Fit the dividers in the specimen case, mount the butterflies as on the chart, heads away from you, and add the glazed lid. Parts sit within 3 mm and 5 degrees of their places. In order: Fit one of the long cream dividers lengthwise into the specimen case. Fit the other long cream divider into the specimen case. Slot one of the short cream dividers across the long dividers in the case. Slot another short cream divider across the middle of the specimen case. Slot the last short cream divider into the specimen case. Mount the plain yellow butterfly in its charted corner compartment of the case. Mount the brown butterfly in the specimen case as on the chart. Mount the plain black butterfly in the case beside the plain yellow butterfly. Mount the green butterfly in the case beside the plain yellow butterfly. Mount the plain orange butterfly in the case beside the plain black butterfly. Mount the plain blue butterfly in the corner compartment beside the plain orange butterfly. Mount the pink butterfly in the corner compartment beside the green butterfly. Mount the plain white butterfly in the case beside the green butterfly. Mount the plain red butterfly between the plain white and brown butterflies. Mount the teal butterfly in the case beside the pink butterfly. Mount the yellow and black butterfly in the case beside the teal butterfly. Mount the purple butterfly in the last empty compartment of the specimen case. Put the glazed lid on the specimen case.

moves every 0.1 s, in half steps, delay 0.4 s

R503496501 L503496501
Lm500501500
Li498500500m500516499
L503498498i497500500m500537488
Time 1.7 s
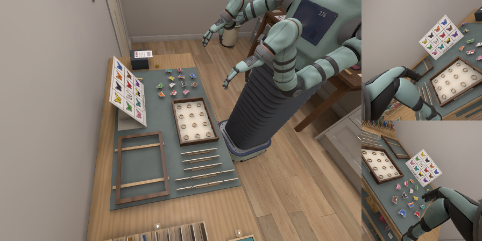C554 R549612465500600500406500465081t513490603i518589604m503590605e585611532 L558600372500600500594500535081t513510603i518411604m503410605e626613384

Li496500500m501548468
Li497500500m502537463
Li498500500m501517472
Lm501504487
Lm500502494
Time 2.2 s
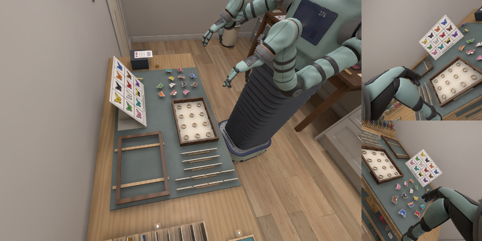C554 R549612465500600500406500465081t513490603i518589604m503590605e584611532 L558600372500600500594500535079t513510603i516411604m503427603e626613384

Lm500500496
Rm500499500 Lm500500497
Ri498500500m500484499
Ri496500500m500463488
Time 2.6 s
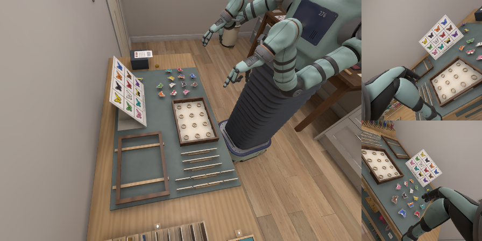C554 R549612465500600500406500465081t513490603i518589604m503590605e584611532 L558600372500600500594500535061t513510603i513411604m505463566e626613384

Ri496500500m501452468
Ri497500500m502463463
Rm501483472
hold
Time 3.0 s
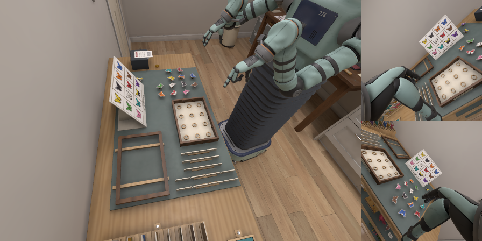C554 R549612465500600500406500465081t513490603i517589604m503581605e584611532 L558600372500600500594500535061t513511603i513411604m505463563e626613384

Rm500498494
Rm500500496
R503496498e490480515
Re477446540
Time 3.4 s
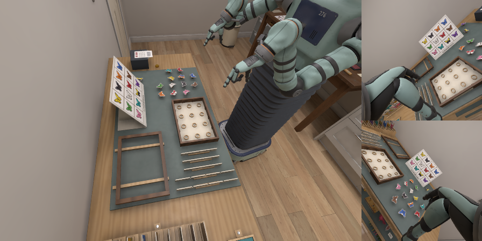C554 R549612465500600500406500465061t513490603i513589604m505537568e584611532 L558600372500600500594500535061t513511603i513411604m505463563e626613384

Re471424551
Re473416547
Re477414540
Re481414531
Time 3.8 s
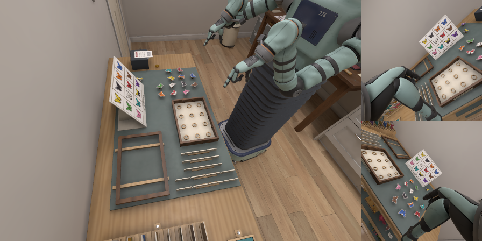C554 R549612465500600500406500465061t513489603i513589604m505537563e584609533 L558600372500600500594500535061t513511603i513411604m505463563e626613384

Re488436520
hold
hold
R502498499
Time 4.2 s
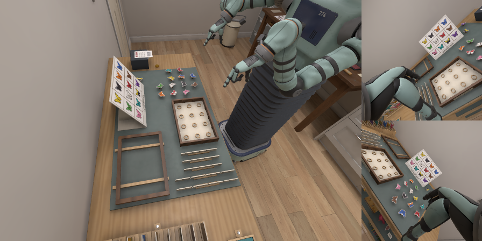C554 R549612465500600500406500465061t513489603i513589604m505537563e578591544 L558600372500600500594500535061t513511603i513411604m505463563e626613384

hold
hold
B502503501
B507510502
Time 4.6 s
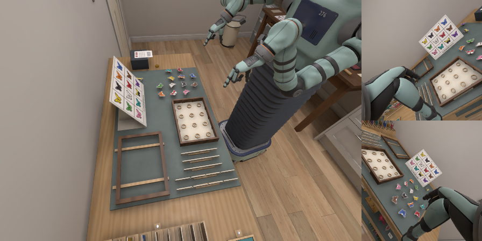C554 R549612465500600500406500465061t513489603i513589604m505537563e576583546 L558600372500600500594500535061t513511603i513411604m505463563e626613384

B513518502
B518526503
B523533505
B527539506
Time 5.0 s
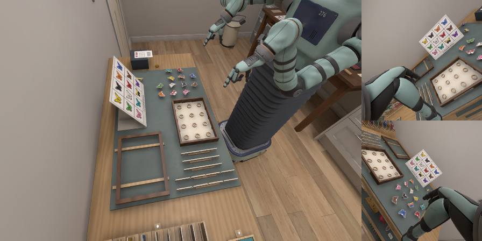C554 R549612464500600500406500465061t513489603i513589604m505537563e576583546 L558599371500600500594500535061t513511603i513411604m505463563e626613384

B531544507
B534548507
B536551507
B537553508
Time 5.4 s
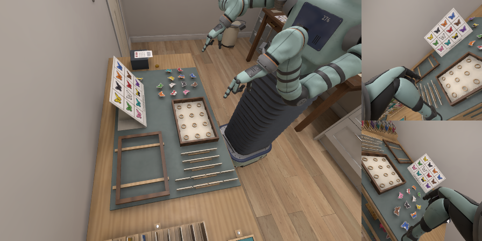C554 R545612447500600500407500464061t513489603i513589604m505537563e571583531 L556600354500600500593500537061t513511603i513411604m505463563e623613370

B538555509
B539555508
B538554508
B536552508
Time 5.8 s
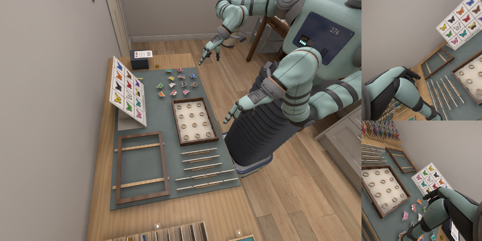C554 R539612419500600500408500462061t513489603i513589604m505537563e564583505 L551600326500600500592500539061t513511603i513411604m505463563e619613344

B533548507
R505496504 B530543506
B527538506
B523532505
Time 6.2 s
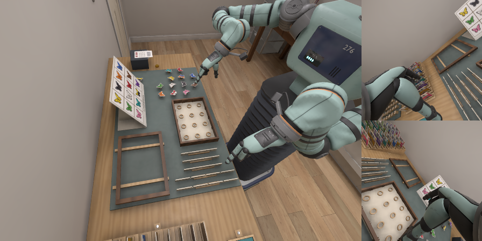C554 R532612386500600500409500459061t513489603i513589604m505537563e555583473 L547600294500600500591500541061t513511603i513411604m505463563e614613315

B518526504
B512518503
B507510501
hold
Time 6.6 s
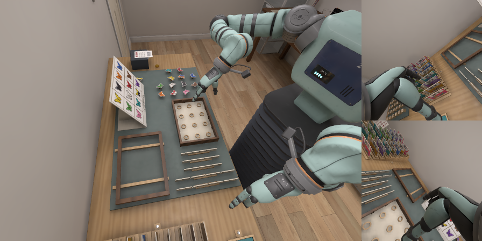C554 R529612362500600500410500457061t513489603i513589604m505537563e549583448 L545600269500600500590500543061t513511603i513411604m505463563e611613291

hold
hold
hold
hold
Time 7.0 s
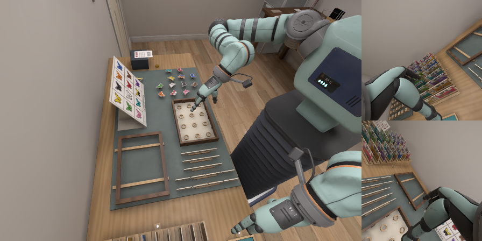C554 R527612352500600501410500457061t513489603i513589604m505537563e547583437 L544600260500600500590500543061t513511603i513411604m505463563e610613280

hold
hold
hold
hold
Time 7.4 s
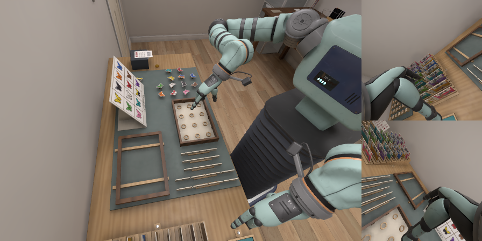C554 R527612354500600500410500457061t513489603i513589604m505537563e547583437 L544600262500600500590500543061t513511603i513411604m505463563e610613280

R507508487500488500500t500504501i500496501
R509524467500476500500t500510501i500491501
R512540448500460500500t500511501i500488501
R516554429500446500500t500513500i500487500
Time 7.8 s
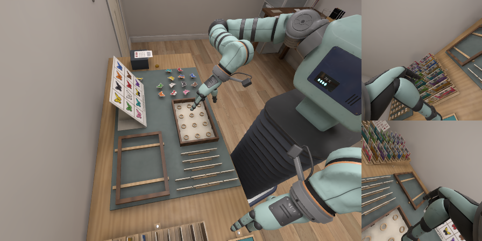C554 R527612353500600500410500457061t513489603i513589604m505537563e547583437 L544600261500600500590500543061t513511603i513411604m505463563e610613280

R519564419498438501500t500512500i500487500
R522570412498432501500t500512500i500487500
R522572412498428501500t500513500i500487500
R521572410498428501500t500512500i500488500
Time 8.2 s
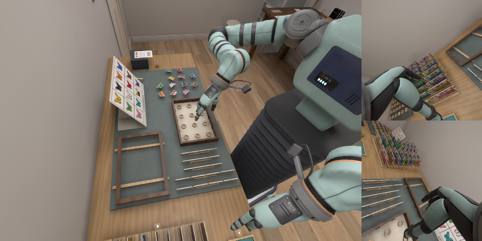C554 R529619345501600501422501437046t513499605i513578605m505537563e547589433 L544600261500600500590500543061t513511603i513411604m505463563e610613280

R521570410498430501500t500509500i500488500
R522570412498432501500t500509500i500495500
R518570426498442501500t500508500i500495500
R515568444497456499500t500502499i500496499m500500499
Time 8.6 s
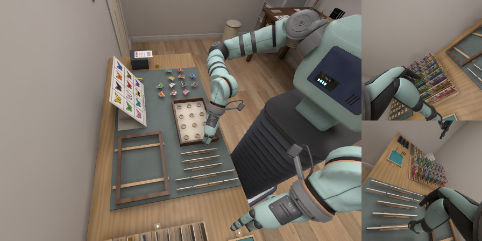C554 R532633328500600501458501409026t513512605i513564605m505537563e549600422 L544600261500600500590500543061t513511603i513411604m505463563e610613280

R510556469498474501500t500501500i500498500
R506538490498490501500t500501500
R502518499t500505499i500496499m500500499
Rt500501500i499500500m500500501
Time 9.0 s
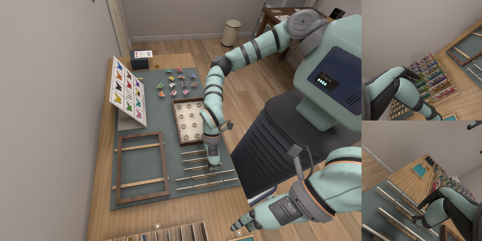C554 R537652308500600501510501401009t513524605i513554605m505537563e550605403 L544600261500600500590500543061t513511603i513411604m505463563e610613280

R503498501t500502500i500498500m501500500
Rt500504499i500496499m500500498
Rt500501500i500499500m500500501
Rt500499500i500502500m500500501
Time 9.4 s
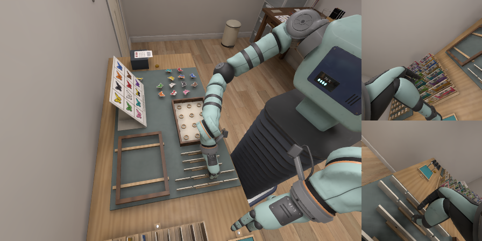C554 R537659305500600500519500402005t513526604i513551605m505537562e553608397 L544600261500600500590500543061t513511603i513411604m505463563e610613280

R503494501
R503492501
hold
hold
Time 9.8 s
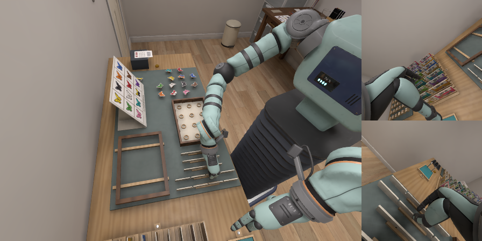C554 R537659305500600500518500402002t513528604i513549605m505537562e553608397 L544600261500600500590500543061t513511603i513411604m505463563e610613280

hold
R501510502
R498522501
R498524501
R501522502
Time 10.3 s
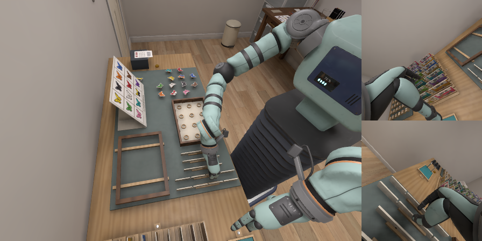C554 R538659305500600500518500402006t513526604i513552605m505537562e553608397 L544600261500600500590500543061t513511603i513411604m505463563e610613280

R503512501
hold
hold
Rt500502500i500499500
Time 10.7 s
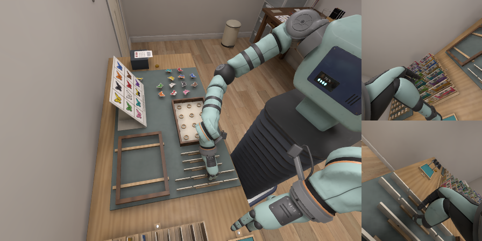C554 R537662305500600500518500402006t513526604i513552605m505537562e554610396 L544600261500600500590500543061t513511603i513411604m505463563e610613280

Rt500504500i500497500
hold
Rt500504500i500496500
Rt499503500i500496500
Rt500503500
Rt500503500i501496500
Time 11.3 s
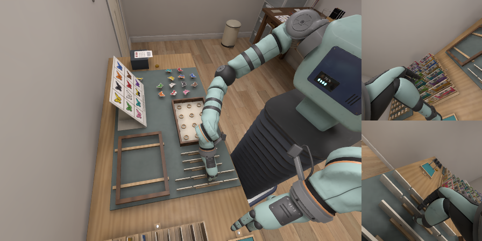C554 R537665305500600500518500402004t513528604i513551605m505537562e555610395 L544600261500600500590500543061t513511603i513411604m505463563e610613280

Rt500504500i500496500
Rt500502500i500498500
Rt500503499i500497499m500500499
Rt501504498i501495498m500500497
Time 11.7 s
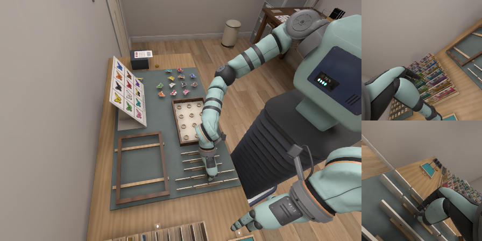C554 R537665305500600500518500402000t513531604i514547605m505537562e555610395 L544600261500600500590500543061t513511603i513411604m505463563e610613280

Rt501506498i501494498
Ri501494498m500500497
Rm500500497
hold
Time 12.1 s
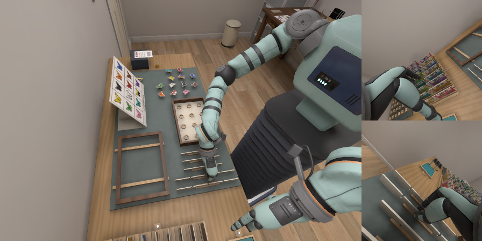C554 R537665305500600500518500402000t513533605i514546606m505537562e555610395 L544600261500600500590500543061t513511603i513411604m505463563e610613280

Rm500500497
hold
hold
R503494501
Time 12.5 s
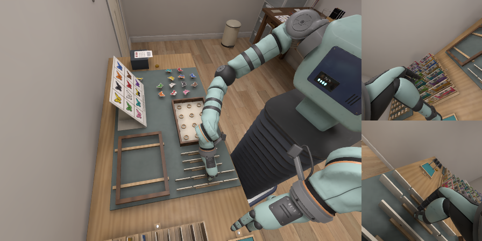C554 R537665305500600500518500402000t513533604i514545605m505537559e555610395 L544600261500600500590500543061t513511603i513411604m505463563e610613280

R503484501
R501470502
R501460502
R502452503500504500500
R499440523500516500500
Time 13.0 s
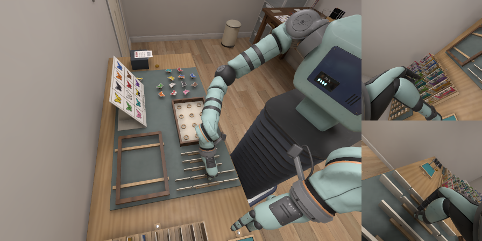C554 R537665305500600500518500402000t513533604i514545605m505537556e555610396 L544600261500600500590500543061t513511603i513411604m505463563e610613280

R499432548500530500500e487488562
R497454582500550500500
R496482608500568500500
R494496618499576498500
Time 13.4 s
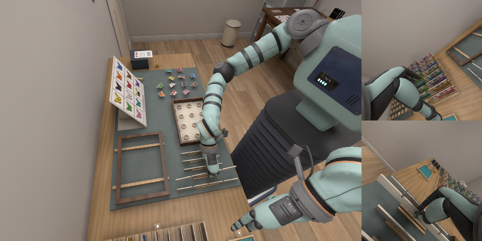C554 R537658305500600500518500402000t513533604i514545605m505537556e552607397 L544600261500600500590500543061t513511603i513411604m505463563e610613280

R494500620499578498500e545520601
R494500618502578499500e550520591
R494500618502576499500e551514579
R494500618502576499500
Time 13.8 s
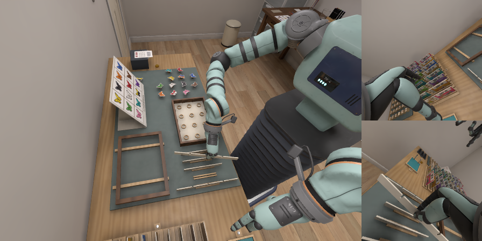C554 R536647322499600500481500402000t513533604i514545605m505537556e552607417 L544600261500600500590500543061t513511603i513411604m505463563e610613280

R493500616503576501500
R494508609503572501500
R495518594502562499500
R498528558502538499500
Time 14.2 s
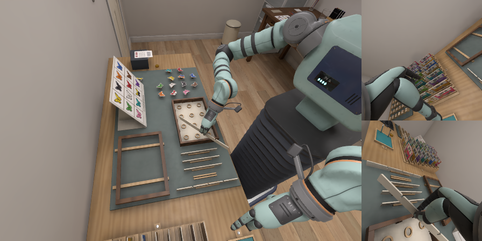C554 R534647348500600499430499429000t513533604i514545605m505537556e562610438 L544600261500600500590500543061t513511603i513411604m505463563e610613280

R500534525503518501500
R502522508
R503506501
hold
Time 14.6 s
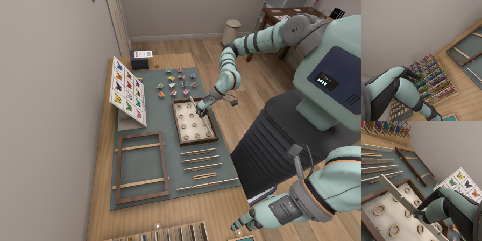C554 R532649371500600499403500474000t513533604i514545605m505537556e573612450 L544600261500600500590500543061t513511603i513411604m505463563e610613280

hold
R504500500504502507500
R503502498507506512500
R505504497507506512500
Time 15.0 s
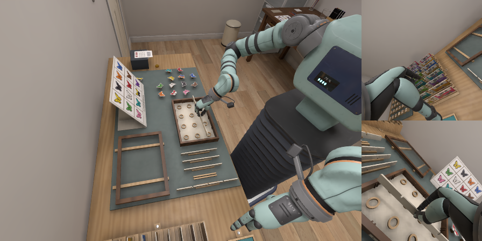C554 R532654375500600499402500482000t513533604i514545605m505537556e576614451 L544600261500600500590500543061t513511603i513411604m505463563e610612280

R505506497505504509500
R503504498
R502500499501500502500
hold
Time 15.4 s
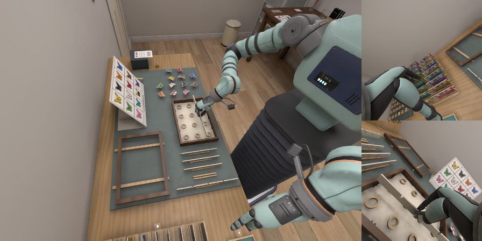C554 R532655375495600502401496484000t513533604i514545605m505537556e577615450 L544600261500600500590500543061t513511603i513411604m505463563e610613280

hold
hold
R504498500499500503500
R504502500
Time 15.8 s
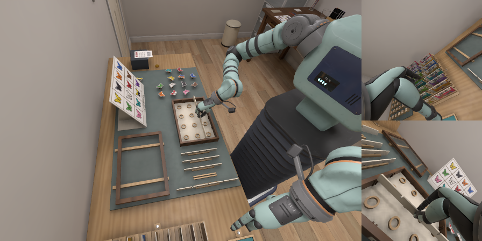C554 R532656374491600505401492485000t513533604i514545605m505537556e578617449 L544600261500600500590500543061t513511603i513411604m505463563e610613280

R502504499
R502502499
hold
hold
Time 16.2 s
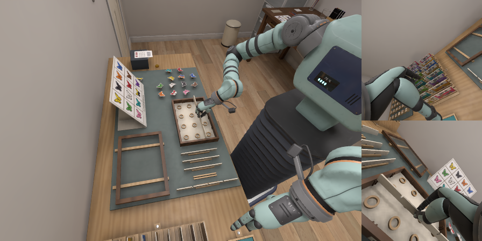C554 R532657375490599504401491485000t513533604i514545605m505537556e578617449 L544600261500600500590500543061t513511603i513411604m505463563e610613280

hold
R502492499504500500500
R502488499506500499500
R502490499
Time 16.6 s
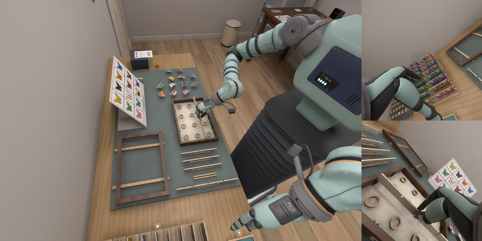C554 R532658375490599504401491485000t513533604i514545605m505537556e579618449 L544600261500600500590500543061t513511603i513411604m505463563e610613280

hold
R503496501
hold
hold
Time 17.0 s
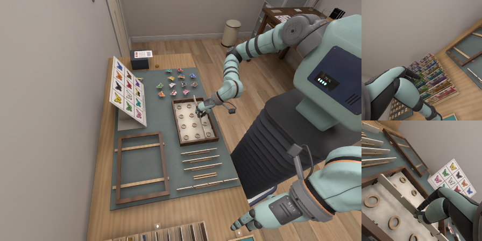C554 R532656374491599507401492485000t513533604i514545605m505537556e578618448 L544600261500600500590500543061t513511603i513411604m505463563e610613280

R502496499499500498500
R503496501497500499500
hold
R503498501498500501500
hold
R502496499
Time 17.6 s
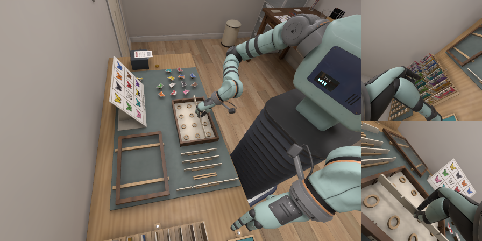C554 R532656375492599507401493485000t513533604i514545605m505537556e578618448 L544600261500600500590500543061t513511603i513411604m505463563e610613280

hold
hold
R503498498
hold
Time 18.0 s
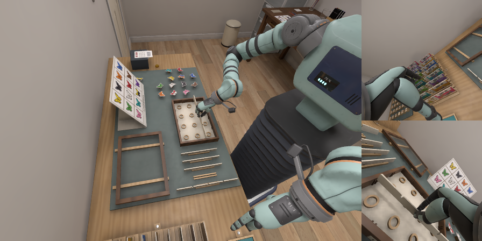C554 R532656375491599505401492485000t513533604i514545605m505537556e578617449 L544600261500600500590500543061t513511603i513411604m505463563e610613280

hold
R502496499
hold
hold
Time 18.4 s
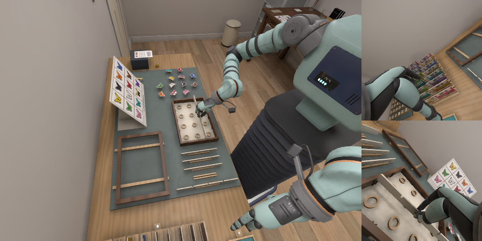C554 R532656375491599505401492485000t513533604i514545605m505537556e578618448 L544600261500600500590500543061t513511603i513411604m505463563e610613280

R504496500498500505500
R504498500498500508500e500498504
R504502500498500505500
R502504499
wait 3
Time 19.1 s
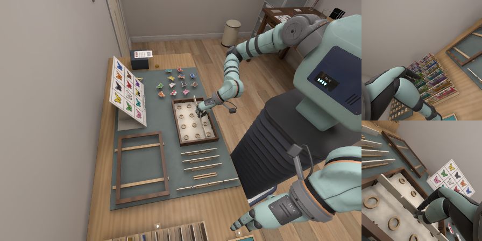C554 R532656375488599504402489485000t513533604i514545605m505537556e579617449 L544600261500600500590500543061t513511603i513411604m505463563e610613280

R503498498500500496500
R503500496502500492500
R501502497501500493500
R500504500496500497500
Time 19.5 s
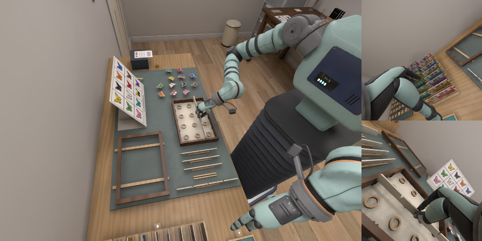C554 R532657374487599504402488485000t513533604i514545605m505537556e579618449 L544600261500600500590500543061t513511603i513411604m505463563e610613280

R503502501
R503502501497500499500
R503500501
hold
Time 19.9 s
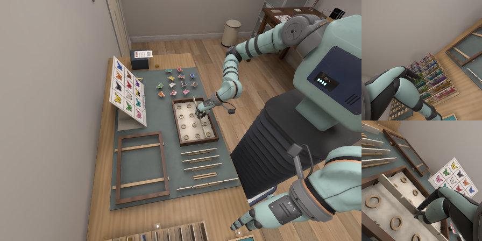C554 R532658374492600504401493486000t512533604i514545605m505537556e578618448 L544600261500600500590500543061t513511603i513411604m505463563e610613280

hold
hold
R504498500
hold
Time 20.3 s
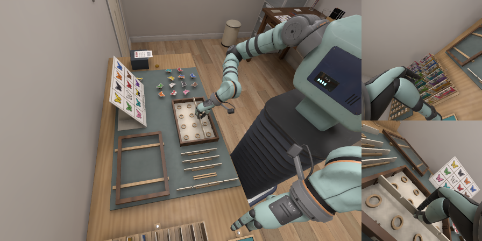C554 R532659374492600502401493486000t513533604i514545605m505537556e579617449 L544600261500600500590500543061t513511603i513411604m505463563e610613280

R503500498
hold
hold
hold
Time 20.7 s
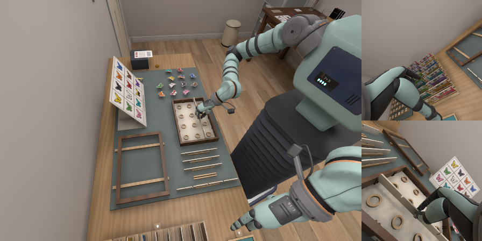C554 R532659374492600502401493486000t513533604i514545605m505537556e579617449 L544600261500600500590500543061t513511603i513411604m505463563e610613280

R502504499502500495500
R500512500501500490500
R502516499501500493500
R502514499
R502508499
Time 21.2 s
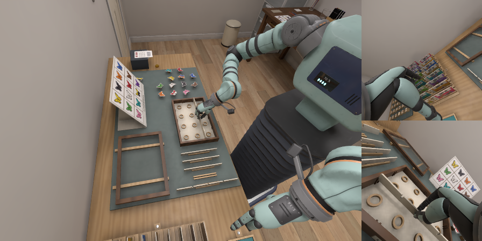C554 R532659374492600502401493486000t513533604i514545605m505537556e579617449 L544600261500600500590500543061t513511603i513411604m505463563e610613280

hold
hold
hold
Rt500503499i500497499
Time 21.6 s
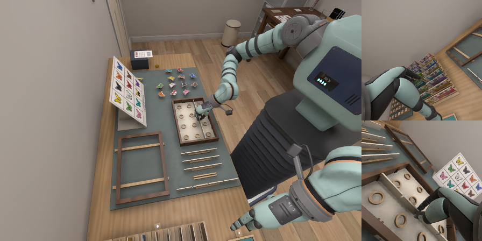C554 R532663374497600503401498486000t513533604i514545605m505537556e578618449 L544600261500600500590500543061t513511603i513411604m505463563e610613280

Rt499500500i500500501
Rt500499500i500501500
Rt500498500i500502500
Rt501497500i500502499
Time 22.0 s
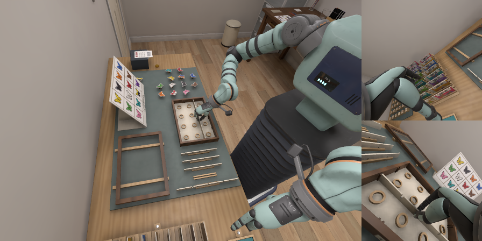C554 R532663374497600503401498486000t513533604i514545605m505537556e578618448 L544600261500600500590500543061t513511603i513411604m505463563e610613280

Rt500497500i499503500
Rt500495500i499505500m500500502
Ri499505500m500501503
Rm500501503
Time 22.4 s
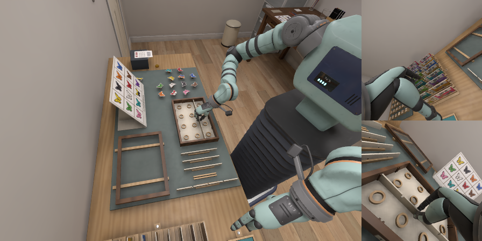C554 R532664374497600503401498486000t512532604i514546606m505537556e578618448 L544600261500600500590500543061t513511603i513411604m505463563e610613280

Rm500501503
Ri500501500
hold
Rm500500501
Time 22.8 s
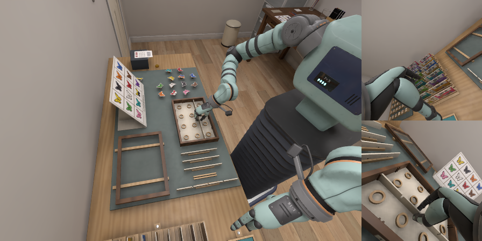C554 R532664374497600503401498486004t512528604i513550605m505537557e578618448 L544600261500600500590500543061t513511603i513411604m505463563e610613280

R503492498
R502486499
R503476501m500499501
R503468501499500498500e490488503
R502462499498500497500
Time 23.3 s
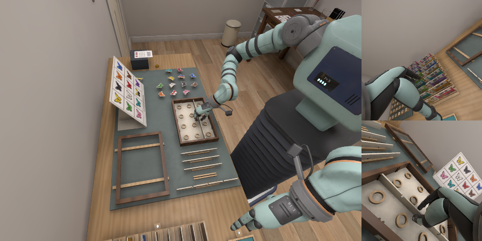C554 R532663374497600503401498486006t512526604i513552605m505538560e578618448 L544600261500600500590500543061t513511603i513411604m505463563e610613280

R503456485496492497500m500499501
R505450460496476497500
R506458433498460497500
R508478404499444498500
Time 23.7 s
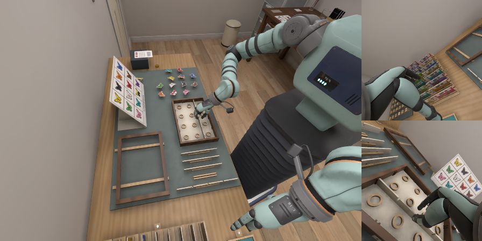C554 R532658374498600502401498486006t512526604i513552605m506537562e577617449 L544600261500600500590500543061t513511603i513411604m505463563e610613280

R511492388500436500500
R511496384500432500500
R511498384497430499500
R514496385497430499500
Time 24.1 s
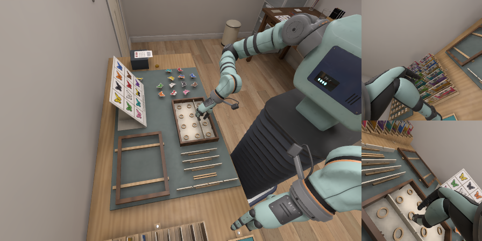C554 R533650366500600500405500469006t512526604i513552605m506536562e571614446 L544600261500600500590500543061t513511603i513411604m505463563e610613280

R514496385498432501500
R511496384498432501500
R511498384497432499500
R511498384499432498500
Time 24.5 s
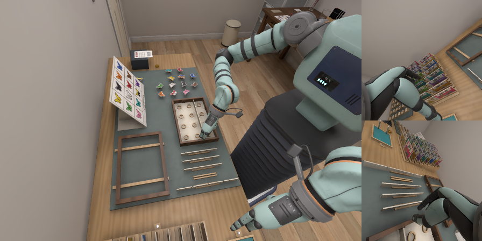C554 R535650341500600501432501427006t512526604i513552605m506536562e561612432 L544600261500600500590500543061t513511603i513411604m505463563e610613280

R511508396498438501500
R510528415498450501500
R507540443498466501500
R506538474498484501500
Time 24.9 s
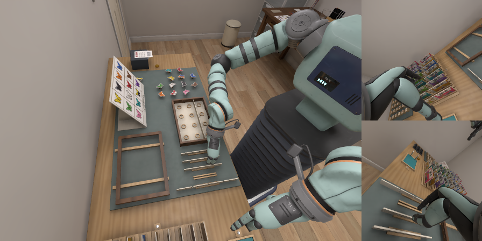C554 R537650313500600501484501401006t512526604i513552605m506536562e552607411 L544600261500600500590500543061t513511603i513411604m505463563e610613280

R503528494
R503512501500498500500
hold
hold
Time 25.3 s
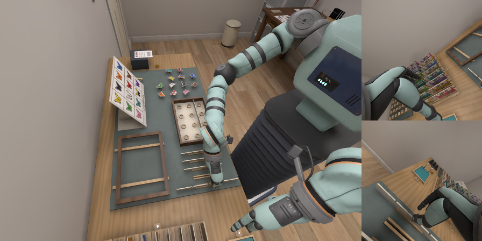C554 R538655297500600501516501401006t512526604i513552605m506536562e552605389 L544600261500600500590500543061t513511603i513411604m505463563e610613280

hold
hold
R502496503
hold
R502498503
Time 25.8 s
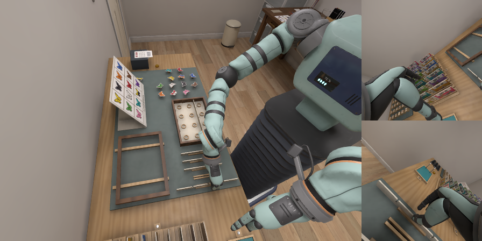C554 R539659296500600500519500402006t512526604i513552605m506536562e554606387 L544600261500600500590500543061t513511603i513411604m505463563e610613280

hold
hold
hold
R501508502
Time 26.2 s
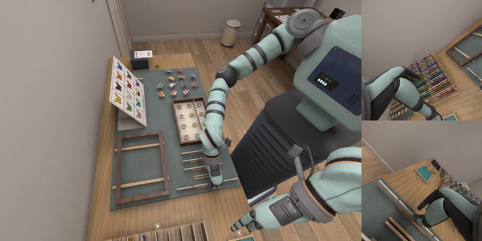C554 R539659296500600500518500402006t512526604i513552605m506536562e554606387 L544600261500600500590500543061t513511603i513411604m505463563e610613280

R502520503498502501500
R502522503
R501518502
R503510501
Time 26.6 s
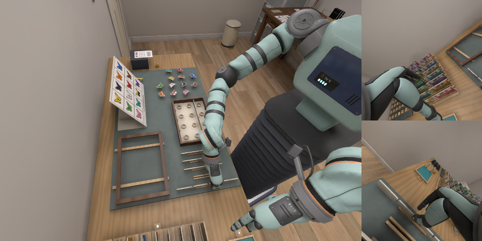C554 R539659296500600500518500402006t512526604i513552605m506536562e554606387 L544600261500600500590500543061t513511603i513411604m505463563e610613280

hold
hold
hold
Rt500504500i500495500
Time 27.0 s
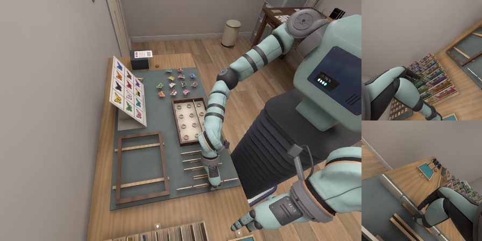C554 R538665297500600500518500402006t512526604i513552605m506536562e555608387 L544600261500600500590500543061t513511603i513411604m505463563e610613280

hold
Rt500504500
Rt500504500i501495500
Rt500504500i501495500
Rt500504500i501495500
Ri500498500
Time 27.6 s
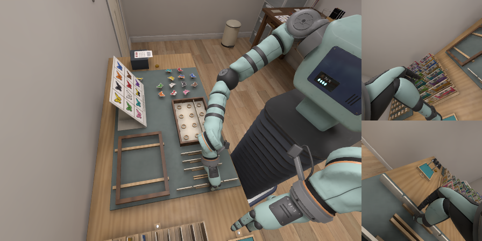C554 R539665296500600500518500402002t512529604i513549606m506536562e556608387 L544600261500600500590500543061t513511603i513411604m505463563e610613280

R501496502t501503499i501495498m500500499
Rt501505498i501493497m500500497
Rt501506498
Rt500507498i501493498m500500497
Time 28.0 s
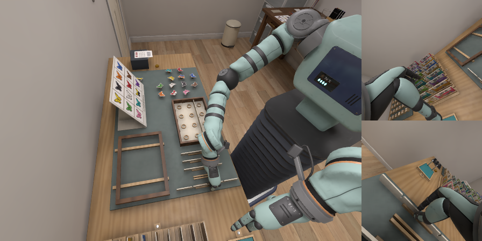C554 R539665296500600500518500402000t513532605i514545606m506536562e556608387 L544600261500600500590500543061t513511603i513411604m505463563e610613280

Rm500500497
hold
hold
Rm500501498
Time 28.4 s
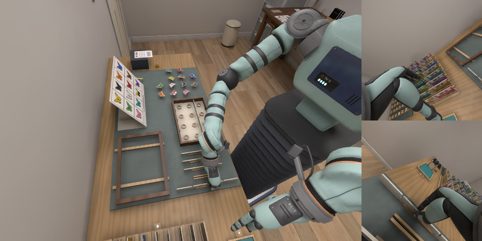C554 R538665296500600500518500402000t513533604i514544605m506536560e555608387 L544600261500600500590500543061t513511603i513411604m505463563e610613280

hold
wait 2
R503490501
R503478501
R501468502
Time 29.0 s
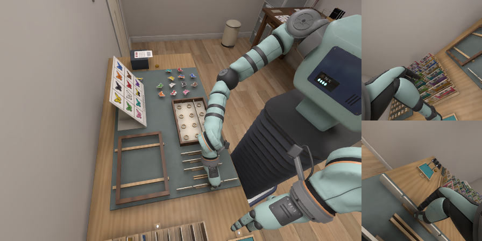C554 R538665296500600500517500402000t513533605i514545606m506537556e555608387 L544600261500600500590500543061t513511603i513411604m505463563e610613280

R501462502
R500450509500504500500
R497432520500510500500
R488436548500526500500
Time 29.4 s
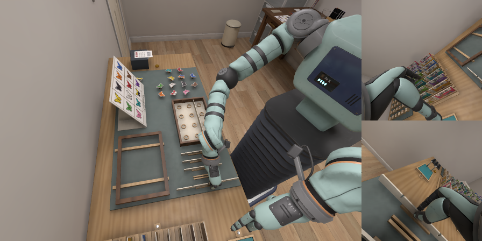C554 R539662296500600500517500402000t513533605i514544606m506537556e555608387 L544600261500600500590500543061t513511603i513411604m505463563e610613280

R479460585502548499500
R475482608501562497500e500510612
R473494616499568498500
R471498617500568500500
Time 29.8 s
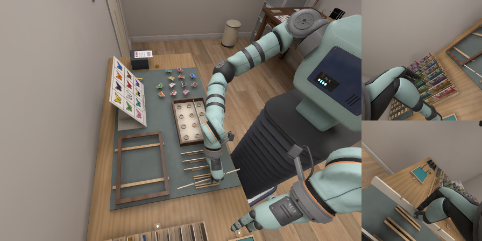C554 R538650300499600500511500401000t512533604i514544606m506537556e551604392 L544600261500600500590500543061t513511603i513411604m505463563e610613280

R472498614500568500500
R471500612502568499500
R471500612502568499500t502506498
R472500614503570501500
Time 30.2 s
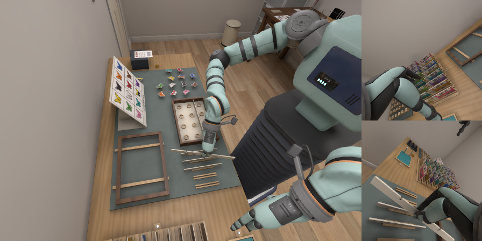C554 R531647323500600499465500407000t512533604i514544606m506537556e550604415 L544600261500600500590500543061t513511603i513411604m505463563e610613280

R472500614503570501500
R472506607502564499500
R476518593503554501500
R485528568503540501500
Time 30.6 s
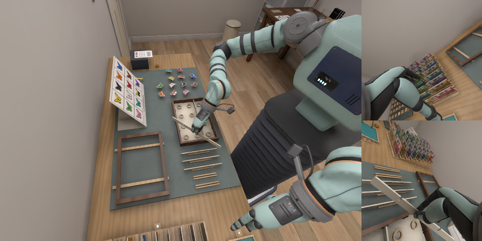C554 R526647345501600499427500431000t512533604i514544606m506537556e556605434 L544600261500600500590500543061t513511603i513411604m505463563e610613280

R493534533502522499500
R499528510
R501512502
R503500501501500502500
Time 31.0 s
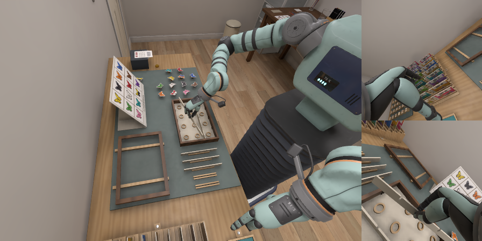C554 R519649368500600499404500472000t513533604i514544606m506537556e564605446 L544600261500600500590500543061t513511603i513411604m505463563e610613280

hold
hold
hold
hold
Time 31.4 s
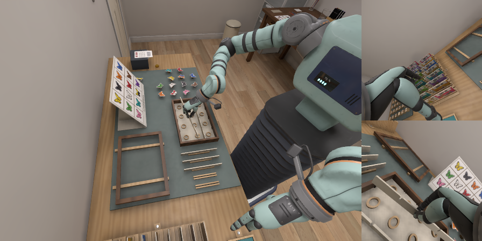C554 R518654372501600500402500482000t513533604i514544606m506537556e566607448 L544600261500600500590500543061t513511603i513411604m505463563e610613280

R503498496
hold
hold
hold
R504498500503506505500
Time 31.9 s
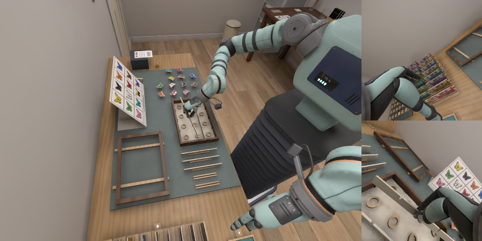C554 R518654372500600500402500482000t513533604i514544606m506537556e566607448 L544600261500600500590500543061t513511603i513411604m505463563e610613280

R504498500503512510500
R503498498503514514500
R503500498505514513500
R505504497504512511500
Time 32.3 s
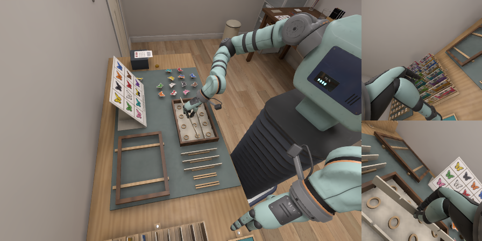C554 R518655372500600500402500482000t513533604i514544606m506537556e566608447 L544600261500600500590500543061t513511603i513411604m505463563e610613280

R503506498503508510500
R502504499503504505500
hold
hold
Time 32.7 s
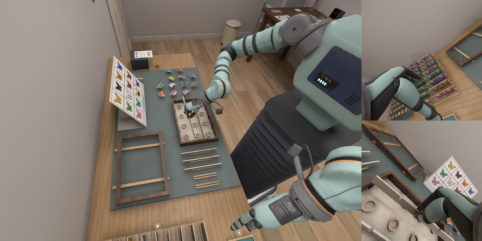C554 R518655372491599504401491493000t513533604i514544606m506537556e568612445 L544600261500600500590500543061t513511603i513411604m505463563e610613280

hold
hold
hold
R503500501
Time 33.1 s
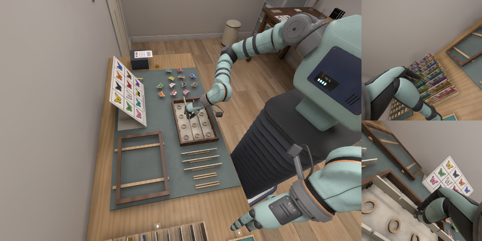C554 R518656372488599505401488495000t513533604i514544606m506537556e569614443 L544600261500600500590500543061t513511603i513411604m505463563e610613280

R503504501
hold
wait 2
R503498498
R503500496
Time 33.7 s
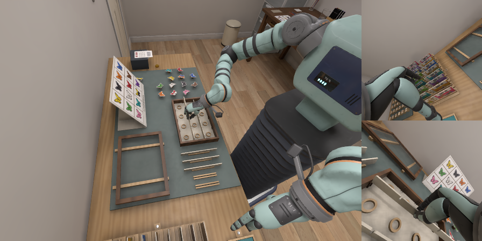C554 R518657372488599505401488495000t513533604i514544606m506537556e569614443 L544600261500600500590500543061t513511603i513411604m505463563e610613280

R502502499497500499500
R503502501t503507498
R503502501497500499500
R503500501496500500500
hold
R502498499
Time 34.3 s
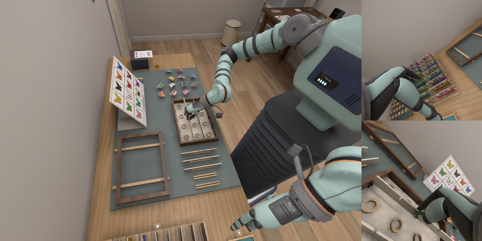C554 R518658372488599504401488495000t513533604i514544606m506537556e570615443 L544600261500600500590500543061t513511603i513411604m505463563e610613280

hold
hold
R502496499
R499498498
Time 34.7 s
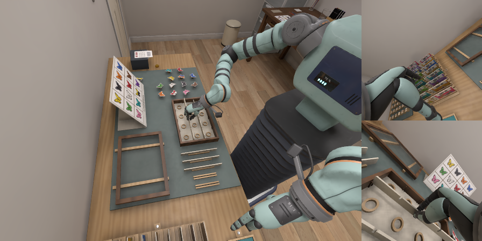C554 R518659372488599502401488496000t513533605i514544606m506537556e570614444 L544600261500600500590500543061t513511603i513411604m505463563e610613280

hold
R502498499
hold
R502498499
hold
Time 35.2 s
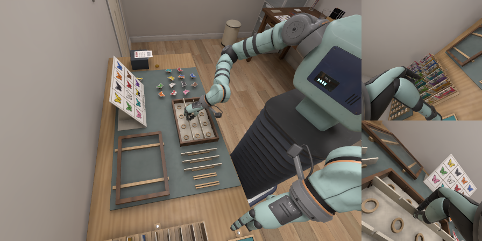C554 R518659372488599502401488495000t513533605i514544606m506537556e570615443 L544600261500600500590500543061t513511603i513411604m505463563e610613280

hold
R504506503497500506500
R506514503492500511500
R505516502
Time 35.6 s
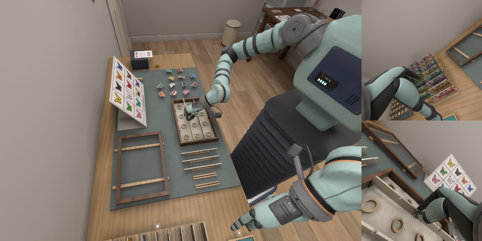C554 R518659372488599502401488496000t513533605i514544606m506537556e570615443 L544600261500600500590500543061t513511603i513411604m505463563e610613280

R504514500497500504500
R504508500
hold
hold
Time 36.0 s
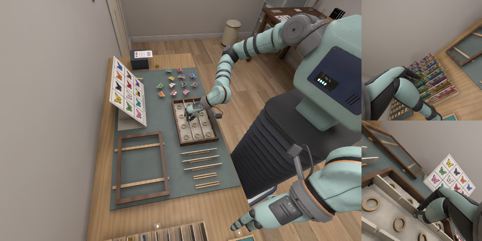C554 R518661372484599499401484496000t513533605i514544606m506537556e572615445 L544600261500600500590500543061t513511603i513411604m505463563e610613280

Rt501505498i500495498
R502498499t500501500i500498500
Rt500499500i500501500
Rt500498500
Rt500498500i500502500
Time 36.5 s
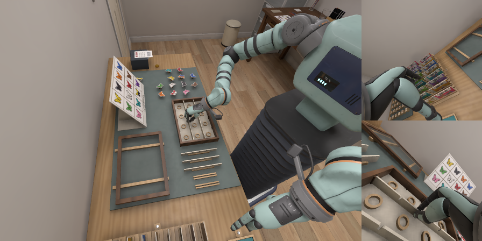C554 R518664372483598498402482496000t513533604i514545606m506537556e573616445 L544600261500600500590500543061t513511603i513411604m505463563e610613280

Rt501497500i500502500
Rt500494500i499507500m500500501
Rm500499504
Rt500497500
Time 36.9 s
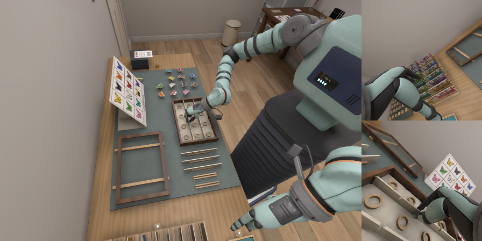C554 R518664372483598498402483496000t513532605i514546606m506537556e573616445 L544600261500600500590500543061t513511603i513411604m505463563e610613280

Rt500499500i500502499m500500504
Rm500500503
hold
hold
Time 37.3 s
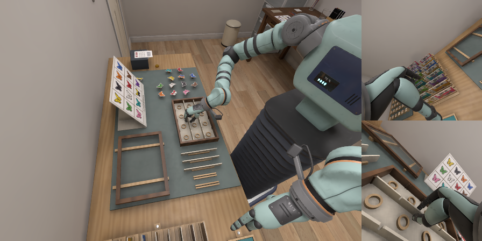C554 R518664372483598498402483496004t513527605i513551606m506537557e573616445 L544600261500600500590500543061t513511603i513411604m505463563e610613280

R503494501
R503492501m500500501
R502486499501500497500
R502480499501500493500
R500476500501500490500
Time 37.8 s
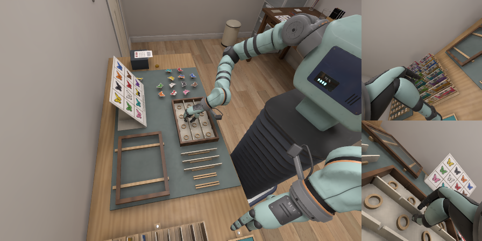C554 R518664372483598498402483496006t513526605i513553605m506537562e573616445 L544600261500600500590500543061t513511603i513411604m505463563e610613280

R501470497501500490500e482484496
R501456493503496485500
R503450485503486480500
R510464456503464485500
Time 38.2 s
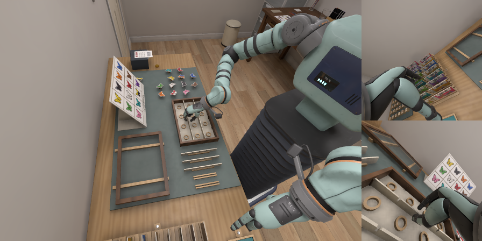C554 R518662372484599498401484496006t513526605i513553605m506537562e572615445 L544600261500600500590500543061t513511603i513411604m505463563e610613280

R518480426502440492500
R522490412501428497500
R523494409498424501500
R523496409498424501500
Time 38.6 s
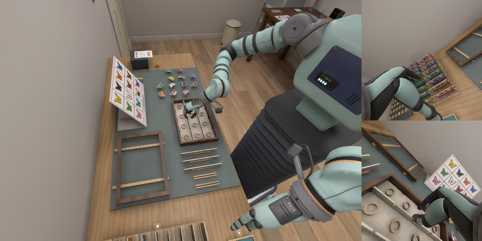C554 R519653371497600499400497491006t513526605i513553605m506537563e567611444 L544600261500600500590500543061t513511603i513411604m505463563e610612280

R523498409498424501500
R523498409497424499500
R523496409499424498500
R525496409498424501500
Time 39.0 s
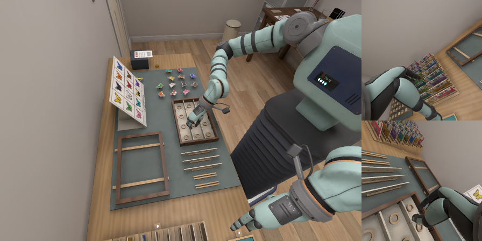C554 R523651353500600501417500444006t513526605i513553605m506537563e560607438 L544600261500600500590500543061t513511603i513411604m505463563e610612280

R523498409498424501500
R521510418498432501500
R519524432498444501500
R514532460500466500500
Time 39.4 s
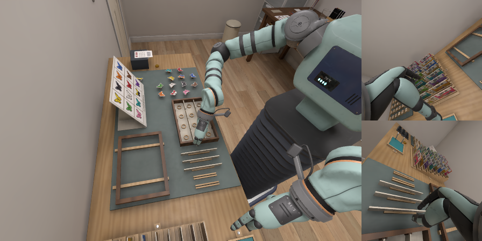C554 R527651336500600501455501411006t513526605i513553605m506537563e552603426 L544600261500600500590500543061t513511603i513411604m505463563e610612280

R507532484500486500500
R503520498
hold
hold
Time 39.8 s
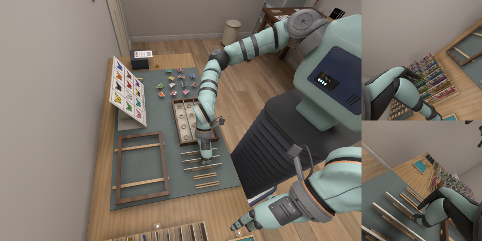C554 R532654315500600500511500401006t513526605i513553605m506537563e548601407 L544600261500600500590500543061t513511603i513411604m505463563e610613280

hold
R501508502
R502520503
R504522503
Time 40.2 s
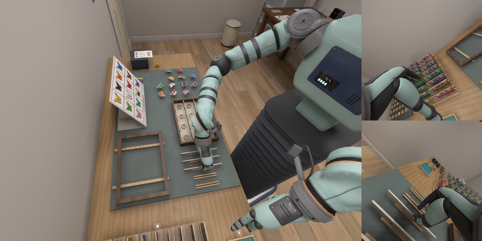C554 R532659313500600500518500402006t513526605i513553605m506537563e549603403 L544600261500600500590500543061t513511603i513411604m505463563e610613280

R503520501
R503510501
hold
hold
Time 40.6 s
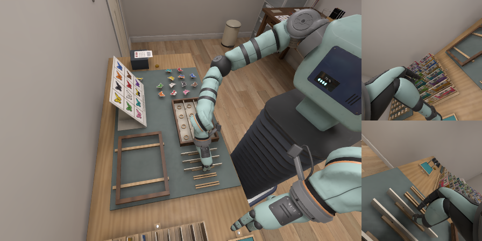C554 R532662313500600500517500402006t513526605i513553605m506537563e550605403 L544600261500600500590500543061t513511603i513411604m505463563e610613280

Rt500503500i500499500
Rt500505500i500497500
Rt500505500
Rt500505500i500497500
Rt500505500i500496500
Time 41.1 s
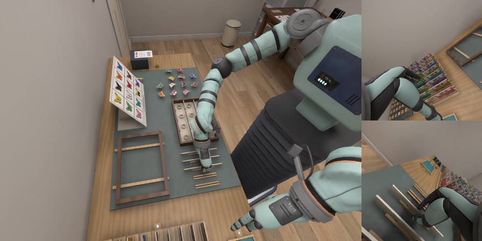C554 R532665314500600500517500402006t513526605i513553605m506537563e551606403 L544600261500600500590500543061t513511603i513411604m505463563e610613280

Rt500505500
Rt499505500i500496501
Rt499500500i501496501
Rt500503499i500498499
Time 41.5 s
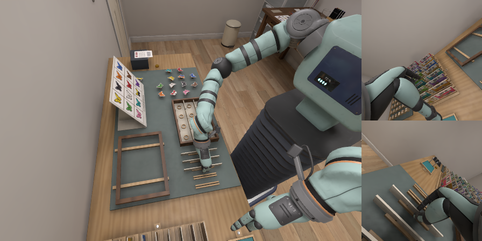C554 R532665314500600500517500402000t513532605i513550605m506537563e551606403 L544600261500600500590500543061t513511603i513411604m505463563e610613280

Rt501507497i501495497m500500498
Rm500500497
Rt501508498i501494498
Rm500500497
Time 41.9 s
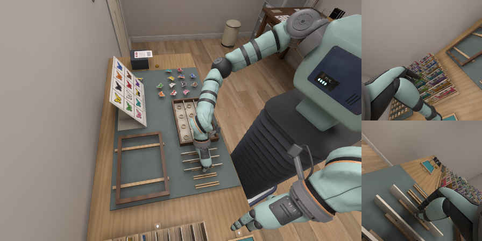C554 R532665314500600500517500402000t513534605i514547606m506537563e551606403 L544600261500600500590500543061t513511603i513411604m505463563e610613280

Rm500500497
Ri501493498
hold
Rm500500498
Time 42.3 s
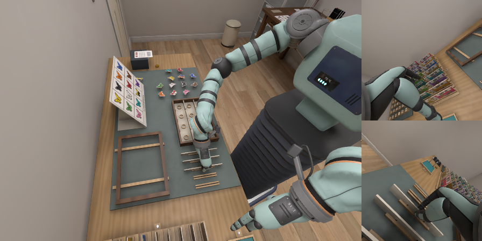C554 R532665314500600500517500402000t513535605i514547605m506537560e551606403 L544600261500600500590500543061t513511603i513411604m505463563e610613280

hold
R502494499
R502484499
R503472501
R503462501
R503454505
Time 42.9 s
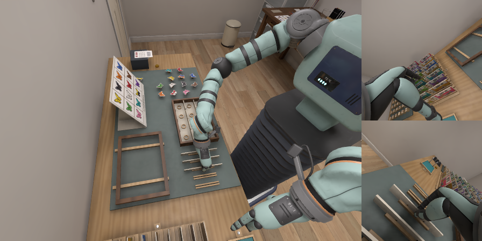C554 R532665314500600500517500402000t513535605i513547606m506537556e551606403 L544600261500600500590500543061t513511603i513411604m505463563e610613280

R499444528
R496442555
R494462588
R490486613499498498500
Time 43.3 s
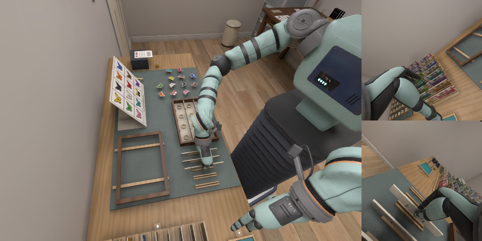C554 R532658314500600500517500402000t513536605i513547606m506537556e549604404 L544600261500600500590500543061t513511603i513411604m505463563e610613280

R489498625
R489500625
R491502615
R493506598
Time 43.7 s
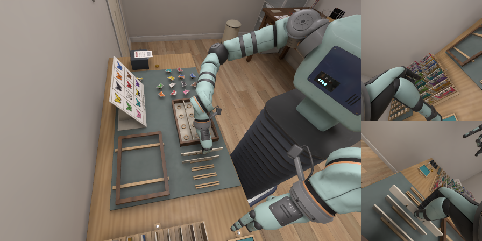C554 R531649325500600500517500402000t513536605i513547606m506537556e547598417 L544600261500600500590500543061t513511603i513411604m505463563e610613280

R495518565
R499526530
R501518511
hold
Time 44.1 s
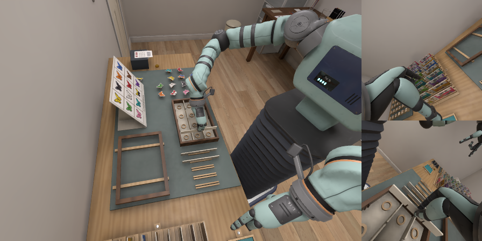C554 R528650354500600499518499402000t513536605i513547606m506537556e553595439 L544600262500600500590500543061t513511603i513411604m505463563e610613280

hold
hold
R505500502496502505500
R506502503489502509500
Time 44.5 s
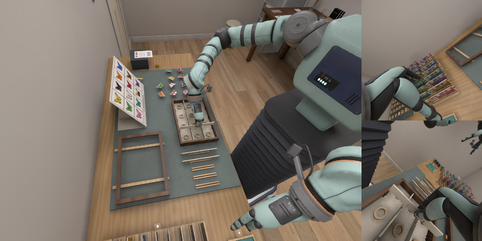C554 R527654361501600499518499402000t513536605i513547606m506537556e556595445 L544600261500600500590500543061t513511603i513411604m505463563e610612280

R505504504488502507500
R505506504491502505500
hold
R503500498
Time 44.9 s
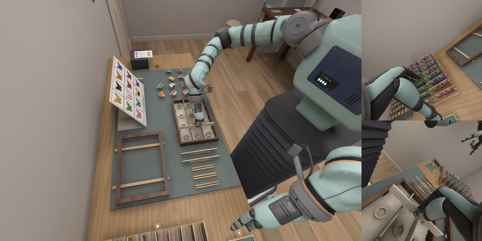C554 R527655361498600497517497402000t513536605i513547606m506537556e557595445 L544600261500600500590500543061t513511603i513411604m505463563e610612280

hold
hold
R503496501497500499500
R503498501496500500500
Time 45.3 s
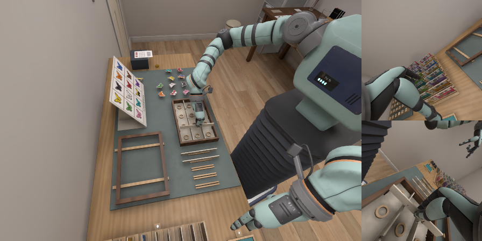C554 R528656362495600492517493402000t513536605i513547606m506537556e560597448 L544600262500600500590500543061t513511603i513411604m505463563e610612280

R503502501496500500500
R502504499
hold
hold
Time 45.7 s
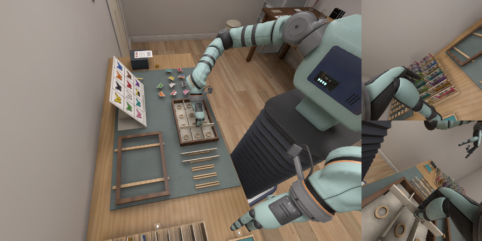C554 R528656361496599491517492402000t513536605i513547606m506537556e560598448 L544600261500600500590500543061t513511603i513411604m505463563e610612280

hold
R504498500504500500500
R504500500506500499500
R502502499505500497500
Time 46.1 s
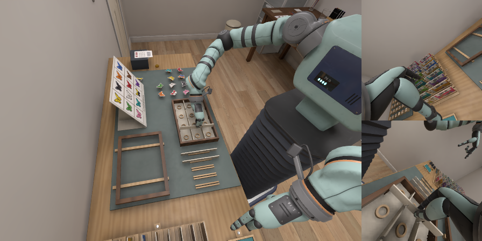C554 R528657361496599489517490402000t513536605i513547606m506537556e561599448 L544600261500600500590500543061t513511603i513411604m505463563e610612280

R501502497503500494500
R501502497502500495500
R502500499501500497500
hold
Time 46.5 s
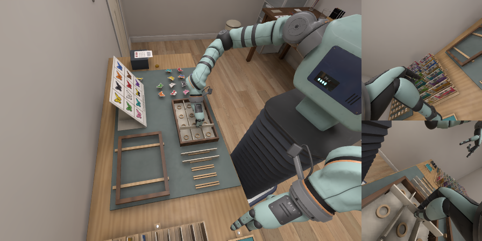C554 R528658362497600492517492402000t513536605i513547606m506537556e560598448 L544600261500600500590500543061t513511603i513411604m505463563e610612280

R502498499
hold
hold
R502506499501500497500
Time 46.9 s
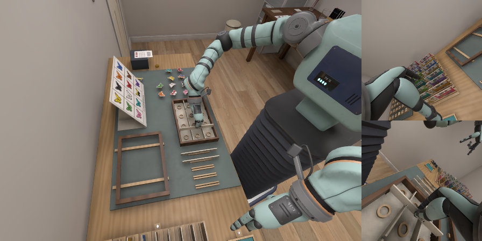C554 R528659361500600493516493402000t513536605i513547606m506537556e559599446 L544600261500600500590500543061t513511603i513411604m505463563e610612280

R502516499
R502518499
R503516501
hold
R502500499
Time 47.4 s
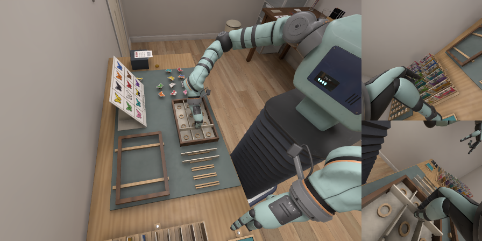C554 R527660361501600493516493402000t513536605i513547606m506537556e559599446 L544600261500600500590500543061t513511603i513411604m505463563e610612280

hold
hold
Rt501505498i501495498
Rt500502500i500498500
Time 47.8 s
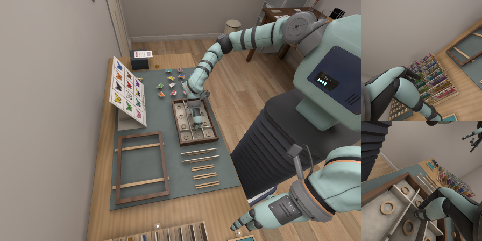C554 R527663361501600493516493402000t513536605i513547606m506537556e560601445 L544600261500600500590500543061t513511603i513411604m505463563e610612280

Rt500499500i500501500
Rt500499500i500501500
Rt500498500i500502500
Rt500497500i500503500
Rt500493500i499506500m500500501
Rt500492499m500499503
Rt500494499i500502499
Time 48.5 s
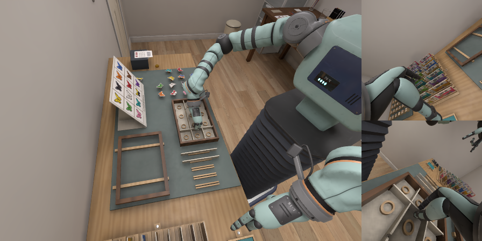C554 R527664361501600493516493402000t513534605i513548606m506537556e560601444 L544600261500600500590500543061t513511603i513411604m505463563e610612280

Rm500499503
Rt500499500
Rm500500502
hold
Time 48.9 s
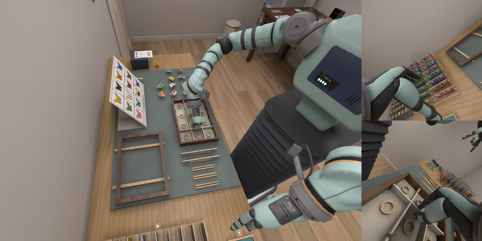C554 R527664361501600493516493402002t513530605i513552606m506537556e560602444 L544600261500600500590500543061t513511603i513411604m505463563e610612280

R503494498m500500502
R503490498
R503482501503500501500m499501501
R502472499505500502500
R503466496505500502500m500501501
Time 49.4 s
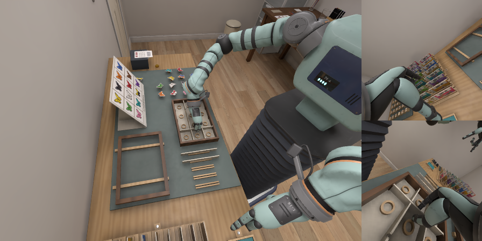C554 R527664361501600493516493402006t513526605i513553605m506536560e560602444 L544600261500600500590500543061t513511603i513411604m505463563e610612280

R503466494505500502500
R505464472505500502500
R507466446505500502500
R510480419504498500500
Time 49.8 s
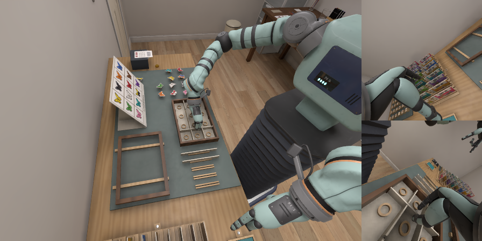C554 R527660361501600496516496401006t513526605i513553605m505536562e559599445 L544600261500600500590500543061t513511603i513411604m505463563e610612280

R511492400
R511496391
R510498394
R511506409498498501500
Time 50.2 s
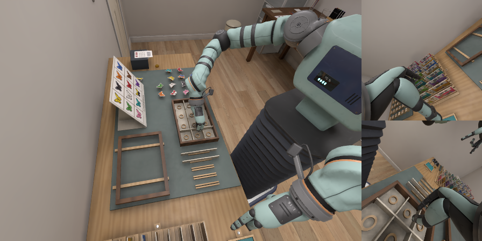C554 R528653353500600500516500401006t513526605i513553605m506537562e554596441 L544600262500600500590500543061t513511603i513411604m505463563e610612280

R510516428
R506524458
R503526485
R501516497
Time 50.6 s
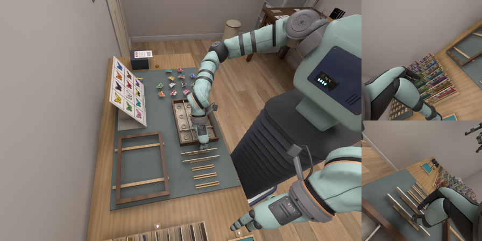C554 R530653330501600500517500402006t513526605i513553605m506537562e549599422 L544600261500600500590500543061t513511603i513411604m505463563e610612280

R503504501
hold
hold
R501508502
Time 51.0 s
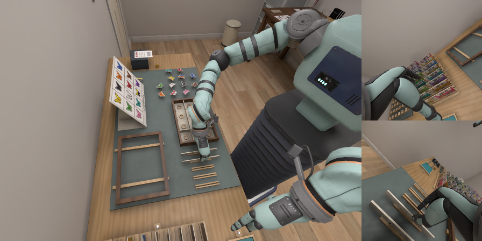C554 R530659322500600500518500402006t513526605i513553605m506537562e549603412 L544600261500600500590500543061t513511603i513411604m505463563e610613280

R502520503
R504522503
R503518501
R503510501
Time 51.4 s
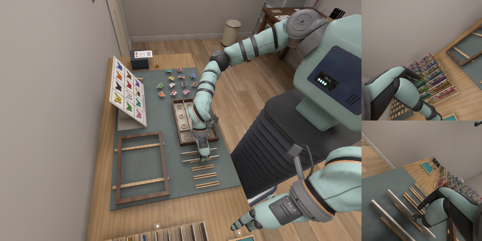C554 R530660322500600500518500402006t513526605i513553605m506537562e549603412 L544600261500600500590500543061t513511603i513411604m505463563e610613280

hold
hold
hold
Rt500505500i500497500
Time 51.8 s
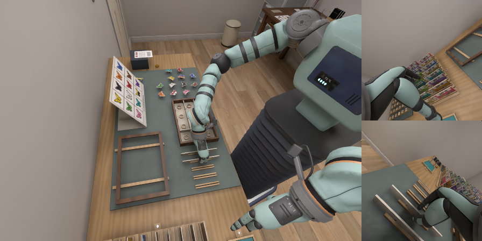C554 R530665322500600500518500402006t513526605i513553605m506537562e551606411 L544600261500600500590500543061t513511603i513411604m505463563e610613280

hold
Rt500505500i500497501
Rt500505500i500496501
Rt500505500i500496500
Rt500505500i501493499
Rt500502499i501496499
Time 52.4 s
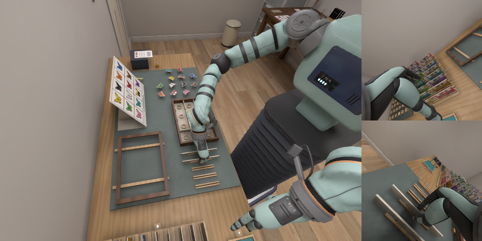C554 R531665322500600500518500402004t513528605i513552605m506537562e551606411 L544600261500600500590500543061t513511603i513411604m505463563e610613280

R503496501t500505498i501493498m500500498
Rm500500497
Rt501506498
Ri501494498m500500497
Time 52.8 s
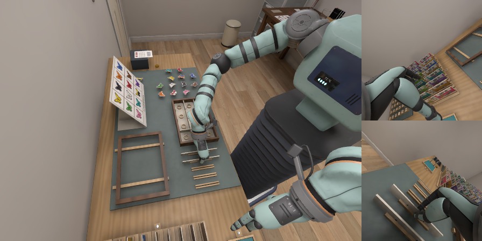C554 R530665322500600500518500402000t513534605i513547606m506537562e551606411 L544600261500600500590500543061t513511603i513411604m505463563e610613280

Rm500500497
Rt500506498
hold
R502490499m500500498
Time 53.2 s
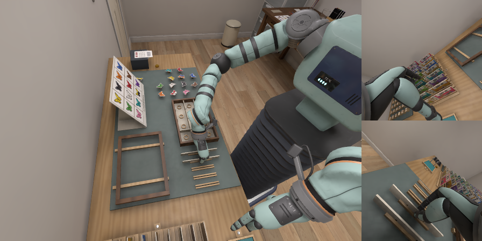C554 R531665322500600500518500402000t513534604i514546606m506537560e551606411 L544600261500600500590500543061t513511603i513411604m505463563e610613280

R502478499
R503468501
R503462501
R501450511
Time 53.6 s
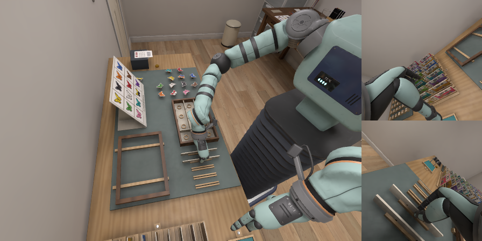C554 R531665322500600500518500402000t513534604i514546606m506537557e551606411 L544600261500600500590500543061t513511603i513411604m505463563e610613280

R499438528
R496446555
R492470589
R490490611
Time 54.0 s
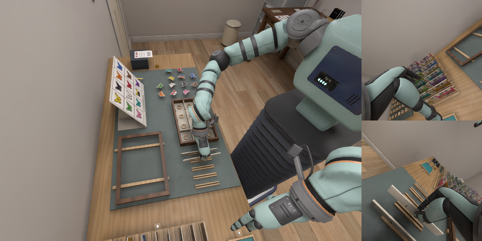C554 R530658323500600500518500402000t513534604i514546606m506537556e549603412 L544600261500600500590500543061t513511603i513411604m505463563e610613280

R490498618
R490498618
R489498616502500499500
R491502608
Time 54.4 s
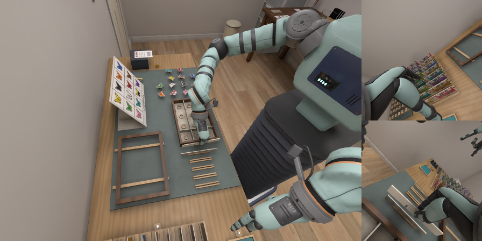C554 R529649337500600500518500402000t513534604i514546606m506537556e548597425 L544600261500600500590500543061t513511603i513411604m505463563e610613280

R492508596
R494516572
R498524538
R501522513
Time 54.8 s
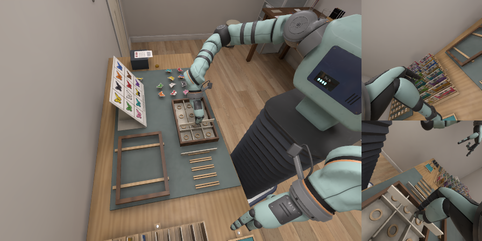C554 R526649363500600500518500402000t513534604i514546606m506537556e555592445 L544600262500600500590500543061t513511603i513411604m505463563e610612280

R503510501
hold
hold
hold
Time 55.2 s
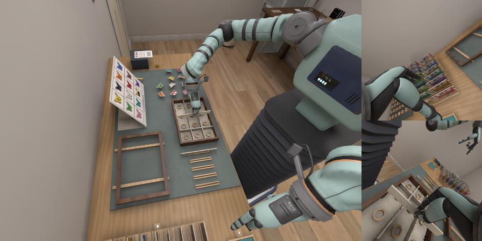C554 R525653376500600500518500402000t513534604i514546606m506537556e561590454 L544600262500600500590500543061t513511603i513411604m505463563e610612280

R504498503495502503500
R504502503487506505500t502505498
R504506503487506505500
R504506503489506504500
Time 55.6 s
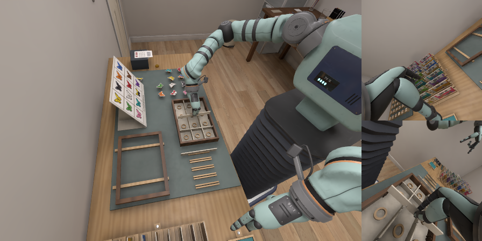C554 R525654376500600500518500402000t513534604i514546606m506537556e561591454 L544600261500600500590500543061t513511603i513411604m505463563e610612280

R503502501
hold
hold
R502498499498496501500
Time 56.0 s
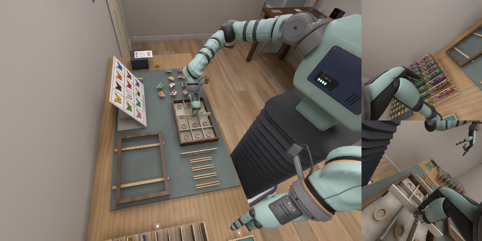C554 R525656377497600492514493401000t513534604i514545606m506537556e564593456 L544600262500600500590500543061t513511603i513411604m505463563e610612280

R502498499497490504500
hold
R502498499498498501500
hold
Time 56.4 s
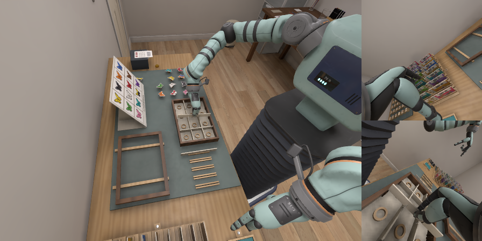C554 R525656377497599490514491401000t514534604i514545605m506537556e565594457 L544600261500600500590500543061t513511603i513411604m505463563e610612279

R504496500
hold
hold
hold
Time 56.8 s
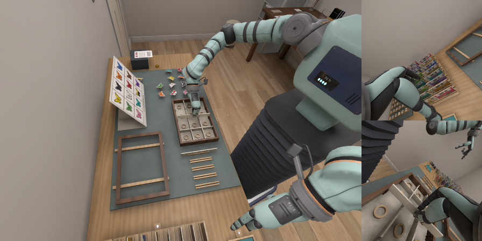C554 R524656377496599488518489402000t514534604i514545605m506537556e565595457 L544600261500600500590500543061t513511603i513411604m505463563e610612280

R503496498502500499500
hold
R502496499
hold
hold
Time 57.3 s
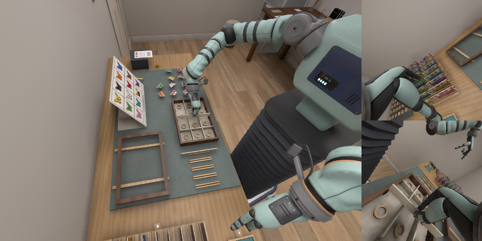C554 R525656377496599488518489402000t514534604i514545605m506537556e566595457 L544600261500600500590500543061t513511603i513411604m505463563e610612280

hold
hold
R503500498
R503504498
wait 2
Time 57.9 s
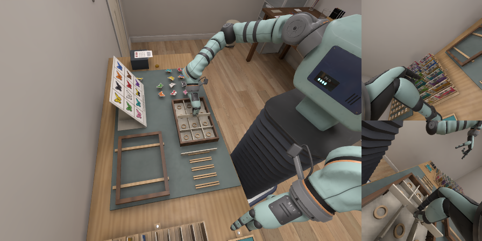C554 R525656377496599489518490402000t514534604i514545605m506537556e565594456 L544600261500600500590500543061t513511603i513411604m505463563e610612280

hold
R503496501503500501500
hold
R503500498503500501500
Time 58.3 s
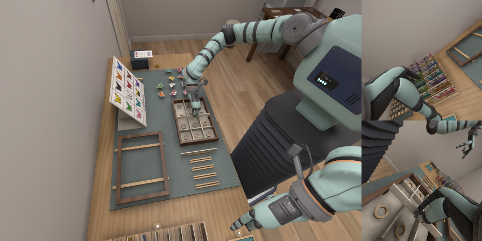C554 R525657377496599489518490402000t513534604i514545605m506537556e565595456 L544600261500600500590500543061t513511603i513411604m505463563e610612280

R503502498t500506498
hold
hold
hold
R503492498499498503500
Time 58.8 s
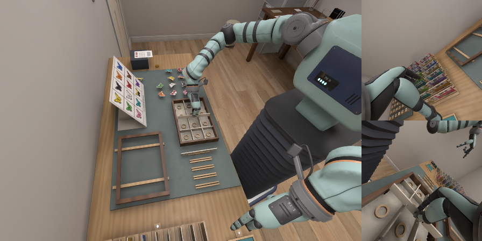C554 R525657377496599491518491402000t513534604i514545605m506537556e565595456 L544600261500600500590500543061t513511603i513411604m505463563e610612280

R503486498498498505500
R504488500497500506500
R503492501495500507500
hold
hold
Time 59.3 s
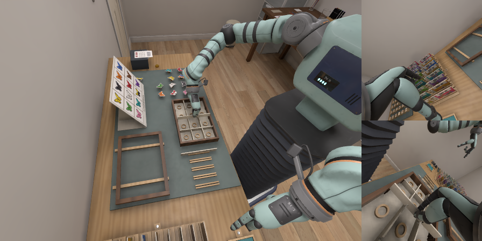C554 R525657377495599491518492402000t513534604i514545606m506537556e565595456 L544600261500600500590500543061t513511603i513411604m505463563e610612280

R503498498
hold
hold
hold
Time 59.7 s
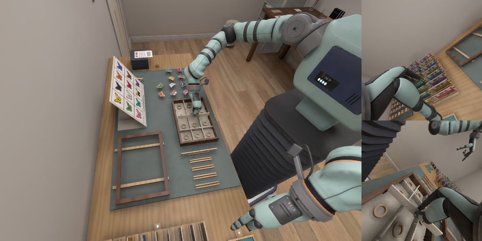C554 R525656377491599488519490402000t513534604i514545605m506537556e566594458 L544600261500600500590500543061t513511603i513411604m505463563e610612280

R503490501500502500500
R503486501499506498500
R502496499497508495500
R502504499497506495500
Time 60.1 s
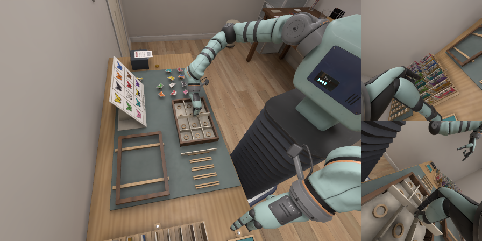C554 R525656377491599488519490402000t513534604i514545605m506537556e566595457 L544600261500600500590500543061t513511603i513411604m505463563e610612279

R502504499499504498500t501505499
hold
hold
hold
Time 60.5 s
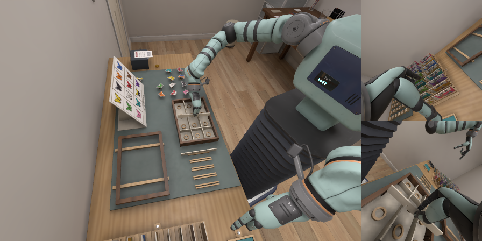C554 R525655377493599487515488402000t513534604i514545605m506537556e567594458 L544600261500600500590500543061t513511603i513411604m505463563e610612280

R504498500
R504502500501500502500
R502506499503500496500
R499508498503500489500
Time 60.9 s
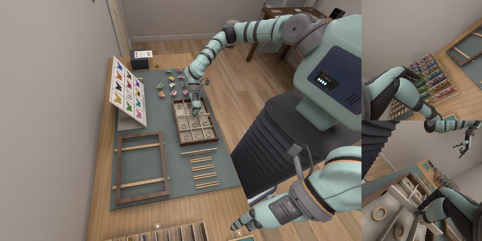C554 R525656377493599487513488402000t513534605i514545605m506537556e567595458 L544600261500600500590500543061t513511603i513411604m505463563e610612280

R499506498503500489500
R501502497501500493500
R502500499501500497500
hold
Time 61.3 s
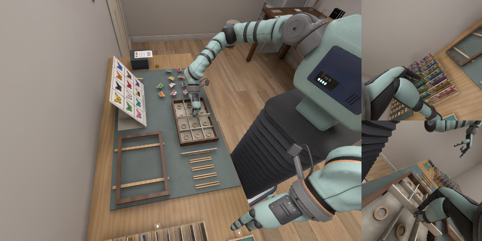C554 R525658377496599488513489402000t513534605i514545605m506537556e567595457 L544600261500600500590500543061t513511603i513411604m505463563e610612280

hold
hold
R502504499503500498500
R502514499504500495500
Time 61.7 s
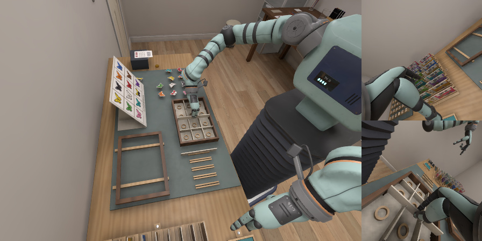C554 R524659377500599489513489401000t513534605i514545605m506537556e565596455 L544600261500600500590500543061t513511603i513411604m505463563e610612280

R502518499
R502514499
R504508500
Rt502506498
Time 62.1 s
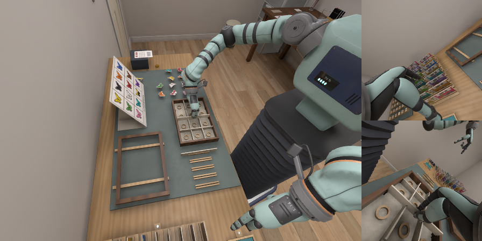C554 R524660377501600490513490401000t513534605i514545605m506537556e565596455 L544600261500600500590500543061t513511603i513411604m505463563e610612280

hold
hold
Rt501504499i500495499
R502496499t500501500i500498500
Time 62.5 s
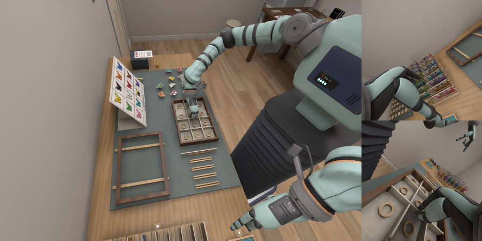C554 R524664377502600491512491401000t513534605i514545605m506537556e565599453 L544600261500600500590500543061t513511603i513411604m505463563e610612280

Rt500499500i500501500
Rt500499500
R502498499t500498499i500502499
Rt500497500i500503500
Rt500494500i499506500m500500501
Rm500500504
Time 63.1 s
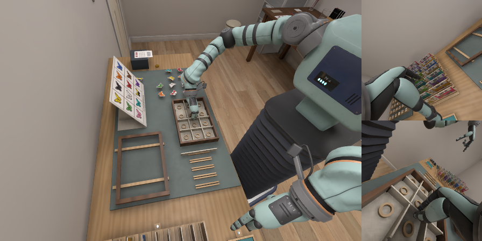C554 R524663377502600491512491401000t513533605i513546606m506537556e565598453 L544600261500600500590500543061t513511603i513411604m505463563e610612280

hold
Rm500500504
Rm500499503
Rm500500502
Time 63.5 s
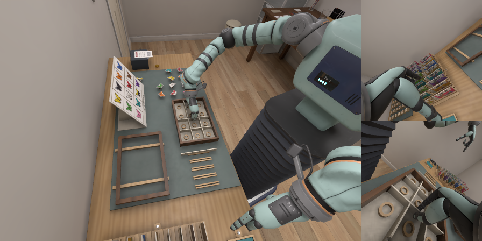C554 R524664377502600491512491401000t513530604i513549606m506537556e565599453 L544600261500600500590500543061t513511603i513411604m505463563e610612280

Rm499500502
R502494499
R502490499
R503480498504500503500
R503470498506500503500
R503464498508500502500
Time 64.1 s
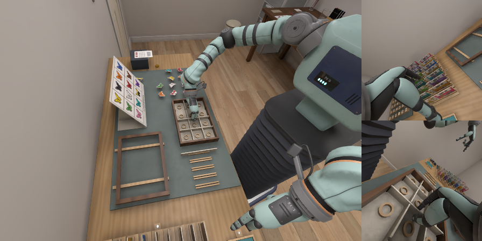C554 R524664377502600491512491401006t513526605i513553606m506536561e565599453 L544600261500600500590500543061t513511603i513411604m505463563e610612280

R505460488510500501500
R505462460508498502500
R509470429505496502500
R513482404
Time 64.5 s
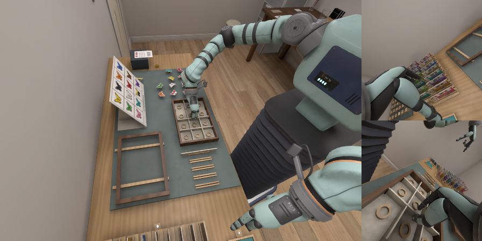C554 R524660377501600493513493401006t513526605i513553606m505536562e564596454 L544600261500600500590500543061t513511603i513411604m505463563e610612280

R513490388502496499500
R515494382500496500500
R514498385500496500500
R512508397
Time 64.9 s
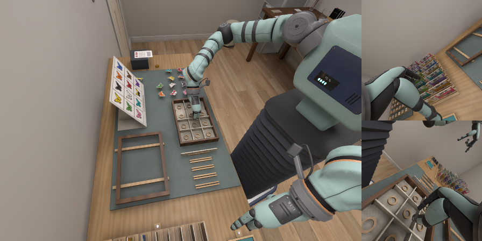C554 R525653371500600499514499401006t513526605i513553606m505536562e559593450 L544600262500600500590500543061t513511603i513411604m505463563e610612279

R512518415498498501500
R509526449
R505530481
R503518496
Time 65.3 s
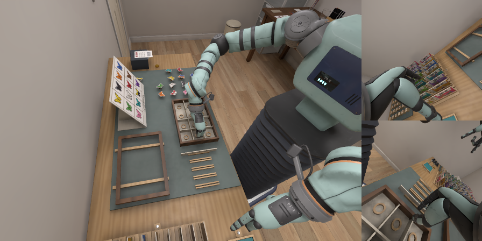C554 R527652343501600500517500401006t513526605i513553606m505536562e551598431 L544600261500600500590500543061t513511603i513411604m505463563e610612280

hold
hold
hold
R503510501
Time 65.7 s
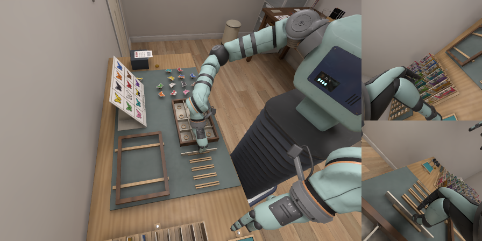C554 R529658331501600500518500402006t513526605i513553606m505536562e550602420 L544600261500600500590500543061t513511603i513411604m505463563e610613280

R504520503501498502500
R504522503
R503518501500500500500
R502510499
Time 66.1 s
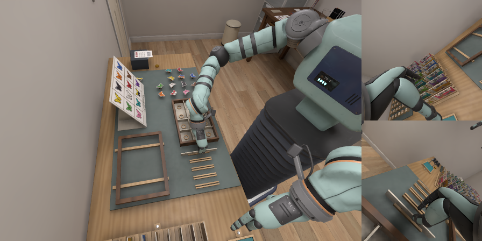C554 R529659331500600500518500402006t513526605i513553606m505536562e550603419 L544600261500600500590500543061t513511603i513411604m505463563e610613280

hold
hold
hold
Rt500505500i501494500
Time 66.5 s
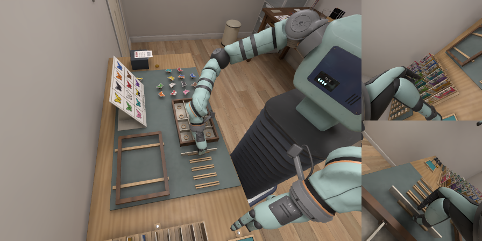C554 R529664331500600500519500402006t513526605i513553606m505536562e551605419 L544600261500600500590500543061t513511603i513411604m505463563e610613280

hold
Rt500505500i501493500
Rt500505500i501493499
Rt500505500
Ri500497499
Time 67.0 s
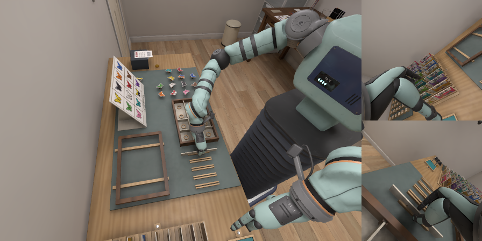C554 R529665331500600500518500402003t513528605i513550606m505536562e552606418 L544600261500600500590500543061t513511603i513411604m505463563e610613280

Rt500504498i500495498m500500499
Rt500505498i501493498m501500497
Rt500506498
Ri501493498m500500497
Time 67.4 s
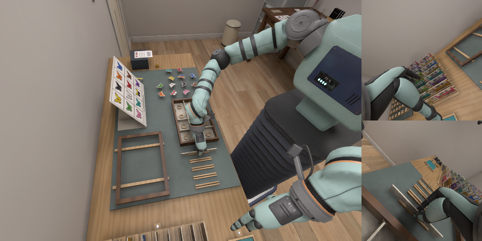C554 R529665331500600500518500402000t513532605i514545606m505536562e552606418 L544600261500600500590500543061t513511603i513411604m505463563e610613280

Rm500500497
hold
hold
Rm500501498
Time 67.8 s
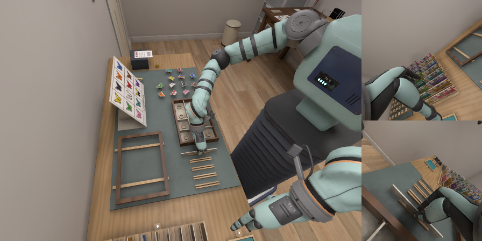C554 R529665331500600500518500402000t513533605i514544606m506536559e552606418 L544600261500600500590500543061t513511603i513411604m505463563e610613280

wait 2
R503490501
R503476501
R503464501
R502456499
R501446513
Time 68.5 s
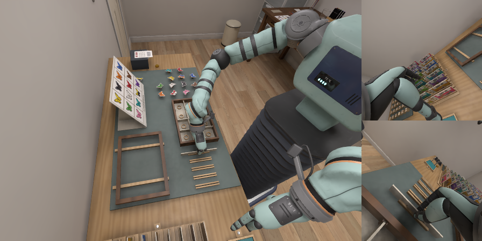C554 R529665331500600500518500402000t513533605i514544606m505537556e552606418 L544600261500600500590500543061t513511603i513411604m505463563e610613280

R497436540
R494446572
R491472603
R487492621
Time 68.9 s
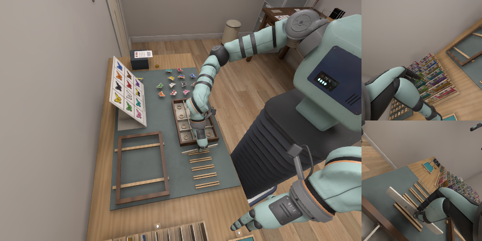C554 R529657331500600500518500402000t512533605i514544606m505537556e550602420 L544600261500600500590500543061t513511603i513411604m505463563e610613280

R488498626
R488498626t501507498
R487498624
R488502619
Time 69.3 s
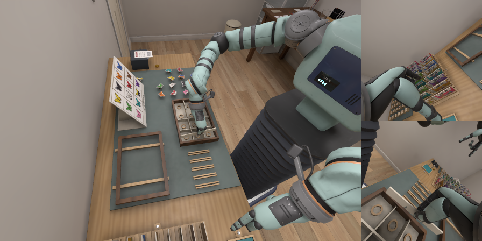C554 R527648349499600500518500402000t512533605i514544606m505537556e551595434 L544600261500600500590500543061t513511603i513411604m505463563e610613280

R489508609
R495518581
R498528542
R500526516
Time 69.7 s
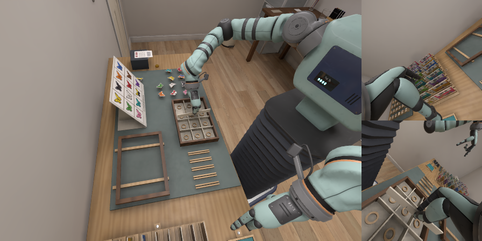C554 R523648377500600500518500402000t512533605i514544606m505537556e559589453 L544600261500600500590500543061t513511603i513411604m505463563e610612280

hold
hold
R503496498
hold
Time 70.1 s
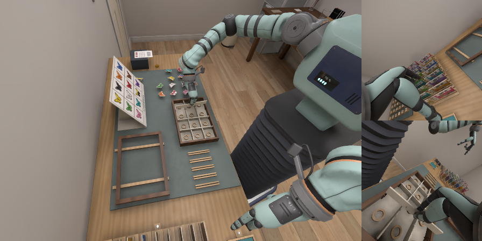C554 R522653392500600499518500402000t512533605i514544606m505537556e566586461 L544600262500600500590500543061t513511603i513411604m505463563e610612279

R504498500499504503500
R504498500493510504500
R503500501491512505500
R503504501491512505500
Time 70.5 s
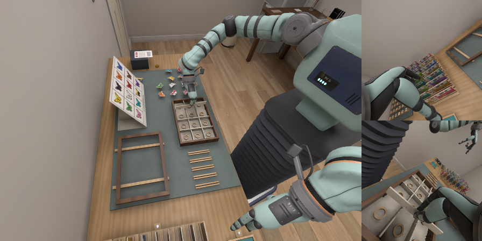C554 R522654392500600500518500402000t512533605i514544606m505537556e566587461 L544600261500600500590500543061t513511603i513411604m505463563e610612279

R504506500495508503500
hold
hold
Rt502507498i501494498
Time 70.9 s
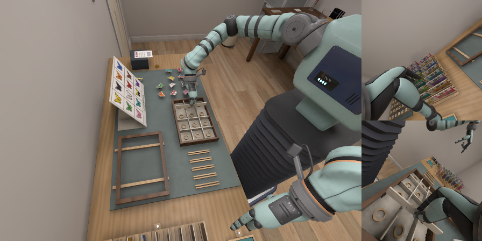C554 R522655392497600496512496401000t512533605i514544606m505537556e568588462 L544600261500600500590500543061t513511603i513411604m505463563e610612280

R502496499
R502496499498500501500
R503498501494500501500
R503502501493502499500
R502504499
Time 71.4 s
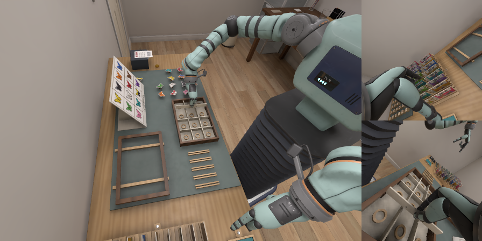C554 R522656392496600494509494401000t512533605i514544606m505537556e569589463 L544600261500600500590500543061t513511603i513411604m505463563e610612279

R503502498
hold
R503498498
hold
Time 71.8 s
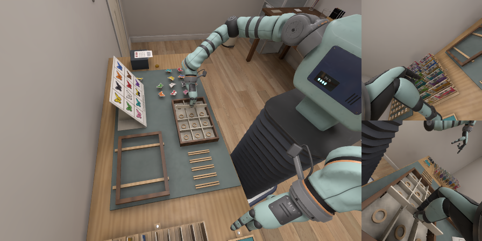C554 R522656392496600491509492401000t513533605i514544606m505537556e571590464 L544600261500600500590500543061t513511603i513411604m505463563e610612279

hold
R503492498502496503500
R503488498504494507500
R502490499506496506500
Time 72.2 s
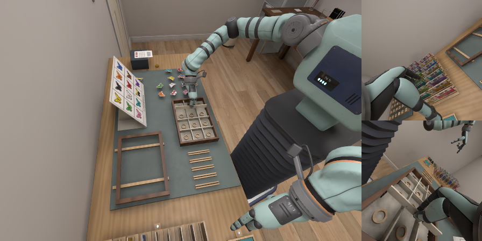C554 R522657392496599490508491401000t513533605i514544606m505537556e571590463 L544600261500600500590500543061t513511603i513411604m505463563e610612279

R503494501
hold
hold
R502496499499498498500
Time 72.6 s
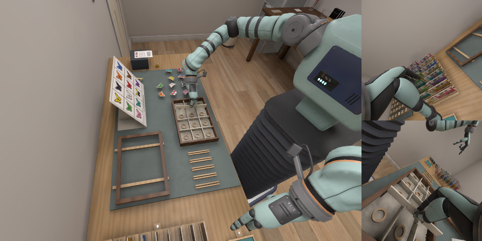C554 R522656392494599492511493401000t513533605i514544606m505537556e570590464 L544600261500600500590500543061t513511603i513411604m505463563e610612279

R502496499500498496500
hold
hold
hold
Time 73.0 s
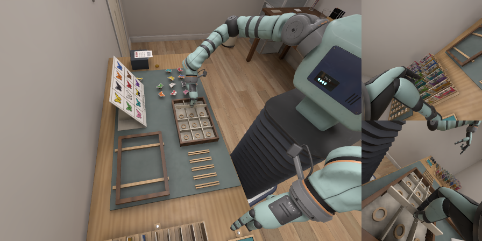C554 R522656392493600493512494401000t513533605i514544606m505537556e570589464 L544600261500600500590500543061t513511603i513411604m505463563e610612279

hold
hold
R502500499
R502504499
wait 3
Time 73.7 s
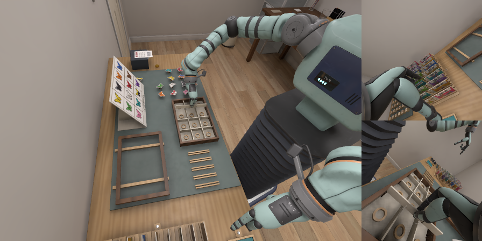C554 R522656392495600493512494401000t513533605i514544606m505537556e570589463 L544600261500600500590500543061t513511603i513411604m505463563e610612280

R504498500
R504500500
R502502499501500497500
R501504497502500492500
R501502497
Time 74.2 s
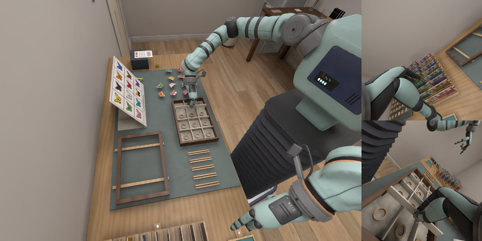C554 R522657392495600493512494401000t513533605i514544606m505537556e570590463 L544600261500600500590500543061t513511603i513411604m505463563e610612279

R500500500500500496500
R502498499501500497500
R502498499
hold
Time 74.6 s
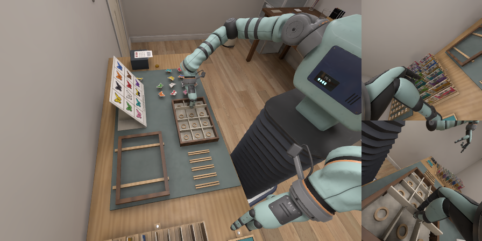C554 R522658392499600494512494401000t513533605i514544606m505537556e569591462 L544600261500600500590500543061t513511603i513411604m505463563e610612279

hold
R503496501
R504498503
R503500501
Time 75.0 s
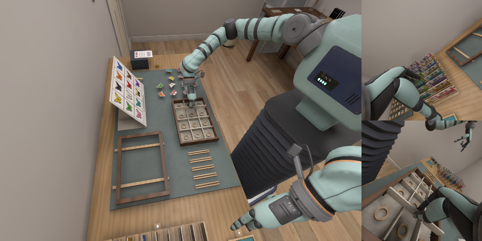C554 R522659392500600494512494401000t513533605i514544606m505537556e568591461 L544600261500600500590500543061t513511603i513411604m505463563e610612279

hold
hold
hold
R503506498504500500500
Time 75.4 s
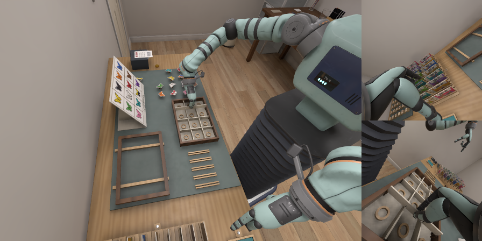C554 R522659392500600494512494401000t513533605i514545606m505537556e568591461 L544600261500600500590500543061t513511603i513411604m505463563e610612280

R503514496509500500500
R501514497
R502512499
R504506500
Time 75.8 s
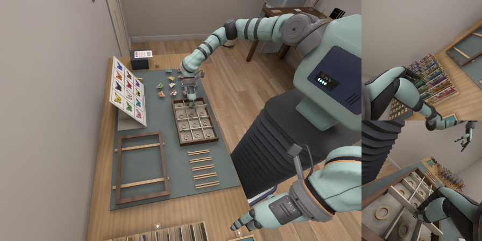C554 R522659392500600494512494401000t513533605i514545606m505537556e568591461 L544600261500600500590500543061t513511603i513411604m505463563e610612279

R503500498
hold
hold
Rt501505498i501495498
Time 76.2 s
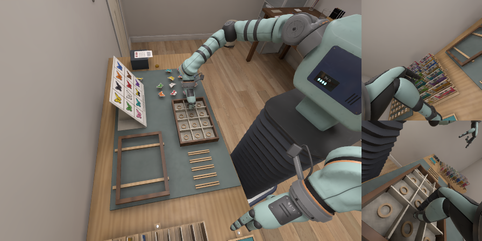C554 R522663392501600498512498401000t513533605i514545606m505537556e567593459 L544600261500600500590500543061t513511603i513411604m505463563e610612279

Rt500502500i500498500
Rt500499500i500501500
Rt500499500i500501500
Rt500498500i500502500
Rt500498500i499503500
Rt500494500i499506500m500500501
Rt500490500i499511500m500499503
Rt500487499i499513499
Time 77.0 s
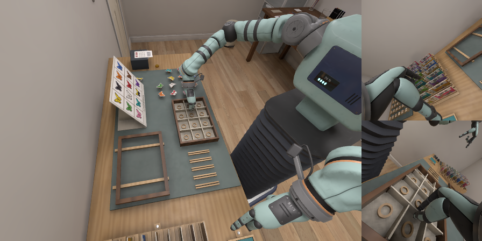C554 R522663392501600498512498401000t513532605i514546606m505537556e567593459 L544600261500600500590500543061t513511603i513411604m505463563e610612279

Rt500491500m500499503
Rm500499503
Rt500498500i500502500
Rm500500502
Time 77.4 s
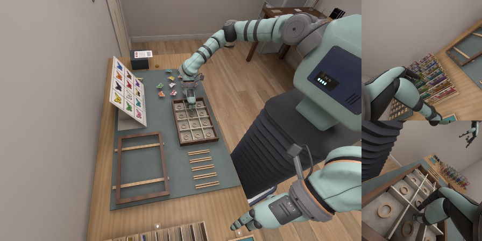C554 R522663392501600498512498401005t513527605i513551606m505537557e567593459 L544600261500600500590500543061t513511603i513411604m505463563e610612279

hold
Rm500501501
Rm500501501
hold
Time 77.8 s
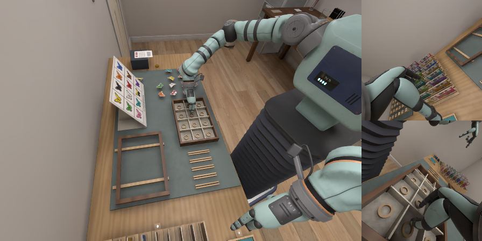C554 R522663392501600498512498401018t513518605i513561605m505536561e567593459 L544600261500600500590500543061t513511603i513411604m505463563e610612279

R503494501
R503490501
R502480499
R502470499
R503464501503500501500
R500460504503502501500
R490456528503512501500
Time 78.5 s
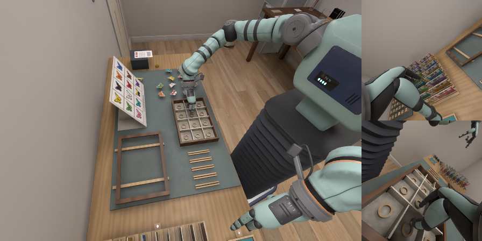C554 R522663392501600498512498401019t513518605i513561605m505537562e567593459 L544600261500600500590500543061t513511603i513411604m505463563e610612279

R480458555500522500500e514452529
R469472579500532500500
R460488600500540500500
R455496608500542500500
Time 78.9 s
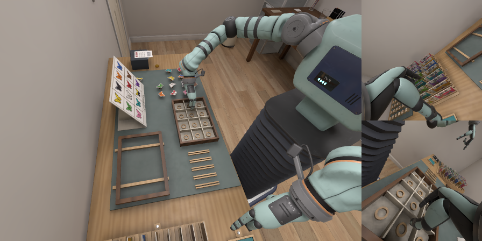C554 R521656393500600499512499401019t513518605i513561605m505537562e567588461 L544600261500600500590500543061t513511603i513411604m505463563e610612279

R456498607501542502500
R456498607501544502500
R456498607503544501500
R456496607503542501500
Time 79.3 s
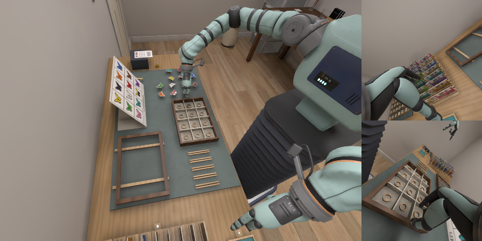C554 R514650410500600499488500401019t513518605i513561605m505537562e572579468 L544600261500600500590500543061t513511603i513411604m505463563e610613280

R459500603500542500500
R464516588500536500500e492520490
R471532571503528501500
R484536541503518501500
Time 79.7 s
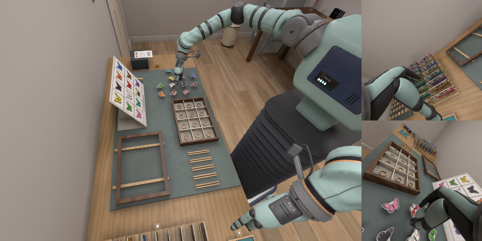C554 R503650434500600500456500410019t513518605i513561605m505537562e576577471 L544600261500600500590500543061t513511603i513411604m505463563e610613279

R496534514
R500518500
R503504498
hold
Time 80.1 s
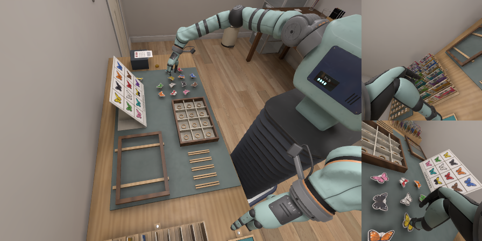C554 R495654454500600499434500425019t513518605i513561605m505537562e575581470 L544600262500600500590500543061t513511603i513411604m505463563e610613279

R503496498
hold
Re505516497
Re511532496
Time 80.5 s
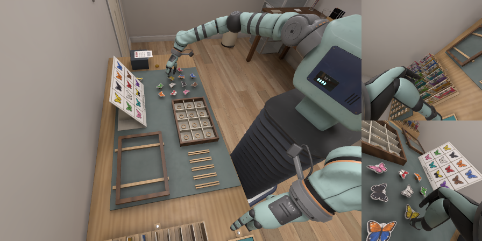C554 R494659456500600500432500427019t513518605i513561605m505537562e574585468 L544600261500600500590500543061t513511603i513411604m505463563e610613279

Re512540493
Re512542489
Re510544485
Re508544482
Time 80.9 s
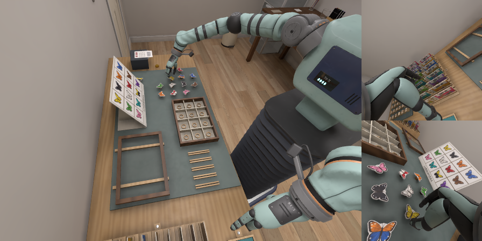C554 R494659456500600500432500427019t513518605i513561605m505537562e574587468 L544600261500600500590500543061t513511603i513411604m505463563e610613279

Re505538481
hold
hold
R502498499
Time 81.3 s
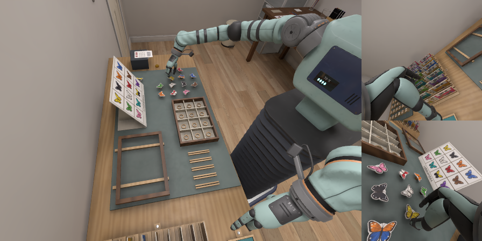C554 R494659456500600500432500427019t513518605i513561605m505537562e577595466 L544600261500600500590500543061t513511603i513411604m505463563e610613280

R502506499501502502500
R503516498
R503520498
R502518499
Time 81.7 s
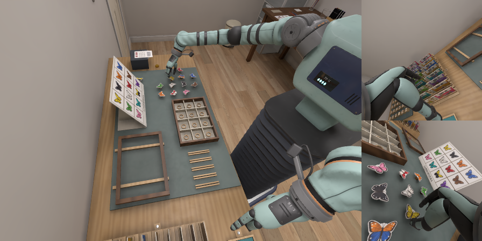C554 R494659456500600500432500427019t513518605i513561605m505537562e578600464 L544600261500600500590500543061t513511603i513411604m505463563e610613279

R502510499
hold
hold
hold
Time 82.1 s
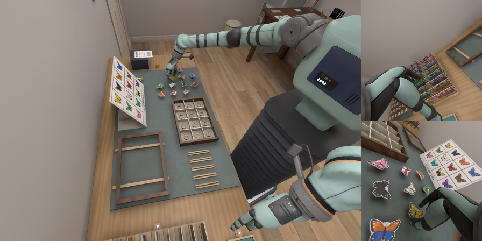C554 R494664456500600500431500428019t513518605i513561605m505537562e578602463 L544600261500600500590500543061t513511603i513411604m505463563e610613279

hold
Rt500503500i500498500
Rt500506500i500492500
Ri500491500
Rt500505500i500496500
Rt500505500i500496500
Rt500503499i500498499m500500499
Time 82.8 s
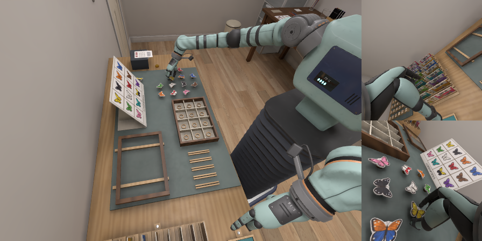C554 R494665456500600500431500428018t513518605i513561605m505537562e577603462 L544600261500600500590500543061t513511603i513411604m505463563e610613280

Rt500501499i501497499m500500498
Rt500501499
Rm500500498
hold
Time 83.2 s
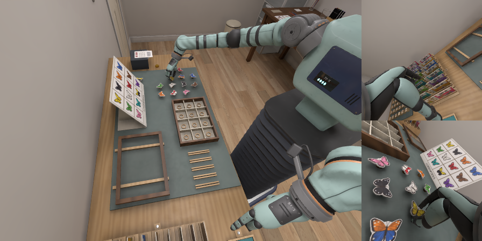C554 R494665455500600500431500428010t513523605i512555605m505537562e577603462 L544600261500600500590500543061t513511603i513411604m505463563e610613279

R504492500
R504482500
R502470499
R502462499
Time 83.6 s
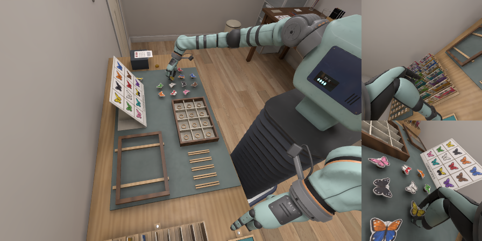C554 R494665456500600500431500428011t513522604i513554605m506537561e577603462 L544600261500600500590500543061t513511603i513411604m505463563e610613279

R504454495
R508440482500504500500
R511430462500508500500
R517446427500514500500
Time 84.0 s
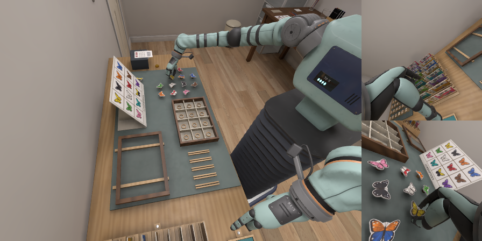C554 R494662456500600500431500428011t513522604i513554605m506537560e578601463 L544600261500600500590500543061t513511603i513411604m505463563e610613279

R522470396498520501500
R526486382498524501500e509492509
R527494380498524501500e496502497
R527498380498524501500e485516485
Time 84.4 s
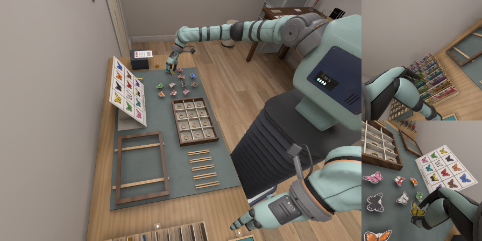C554 R495650451500600501429500430011t513522604i513554605m506537560e582595469 L544600261500600500590500543061t513511603i513411604m505463563e610613279

R525496381497524499500e478532473
R525496381497526499500e473546460
R525496381498526501500t501503500e468556447
R525496381498526501500e464560435
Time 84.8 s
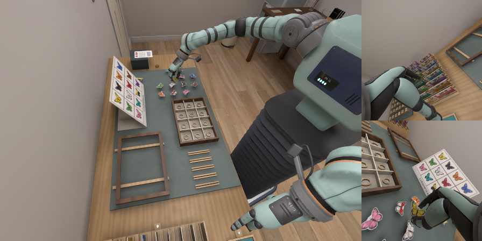C554 R500646427499600501418500443011t513522604i513554605m506537560e584592471 L544600261500600500590500543061t513511603i513411604m505463563e610613279

R525496381497524499500e462560423
R526496382499524498500e463560409
R526496382500524500500
R526498382500526500500
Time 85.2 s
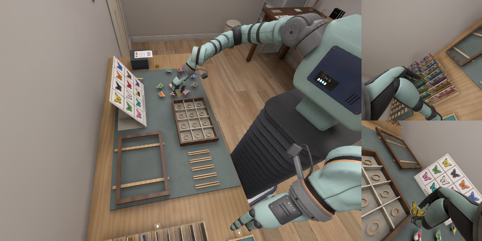C554 R505646401499600501408500460011t513522604i513554605m506537560e578602463 L544600261500600500590500543061t513511603i513411604m505463563e610612279

R524500386500526500500
R523516401500520500500
R518534421501516502500
R511540455
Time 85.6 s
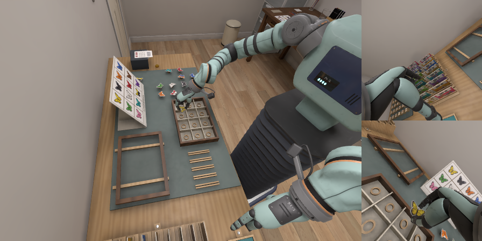C554 R510646375500600500403500478010t513523605i513554605m506537560e570615443 L544600261500600500590500543061t513511603i513411604m505463563e610612280

R507534484498504501500
R503518498
hold
R501498502
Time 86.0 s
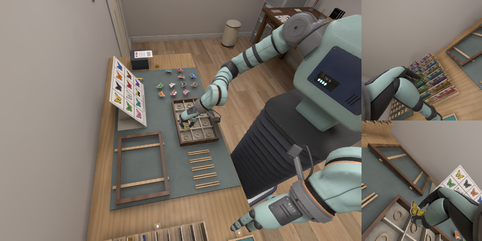C554 R514651353500600501400500494010t513523605i513554605m506537560e568623420 L544600261500600500590500543061t513511603i513411604m505463563e610613280

hold
R503500501500498500500
R501510502501494497500
R500518504501492497500
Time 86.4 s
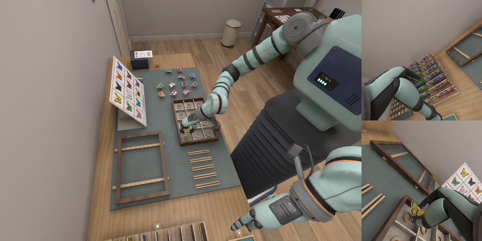C554 R515656350499600500400499496010t513523605i513554605m506537560e569625419 L544600261500600500590500543061t513511603i513411604m505463563e610613280

R500522504500494500500
R502522503
R503518501e497496504
R502512499
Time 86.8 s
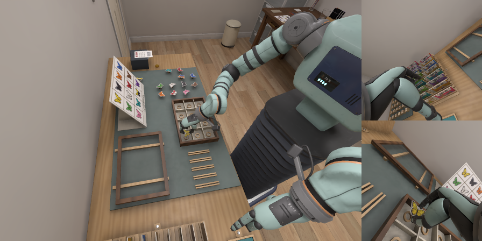C554 R515657350500600501400500494010t513523605i513554605m506537560e569624419 L544600261500600500590500543061t513511603i513411604m505463563e610613280

R502506499
Rt501503499
hold
Rt499501499
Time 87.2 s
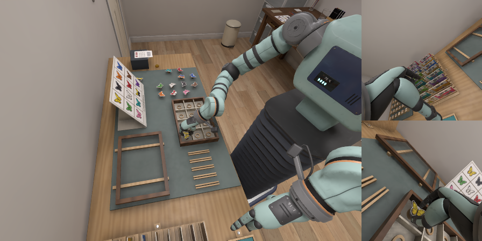C554 R515662351500600501400500491010t513523605i513554605m506537560e569624421 L544600261500600500590500543061t513511603i513411604m505463563e610613280

R503496501i500499500
R503492501
R502488499t500501500
hold
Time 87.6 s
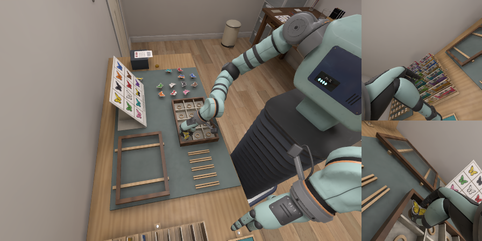C554 R515663351500600501400500491007t514525604i513552604m506537559e569624421 L544600261500600500590500543061t513511603i513411604m505463563e610612280

hold
hold
R503484501
R503470501
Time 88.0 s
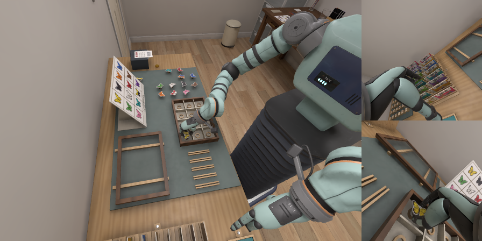C554 R515663351500600501400500491007t513525604i513552605m506537559e569624421 L544600261500600500590500543061t513511603i513411604m505463563e610612280

R503462501
R502454503500498500500
R497444520498496501500
R493438545497492502500
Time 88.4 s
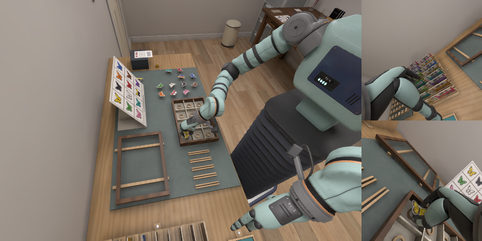C554 R515662351500600501400500491007t513525604i513552605m506537559e569624421 L544600261500600500590500543061t513511603i513411604m505463563e610612280

R487456580497484504500e497468586
R481482606497480504500e510454616
R478494617495478503500e526448621
R479496619495476503500
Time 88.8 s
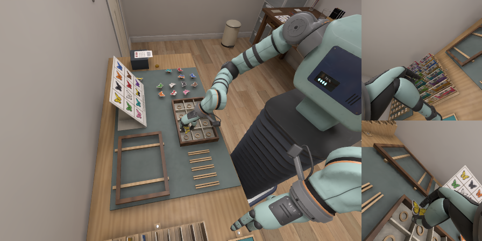C554 R514651353500600500401500489007t513525604i513552605m506537559e568623423 L544600261500600500590500543061t513511603i513411604m505463563e610612280

R481498618495476503500
R480498616495476503500
R479498615495476503500
R479496615495478503500
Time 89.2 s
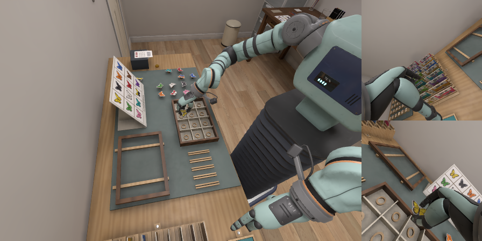C554 R510646374498600497403497476007t513525604i513552605m506537559e571614445 L544600261500600500590500543061t513511603i513411604m505463563e610613280

R478496617495478503500e525436545
R478496617495476503500e521456530
R478496617495476503500e517488514
R478496617494476501500e511516499
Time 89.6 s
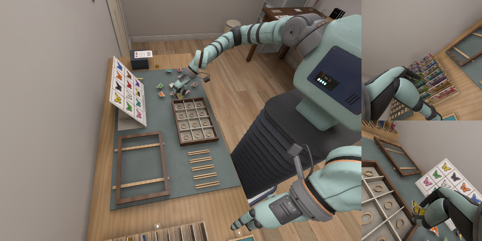C554 R505646400497600492410494458007t513525604i513552605m506537559e580598466 L544600261500600500590500543061t513511603i513411604m505463563e610613280

R479498615494476501500
R480502612495476503500
R483530594497480502500
R488560569498484501500
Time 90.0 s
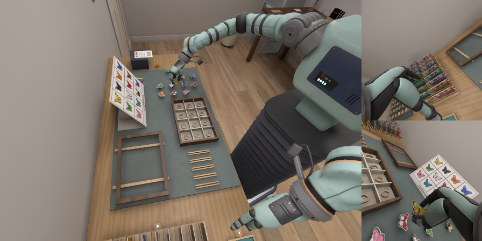C554 R499646427497599487418490443007t513525604i513552605m506537559e585589473 L544600261500600500590500543061t513511603i513411604m505463563e610613280

R496574534500490500500
R503576505
R503558494
R503532494502500499500
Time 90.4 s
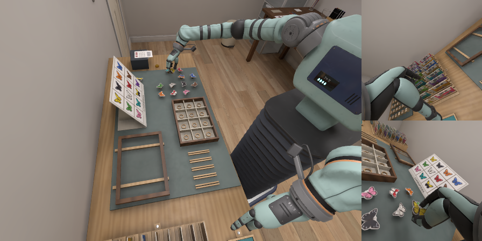C554 R495647449498598482428486432007t513525604i513552605m506537559e581596468 L544600261500600500590500543061t513511603i513411604m505463563e610613279

R504514495
hold
hold
Rt500501500
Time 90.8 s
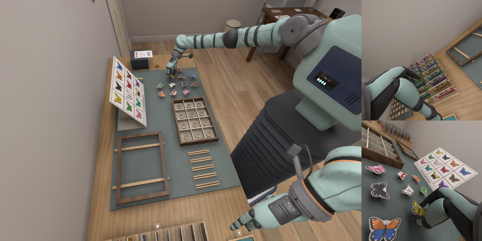C554 R493665456499598480432485429007t513525604i513552605m506537559e572602458 L544600261500600500590500543061t513511603i513411604m505463563e610613279

hold
Rt500501500i500499500
Rt500499500i500501500
Ri500502500
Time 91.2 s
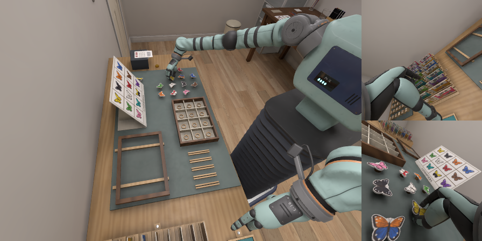C554 R494667456499598481432486429007t513525604i513552605m506537559e570603456 L544600261500600500590500543061t513511603i513411604m505463563e610613280

Rt500497500i500503500
Rt500496500i500503500
Rt500494500i500504500
R504496500t500493500
R504496500t500493501
Rt500493501
hold
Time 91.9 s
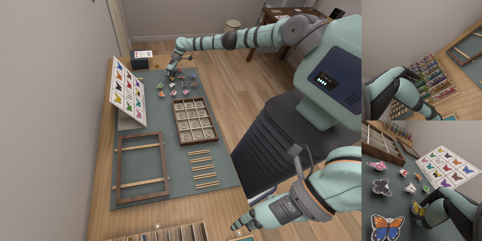C554 R493667456499598481431486429009t513524604i513555605m506537559e570603456 L544600261500600500590500543061t513511603i513411604m505463563e610613279

Rt500494501
hold
R504496500
R504492500
R503482498t500495501
R502470499t500499500i500501500
R502460499t500502500i500502500m500500501
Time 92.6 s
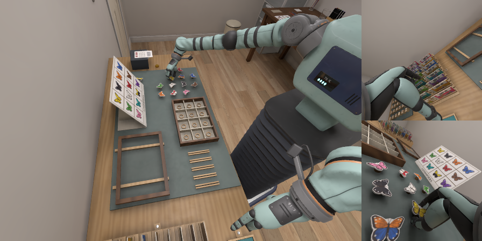C554 R493667456499598481432486429015t513520604i513558605m506537559e570603456 L544600261500600500590500543061t513511603i513411604m505463563e610613280

R503458498503500501500m500500502
R505462497509500500500i499502501
R504470495516500500500m500500502
R503482496521500500500
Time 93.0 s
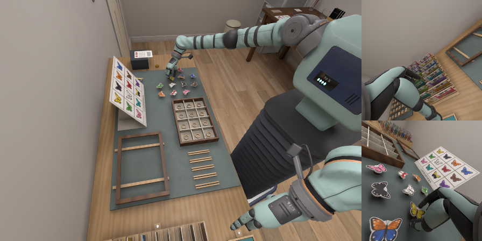C554 R493664456500598481431486429020t513515605i513558605m506537559e572602458 L544600262500600500590500543061t513511603i513411604m505463563e610613280

R504494495521500500500
R504508495515500498500
R503518498509500500500
R502512499
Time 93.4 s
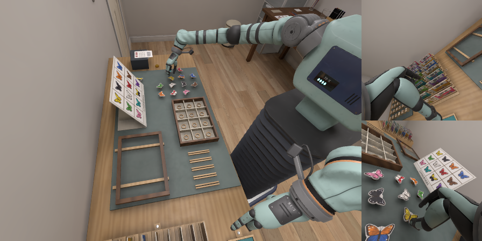C554 R494657456500599488431491428019t513517604i513561606m506537561e577598464 L544600261500600500590500543061t513511603i513411604m505463563e610613279

hold
hold
hold
hold
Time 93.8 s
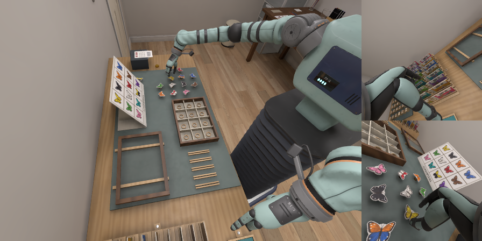C554 R494659456500600500431500427019t513518604i513561606m506537562e578597465 L544600261500600500590500543061t513511603i513411604m505463563e610613279

R502508499
R502518499
R502520499
R504518500
R503508498
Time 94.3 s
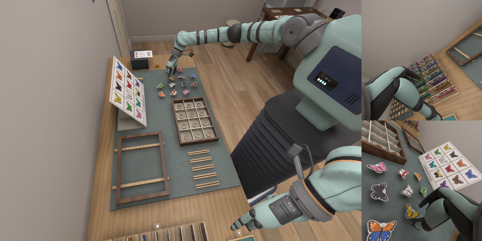C554 R494660456500600500431500427019t513518604i513561606m506537562e578598465 L544600261500600500590500543061t513511603i513411604m505463563e610613279

hold
hold
hold
hold
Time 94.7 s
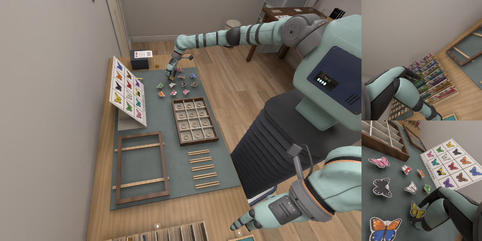C554 R494665456500600500431500427019t513518604i513561606m506537562e577600463 L544600261500600500590500543061t513511603i513411604m505463563e610613279

Rt500505500i500493500
hold
Rt500505500i501492499
Rt499504500i500495499
Rt499500500i500498500
Rt500502499i500496499m500500499
Rm500500498
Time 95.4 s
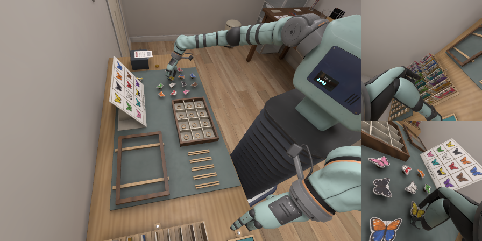C554 R494665456500600500431500427013t513521604i513556606m506537562e577601463 L544600261500600500590500543061t513511603i513411604m505463563e610613279

Rt501504499
Rm500500498
hold
R502490499
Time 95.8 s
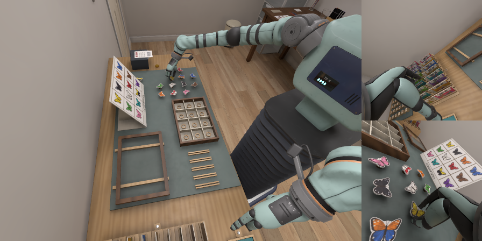C554 R494665456500600500431500427011t512522605i513554606m506537562e577601463 L544600261500600500590500543061t513511603i513411604m505463563e610613279

R502478499
R504466500
R503458498e504474516
R506446490500502500500
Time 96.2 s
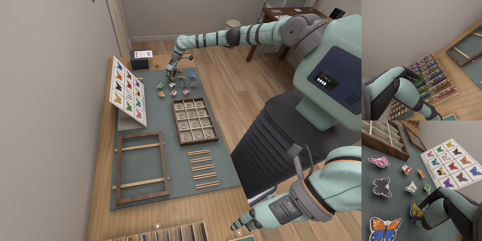C554 R494665456500600500431500427011t513522604i513553605m506537560e577601463 L544600261500600500590500543061t513511603i513411604m505463563e610613279

R508428473500506500500
R515434444500512500500
R520458409498518501500
R525480388497522499500
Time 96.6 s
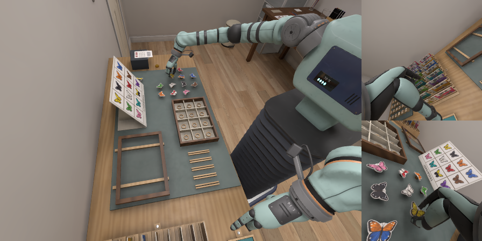C554 R494660456500600500431500427011t513522604i513553605m506537559e578597465 L544600261500600500590500543061t513511603i513411604m505463563e610613279

R528492382497524499500
R527496380498524501500
R527496380498524501500e479520482
R527496380499524498500e474548469
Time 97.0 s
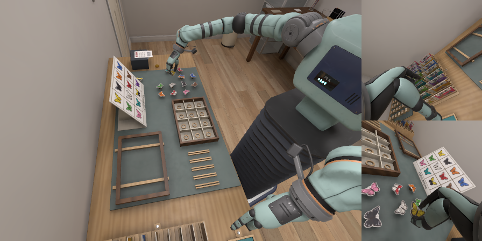C554 R496647444500600501425500434011t513522604i513553605m506537559e582587472 L544600261500600500590500543061t513511603i513411604m505463563e611612279

R525496381497526499500
R524496383498526501500
R526496382498524501500
R525496381498524501500
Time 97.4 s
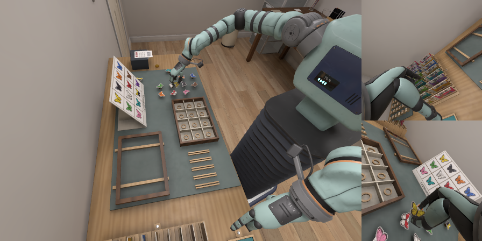C554 R502646417500600501414500449011t513522604i513553605m506537559e579585471 L544600261500600500590500543061t513511603i513411604m505463563e610612279

R525496381500524500500
R526496382500524500500
R526496382500526500500
R525506392500524500500
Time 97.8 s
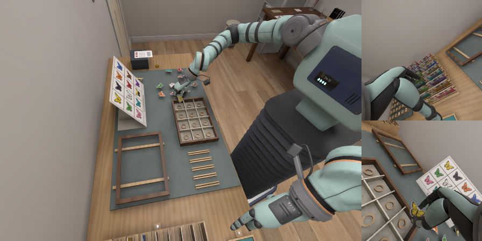C554 R507646391500600500406500466011t513522604i513553605m506537559e572599460 L544600261500600500590500543061t513511603i513411604m505463563e610613280

R521526410500518500500
R517538440500512500500
R510538472500506500500
R503528494
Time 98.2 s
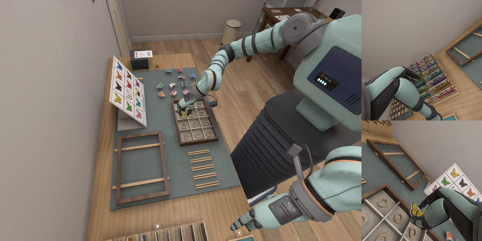C554 R512646365500600500401500484011t513522604i513553605m506537559e564613437 L544600261500600500590500543061t513511603i513411604m505463563e610613280

R503512501498500501500
hold
hold
hold
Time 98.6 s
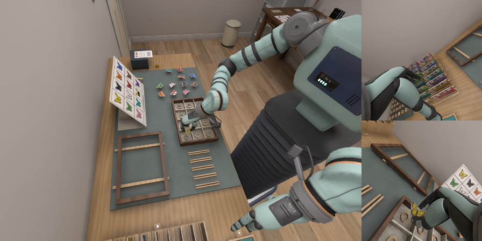C554 R515654351500600501400500495011t513522604i513553605m506537559e564620422 L544600261500600500590500543061t513511603i513411604m505463563e610613280

R501508502497494499500
R501520502496488497500
R501524502497490499500
R501522502
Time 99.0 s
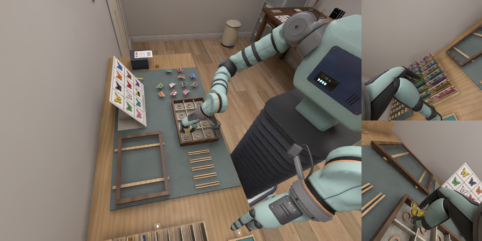C554 R515656351500600500400500495011t513522604i513553605m506537559e565620422 L544600261500600500590500543061t513511603i513411604m505463563e610613280

R502518499
R502512499
R502506499
hold
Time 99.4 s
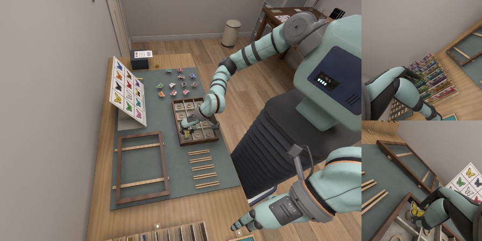C554 R515660351501600498401501489011t513522604i513553605m506537559e565620424 L544600261500600500590500543061t513511603i513411604m505463563e610613280

hold
Rt500503500i500498500
Rt500501500i500499500
Rt500499500i500501500
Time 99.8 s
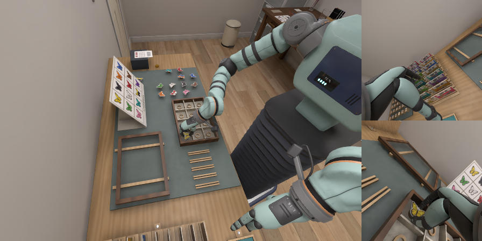C554 R515663351501600498401501488011t513522604i513553605m506537559e566620424 L544600261500600500590500543061t513511603i513411604m505463563e610613280

Rt500498500
Rt500498500i500502500
Rt500498500i500502500
hold
Rt500497500i500503500
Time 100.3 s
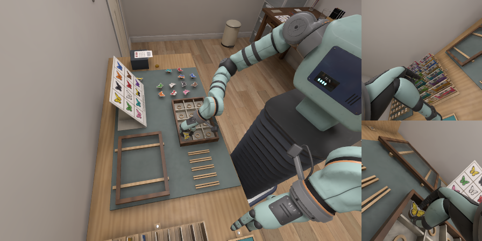C554 R515663351501600498401501488012t513521605i513554606m506537559e566620424 L544600261500600500590500543061t513511603i513411604m505463563e610613280

hold
Rt500496500i500504500
hold
Ri499505500
Rt500495501i499506501
R502494499
R503490501t500494500i499507501
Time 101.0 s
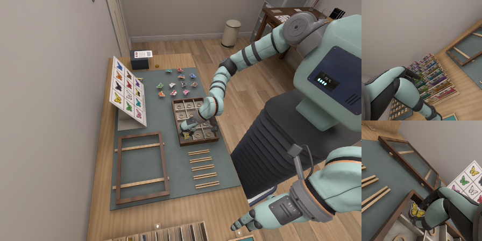C554 R515663351501600498401501489012t513521604i513553605m506537559e566620424 L544600261500600500590500543061t513511603i513411604m505463563e610613280

R503480501
R503472501t499495500
R503464501503500501500t500498500i500500501e487490498
R503458505503502501500t500503500i501499500m500500502
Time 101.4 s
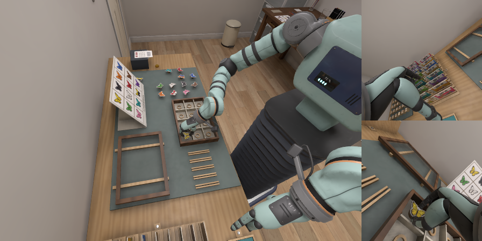C554 R515663351501600498401501488012t513521604i513554605m506537559e566620424 L544600261500600500590500543061t513511603i513411604m505463563e610613280

R506450524501506502500t500505501
R511448549503510501500t500504500i500498499
R515464581502516499500m500500502
R520486606500522500500
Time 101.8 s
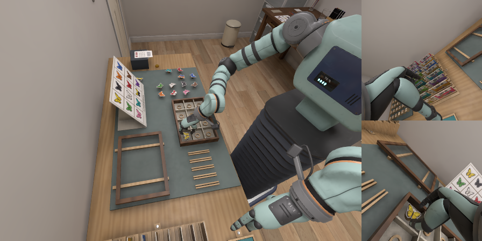C554 R515658351501600499401500488021t513515604i512560606m506537559e564619425 L544600261500600500590500543061t513511603i513411604m505463563e610613280

R521496616500524500500e542486584
R522498618502524499500e543478586
R521498616502524499500e547474581
R520500615503524501500e551470579
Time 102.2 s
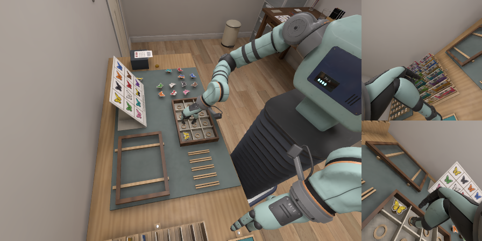C554 R516649362500600500400500496015t513520604i513558605m506537561e566618432 L544600261500600500590500543061t513511603i513411604m505463563e610613280

R522498614503524501500
R522498614502524499500
R523498615500524500500
R523498615500524500500
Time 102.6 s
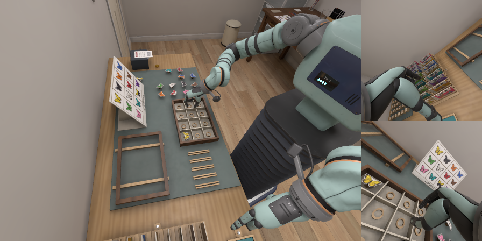C554 R521648387500600499401500514015t513520604i513558605m506537562e577614451 L544600262500600500590500543061t513511603i513411604m505463563e610613280

R522498614502524499500
R520502610502524499500
R517522591503520501500
R513542568503514501500e536492512
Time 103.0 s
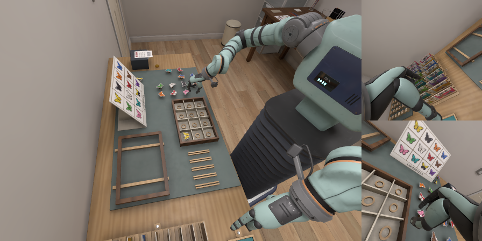C554 R525648413500600499405500532015t513520604i513558605m506537562e590604468 L544600261500600500590500543061t513511603i513411604m505463563e610613280

R508544539
R505536513
R504520503500502500500
hold
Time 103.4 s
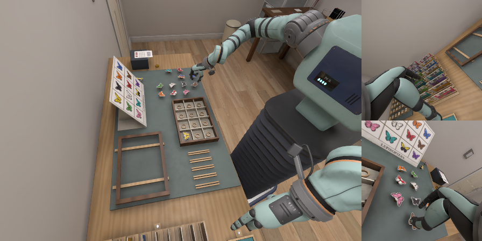C554 R529651436500600499412501547015t513520604i513558605m506537562e603595477 L544600261500600500590500543061t513511603i513411604m505463563e610613279

hold
hold
R503508498t499498500i500503500
R502518499501500502500
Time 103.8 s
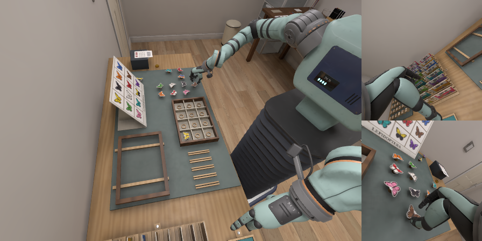C554 R530659442500600500413501550015t513520604i513558605m506537562e606597477 L544600261500600500590500543061t513511603i513411604m505463563e610612279

R502522499
R502518499
R502508499
R503500498
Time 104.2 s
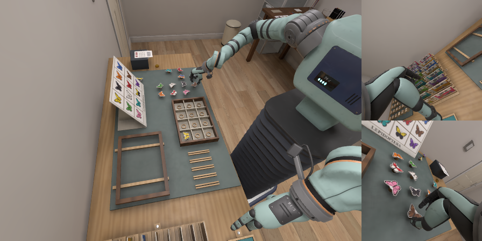C554 R530661442500600500414500550016t513519604i513559605m506537563e606597477 L544600261500600500590500543061t513511603i513411604m505463563e610612279

hold
hold
Rt500502500i500498500
Rt500504500i500492500
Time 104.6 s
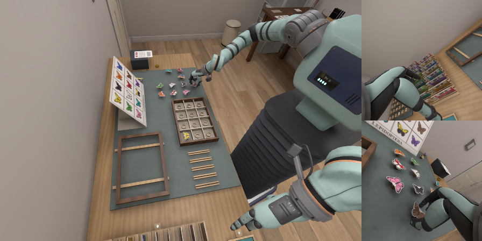C554 R529665442500600500414500550018t512518604i513561605m506537563e606600475 L544600261500600500590500543061t513511603i513411604m505463563e610612279

Rt500504500i500495500
Rt500504500i500496500
Rt500503500i500496500
Rt500503500
Rt500501500i500498500
Rm500500498
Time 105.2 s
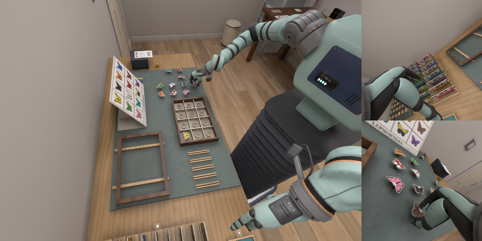C554 R530665442500600500414500550012t512522604i513556605m506537563e606600475 L544600261500600500590500543061t513511603i513411604m505463563e610612279

Rt501504499i501496499
Rm500500497
hold
Rt500503500
R502494499
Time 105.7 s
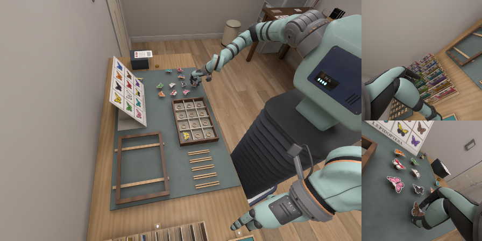C554 R530664442500600500414500550011t512522604i513555606m506537562e606600475 L544600261500600500590500543061t513511603i513411604m505463563e610612279

R502484499
R503472501
R504464500
R502460495500498500500
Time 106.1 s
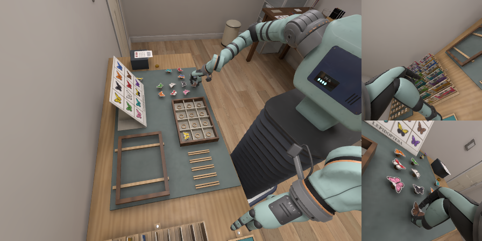C554 R530665442500600500414500550010t513523604i513554606m506537560e606600475 L544600261500600500590500543061t513511603i513411604m505463563e610612279

R497452474500486500500
R491450450502472499500e470470508
R485468419500454500500e454482496
R478488395500442500500e447500486
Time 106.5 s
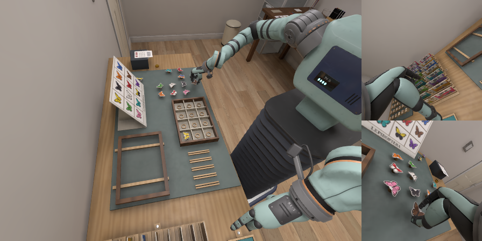C554 R530659442500600500413500550010t513523605i513554605m506537559e606598477 L544600261500600500590500543061t513511603i513411604m505463563e610612279

R476496387500436500500
R478498386500436500500
R481500396497442499500
R485504412497450499500
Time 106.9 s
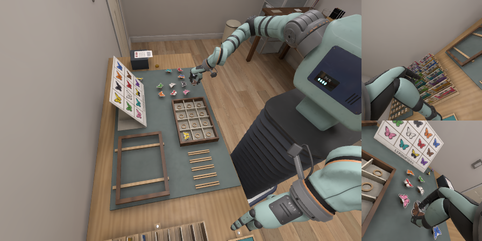C554 R527651428500600500403500525010t513523605i513554605m506537559e600593477 L544600261500600500590500543061t513511603i513411604m505463563e610612279

R491514443498466501500
R496522472498484501500
R501514490
R503504496498498501500
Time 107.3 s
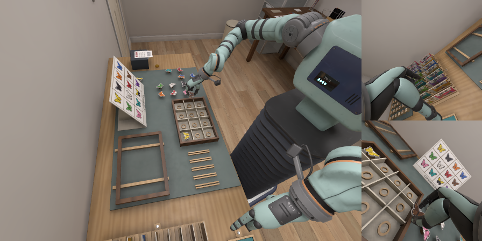C554 R522652405500600501402500481010t513523605i513554605m506537559e587596471 L544600261500600500590500543061t513511603i513411604m505463563e610612279

hold
hold
R503508501498500497500
R503520501499500494500
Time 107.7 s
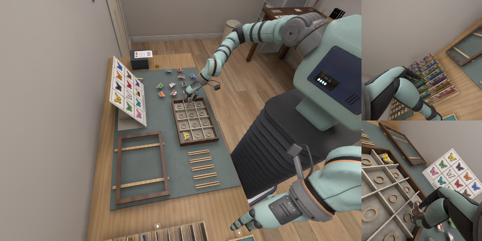C554 R520655399500600501405500470010t513523605i513554605m506537559e584599468 L544600261500600500590500543061t513511603i513411604m505463563e610613280

R503522501
R502518499
R502516499
R502512499
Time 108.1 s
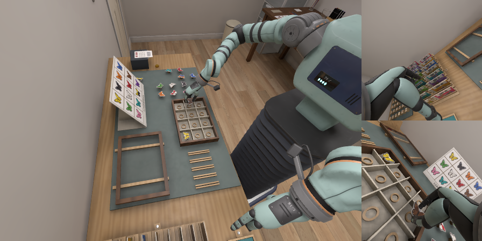C554 R521658399501600499405501469010t513523605i513554605m506537559e584600468 L544600261500600500590500543061t513511603i513411604m505463563e610612279

hold
hold
hold
Rt500502500i500499500
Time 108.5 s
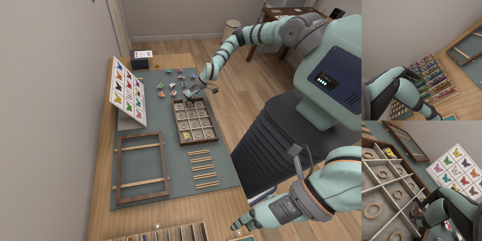C554 R520662400502600500405502469010t513523605i513554605m506537559e584602466 L544600261500600500590500543061t513511603i513411604m505463563e610612279

Rt500499500i500499500
Ri500501500
Rt500498500i500502500
Rt500498500i500503500
Rt500497500i500503500
Rt500497500
Rt500496500
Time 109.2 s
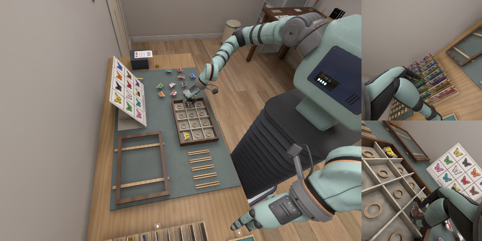C554 R520663400502600500405502469012t513522605i513554606m506537559e584603466 L544600261500600500590500543061t513511603i513411604m505463563e610612279

hold
R504498500t500496500
hold
Rt500495500
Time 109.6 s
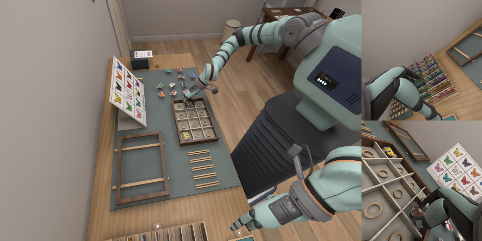C554 R520663400502600500405502469014t513521605i513558606m506537559e584603466 L544600261500600500590500543061t513511603i513411604m505463563e610612279

R504496500
R504494500t500494501
R504486500t500494501
R504476500t500493501
R504466500501500502500
R503460501500500504500t500499500
R499462519500504504500t500504500m500500501
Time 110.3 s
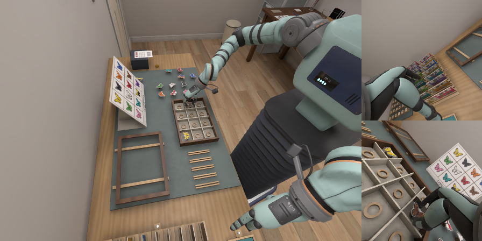C554 R520662400502600500405502469015t513520604i513558606m506537559e584603466 L544600261500600500590500543061t513511603i513411604m505463563e610613280

R493470550501510502500t500505500m500500502
R488478578500514500500t500505500
R486488599500518500500m500500502
R486494611500520500500
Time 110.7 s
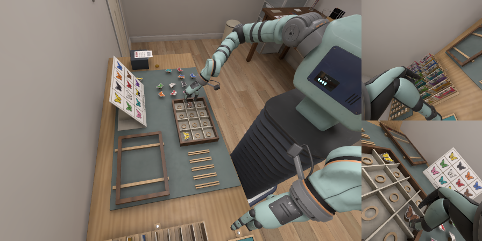C554 R520656400500600500405500469020t513515605i513558606m506537559e584599468 L544600261500600500590500543061t513511603i513411604m505463563e610613280

R485496613501520502500
R485502605503518501500
R488514589503516501500
R492522564501512502500
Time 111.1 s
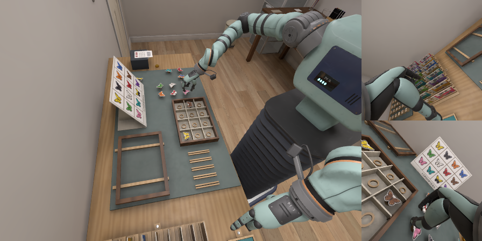C554 R518652416500600500402500479015t513520605i513558606m506537561e588589475 L544600261500600500590500543061t513511603i513411604m505463563e610612279

R497528531
R500524509
R503510501
hold
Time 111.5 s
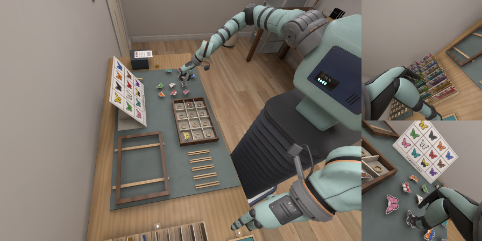C554 R514655441500600500400500494015t513520605i513558606m506536562e594580479 L544600261500600500590500543061t513511603i513411604m505463563e610612279

hold
hold
R502508499t500497500i500503500
R502518499
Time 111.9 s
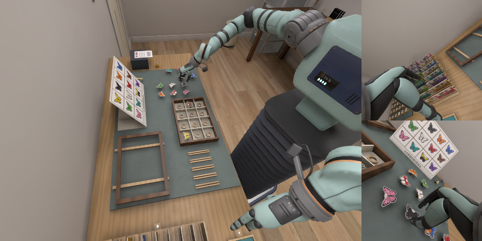C554 R513659443500600500400500495015t513520605i513558606m506536562e595584479 L544600261500600500590500543061t513511603i513411604m505463563e610612279

R504522500
R502518499500500500500
R503508498
R503500498
hold
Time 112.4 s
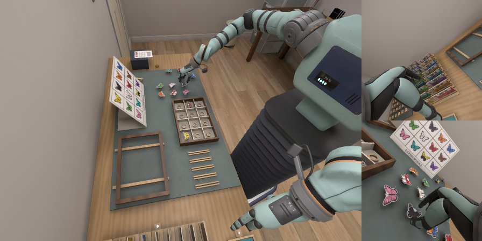C554 R513662443500600500400500495017t513519605i513560606m506537562e595586478 L544600261500600500590500543061t513511603i513411604m505463563e610612279

hold
Rt500505500i500496500
Rt500507500i500494500
Rt500507500i500494500
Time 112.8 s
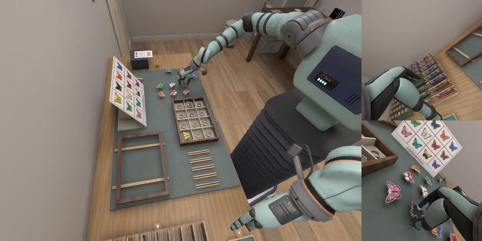C554 R513665443500600500400500495019t513518605i513561606m506537562e595588477 L544600261500600500590500543061t513511603i513411604m505463563e610612279

Rt500506500i500494500
Rt500504499i500496499
Rm500500498
R503496501
hold
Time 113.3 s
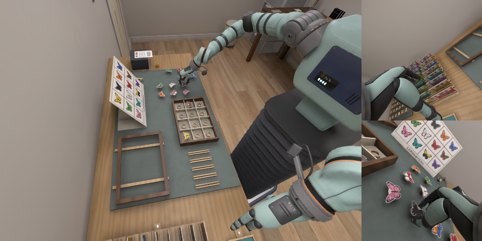C554 R513665443500600500400500495010t513523605i513556606m506537562e595588477 L544600261500600500590500543061t513511603i513411604m505463563e610612279

Rm500500498
hold
R503494498
R503484498
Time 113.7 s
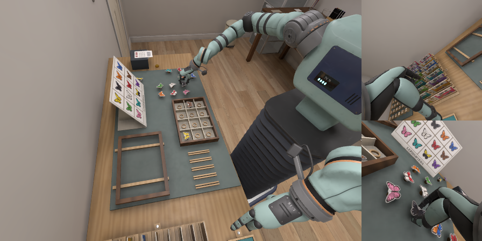C554 R513665444500600500400500495009t513524605i513555605m506537560e595588477 L544600261500600500590500543061t513511603i513411604m505463563e610612279

R502472499
R502464499
R503458496
R503448480
R501438461
R501454428
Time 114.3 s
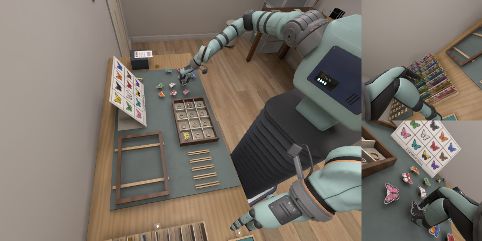C554 R513662444500600500400500495009t513524605i513555605m506537559e595586478 L544600261500600500590500543061t513511603i513411604m505463563e610612279

R502476401
R500488388
R498494385
R499496384
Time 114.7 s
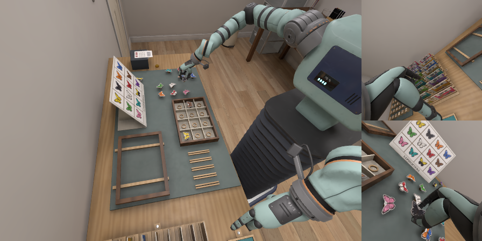C554 R513651439500600500400500495009t513524605i513555605m506537559e593579479 L544600262500600500590500543061t513511603i513411604m505463563e610612279

R500496385
R503496386
R503496386
R500498385
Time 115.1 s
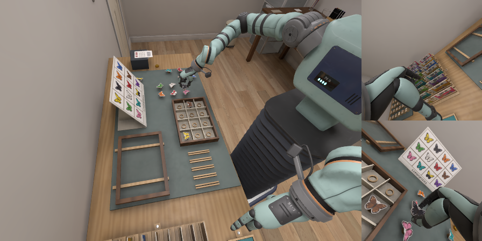C554 R513648419500600500400500495009t513524605i513555605m506537559e584590472 L544600261500600500590500543061t513511603i513411604m505463563e610612279

R500500388500500500500
R500508402
R502520421
R504528454
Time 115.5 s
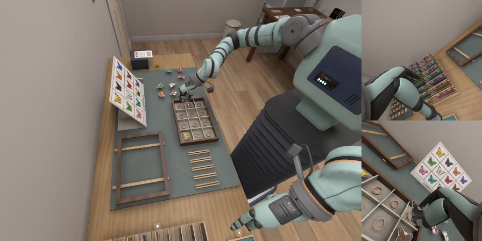C554 R513648390500600500400500495009t513524605i513555605m506537559e573605457 L544600261500600500590500543061t513511603i513411604m505463563e610613279

R505528484
R503516498
hold
hold
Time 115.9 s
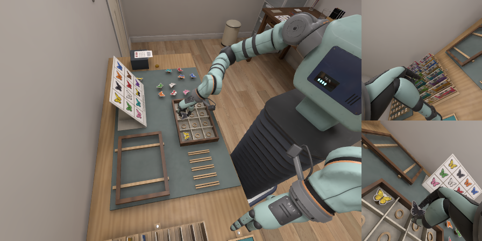C554 R512651369500600501400500495009t513524605i513555605m506537559e566615438 L544600261500600500590500543061t513511603i513411604m505463563e610613280

hold
R503508501498492501500
R505520502497486504500e501492518
R505522502
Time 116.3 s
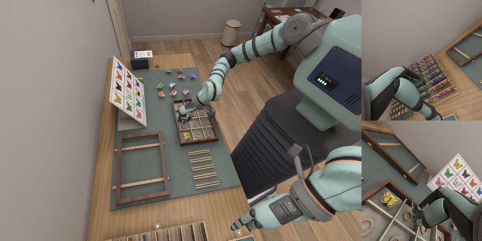C554 R512656366500600500400500495009t513524605i513555605m506537559e567617436 L544600261500600500590500543061t513511603i513411604m505463563e610613280

R503522501
R502518499
R502514499
hold
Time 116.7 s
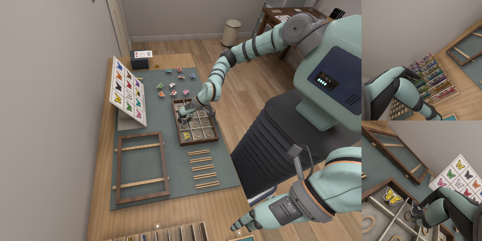C554 R513658367499600499401499490009t513524605i513555605m506537559e567616438 L544600261500600500590500543061t513511603i513411604m505463563e610613280

hold
hold
Rt500501500i500498500
Rt500499500i500499500
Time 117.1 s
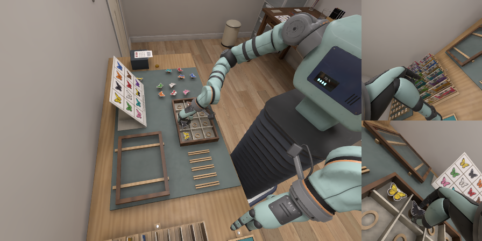C554 R512663367499600499401499489009t513524605i513555605m506537559e568617438 L544600261500600500590500543061t513511603i513411604m505463563e610613280

Ri500501500
Rt500498500i500502500
Rt500498500i500503500
Rt500497500
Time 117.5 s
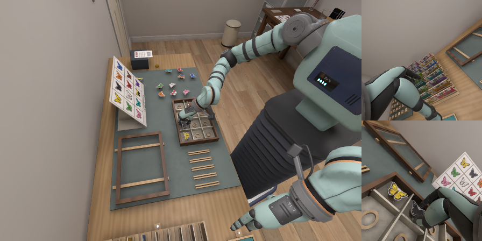C554 R512663367499600499401499489010t513524605i513555605m506537559e568617438 L544600261500600500590500543061t513511603i513411604m505463563e610613280

Ri500503500
Rt500496500
Ri500504500
Rt500495500
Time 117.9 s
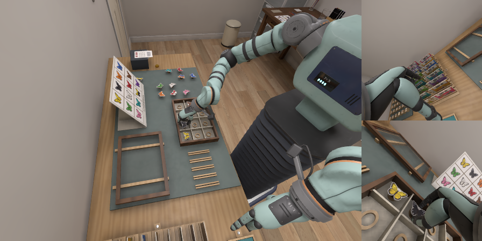C554 R512663367499600499401499489011t512523605i513556606m506537559e568617438 L544600261500600500590500543061t513511603i513411604m505463563e610613280

Ri500505500
Rt500494501
Ri500506500
R503494498t499493501i499506501
R503486498i499507501
R502476499t500493501
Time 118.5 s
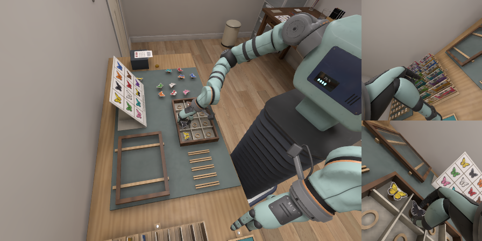C554 R512663367499600499401499489011t513523604i513556605m506537559e568617438 L544600261500600500590500543061t513511603i513411604m505463563e610613280

R503464501501500497500t500494501
R502454503t500499500i500499500
R491452521502504499500t500503500i500496500m500500502
R475456553502512499500m500500503
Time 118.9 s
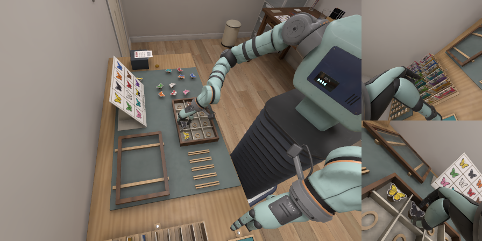C554 R512661367499600499401499489016t512520604i513561605m506537559e568617438 L544600261500600500590500543061t513511603i513411604m505463563e610613280

R459468582502518499500t500503500i500497500e497462545
R452484602500520500500
R448494611500522500500
R446496612501524502500
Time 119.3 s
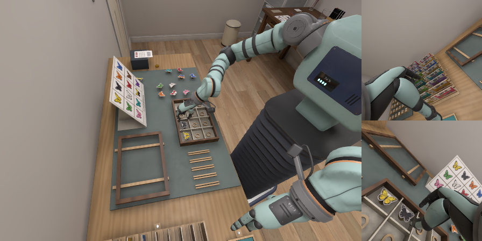C554 R511652370500600500400500492018t512518605i512560606m506537560e566614439 L544600261500600500590500543061t513511603i513411604m505463563e610613280

R445496611501524502500
R445496611501524502500
R447496610501524502500
R448496611502524499500
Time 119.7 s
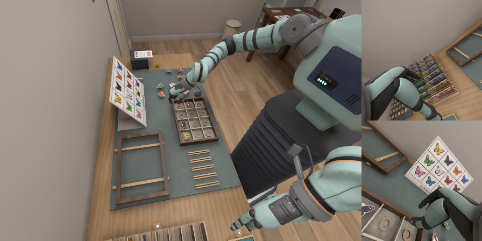C554 R499650393501600500400501508015t513520605i513558606m506537562e568606450 L544600261500600500590500543061t513511603i513411604m505463563e610613280

R451506605502522499500
R458524590501518502500
R470536562501514502500
R486538528
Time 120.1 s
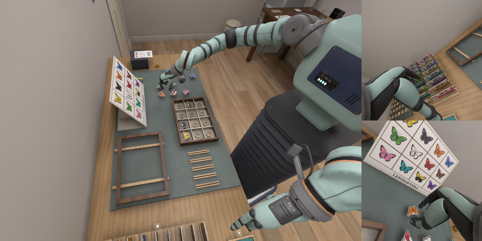C554 R488650415500600499403500523015t513520605i513558606m506537562e569600457 L544600261500600500590500543061t513511603i513411604m505463563e610613280

R498528505
R503512498
hold
hold
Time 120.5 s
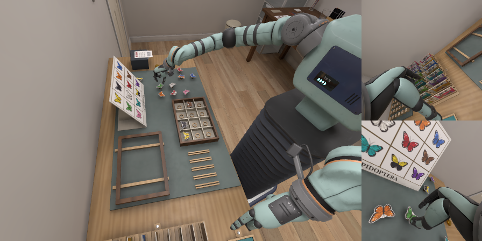C554 R478656435501600499407501538015t513520605i513558606m506537562e568599456 L544600262500600500590500543061t513511603i513411604m505463563e610613279

R503508501501500502500t500498500i500502500
R503520501
R504522500i500502500
R503516498
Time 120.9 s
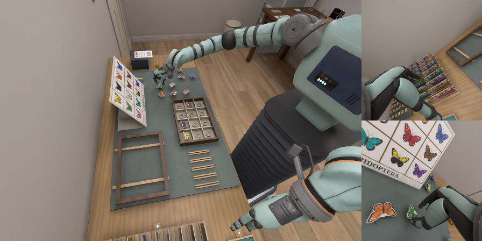C554 R477659436501600500407501538015t513520605i513558606m506537562e568601454 L544600261500600500590500543061t513511603i513411604m505463563e610613280

R503508498
Rm499500501
hold
hold
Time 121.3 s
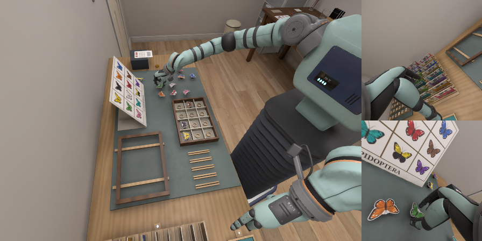C554 R478663436500600500407500538018t512518605i513560606m506537562e568603453 L544600261500600500590500543061t513511603i513411604m505463563e610613280

Rt500507500i500494500
hold
Ri500494500
Rt500502499i500497499
Rt500503499i500496499m500500499
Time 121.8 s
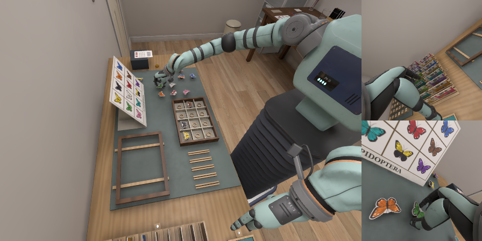C554 R478665436500600500407500538018t512518605i513561606m505537563e568604453 L544600261500600500590500543061t513511603i513411604m505463563e610613280

Rt500504499i500495499m500500498
Ri500496499m500500497
hold
hold
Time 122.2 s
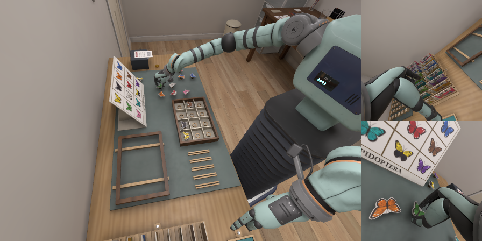C554 R478665436500600500407500538010t512523605i513555605m505537563e568604453 L544600261500600500590500543061t513511603i513411604m505463563e610613280

hold
R502488499
R502476499
R502464499e494482510
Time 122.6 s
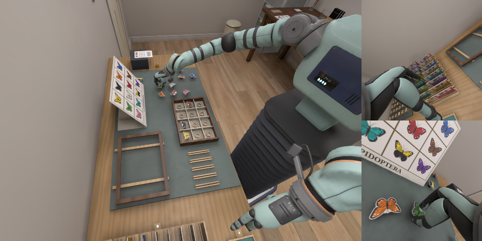C554 R478665436500600500407500538010t512524605i513554605m505537560e568604453 L544600261500600500590500543061t513511603i513411604m505463563e610613280

R503456498
R509446488500498500500
R520430470500494500500
R538436445500488500500
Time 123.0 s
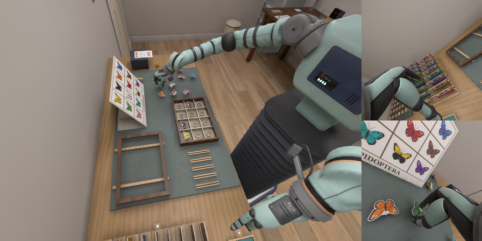C554 R478662436500600500407500538010t512524605i513554605m505537560e568603453 L544600261500600500590500543061t513511603i513411604m505463563e610613280

R554464415500480500500
R563486399499476498500
R566494392499474498500
R568498391499474498500
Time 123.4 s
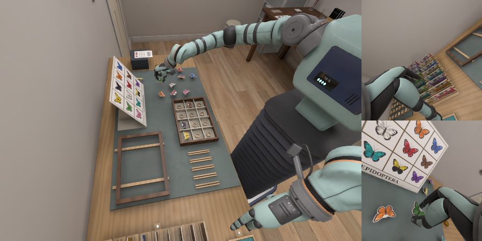C554 R480650431500600500406500534010t512524605i513554605m505537560e568598458 L544600261500600500590500543061t513511603i513411604m505463563e610613280

R568498391499474498500
R568498391499474498500
R568498391500474500500e488526466
R566498392500474500500
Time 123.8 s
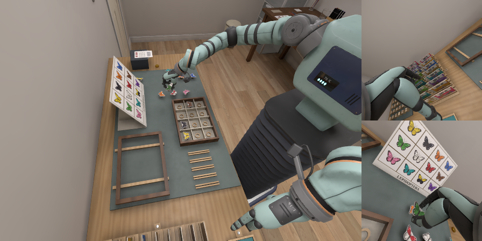C554 R494647410500600501401500517010t512524605i513554605m505537560e570599459 L544600261500600500590500543061t513511603i513411604m505463563e610613280

R566496392499474498500
R567498394499476498500
R567498394499476498500
R562506402497476499500
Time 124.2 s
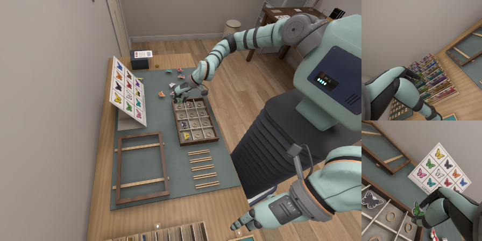C554 R508647386499600501400499498010t512524605i513554605m505537560e569605453 L544600261500600500590500543061t513511603i513411604m505463563e610613280

R554522415498478501500
R539532439500484500500
R520536470e501512481
R509528491
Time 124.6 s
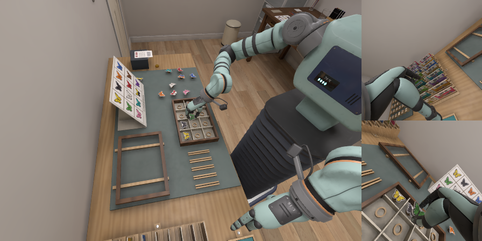C554 R522647363500600501402500479010t512524605i513554605m505537560e566613441 L544600261500600500590500543061t513511603i513411604m505463563e610612280

R503510501
R501500502
hold
hold
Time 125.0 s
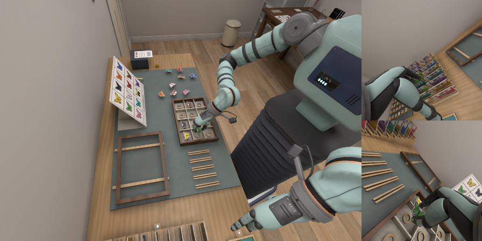C554 R529655352500600501405500470010t512524605i513554605m505537560e567618432 L544600261500600500590500543061t513511603i513411604m505463563e610613280

R503508501499502498500
R502522503498504497500
R502524503
R503522501
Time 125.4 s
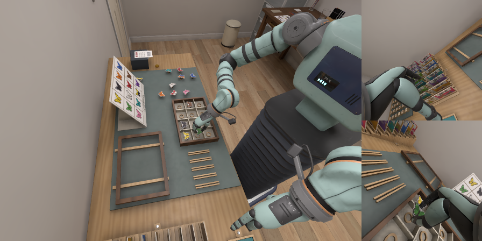C554 R529656352500600500405500470010t512524605i513554605m505537560e567618432 L544600261500600500590500543061t513511603i513411604m505463563e610613280

R503518501
R503514501
R502506499
R502500499
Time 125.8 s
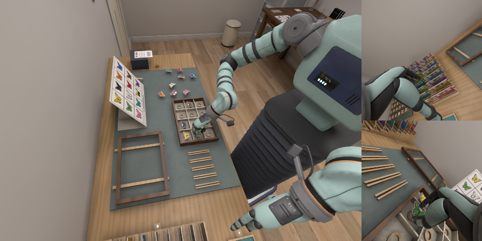C554 R529661352502600500404502472010t512524605i513554605m505537560e568619432 L544600261500600500590500543061t513511603i513411604m505463563e610613280

hold
hold
Rt500502500i500499500
Rt500499500i500499500
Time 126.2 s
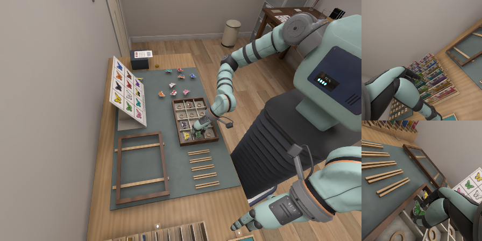C554 R529664352502600500404502472008t512524605i513554605m505537560e569620432 L544600261500600500590500543061t513511603i513411604m505463563e610613280

Ri500501500
Rt500498500i500502500
Rt500498500i500503500
Rt500498500
Rt500498500
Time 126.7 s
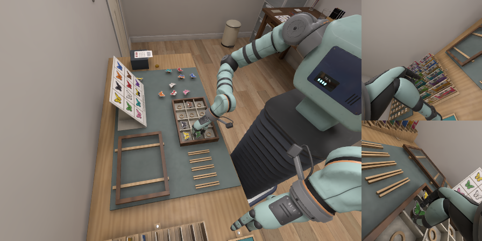C554 R529664352502600500404502472009t512524605i513554605m505537560e569620432 L544600261500600500590500543061t513511603i513411604m505463563e610613280

Rt500497500i499503500
hold
Ri499504500
Rt500496500
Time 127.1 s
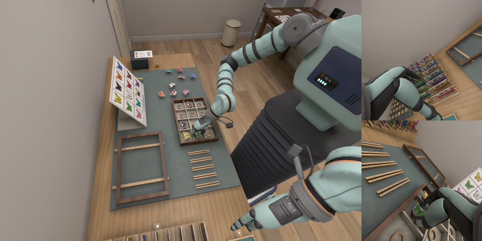C554 R529664352502600500404502472011t512523605i513555605m505537560e569620432 L544600261500600500590500543061t513511603i513411604m505463563e610613280

hold
R502496499i500504501
R502494499t501495501i500505501
R503488501
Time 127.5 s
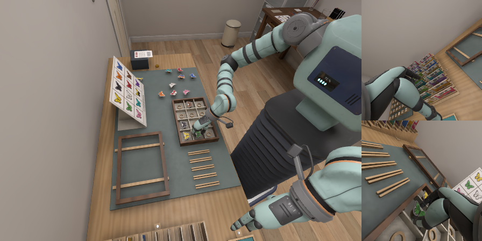C554 R529664352502600500404501472011t512523604i513555605m505537560e569620432 L544600261500600500590500543061t513511603i513411604m505463563e610613280

R503476501
R503466501501500502500
R501460502t500499500i500498500m500500501
R493454513t500501500m500500502
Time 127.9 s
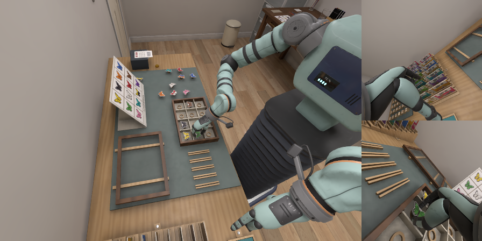C554 R529663352502600500404501472013t512522604i513557605m505537560e569620432 L544600261500600500590500543061t513511603i513411604m505463563e610613280

R477450533501498502500t500502500e483468530
R459460557m500500502e483454553
R442480580500496500500
R435494593500496500500
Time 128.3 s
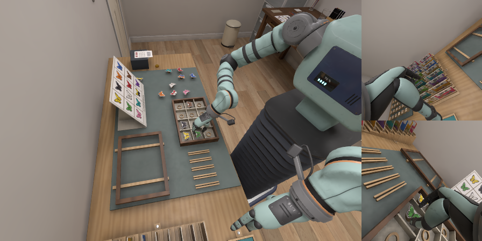C554 R529657353501600500404501472018t513518605i513560605m505537560e568619432 L544600261500600500590500543061t513511603i513411604m505463563e610613280

R434496596500496500500
R433496597500496500500
R432496595501494502500
R433496594
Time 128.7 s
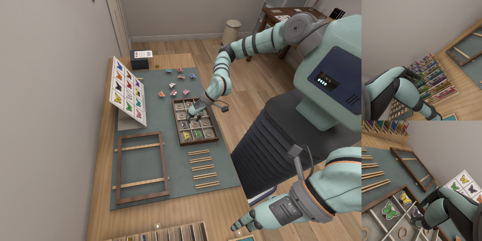C554 R520650365500600500405500470015t513520605i513558605m505536562e565610443 L544600261500600500590500543061t513511603i513411604m505463563e610613280

R433496594500496500500
R433496594500496500500
R433496594501496502500
R440508586501496502500
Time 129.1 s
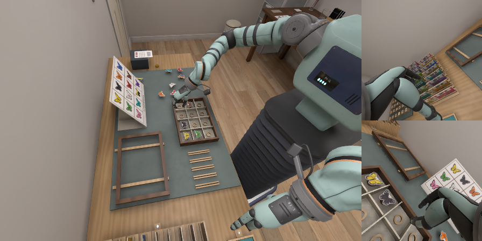C554 R504650386500600500406500466015t513520605i513558605m505536562e567599456 L544600262500600500590500543061t513511603i513411604m505463563e610613280

R452528570501496502500
R468540545
R486538519
R499526503
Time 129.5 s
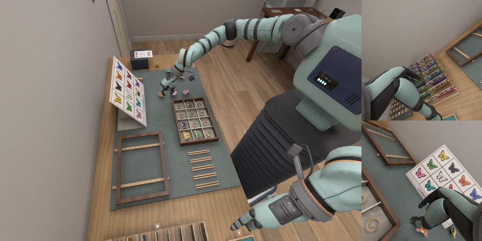C554 R491649405501600500407501464015t513520605i513558605m505536562e567591461 L544600261500600500590500543061t513511603i513411604m505463563e610613280

R504510500
hold
hold
hold
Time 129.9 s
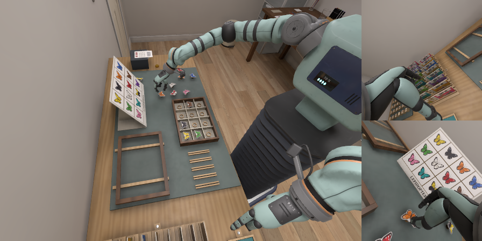C554 R480657418500600500408500462015t513520605i513558605m505536562e566594458 L544600261500600500590500543061t513511603i513411604m505463563e610613280

R503508498t500497500i500503500
R503518498
R503520498i500502500
R504518500500498500500
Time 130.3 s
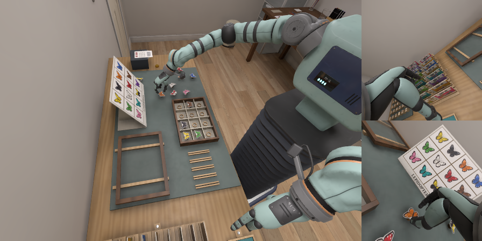C554 R480659419500600500408500462015t513520605i513558605m505536562e566595457 L544600261500600500590500543061t513511603i513411604m505463563e610613280

R504510500
hold
hold
hold
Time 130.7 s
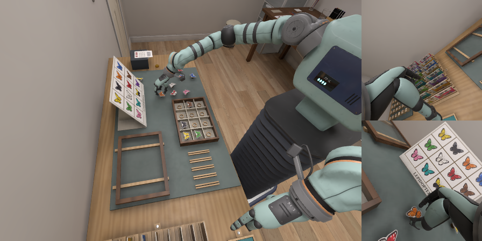C554 R481663419500600500408500462018t513518605i513561605m505536562e566597456 L544600261500600500590500543061t513511603i513411604m505463563e610613280

R502494499t500507500i500495500
hold
R502494499i500494500
Rt500505500i500494500
Rt500503499i500496499
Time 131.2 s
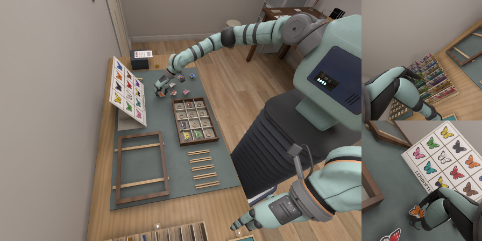C554 R481665419500600500408500461019t513517605i513561605m505536562e566598455 L544600261500600500590500543061t513511603i513411604m505463563e610613280

Rm500500499
Rm500500498
R503494498
R503482498m500500498
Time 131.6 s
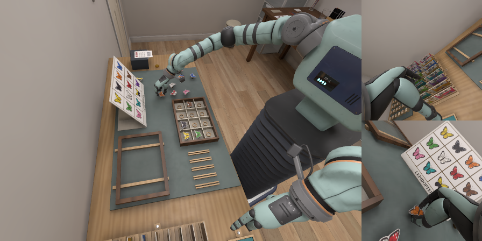C554 R481664419500600500408500461010t513524605i513555606m505536562e566597455 L544600261500600500590500543061t513511603i513411604m505463563e610613280

R504470500
R503460498
R505456497500496500500
R510452490500478500500
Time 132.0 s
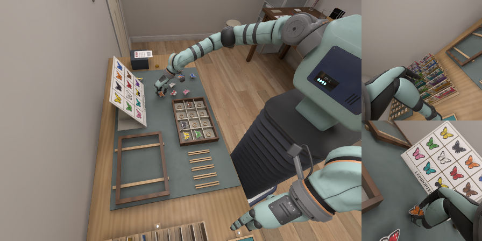C554 R481664418500600500408500461010t513524604i513555605m505537561e566597455 L544600261500600500590500543061t513511603i513411604m505463563e610613280

R518454479500458500500
R523470471500440500500
R527488467500428500500
R529496466499426498500
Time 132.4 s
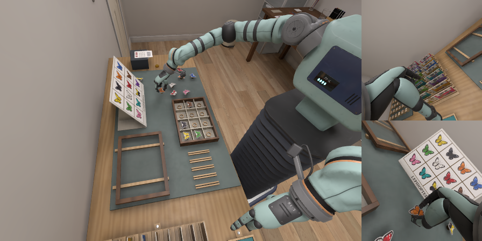C554 R481656418500600500409500458010t513524604i513555605m505537560e566593458 L544600261500600500590500543061t513511603i513411604m505463563e610613280

R529496466499426498500
R529496466500424500500
R529496466500424500500
R530496463500424500500
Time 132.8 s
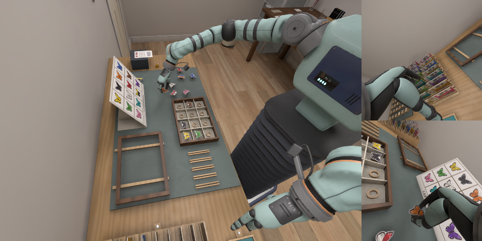C554 R486651412500600501439500421010t513524604i513555605m505537560e565592458 L544600261500600500590500543061t513511603i513411604m505463563e610613280

R531496465500424500500
R529496466500426500500
R529496466502426499500
R529496466502424499500
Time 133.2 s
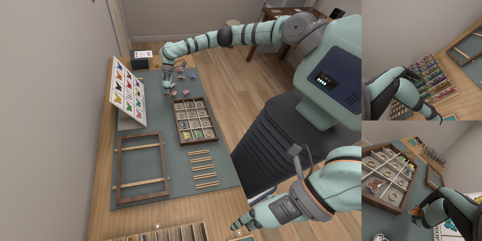C554 R491651405500600500485500401010t513524604i513555605m505537560e560595450 L544600261500600500590500543061t513511603i513411604m505463563e610613280

R531496465502426499500
R531496465502426499500
R530496467502426499500
R530496467503426501500
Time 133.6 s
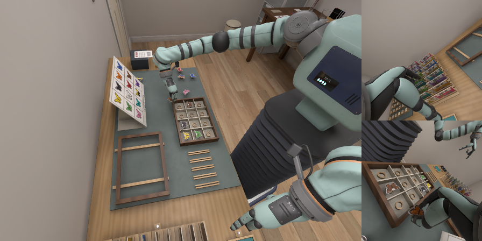C554 R498651397500600500548500412010t513524604i513555605m505537560e553596439 L544600261500600500590500543061t513511603i513411604m505463563e610613280

R530496467501426502500
R528498468500432500500
R526504472502440499500
R517516481502460499500
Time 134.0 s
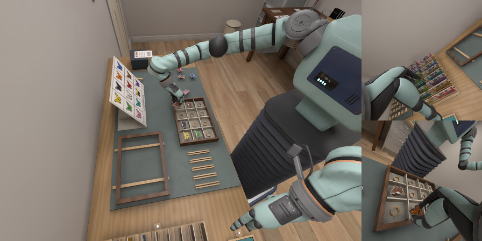C554 R504651389500600500588500452010t513524604i513555605m505537560e548595427 L544600261500600500590500543061t513511603i513411604m505463563e610613280

R511524491500482500500
R507516496500494500500
hold
hold
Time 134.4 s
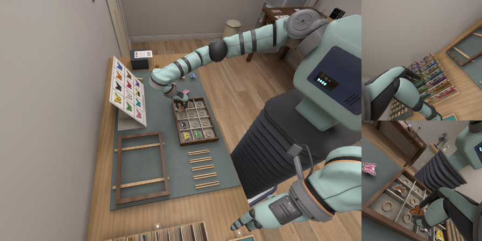C554 R509652383500600500600500500010t513524604i513555605m505537560e546595418 L544600261500600500590500543061t513511603i513411604m505463563e610613280

hold
R503506501499494498500
R504518503497490495500
R503520501497492495500
R503516498
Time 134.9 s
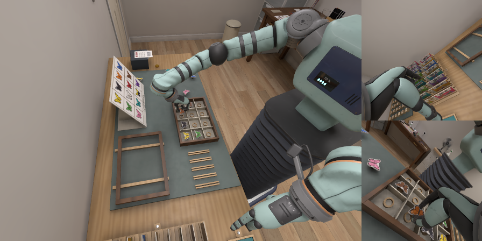C554 R509656382500600500600500505010t513524604i513555605m505537560e546597415 L544600261500600500590500543061t513511603i513411604m505463563e610613280

R504506500
hold
hold
hold
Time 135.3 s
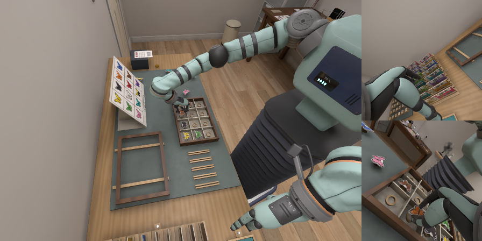C554 R509659383503600499599497510010t513524604i513555605m505537560e546598411 L544600261500600500590500543061t513511603i513411604m505463563e610613280

hold
hold
R503502498
R504508500499500503500
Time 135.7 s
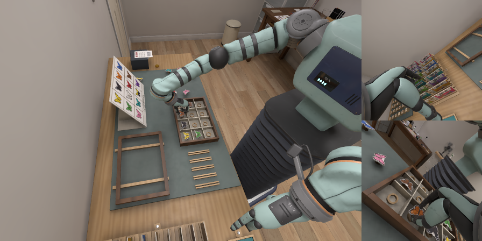C554 R510661383503600499599497510010t513524604i513555605m505537560e547599410 L544600261500600500590500543061t513511603i513411604m505463563e610613280

R503508501
R503506501
R504502500
hold
hold
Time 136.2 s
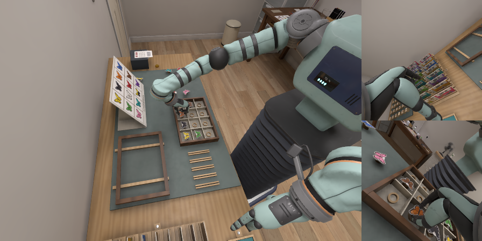C554 R510662382503600498599498510010t513524604i513555605m505537560e547600410 L544600261500600500590500543061t513511603i513411604m505463563e610613280

Rt500501500i500499500
Rt500501500i500501500
Rt500499500
Rt500498500i500502500
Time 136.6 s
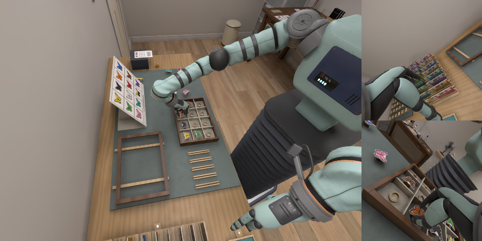C554 R510663382502600498599498510010t513524604i513555605m505537560e547600409 L544600261500600500590500543061t513511603i513411604m505463563e610613280

Ri500502500
hold
Rt500498500
Ri500503500
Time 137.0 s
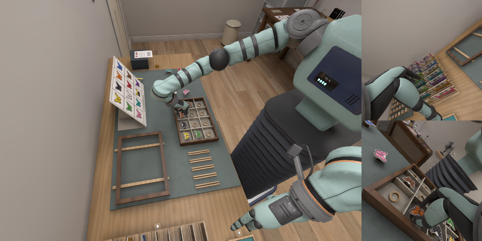C554 R510663383502600498599498510010t513523605i513555605m505537560e547600409 L544600261500600500590500543061t513511603i513411604m505463563e610613280

hold
R503494501
R503486501t500497500i499504501
R504474500i499504501
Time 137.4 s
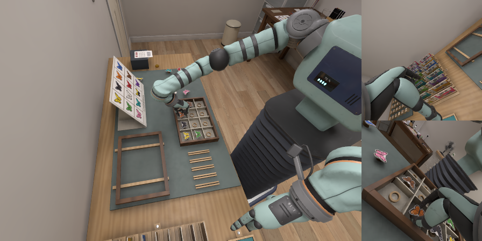C554 R510663383502600498599498510011t513522604i513555605m505537560e547600409 L544600261500600500590500543061t513511603i513411604m505463563e610613280

R504466500501500502500t500499500i500501500
R503460501i500499500m500500502
R505454513501510502500e491472537
R509448529502528503500e496466566
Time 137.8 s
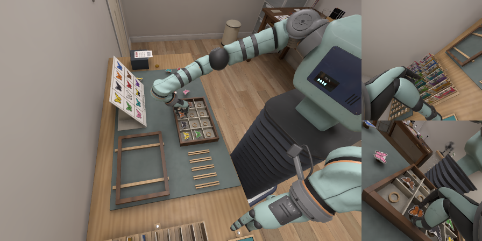C554 R510662382502600498599498510014t513521604i513558605m505537560e547600410 L544600261500600500590500543061t513511603i513411604m505463563e610613280

R516458549501546502500m500500501
R519478567499562498500m500500501
R520492578499570498500e544508595
R520496581500574500500
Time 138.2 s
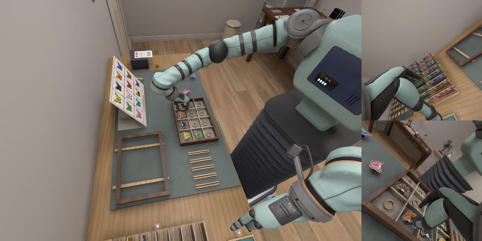C554 R510653384500600499600500504015t513520604i513558605m505536561e546596417 L544600261500600500590500543061t513511603i513411604m505463563e610613280

R519498579500572500500
R519498576499572498500
R519496576499572498500
R519496576500570500500
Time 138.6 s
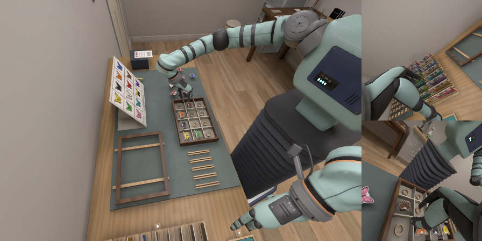C554 R513649400500600500591500458015t513520604i513558605m505536562e552593438 L544600262500600500590500543061t513511603i513411604m505463563e610613280

R519498576500572500500
R520498578500572500500
R520496578500570500500
R519496576500572500500
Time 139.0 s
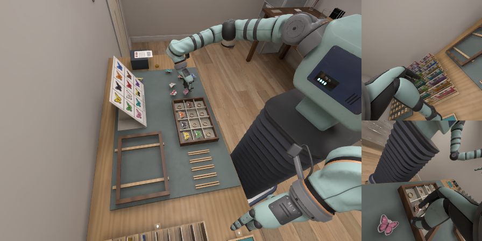C554 R517649417500600500554500416015t513520604i513558605m505536562e566591459 L544600261500600500590500543061t513511603i513411604m505463563e611612279

R519498576500572500500
R520500578500570500500
R520500578500570500500
R520498578501572502500
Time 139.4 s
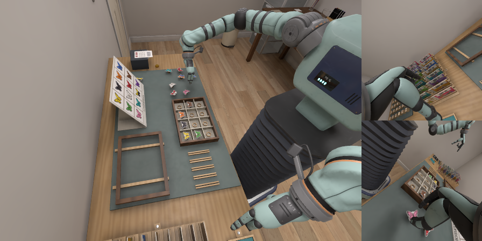C554 R521649434500600500502500400015t513520604i513558605m505536562e582584473 L544600262500600500590500543061t513511603i513411604m505463563e610612279

R519510572501566502500e545470516
R517530559500556500500e532492508
R511540540500540500500e517514502
R506540519500518500500e503518498
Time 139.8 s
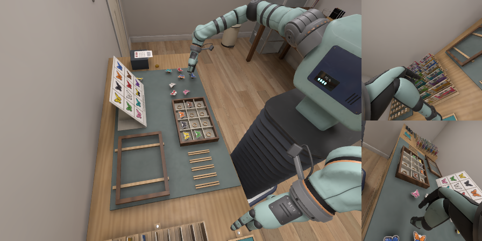C554 R524649450500600500455500410015t513520604i513558605m505536562e597576481 L544600261500600500590500543061t513511603i513411604m505463563e611612279

R505528504e494520497
R503510498503500501500e499510498
hold
R503496498500500500500
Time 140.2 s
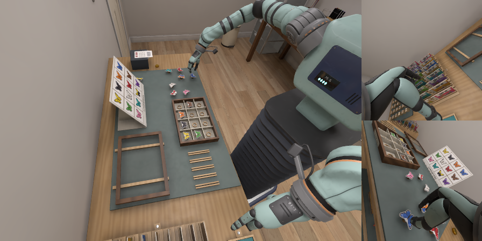C554 R527656463500600499422500438015t513520604i513558605m505536562e605574483 L544600261500600500590500543061t513511603i513411604m505463563e610612279

hold
hold
R503508501t500498500i500503500
R504518500
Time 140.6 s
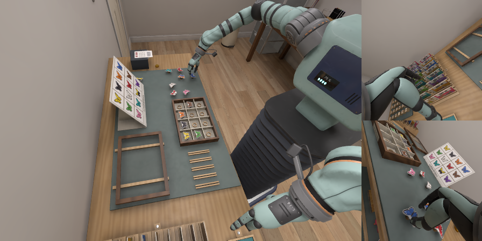C554 R527659463500600500421500438015t513520604i513558605m505536562e605576483 L544600261500600500590500543061t513511603i513411604m505463563e611612279

R503520498t500498500i500502500
R502518499
R502508499
hold
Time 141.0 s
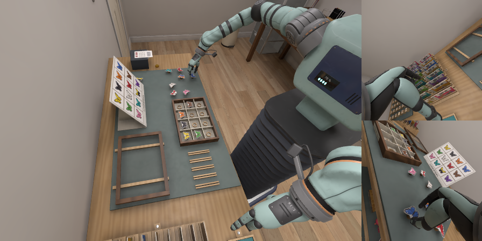C554 R527661464500600500421500439016t513520604i513559605m505536562e605577483 L544600261500600500590500543061t513511603i513411604m505463563e611612279

hold
Rt500503500i500497500
Rt500505500i500494500
Rt500505500
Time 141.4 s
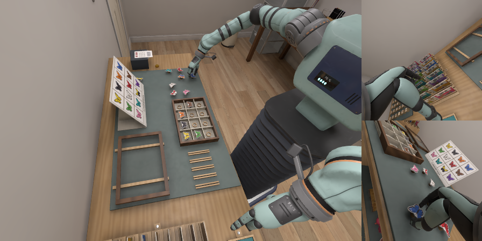C554 R527665464500600500421500438018t513518604i513561605m505536562e605581482 L544600261500600500590500543061t513511603i513411604m505463563e611612279

Rt500504500i500494500
Rt500504500i500495500
Rt500499500i500498500
Rt500502500i500497499m500500499
Rt500502499m500500498
Rt500505499i500496499
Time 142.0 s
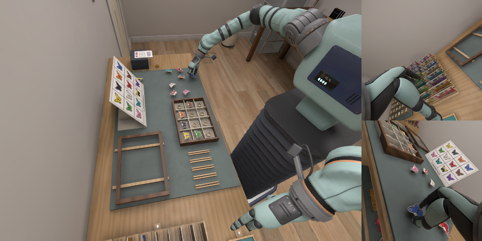C554 R527665464500600500421500438011t513523604i513555606m505536562e605581482 L544600261500600500590500543061t513511603i513411604m505463563e611612279

Rm500500498
R503494498
R503484498
R502470499
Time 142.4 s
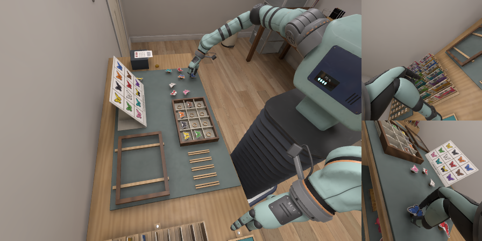C554 R527665464500600500421500438010t513522605i513554605m505536561e605581482 L544600261500600500590500543061t513511603i513411604m505463563e611612279

R502460499
R503454496500496500500
R499446482500480500500
R493442467500462500500e486484499
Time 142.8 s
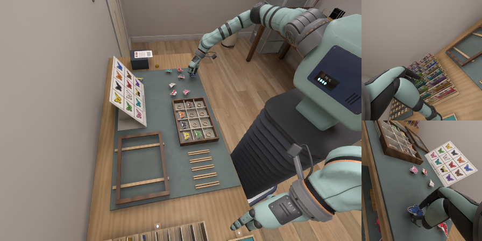C554 R527663464500600500421500439010t513523604i513554606m505537559e605580482 L544600261500600500590500543061t513511603i513411604m505463563e611612279

R486462450500444500500e466506492
R483486441500430500500e445532483
R481496437500424500500e436540476
R483494436500424500500e431538470
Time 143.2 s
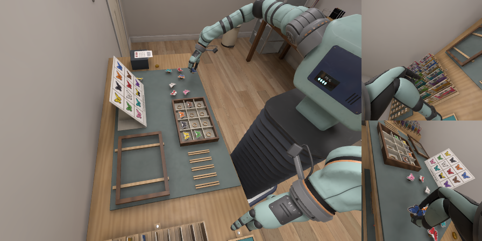C554 R527652461500600500428500430010t513523604i513554606m505537559e605573483 L544600261500600500590500543061t513511603i513411604m505463563e611612279

R486496437500424500500e428536465
R486496437500424500500
R486494437500424500500
R483494436500424500500
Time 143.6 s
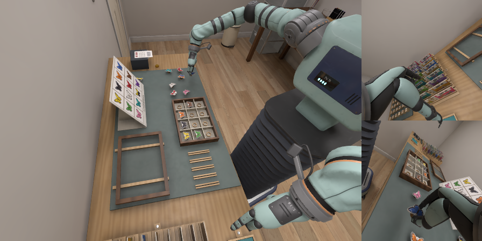C554 R522650448500600500473500404010t513523604i513554606m505537559e595578480 L544600261500600500590500543061t513511603i513411604m505463563e610612279

R483496436500424500500
R483494436502424499500
R483494436502424499500
R483494436501424502500
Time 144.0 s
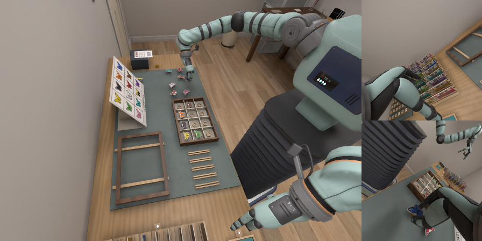C554 R518649434500600500532500405010t513523604i513554606m505537559e579586471 L544600261500600500590500543061t513511603i513411604m505463563e610613279

R486494437501426502500
R486496437501426502500
R484496438501424502500
R484496438500426500500e453484419
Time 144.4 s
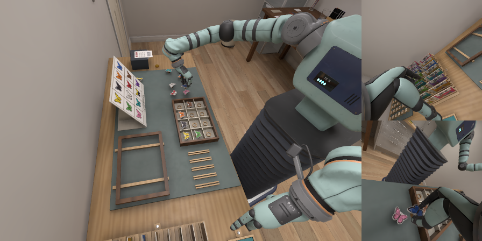C554 R514650420500600500579500439010t513523604i513554606m505537559e563591456 L544600261500600500590500543061t513511603i513411604m505463563e610613279

R486504442500430500500e462482423
R489512451501440502500e473492430
R494522469501462502500e488508449
R499530487501484502500
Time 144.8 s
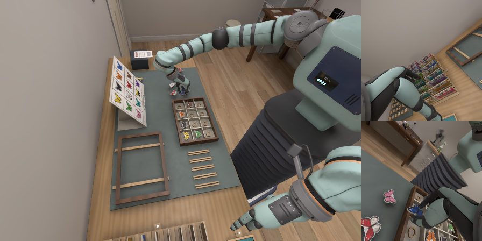C554 R510649406500600500600500492010t513523604i513554606m505537559e551592439 L544600261500600500590500543061t513511603i513411604m505463563e610613280

R503520498
hold
hold
R503496498
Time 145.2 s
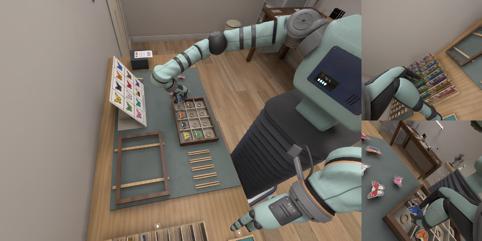C554 R507654397500600500596500530010t513523604i513554606m505537559e545590425 L544600261500600500590500543061t513511603i513411604m505463563e610613280

R503496498500500500500
R503496498
R503502498500502500500
R502514499502504499500
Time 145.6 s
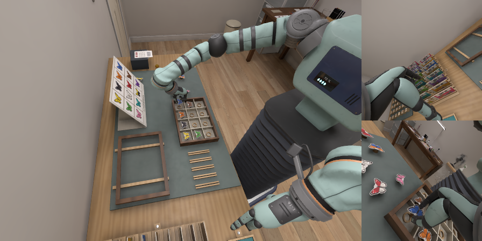C554 R507656398499600500595500530010t513523604i513554606m505537559e545592423 L544600262500600500590500543061t513511603i513411604m505463563e610613280

R503522501502506499500
R503522501502504499500
R503518501
R504512500
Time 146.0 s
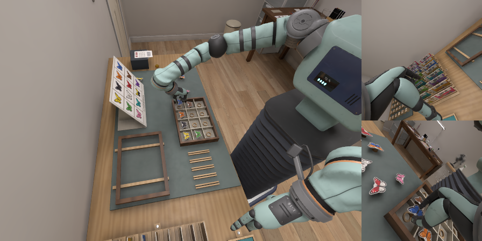C554 R507657397500600500596500529010t513523604i513554606m505537559e545593423 L544600261500600500590500543061t513511603i513411604m505463563e610613280

R503508498
hold
hold
hold
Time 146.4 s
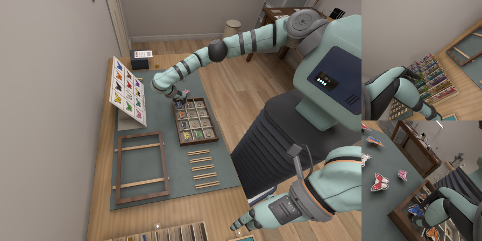C554 R507662398501600501596499527009t513523604i513554606m505537559e546596419 L544600261500600500590500543061t513511603i513411604m505463563e610613280

Rt500502499
Rt500501500i500499500
Rt500499500i500501500
Rt500499500i500502500
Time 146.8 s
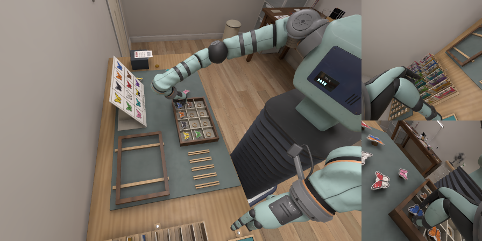C554 R507663398501600501596499527010t512523604i513554606m505537559e546596418 L544600261500600500590500543061t513511603i513411604m505463563e610613280

Rt500498500i500502500
Rt500497500i500503500
hold
Ri500503500
Rt500497500
Ri499504500
hold
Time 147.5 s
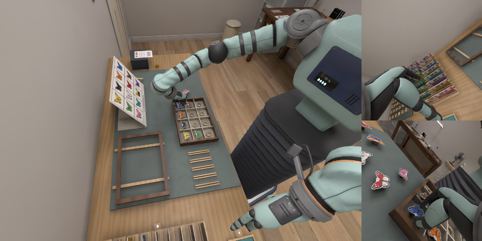C554 R507663397501600501596499527012t512522604i513556606m505536559e546597417 L544600261500600500590500543061t513511603i513411604m505463563e610613280

Rt500496500i499505500
Rt500495501
R504494500i499506501
R504490500
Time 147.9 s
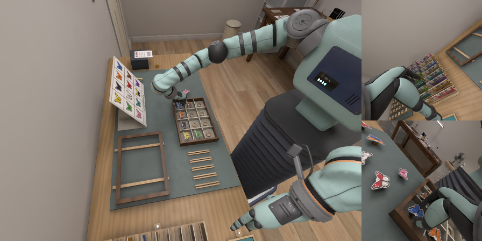C554 R507663397501600501596499527012t512522604i513556605m505536559e546597418 L544600261500600500590500543061t513511603i513411604m505463563e610613280

R504480500t500495501i499507501
R503468501498500501500
R505458504498502501500t500499500
R507456512498510501500t500503500i500499500m500500501
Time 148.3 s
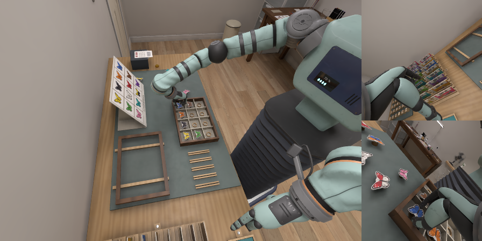C554 R507663398501600501596499527013t512521604i513556605m505536559e546596418 L544600261500600500590500543061t513511603i513411604m505463563e610613280

R515468535498532501500i501497500m500500502
R523484563500554500500i501496500
R529492580499568498500m500500502
R531496588497574499500t500501499
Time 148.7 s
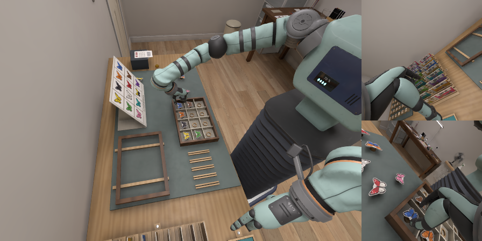C554 R507656398500600501597500526020t512517605i512562606m505536559e546593422 L544600261500600500590500543061t513511603i513411604m505463563e610613280

R529502585500570500500
R525508571500562500500
R518518545500540500500
R509526520500518500500
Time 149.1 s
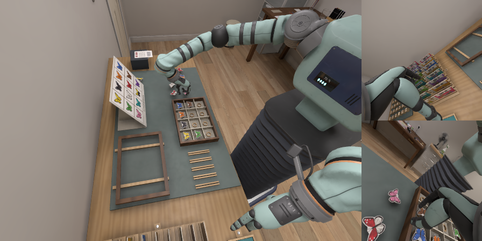C554 R512653413500600500599500483015t512520605i513559606m505536561e550590439 L544600261500600500590500543061t513511603i513411604m505463563e610613280

R503518505
R502504499
hold
hold
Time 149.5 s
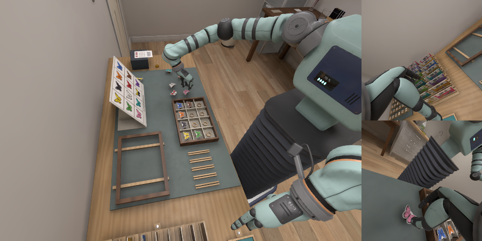C554 R516657426500600500585500448015t513520604i513558606m505536562e559588454 L545600262500600500590500543061t513511603i513411604m505463563e610613279

R504496500
hold
R503502498t500497500i500502499
R504514500
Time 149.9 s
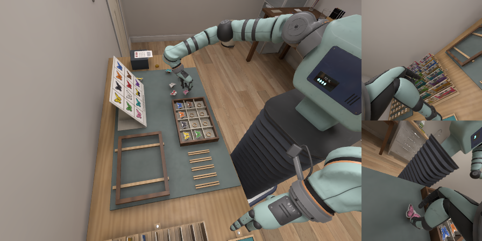C554 R516659426500600500585500447015t513520604i513558606m505536562e560590453 L544600261500600500590500543061t513511603i513411604m505463563e610613279

R505520502i500502500
R504520500
R503516498
hold
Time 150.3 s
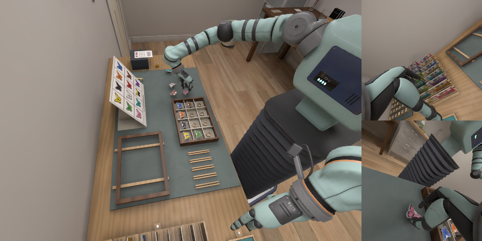C554 R516660426500600500585500447016t512519604i513559605m505536562e560590453 L544600261500600500590500543061t513511603i513411604m505463563e610613280

hold
hold
Rt501504501i500494500
hold
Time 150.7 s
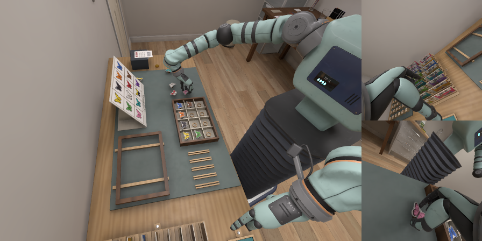C554 R516665426500600500585500447018t512518604i513561606m505536562e560593451 L544600261500600500590500543061t513511603i513411604m505463563e610613280

R503496501t500505500i500494500
Rt500506500i500495500
Rt500505500
Rt500501499i500497499
Rt500502499i500496499m500500499
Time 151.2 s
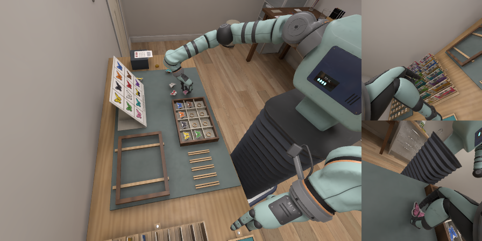C554 R517665426500600500585500447013t513521605i513556606m505536562e560593451 L544600261500600500590500543061t513511603i513411604m505463563e610613280

Rm500500498
hold
Rm500500498
hold
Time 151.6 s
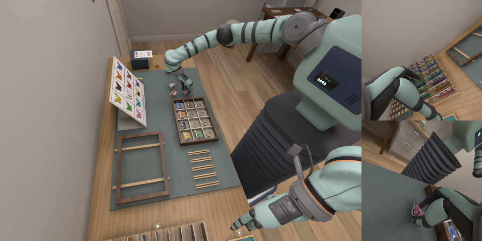C554 R516665427500600500585500447010t513522605i513554606m505536562e560593452 L544600261500600500590500543061t513511603i513411604m505463563e610613280

hold
R503494496500504500500
R502490495500512500500
R500488496500524500500
R498492492500536500500
R496496489500548500500
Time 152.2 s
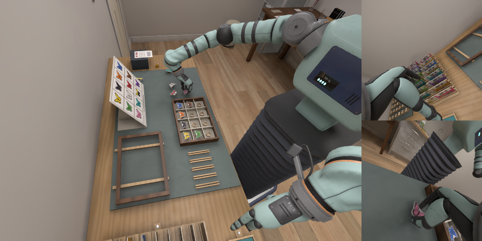C554 R517665427500600500585500447010t513522605i513553606m505536559e560593451 L544600261500600500590500543061t513511603i513411604m505463563e610613280

R495496487500560500500
R497496486500558500500
R499496489500548500500
R498498492498536501500
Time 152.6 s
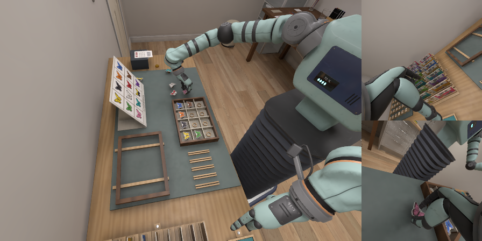C554 R516663425500600500574500433010t513522605i513553606m505536559e562593454 L544600261500600500590500543061t513511603i513411604m505463563e610613280

R500502496499520503500
R501504497501510502500
R503502498500504500500
R503498498
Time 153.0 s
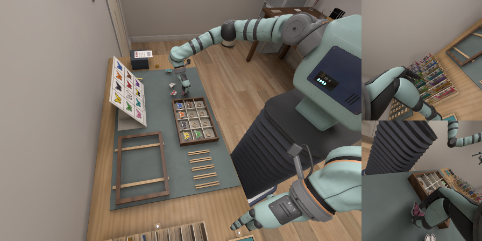C554 R515664423501600500544500410010t513522605i513553606m505536559e567592459 L544600261500600500590500543061t513511603i513411604m505463563e610613280

hold
hold
Rt500501500i500499500
Rt500499500i500499500
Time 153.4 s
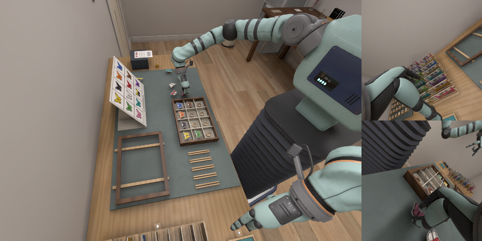C554 R514665422500600500530500405010t513522605i513553606m505536559e568592461 L544600261500600500590500543061t513511603i513411604m505463563e610613279

Ri500501500
Rt500498500i500502500
Rt500498500i500503500
Rt500497500i500503500
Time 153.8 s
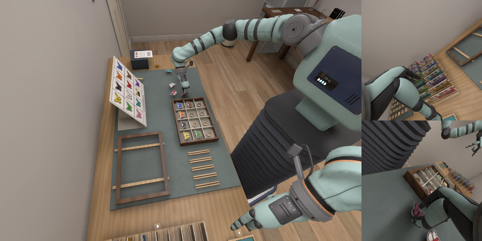C554 R514665422500600500531500405011t513522605i513554606m505536559e568592461 L544600261500600500590500543061t513511603i513411604m505463563e610613279

Rt500496500i500507500m500500501
Rt500498500i500505500m500500502
hold
Rm500500502
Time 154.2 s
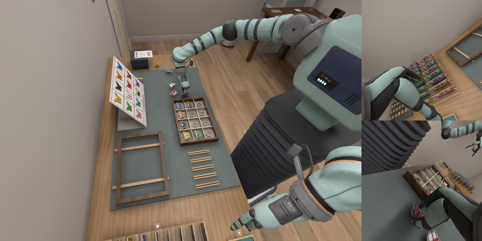C554 R514665422500600500531500405013t512520605i513555606m505536559e568592461 L544600261500600500590500543061t513511603i513411604m505463563e610613279

hold
hold
hold
hold
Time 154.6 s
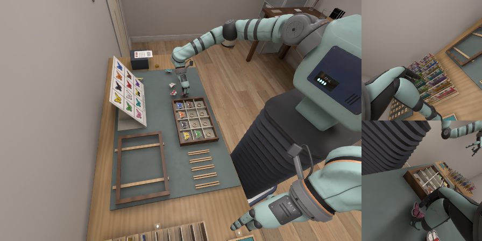C554 R514665422500600500531500405019t512517605i513561606m505536562e568592461 L544600261500600500590500543061t513511603i513411604m505463563e610613279

R502494499
R502492499
R503486498
R504476500
R503468501
R502462499
R503472498
R503496498
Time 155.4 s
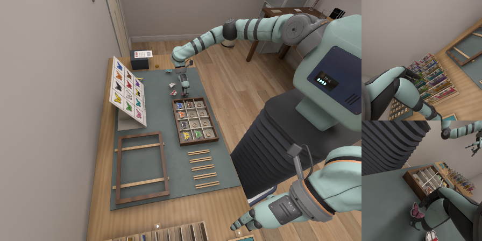C554 R514664422500600500531500405019t512517605i513561606m505536562e568591461 L544600261500600500590500543061t513511603i513411604m505463563e610613279

R502508499
R502504499
hold
hold
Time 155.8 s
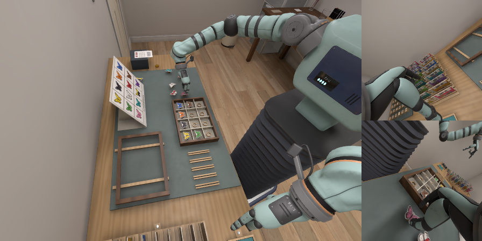C554 R514657422500600500531500405019t512517605i513561606m505536562e569588463 L544600261500600500590500543061t513511603i513411604m505463563e610613279

R503508501500502500500
R503520501500506500500
R504522500
R503518501
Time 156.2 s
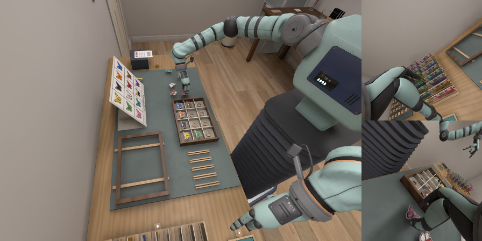C554 R514659422500600500531500405019t512517605i513561606m505536562e569589463 L544600261500600500590500543061t513511603i513411604m505463563e610613279

R502510499
hold
hold
hold
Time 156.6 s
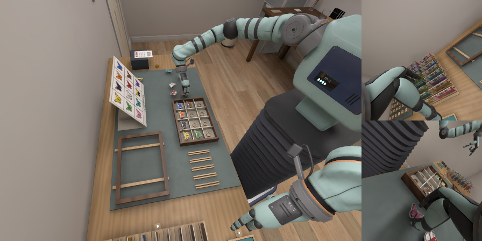C554 R514662422500600500528500404019t512517605i513561606m505536562e569591462 L544600261500600500590500543061t513511603i513411604m505463563e610613279

Rt500506500i500493500
R503494501
Rt500506500i500492500
Rt500505500i500495499
R503496498t500501500
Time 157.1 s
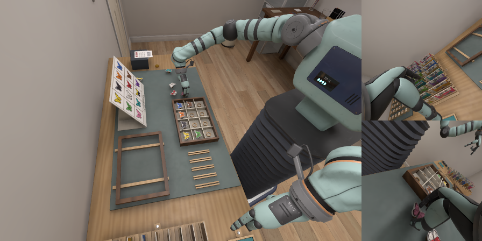C554 R514665422500600500528500404019t512517605i513561606m505536562e569592461 L544600261500600500590500543061t513511603i513411604m505463563e610613279

Rt501502499i501495499m500500499
Rm500500498
R502494499t500503499
R502482499i500497499m500500498
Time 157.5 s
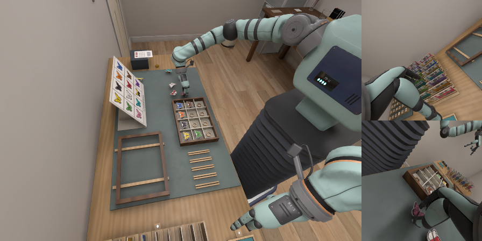C554 R514664422500600500528500404011t512523605i513554606m505536562e569592461 L544600261500600500590500543061t513511603i513411604m505463563e610613279

R502470499e497480506
R503462498e499472510
R504454495500504500500
R514444476500516500500
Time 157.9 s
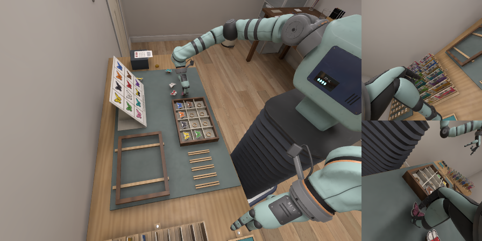C554 R514664422500600500528500404011t513522605i513553606m505536560e569592461 L544600261500600500590500543061t513511603i513411604m505463563e610613279

R526442451500532500500
R536462421500552500500
R545486400500566500500
R544494402498564501500
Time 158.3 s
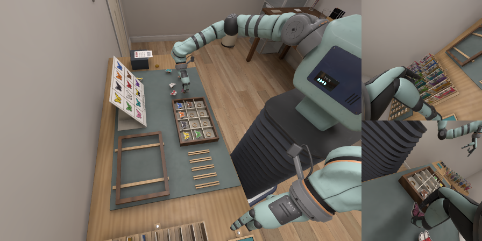C554 R514657422500600500527500404011t512522605i513553606m506536559e569586464 L544600261500600500590500543061t513511603i513411604m505463563e610613279

R540496411498558501500
R539496414497554499500
R543496412496552500500e498556488
R542498410498556501500e504600479
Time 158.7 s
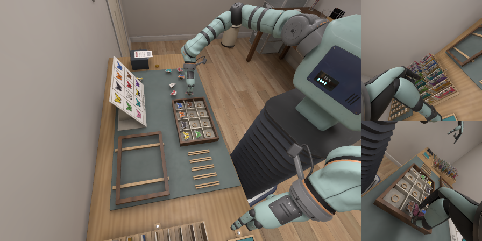C554 R521649406500600502491502400011t512522605i513553606m506536559e573576470 L544600261500600500590500543061t513511603i513411604m505463563e610613279

R540496407499564503500e502628453
R543494396499572503500
R544500393499572503500
R541510402501566502500
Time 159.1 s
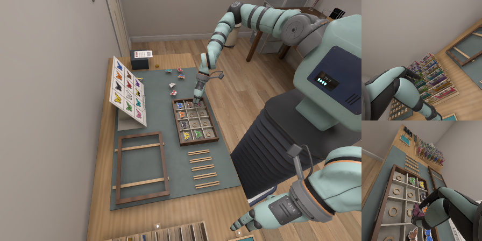C554 R529649390501600501456501410011t512522605i513553606m506536559e572579468 L544600261500600500590500543061t513511603i513411604m505463563e610613279

R534520426501548502500
R521528459501524502500
R511526487500508500500
R504514500
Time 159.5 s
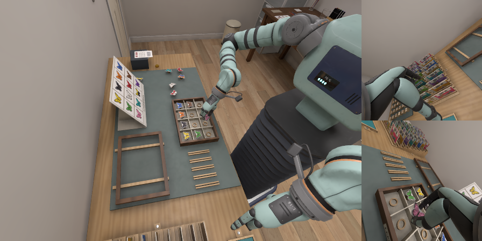C554 R539650365500600500414500448011t512522605i513553606m506536559e571609451 L544600262500600500590500543061t513511603i513411604m505463563e610612279

hold
R500498500500500500500
hold
R502504499
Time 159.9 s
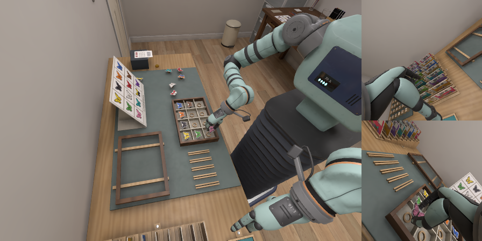C554 R543655355500600500405500469011t512522605i513553606m506536559e575623436 L544600261500600500590500543061t513511603i513411604m505463563e610612279

R499514498499500498500
R499520498
R500520500
R500518500
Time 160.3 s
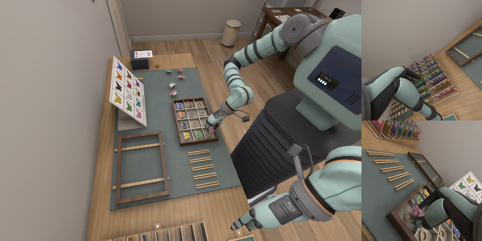C554 R543656355500600500405500470011t512522605i513553606m506536559e575623436 L544600261500600500590500543061t513511603i513411604m505463563e610612279

R502516499
R503510501
hold
R502498499500502500500
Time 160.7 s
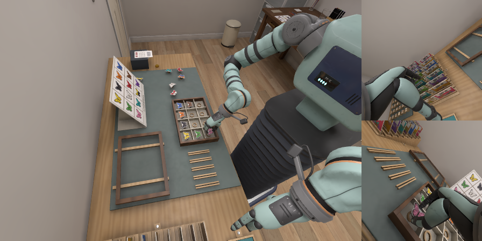C554 R543660355501600500405500470011t512522605i513553606m506536559e575623436 L544600261500600500590500543061t513511603i513411604m505463563e610612279

Rt501503500
R502498499500500500500
R500498500500500496500t501504499
R500498500499502489500e487494498
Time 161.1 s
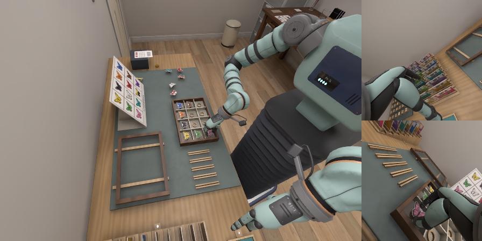C554 R543663355501600500405500470010t512522605i513552605m506536559e576623436 L544600261500600500590500543061t513511603i513411604m505463563e610612279

R499498498499502487500
R497498499498502485500
R499498498499502487500
hold
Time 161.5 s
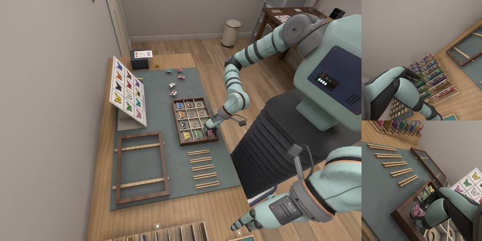C554 R543663355501600500405501470010t512522605i513552605m506536559e576623436 L544600261500600500590500543061t513511603i513411604m505463563e610612279

hold
hold
R503490501
R503484501
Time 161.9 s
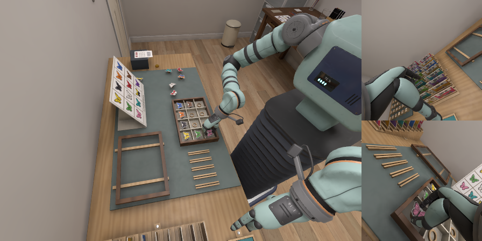C554 R542663354512599499405511472010t513522604i513552605m506536559e573622435 L544600261500600500590500543061t513511603i513411604m505463563e610613279

hold
R500494500
hold
hold
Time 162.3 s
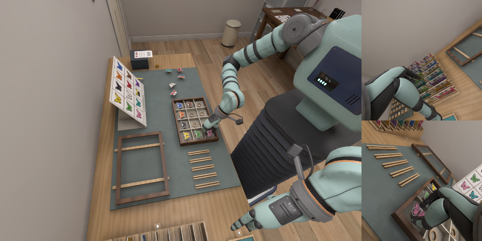C554 R542663354513599499405513472010t513522604i513552605m506536559e573622435 L544600261500600500590500543061t513511603i513411604m505463563e610613280

R504500503488498502500
R505502504478496501500
R503506505480496502500
R502508503489498501500
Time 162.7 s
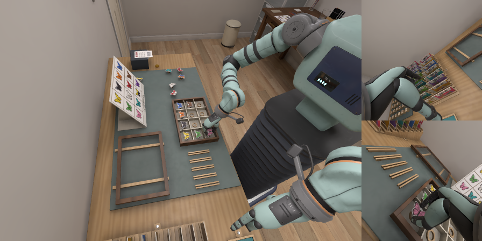C554 R542661354513599499405513472010t513522604i513552605m506536559e573622435 L544600261500600500590500543061t513511603i513411604m505463563e610613280

R503504501496500500500
hold
hold
hold
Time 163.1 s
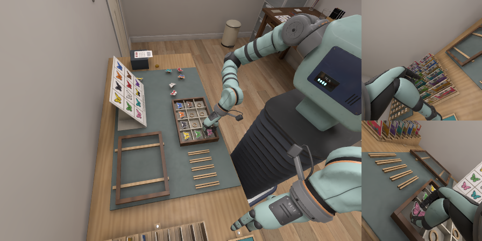C554 R542662355513598488405508469010t513522604i513552605m506536559e575621441 L544600261500600500590500543061t513511603i513411604m505463563e610613280

Rt500502500i500499500
Rt500501500
Rt500499500i500501500
Rt500498500i500501500
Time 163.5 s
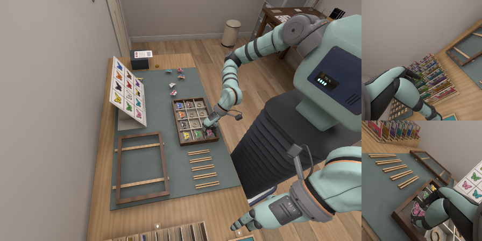C554 R542663355513598486405508469010t513522604i513552605m506536559e576621442 L544600261500600500590500543061t513511603i513411604m505463563e610613279

Rt500498500i500502500
Rt500498500i500503500
Ri500504500m500500501
Rt500499500i500505500
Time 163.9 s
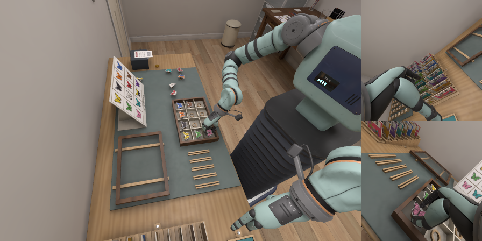C554 R543663355513598486405508469010t513522604i513553606m506536559e576621442 L544600261500600500590500543061t513511603i513411604m505463563e610613280

Ri499506500
Rt500499500
Ri499506500
R500496500i499506500
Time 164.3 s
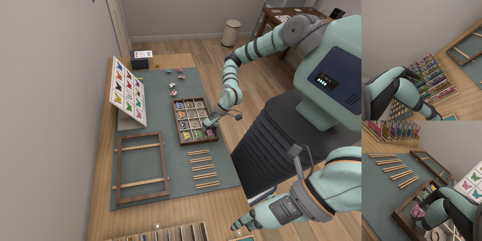C554 R543663355513598486405508469012t513520604i513554605m506536560e576621442 L544600261500600500590500543061t513511603i513411604m505463563e610613280

R500494500i499507501
R502488499501500502500
R502480499505500504500
R502474499507500505500t500501500
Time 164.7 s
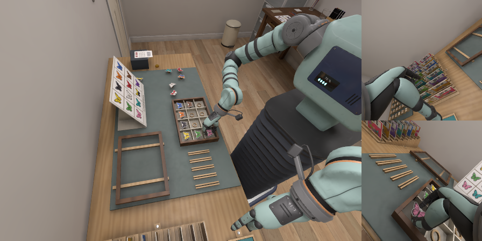C554 R543663355513598486405508468013t513521604i513556605m506536560e576621442 L544600261500600500590500543061t513511603i513411604m505463563e610613279

R502470499508500507500i501500500
R503458501510500510500i500497500m500500501
R499448507513504511500m500500502
R482452537513516511500i500497500e491492500
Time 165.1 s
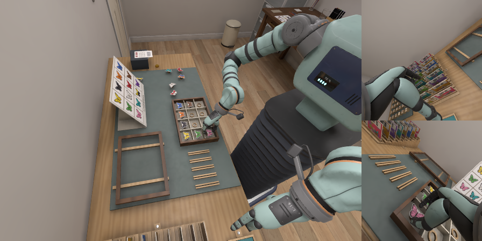C554 R543660355511599488405506469017t513520604i512561606m506536560e576621441 L544600261500600500590500543061t513511603i513411604m505463563e610613279

R464464571511528508500e498482526
R450480592506536503500e508478544
R444492602503540501500e515474551
R445498604501540502500e517472550
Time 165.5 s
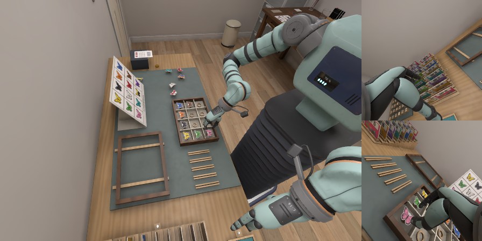C554 R541651357503600496404502472015t513521604i512559606m506536561e574621438 L544600261500600500590500543061t513511603i513411604m505463563e610613280

R444498602501540502500
R444498602501540502500
R444498602503540501500
R444498602502540499500
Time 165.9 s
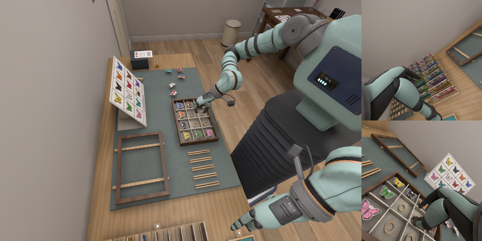C554 R530648377501600499400501499014t513521604i513558606m506536562e575616447 L544600261500600500590500543061t513511603i513411604m505463563e610613279

R444498602500540500500e502474524
R444496602501540502500
R444496602501540502500
R444498602501540502500
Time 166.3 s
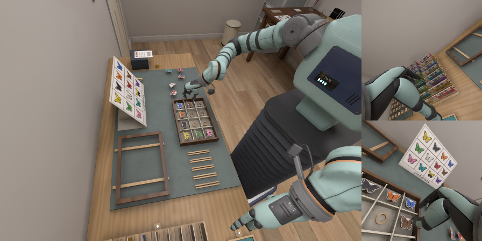C554 R517648400500600500404501529014t513521604i513558606m506536562e579610456 L544600261500600500590500543061t513511603i513411604m505463563e610612279

R447504598503538501500
R458524581503532501500
R469544559501524502500
R483546535501514502500
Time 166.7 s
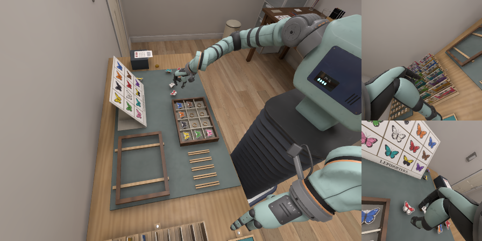C554 R504648422500600499417501556014t513521604i513558606m506536562e579605461 L544600261500600500590500543061t513511603i513411604m505463563e610613279

R495536512
R503518501
R503502498
hold
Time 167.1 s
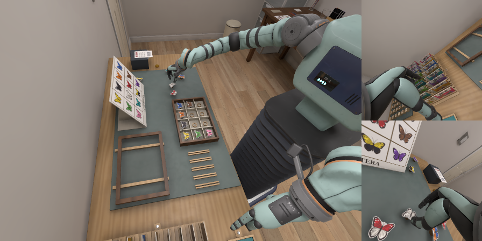C554 R495655439501600499431501573014t513521604i513558606m506536562e577605459 L544600261500600500590500543061t513511603i513411604m505463563e610613279

hold
hold
Re506520485
R502496499e515546469
Re518556458
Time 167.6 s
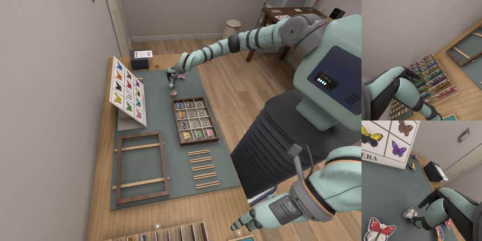C554 R495659439500600500432500573014t513521604i513558606m506536562e577607458 L544600261500600500590500543061t513511603i513411604m505463563e610613279

Re518556454
Re512544456
hold
hold
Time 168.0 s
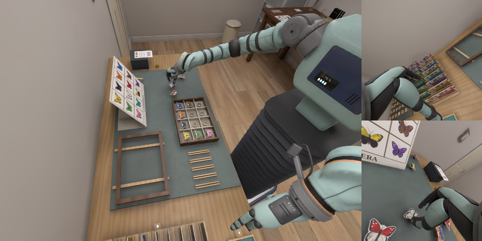C554 R494659439500600500432501573014t513521604i513558606m506536562e579612455 L544600261500600500590500543061t513511603i513411604m505463563e610612279

hold
R503508501t500497500i500503500
R503520501
R503522501501502502500
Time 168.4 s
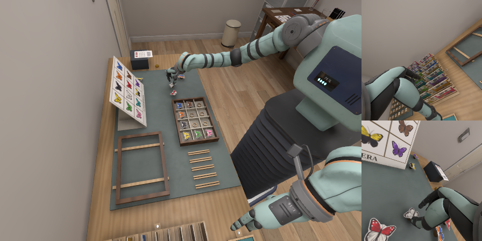C554 R495659439500600500432500573014t513521604i513558606m506536562e582621447 L544600261500600500590500543061t513511603i513411604m505463563e610612279

R502518499
R502508499500500500500
hold
R503496501
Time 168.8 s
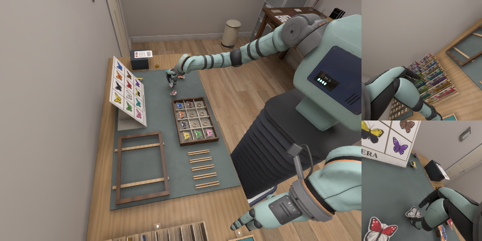C554 R495662440500600500432500573017t513519604i513561606m506536562e582621447 L544600261500600500590500543061t513511603i513411604m505463563e610613279

hold
Rt500503500i500496500
Rt500505500i500494500
Ri500494500
Rt500504500i500494499
Rt500503500
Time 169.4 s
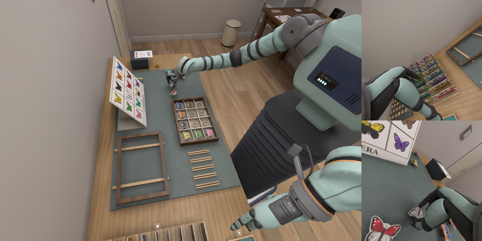C554 R494665440500600500432500574018t512518604i513561606m506536562e582621447 L544600261500600500590500543061t513511603i513411604m505463563e610613279

Rt500499500i500499500
Rt500502500i500497500m500500499
Rm500500498
Rt500503499
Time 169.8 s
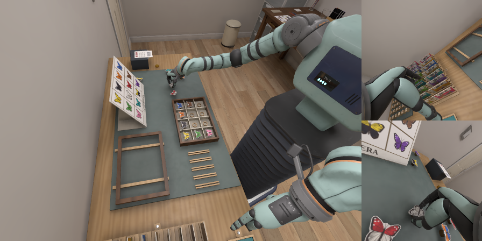C554 R494665440500600500432500574011t513522604i513555606m506536562e582621447 L544600261500600500590500543061t513511603i513411604m505463563e610613279

Rt500504499i500496499m500500498
R503494498
R503482498
R502470499
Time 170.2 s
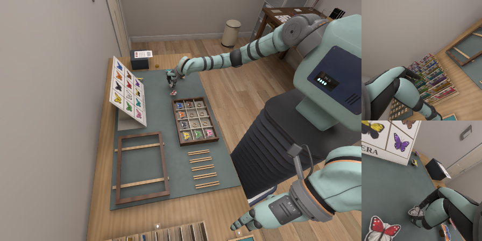C554 R494665440500600500432500574010t513522605i513554606m506536561e582621447 L544600261500600500590500543061t513511603i513411604m505463563e610613279

R502460499
R504452495500496500500
R508442486500478500500
R513438474500460500500
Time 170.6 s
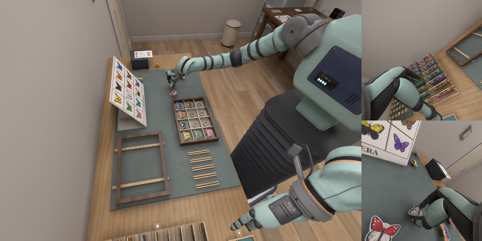C554 R495663440500600500432500574010t513523604i513554606m506536559e582621447 L544600261500600500590500543061t513511603i513411604m505463563e610613279

R519458464500442500500
R523482455500428500500
R524494452500422500500
R523498451499422498500
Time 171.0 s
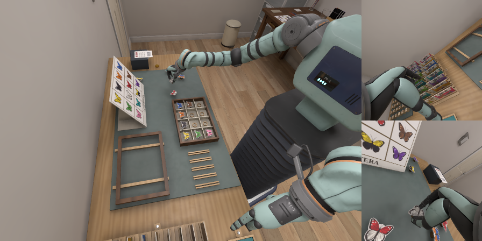C554 R495654438500600500427500568010t513523604i513554606m506536559e582620449 L544600261500600500590500543061t513511603i513411604m505463563e610613279

R523498451499422498500
R521498452498422501500
R521498452498422501500
R524498452497422499500
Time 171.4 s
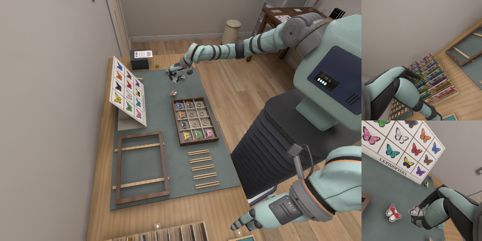C554 R499648429500600501403499524010t513523604i513554606m506536559e587615458 L544600261500600500590500543061t513511603i513411604m505463563e610613279

R524496452497424499500
R522496453499424498500e475486496
R522496453499422498500e469496485
R523496451498422501500
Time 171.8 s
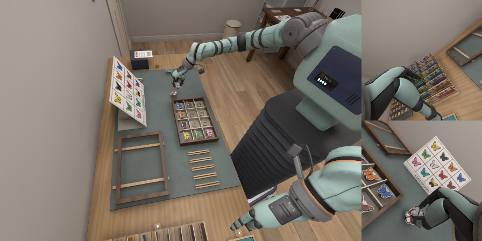C554 R504649419500600501406500466010t513523604i513554606m506536559e588608465 L544600261500600500590500543061t513511603i513411604m505463563e610612279

R523498451498422501500
R521496452499422498500
R521496452499424498500
R523496451500424500500
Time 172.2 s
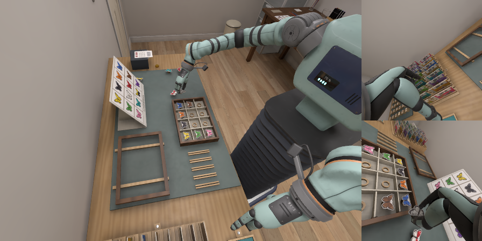C554 R508649409500600501441501419010t513523604i513554606m506536559e583604465 L544600261500600500590500543061t513511603i513411604m505463563e610612279

R523496451500422500500
R522496453500422500500
R524496452500424500500e450502439
R524496452502424499500
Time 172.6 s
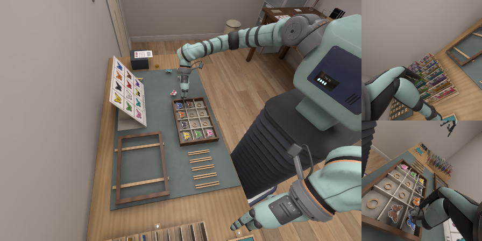C554 R513649398500600500496500400010t513523604i513554606m506536559e574604458 L544600261500600500590500543061t513511603i513411604m505463563e610612279

R524496452502424499500
R524496452500424500500
R524496452500424500500
R522498453502426499500
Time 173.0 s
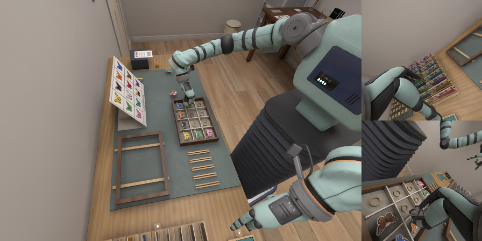C554 R518649387499600500553500415010t513523604i513554606m506536559e563604446 L544600261500600500590500543061t513511603i513411604m505463563e610613279

R521506456502430499500
R520516462500440500500
R512526477500464500500e492504456
R507532492501484502500e500510475
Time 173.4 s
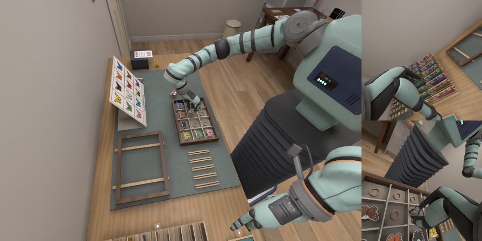C554 R522649378500600500588500453010t513523604i513554606m506536559e553602432 L544600261500600500590500543061t513511603i513411604m505463563e610613280

R503520498
hold
hold
hold
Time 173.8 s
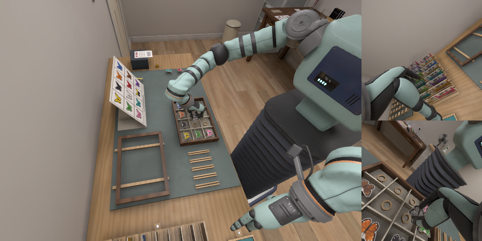C554 R526653369501600500600499502010t513523604i513554606m506536559e549601420 L544600261500600500590500543061t513511603i513411604m505463563e610613280

hold
hold
hold
hold
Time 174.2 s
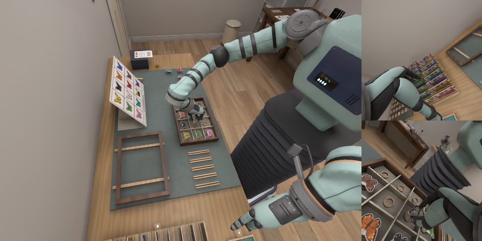C554 R526656369500600500600500504010t513523604i513554606m506536559e549602418 L544600261500600500590500543061t513511603i513411604m505463563e610613280

hold
R503498498
hold
hold
R503496501
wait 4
R503506501498494497500
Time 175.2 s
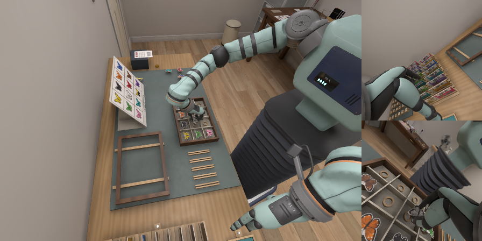C554 R526656369500600501600500504010t513523604i513554606m506536559e549602418 L544600261500600500590500543061t513511603i513411604m505463563e610613280

R505516502497488495500
R505518502500492496500
R504516503501496497500
R503508501
hold
R504498500
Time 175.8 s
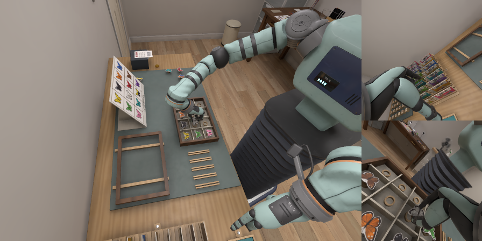C554 R526658369502600499600498508010t513523604i513554606m506536559e550603417 L544600261500600500590500543061t513511603i513411604m505463563e610613280

hold
hold
R502502499
R502508499
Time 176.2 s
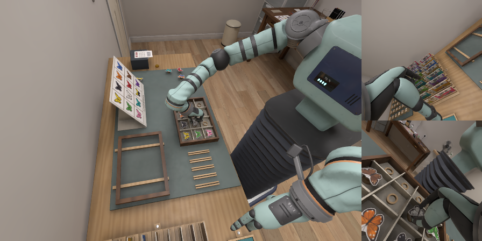C554 R526661369504600500599496510010t513523604i513554606m506536559e550604415 L544600261500600500590500543061t513511603i513411604m505463563e610613280

R503508501
R503506501
R502504499
hold
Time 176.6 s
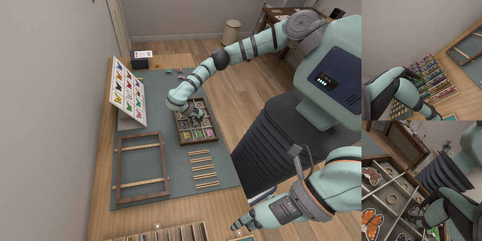C554 R526661369504600500599497510010t513523604i513554606m506536559e550604415 L544600261500600500590500543061t513511603i513411604m505463563e610613280

hold
Rt500502500i500497500
Rt500501500i500499500
Rt500499500i500501500
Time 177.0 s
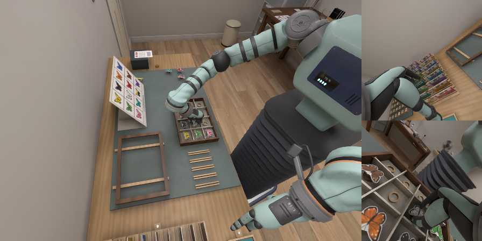C554 R526664369504600500599496510010t513523604i513553606m506536559e551606414 L544600261500600500590500543061t513511603i513411604m505463563e610613280

Rt500499500
R503496501t500498500i500502500
Rt500497500i500503500
hold
hold
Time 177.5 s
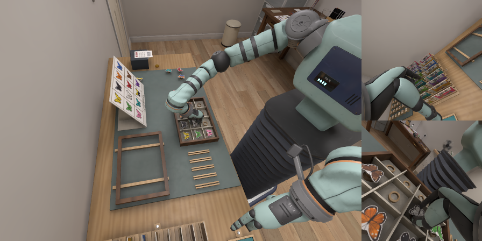C554 R526664369504600500599496510010t513523604i513554606m506536559e551606414 L544600261500600500590500543061t513511603i513411604m505463563e610613280

hold
Rt500497500i499503500
Ri499504500
Rt500496500
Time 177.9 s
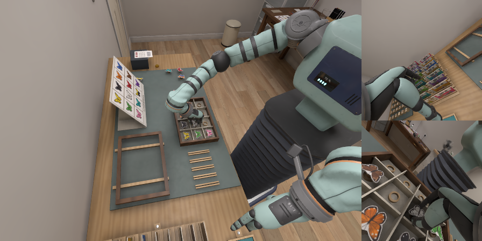C554 R526664369504600500599496510012t512521604i513555606m506536559e551606414 L544600261500600500590500543061t513511603i513411604m505463563e610613280

hold
R503494501i499505500
R503490501t500495501
R503482498i500505501
R503472498499500503500i500504501
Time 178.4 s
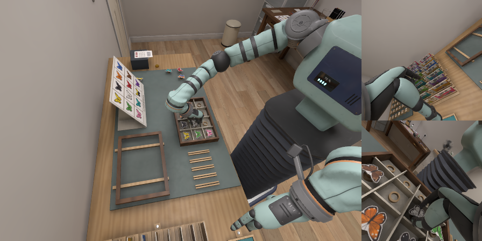C554 R526664369504600500599496510012t512521604i513555605m506536559e551606414 L544600261500600500590500543061t513511603i513411604m505463563e610613280

R503464501t500499500
R503456505501504502500t500503500i500499500m500500501
R498444522502516503500t500504500m500500502
R494440542500532504500i500498500
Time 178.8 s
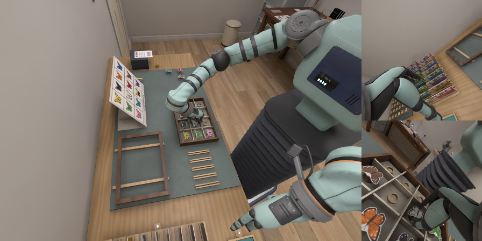C554 R526662369503600500599497510017t512518604i512558605m506536559e550605415 L544600261500600500590500543061t513511603i513411604m505463563e610613280

R490460569500552500500m500500502
R488482589499566498500e534496591
R486494595500572500500e546502591
R484498596500574500500e550498586
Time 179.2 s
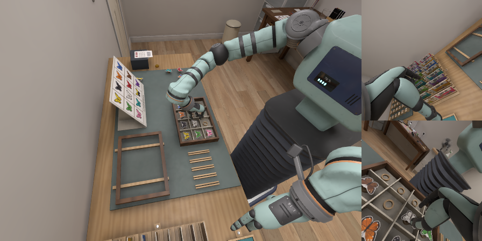C554 R526652371501600500600499505017t512519605i512560606m506536560e548599422 L544600261500600500590500543061t513511603i513411604m505463563e610613280

R484498596500574500500
R485496593500572500500
R485496593500572500500
R486498595500572500500
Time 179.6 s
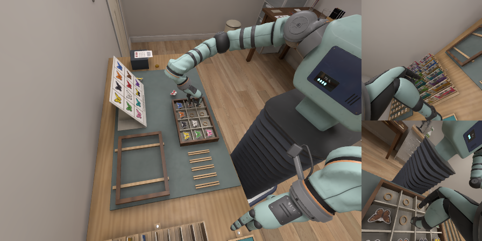C554 R523647389500600500591500459015t512521605i512559606m506536562e555597442 L544600261500600500590500543061t513511603i513411604m505463563e610613280

R486498595502572499500
R486498595500572500500
R486498595500572500500
R487496592500572500500
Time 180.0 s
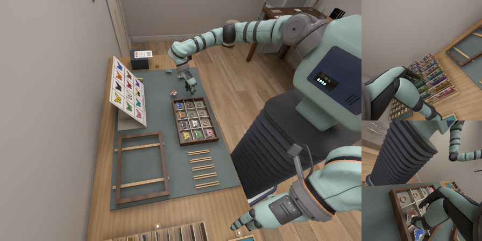C554 R519647407500600499561500421014t512521605i512559606m506536562e568594460 L544600261500600500590500543061t513511603i513411604m505463563e610613280

R487496592503572501500
R485498593503572501500
R485498593501572502500
R485498593500572500500
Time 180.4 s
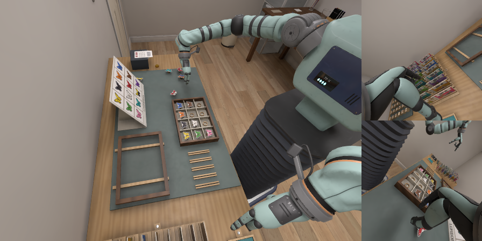C554 R515647432501600499502499400014t512521605i512559606m506536562e581589471 L544600261500600500590500543061t513511603i513411604m505463563e610613279

R485500593500572500500
R488506589503570501500
R490528577503560501500
R493548557501544502500
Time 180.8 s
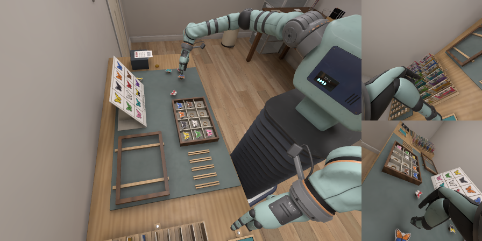C554 R511647453500600500448500414014t512521605i512559606m506536562e591584477 L544600261500600500590500543061t513511603i513411604m505463563e610613279

R496550530500524500500
R499540507502510499500
R503522496
hold
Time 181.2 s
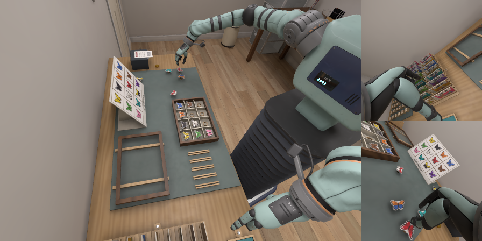C554 R508650472500600500413500451014t512521605i512559606m506536562e595582479 L544600261500600500590500543061t513511603i513411604m505463563e610613279

R503496498
hold
R502498499t500498500i500501500
R502508499t500497500i500502500
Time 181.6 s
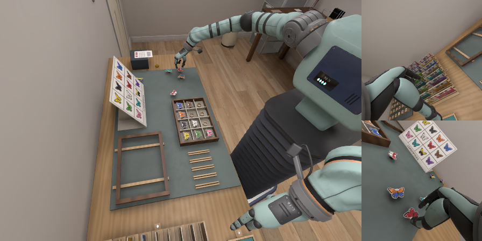C554 R507659477501600500408500462014t512521605i512559606m506536562e594588477 L544600261500600500590500543061t513511603i513411604m505463563e610613279

R503518498
R503520498
R503516498
R503508498
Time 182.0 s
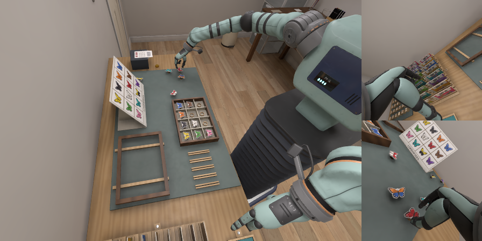C554 R507660477500600500408500462015t512520605i512559606m506536562e594588477 L544600261500600500590500543061t513511603i513411604m505463563e610613279

hold
hold
hold
hold
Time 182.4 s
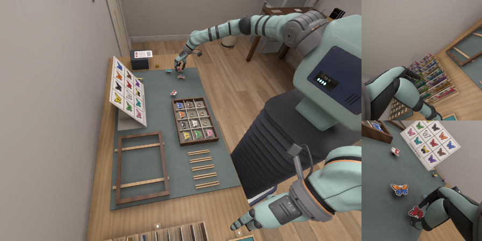C554 R507664476500600500408500462018t512518605i513560606m506536562e593592476 L544600261500600500590500543061t513511603i513411604m505463563e610613279

Rt500506500i500493500
R503494501
Rt500506500i500493500
Rt500505500i500496500
Rt501502499i501495499
Rm500500499
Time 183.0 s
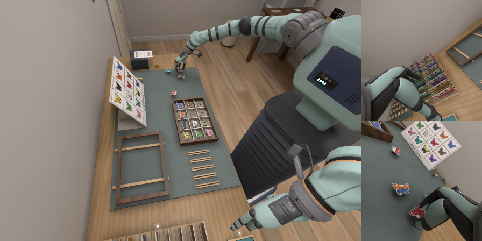C554 R507665476500600500408500462015t512520605i512558606m506536562e593592476 L544600261500600500590500543061t513511603i513411604m505463563e610613279

Rt500502499m500500498
R502494499
R503482498m500500498
R503468498
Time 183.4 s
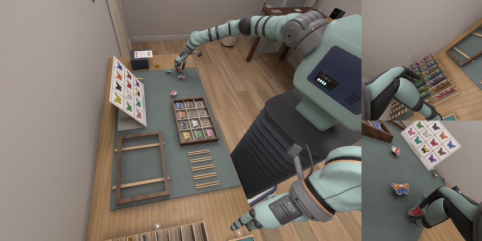C554 R507665477500600500408500462010t513523605i513554606m506536562e593592476 L544600261500600500590500543061t513511603i513411604m505463563e610613279

R503460498
R503452494498496501500
R505438476498480501500
R511432457500462500500
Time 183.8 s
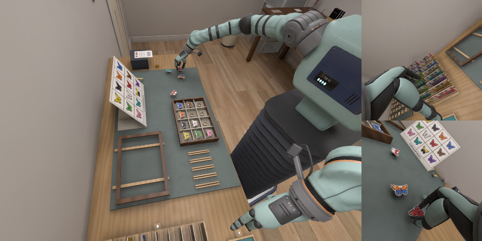C554 R507662477501600500408501462010t512522604i513553606m506536560e594591476 L544600261500600500590500543061t513511603i513411604m505463563e610613279

R514454435500444500500e493488499
R516482418500428500500e480514488
R518494412500422500500e470524483
R518496410499422498500
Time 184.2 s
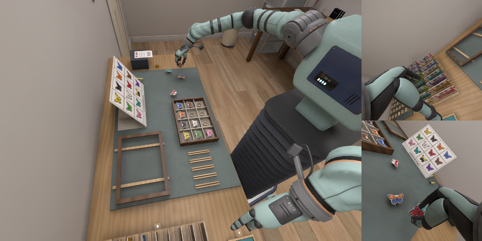C554 R507651473500600500412500452010t512522604i513553606m506536559e595584479 L544600261500600500590500543061t513511603i513411604m505463563e610613279

R518496410499422498500
R518496410498422501500
R518496410498420501500
R518496410499420498500
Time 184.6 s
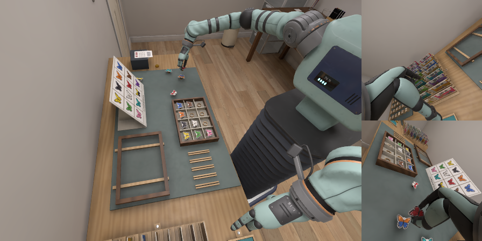C554 R510648458500600501442500418010t512522604i513553606m506536559e592585477 L544600261500600500590500543061t513511603i513411604m505463563e610613279

R518496410499422498500
R518496410500422500500
R517496411500424500500
R519496411500424500500
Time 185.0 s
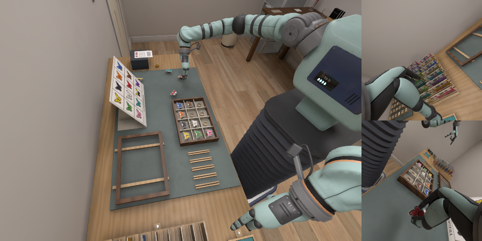C554 R514647436500600500506500400010t512522604i513553606m506536559e582589471 L544600261500600500590500543061t513511603i513411604m505463563e610613279

R519496411500424500500
R519494411500424500500
R518494412500424500500
R518498412500426500500
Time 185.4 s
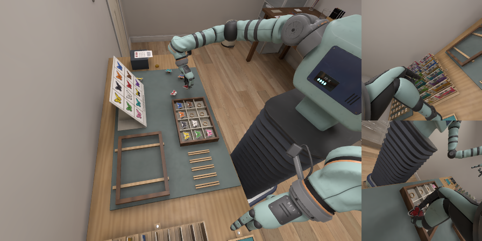C554 R518648417500600500561500421010t512522604i513553606m506536559e569593461 L544600261500600500590500543061t513511603i513411604m505463563e610613279

R517512420500432500500
R516524434500442500500t501503500
R512532459500464500500e483514450
R506534485500486500500e496514472
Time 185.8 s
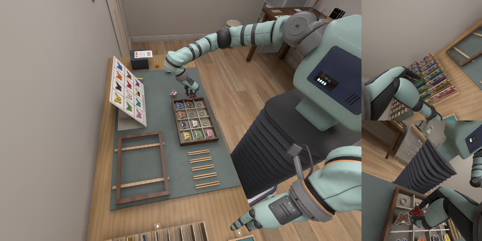C554 R521647397500600500595500468010t512522604i513553606m506536559e557595446 L544600261500600500590500543061t513511603i513411604m505463563e610613279

R503520498
hold
hold
hold
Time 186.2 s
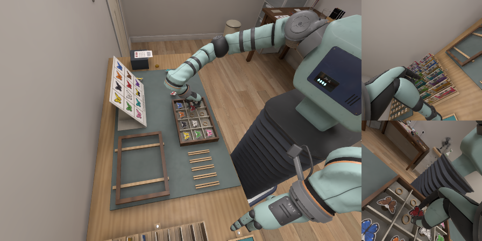C554 R524654385500600501600500504010t513522605i513553606m506536559e551598432 L544600261500600500590500543061t513511603i513411604m505463563e610613280

R503510498497496504500
R506522499496492505500
R504522500497496504500
R504520500
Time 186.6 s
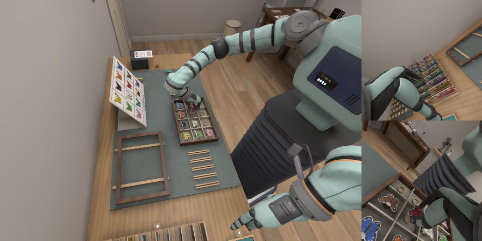C554 R524656385500600500600500504010t513522605i513553606m506536559e551599430 L544600262500600500590500543061t513511603i513411604m505463563e610613280

R503516498
R502512499
R502506499
hold
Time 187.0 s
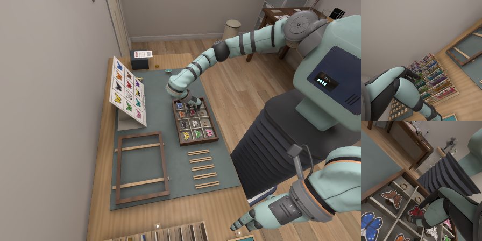C554 R524661385498600498600502508010t513522605i513553606m506536559e553602430 L544600261500600500590500543061t513511603i513411604m505463563e610613280

hold
Rt500502500i500499500
Rt499500500i500501500
Rt500499500
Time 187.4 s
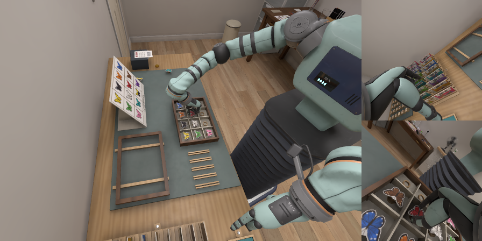C554 R524663385498600498600502507010t513522605i513553606m506536559e553604429 L544600261500600500590500543061t513511603i513411604m505463563e610613280

Rt500498500i500502500
Rt500497500i500503500
Ri500504500
Ri500505500
Ri499506500
Ri499507501
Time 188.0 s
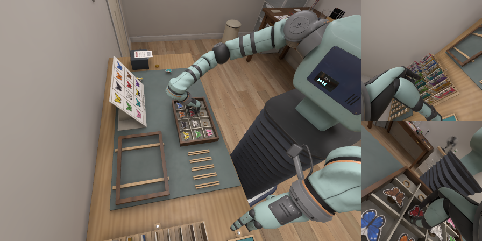C554 R524663385498600498600502507012t513520605i513553606m506536559e553604429 L544600261500600500590500543061t513511603i513411604m505463563e610613280

Ri499508501
hold
Rt501499500i500509501
Ri499509501
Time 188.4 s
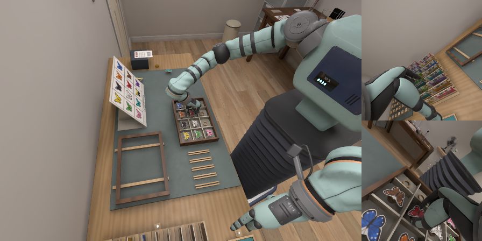C554 R524663385498600498600502507014t513519605i513554605m506536559e553604429 L544600261500600500590500543061t513511603i513411604m505463563e610613280

Ri499510501
R505496502i499510501
R505494502i499511501
R506486499t500498500
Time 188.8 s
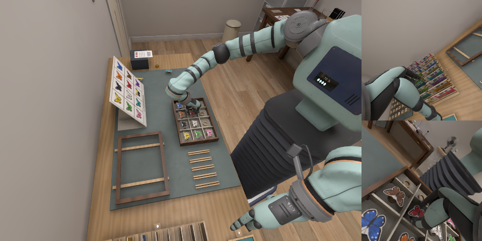C554 R524663385498600498600502507013t513520605i513555605m506536559e553604429 L544600261500600500590500543061t513511603i513411604m505463563e610613280

R506476499502500499500i499510501
R504466500501500497500t500499500
R502458499501504497500
R503444498501518497500t500501500i501498500m500500501
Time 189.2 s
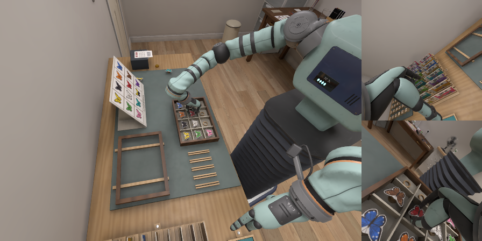C554 R524663385498600498600502507014t513520605i513556605m506536559e553604429 L544600261500600500590500543061t513511603i513411604m505463563e610613280

R502422499501538497500t500502500i501494499m500500502
R503404501501554497500i500493499
R503388501500566500500m500500502
R503380501500570500500t499501500i500497500
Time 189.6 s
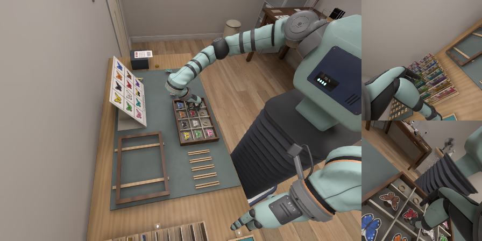C554 R524657385499600499600501506021t513518605i512566606m506536559e551600431 L544600261500600500590500543061t513511603i513411604m505463563e610613280

R503380501499572498500e517446555
R502384499499568498500
R502394499499562498500
R503414498497550499500
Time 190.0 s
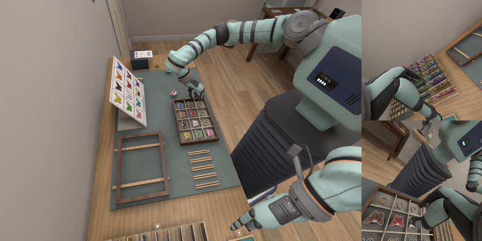C554 R524633385499600500593501462015t513520605i512559605m506536561e551588442 L544600261500600500590500543061t513511603i513411604m505463563e610613280

R503440498497534499500
R502464499499520498500
hold
R502496499500502500500
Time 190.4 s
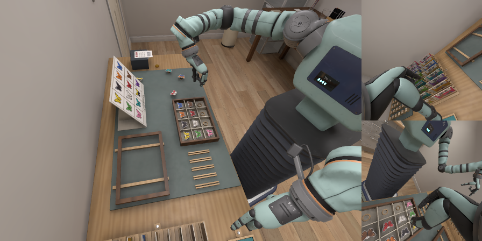C554 R524610385499600500564501423014t513520605i513558606m506536562e555575453 L544600261500600500590500543061t513511603i513411604m505463563e610613280

hold
hold
L502494499
L497484502497504504500
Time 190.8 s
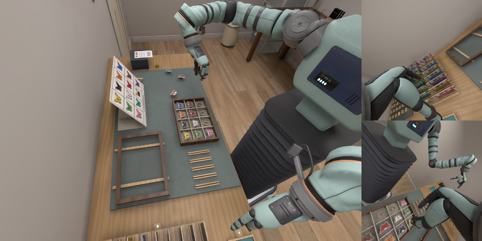C554 R524604385500600500553500415014t513520605i513558606m506536562e557570456 L544600261500600500590500543061t513511603i513411604m505463563e610613279

L485468506491510509500e500484463
L476450511487518514500e502470437
L472440516486524517500e504454420
R503496498 L472442520485528515500e509438406
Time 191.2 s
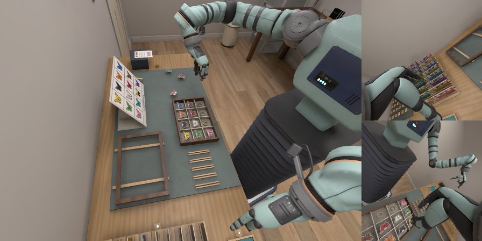C554 R524604385500600500553500415014t513520605i513558606m506536562e557570456 L544600261500600500590500543061t513511603i513411604m505463563e610612279

L479452521484530509500e518424396
L490468510488530502500e529410395
L503484494493524495500e545398395
L518498471499514489500e557394404
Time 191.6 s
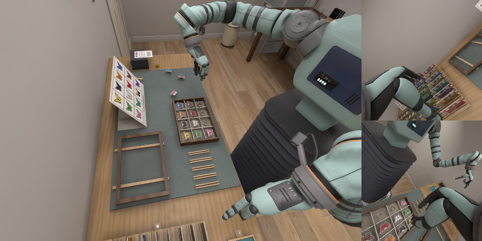C554 R524604385500600500553500415014t513520605i513558606m506536562e557570456 L538590264491599492594512531061t513511603i513411604m505463563e610606268

L531510449507504487500e567396419
L541512429513496486500e575402433
L548506421517488489500e577410448
L549502423517482490500e569426464
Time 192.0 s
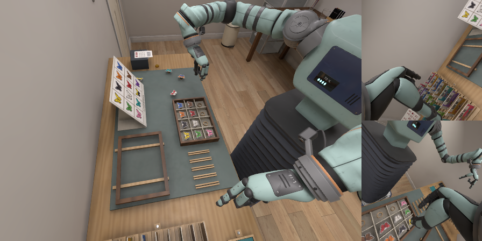C554 R524604385500600500553500415014t513520605i513558606m506536562e557570457 L535584265488598483599514509061t513511603i513411604m505463563e616587246

L543498433518482495500e558444477
L534498449512486498500e545458486
L520496470508490498500e528474493
L510496490
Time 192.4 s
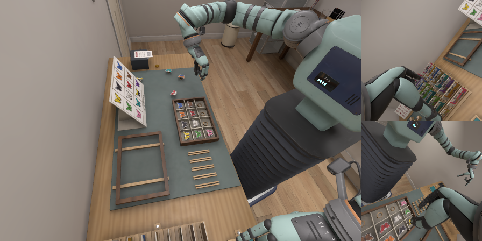C554 R524604385500600500553500415014t513520605i513558606m506536562e557571457 L544587251498600492599504515061t513511603i513411604m505463563e632565230

hold
hold
hold
hold
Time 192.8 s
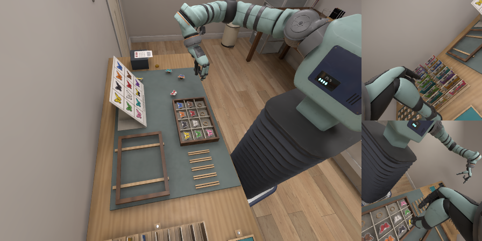C554 R524604385500600500553500415014t513520605i513558606m506536562e557570456 L550587241500600500597500524061t513511603i513411604m505463563e643555227

hold
hold
L504494500
L504494500
hold
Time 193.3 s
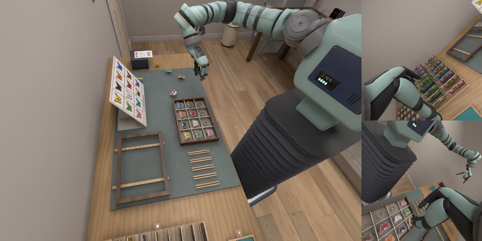C554 R524604385500600500553500415014t513520605i513558606m506536562e557570456 L550587241501600500597499524061t513511603i513411604m505463563e643555227

hold
B500499500
B497494501
B494484502
B490474503
B486465503
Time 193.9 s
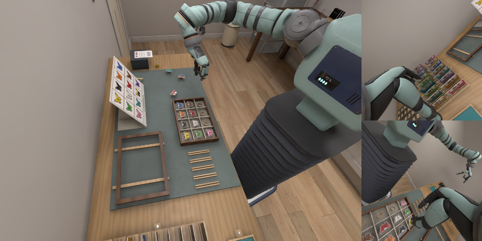C554 R524604385500600500553500415014t513520605i513558606m506536562e557570456 L550586241500600500597500524061t513511603i513411604m505463563e643555227

B483458504
B481451505
B478445506
B477441506
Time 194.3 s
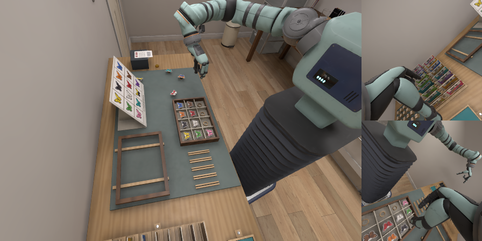C554 R524603389500600501554501416014t513520605i513558606m506536562e556570463 L551587246500600501597499525061t513511603i513411604m505463563e644555234

B476440506
B476439506
B476440506
B477442506
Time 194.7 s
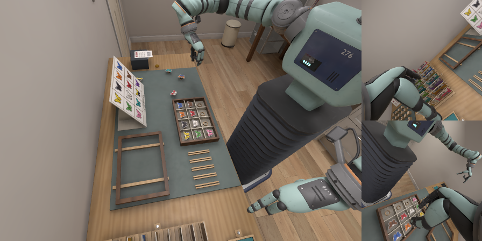C554 R521604412500600500555500416014t513520605i513558606m506536562e553570485 L551586269500600500597500526061t513511603i513411604m505463563e644555256

B479446505
R503496496 B481453505
B484460504
B487467503
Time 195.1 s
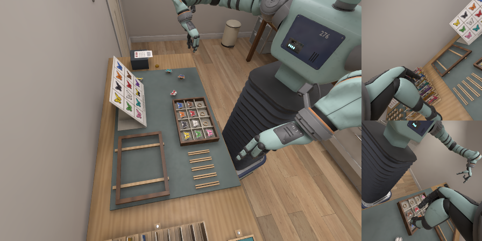C554 R518604439500600500556500417014t513520605i513558606m506536562e548570511 L550586296500600500596500528061t513511603i513411604m505463563e644555285

B491476502
B495487502
hold
hold
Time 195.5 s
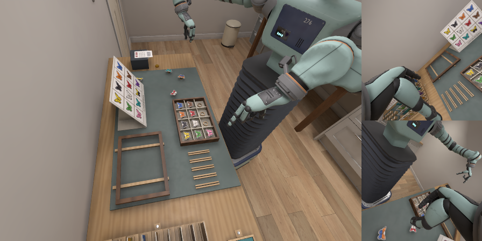C554 R515604461500600499558499418014t513520605i513558606m506536562e544570532 L549586319501600500596500529061t513511603i513411604m505463563e643555308

hold
hold
hold
L502494508
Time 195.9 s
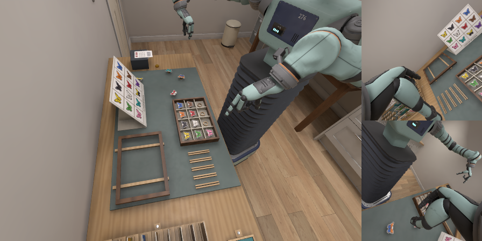C554 R514604467500600499558500419014t513520605i513558606m506536562e543570539 L549586325501600500595500530061t513511603i513411604m505463563e643555315

R502502503 L502500503
R502510499e496514497 L502512499e496516500
R503522496e496524497 L501524497e495530498
R503532496e496534497 L503536496e495538496
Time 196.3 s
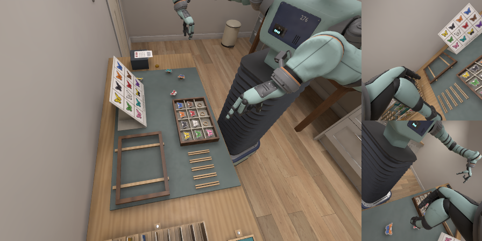C554 R514604466500600500558500419014t513520605i513558606m506536562e543570539 L549587324500600500595500530061t513511603i513411604m505463563e643555315

R502540499e497536499 L502540499e498538497
R503538501e496534500 L503538501e495538496
R501534502500500500500e496536500 L503534501500500500500e495540496
R503534501e495538498 L503534501e495540496
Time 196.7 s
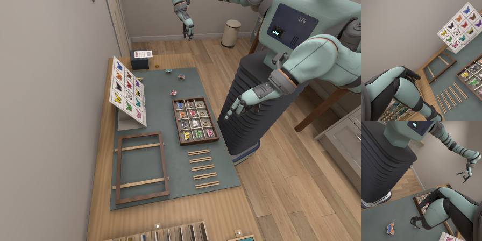C554 R514607466500600500558500419014t513520605i513558606m506536562e543573539 L549590324501600500595499530061t513511603i513411604m505463563e642559315

R503530501e496532500 L503530501e495534496
R503532501e496534500 L503534501e494536494
R503536501e496538500 L503538501e494542494
R503532501e495534498 L503532501e493538495
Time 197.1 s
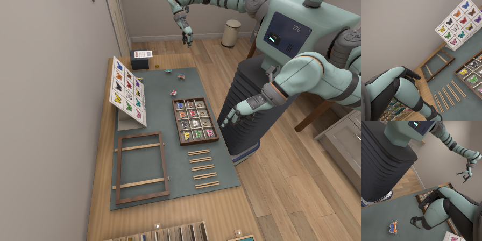C554 R514617466500600500558500419014t513520605i513558606m506536562e542581540 L549599324501600500595499530061t513511603i513411604m505463563e642567314

R503530501e495530498 L503528501502500499500e494534494
R503532501e493532499 L503530501e493536495
R503536501e493538499 L502536499e493542492
R500540500e493542499 L502542499e493546492
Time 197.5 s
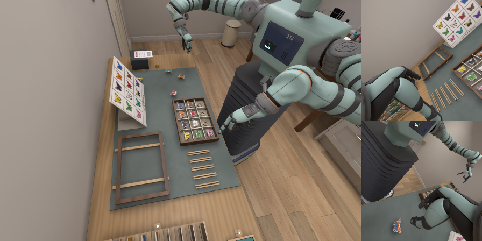C554 R514625466500600500558500419014t513520605i513558606m506536562e542589540 L549608324501600500595499530061t513511603i513411604m505463563e642576313

R502540499e493540499 L502540499e493546492
R503538501e494536501 L503538501e493544492
R504538503e494536501 L504538503e493544492
R505538502e494538501 L503538501e493544492
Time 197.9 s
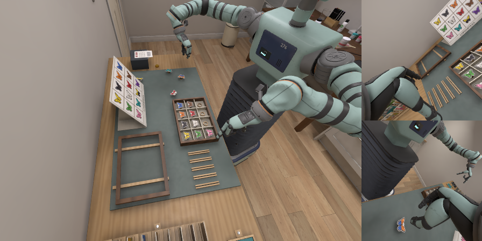C554 R514632466500600500558500419014t513520605i513558606m506536562e541596541 L549615324501600501595499530061t513511603i513411604m505463563e641584311

R503536501e493536499 L503536501e493544492
R503536501e493534499 L503534501e495542491
R503528501e496528500 L503528501498500501500e495540491
R504518503e496522500 L504516503e493534492
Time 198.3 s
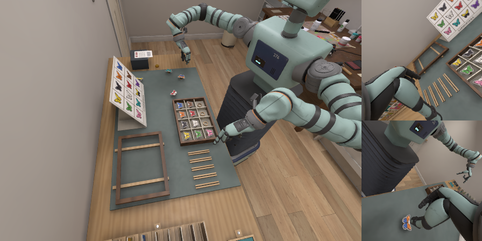C554 R514643466500600500558500419014t513520605i513558606m506536562e540604542 L548626324501600501595499530061t513511603i513411604m505463563e641594309

R504508503 L505504502e495518496
R504500503 L505498502
hold
hold
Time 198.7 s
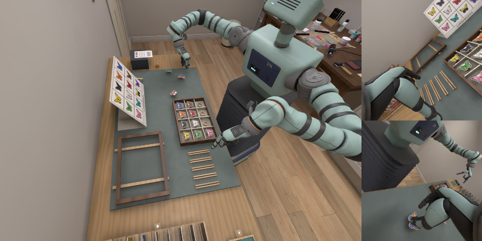C554 R514651466500600500558500419014t513520605i513558606m506536562e540610542 L548634324501600500595499530061t513511603i513411604m505463563e640603307

hold
hold
R485500506500512500500t500497500i500503500
R467502514500528500500
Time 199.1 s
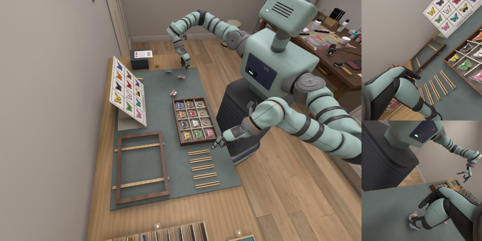C554 R514652466500600500558500419014t513520605i513558606m506536562e540611543 L549634324501600500595499530061t513511603i513411604m505463563e641604307

R446504523500546500500
R429506528500560500500
R421510530501566502500
R426514527499562503500
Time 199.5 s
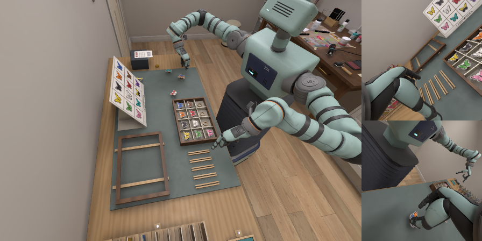C554 R513652467500600500555500417015t513520605i513558606m506536562e540611543 L549635324501600500595499530061t513511603i513411604m505463563e640604307

R452524520499542503500
R478530510501520502500
R495520503
R501504502500502500500
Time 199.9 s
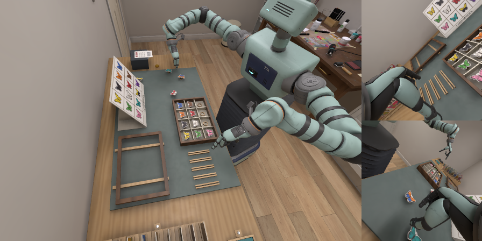C554 R500653471501600500523500403019t512518605i513561606m506536562e543607545 L549634324501600500595499530061t513511603i513411604m505463563e640604307

hold
hold
hold
hold
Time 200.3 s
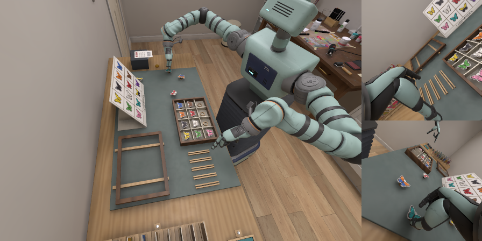C554 R490659474500600500497500400019t512517605i513561606m506536562e543609545 L549635324501600500595499530061t513511603i513411604m505463563e640604307

hold
R504498503
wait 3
R502508499
R499520498499500503500
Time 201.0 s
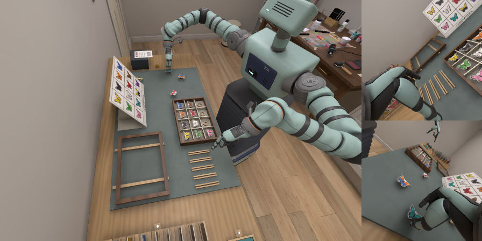C554 R490659475500600500496500400019t512517605i513561606m506536562e543609545 L549635324501600500595499530061t513511603i513411604m505463563e640604307

R499522498
R502518499
R503508501
hold
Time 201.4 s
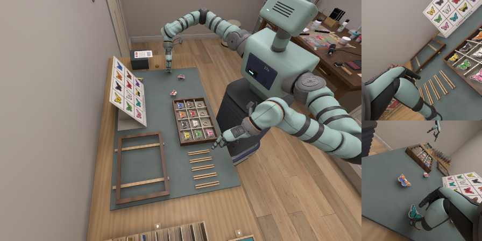C554 R490661474500600500496500400019t512517605i513561606m506536562e543610545 L549635324501600500595499530061t513511603i513411604m505463563e640604307

hold
Rt500505500i500497500
Rt500507500i500494500
hold
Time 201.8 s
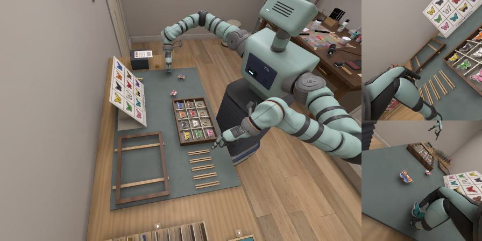C554 R490665474499600500496500400019t512517605i513561606m506536562e543613545 L549635324501600500595499530061t513511603i513411604m505463563e640604307

Rt500506500i500494500
Rt500503499i500497499
Ri500497499m499500499
Rm500500498
hold
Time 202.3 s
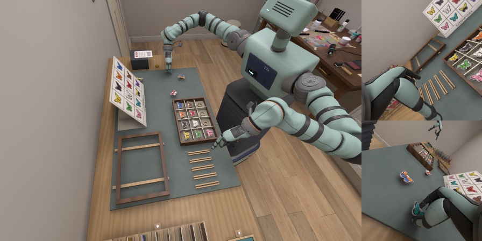C554 R490665474499600500496500400011t512523605i513556606m506536562e543613545 L549635324501600500595499530061t513511603i513411604m505463563e640604307

Rm500500498
hold
R503494501
R503484501
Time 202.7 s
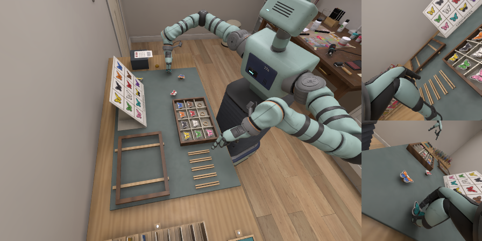C554 R490665474499600500496500400010t512524604i513555605m505536561e543613545 L549635324501600500595499530061t513511603i513411604m505463563e640604307

R503472501
R503464501
R506456499
R511442487500504500500
R518430471500510500500
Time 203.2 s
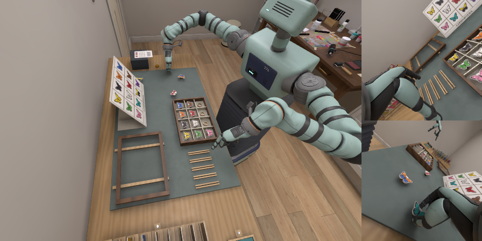C554 R490663474499600500496500400010t512524604i513555605m505536559e543612545 L549635324501600500595499530061t513511603i513411604m505463563e640604307

R534442442500520500500
R548464414500530500500
R552482400500536500500
R554494395497536499500
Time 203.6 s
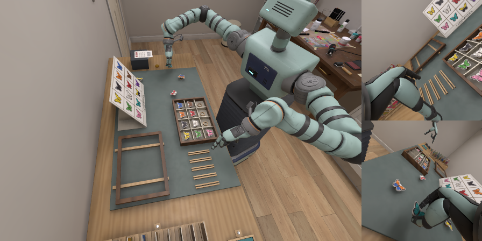C554 R491652472499600500494500400010t512524604i513555605m505536559e543606545 L549635324501600500595499530061t513511603i513411604m505463563e640604307

R553498393497536499500
R553496393498536501500
R555496394498536501500
R557496393498536501500
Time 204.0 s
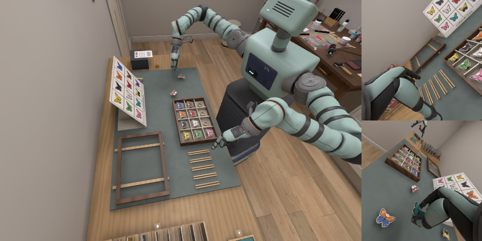C554 R501646453499600501471501404010t512524604i513555605m505536559e540604542 L549635324501600500595499530061t513511603i513411604m505463563e640604307

R555496394498536501500
R554496395497536499500
R555496396497536499500
R555496396498536501500e480480344
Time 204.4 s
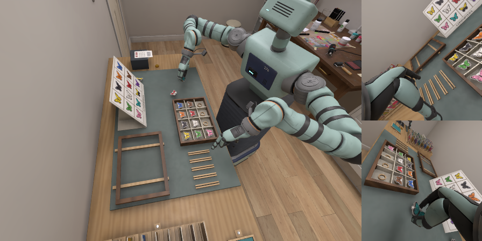C554 R512646430499600501446500416010t512524604i513555605m505536559e525614526 L549635324501600500595499530061t513511603i513411604m505463563e640604307

R555496396498536501500e499470342
R555496396498536501500e517462349
R555496396498538501500e534458355
R553500402497536499500e549466365
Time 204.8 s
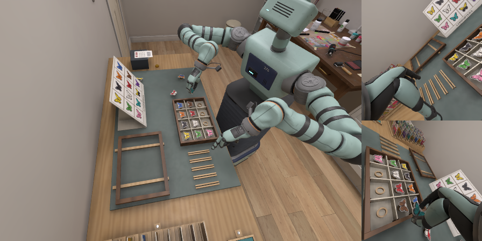C554 R524646406499600501425500433010t512524604i513555605m505536559e513613495 L549635324501600500595499530061t513511603i513411604m505463563e640604307

R544520418497530499500
R532540439497522499500
R518544467497512499500
R506536490496506497500
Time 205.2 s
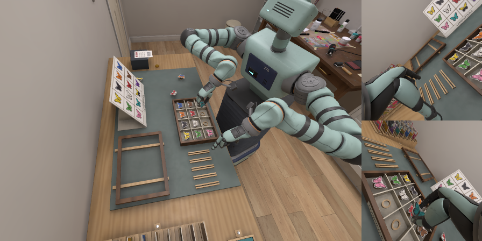C554 R535646383498600501410499457010t512524604i513555605m505536559e517604460 L549635324501600500595499530061t513511603i513411604m505463563e640604307

R501518502
R502504503
hold
hold
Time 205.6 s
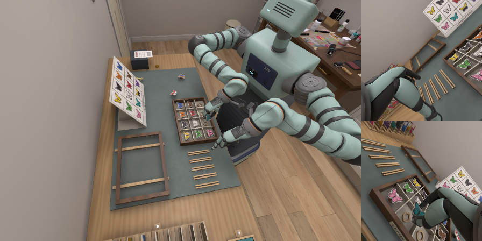C554 R541654371498600501405498470010t512524604i513555605m505536559e526603442 L549635324501600500595499530061t513511603i513411604m505463563e640604307

hold
hold
R498496505
R498496505
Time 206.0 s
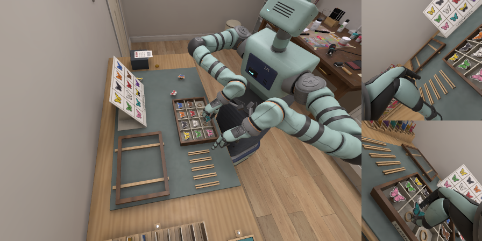C554 R541656371499600500405499470010t512524604i513555605m505536559e526605442 L549635324501600500595499530061t513511603i513411604m505463563e640604307

hold
hold
R499510503498500501500
R499522503495500503500
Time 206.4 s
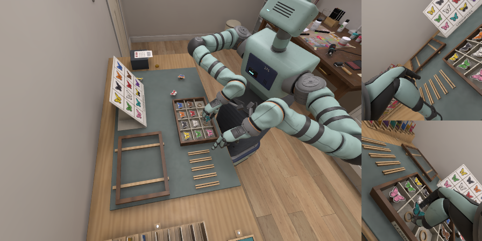C554 R541656371499600500405499470010t512524604i513555605m505536559e526605442 L549635324501600500595499530061t513511603i513411604m505463563e640604307

R501522502
R502520503
R502518503
R501514502
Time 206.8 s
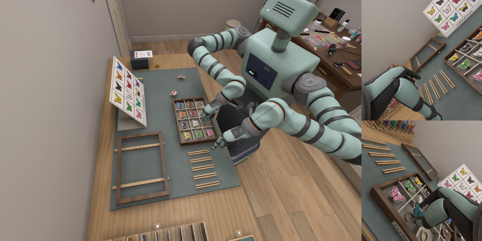C554 R541658371498600499405498470010t512524604i513555605m505536559e525606442 L549635324501600500595499530061t513511603i513411604m505463563e640604307

hold
hold
hold
R502498503t500501500i500499500
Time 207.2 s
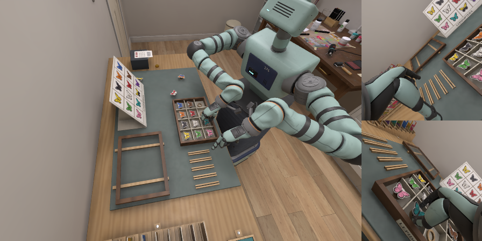C554 R541662371498600498405497470010t512524604i513555605m505536559e525610442 L549635324501600500595499530061t513511603i513411604m505463563e640604307

Rt499500500i500499500
Rt500499500i500501500
Rt500498500i500502500
Rt500497500
hold
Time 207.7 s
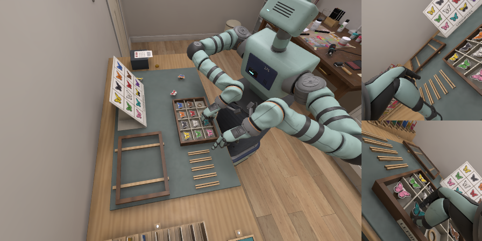C554 R541663371498600498405497470009t512524604i513555605m505536559e525611442 L549635324501600500595499530061t513511603i513411604m505463563e640604307

Rt500496500
hold
Rt500495501
R502498503
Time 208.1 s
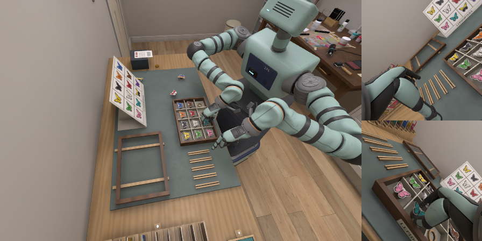C554 R541663371498600498405497470010t512524604i513557606m505536559e525611442 L549635324501600500595499530061t513511603i513411604m505463563e640604307

R502496503t499494501
R502494503e500510500
R502486503
R504476503t499495501
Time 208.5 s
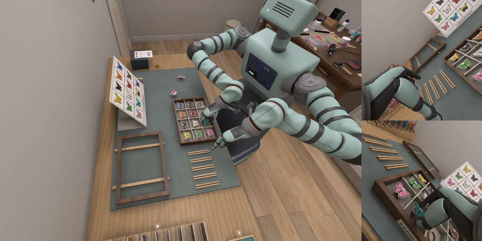C554 R541663371498600498405497470011t513524604i513558606m505536559e525611442 L549635324501600500595499530061t513511603i513411604m505463563e640604307

R502464503502500499500t500496500
R500456504t500499500
R488446511502494499500t501502500m500500501
R469436526506486499500m500500502
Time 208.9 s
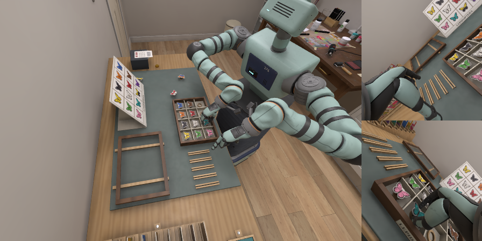C554 R540662371498600498405497470013t512521604i513558606m505536559e525611442 L549635324501600500595499530061t513511603i513411604m505463563e640604307

R445444549510478501500e465496565
R423468568511470503500m500500502e455528591
R410488577510464506500
R408496581510462506500
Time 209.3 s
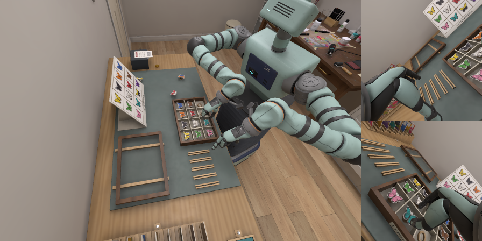C554 R540653372498600499405498468016t512518605i513558606m505536559e524605444 L549635324501600500595499530061t513511603i513411604m505463563e640604307

R408498581511462508500
R409498580512462509500
R409498580510462510500
R408498581509464511500
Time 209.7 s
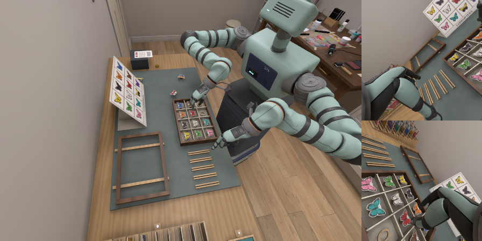C554 R524646385496600506414500448014t512520605i513558606m505536562e516608463 L549635324501600500595499530061t513511603i513411604m505463563e640604307

R408498581509462511500
R409498580509462511500
R409498580507462512500e519520567
R409498580507462512500
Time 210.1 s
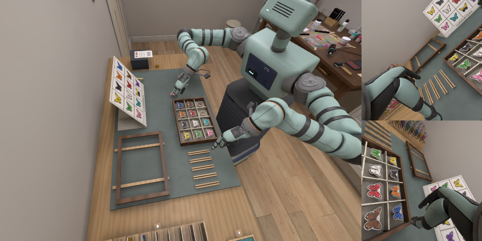C554 R503646402487599511433500426014t512520605i513558606m505536562e513616488 L549635324501600500595499530061t513511603i513411604m505463563e641604307

R410498582505462513500
R410498582505462513500
R408498581503462514500
R409502580503462514500
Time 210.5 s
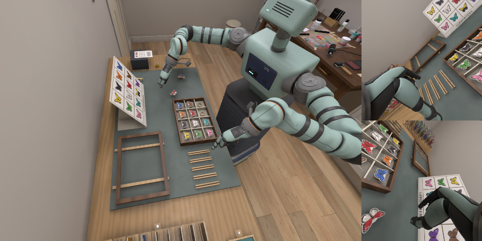C554 R481646420476596511457500410014t512520605i513558606m505536562e516619506 L549635324501600500595499530061t513511603i513411604m505463563e641604307

R421520571502466512500
R439546555501472511500
R462556535502482508500
R484550516
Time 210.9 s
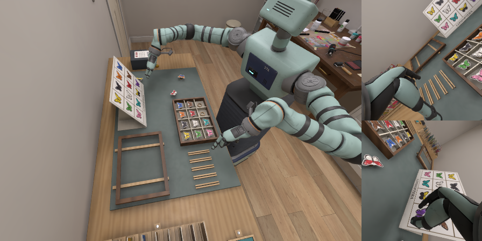C554 R460646437465594505484499401014t512520605i513558606m505536562e520621515 L549635324501600500595499530061t513511603i513411604m505463563e641604307

R497530504
R504512500501498502500
hold
hold
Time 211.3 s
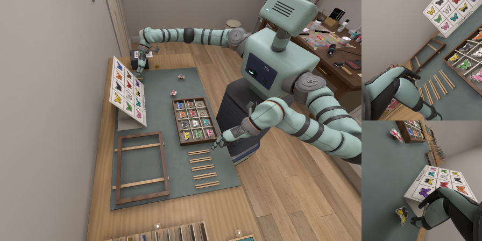C554 R445655450459591497505499400014t512520605i513558606m505536562e520627513 L549635324501600500595499530061t513511603i513411604m505463563e640604307

hold
hold
hold
R505494497
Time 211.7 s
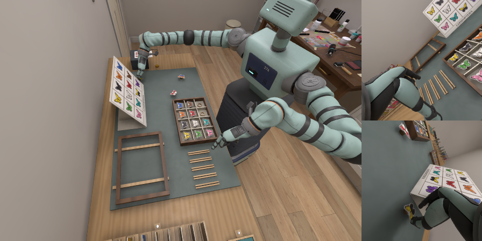C554 R445659450458591497506500400014t512520605i513558606m505536562e520630513 L549635324501600500595499530061t513511603i513411604m505463563e640604307

hold
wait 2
R499508498t500497500i500503500
R498520497
R499524498
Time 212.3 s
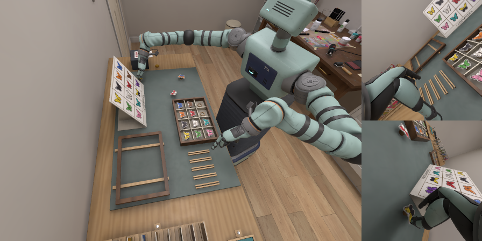C554 R445659450458591497506500400014t512520605i513558606m505536562e520630513 L549635324501600500595499530061t513511603i513411604m505463563e640604307

R501520502
R503510501
R503500501
hold
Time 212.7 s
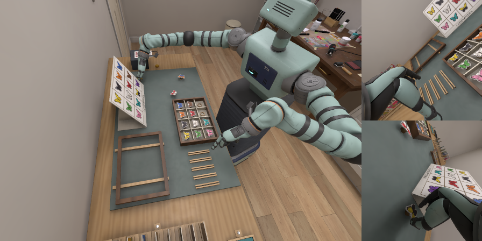C554 R444662449458591497506500400018t512518605i513560606m505536562e520631512 L549635324501600500595499530061t513511603i513411604m505463563e640604307

hold
Rt500505500i500496500
Rt500507500i500494500
Rt500507500i500494500
Rt500506500i500494500
Rt500504499i500496499
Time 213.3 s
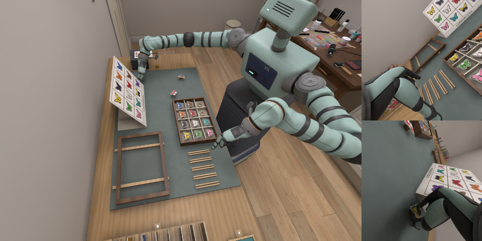C554 R444665449458591497506500400019t512517605i513561606m505536562e520632512 L549635324501600500595499530061t513511603i513411604m505463563e640604307

Rm500500499
Rm500500498
hold
Rm500500498
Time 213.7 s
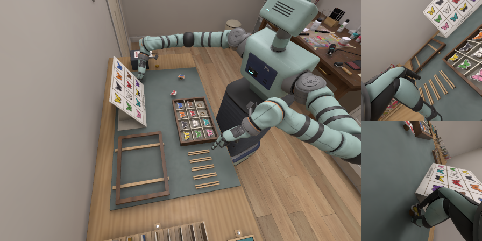C554 R444665449458591497506500400010t512524605i513556606m505536562e520632512 L549635324501600500595499530061t513511603i513411604m505463563e640604307

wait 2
R507490501
R514484504
R528486510
R543490511
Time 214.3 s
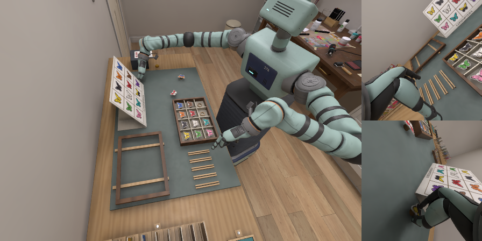C554 R444665449458591497506500400009t512524605i513555605m505536559e520632512 L549635324501600500595499530061t513511603i513411604m505463563e640604307

R543494511
R534496508
R519498505
hold
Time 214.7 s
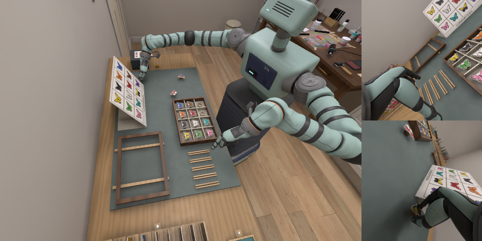C554 R447663450457590497506500400009t512524605i513555605m505536559e522632516 L549635324501600500595499530061t513511603i513411604m505463563e640604307

hold
hold
R503482501
R504468500
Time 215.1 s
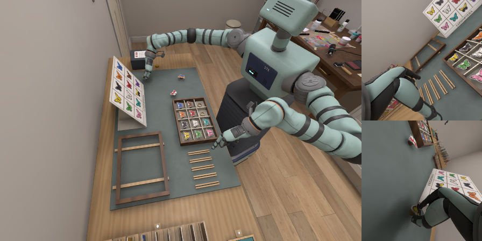C554 R454662452457590497506500400009t512524605i513555605m505536559e525631522 L549635324501600500595499530061t513511603i513411604m505463563e640604307

R512460498500496500500
R523458492500490500500
R552466478498478501500
R579476465498466501500
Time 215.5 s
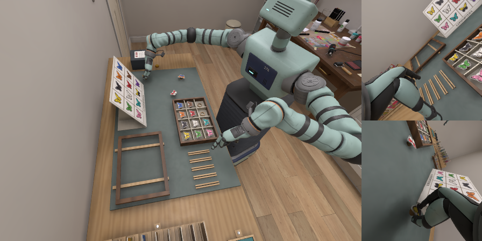C554 R454660452458591497506500400009t512524605i513555605m505536559e525630522 L549635324501600500595499530061t513511603i513411604m505463563e640604307

R598486457498458501500
R609494453497454499500
R612496451497450499500
R612498451497450499500
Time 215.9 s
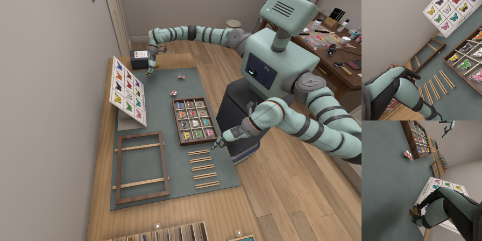C554 R462653448458590492518500402009t512524605i513555605m505536559e525627524 L549635324501600500595499530061t513511603i513411604m505463563e640604307

R612498450497450499500
R612498450497450499500
R612500450496450497500
R605508453496454497500
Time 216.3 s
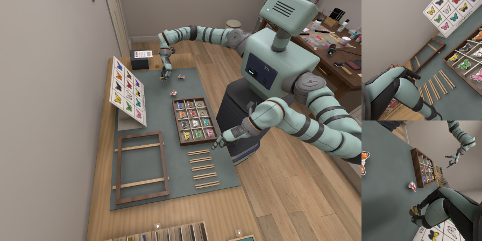C554 R483652439461590478547499412009t512524605i513555605m505536559e526628526 L549635324501600500595499530061t513511603i513411604m505463563e640604307

R574534468499468498500
R537558484499482498500
R513552495
R504534500
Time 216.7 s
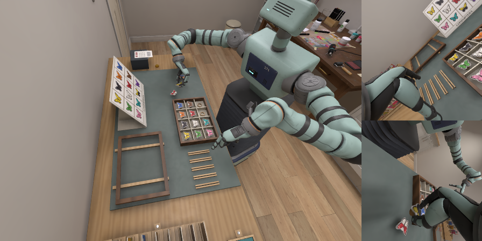C554 R510653426474589463579497438009t512524605i513555605m505536559e525632522 L549635324501600500595499530061t513511603i513411604m505463563e640604307

R503516501
hold
hold
hold
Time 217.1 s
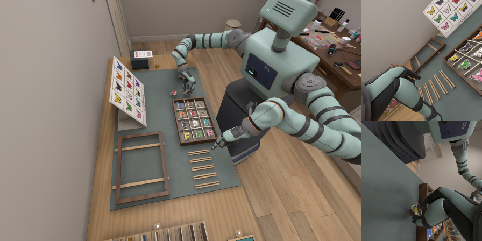C554 R517663422479589460585496448009t512524605i513555605m505536559e525639518 L549635324501600500595499530061t513511603i513411604m505463563e640604307

Rt500501500i500498500 Lt500495501i500505501
Rt499500500i500499500 Lt500489501i500511501
Rt500499500i500501500 Lt500488501i500511501
Rt500498500i500502500 Lt500487500i500512500
Rt500498500i500503500 Lt500488500i500513500
Rt500497500i500503500 Lt500488500i500513500
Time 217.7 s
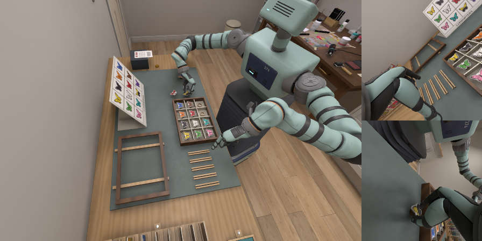C554 R517665422479589460585496448010t512524605i512555605m505536559e526641518 L549635324501600500595499530059t513510604i513412604m505463563e640604307

Rt500496500i500504500m500500501 Lt500495500i500505500
Rm500500502 Lt500494500i500504500m500500499
Rt501498500 Lt500501500m500500499
Rm500500502 Lt500497500i500505500m501500500
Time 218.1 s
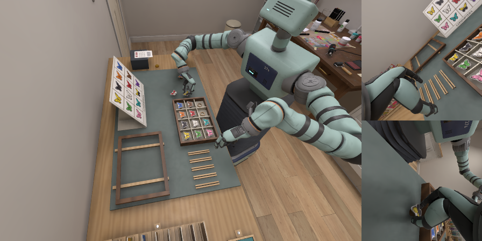C554 R517665422479589460585496448012t512522605i513557606m505536559e526641518 L549635324501600500595499530036t513494604i513428605m505463563e640604307

Lt500496500m500500501
hold
Lt500499500
Lt500496499i500505499m500500498
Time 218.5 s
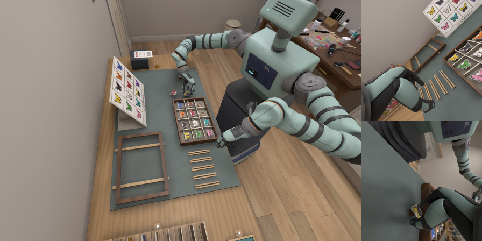C554 R517665422479589460585496448018t512518605i513561606m505536561e526641518 L549635324501600500595499530025t513487605i513435605m505463562e640604307

Lt500498500i499500500m500500499
Lt500497500i500503500
R501496502 Lt500500501i500498500m500500501
R501494502
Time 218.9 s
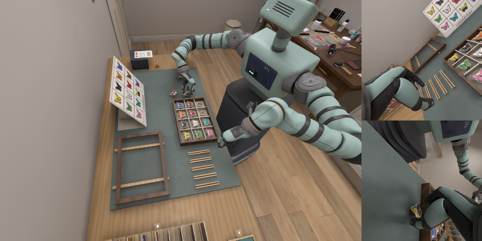C554 R517665422479589460585496448018t513518605i513561606m506536562e526641518 L549635324501600500595499530020t513484605i513439605m505463563e640604307

R503486501 L500498512501502502500t500501500
R503476501 L493500529501506502500
R501468502 L483504553500514500500
R501462502 L475508578500520500500
R497458502503510498500 L469510597498524501500
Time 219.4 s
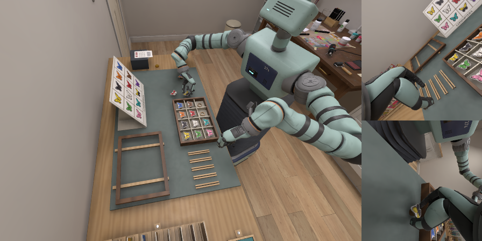C554 R517664422479589460585496448018t513518605i513561606m506536562e525641518 L549635324501600500595499530018t513482605i513440605m505464562e640604307

R489454504507526496500 L467512610500528500500
R481456503510540492500 L465510613500530500500
R477462504510550490500 L466510612501528502500
R474466503512554489500 L467512614501528502500
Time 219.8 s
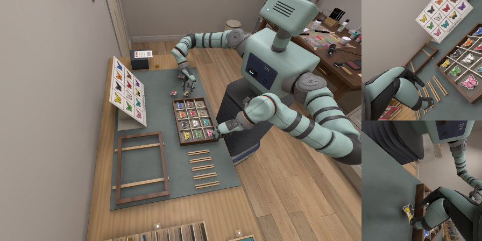C554 R517658422479589460585496448018t513518605i513561606m506536562e524637518 L545636335500600500598499521019t513483605i513439605m505464562e634606307

R472468504511556487500 L466512612501530502500
R472468504508556486500 L466514612501530502500
R472468504507556484500 L465514613503528501500
R472468504506556483500 L465512611503528501500
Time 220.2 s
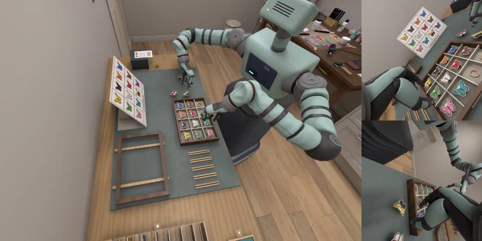C554 R513650423474593473567497426018t513518605i513561606m506536562e522628519 L537640359501600499600499499019t513483605i513439605m505464562e616610312

R471468505504556482500 L465512611501530502500e427528570
R471466505502556483500 L466512612501530502500e431528577
R471466505500556484500 L466514612501528502500
R473468506497554483500 L470526599501526502500
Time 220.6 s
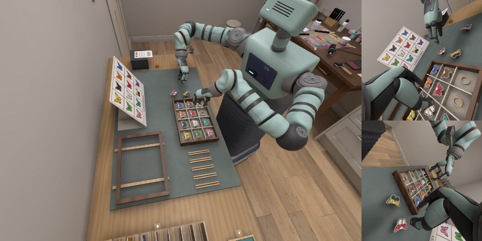C554 R506643425477597491529498404018t513518605i513561606m506536562e521618519 L529643385500600500597500477019t513483605i513439605m505464562e598613323

R478472505497548486500 L477548574501520502500
R483476503497538490500 L487556546501512502500
R488482500498526492500 L495546519
R496490500498516497500 L499530503
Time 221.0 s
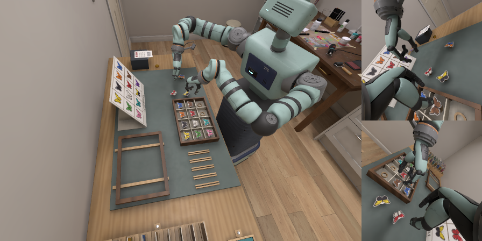C554 R499637426490599501486499401018t513518605i513561606m506536562e521611518 L521647410501600499590499456019t513483605i513439605m505464562e582617340

R500494500499506498500
L504500500501500502500
hold
L502496499
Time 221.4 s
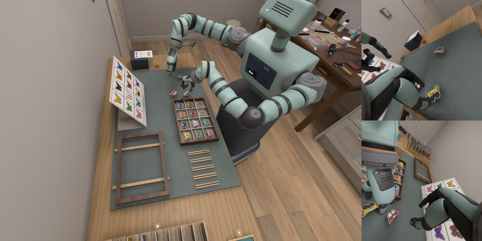C554 R495632427499600500458500409018t513518605i513561606m506536562e521607518 L517658422501600499585499447019t513483605i513439605m505464562e578625349

hold
L502498499
L503508496500496500500
L504516495500494500500
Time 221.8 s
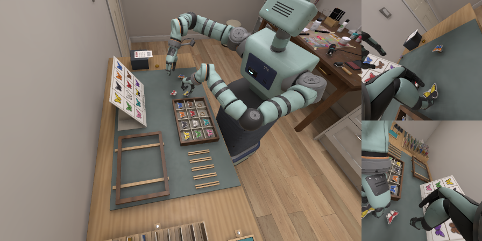C554 R495632427500600500455500411018t513518605i513561606m506536562e521607518 L517660422500600500585500447019t513483605i513439605m505464562e578627349

L505518497500496500500
L504518500500498500500
hold
hold
hold
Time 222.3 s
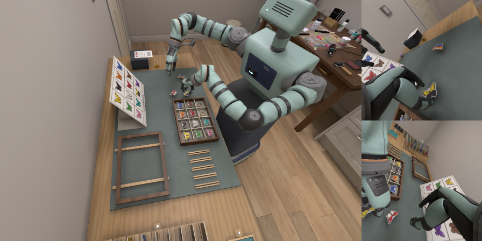C554 R495632427500600500455500411018t513518605i513561606m506536562e521607518 L517661422500600500586500448019t513483605i513439605m505464562e578628349

hold
hold
L503498496
hold
L502496499
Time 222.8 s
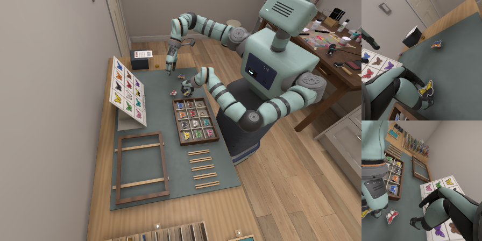C554 R495632427500600500455500411018t513518605i513561606m506536562e521607518 L517664422500600500586500450019t513483605i513439605m505464562e579629349

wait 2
R490500506499510498500 L505496502t500496500i500501501
R475504512497522495500 Lt500494500i500507501
R457506522492534490500 Li500509500
R440510529491546489500 Lt500495500i500506500
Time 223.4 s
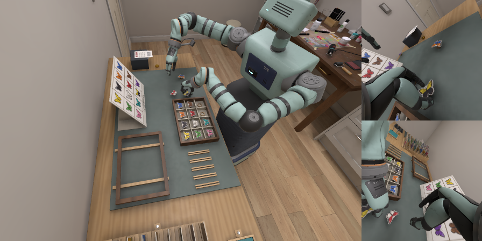C554 R495632427500600500455500411018t513518605i513561606m506536562e521607518 L517664421500600500586500450019t513483605i513439605m505464562e579629349

R430512534489554488500 Lt500496500i500504500
R426514536487558489500 L504498500t500497499i500504499m500500499
R426514536485558490500 Lt500498499m500500498
R426514536483558494500 L503494501
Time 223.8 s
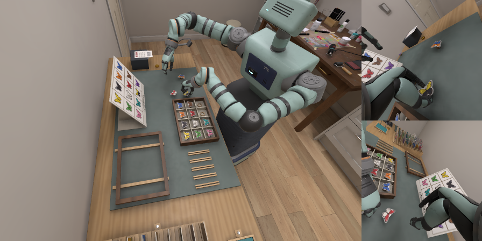C554 R489633430504600496442500419018t513518605i513561606m506536562e522607519 L517664421500600500586500450012t513478605i513444606m505464562e579629349

R426514536481560495500 L503484501m500500498
R427514538482560496500 L503474498i500502499
R427514538483560498500 L503466498
R428514535482560501500 L504460495500498500500
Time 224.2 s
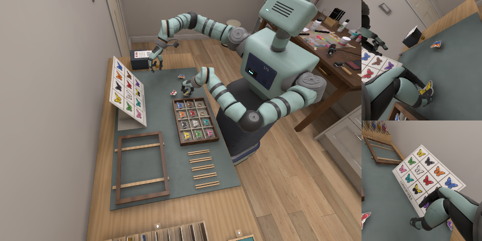C554 R472637437510598483413500450018t513518605i513561606m506536562e523608521 L517664422500600500586500450010t513477605i513446606m505463562e579629349

R428514535481558503500 L513452482500488500500
R428514535481558506500 L523450462500476500500
R430514534482560508500 L539466435500458500500
R432514533484560509500 L552486412500442500500
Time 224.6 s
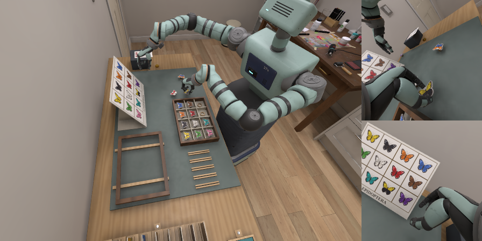C554 R455641445503594467400501493018t513518605i513561606m506536562e522610521 L517660422500600500586500450011t513478604i513446605m505463560e578626349

R431514532485560510500 L557496400500436500500
R432518531484560513500 L557498400499436498500
R440534529487552514500 L552502409499440498500
R453550522491542512500 L543506426499448498500e533478465
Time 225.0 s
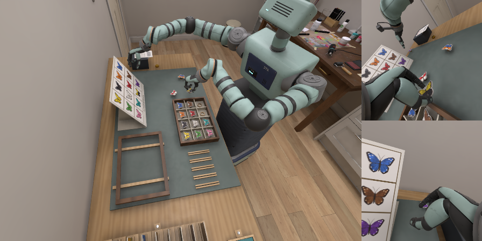C554 R438645453483588456407500537018t513518605i513561606m506536562e520613517 L522651413500600500594500467011t513478604i513446605m505463560e581619341

R475550512495526507500 L528514452499466498500
R493538504 L515522478499486498500
R500520500 L507516492499496498500
L505504497
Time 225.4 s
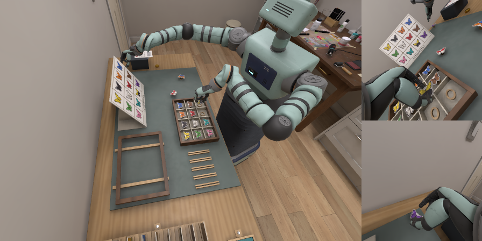C554 R422650460458581459431501572018t513518605i513561606m506536562e516619507 L534651392499600501599501514011t513478604i513446605m505463560e591611328

L504498500
hold
hold
hold
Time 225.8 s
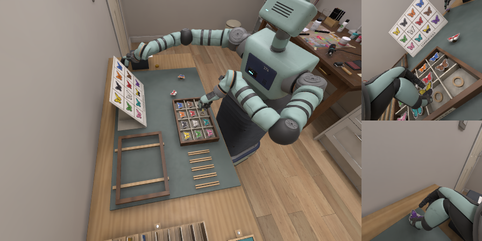C554 R417659462451579462439501579018t513518605i513561606m506536562e515624503 L537655386500600500596500529011t513478604i513446605m505463560e594611325

R501506497 L504508503501498497500
R500518496 L505520504503498496500
R501522497 L504524503
R502518499 L502522499
L502518499
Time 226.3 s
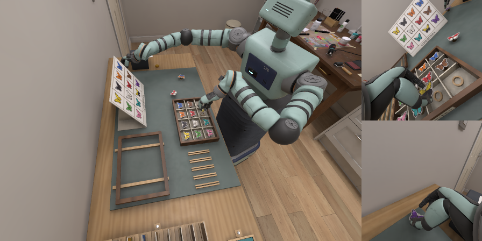C554 R417659462451579462439500579018t513518605i513561606m506536562e515624502 L537655386500600500596500529011t513478604i513446605m505463560e594611326

R504498500 L504514500
L504506500
hold
hold
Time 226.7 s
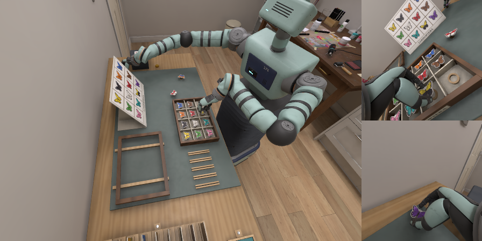C554 R417664462451579462439500579018t513518605i513561606m506536562e515626501 L538660386502600501595498530011t513478604i513446605m505463560e594614326

L502492499
L502486499
hold
L504494500
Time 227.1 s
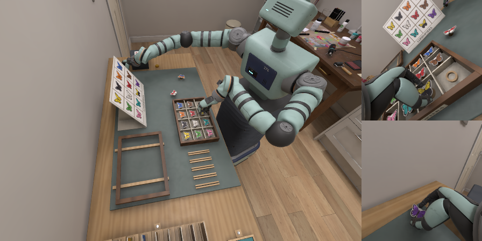C554 R417665462451579462439500579018t513518605i513561606m506536562e515626501 L538663386502600501595498530010t513478604i513447605m505463560e594616326

hold
hold
L502498499501498490500
L500498500501494481500
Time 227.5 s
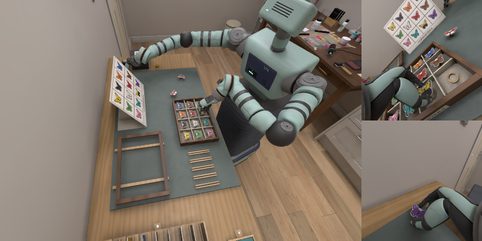C554 R417665461451579462439500579018t513518605i513561606m506536562e515626501 L537662386502600501595498530010t513478604i513447605m505463560e594615326

L500498500500494479500
L502500499501494481500
L502504499502496487500
L502506499
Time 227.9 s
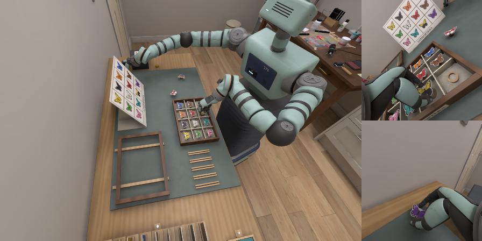C554 R417665461451579462439500579018t513518605i513561606m506536562e515626501 L538662386505600502595495531010t513478604i513447605m505463560e593614326

L503504498
hold
hold
hold
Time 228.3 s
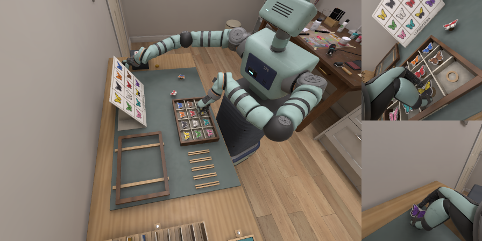C554 R417665462451579462439500579018t513518605i513561606m506536562e515626501 L538662386519598503592482534010t513478604i513447605m505463560e591612329

hold
Rt500504500i500496500 Lt499498500
Rt500506500i500493500 Lt500499500i500501500
Rt500506500 Lt500501500i500499500
Rt500505500i500494500 Li500498500
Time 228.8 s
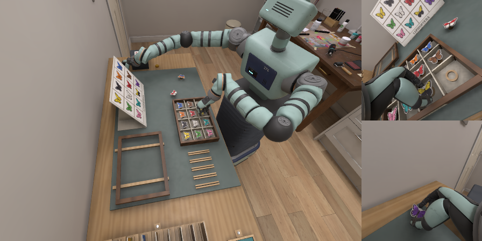C554 R417665462451579462439500579018t513518605i513561606m506536562e515626501 L538663386519598503592481534010t513478604i513448605m505463560e591612329

Rt500501499i500497499 Lt500502500i500497500
Rt500502499i501496499m500500499
Rm500500498
R502496499 Li500496501
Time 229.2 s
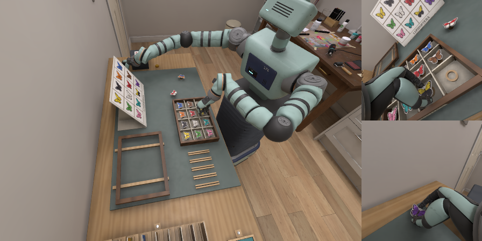C554 R417665461451579462439500579011t513523605i513556606m506536562e515626501 L538663386519598503592481534010t513478605i513448605m505463560e591612329

Ri500498499m500500498
Li499495501
Lt500499500
L502496499
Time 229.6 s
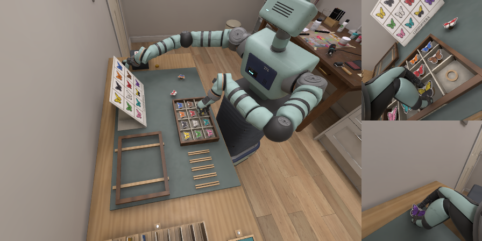C554 R417665461451579462439500579010t513523604i513554606m506536561e515626501 L538663386519598503592481534012t512480605i513448604m505463560e591612329

R504494500 L502494499i499495501
R508488498 L502488499499500503500i499494500
R511484496 L502484499498500505500
R519486489 L504482500499500507500i500497500m500500501
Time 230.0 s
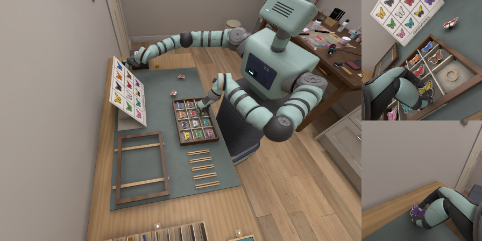C554 R417665461451579462439500579010t513523604i513554605m506536559e515626500 L538663386519598503592481534012t513480605i513447605m505463560e591612329

R529490486e501494506 L505480502499500510500i501500500m500500502
R532490484e502494508 L504470500499500514500
R529492486 L506462494498500517500i500501500
R518496492 L508462468497506515500m500500501
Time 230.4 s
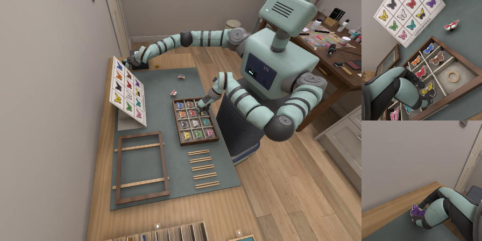C554 R418663461451579462439500579010t513523604i513554605m506536559e515626502 L538661386516599502593484534014t513479605i512441605m505463560e591611329

L511464437496512514500
L512472411499516510500e583522436
L512480395501520502500e594528439
L514486389500520500500
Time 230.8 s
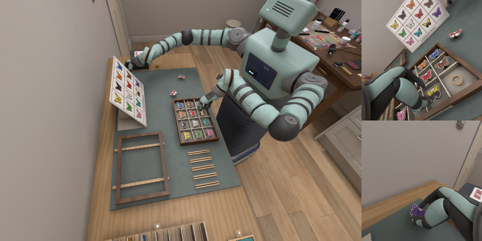C554 R423662458451579462439500579010t513523604i513554605m506536559e516625505 L538656386507600501594493535014t513479605i513441605m505464561e593608327

L513486392500520500500
L513486404500518500500
R503496501 L510488419498516501500
L507490439498512501500
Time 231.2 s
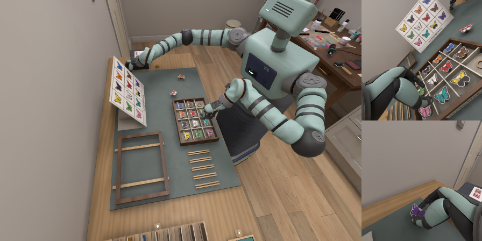C554 R424662458451579462439500579010t513523604i513554605m506536559e516625505 L540650364500600500598500521014t513479605i513442605m505464562e610611315

L505494460500508500500
L504496482
hold
hold
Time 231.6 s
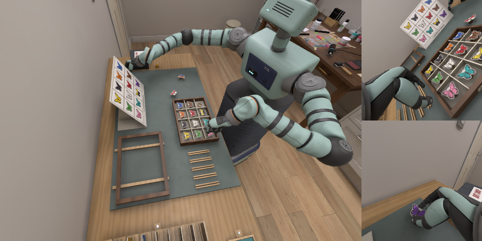C554 R424662458451579462439500579010t513523604i513554605m506536559e516625505 L542647344500600500600500508014t513479605i513442605m505464562e628612308

L501496502
R504494500
R509488500500498500500
R520482498500492500500
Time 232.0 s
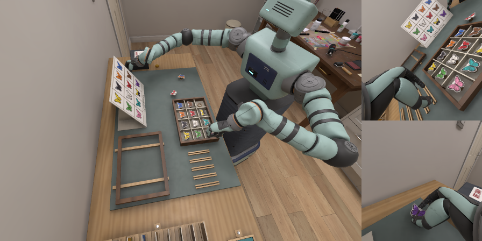C554 R424662458451579462439500579010t513523604i513554605m506536559e516625505 L542647340500600500600500506014t513479605i513442605m505464562e632612307

R541486496500482500500
R565492494500470500500
R589496492500458500500
R604496490500450500500
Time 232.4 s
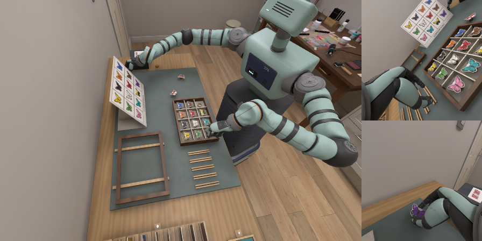C554 R425661457452579462438500578010t513523604i513554605m506536559e516624506 L542647340500600500600500506014t513479605i513442605m505464562e631612307

R611496486499446498500e544460576
R610498484499446498500e541456562
R596504488499452498500
R577514490501462497500
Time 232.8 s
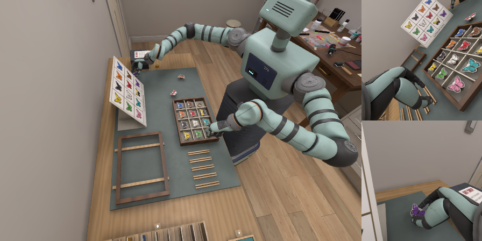C554 R441660455462579451420500560010t513523604i513554605m506536559e521621519 L542647341500600500600500506014t513479605i513442605m505464562e631612307

R544518494501478497500
R515522498499492498500
R503514501
R503504501
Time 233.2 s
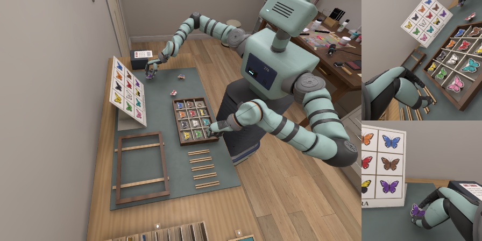C554 R461661452481579441405500531010t513523604i513554605m506536559e531613533 L542647341500600500600500506014t513479605i513442605m505464562e631612307

hold
hold
Rt501502500i500498500
Rt500501500i500499500
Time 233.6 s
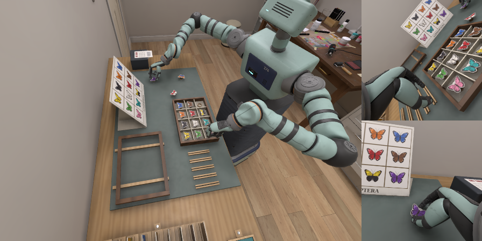C554 R467665452487579440402500522010t513523604i513554605m506536559e532613535 L542647341500600500600500506014t513479605i513442605m505464562e631612307

Rt500499500i500501500
Rt500498500i500501500
Rt500498500i500502500
Rt500497500i500503500
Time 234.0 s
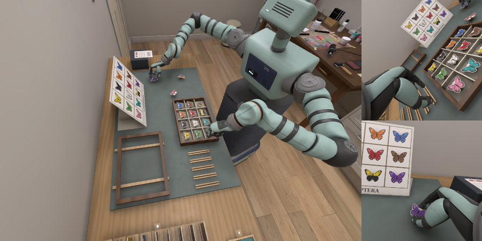C554 R467665452487579440402501522010t513523604i513555605m506536559e532613536 L542647341500600500600500506014t513479605i513442605m505464562e631612307

Rt500497500i500504500m500500501
Rt500497500i500504500m500500502
hold
Rm500500502
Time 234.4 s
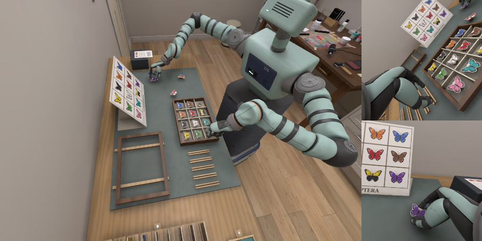C554 R467665452487579440402501522013t513521605i513556605m506536559e532613535 L542647341500600500600500506014t513479605i513442605m505464562e631612307

hold
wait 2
R503494501
R503490501
R502480499
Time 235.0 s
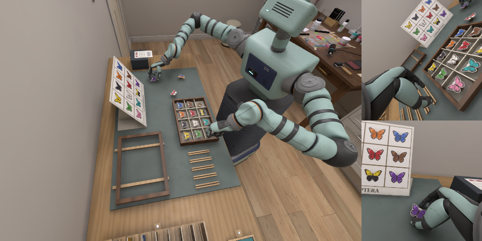C554 R467665452487579440402501522018t513518605i513561605m506536562e532613535 L542647341500600500600500506014t513479605i513442605m505464562e631612307

R502470499
R503462501
R503460501504500500500
R502470499512500498500
R503482496519498497500
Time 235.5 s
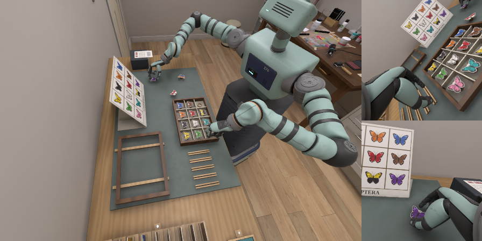C554 R467662451487579440402501522018t513518605i513561605m506536562e533612536 L542647341500600500600500506014t513479605i513442605m505464562e631612307

R502492495525500495500
R500496496528500493500
R502494495528500493500
R503494494529500495500
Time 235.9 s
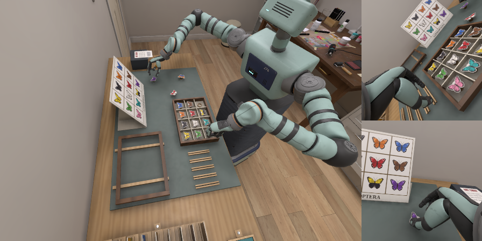C554 R467656452488583445402500521018t513518605i513561605m506536562e533609535 L542647341500600500600500506014t513479605i513442605m505464562e631612307

R503494496529500495500
R501494497528500493500
R502496495528500493500
R502498495528500493500
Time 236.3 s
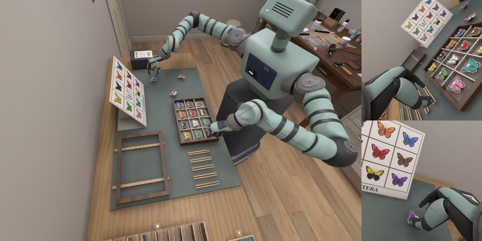C554 R467656451492593463402500522018t513518605i513561605m506536562e528609530 L542647341500600500600500506014t513479605i513442605m505464562e631612307

R500496496527500494500
R503498496523500496500
R503510498515502498500
R502518499509502500500
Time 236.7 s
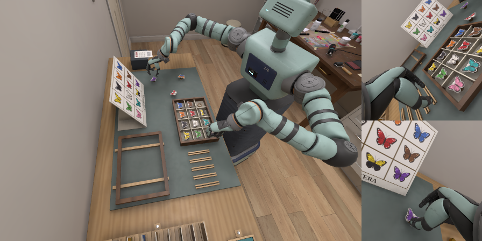C554 R467656451497599484402501521018t513518605i513561605m506536562e523610523 L542647341500600500600500506014t513479605i513442605m505464562e631612307

R503514501
R501502502
hold
hold
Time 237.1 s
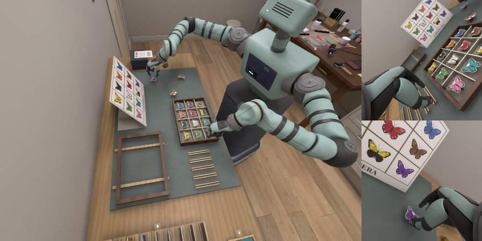C554 R467658450500600499402500522018t513518605i513561605m506536562e520611516 L542647340500600500600500506014t513479605i513442605m505464562e631612307

R503508501500498500500
R503520501500496500500
R500522500
R500518500
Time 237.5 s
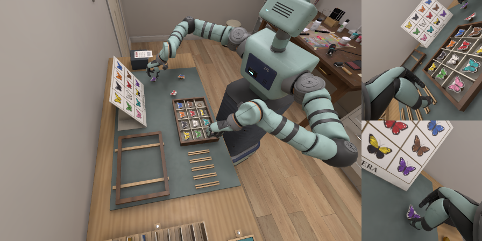C554 R467659450500600500402500522018t513518605i513561605m506536562e519612515 L542647340500600500600500506014t513479605i513442605m505464562e631612307

R503508501
hold
hold
R503500501t500506500i500495500
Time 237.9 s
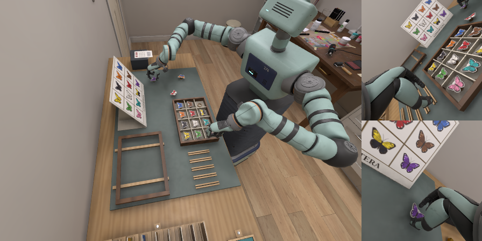C554 R466664450500600501402500520018t513518605i513561605m506536562e519614515 L542647340500600500600500506014t513479605i513442605m505464562e631612307

hold
Ri500495500
Rt500505500i500495500
Rt500500499i500498500
Rt500502499i500497499m500500499
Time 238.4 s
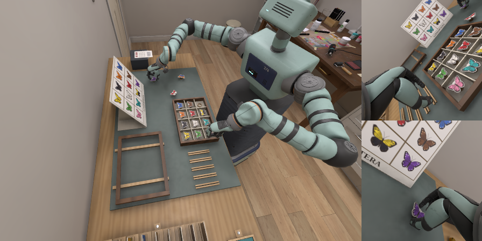C554 R467664450500600500402500520018t513518605i513561605m506536562e519614515 L542647340500600500600500506014t513479605i513442605m505464562e631612307

Rm500500498
Rt500504499i500496499
R502484499t500504500m500500498
R503470501
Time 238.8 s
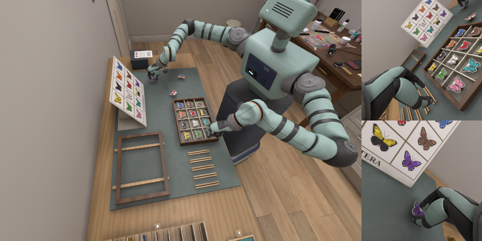C554 R467665450500600500402500520010t513524605i513556606m506536562e519615515 L542647340500600500600500506014t513479605i513442605m505464562e631612307

R503460501
R506454499500498500500
R521442488500494500500
R540434473500492500500
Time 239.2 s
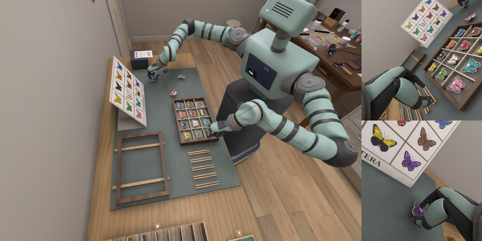C554 R467665450500600500402500520010t513523604i513555605m506536560e519614515 L542647340500600500600500506014t513479605i513442605m505464562e631612307

R568452453500486500500
R590476436500482500500
R601492430499480498500
R603498429499478498500
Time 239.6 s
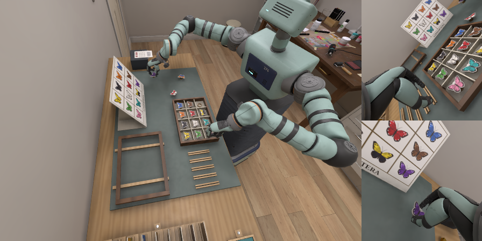C554 R468654449500600500402500518010t513524605i513555605m506536559e519610515 L542647341500600500600500506014t513479605i513442605m505464562e631612307

R603498429501478497500
R601498430501480497500
R603498429499480498500
R603498429499478498500
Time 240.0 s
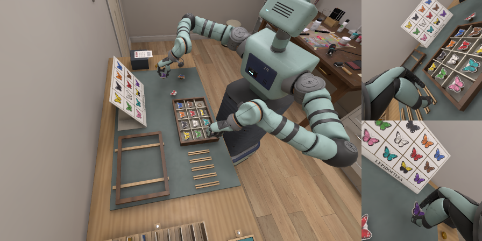C554 R486648437499600500400499506010t513524605i513555605m506536559e518606510 L542647340500600500600500506014t513479605i513442605m505464562e631612307

R601496430499478498500
R600498433499480498500
R591510441499482498500
R575524449500484500500
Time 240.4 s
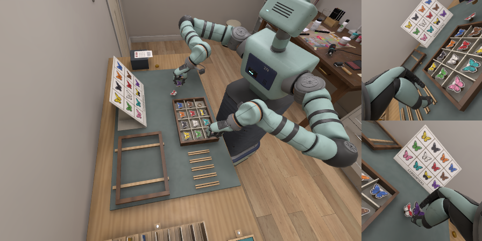C554 R508648421500600500401500490010t513524605i513555605m506536559e514604496 L542647340500600500600500506014t513479605i513442605m505464562e631612307

R545532470500490500500
R520532491499496498500e497536483
R505518502
hold
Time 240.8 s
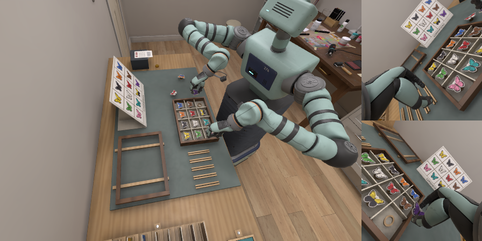C554 R527648408500600500403500476010t513524605i513555605m506536559e514600476 L542647340500600500600500506014t513479605i513442605m505464562e631612307

R501498502
hold
hold
hold
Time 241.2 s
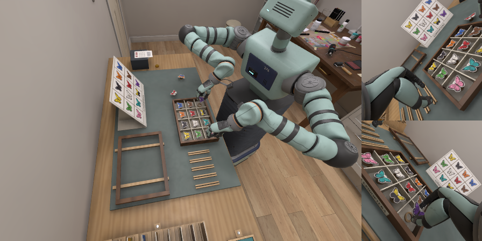C554 R536655402500600500405500470010t513524605i513555605m506536559e515604469 L542647340500600500600500506014t513479605i513442605m505464562e631612307

R500498504
hold
R500496504
hold
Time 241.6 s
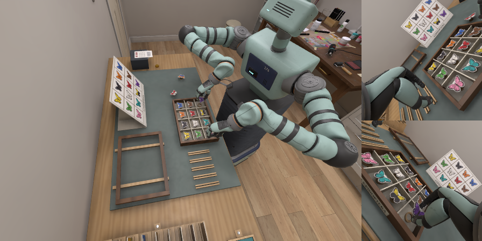C554 R536656402500600500405500470010t513524605i513555605m506536559e515604469 L542647340500600500600500506014t513479605i513442605m505464562e631612307

hold
R501498502
R501504502499498498500
R501516502498496497500
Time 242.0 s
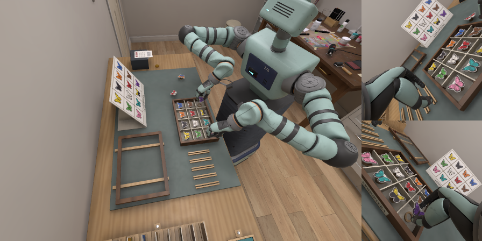C554 R535656402500600500405500470010t513524605i513555605m506536559e514604470 L542647340500600500600500506014t513479605i513442605m505464562e631612307

R499524503497498495500
R501524502
R501520502
R501516502
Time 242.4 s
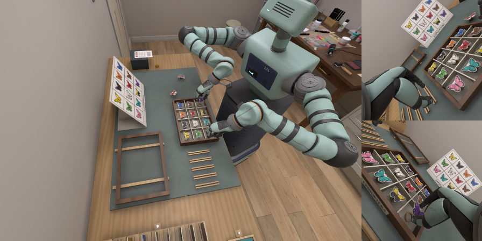C554 R535657402501600500405501469010t513524605i513555605m506536559e514605470 L542647340500600500600500506014t513479605i513442605m505464562e631612307

R503510501
R503502501
hold
hold
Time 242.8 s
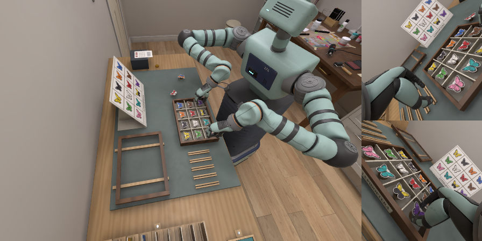C554 R535662402503600499405503469010t513524605i513555605m506536559e514611471 L542647340500600500600500506014t513479605i513442605m505464562e631612307

R500498504495500498500
R500498504489500497500
R500498504486500496500
R500498504488500495500e497530527
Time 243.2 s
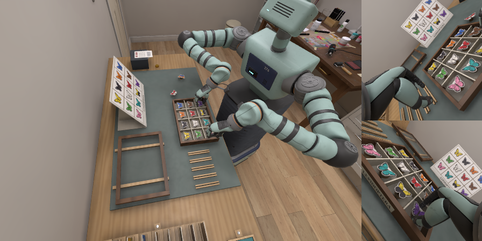C554 R535663402503600499405503469010t513524605i513555605m506536559e514612471 L542647340500600500600500506014t513479605i513442605m505464562e631612307

R499498503492498498500
hold
hold
hold
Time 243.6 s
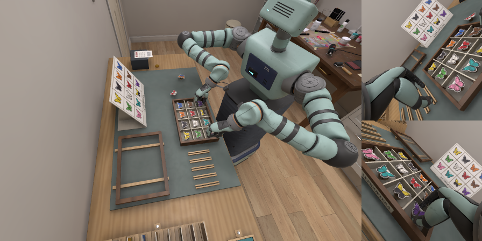C554 R535664402506599491405503469010t513524605i513554605m506536559e513614475 L542647340500600500600500506014t513479605i513442605m505464562e631612307

hold
hold
R503498501
hold
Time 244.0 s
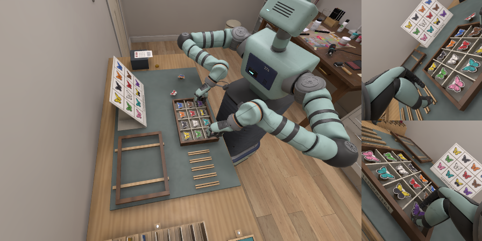C554 R535664402507599489405503468010t513523605i513554605m506536559e513617477 L542647340500600500600500506014t513479605i513442605m505464562e631612307

hold
Rt500503499i500498500
R501498502t500501500i500499500
Rt500499500i500501500
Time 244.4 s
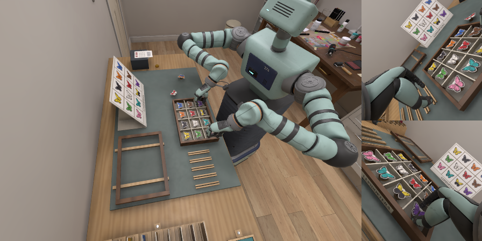C554 R535664402507599489405503468010t513523605i513554605m506536559e513617477 L542647340500600500600500506014t513479605i513442605m505464562e631612307

Rt500498500i500501500
Rt500498500i500502500
Rt500497500i500503500
hold
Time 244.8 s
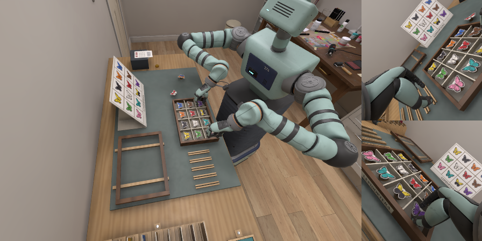C554 R535664402507599489405503468010t513523605i513555606m506536559e513617477 L542647340500600500600500506014t513479605i513442605m505464562e631612307

Rt500496500i500504500
Rt500495500i500505500
hold
Rt500494500i499506500
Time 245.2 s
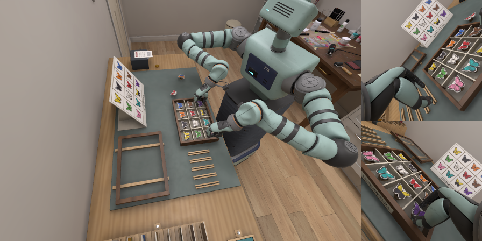C554 R535664402507599489405503468011t513523605i513555605m506536559e513617477 L542647340500600500600500506014t513479605i513442605m505464562e631612307

Rt500493501
Rt500492501i499507501
R503496501i499508501
R503494501t500491501
R503490501503500501500t500491501i499508501
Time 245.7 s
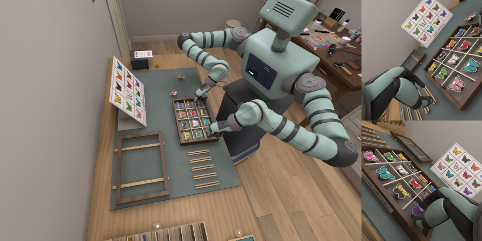C554 R535664402506599489405503468010t513523604i513555604m506536559e513617477 L542647340500600500600500506014t513479605i513442605m505464562e631612307

R503486501505502502500t500490501
R503482501506502503500
R503478501507500505500
R503470501510500506500t501493501
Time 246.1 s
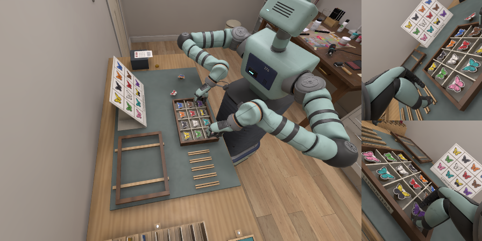C554 R535663402506599489405503468012t513522604i513557605m506536559e513617477 L542647340500600500600500506014t513479605i513442605m505464562e631612307

R504466503507500505500i500498500
R504474503497500499500t500503500i500495500m500500501
R499486503490500494500t500507499i501495500m500500502
R497492504489500492500t500507499
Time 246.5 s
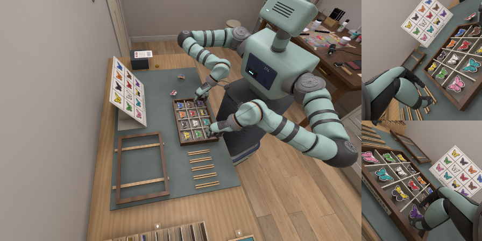C554 R535660402504600494405502468020t512517605i512563606m506536559e513612474 L542647340500600500600500506014t513479605i513442605m505464562e631612307

R500494504490500494500t500505499m500500502
R502496503
hold
hold
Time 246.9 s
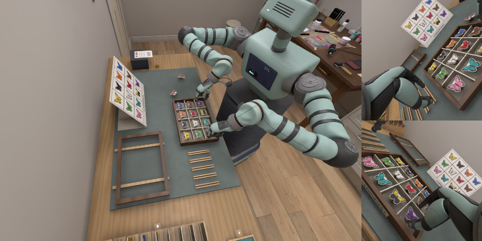C554 R535655402504600493405502468020t513515605i512560606m506536560e513608474 L543647340500600500600500506014t513479605i513442605m505464562e631612307

hold
R501496502504500503500
R503492501507500505500
R504488500510500506500
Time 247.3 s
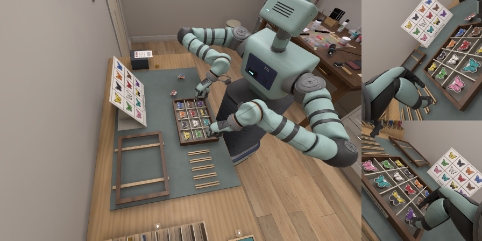C554 R535655402507599489405503468015t513520604i513559606m506536562e513610476 L542647340500600500600500506014t513479605i513442605m505464562e631612307

R504488500513500507500
R503488501511500508500
R501490502507500505500
R501494502
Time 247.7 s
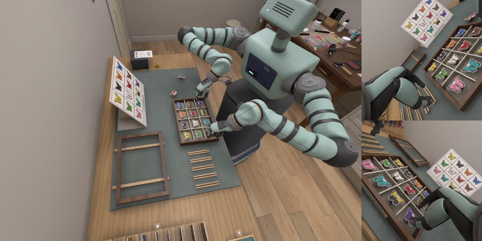C554 R535654402504600493405502468015t513520604i513559606m506536562e513608475 L542647340500600500600500506014t513479605i513442605m505464562e631612307

R501496502
hold
hold
hold
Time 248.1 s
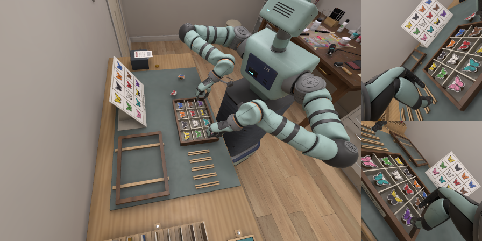C554 R535653402500600500405500469015t513520604i513559606m506536562e515603470 L542647340500600500600500506014t513479605i513442605m505464562e631612307

hold
R502496503
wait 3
B501505498
B502514493
B504524488
B506533484
B507541480
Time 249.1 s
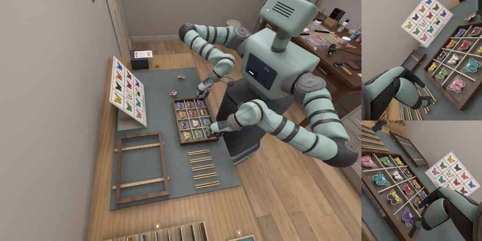C554 R535652402500600500405500469015t513520604i513559606m506536562e515602470 L542647340500600500600500506014t513479605i513442605m505464562e631612307

B508548477
B510555474
B511560471
B511563469
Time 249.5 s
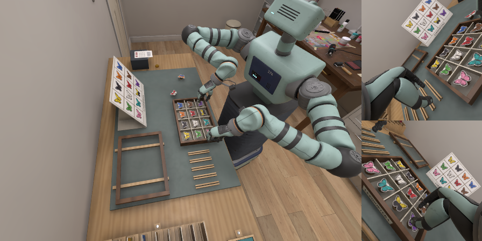C554 R537652397500600499404500472015t513520604i513559606m506536562e519602465 L542647335500600500600500503014t513479605i513442605m505464562e630612298

B512565468
B512566468
B512565468
B511562470
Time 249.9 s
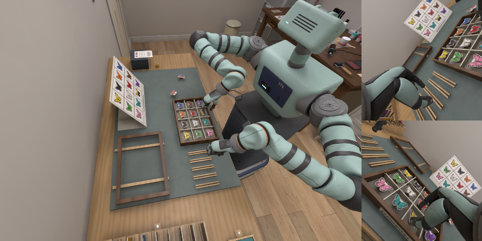C554 R541652380500600500402500481015t513520604i513559606m506536562e528602452 L541647318500600500600500493014t513479605i513442605m505464562e626612276

B511558472
B510553474
B508547477
B506539481
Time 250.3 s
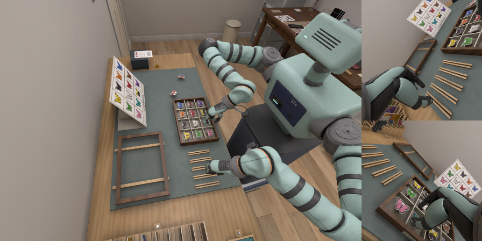C554 R544652361500600500400500490015t513520604i513559606m506536562e538602435 L538647299500600500599500483014t513479605i513442605m505464562e618612250

B505530485
B504521490
B502512494
hold
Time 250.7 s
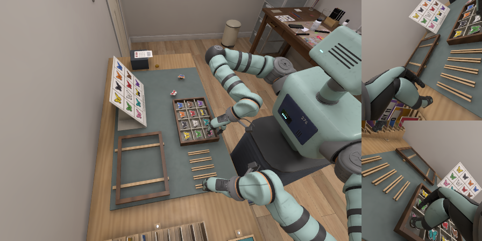C554 R545652346500600500400500498015t513520604i513559606m506536562e545602420 L534647285500600500597500476014t513479605i513442605m505464562e609612230

hold
hold
hold
hold
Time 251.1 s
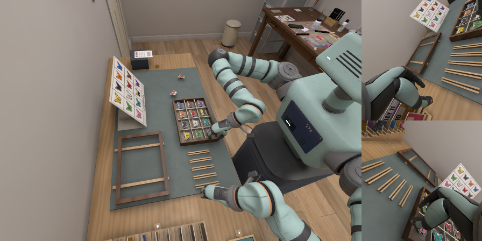C554 R545652341500600500400500501015t513520604i513559606m506536562e548602414 L532647281500600500596500473014t513479605i513442605m505464562e605612221

hold
hold
hold
hold
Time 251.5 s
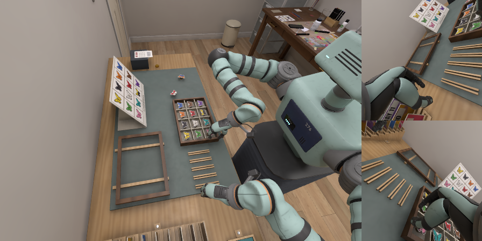C554 R545652342500600500400500501015t513520604i513559606m506536562e548602413 L532647281500600500596500473014t513479605i513442605m505464562e606612221

Le497480504
Le504458500
Le504450503
Le501452506
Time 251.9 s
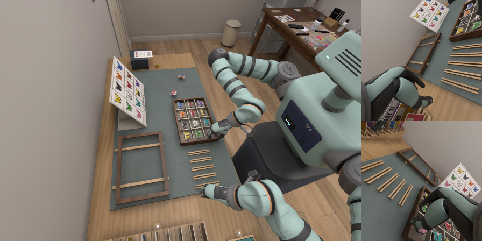C554 R545652342500600500400500501015t513520604i513559606m506536562e548602413 L532647281500600500596500473014t513479605i513442605m505464562e606612221

Le502450508
Le500450509
Le501460511
hold
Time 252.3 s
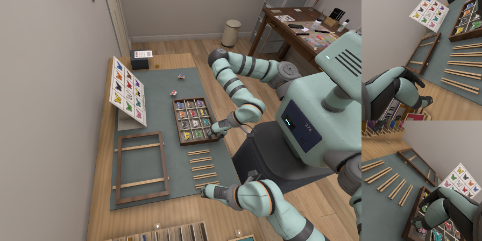C554 R545652342500600500400500501015t513520604i513559606m506536562e548602413 L532647281500600500596500473014t513479605i513442605m505464562e607604221

hold
hold
hold
R495484503t500497500i500503500 L484498500500496500500t500503500i500497500
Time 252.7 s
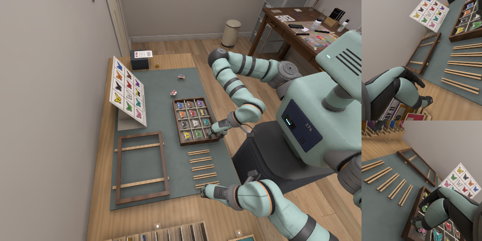C554 R545652342500600500400500501015t513520604i513559606m506536562e548602413 L532647281500600500596500473014t513479605i513442605m505464562e608594223

R482472505t500492500i500508500 L465498499503492501500t500509500i500492500
R452480508498496501500t500486500i500514500 L443500500504486500500t500514500i500487500
R418492513498494501500t500483500i500517500 L423504497506480499500t500517500i500483500
R396498519498494501500t500481500i500518499e502560536 L405506498507476501500t500518500i500482500
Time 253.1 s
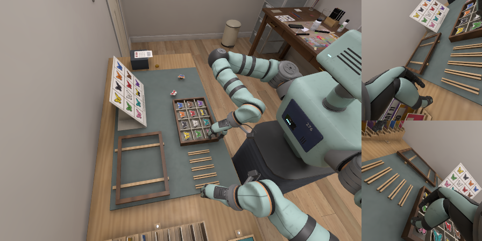C554 R545652342500600500400500501015t513520604i513559606m506536562e548602413 L532647281500600500596500474014t513479605i513442605m505464562e608593223

R388498521498494501500t500482499i500517498e501560527 L395504496508476502500t500519499i500483499e432516551
R385498520497494502500t500487499 L392502496508474502500i500488498
R387496519497494504500 L394500495506474503500
R388496521497494504500 L394502495506474503500
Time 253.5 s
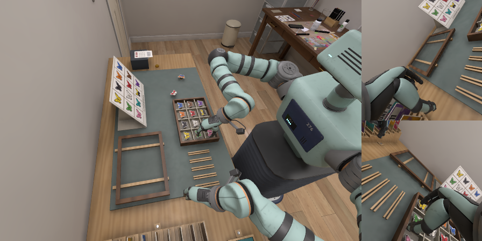C554 R532649344500600499400500498038t513505605i513575606m506536562e549605418 L517648280501600505599500486037t512494605i513426606m505464562e599595228

R387496519497492504500 L399506495507474505500
R386496517497492504500 L415522495506478506500
R386498517497494504500 L436536496505482504500
R386498517497494504500 L465536499
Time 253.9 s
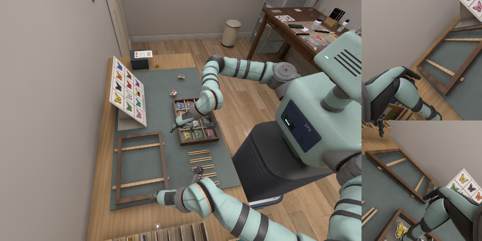C554 R506649348501600498400501493060t513490603i513589604m506536562e549615422 L493650279500599511600500505060t513510603i512411604m505464562e585599240

R391502517497494504500 L488530500499496503500
R411520513497494504500 L502516499
R432538510497496504500 L504502500
R462542505
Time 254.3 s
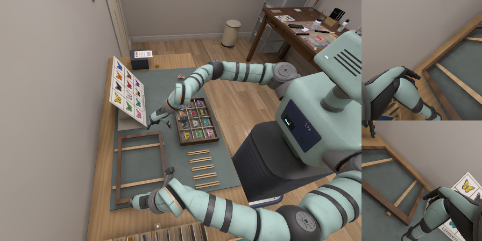C554 R480649352501600496401500488060t513490603i513589604m506536562e548619417 L475656278497599515598500519060t512510603i512411604m505464562e573608257

R488536502
R501518502
hold
hold
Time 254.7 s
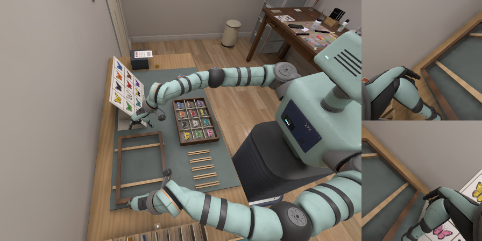C554 R461655354501600495401500484060t513490603i513589604m506536562e546619403 L474659278496599515598501520060t512510603i512411604m505464562e572611260

hold
R504498500
hold
L506496503
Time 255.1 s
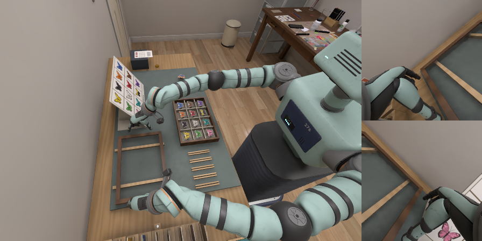C554 R460659354500600495401499484060t513490603i513589604m506536562e547621400 L474659278495599515598502520060t512510603i512411604m505464562e572611260

hold
hold
L505496502
hold
hold
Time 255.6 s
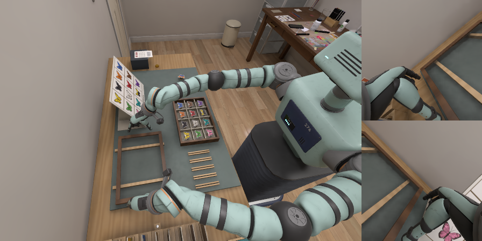C554 R460660354500600495401499484060t513490603i513589604m506536562e547621400 L474659278495599515598502520060t512510603i512411604m505464562e572611260

Rm499494499
hold
hold
hold
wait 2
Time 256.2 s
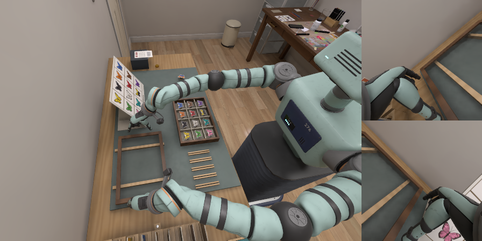C554 R460659354500600495401499484059t513490603i513589604m505533562e547621400 L474659278495599515598502520060t512510603i512411604m505464562e572611260

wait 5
R507494501
hold
hold
hold
Lm499506499
hold
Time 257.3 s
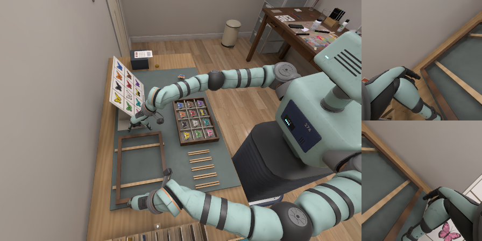C554 R460659354500600495401499484057t513490603i513589604m505530561e547621401 L474659278495599515598502520060t512510603i512411604m505464562e572611260

hold
Lm500502499
hold
hold
hold
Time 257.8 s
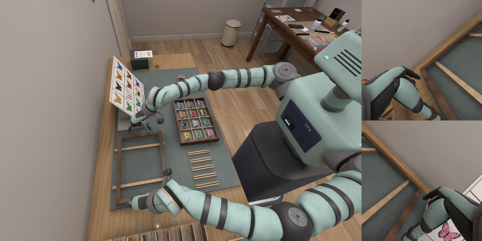C554 R460659354500600495401499484057t513490603i513589604m505530561e547621401 L474659278495599515598502520058t512510603i512411604m505468562e572611260

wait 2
R505506502499498503500 L506506499501500502500
R503516501 L506514499
R503520501 L504520500
R503522501501498502500 L504522500
R503518501 L505518502
R504514500 L505512502499500503500
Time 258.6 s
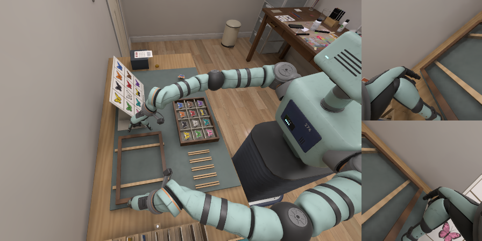C554 R460659354499600494401498484057t513490603i513589604m505530561e547622401 L474659278495599515598502520057t512510603i512411604m505470561e572611259

R508506493 L504506507
R509500488 L503500514
R509496483 L502496520
R509496483 L502496520
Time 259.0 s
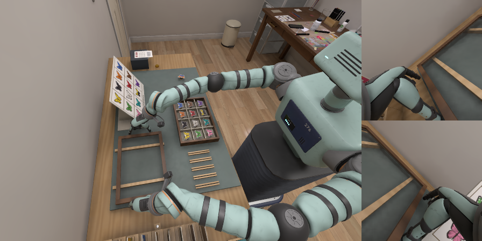C554 R460665354498600495402497483057t513490603i513589604m505530561e547624401 L474665278495599515598502520057t512510603i512411604m505470561e572614259

R508494486 L502494515
R508488489 L502488512t506500501
R506472490 L504472511
R507456492t506499500 L506456510e495478512
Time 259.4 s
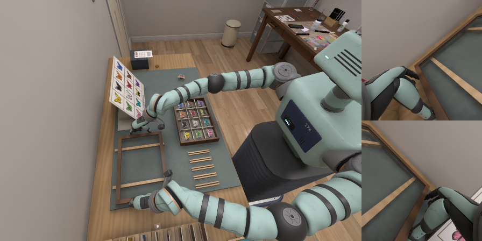C554 R460666352498600495402497483057t510490603i512589604m505530561e547625399 L474666280494599514598503520057t509510603i512411604m505470561e572614260

R510448492 L506448510t507500501e496474514
R511448491 L506450510
R510466492 L506468510
hold
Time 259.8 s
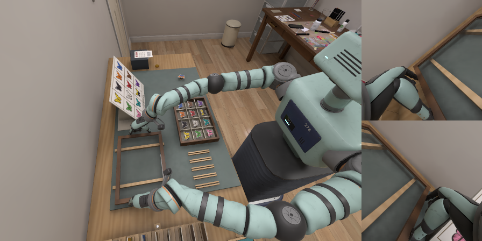C554 R460665351498600495401497483057t508490603i509589603m505530561e547624398 L474664281494599515598503521058t506510603i509411603m505470561e572613261

hold
hold
R523494496 L518492515
R540494503 L535492522
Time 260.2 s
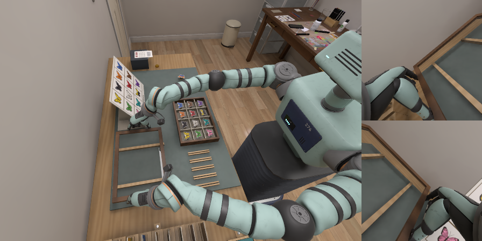C554 R461656351498600495401497483057t508490603i509589603m505530561e547620399 L474656281494599514598503521058t506510603i509411603m505470561e572608260

R554492507e502510556 L549492526
R563494511e506508561 L559492529
R571496513e511510560 L568494531
R576492513 L572494531
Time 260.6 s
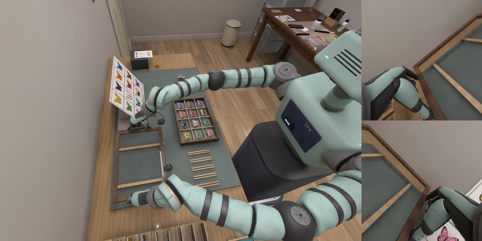C554 R462656352498600495401497483057t508490603i509589603m505530561e547620401 L475656281494599515598503521058t506510603i509411603m505470561e573607259

R584496515499500498500 L580496533
R590496518 L585496538
R591496525 L587496541501502497500
R592496529 L588494547
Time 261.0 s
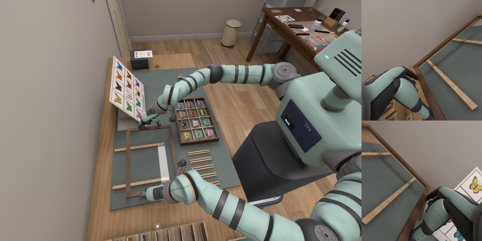C554 R473656356497600495401496484057t508490603i509589603m505530561e548623417 L487656285493599514598504521058t506510602i509411603m505470561e579602248

R586496539 L582494557e506480499
R577496551 L573496569e493480516
R564496565 L559496582
R551496575 L546496591
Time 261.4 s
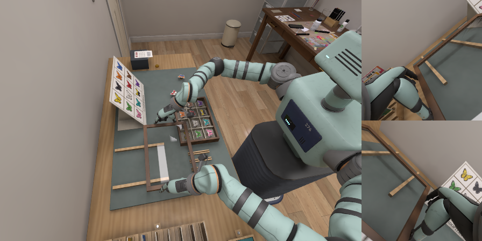C554 R491656361497600494401496484057t508490603i509589603m505530561e553624432 L504656291493599515598504520058t505510602i509411603m505470561e585597240

R540498581 L537498596
R534498582 L532498599500502500500
R531496581 L528496599
R531496581 L527496597
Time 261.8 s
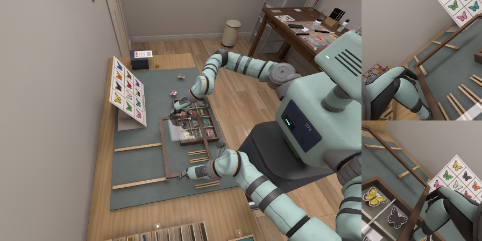C554 R507656374497600494401496484057t507490603i509589603m505530561e562621449 L520656304494599515598503520058t505510602i509411603m505470561e585593242

R529496573 L524496589
R525496562 L523496579
R520496544 L517496559e484494554
R515496526 L513496541e491494537
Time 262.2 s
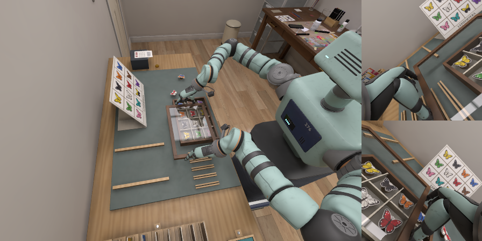C554 R514656394497600494401497485057t507490603i509589603m505530561e578614464 L526657324494599514598503520058t505510602i509411603m505470561e578592254

R511494508 L508494523e494498526
L504494511500502500500
R504494491
hold
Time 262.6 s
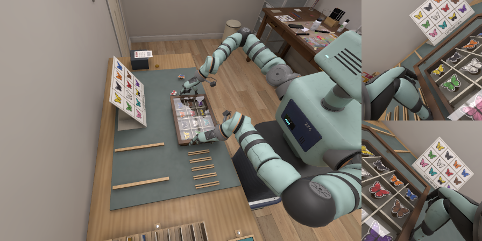C554 R518657409498600494401497485057t508490603i509589603m505530561e591604471 L530657339494599515598503520058t505510602i509411603m505470561e573590268

R506496490 L504498507
R510500490503498501500 L506506506503502501500
R512504489505498502500 L509516504505502502500
R511508487 L509516504
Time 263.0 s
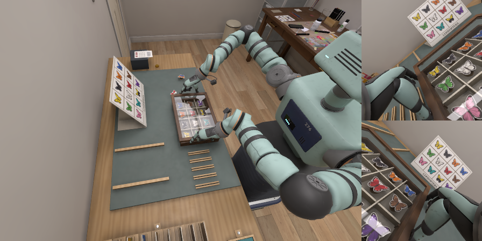C554 R519657412498600494401497485057t507490603i509589603m505530561e594602472 L531657341494599515598503520058t505510602i509410603m505470561e572590270

R506510490 L504512507
R502504495 L499504510
R498500497 L495498512
R499500494 L497498511
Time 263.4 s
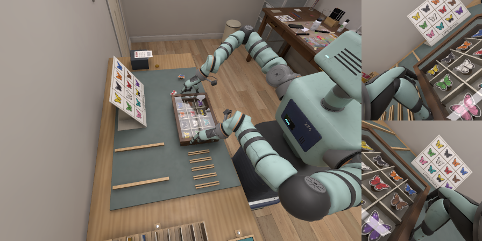C554 R519658412497600496401497485057t507490603i509589603m505530561e593602472 L532659341494598517598503520058t505510602i509410603m505470561e572592269

R502504492499498498500 L499498507499502498500
R504508491498498497500 L501500506498502497500
R504508491498498497500 L501500506498500497500
R504508491498498497500 L501500506498500497500
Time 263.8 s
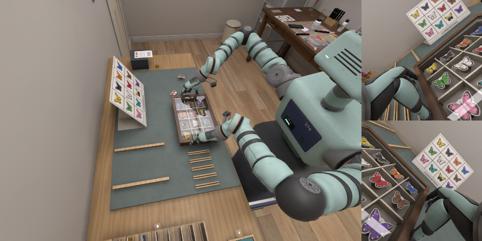C554 R519660412497600496401497485057t507490603i509589603m505530561e593603472 L531662342494598517598503520058t505510602i509411603m505470561e571593270

R504506491498498497500 L501500506498502497500
R504502491
hold
hold
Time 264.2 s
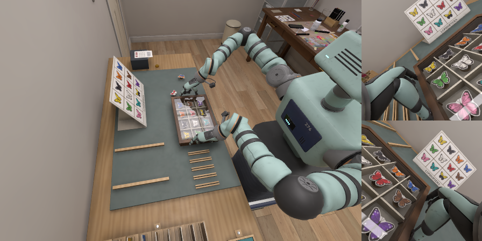C554 R519662412500600495401499485057t507490602i509588603m505530561e592604472 L531663342496599516598501520058t505510602i509411603m505470561e571594270

R501498502 L503496494
R501496513 L505494484
R501484513 L505484484
R501468511 L507468487
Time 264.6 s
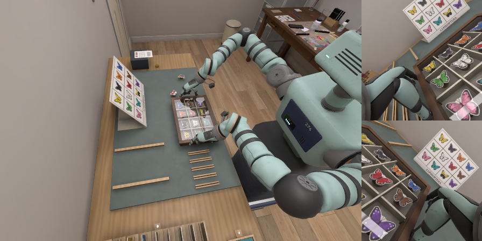C554 R519663412501600494401500485057t507490602i509589603m505530561e592605472 L531663342498599515598499520058t505510602i509410603m505470561e571594271

R505448513 L510448485
R512434521 L517436481
R519428535 L529428470
R523428546 L538426461
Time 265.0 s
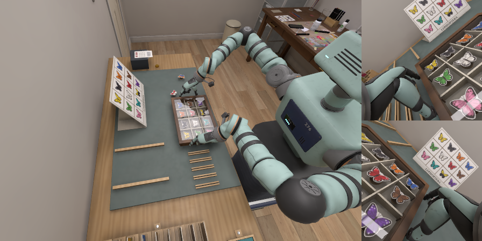C554 R518662415501600494401500484058t513489603i513589604m505530561e594603472 L532662340498599515598499519058t512511603i512411604m505470561e572593268

R523430546 L539432460
R521438541 L535442464
R517456530 L527456474
R512470521e518492499 L518470483
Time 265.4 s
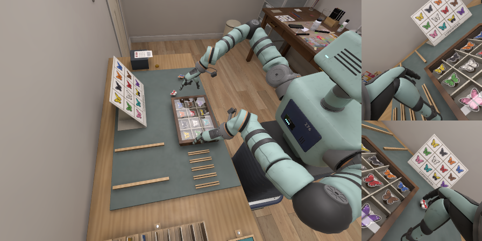C554 R519652419501600494401500484058t513489603i513589604m505530561e601593472 L534651336498599515598499519058t513511603i512411604m505470561e576585263

R506484510e504504503 L509484491
hold
L502496499
R503496498
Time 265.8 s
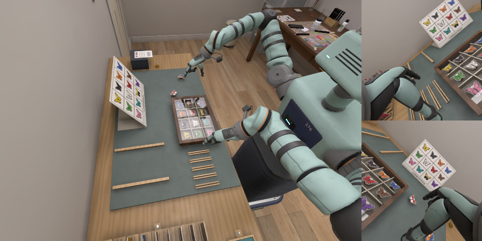C554 R524637429501600494401500484058t513489603i513589604m505530561e612581470 L542637328497599515598500519058t513511603i512411604m505470561e584576255

hold
hold
hold
hold
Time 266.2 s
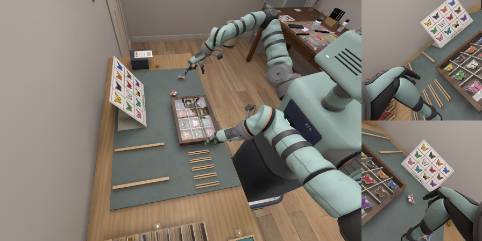C554 R525636430501600494401500484058t513489603i513589604m505530561e613581470 L543635327498599515598499519058t513511603i512411604m505470561e585575254

hold
hold
hold
hold
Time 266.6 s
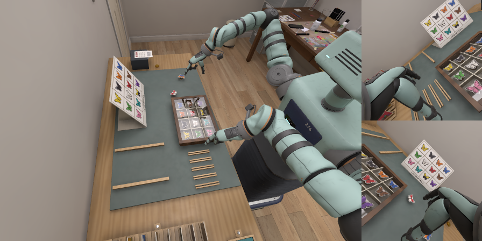C554 R525636430501600494401500484058t513489603i513589604m505530561e613581470 L543635327498599515598499519058t513511603i512411604m505470561e585575254

hold
hold
hold
hold
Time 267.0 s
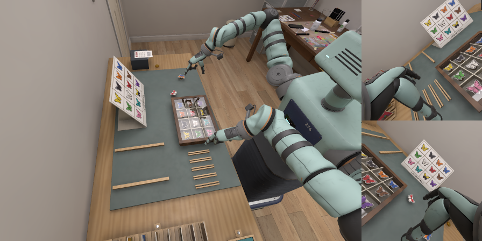C554 R525636430501600494401500484058t513489603i513589604m505530561e613581470 L543635327498599515598499519058t513511603i512411604m505470561e585575254

done
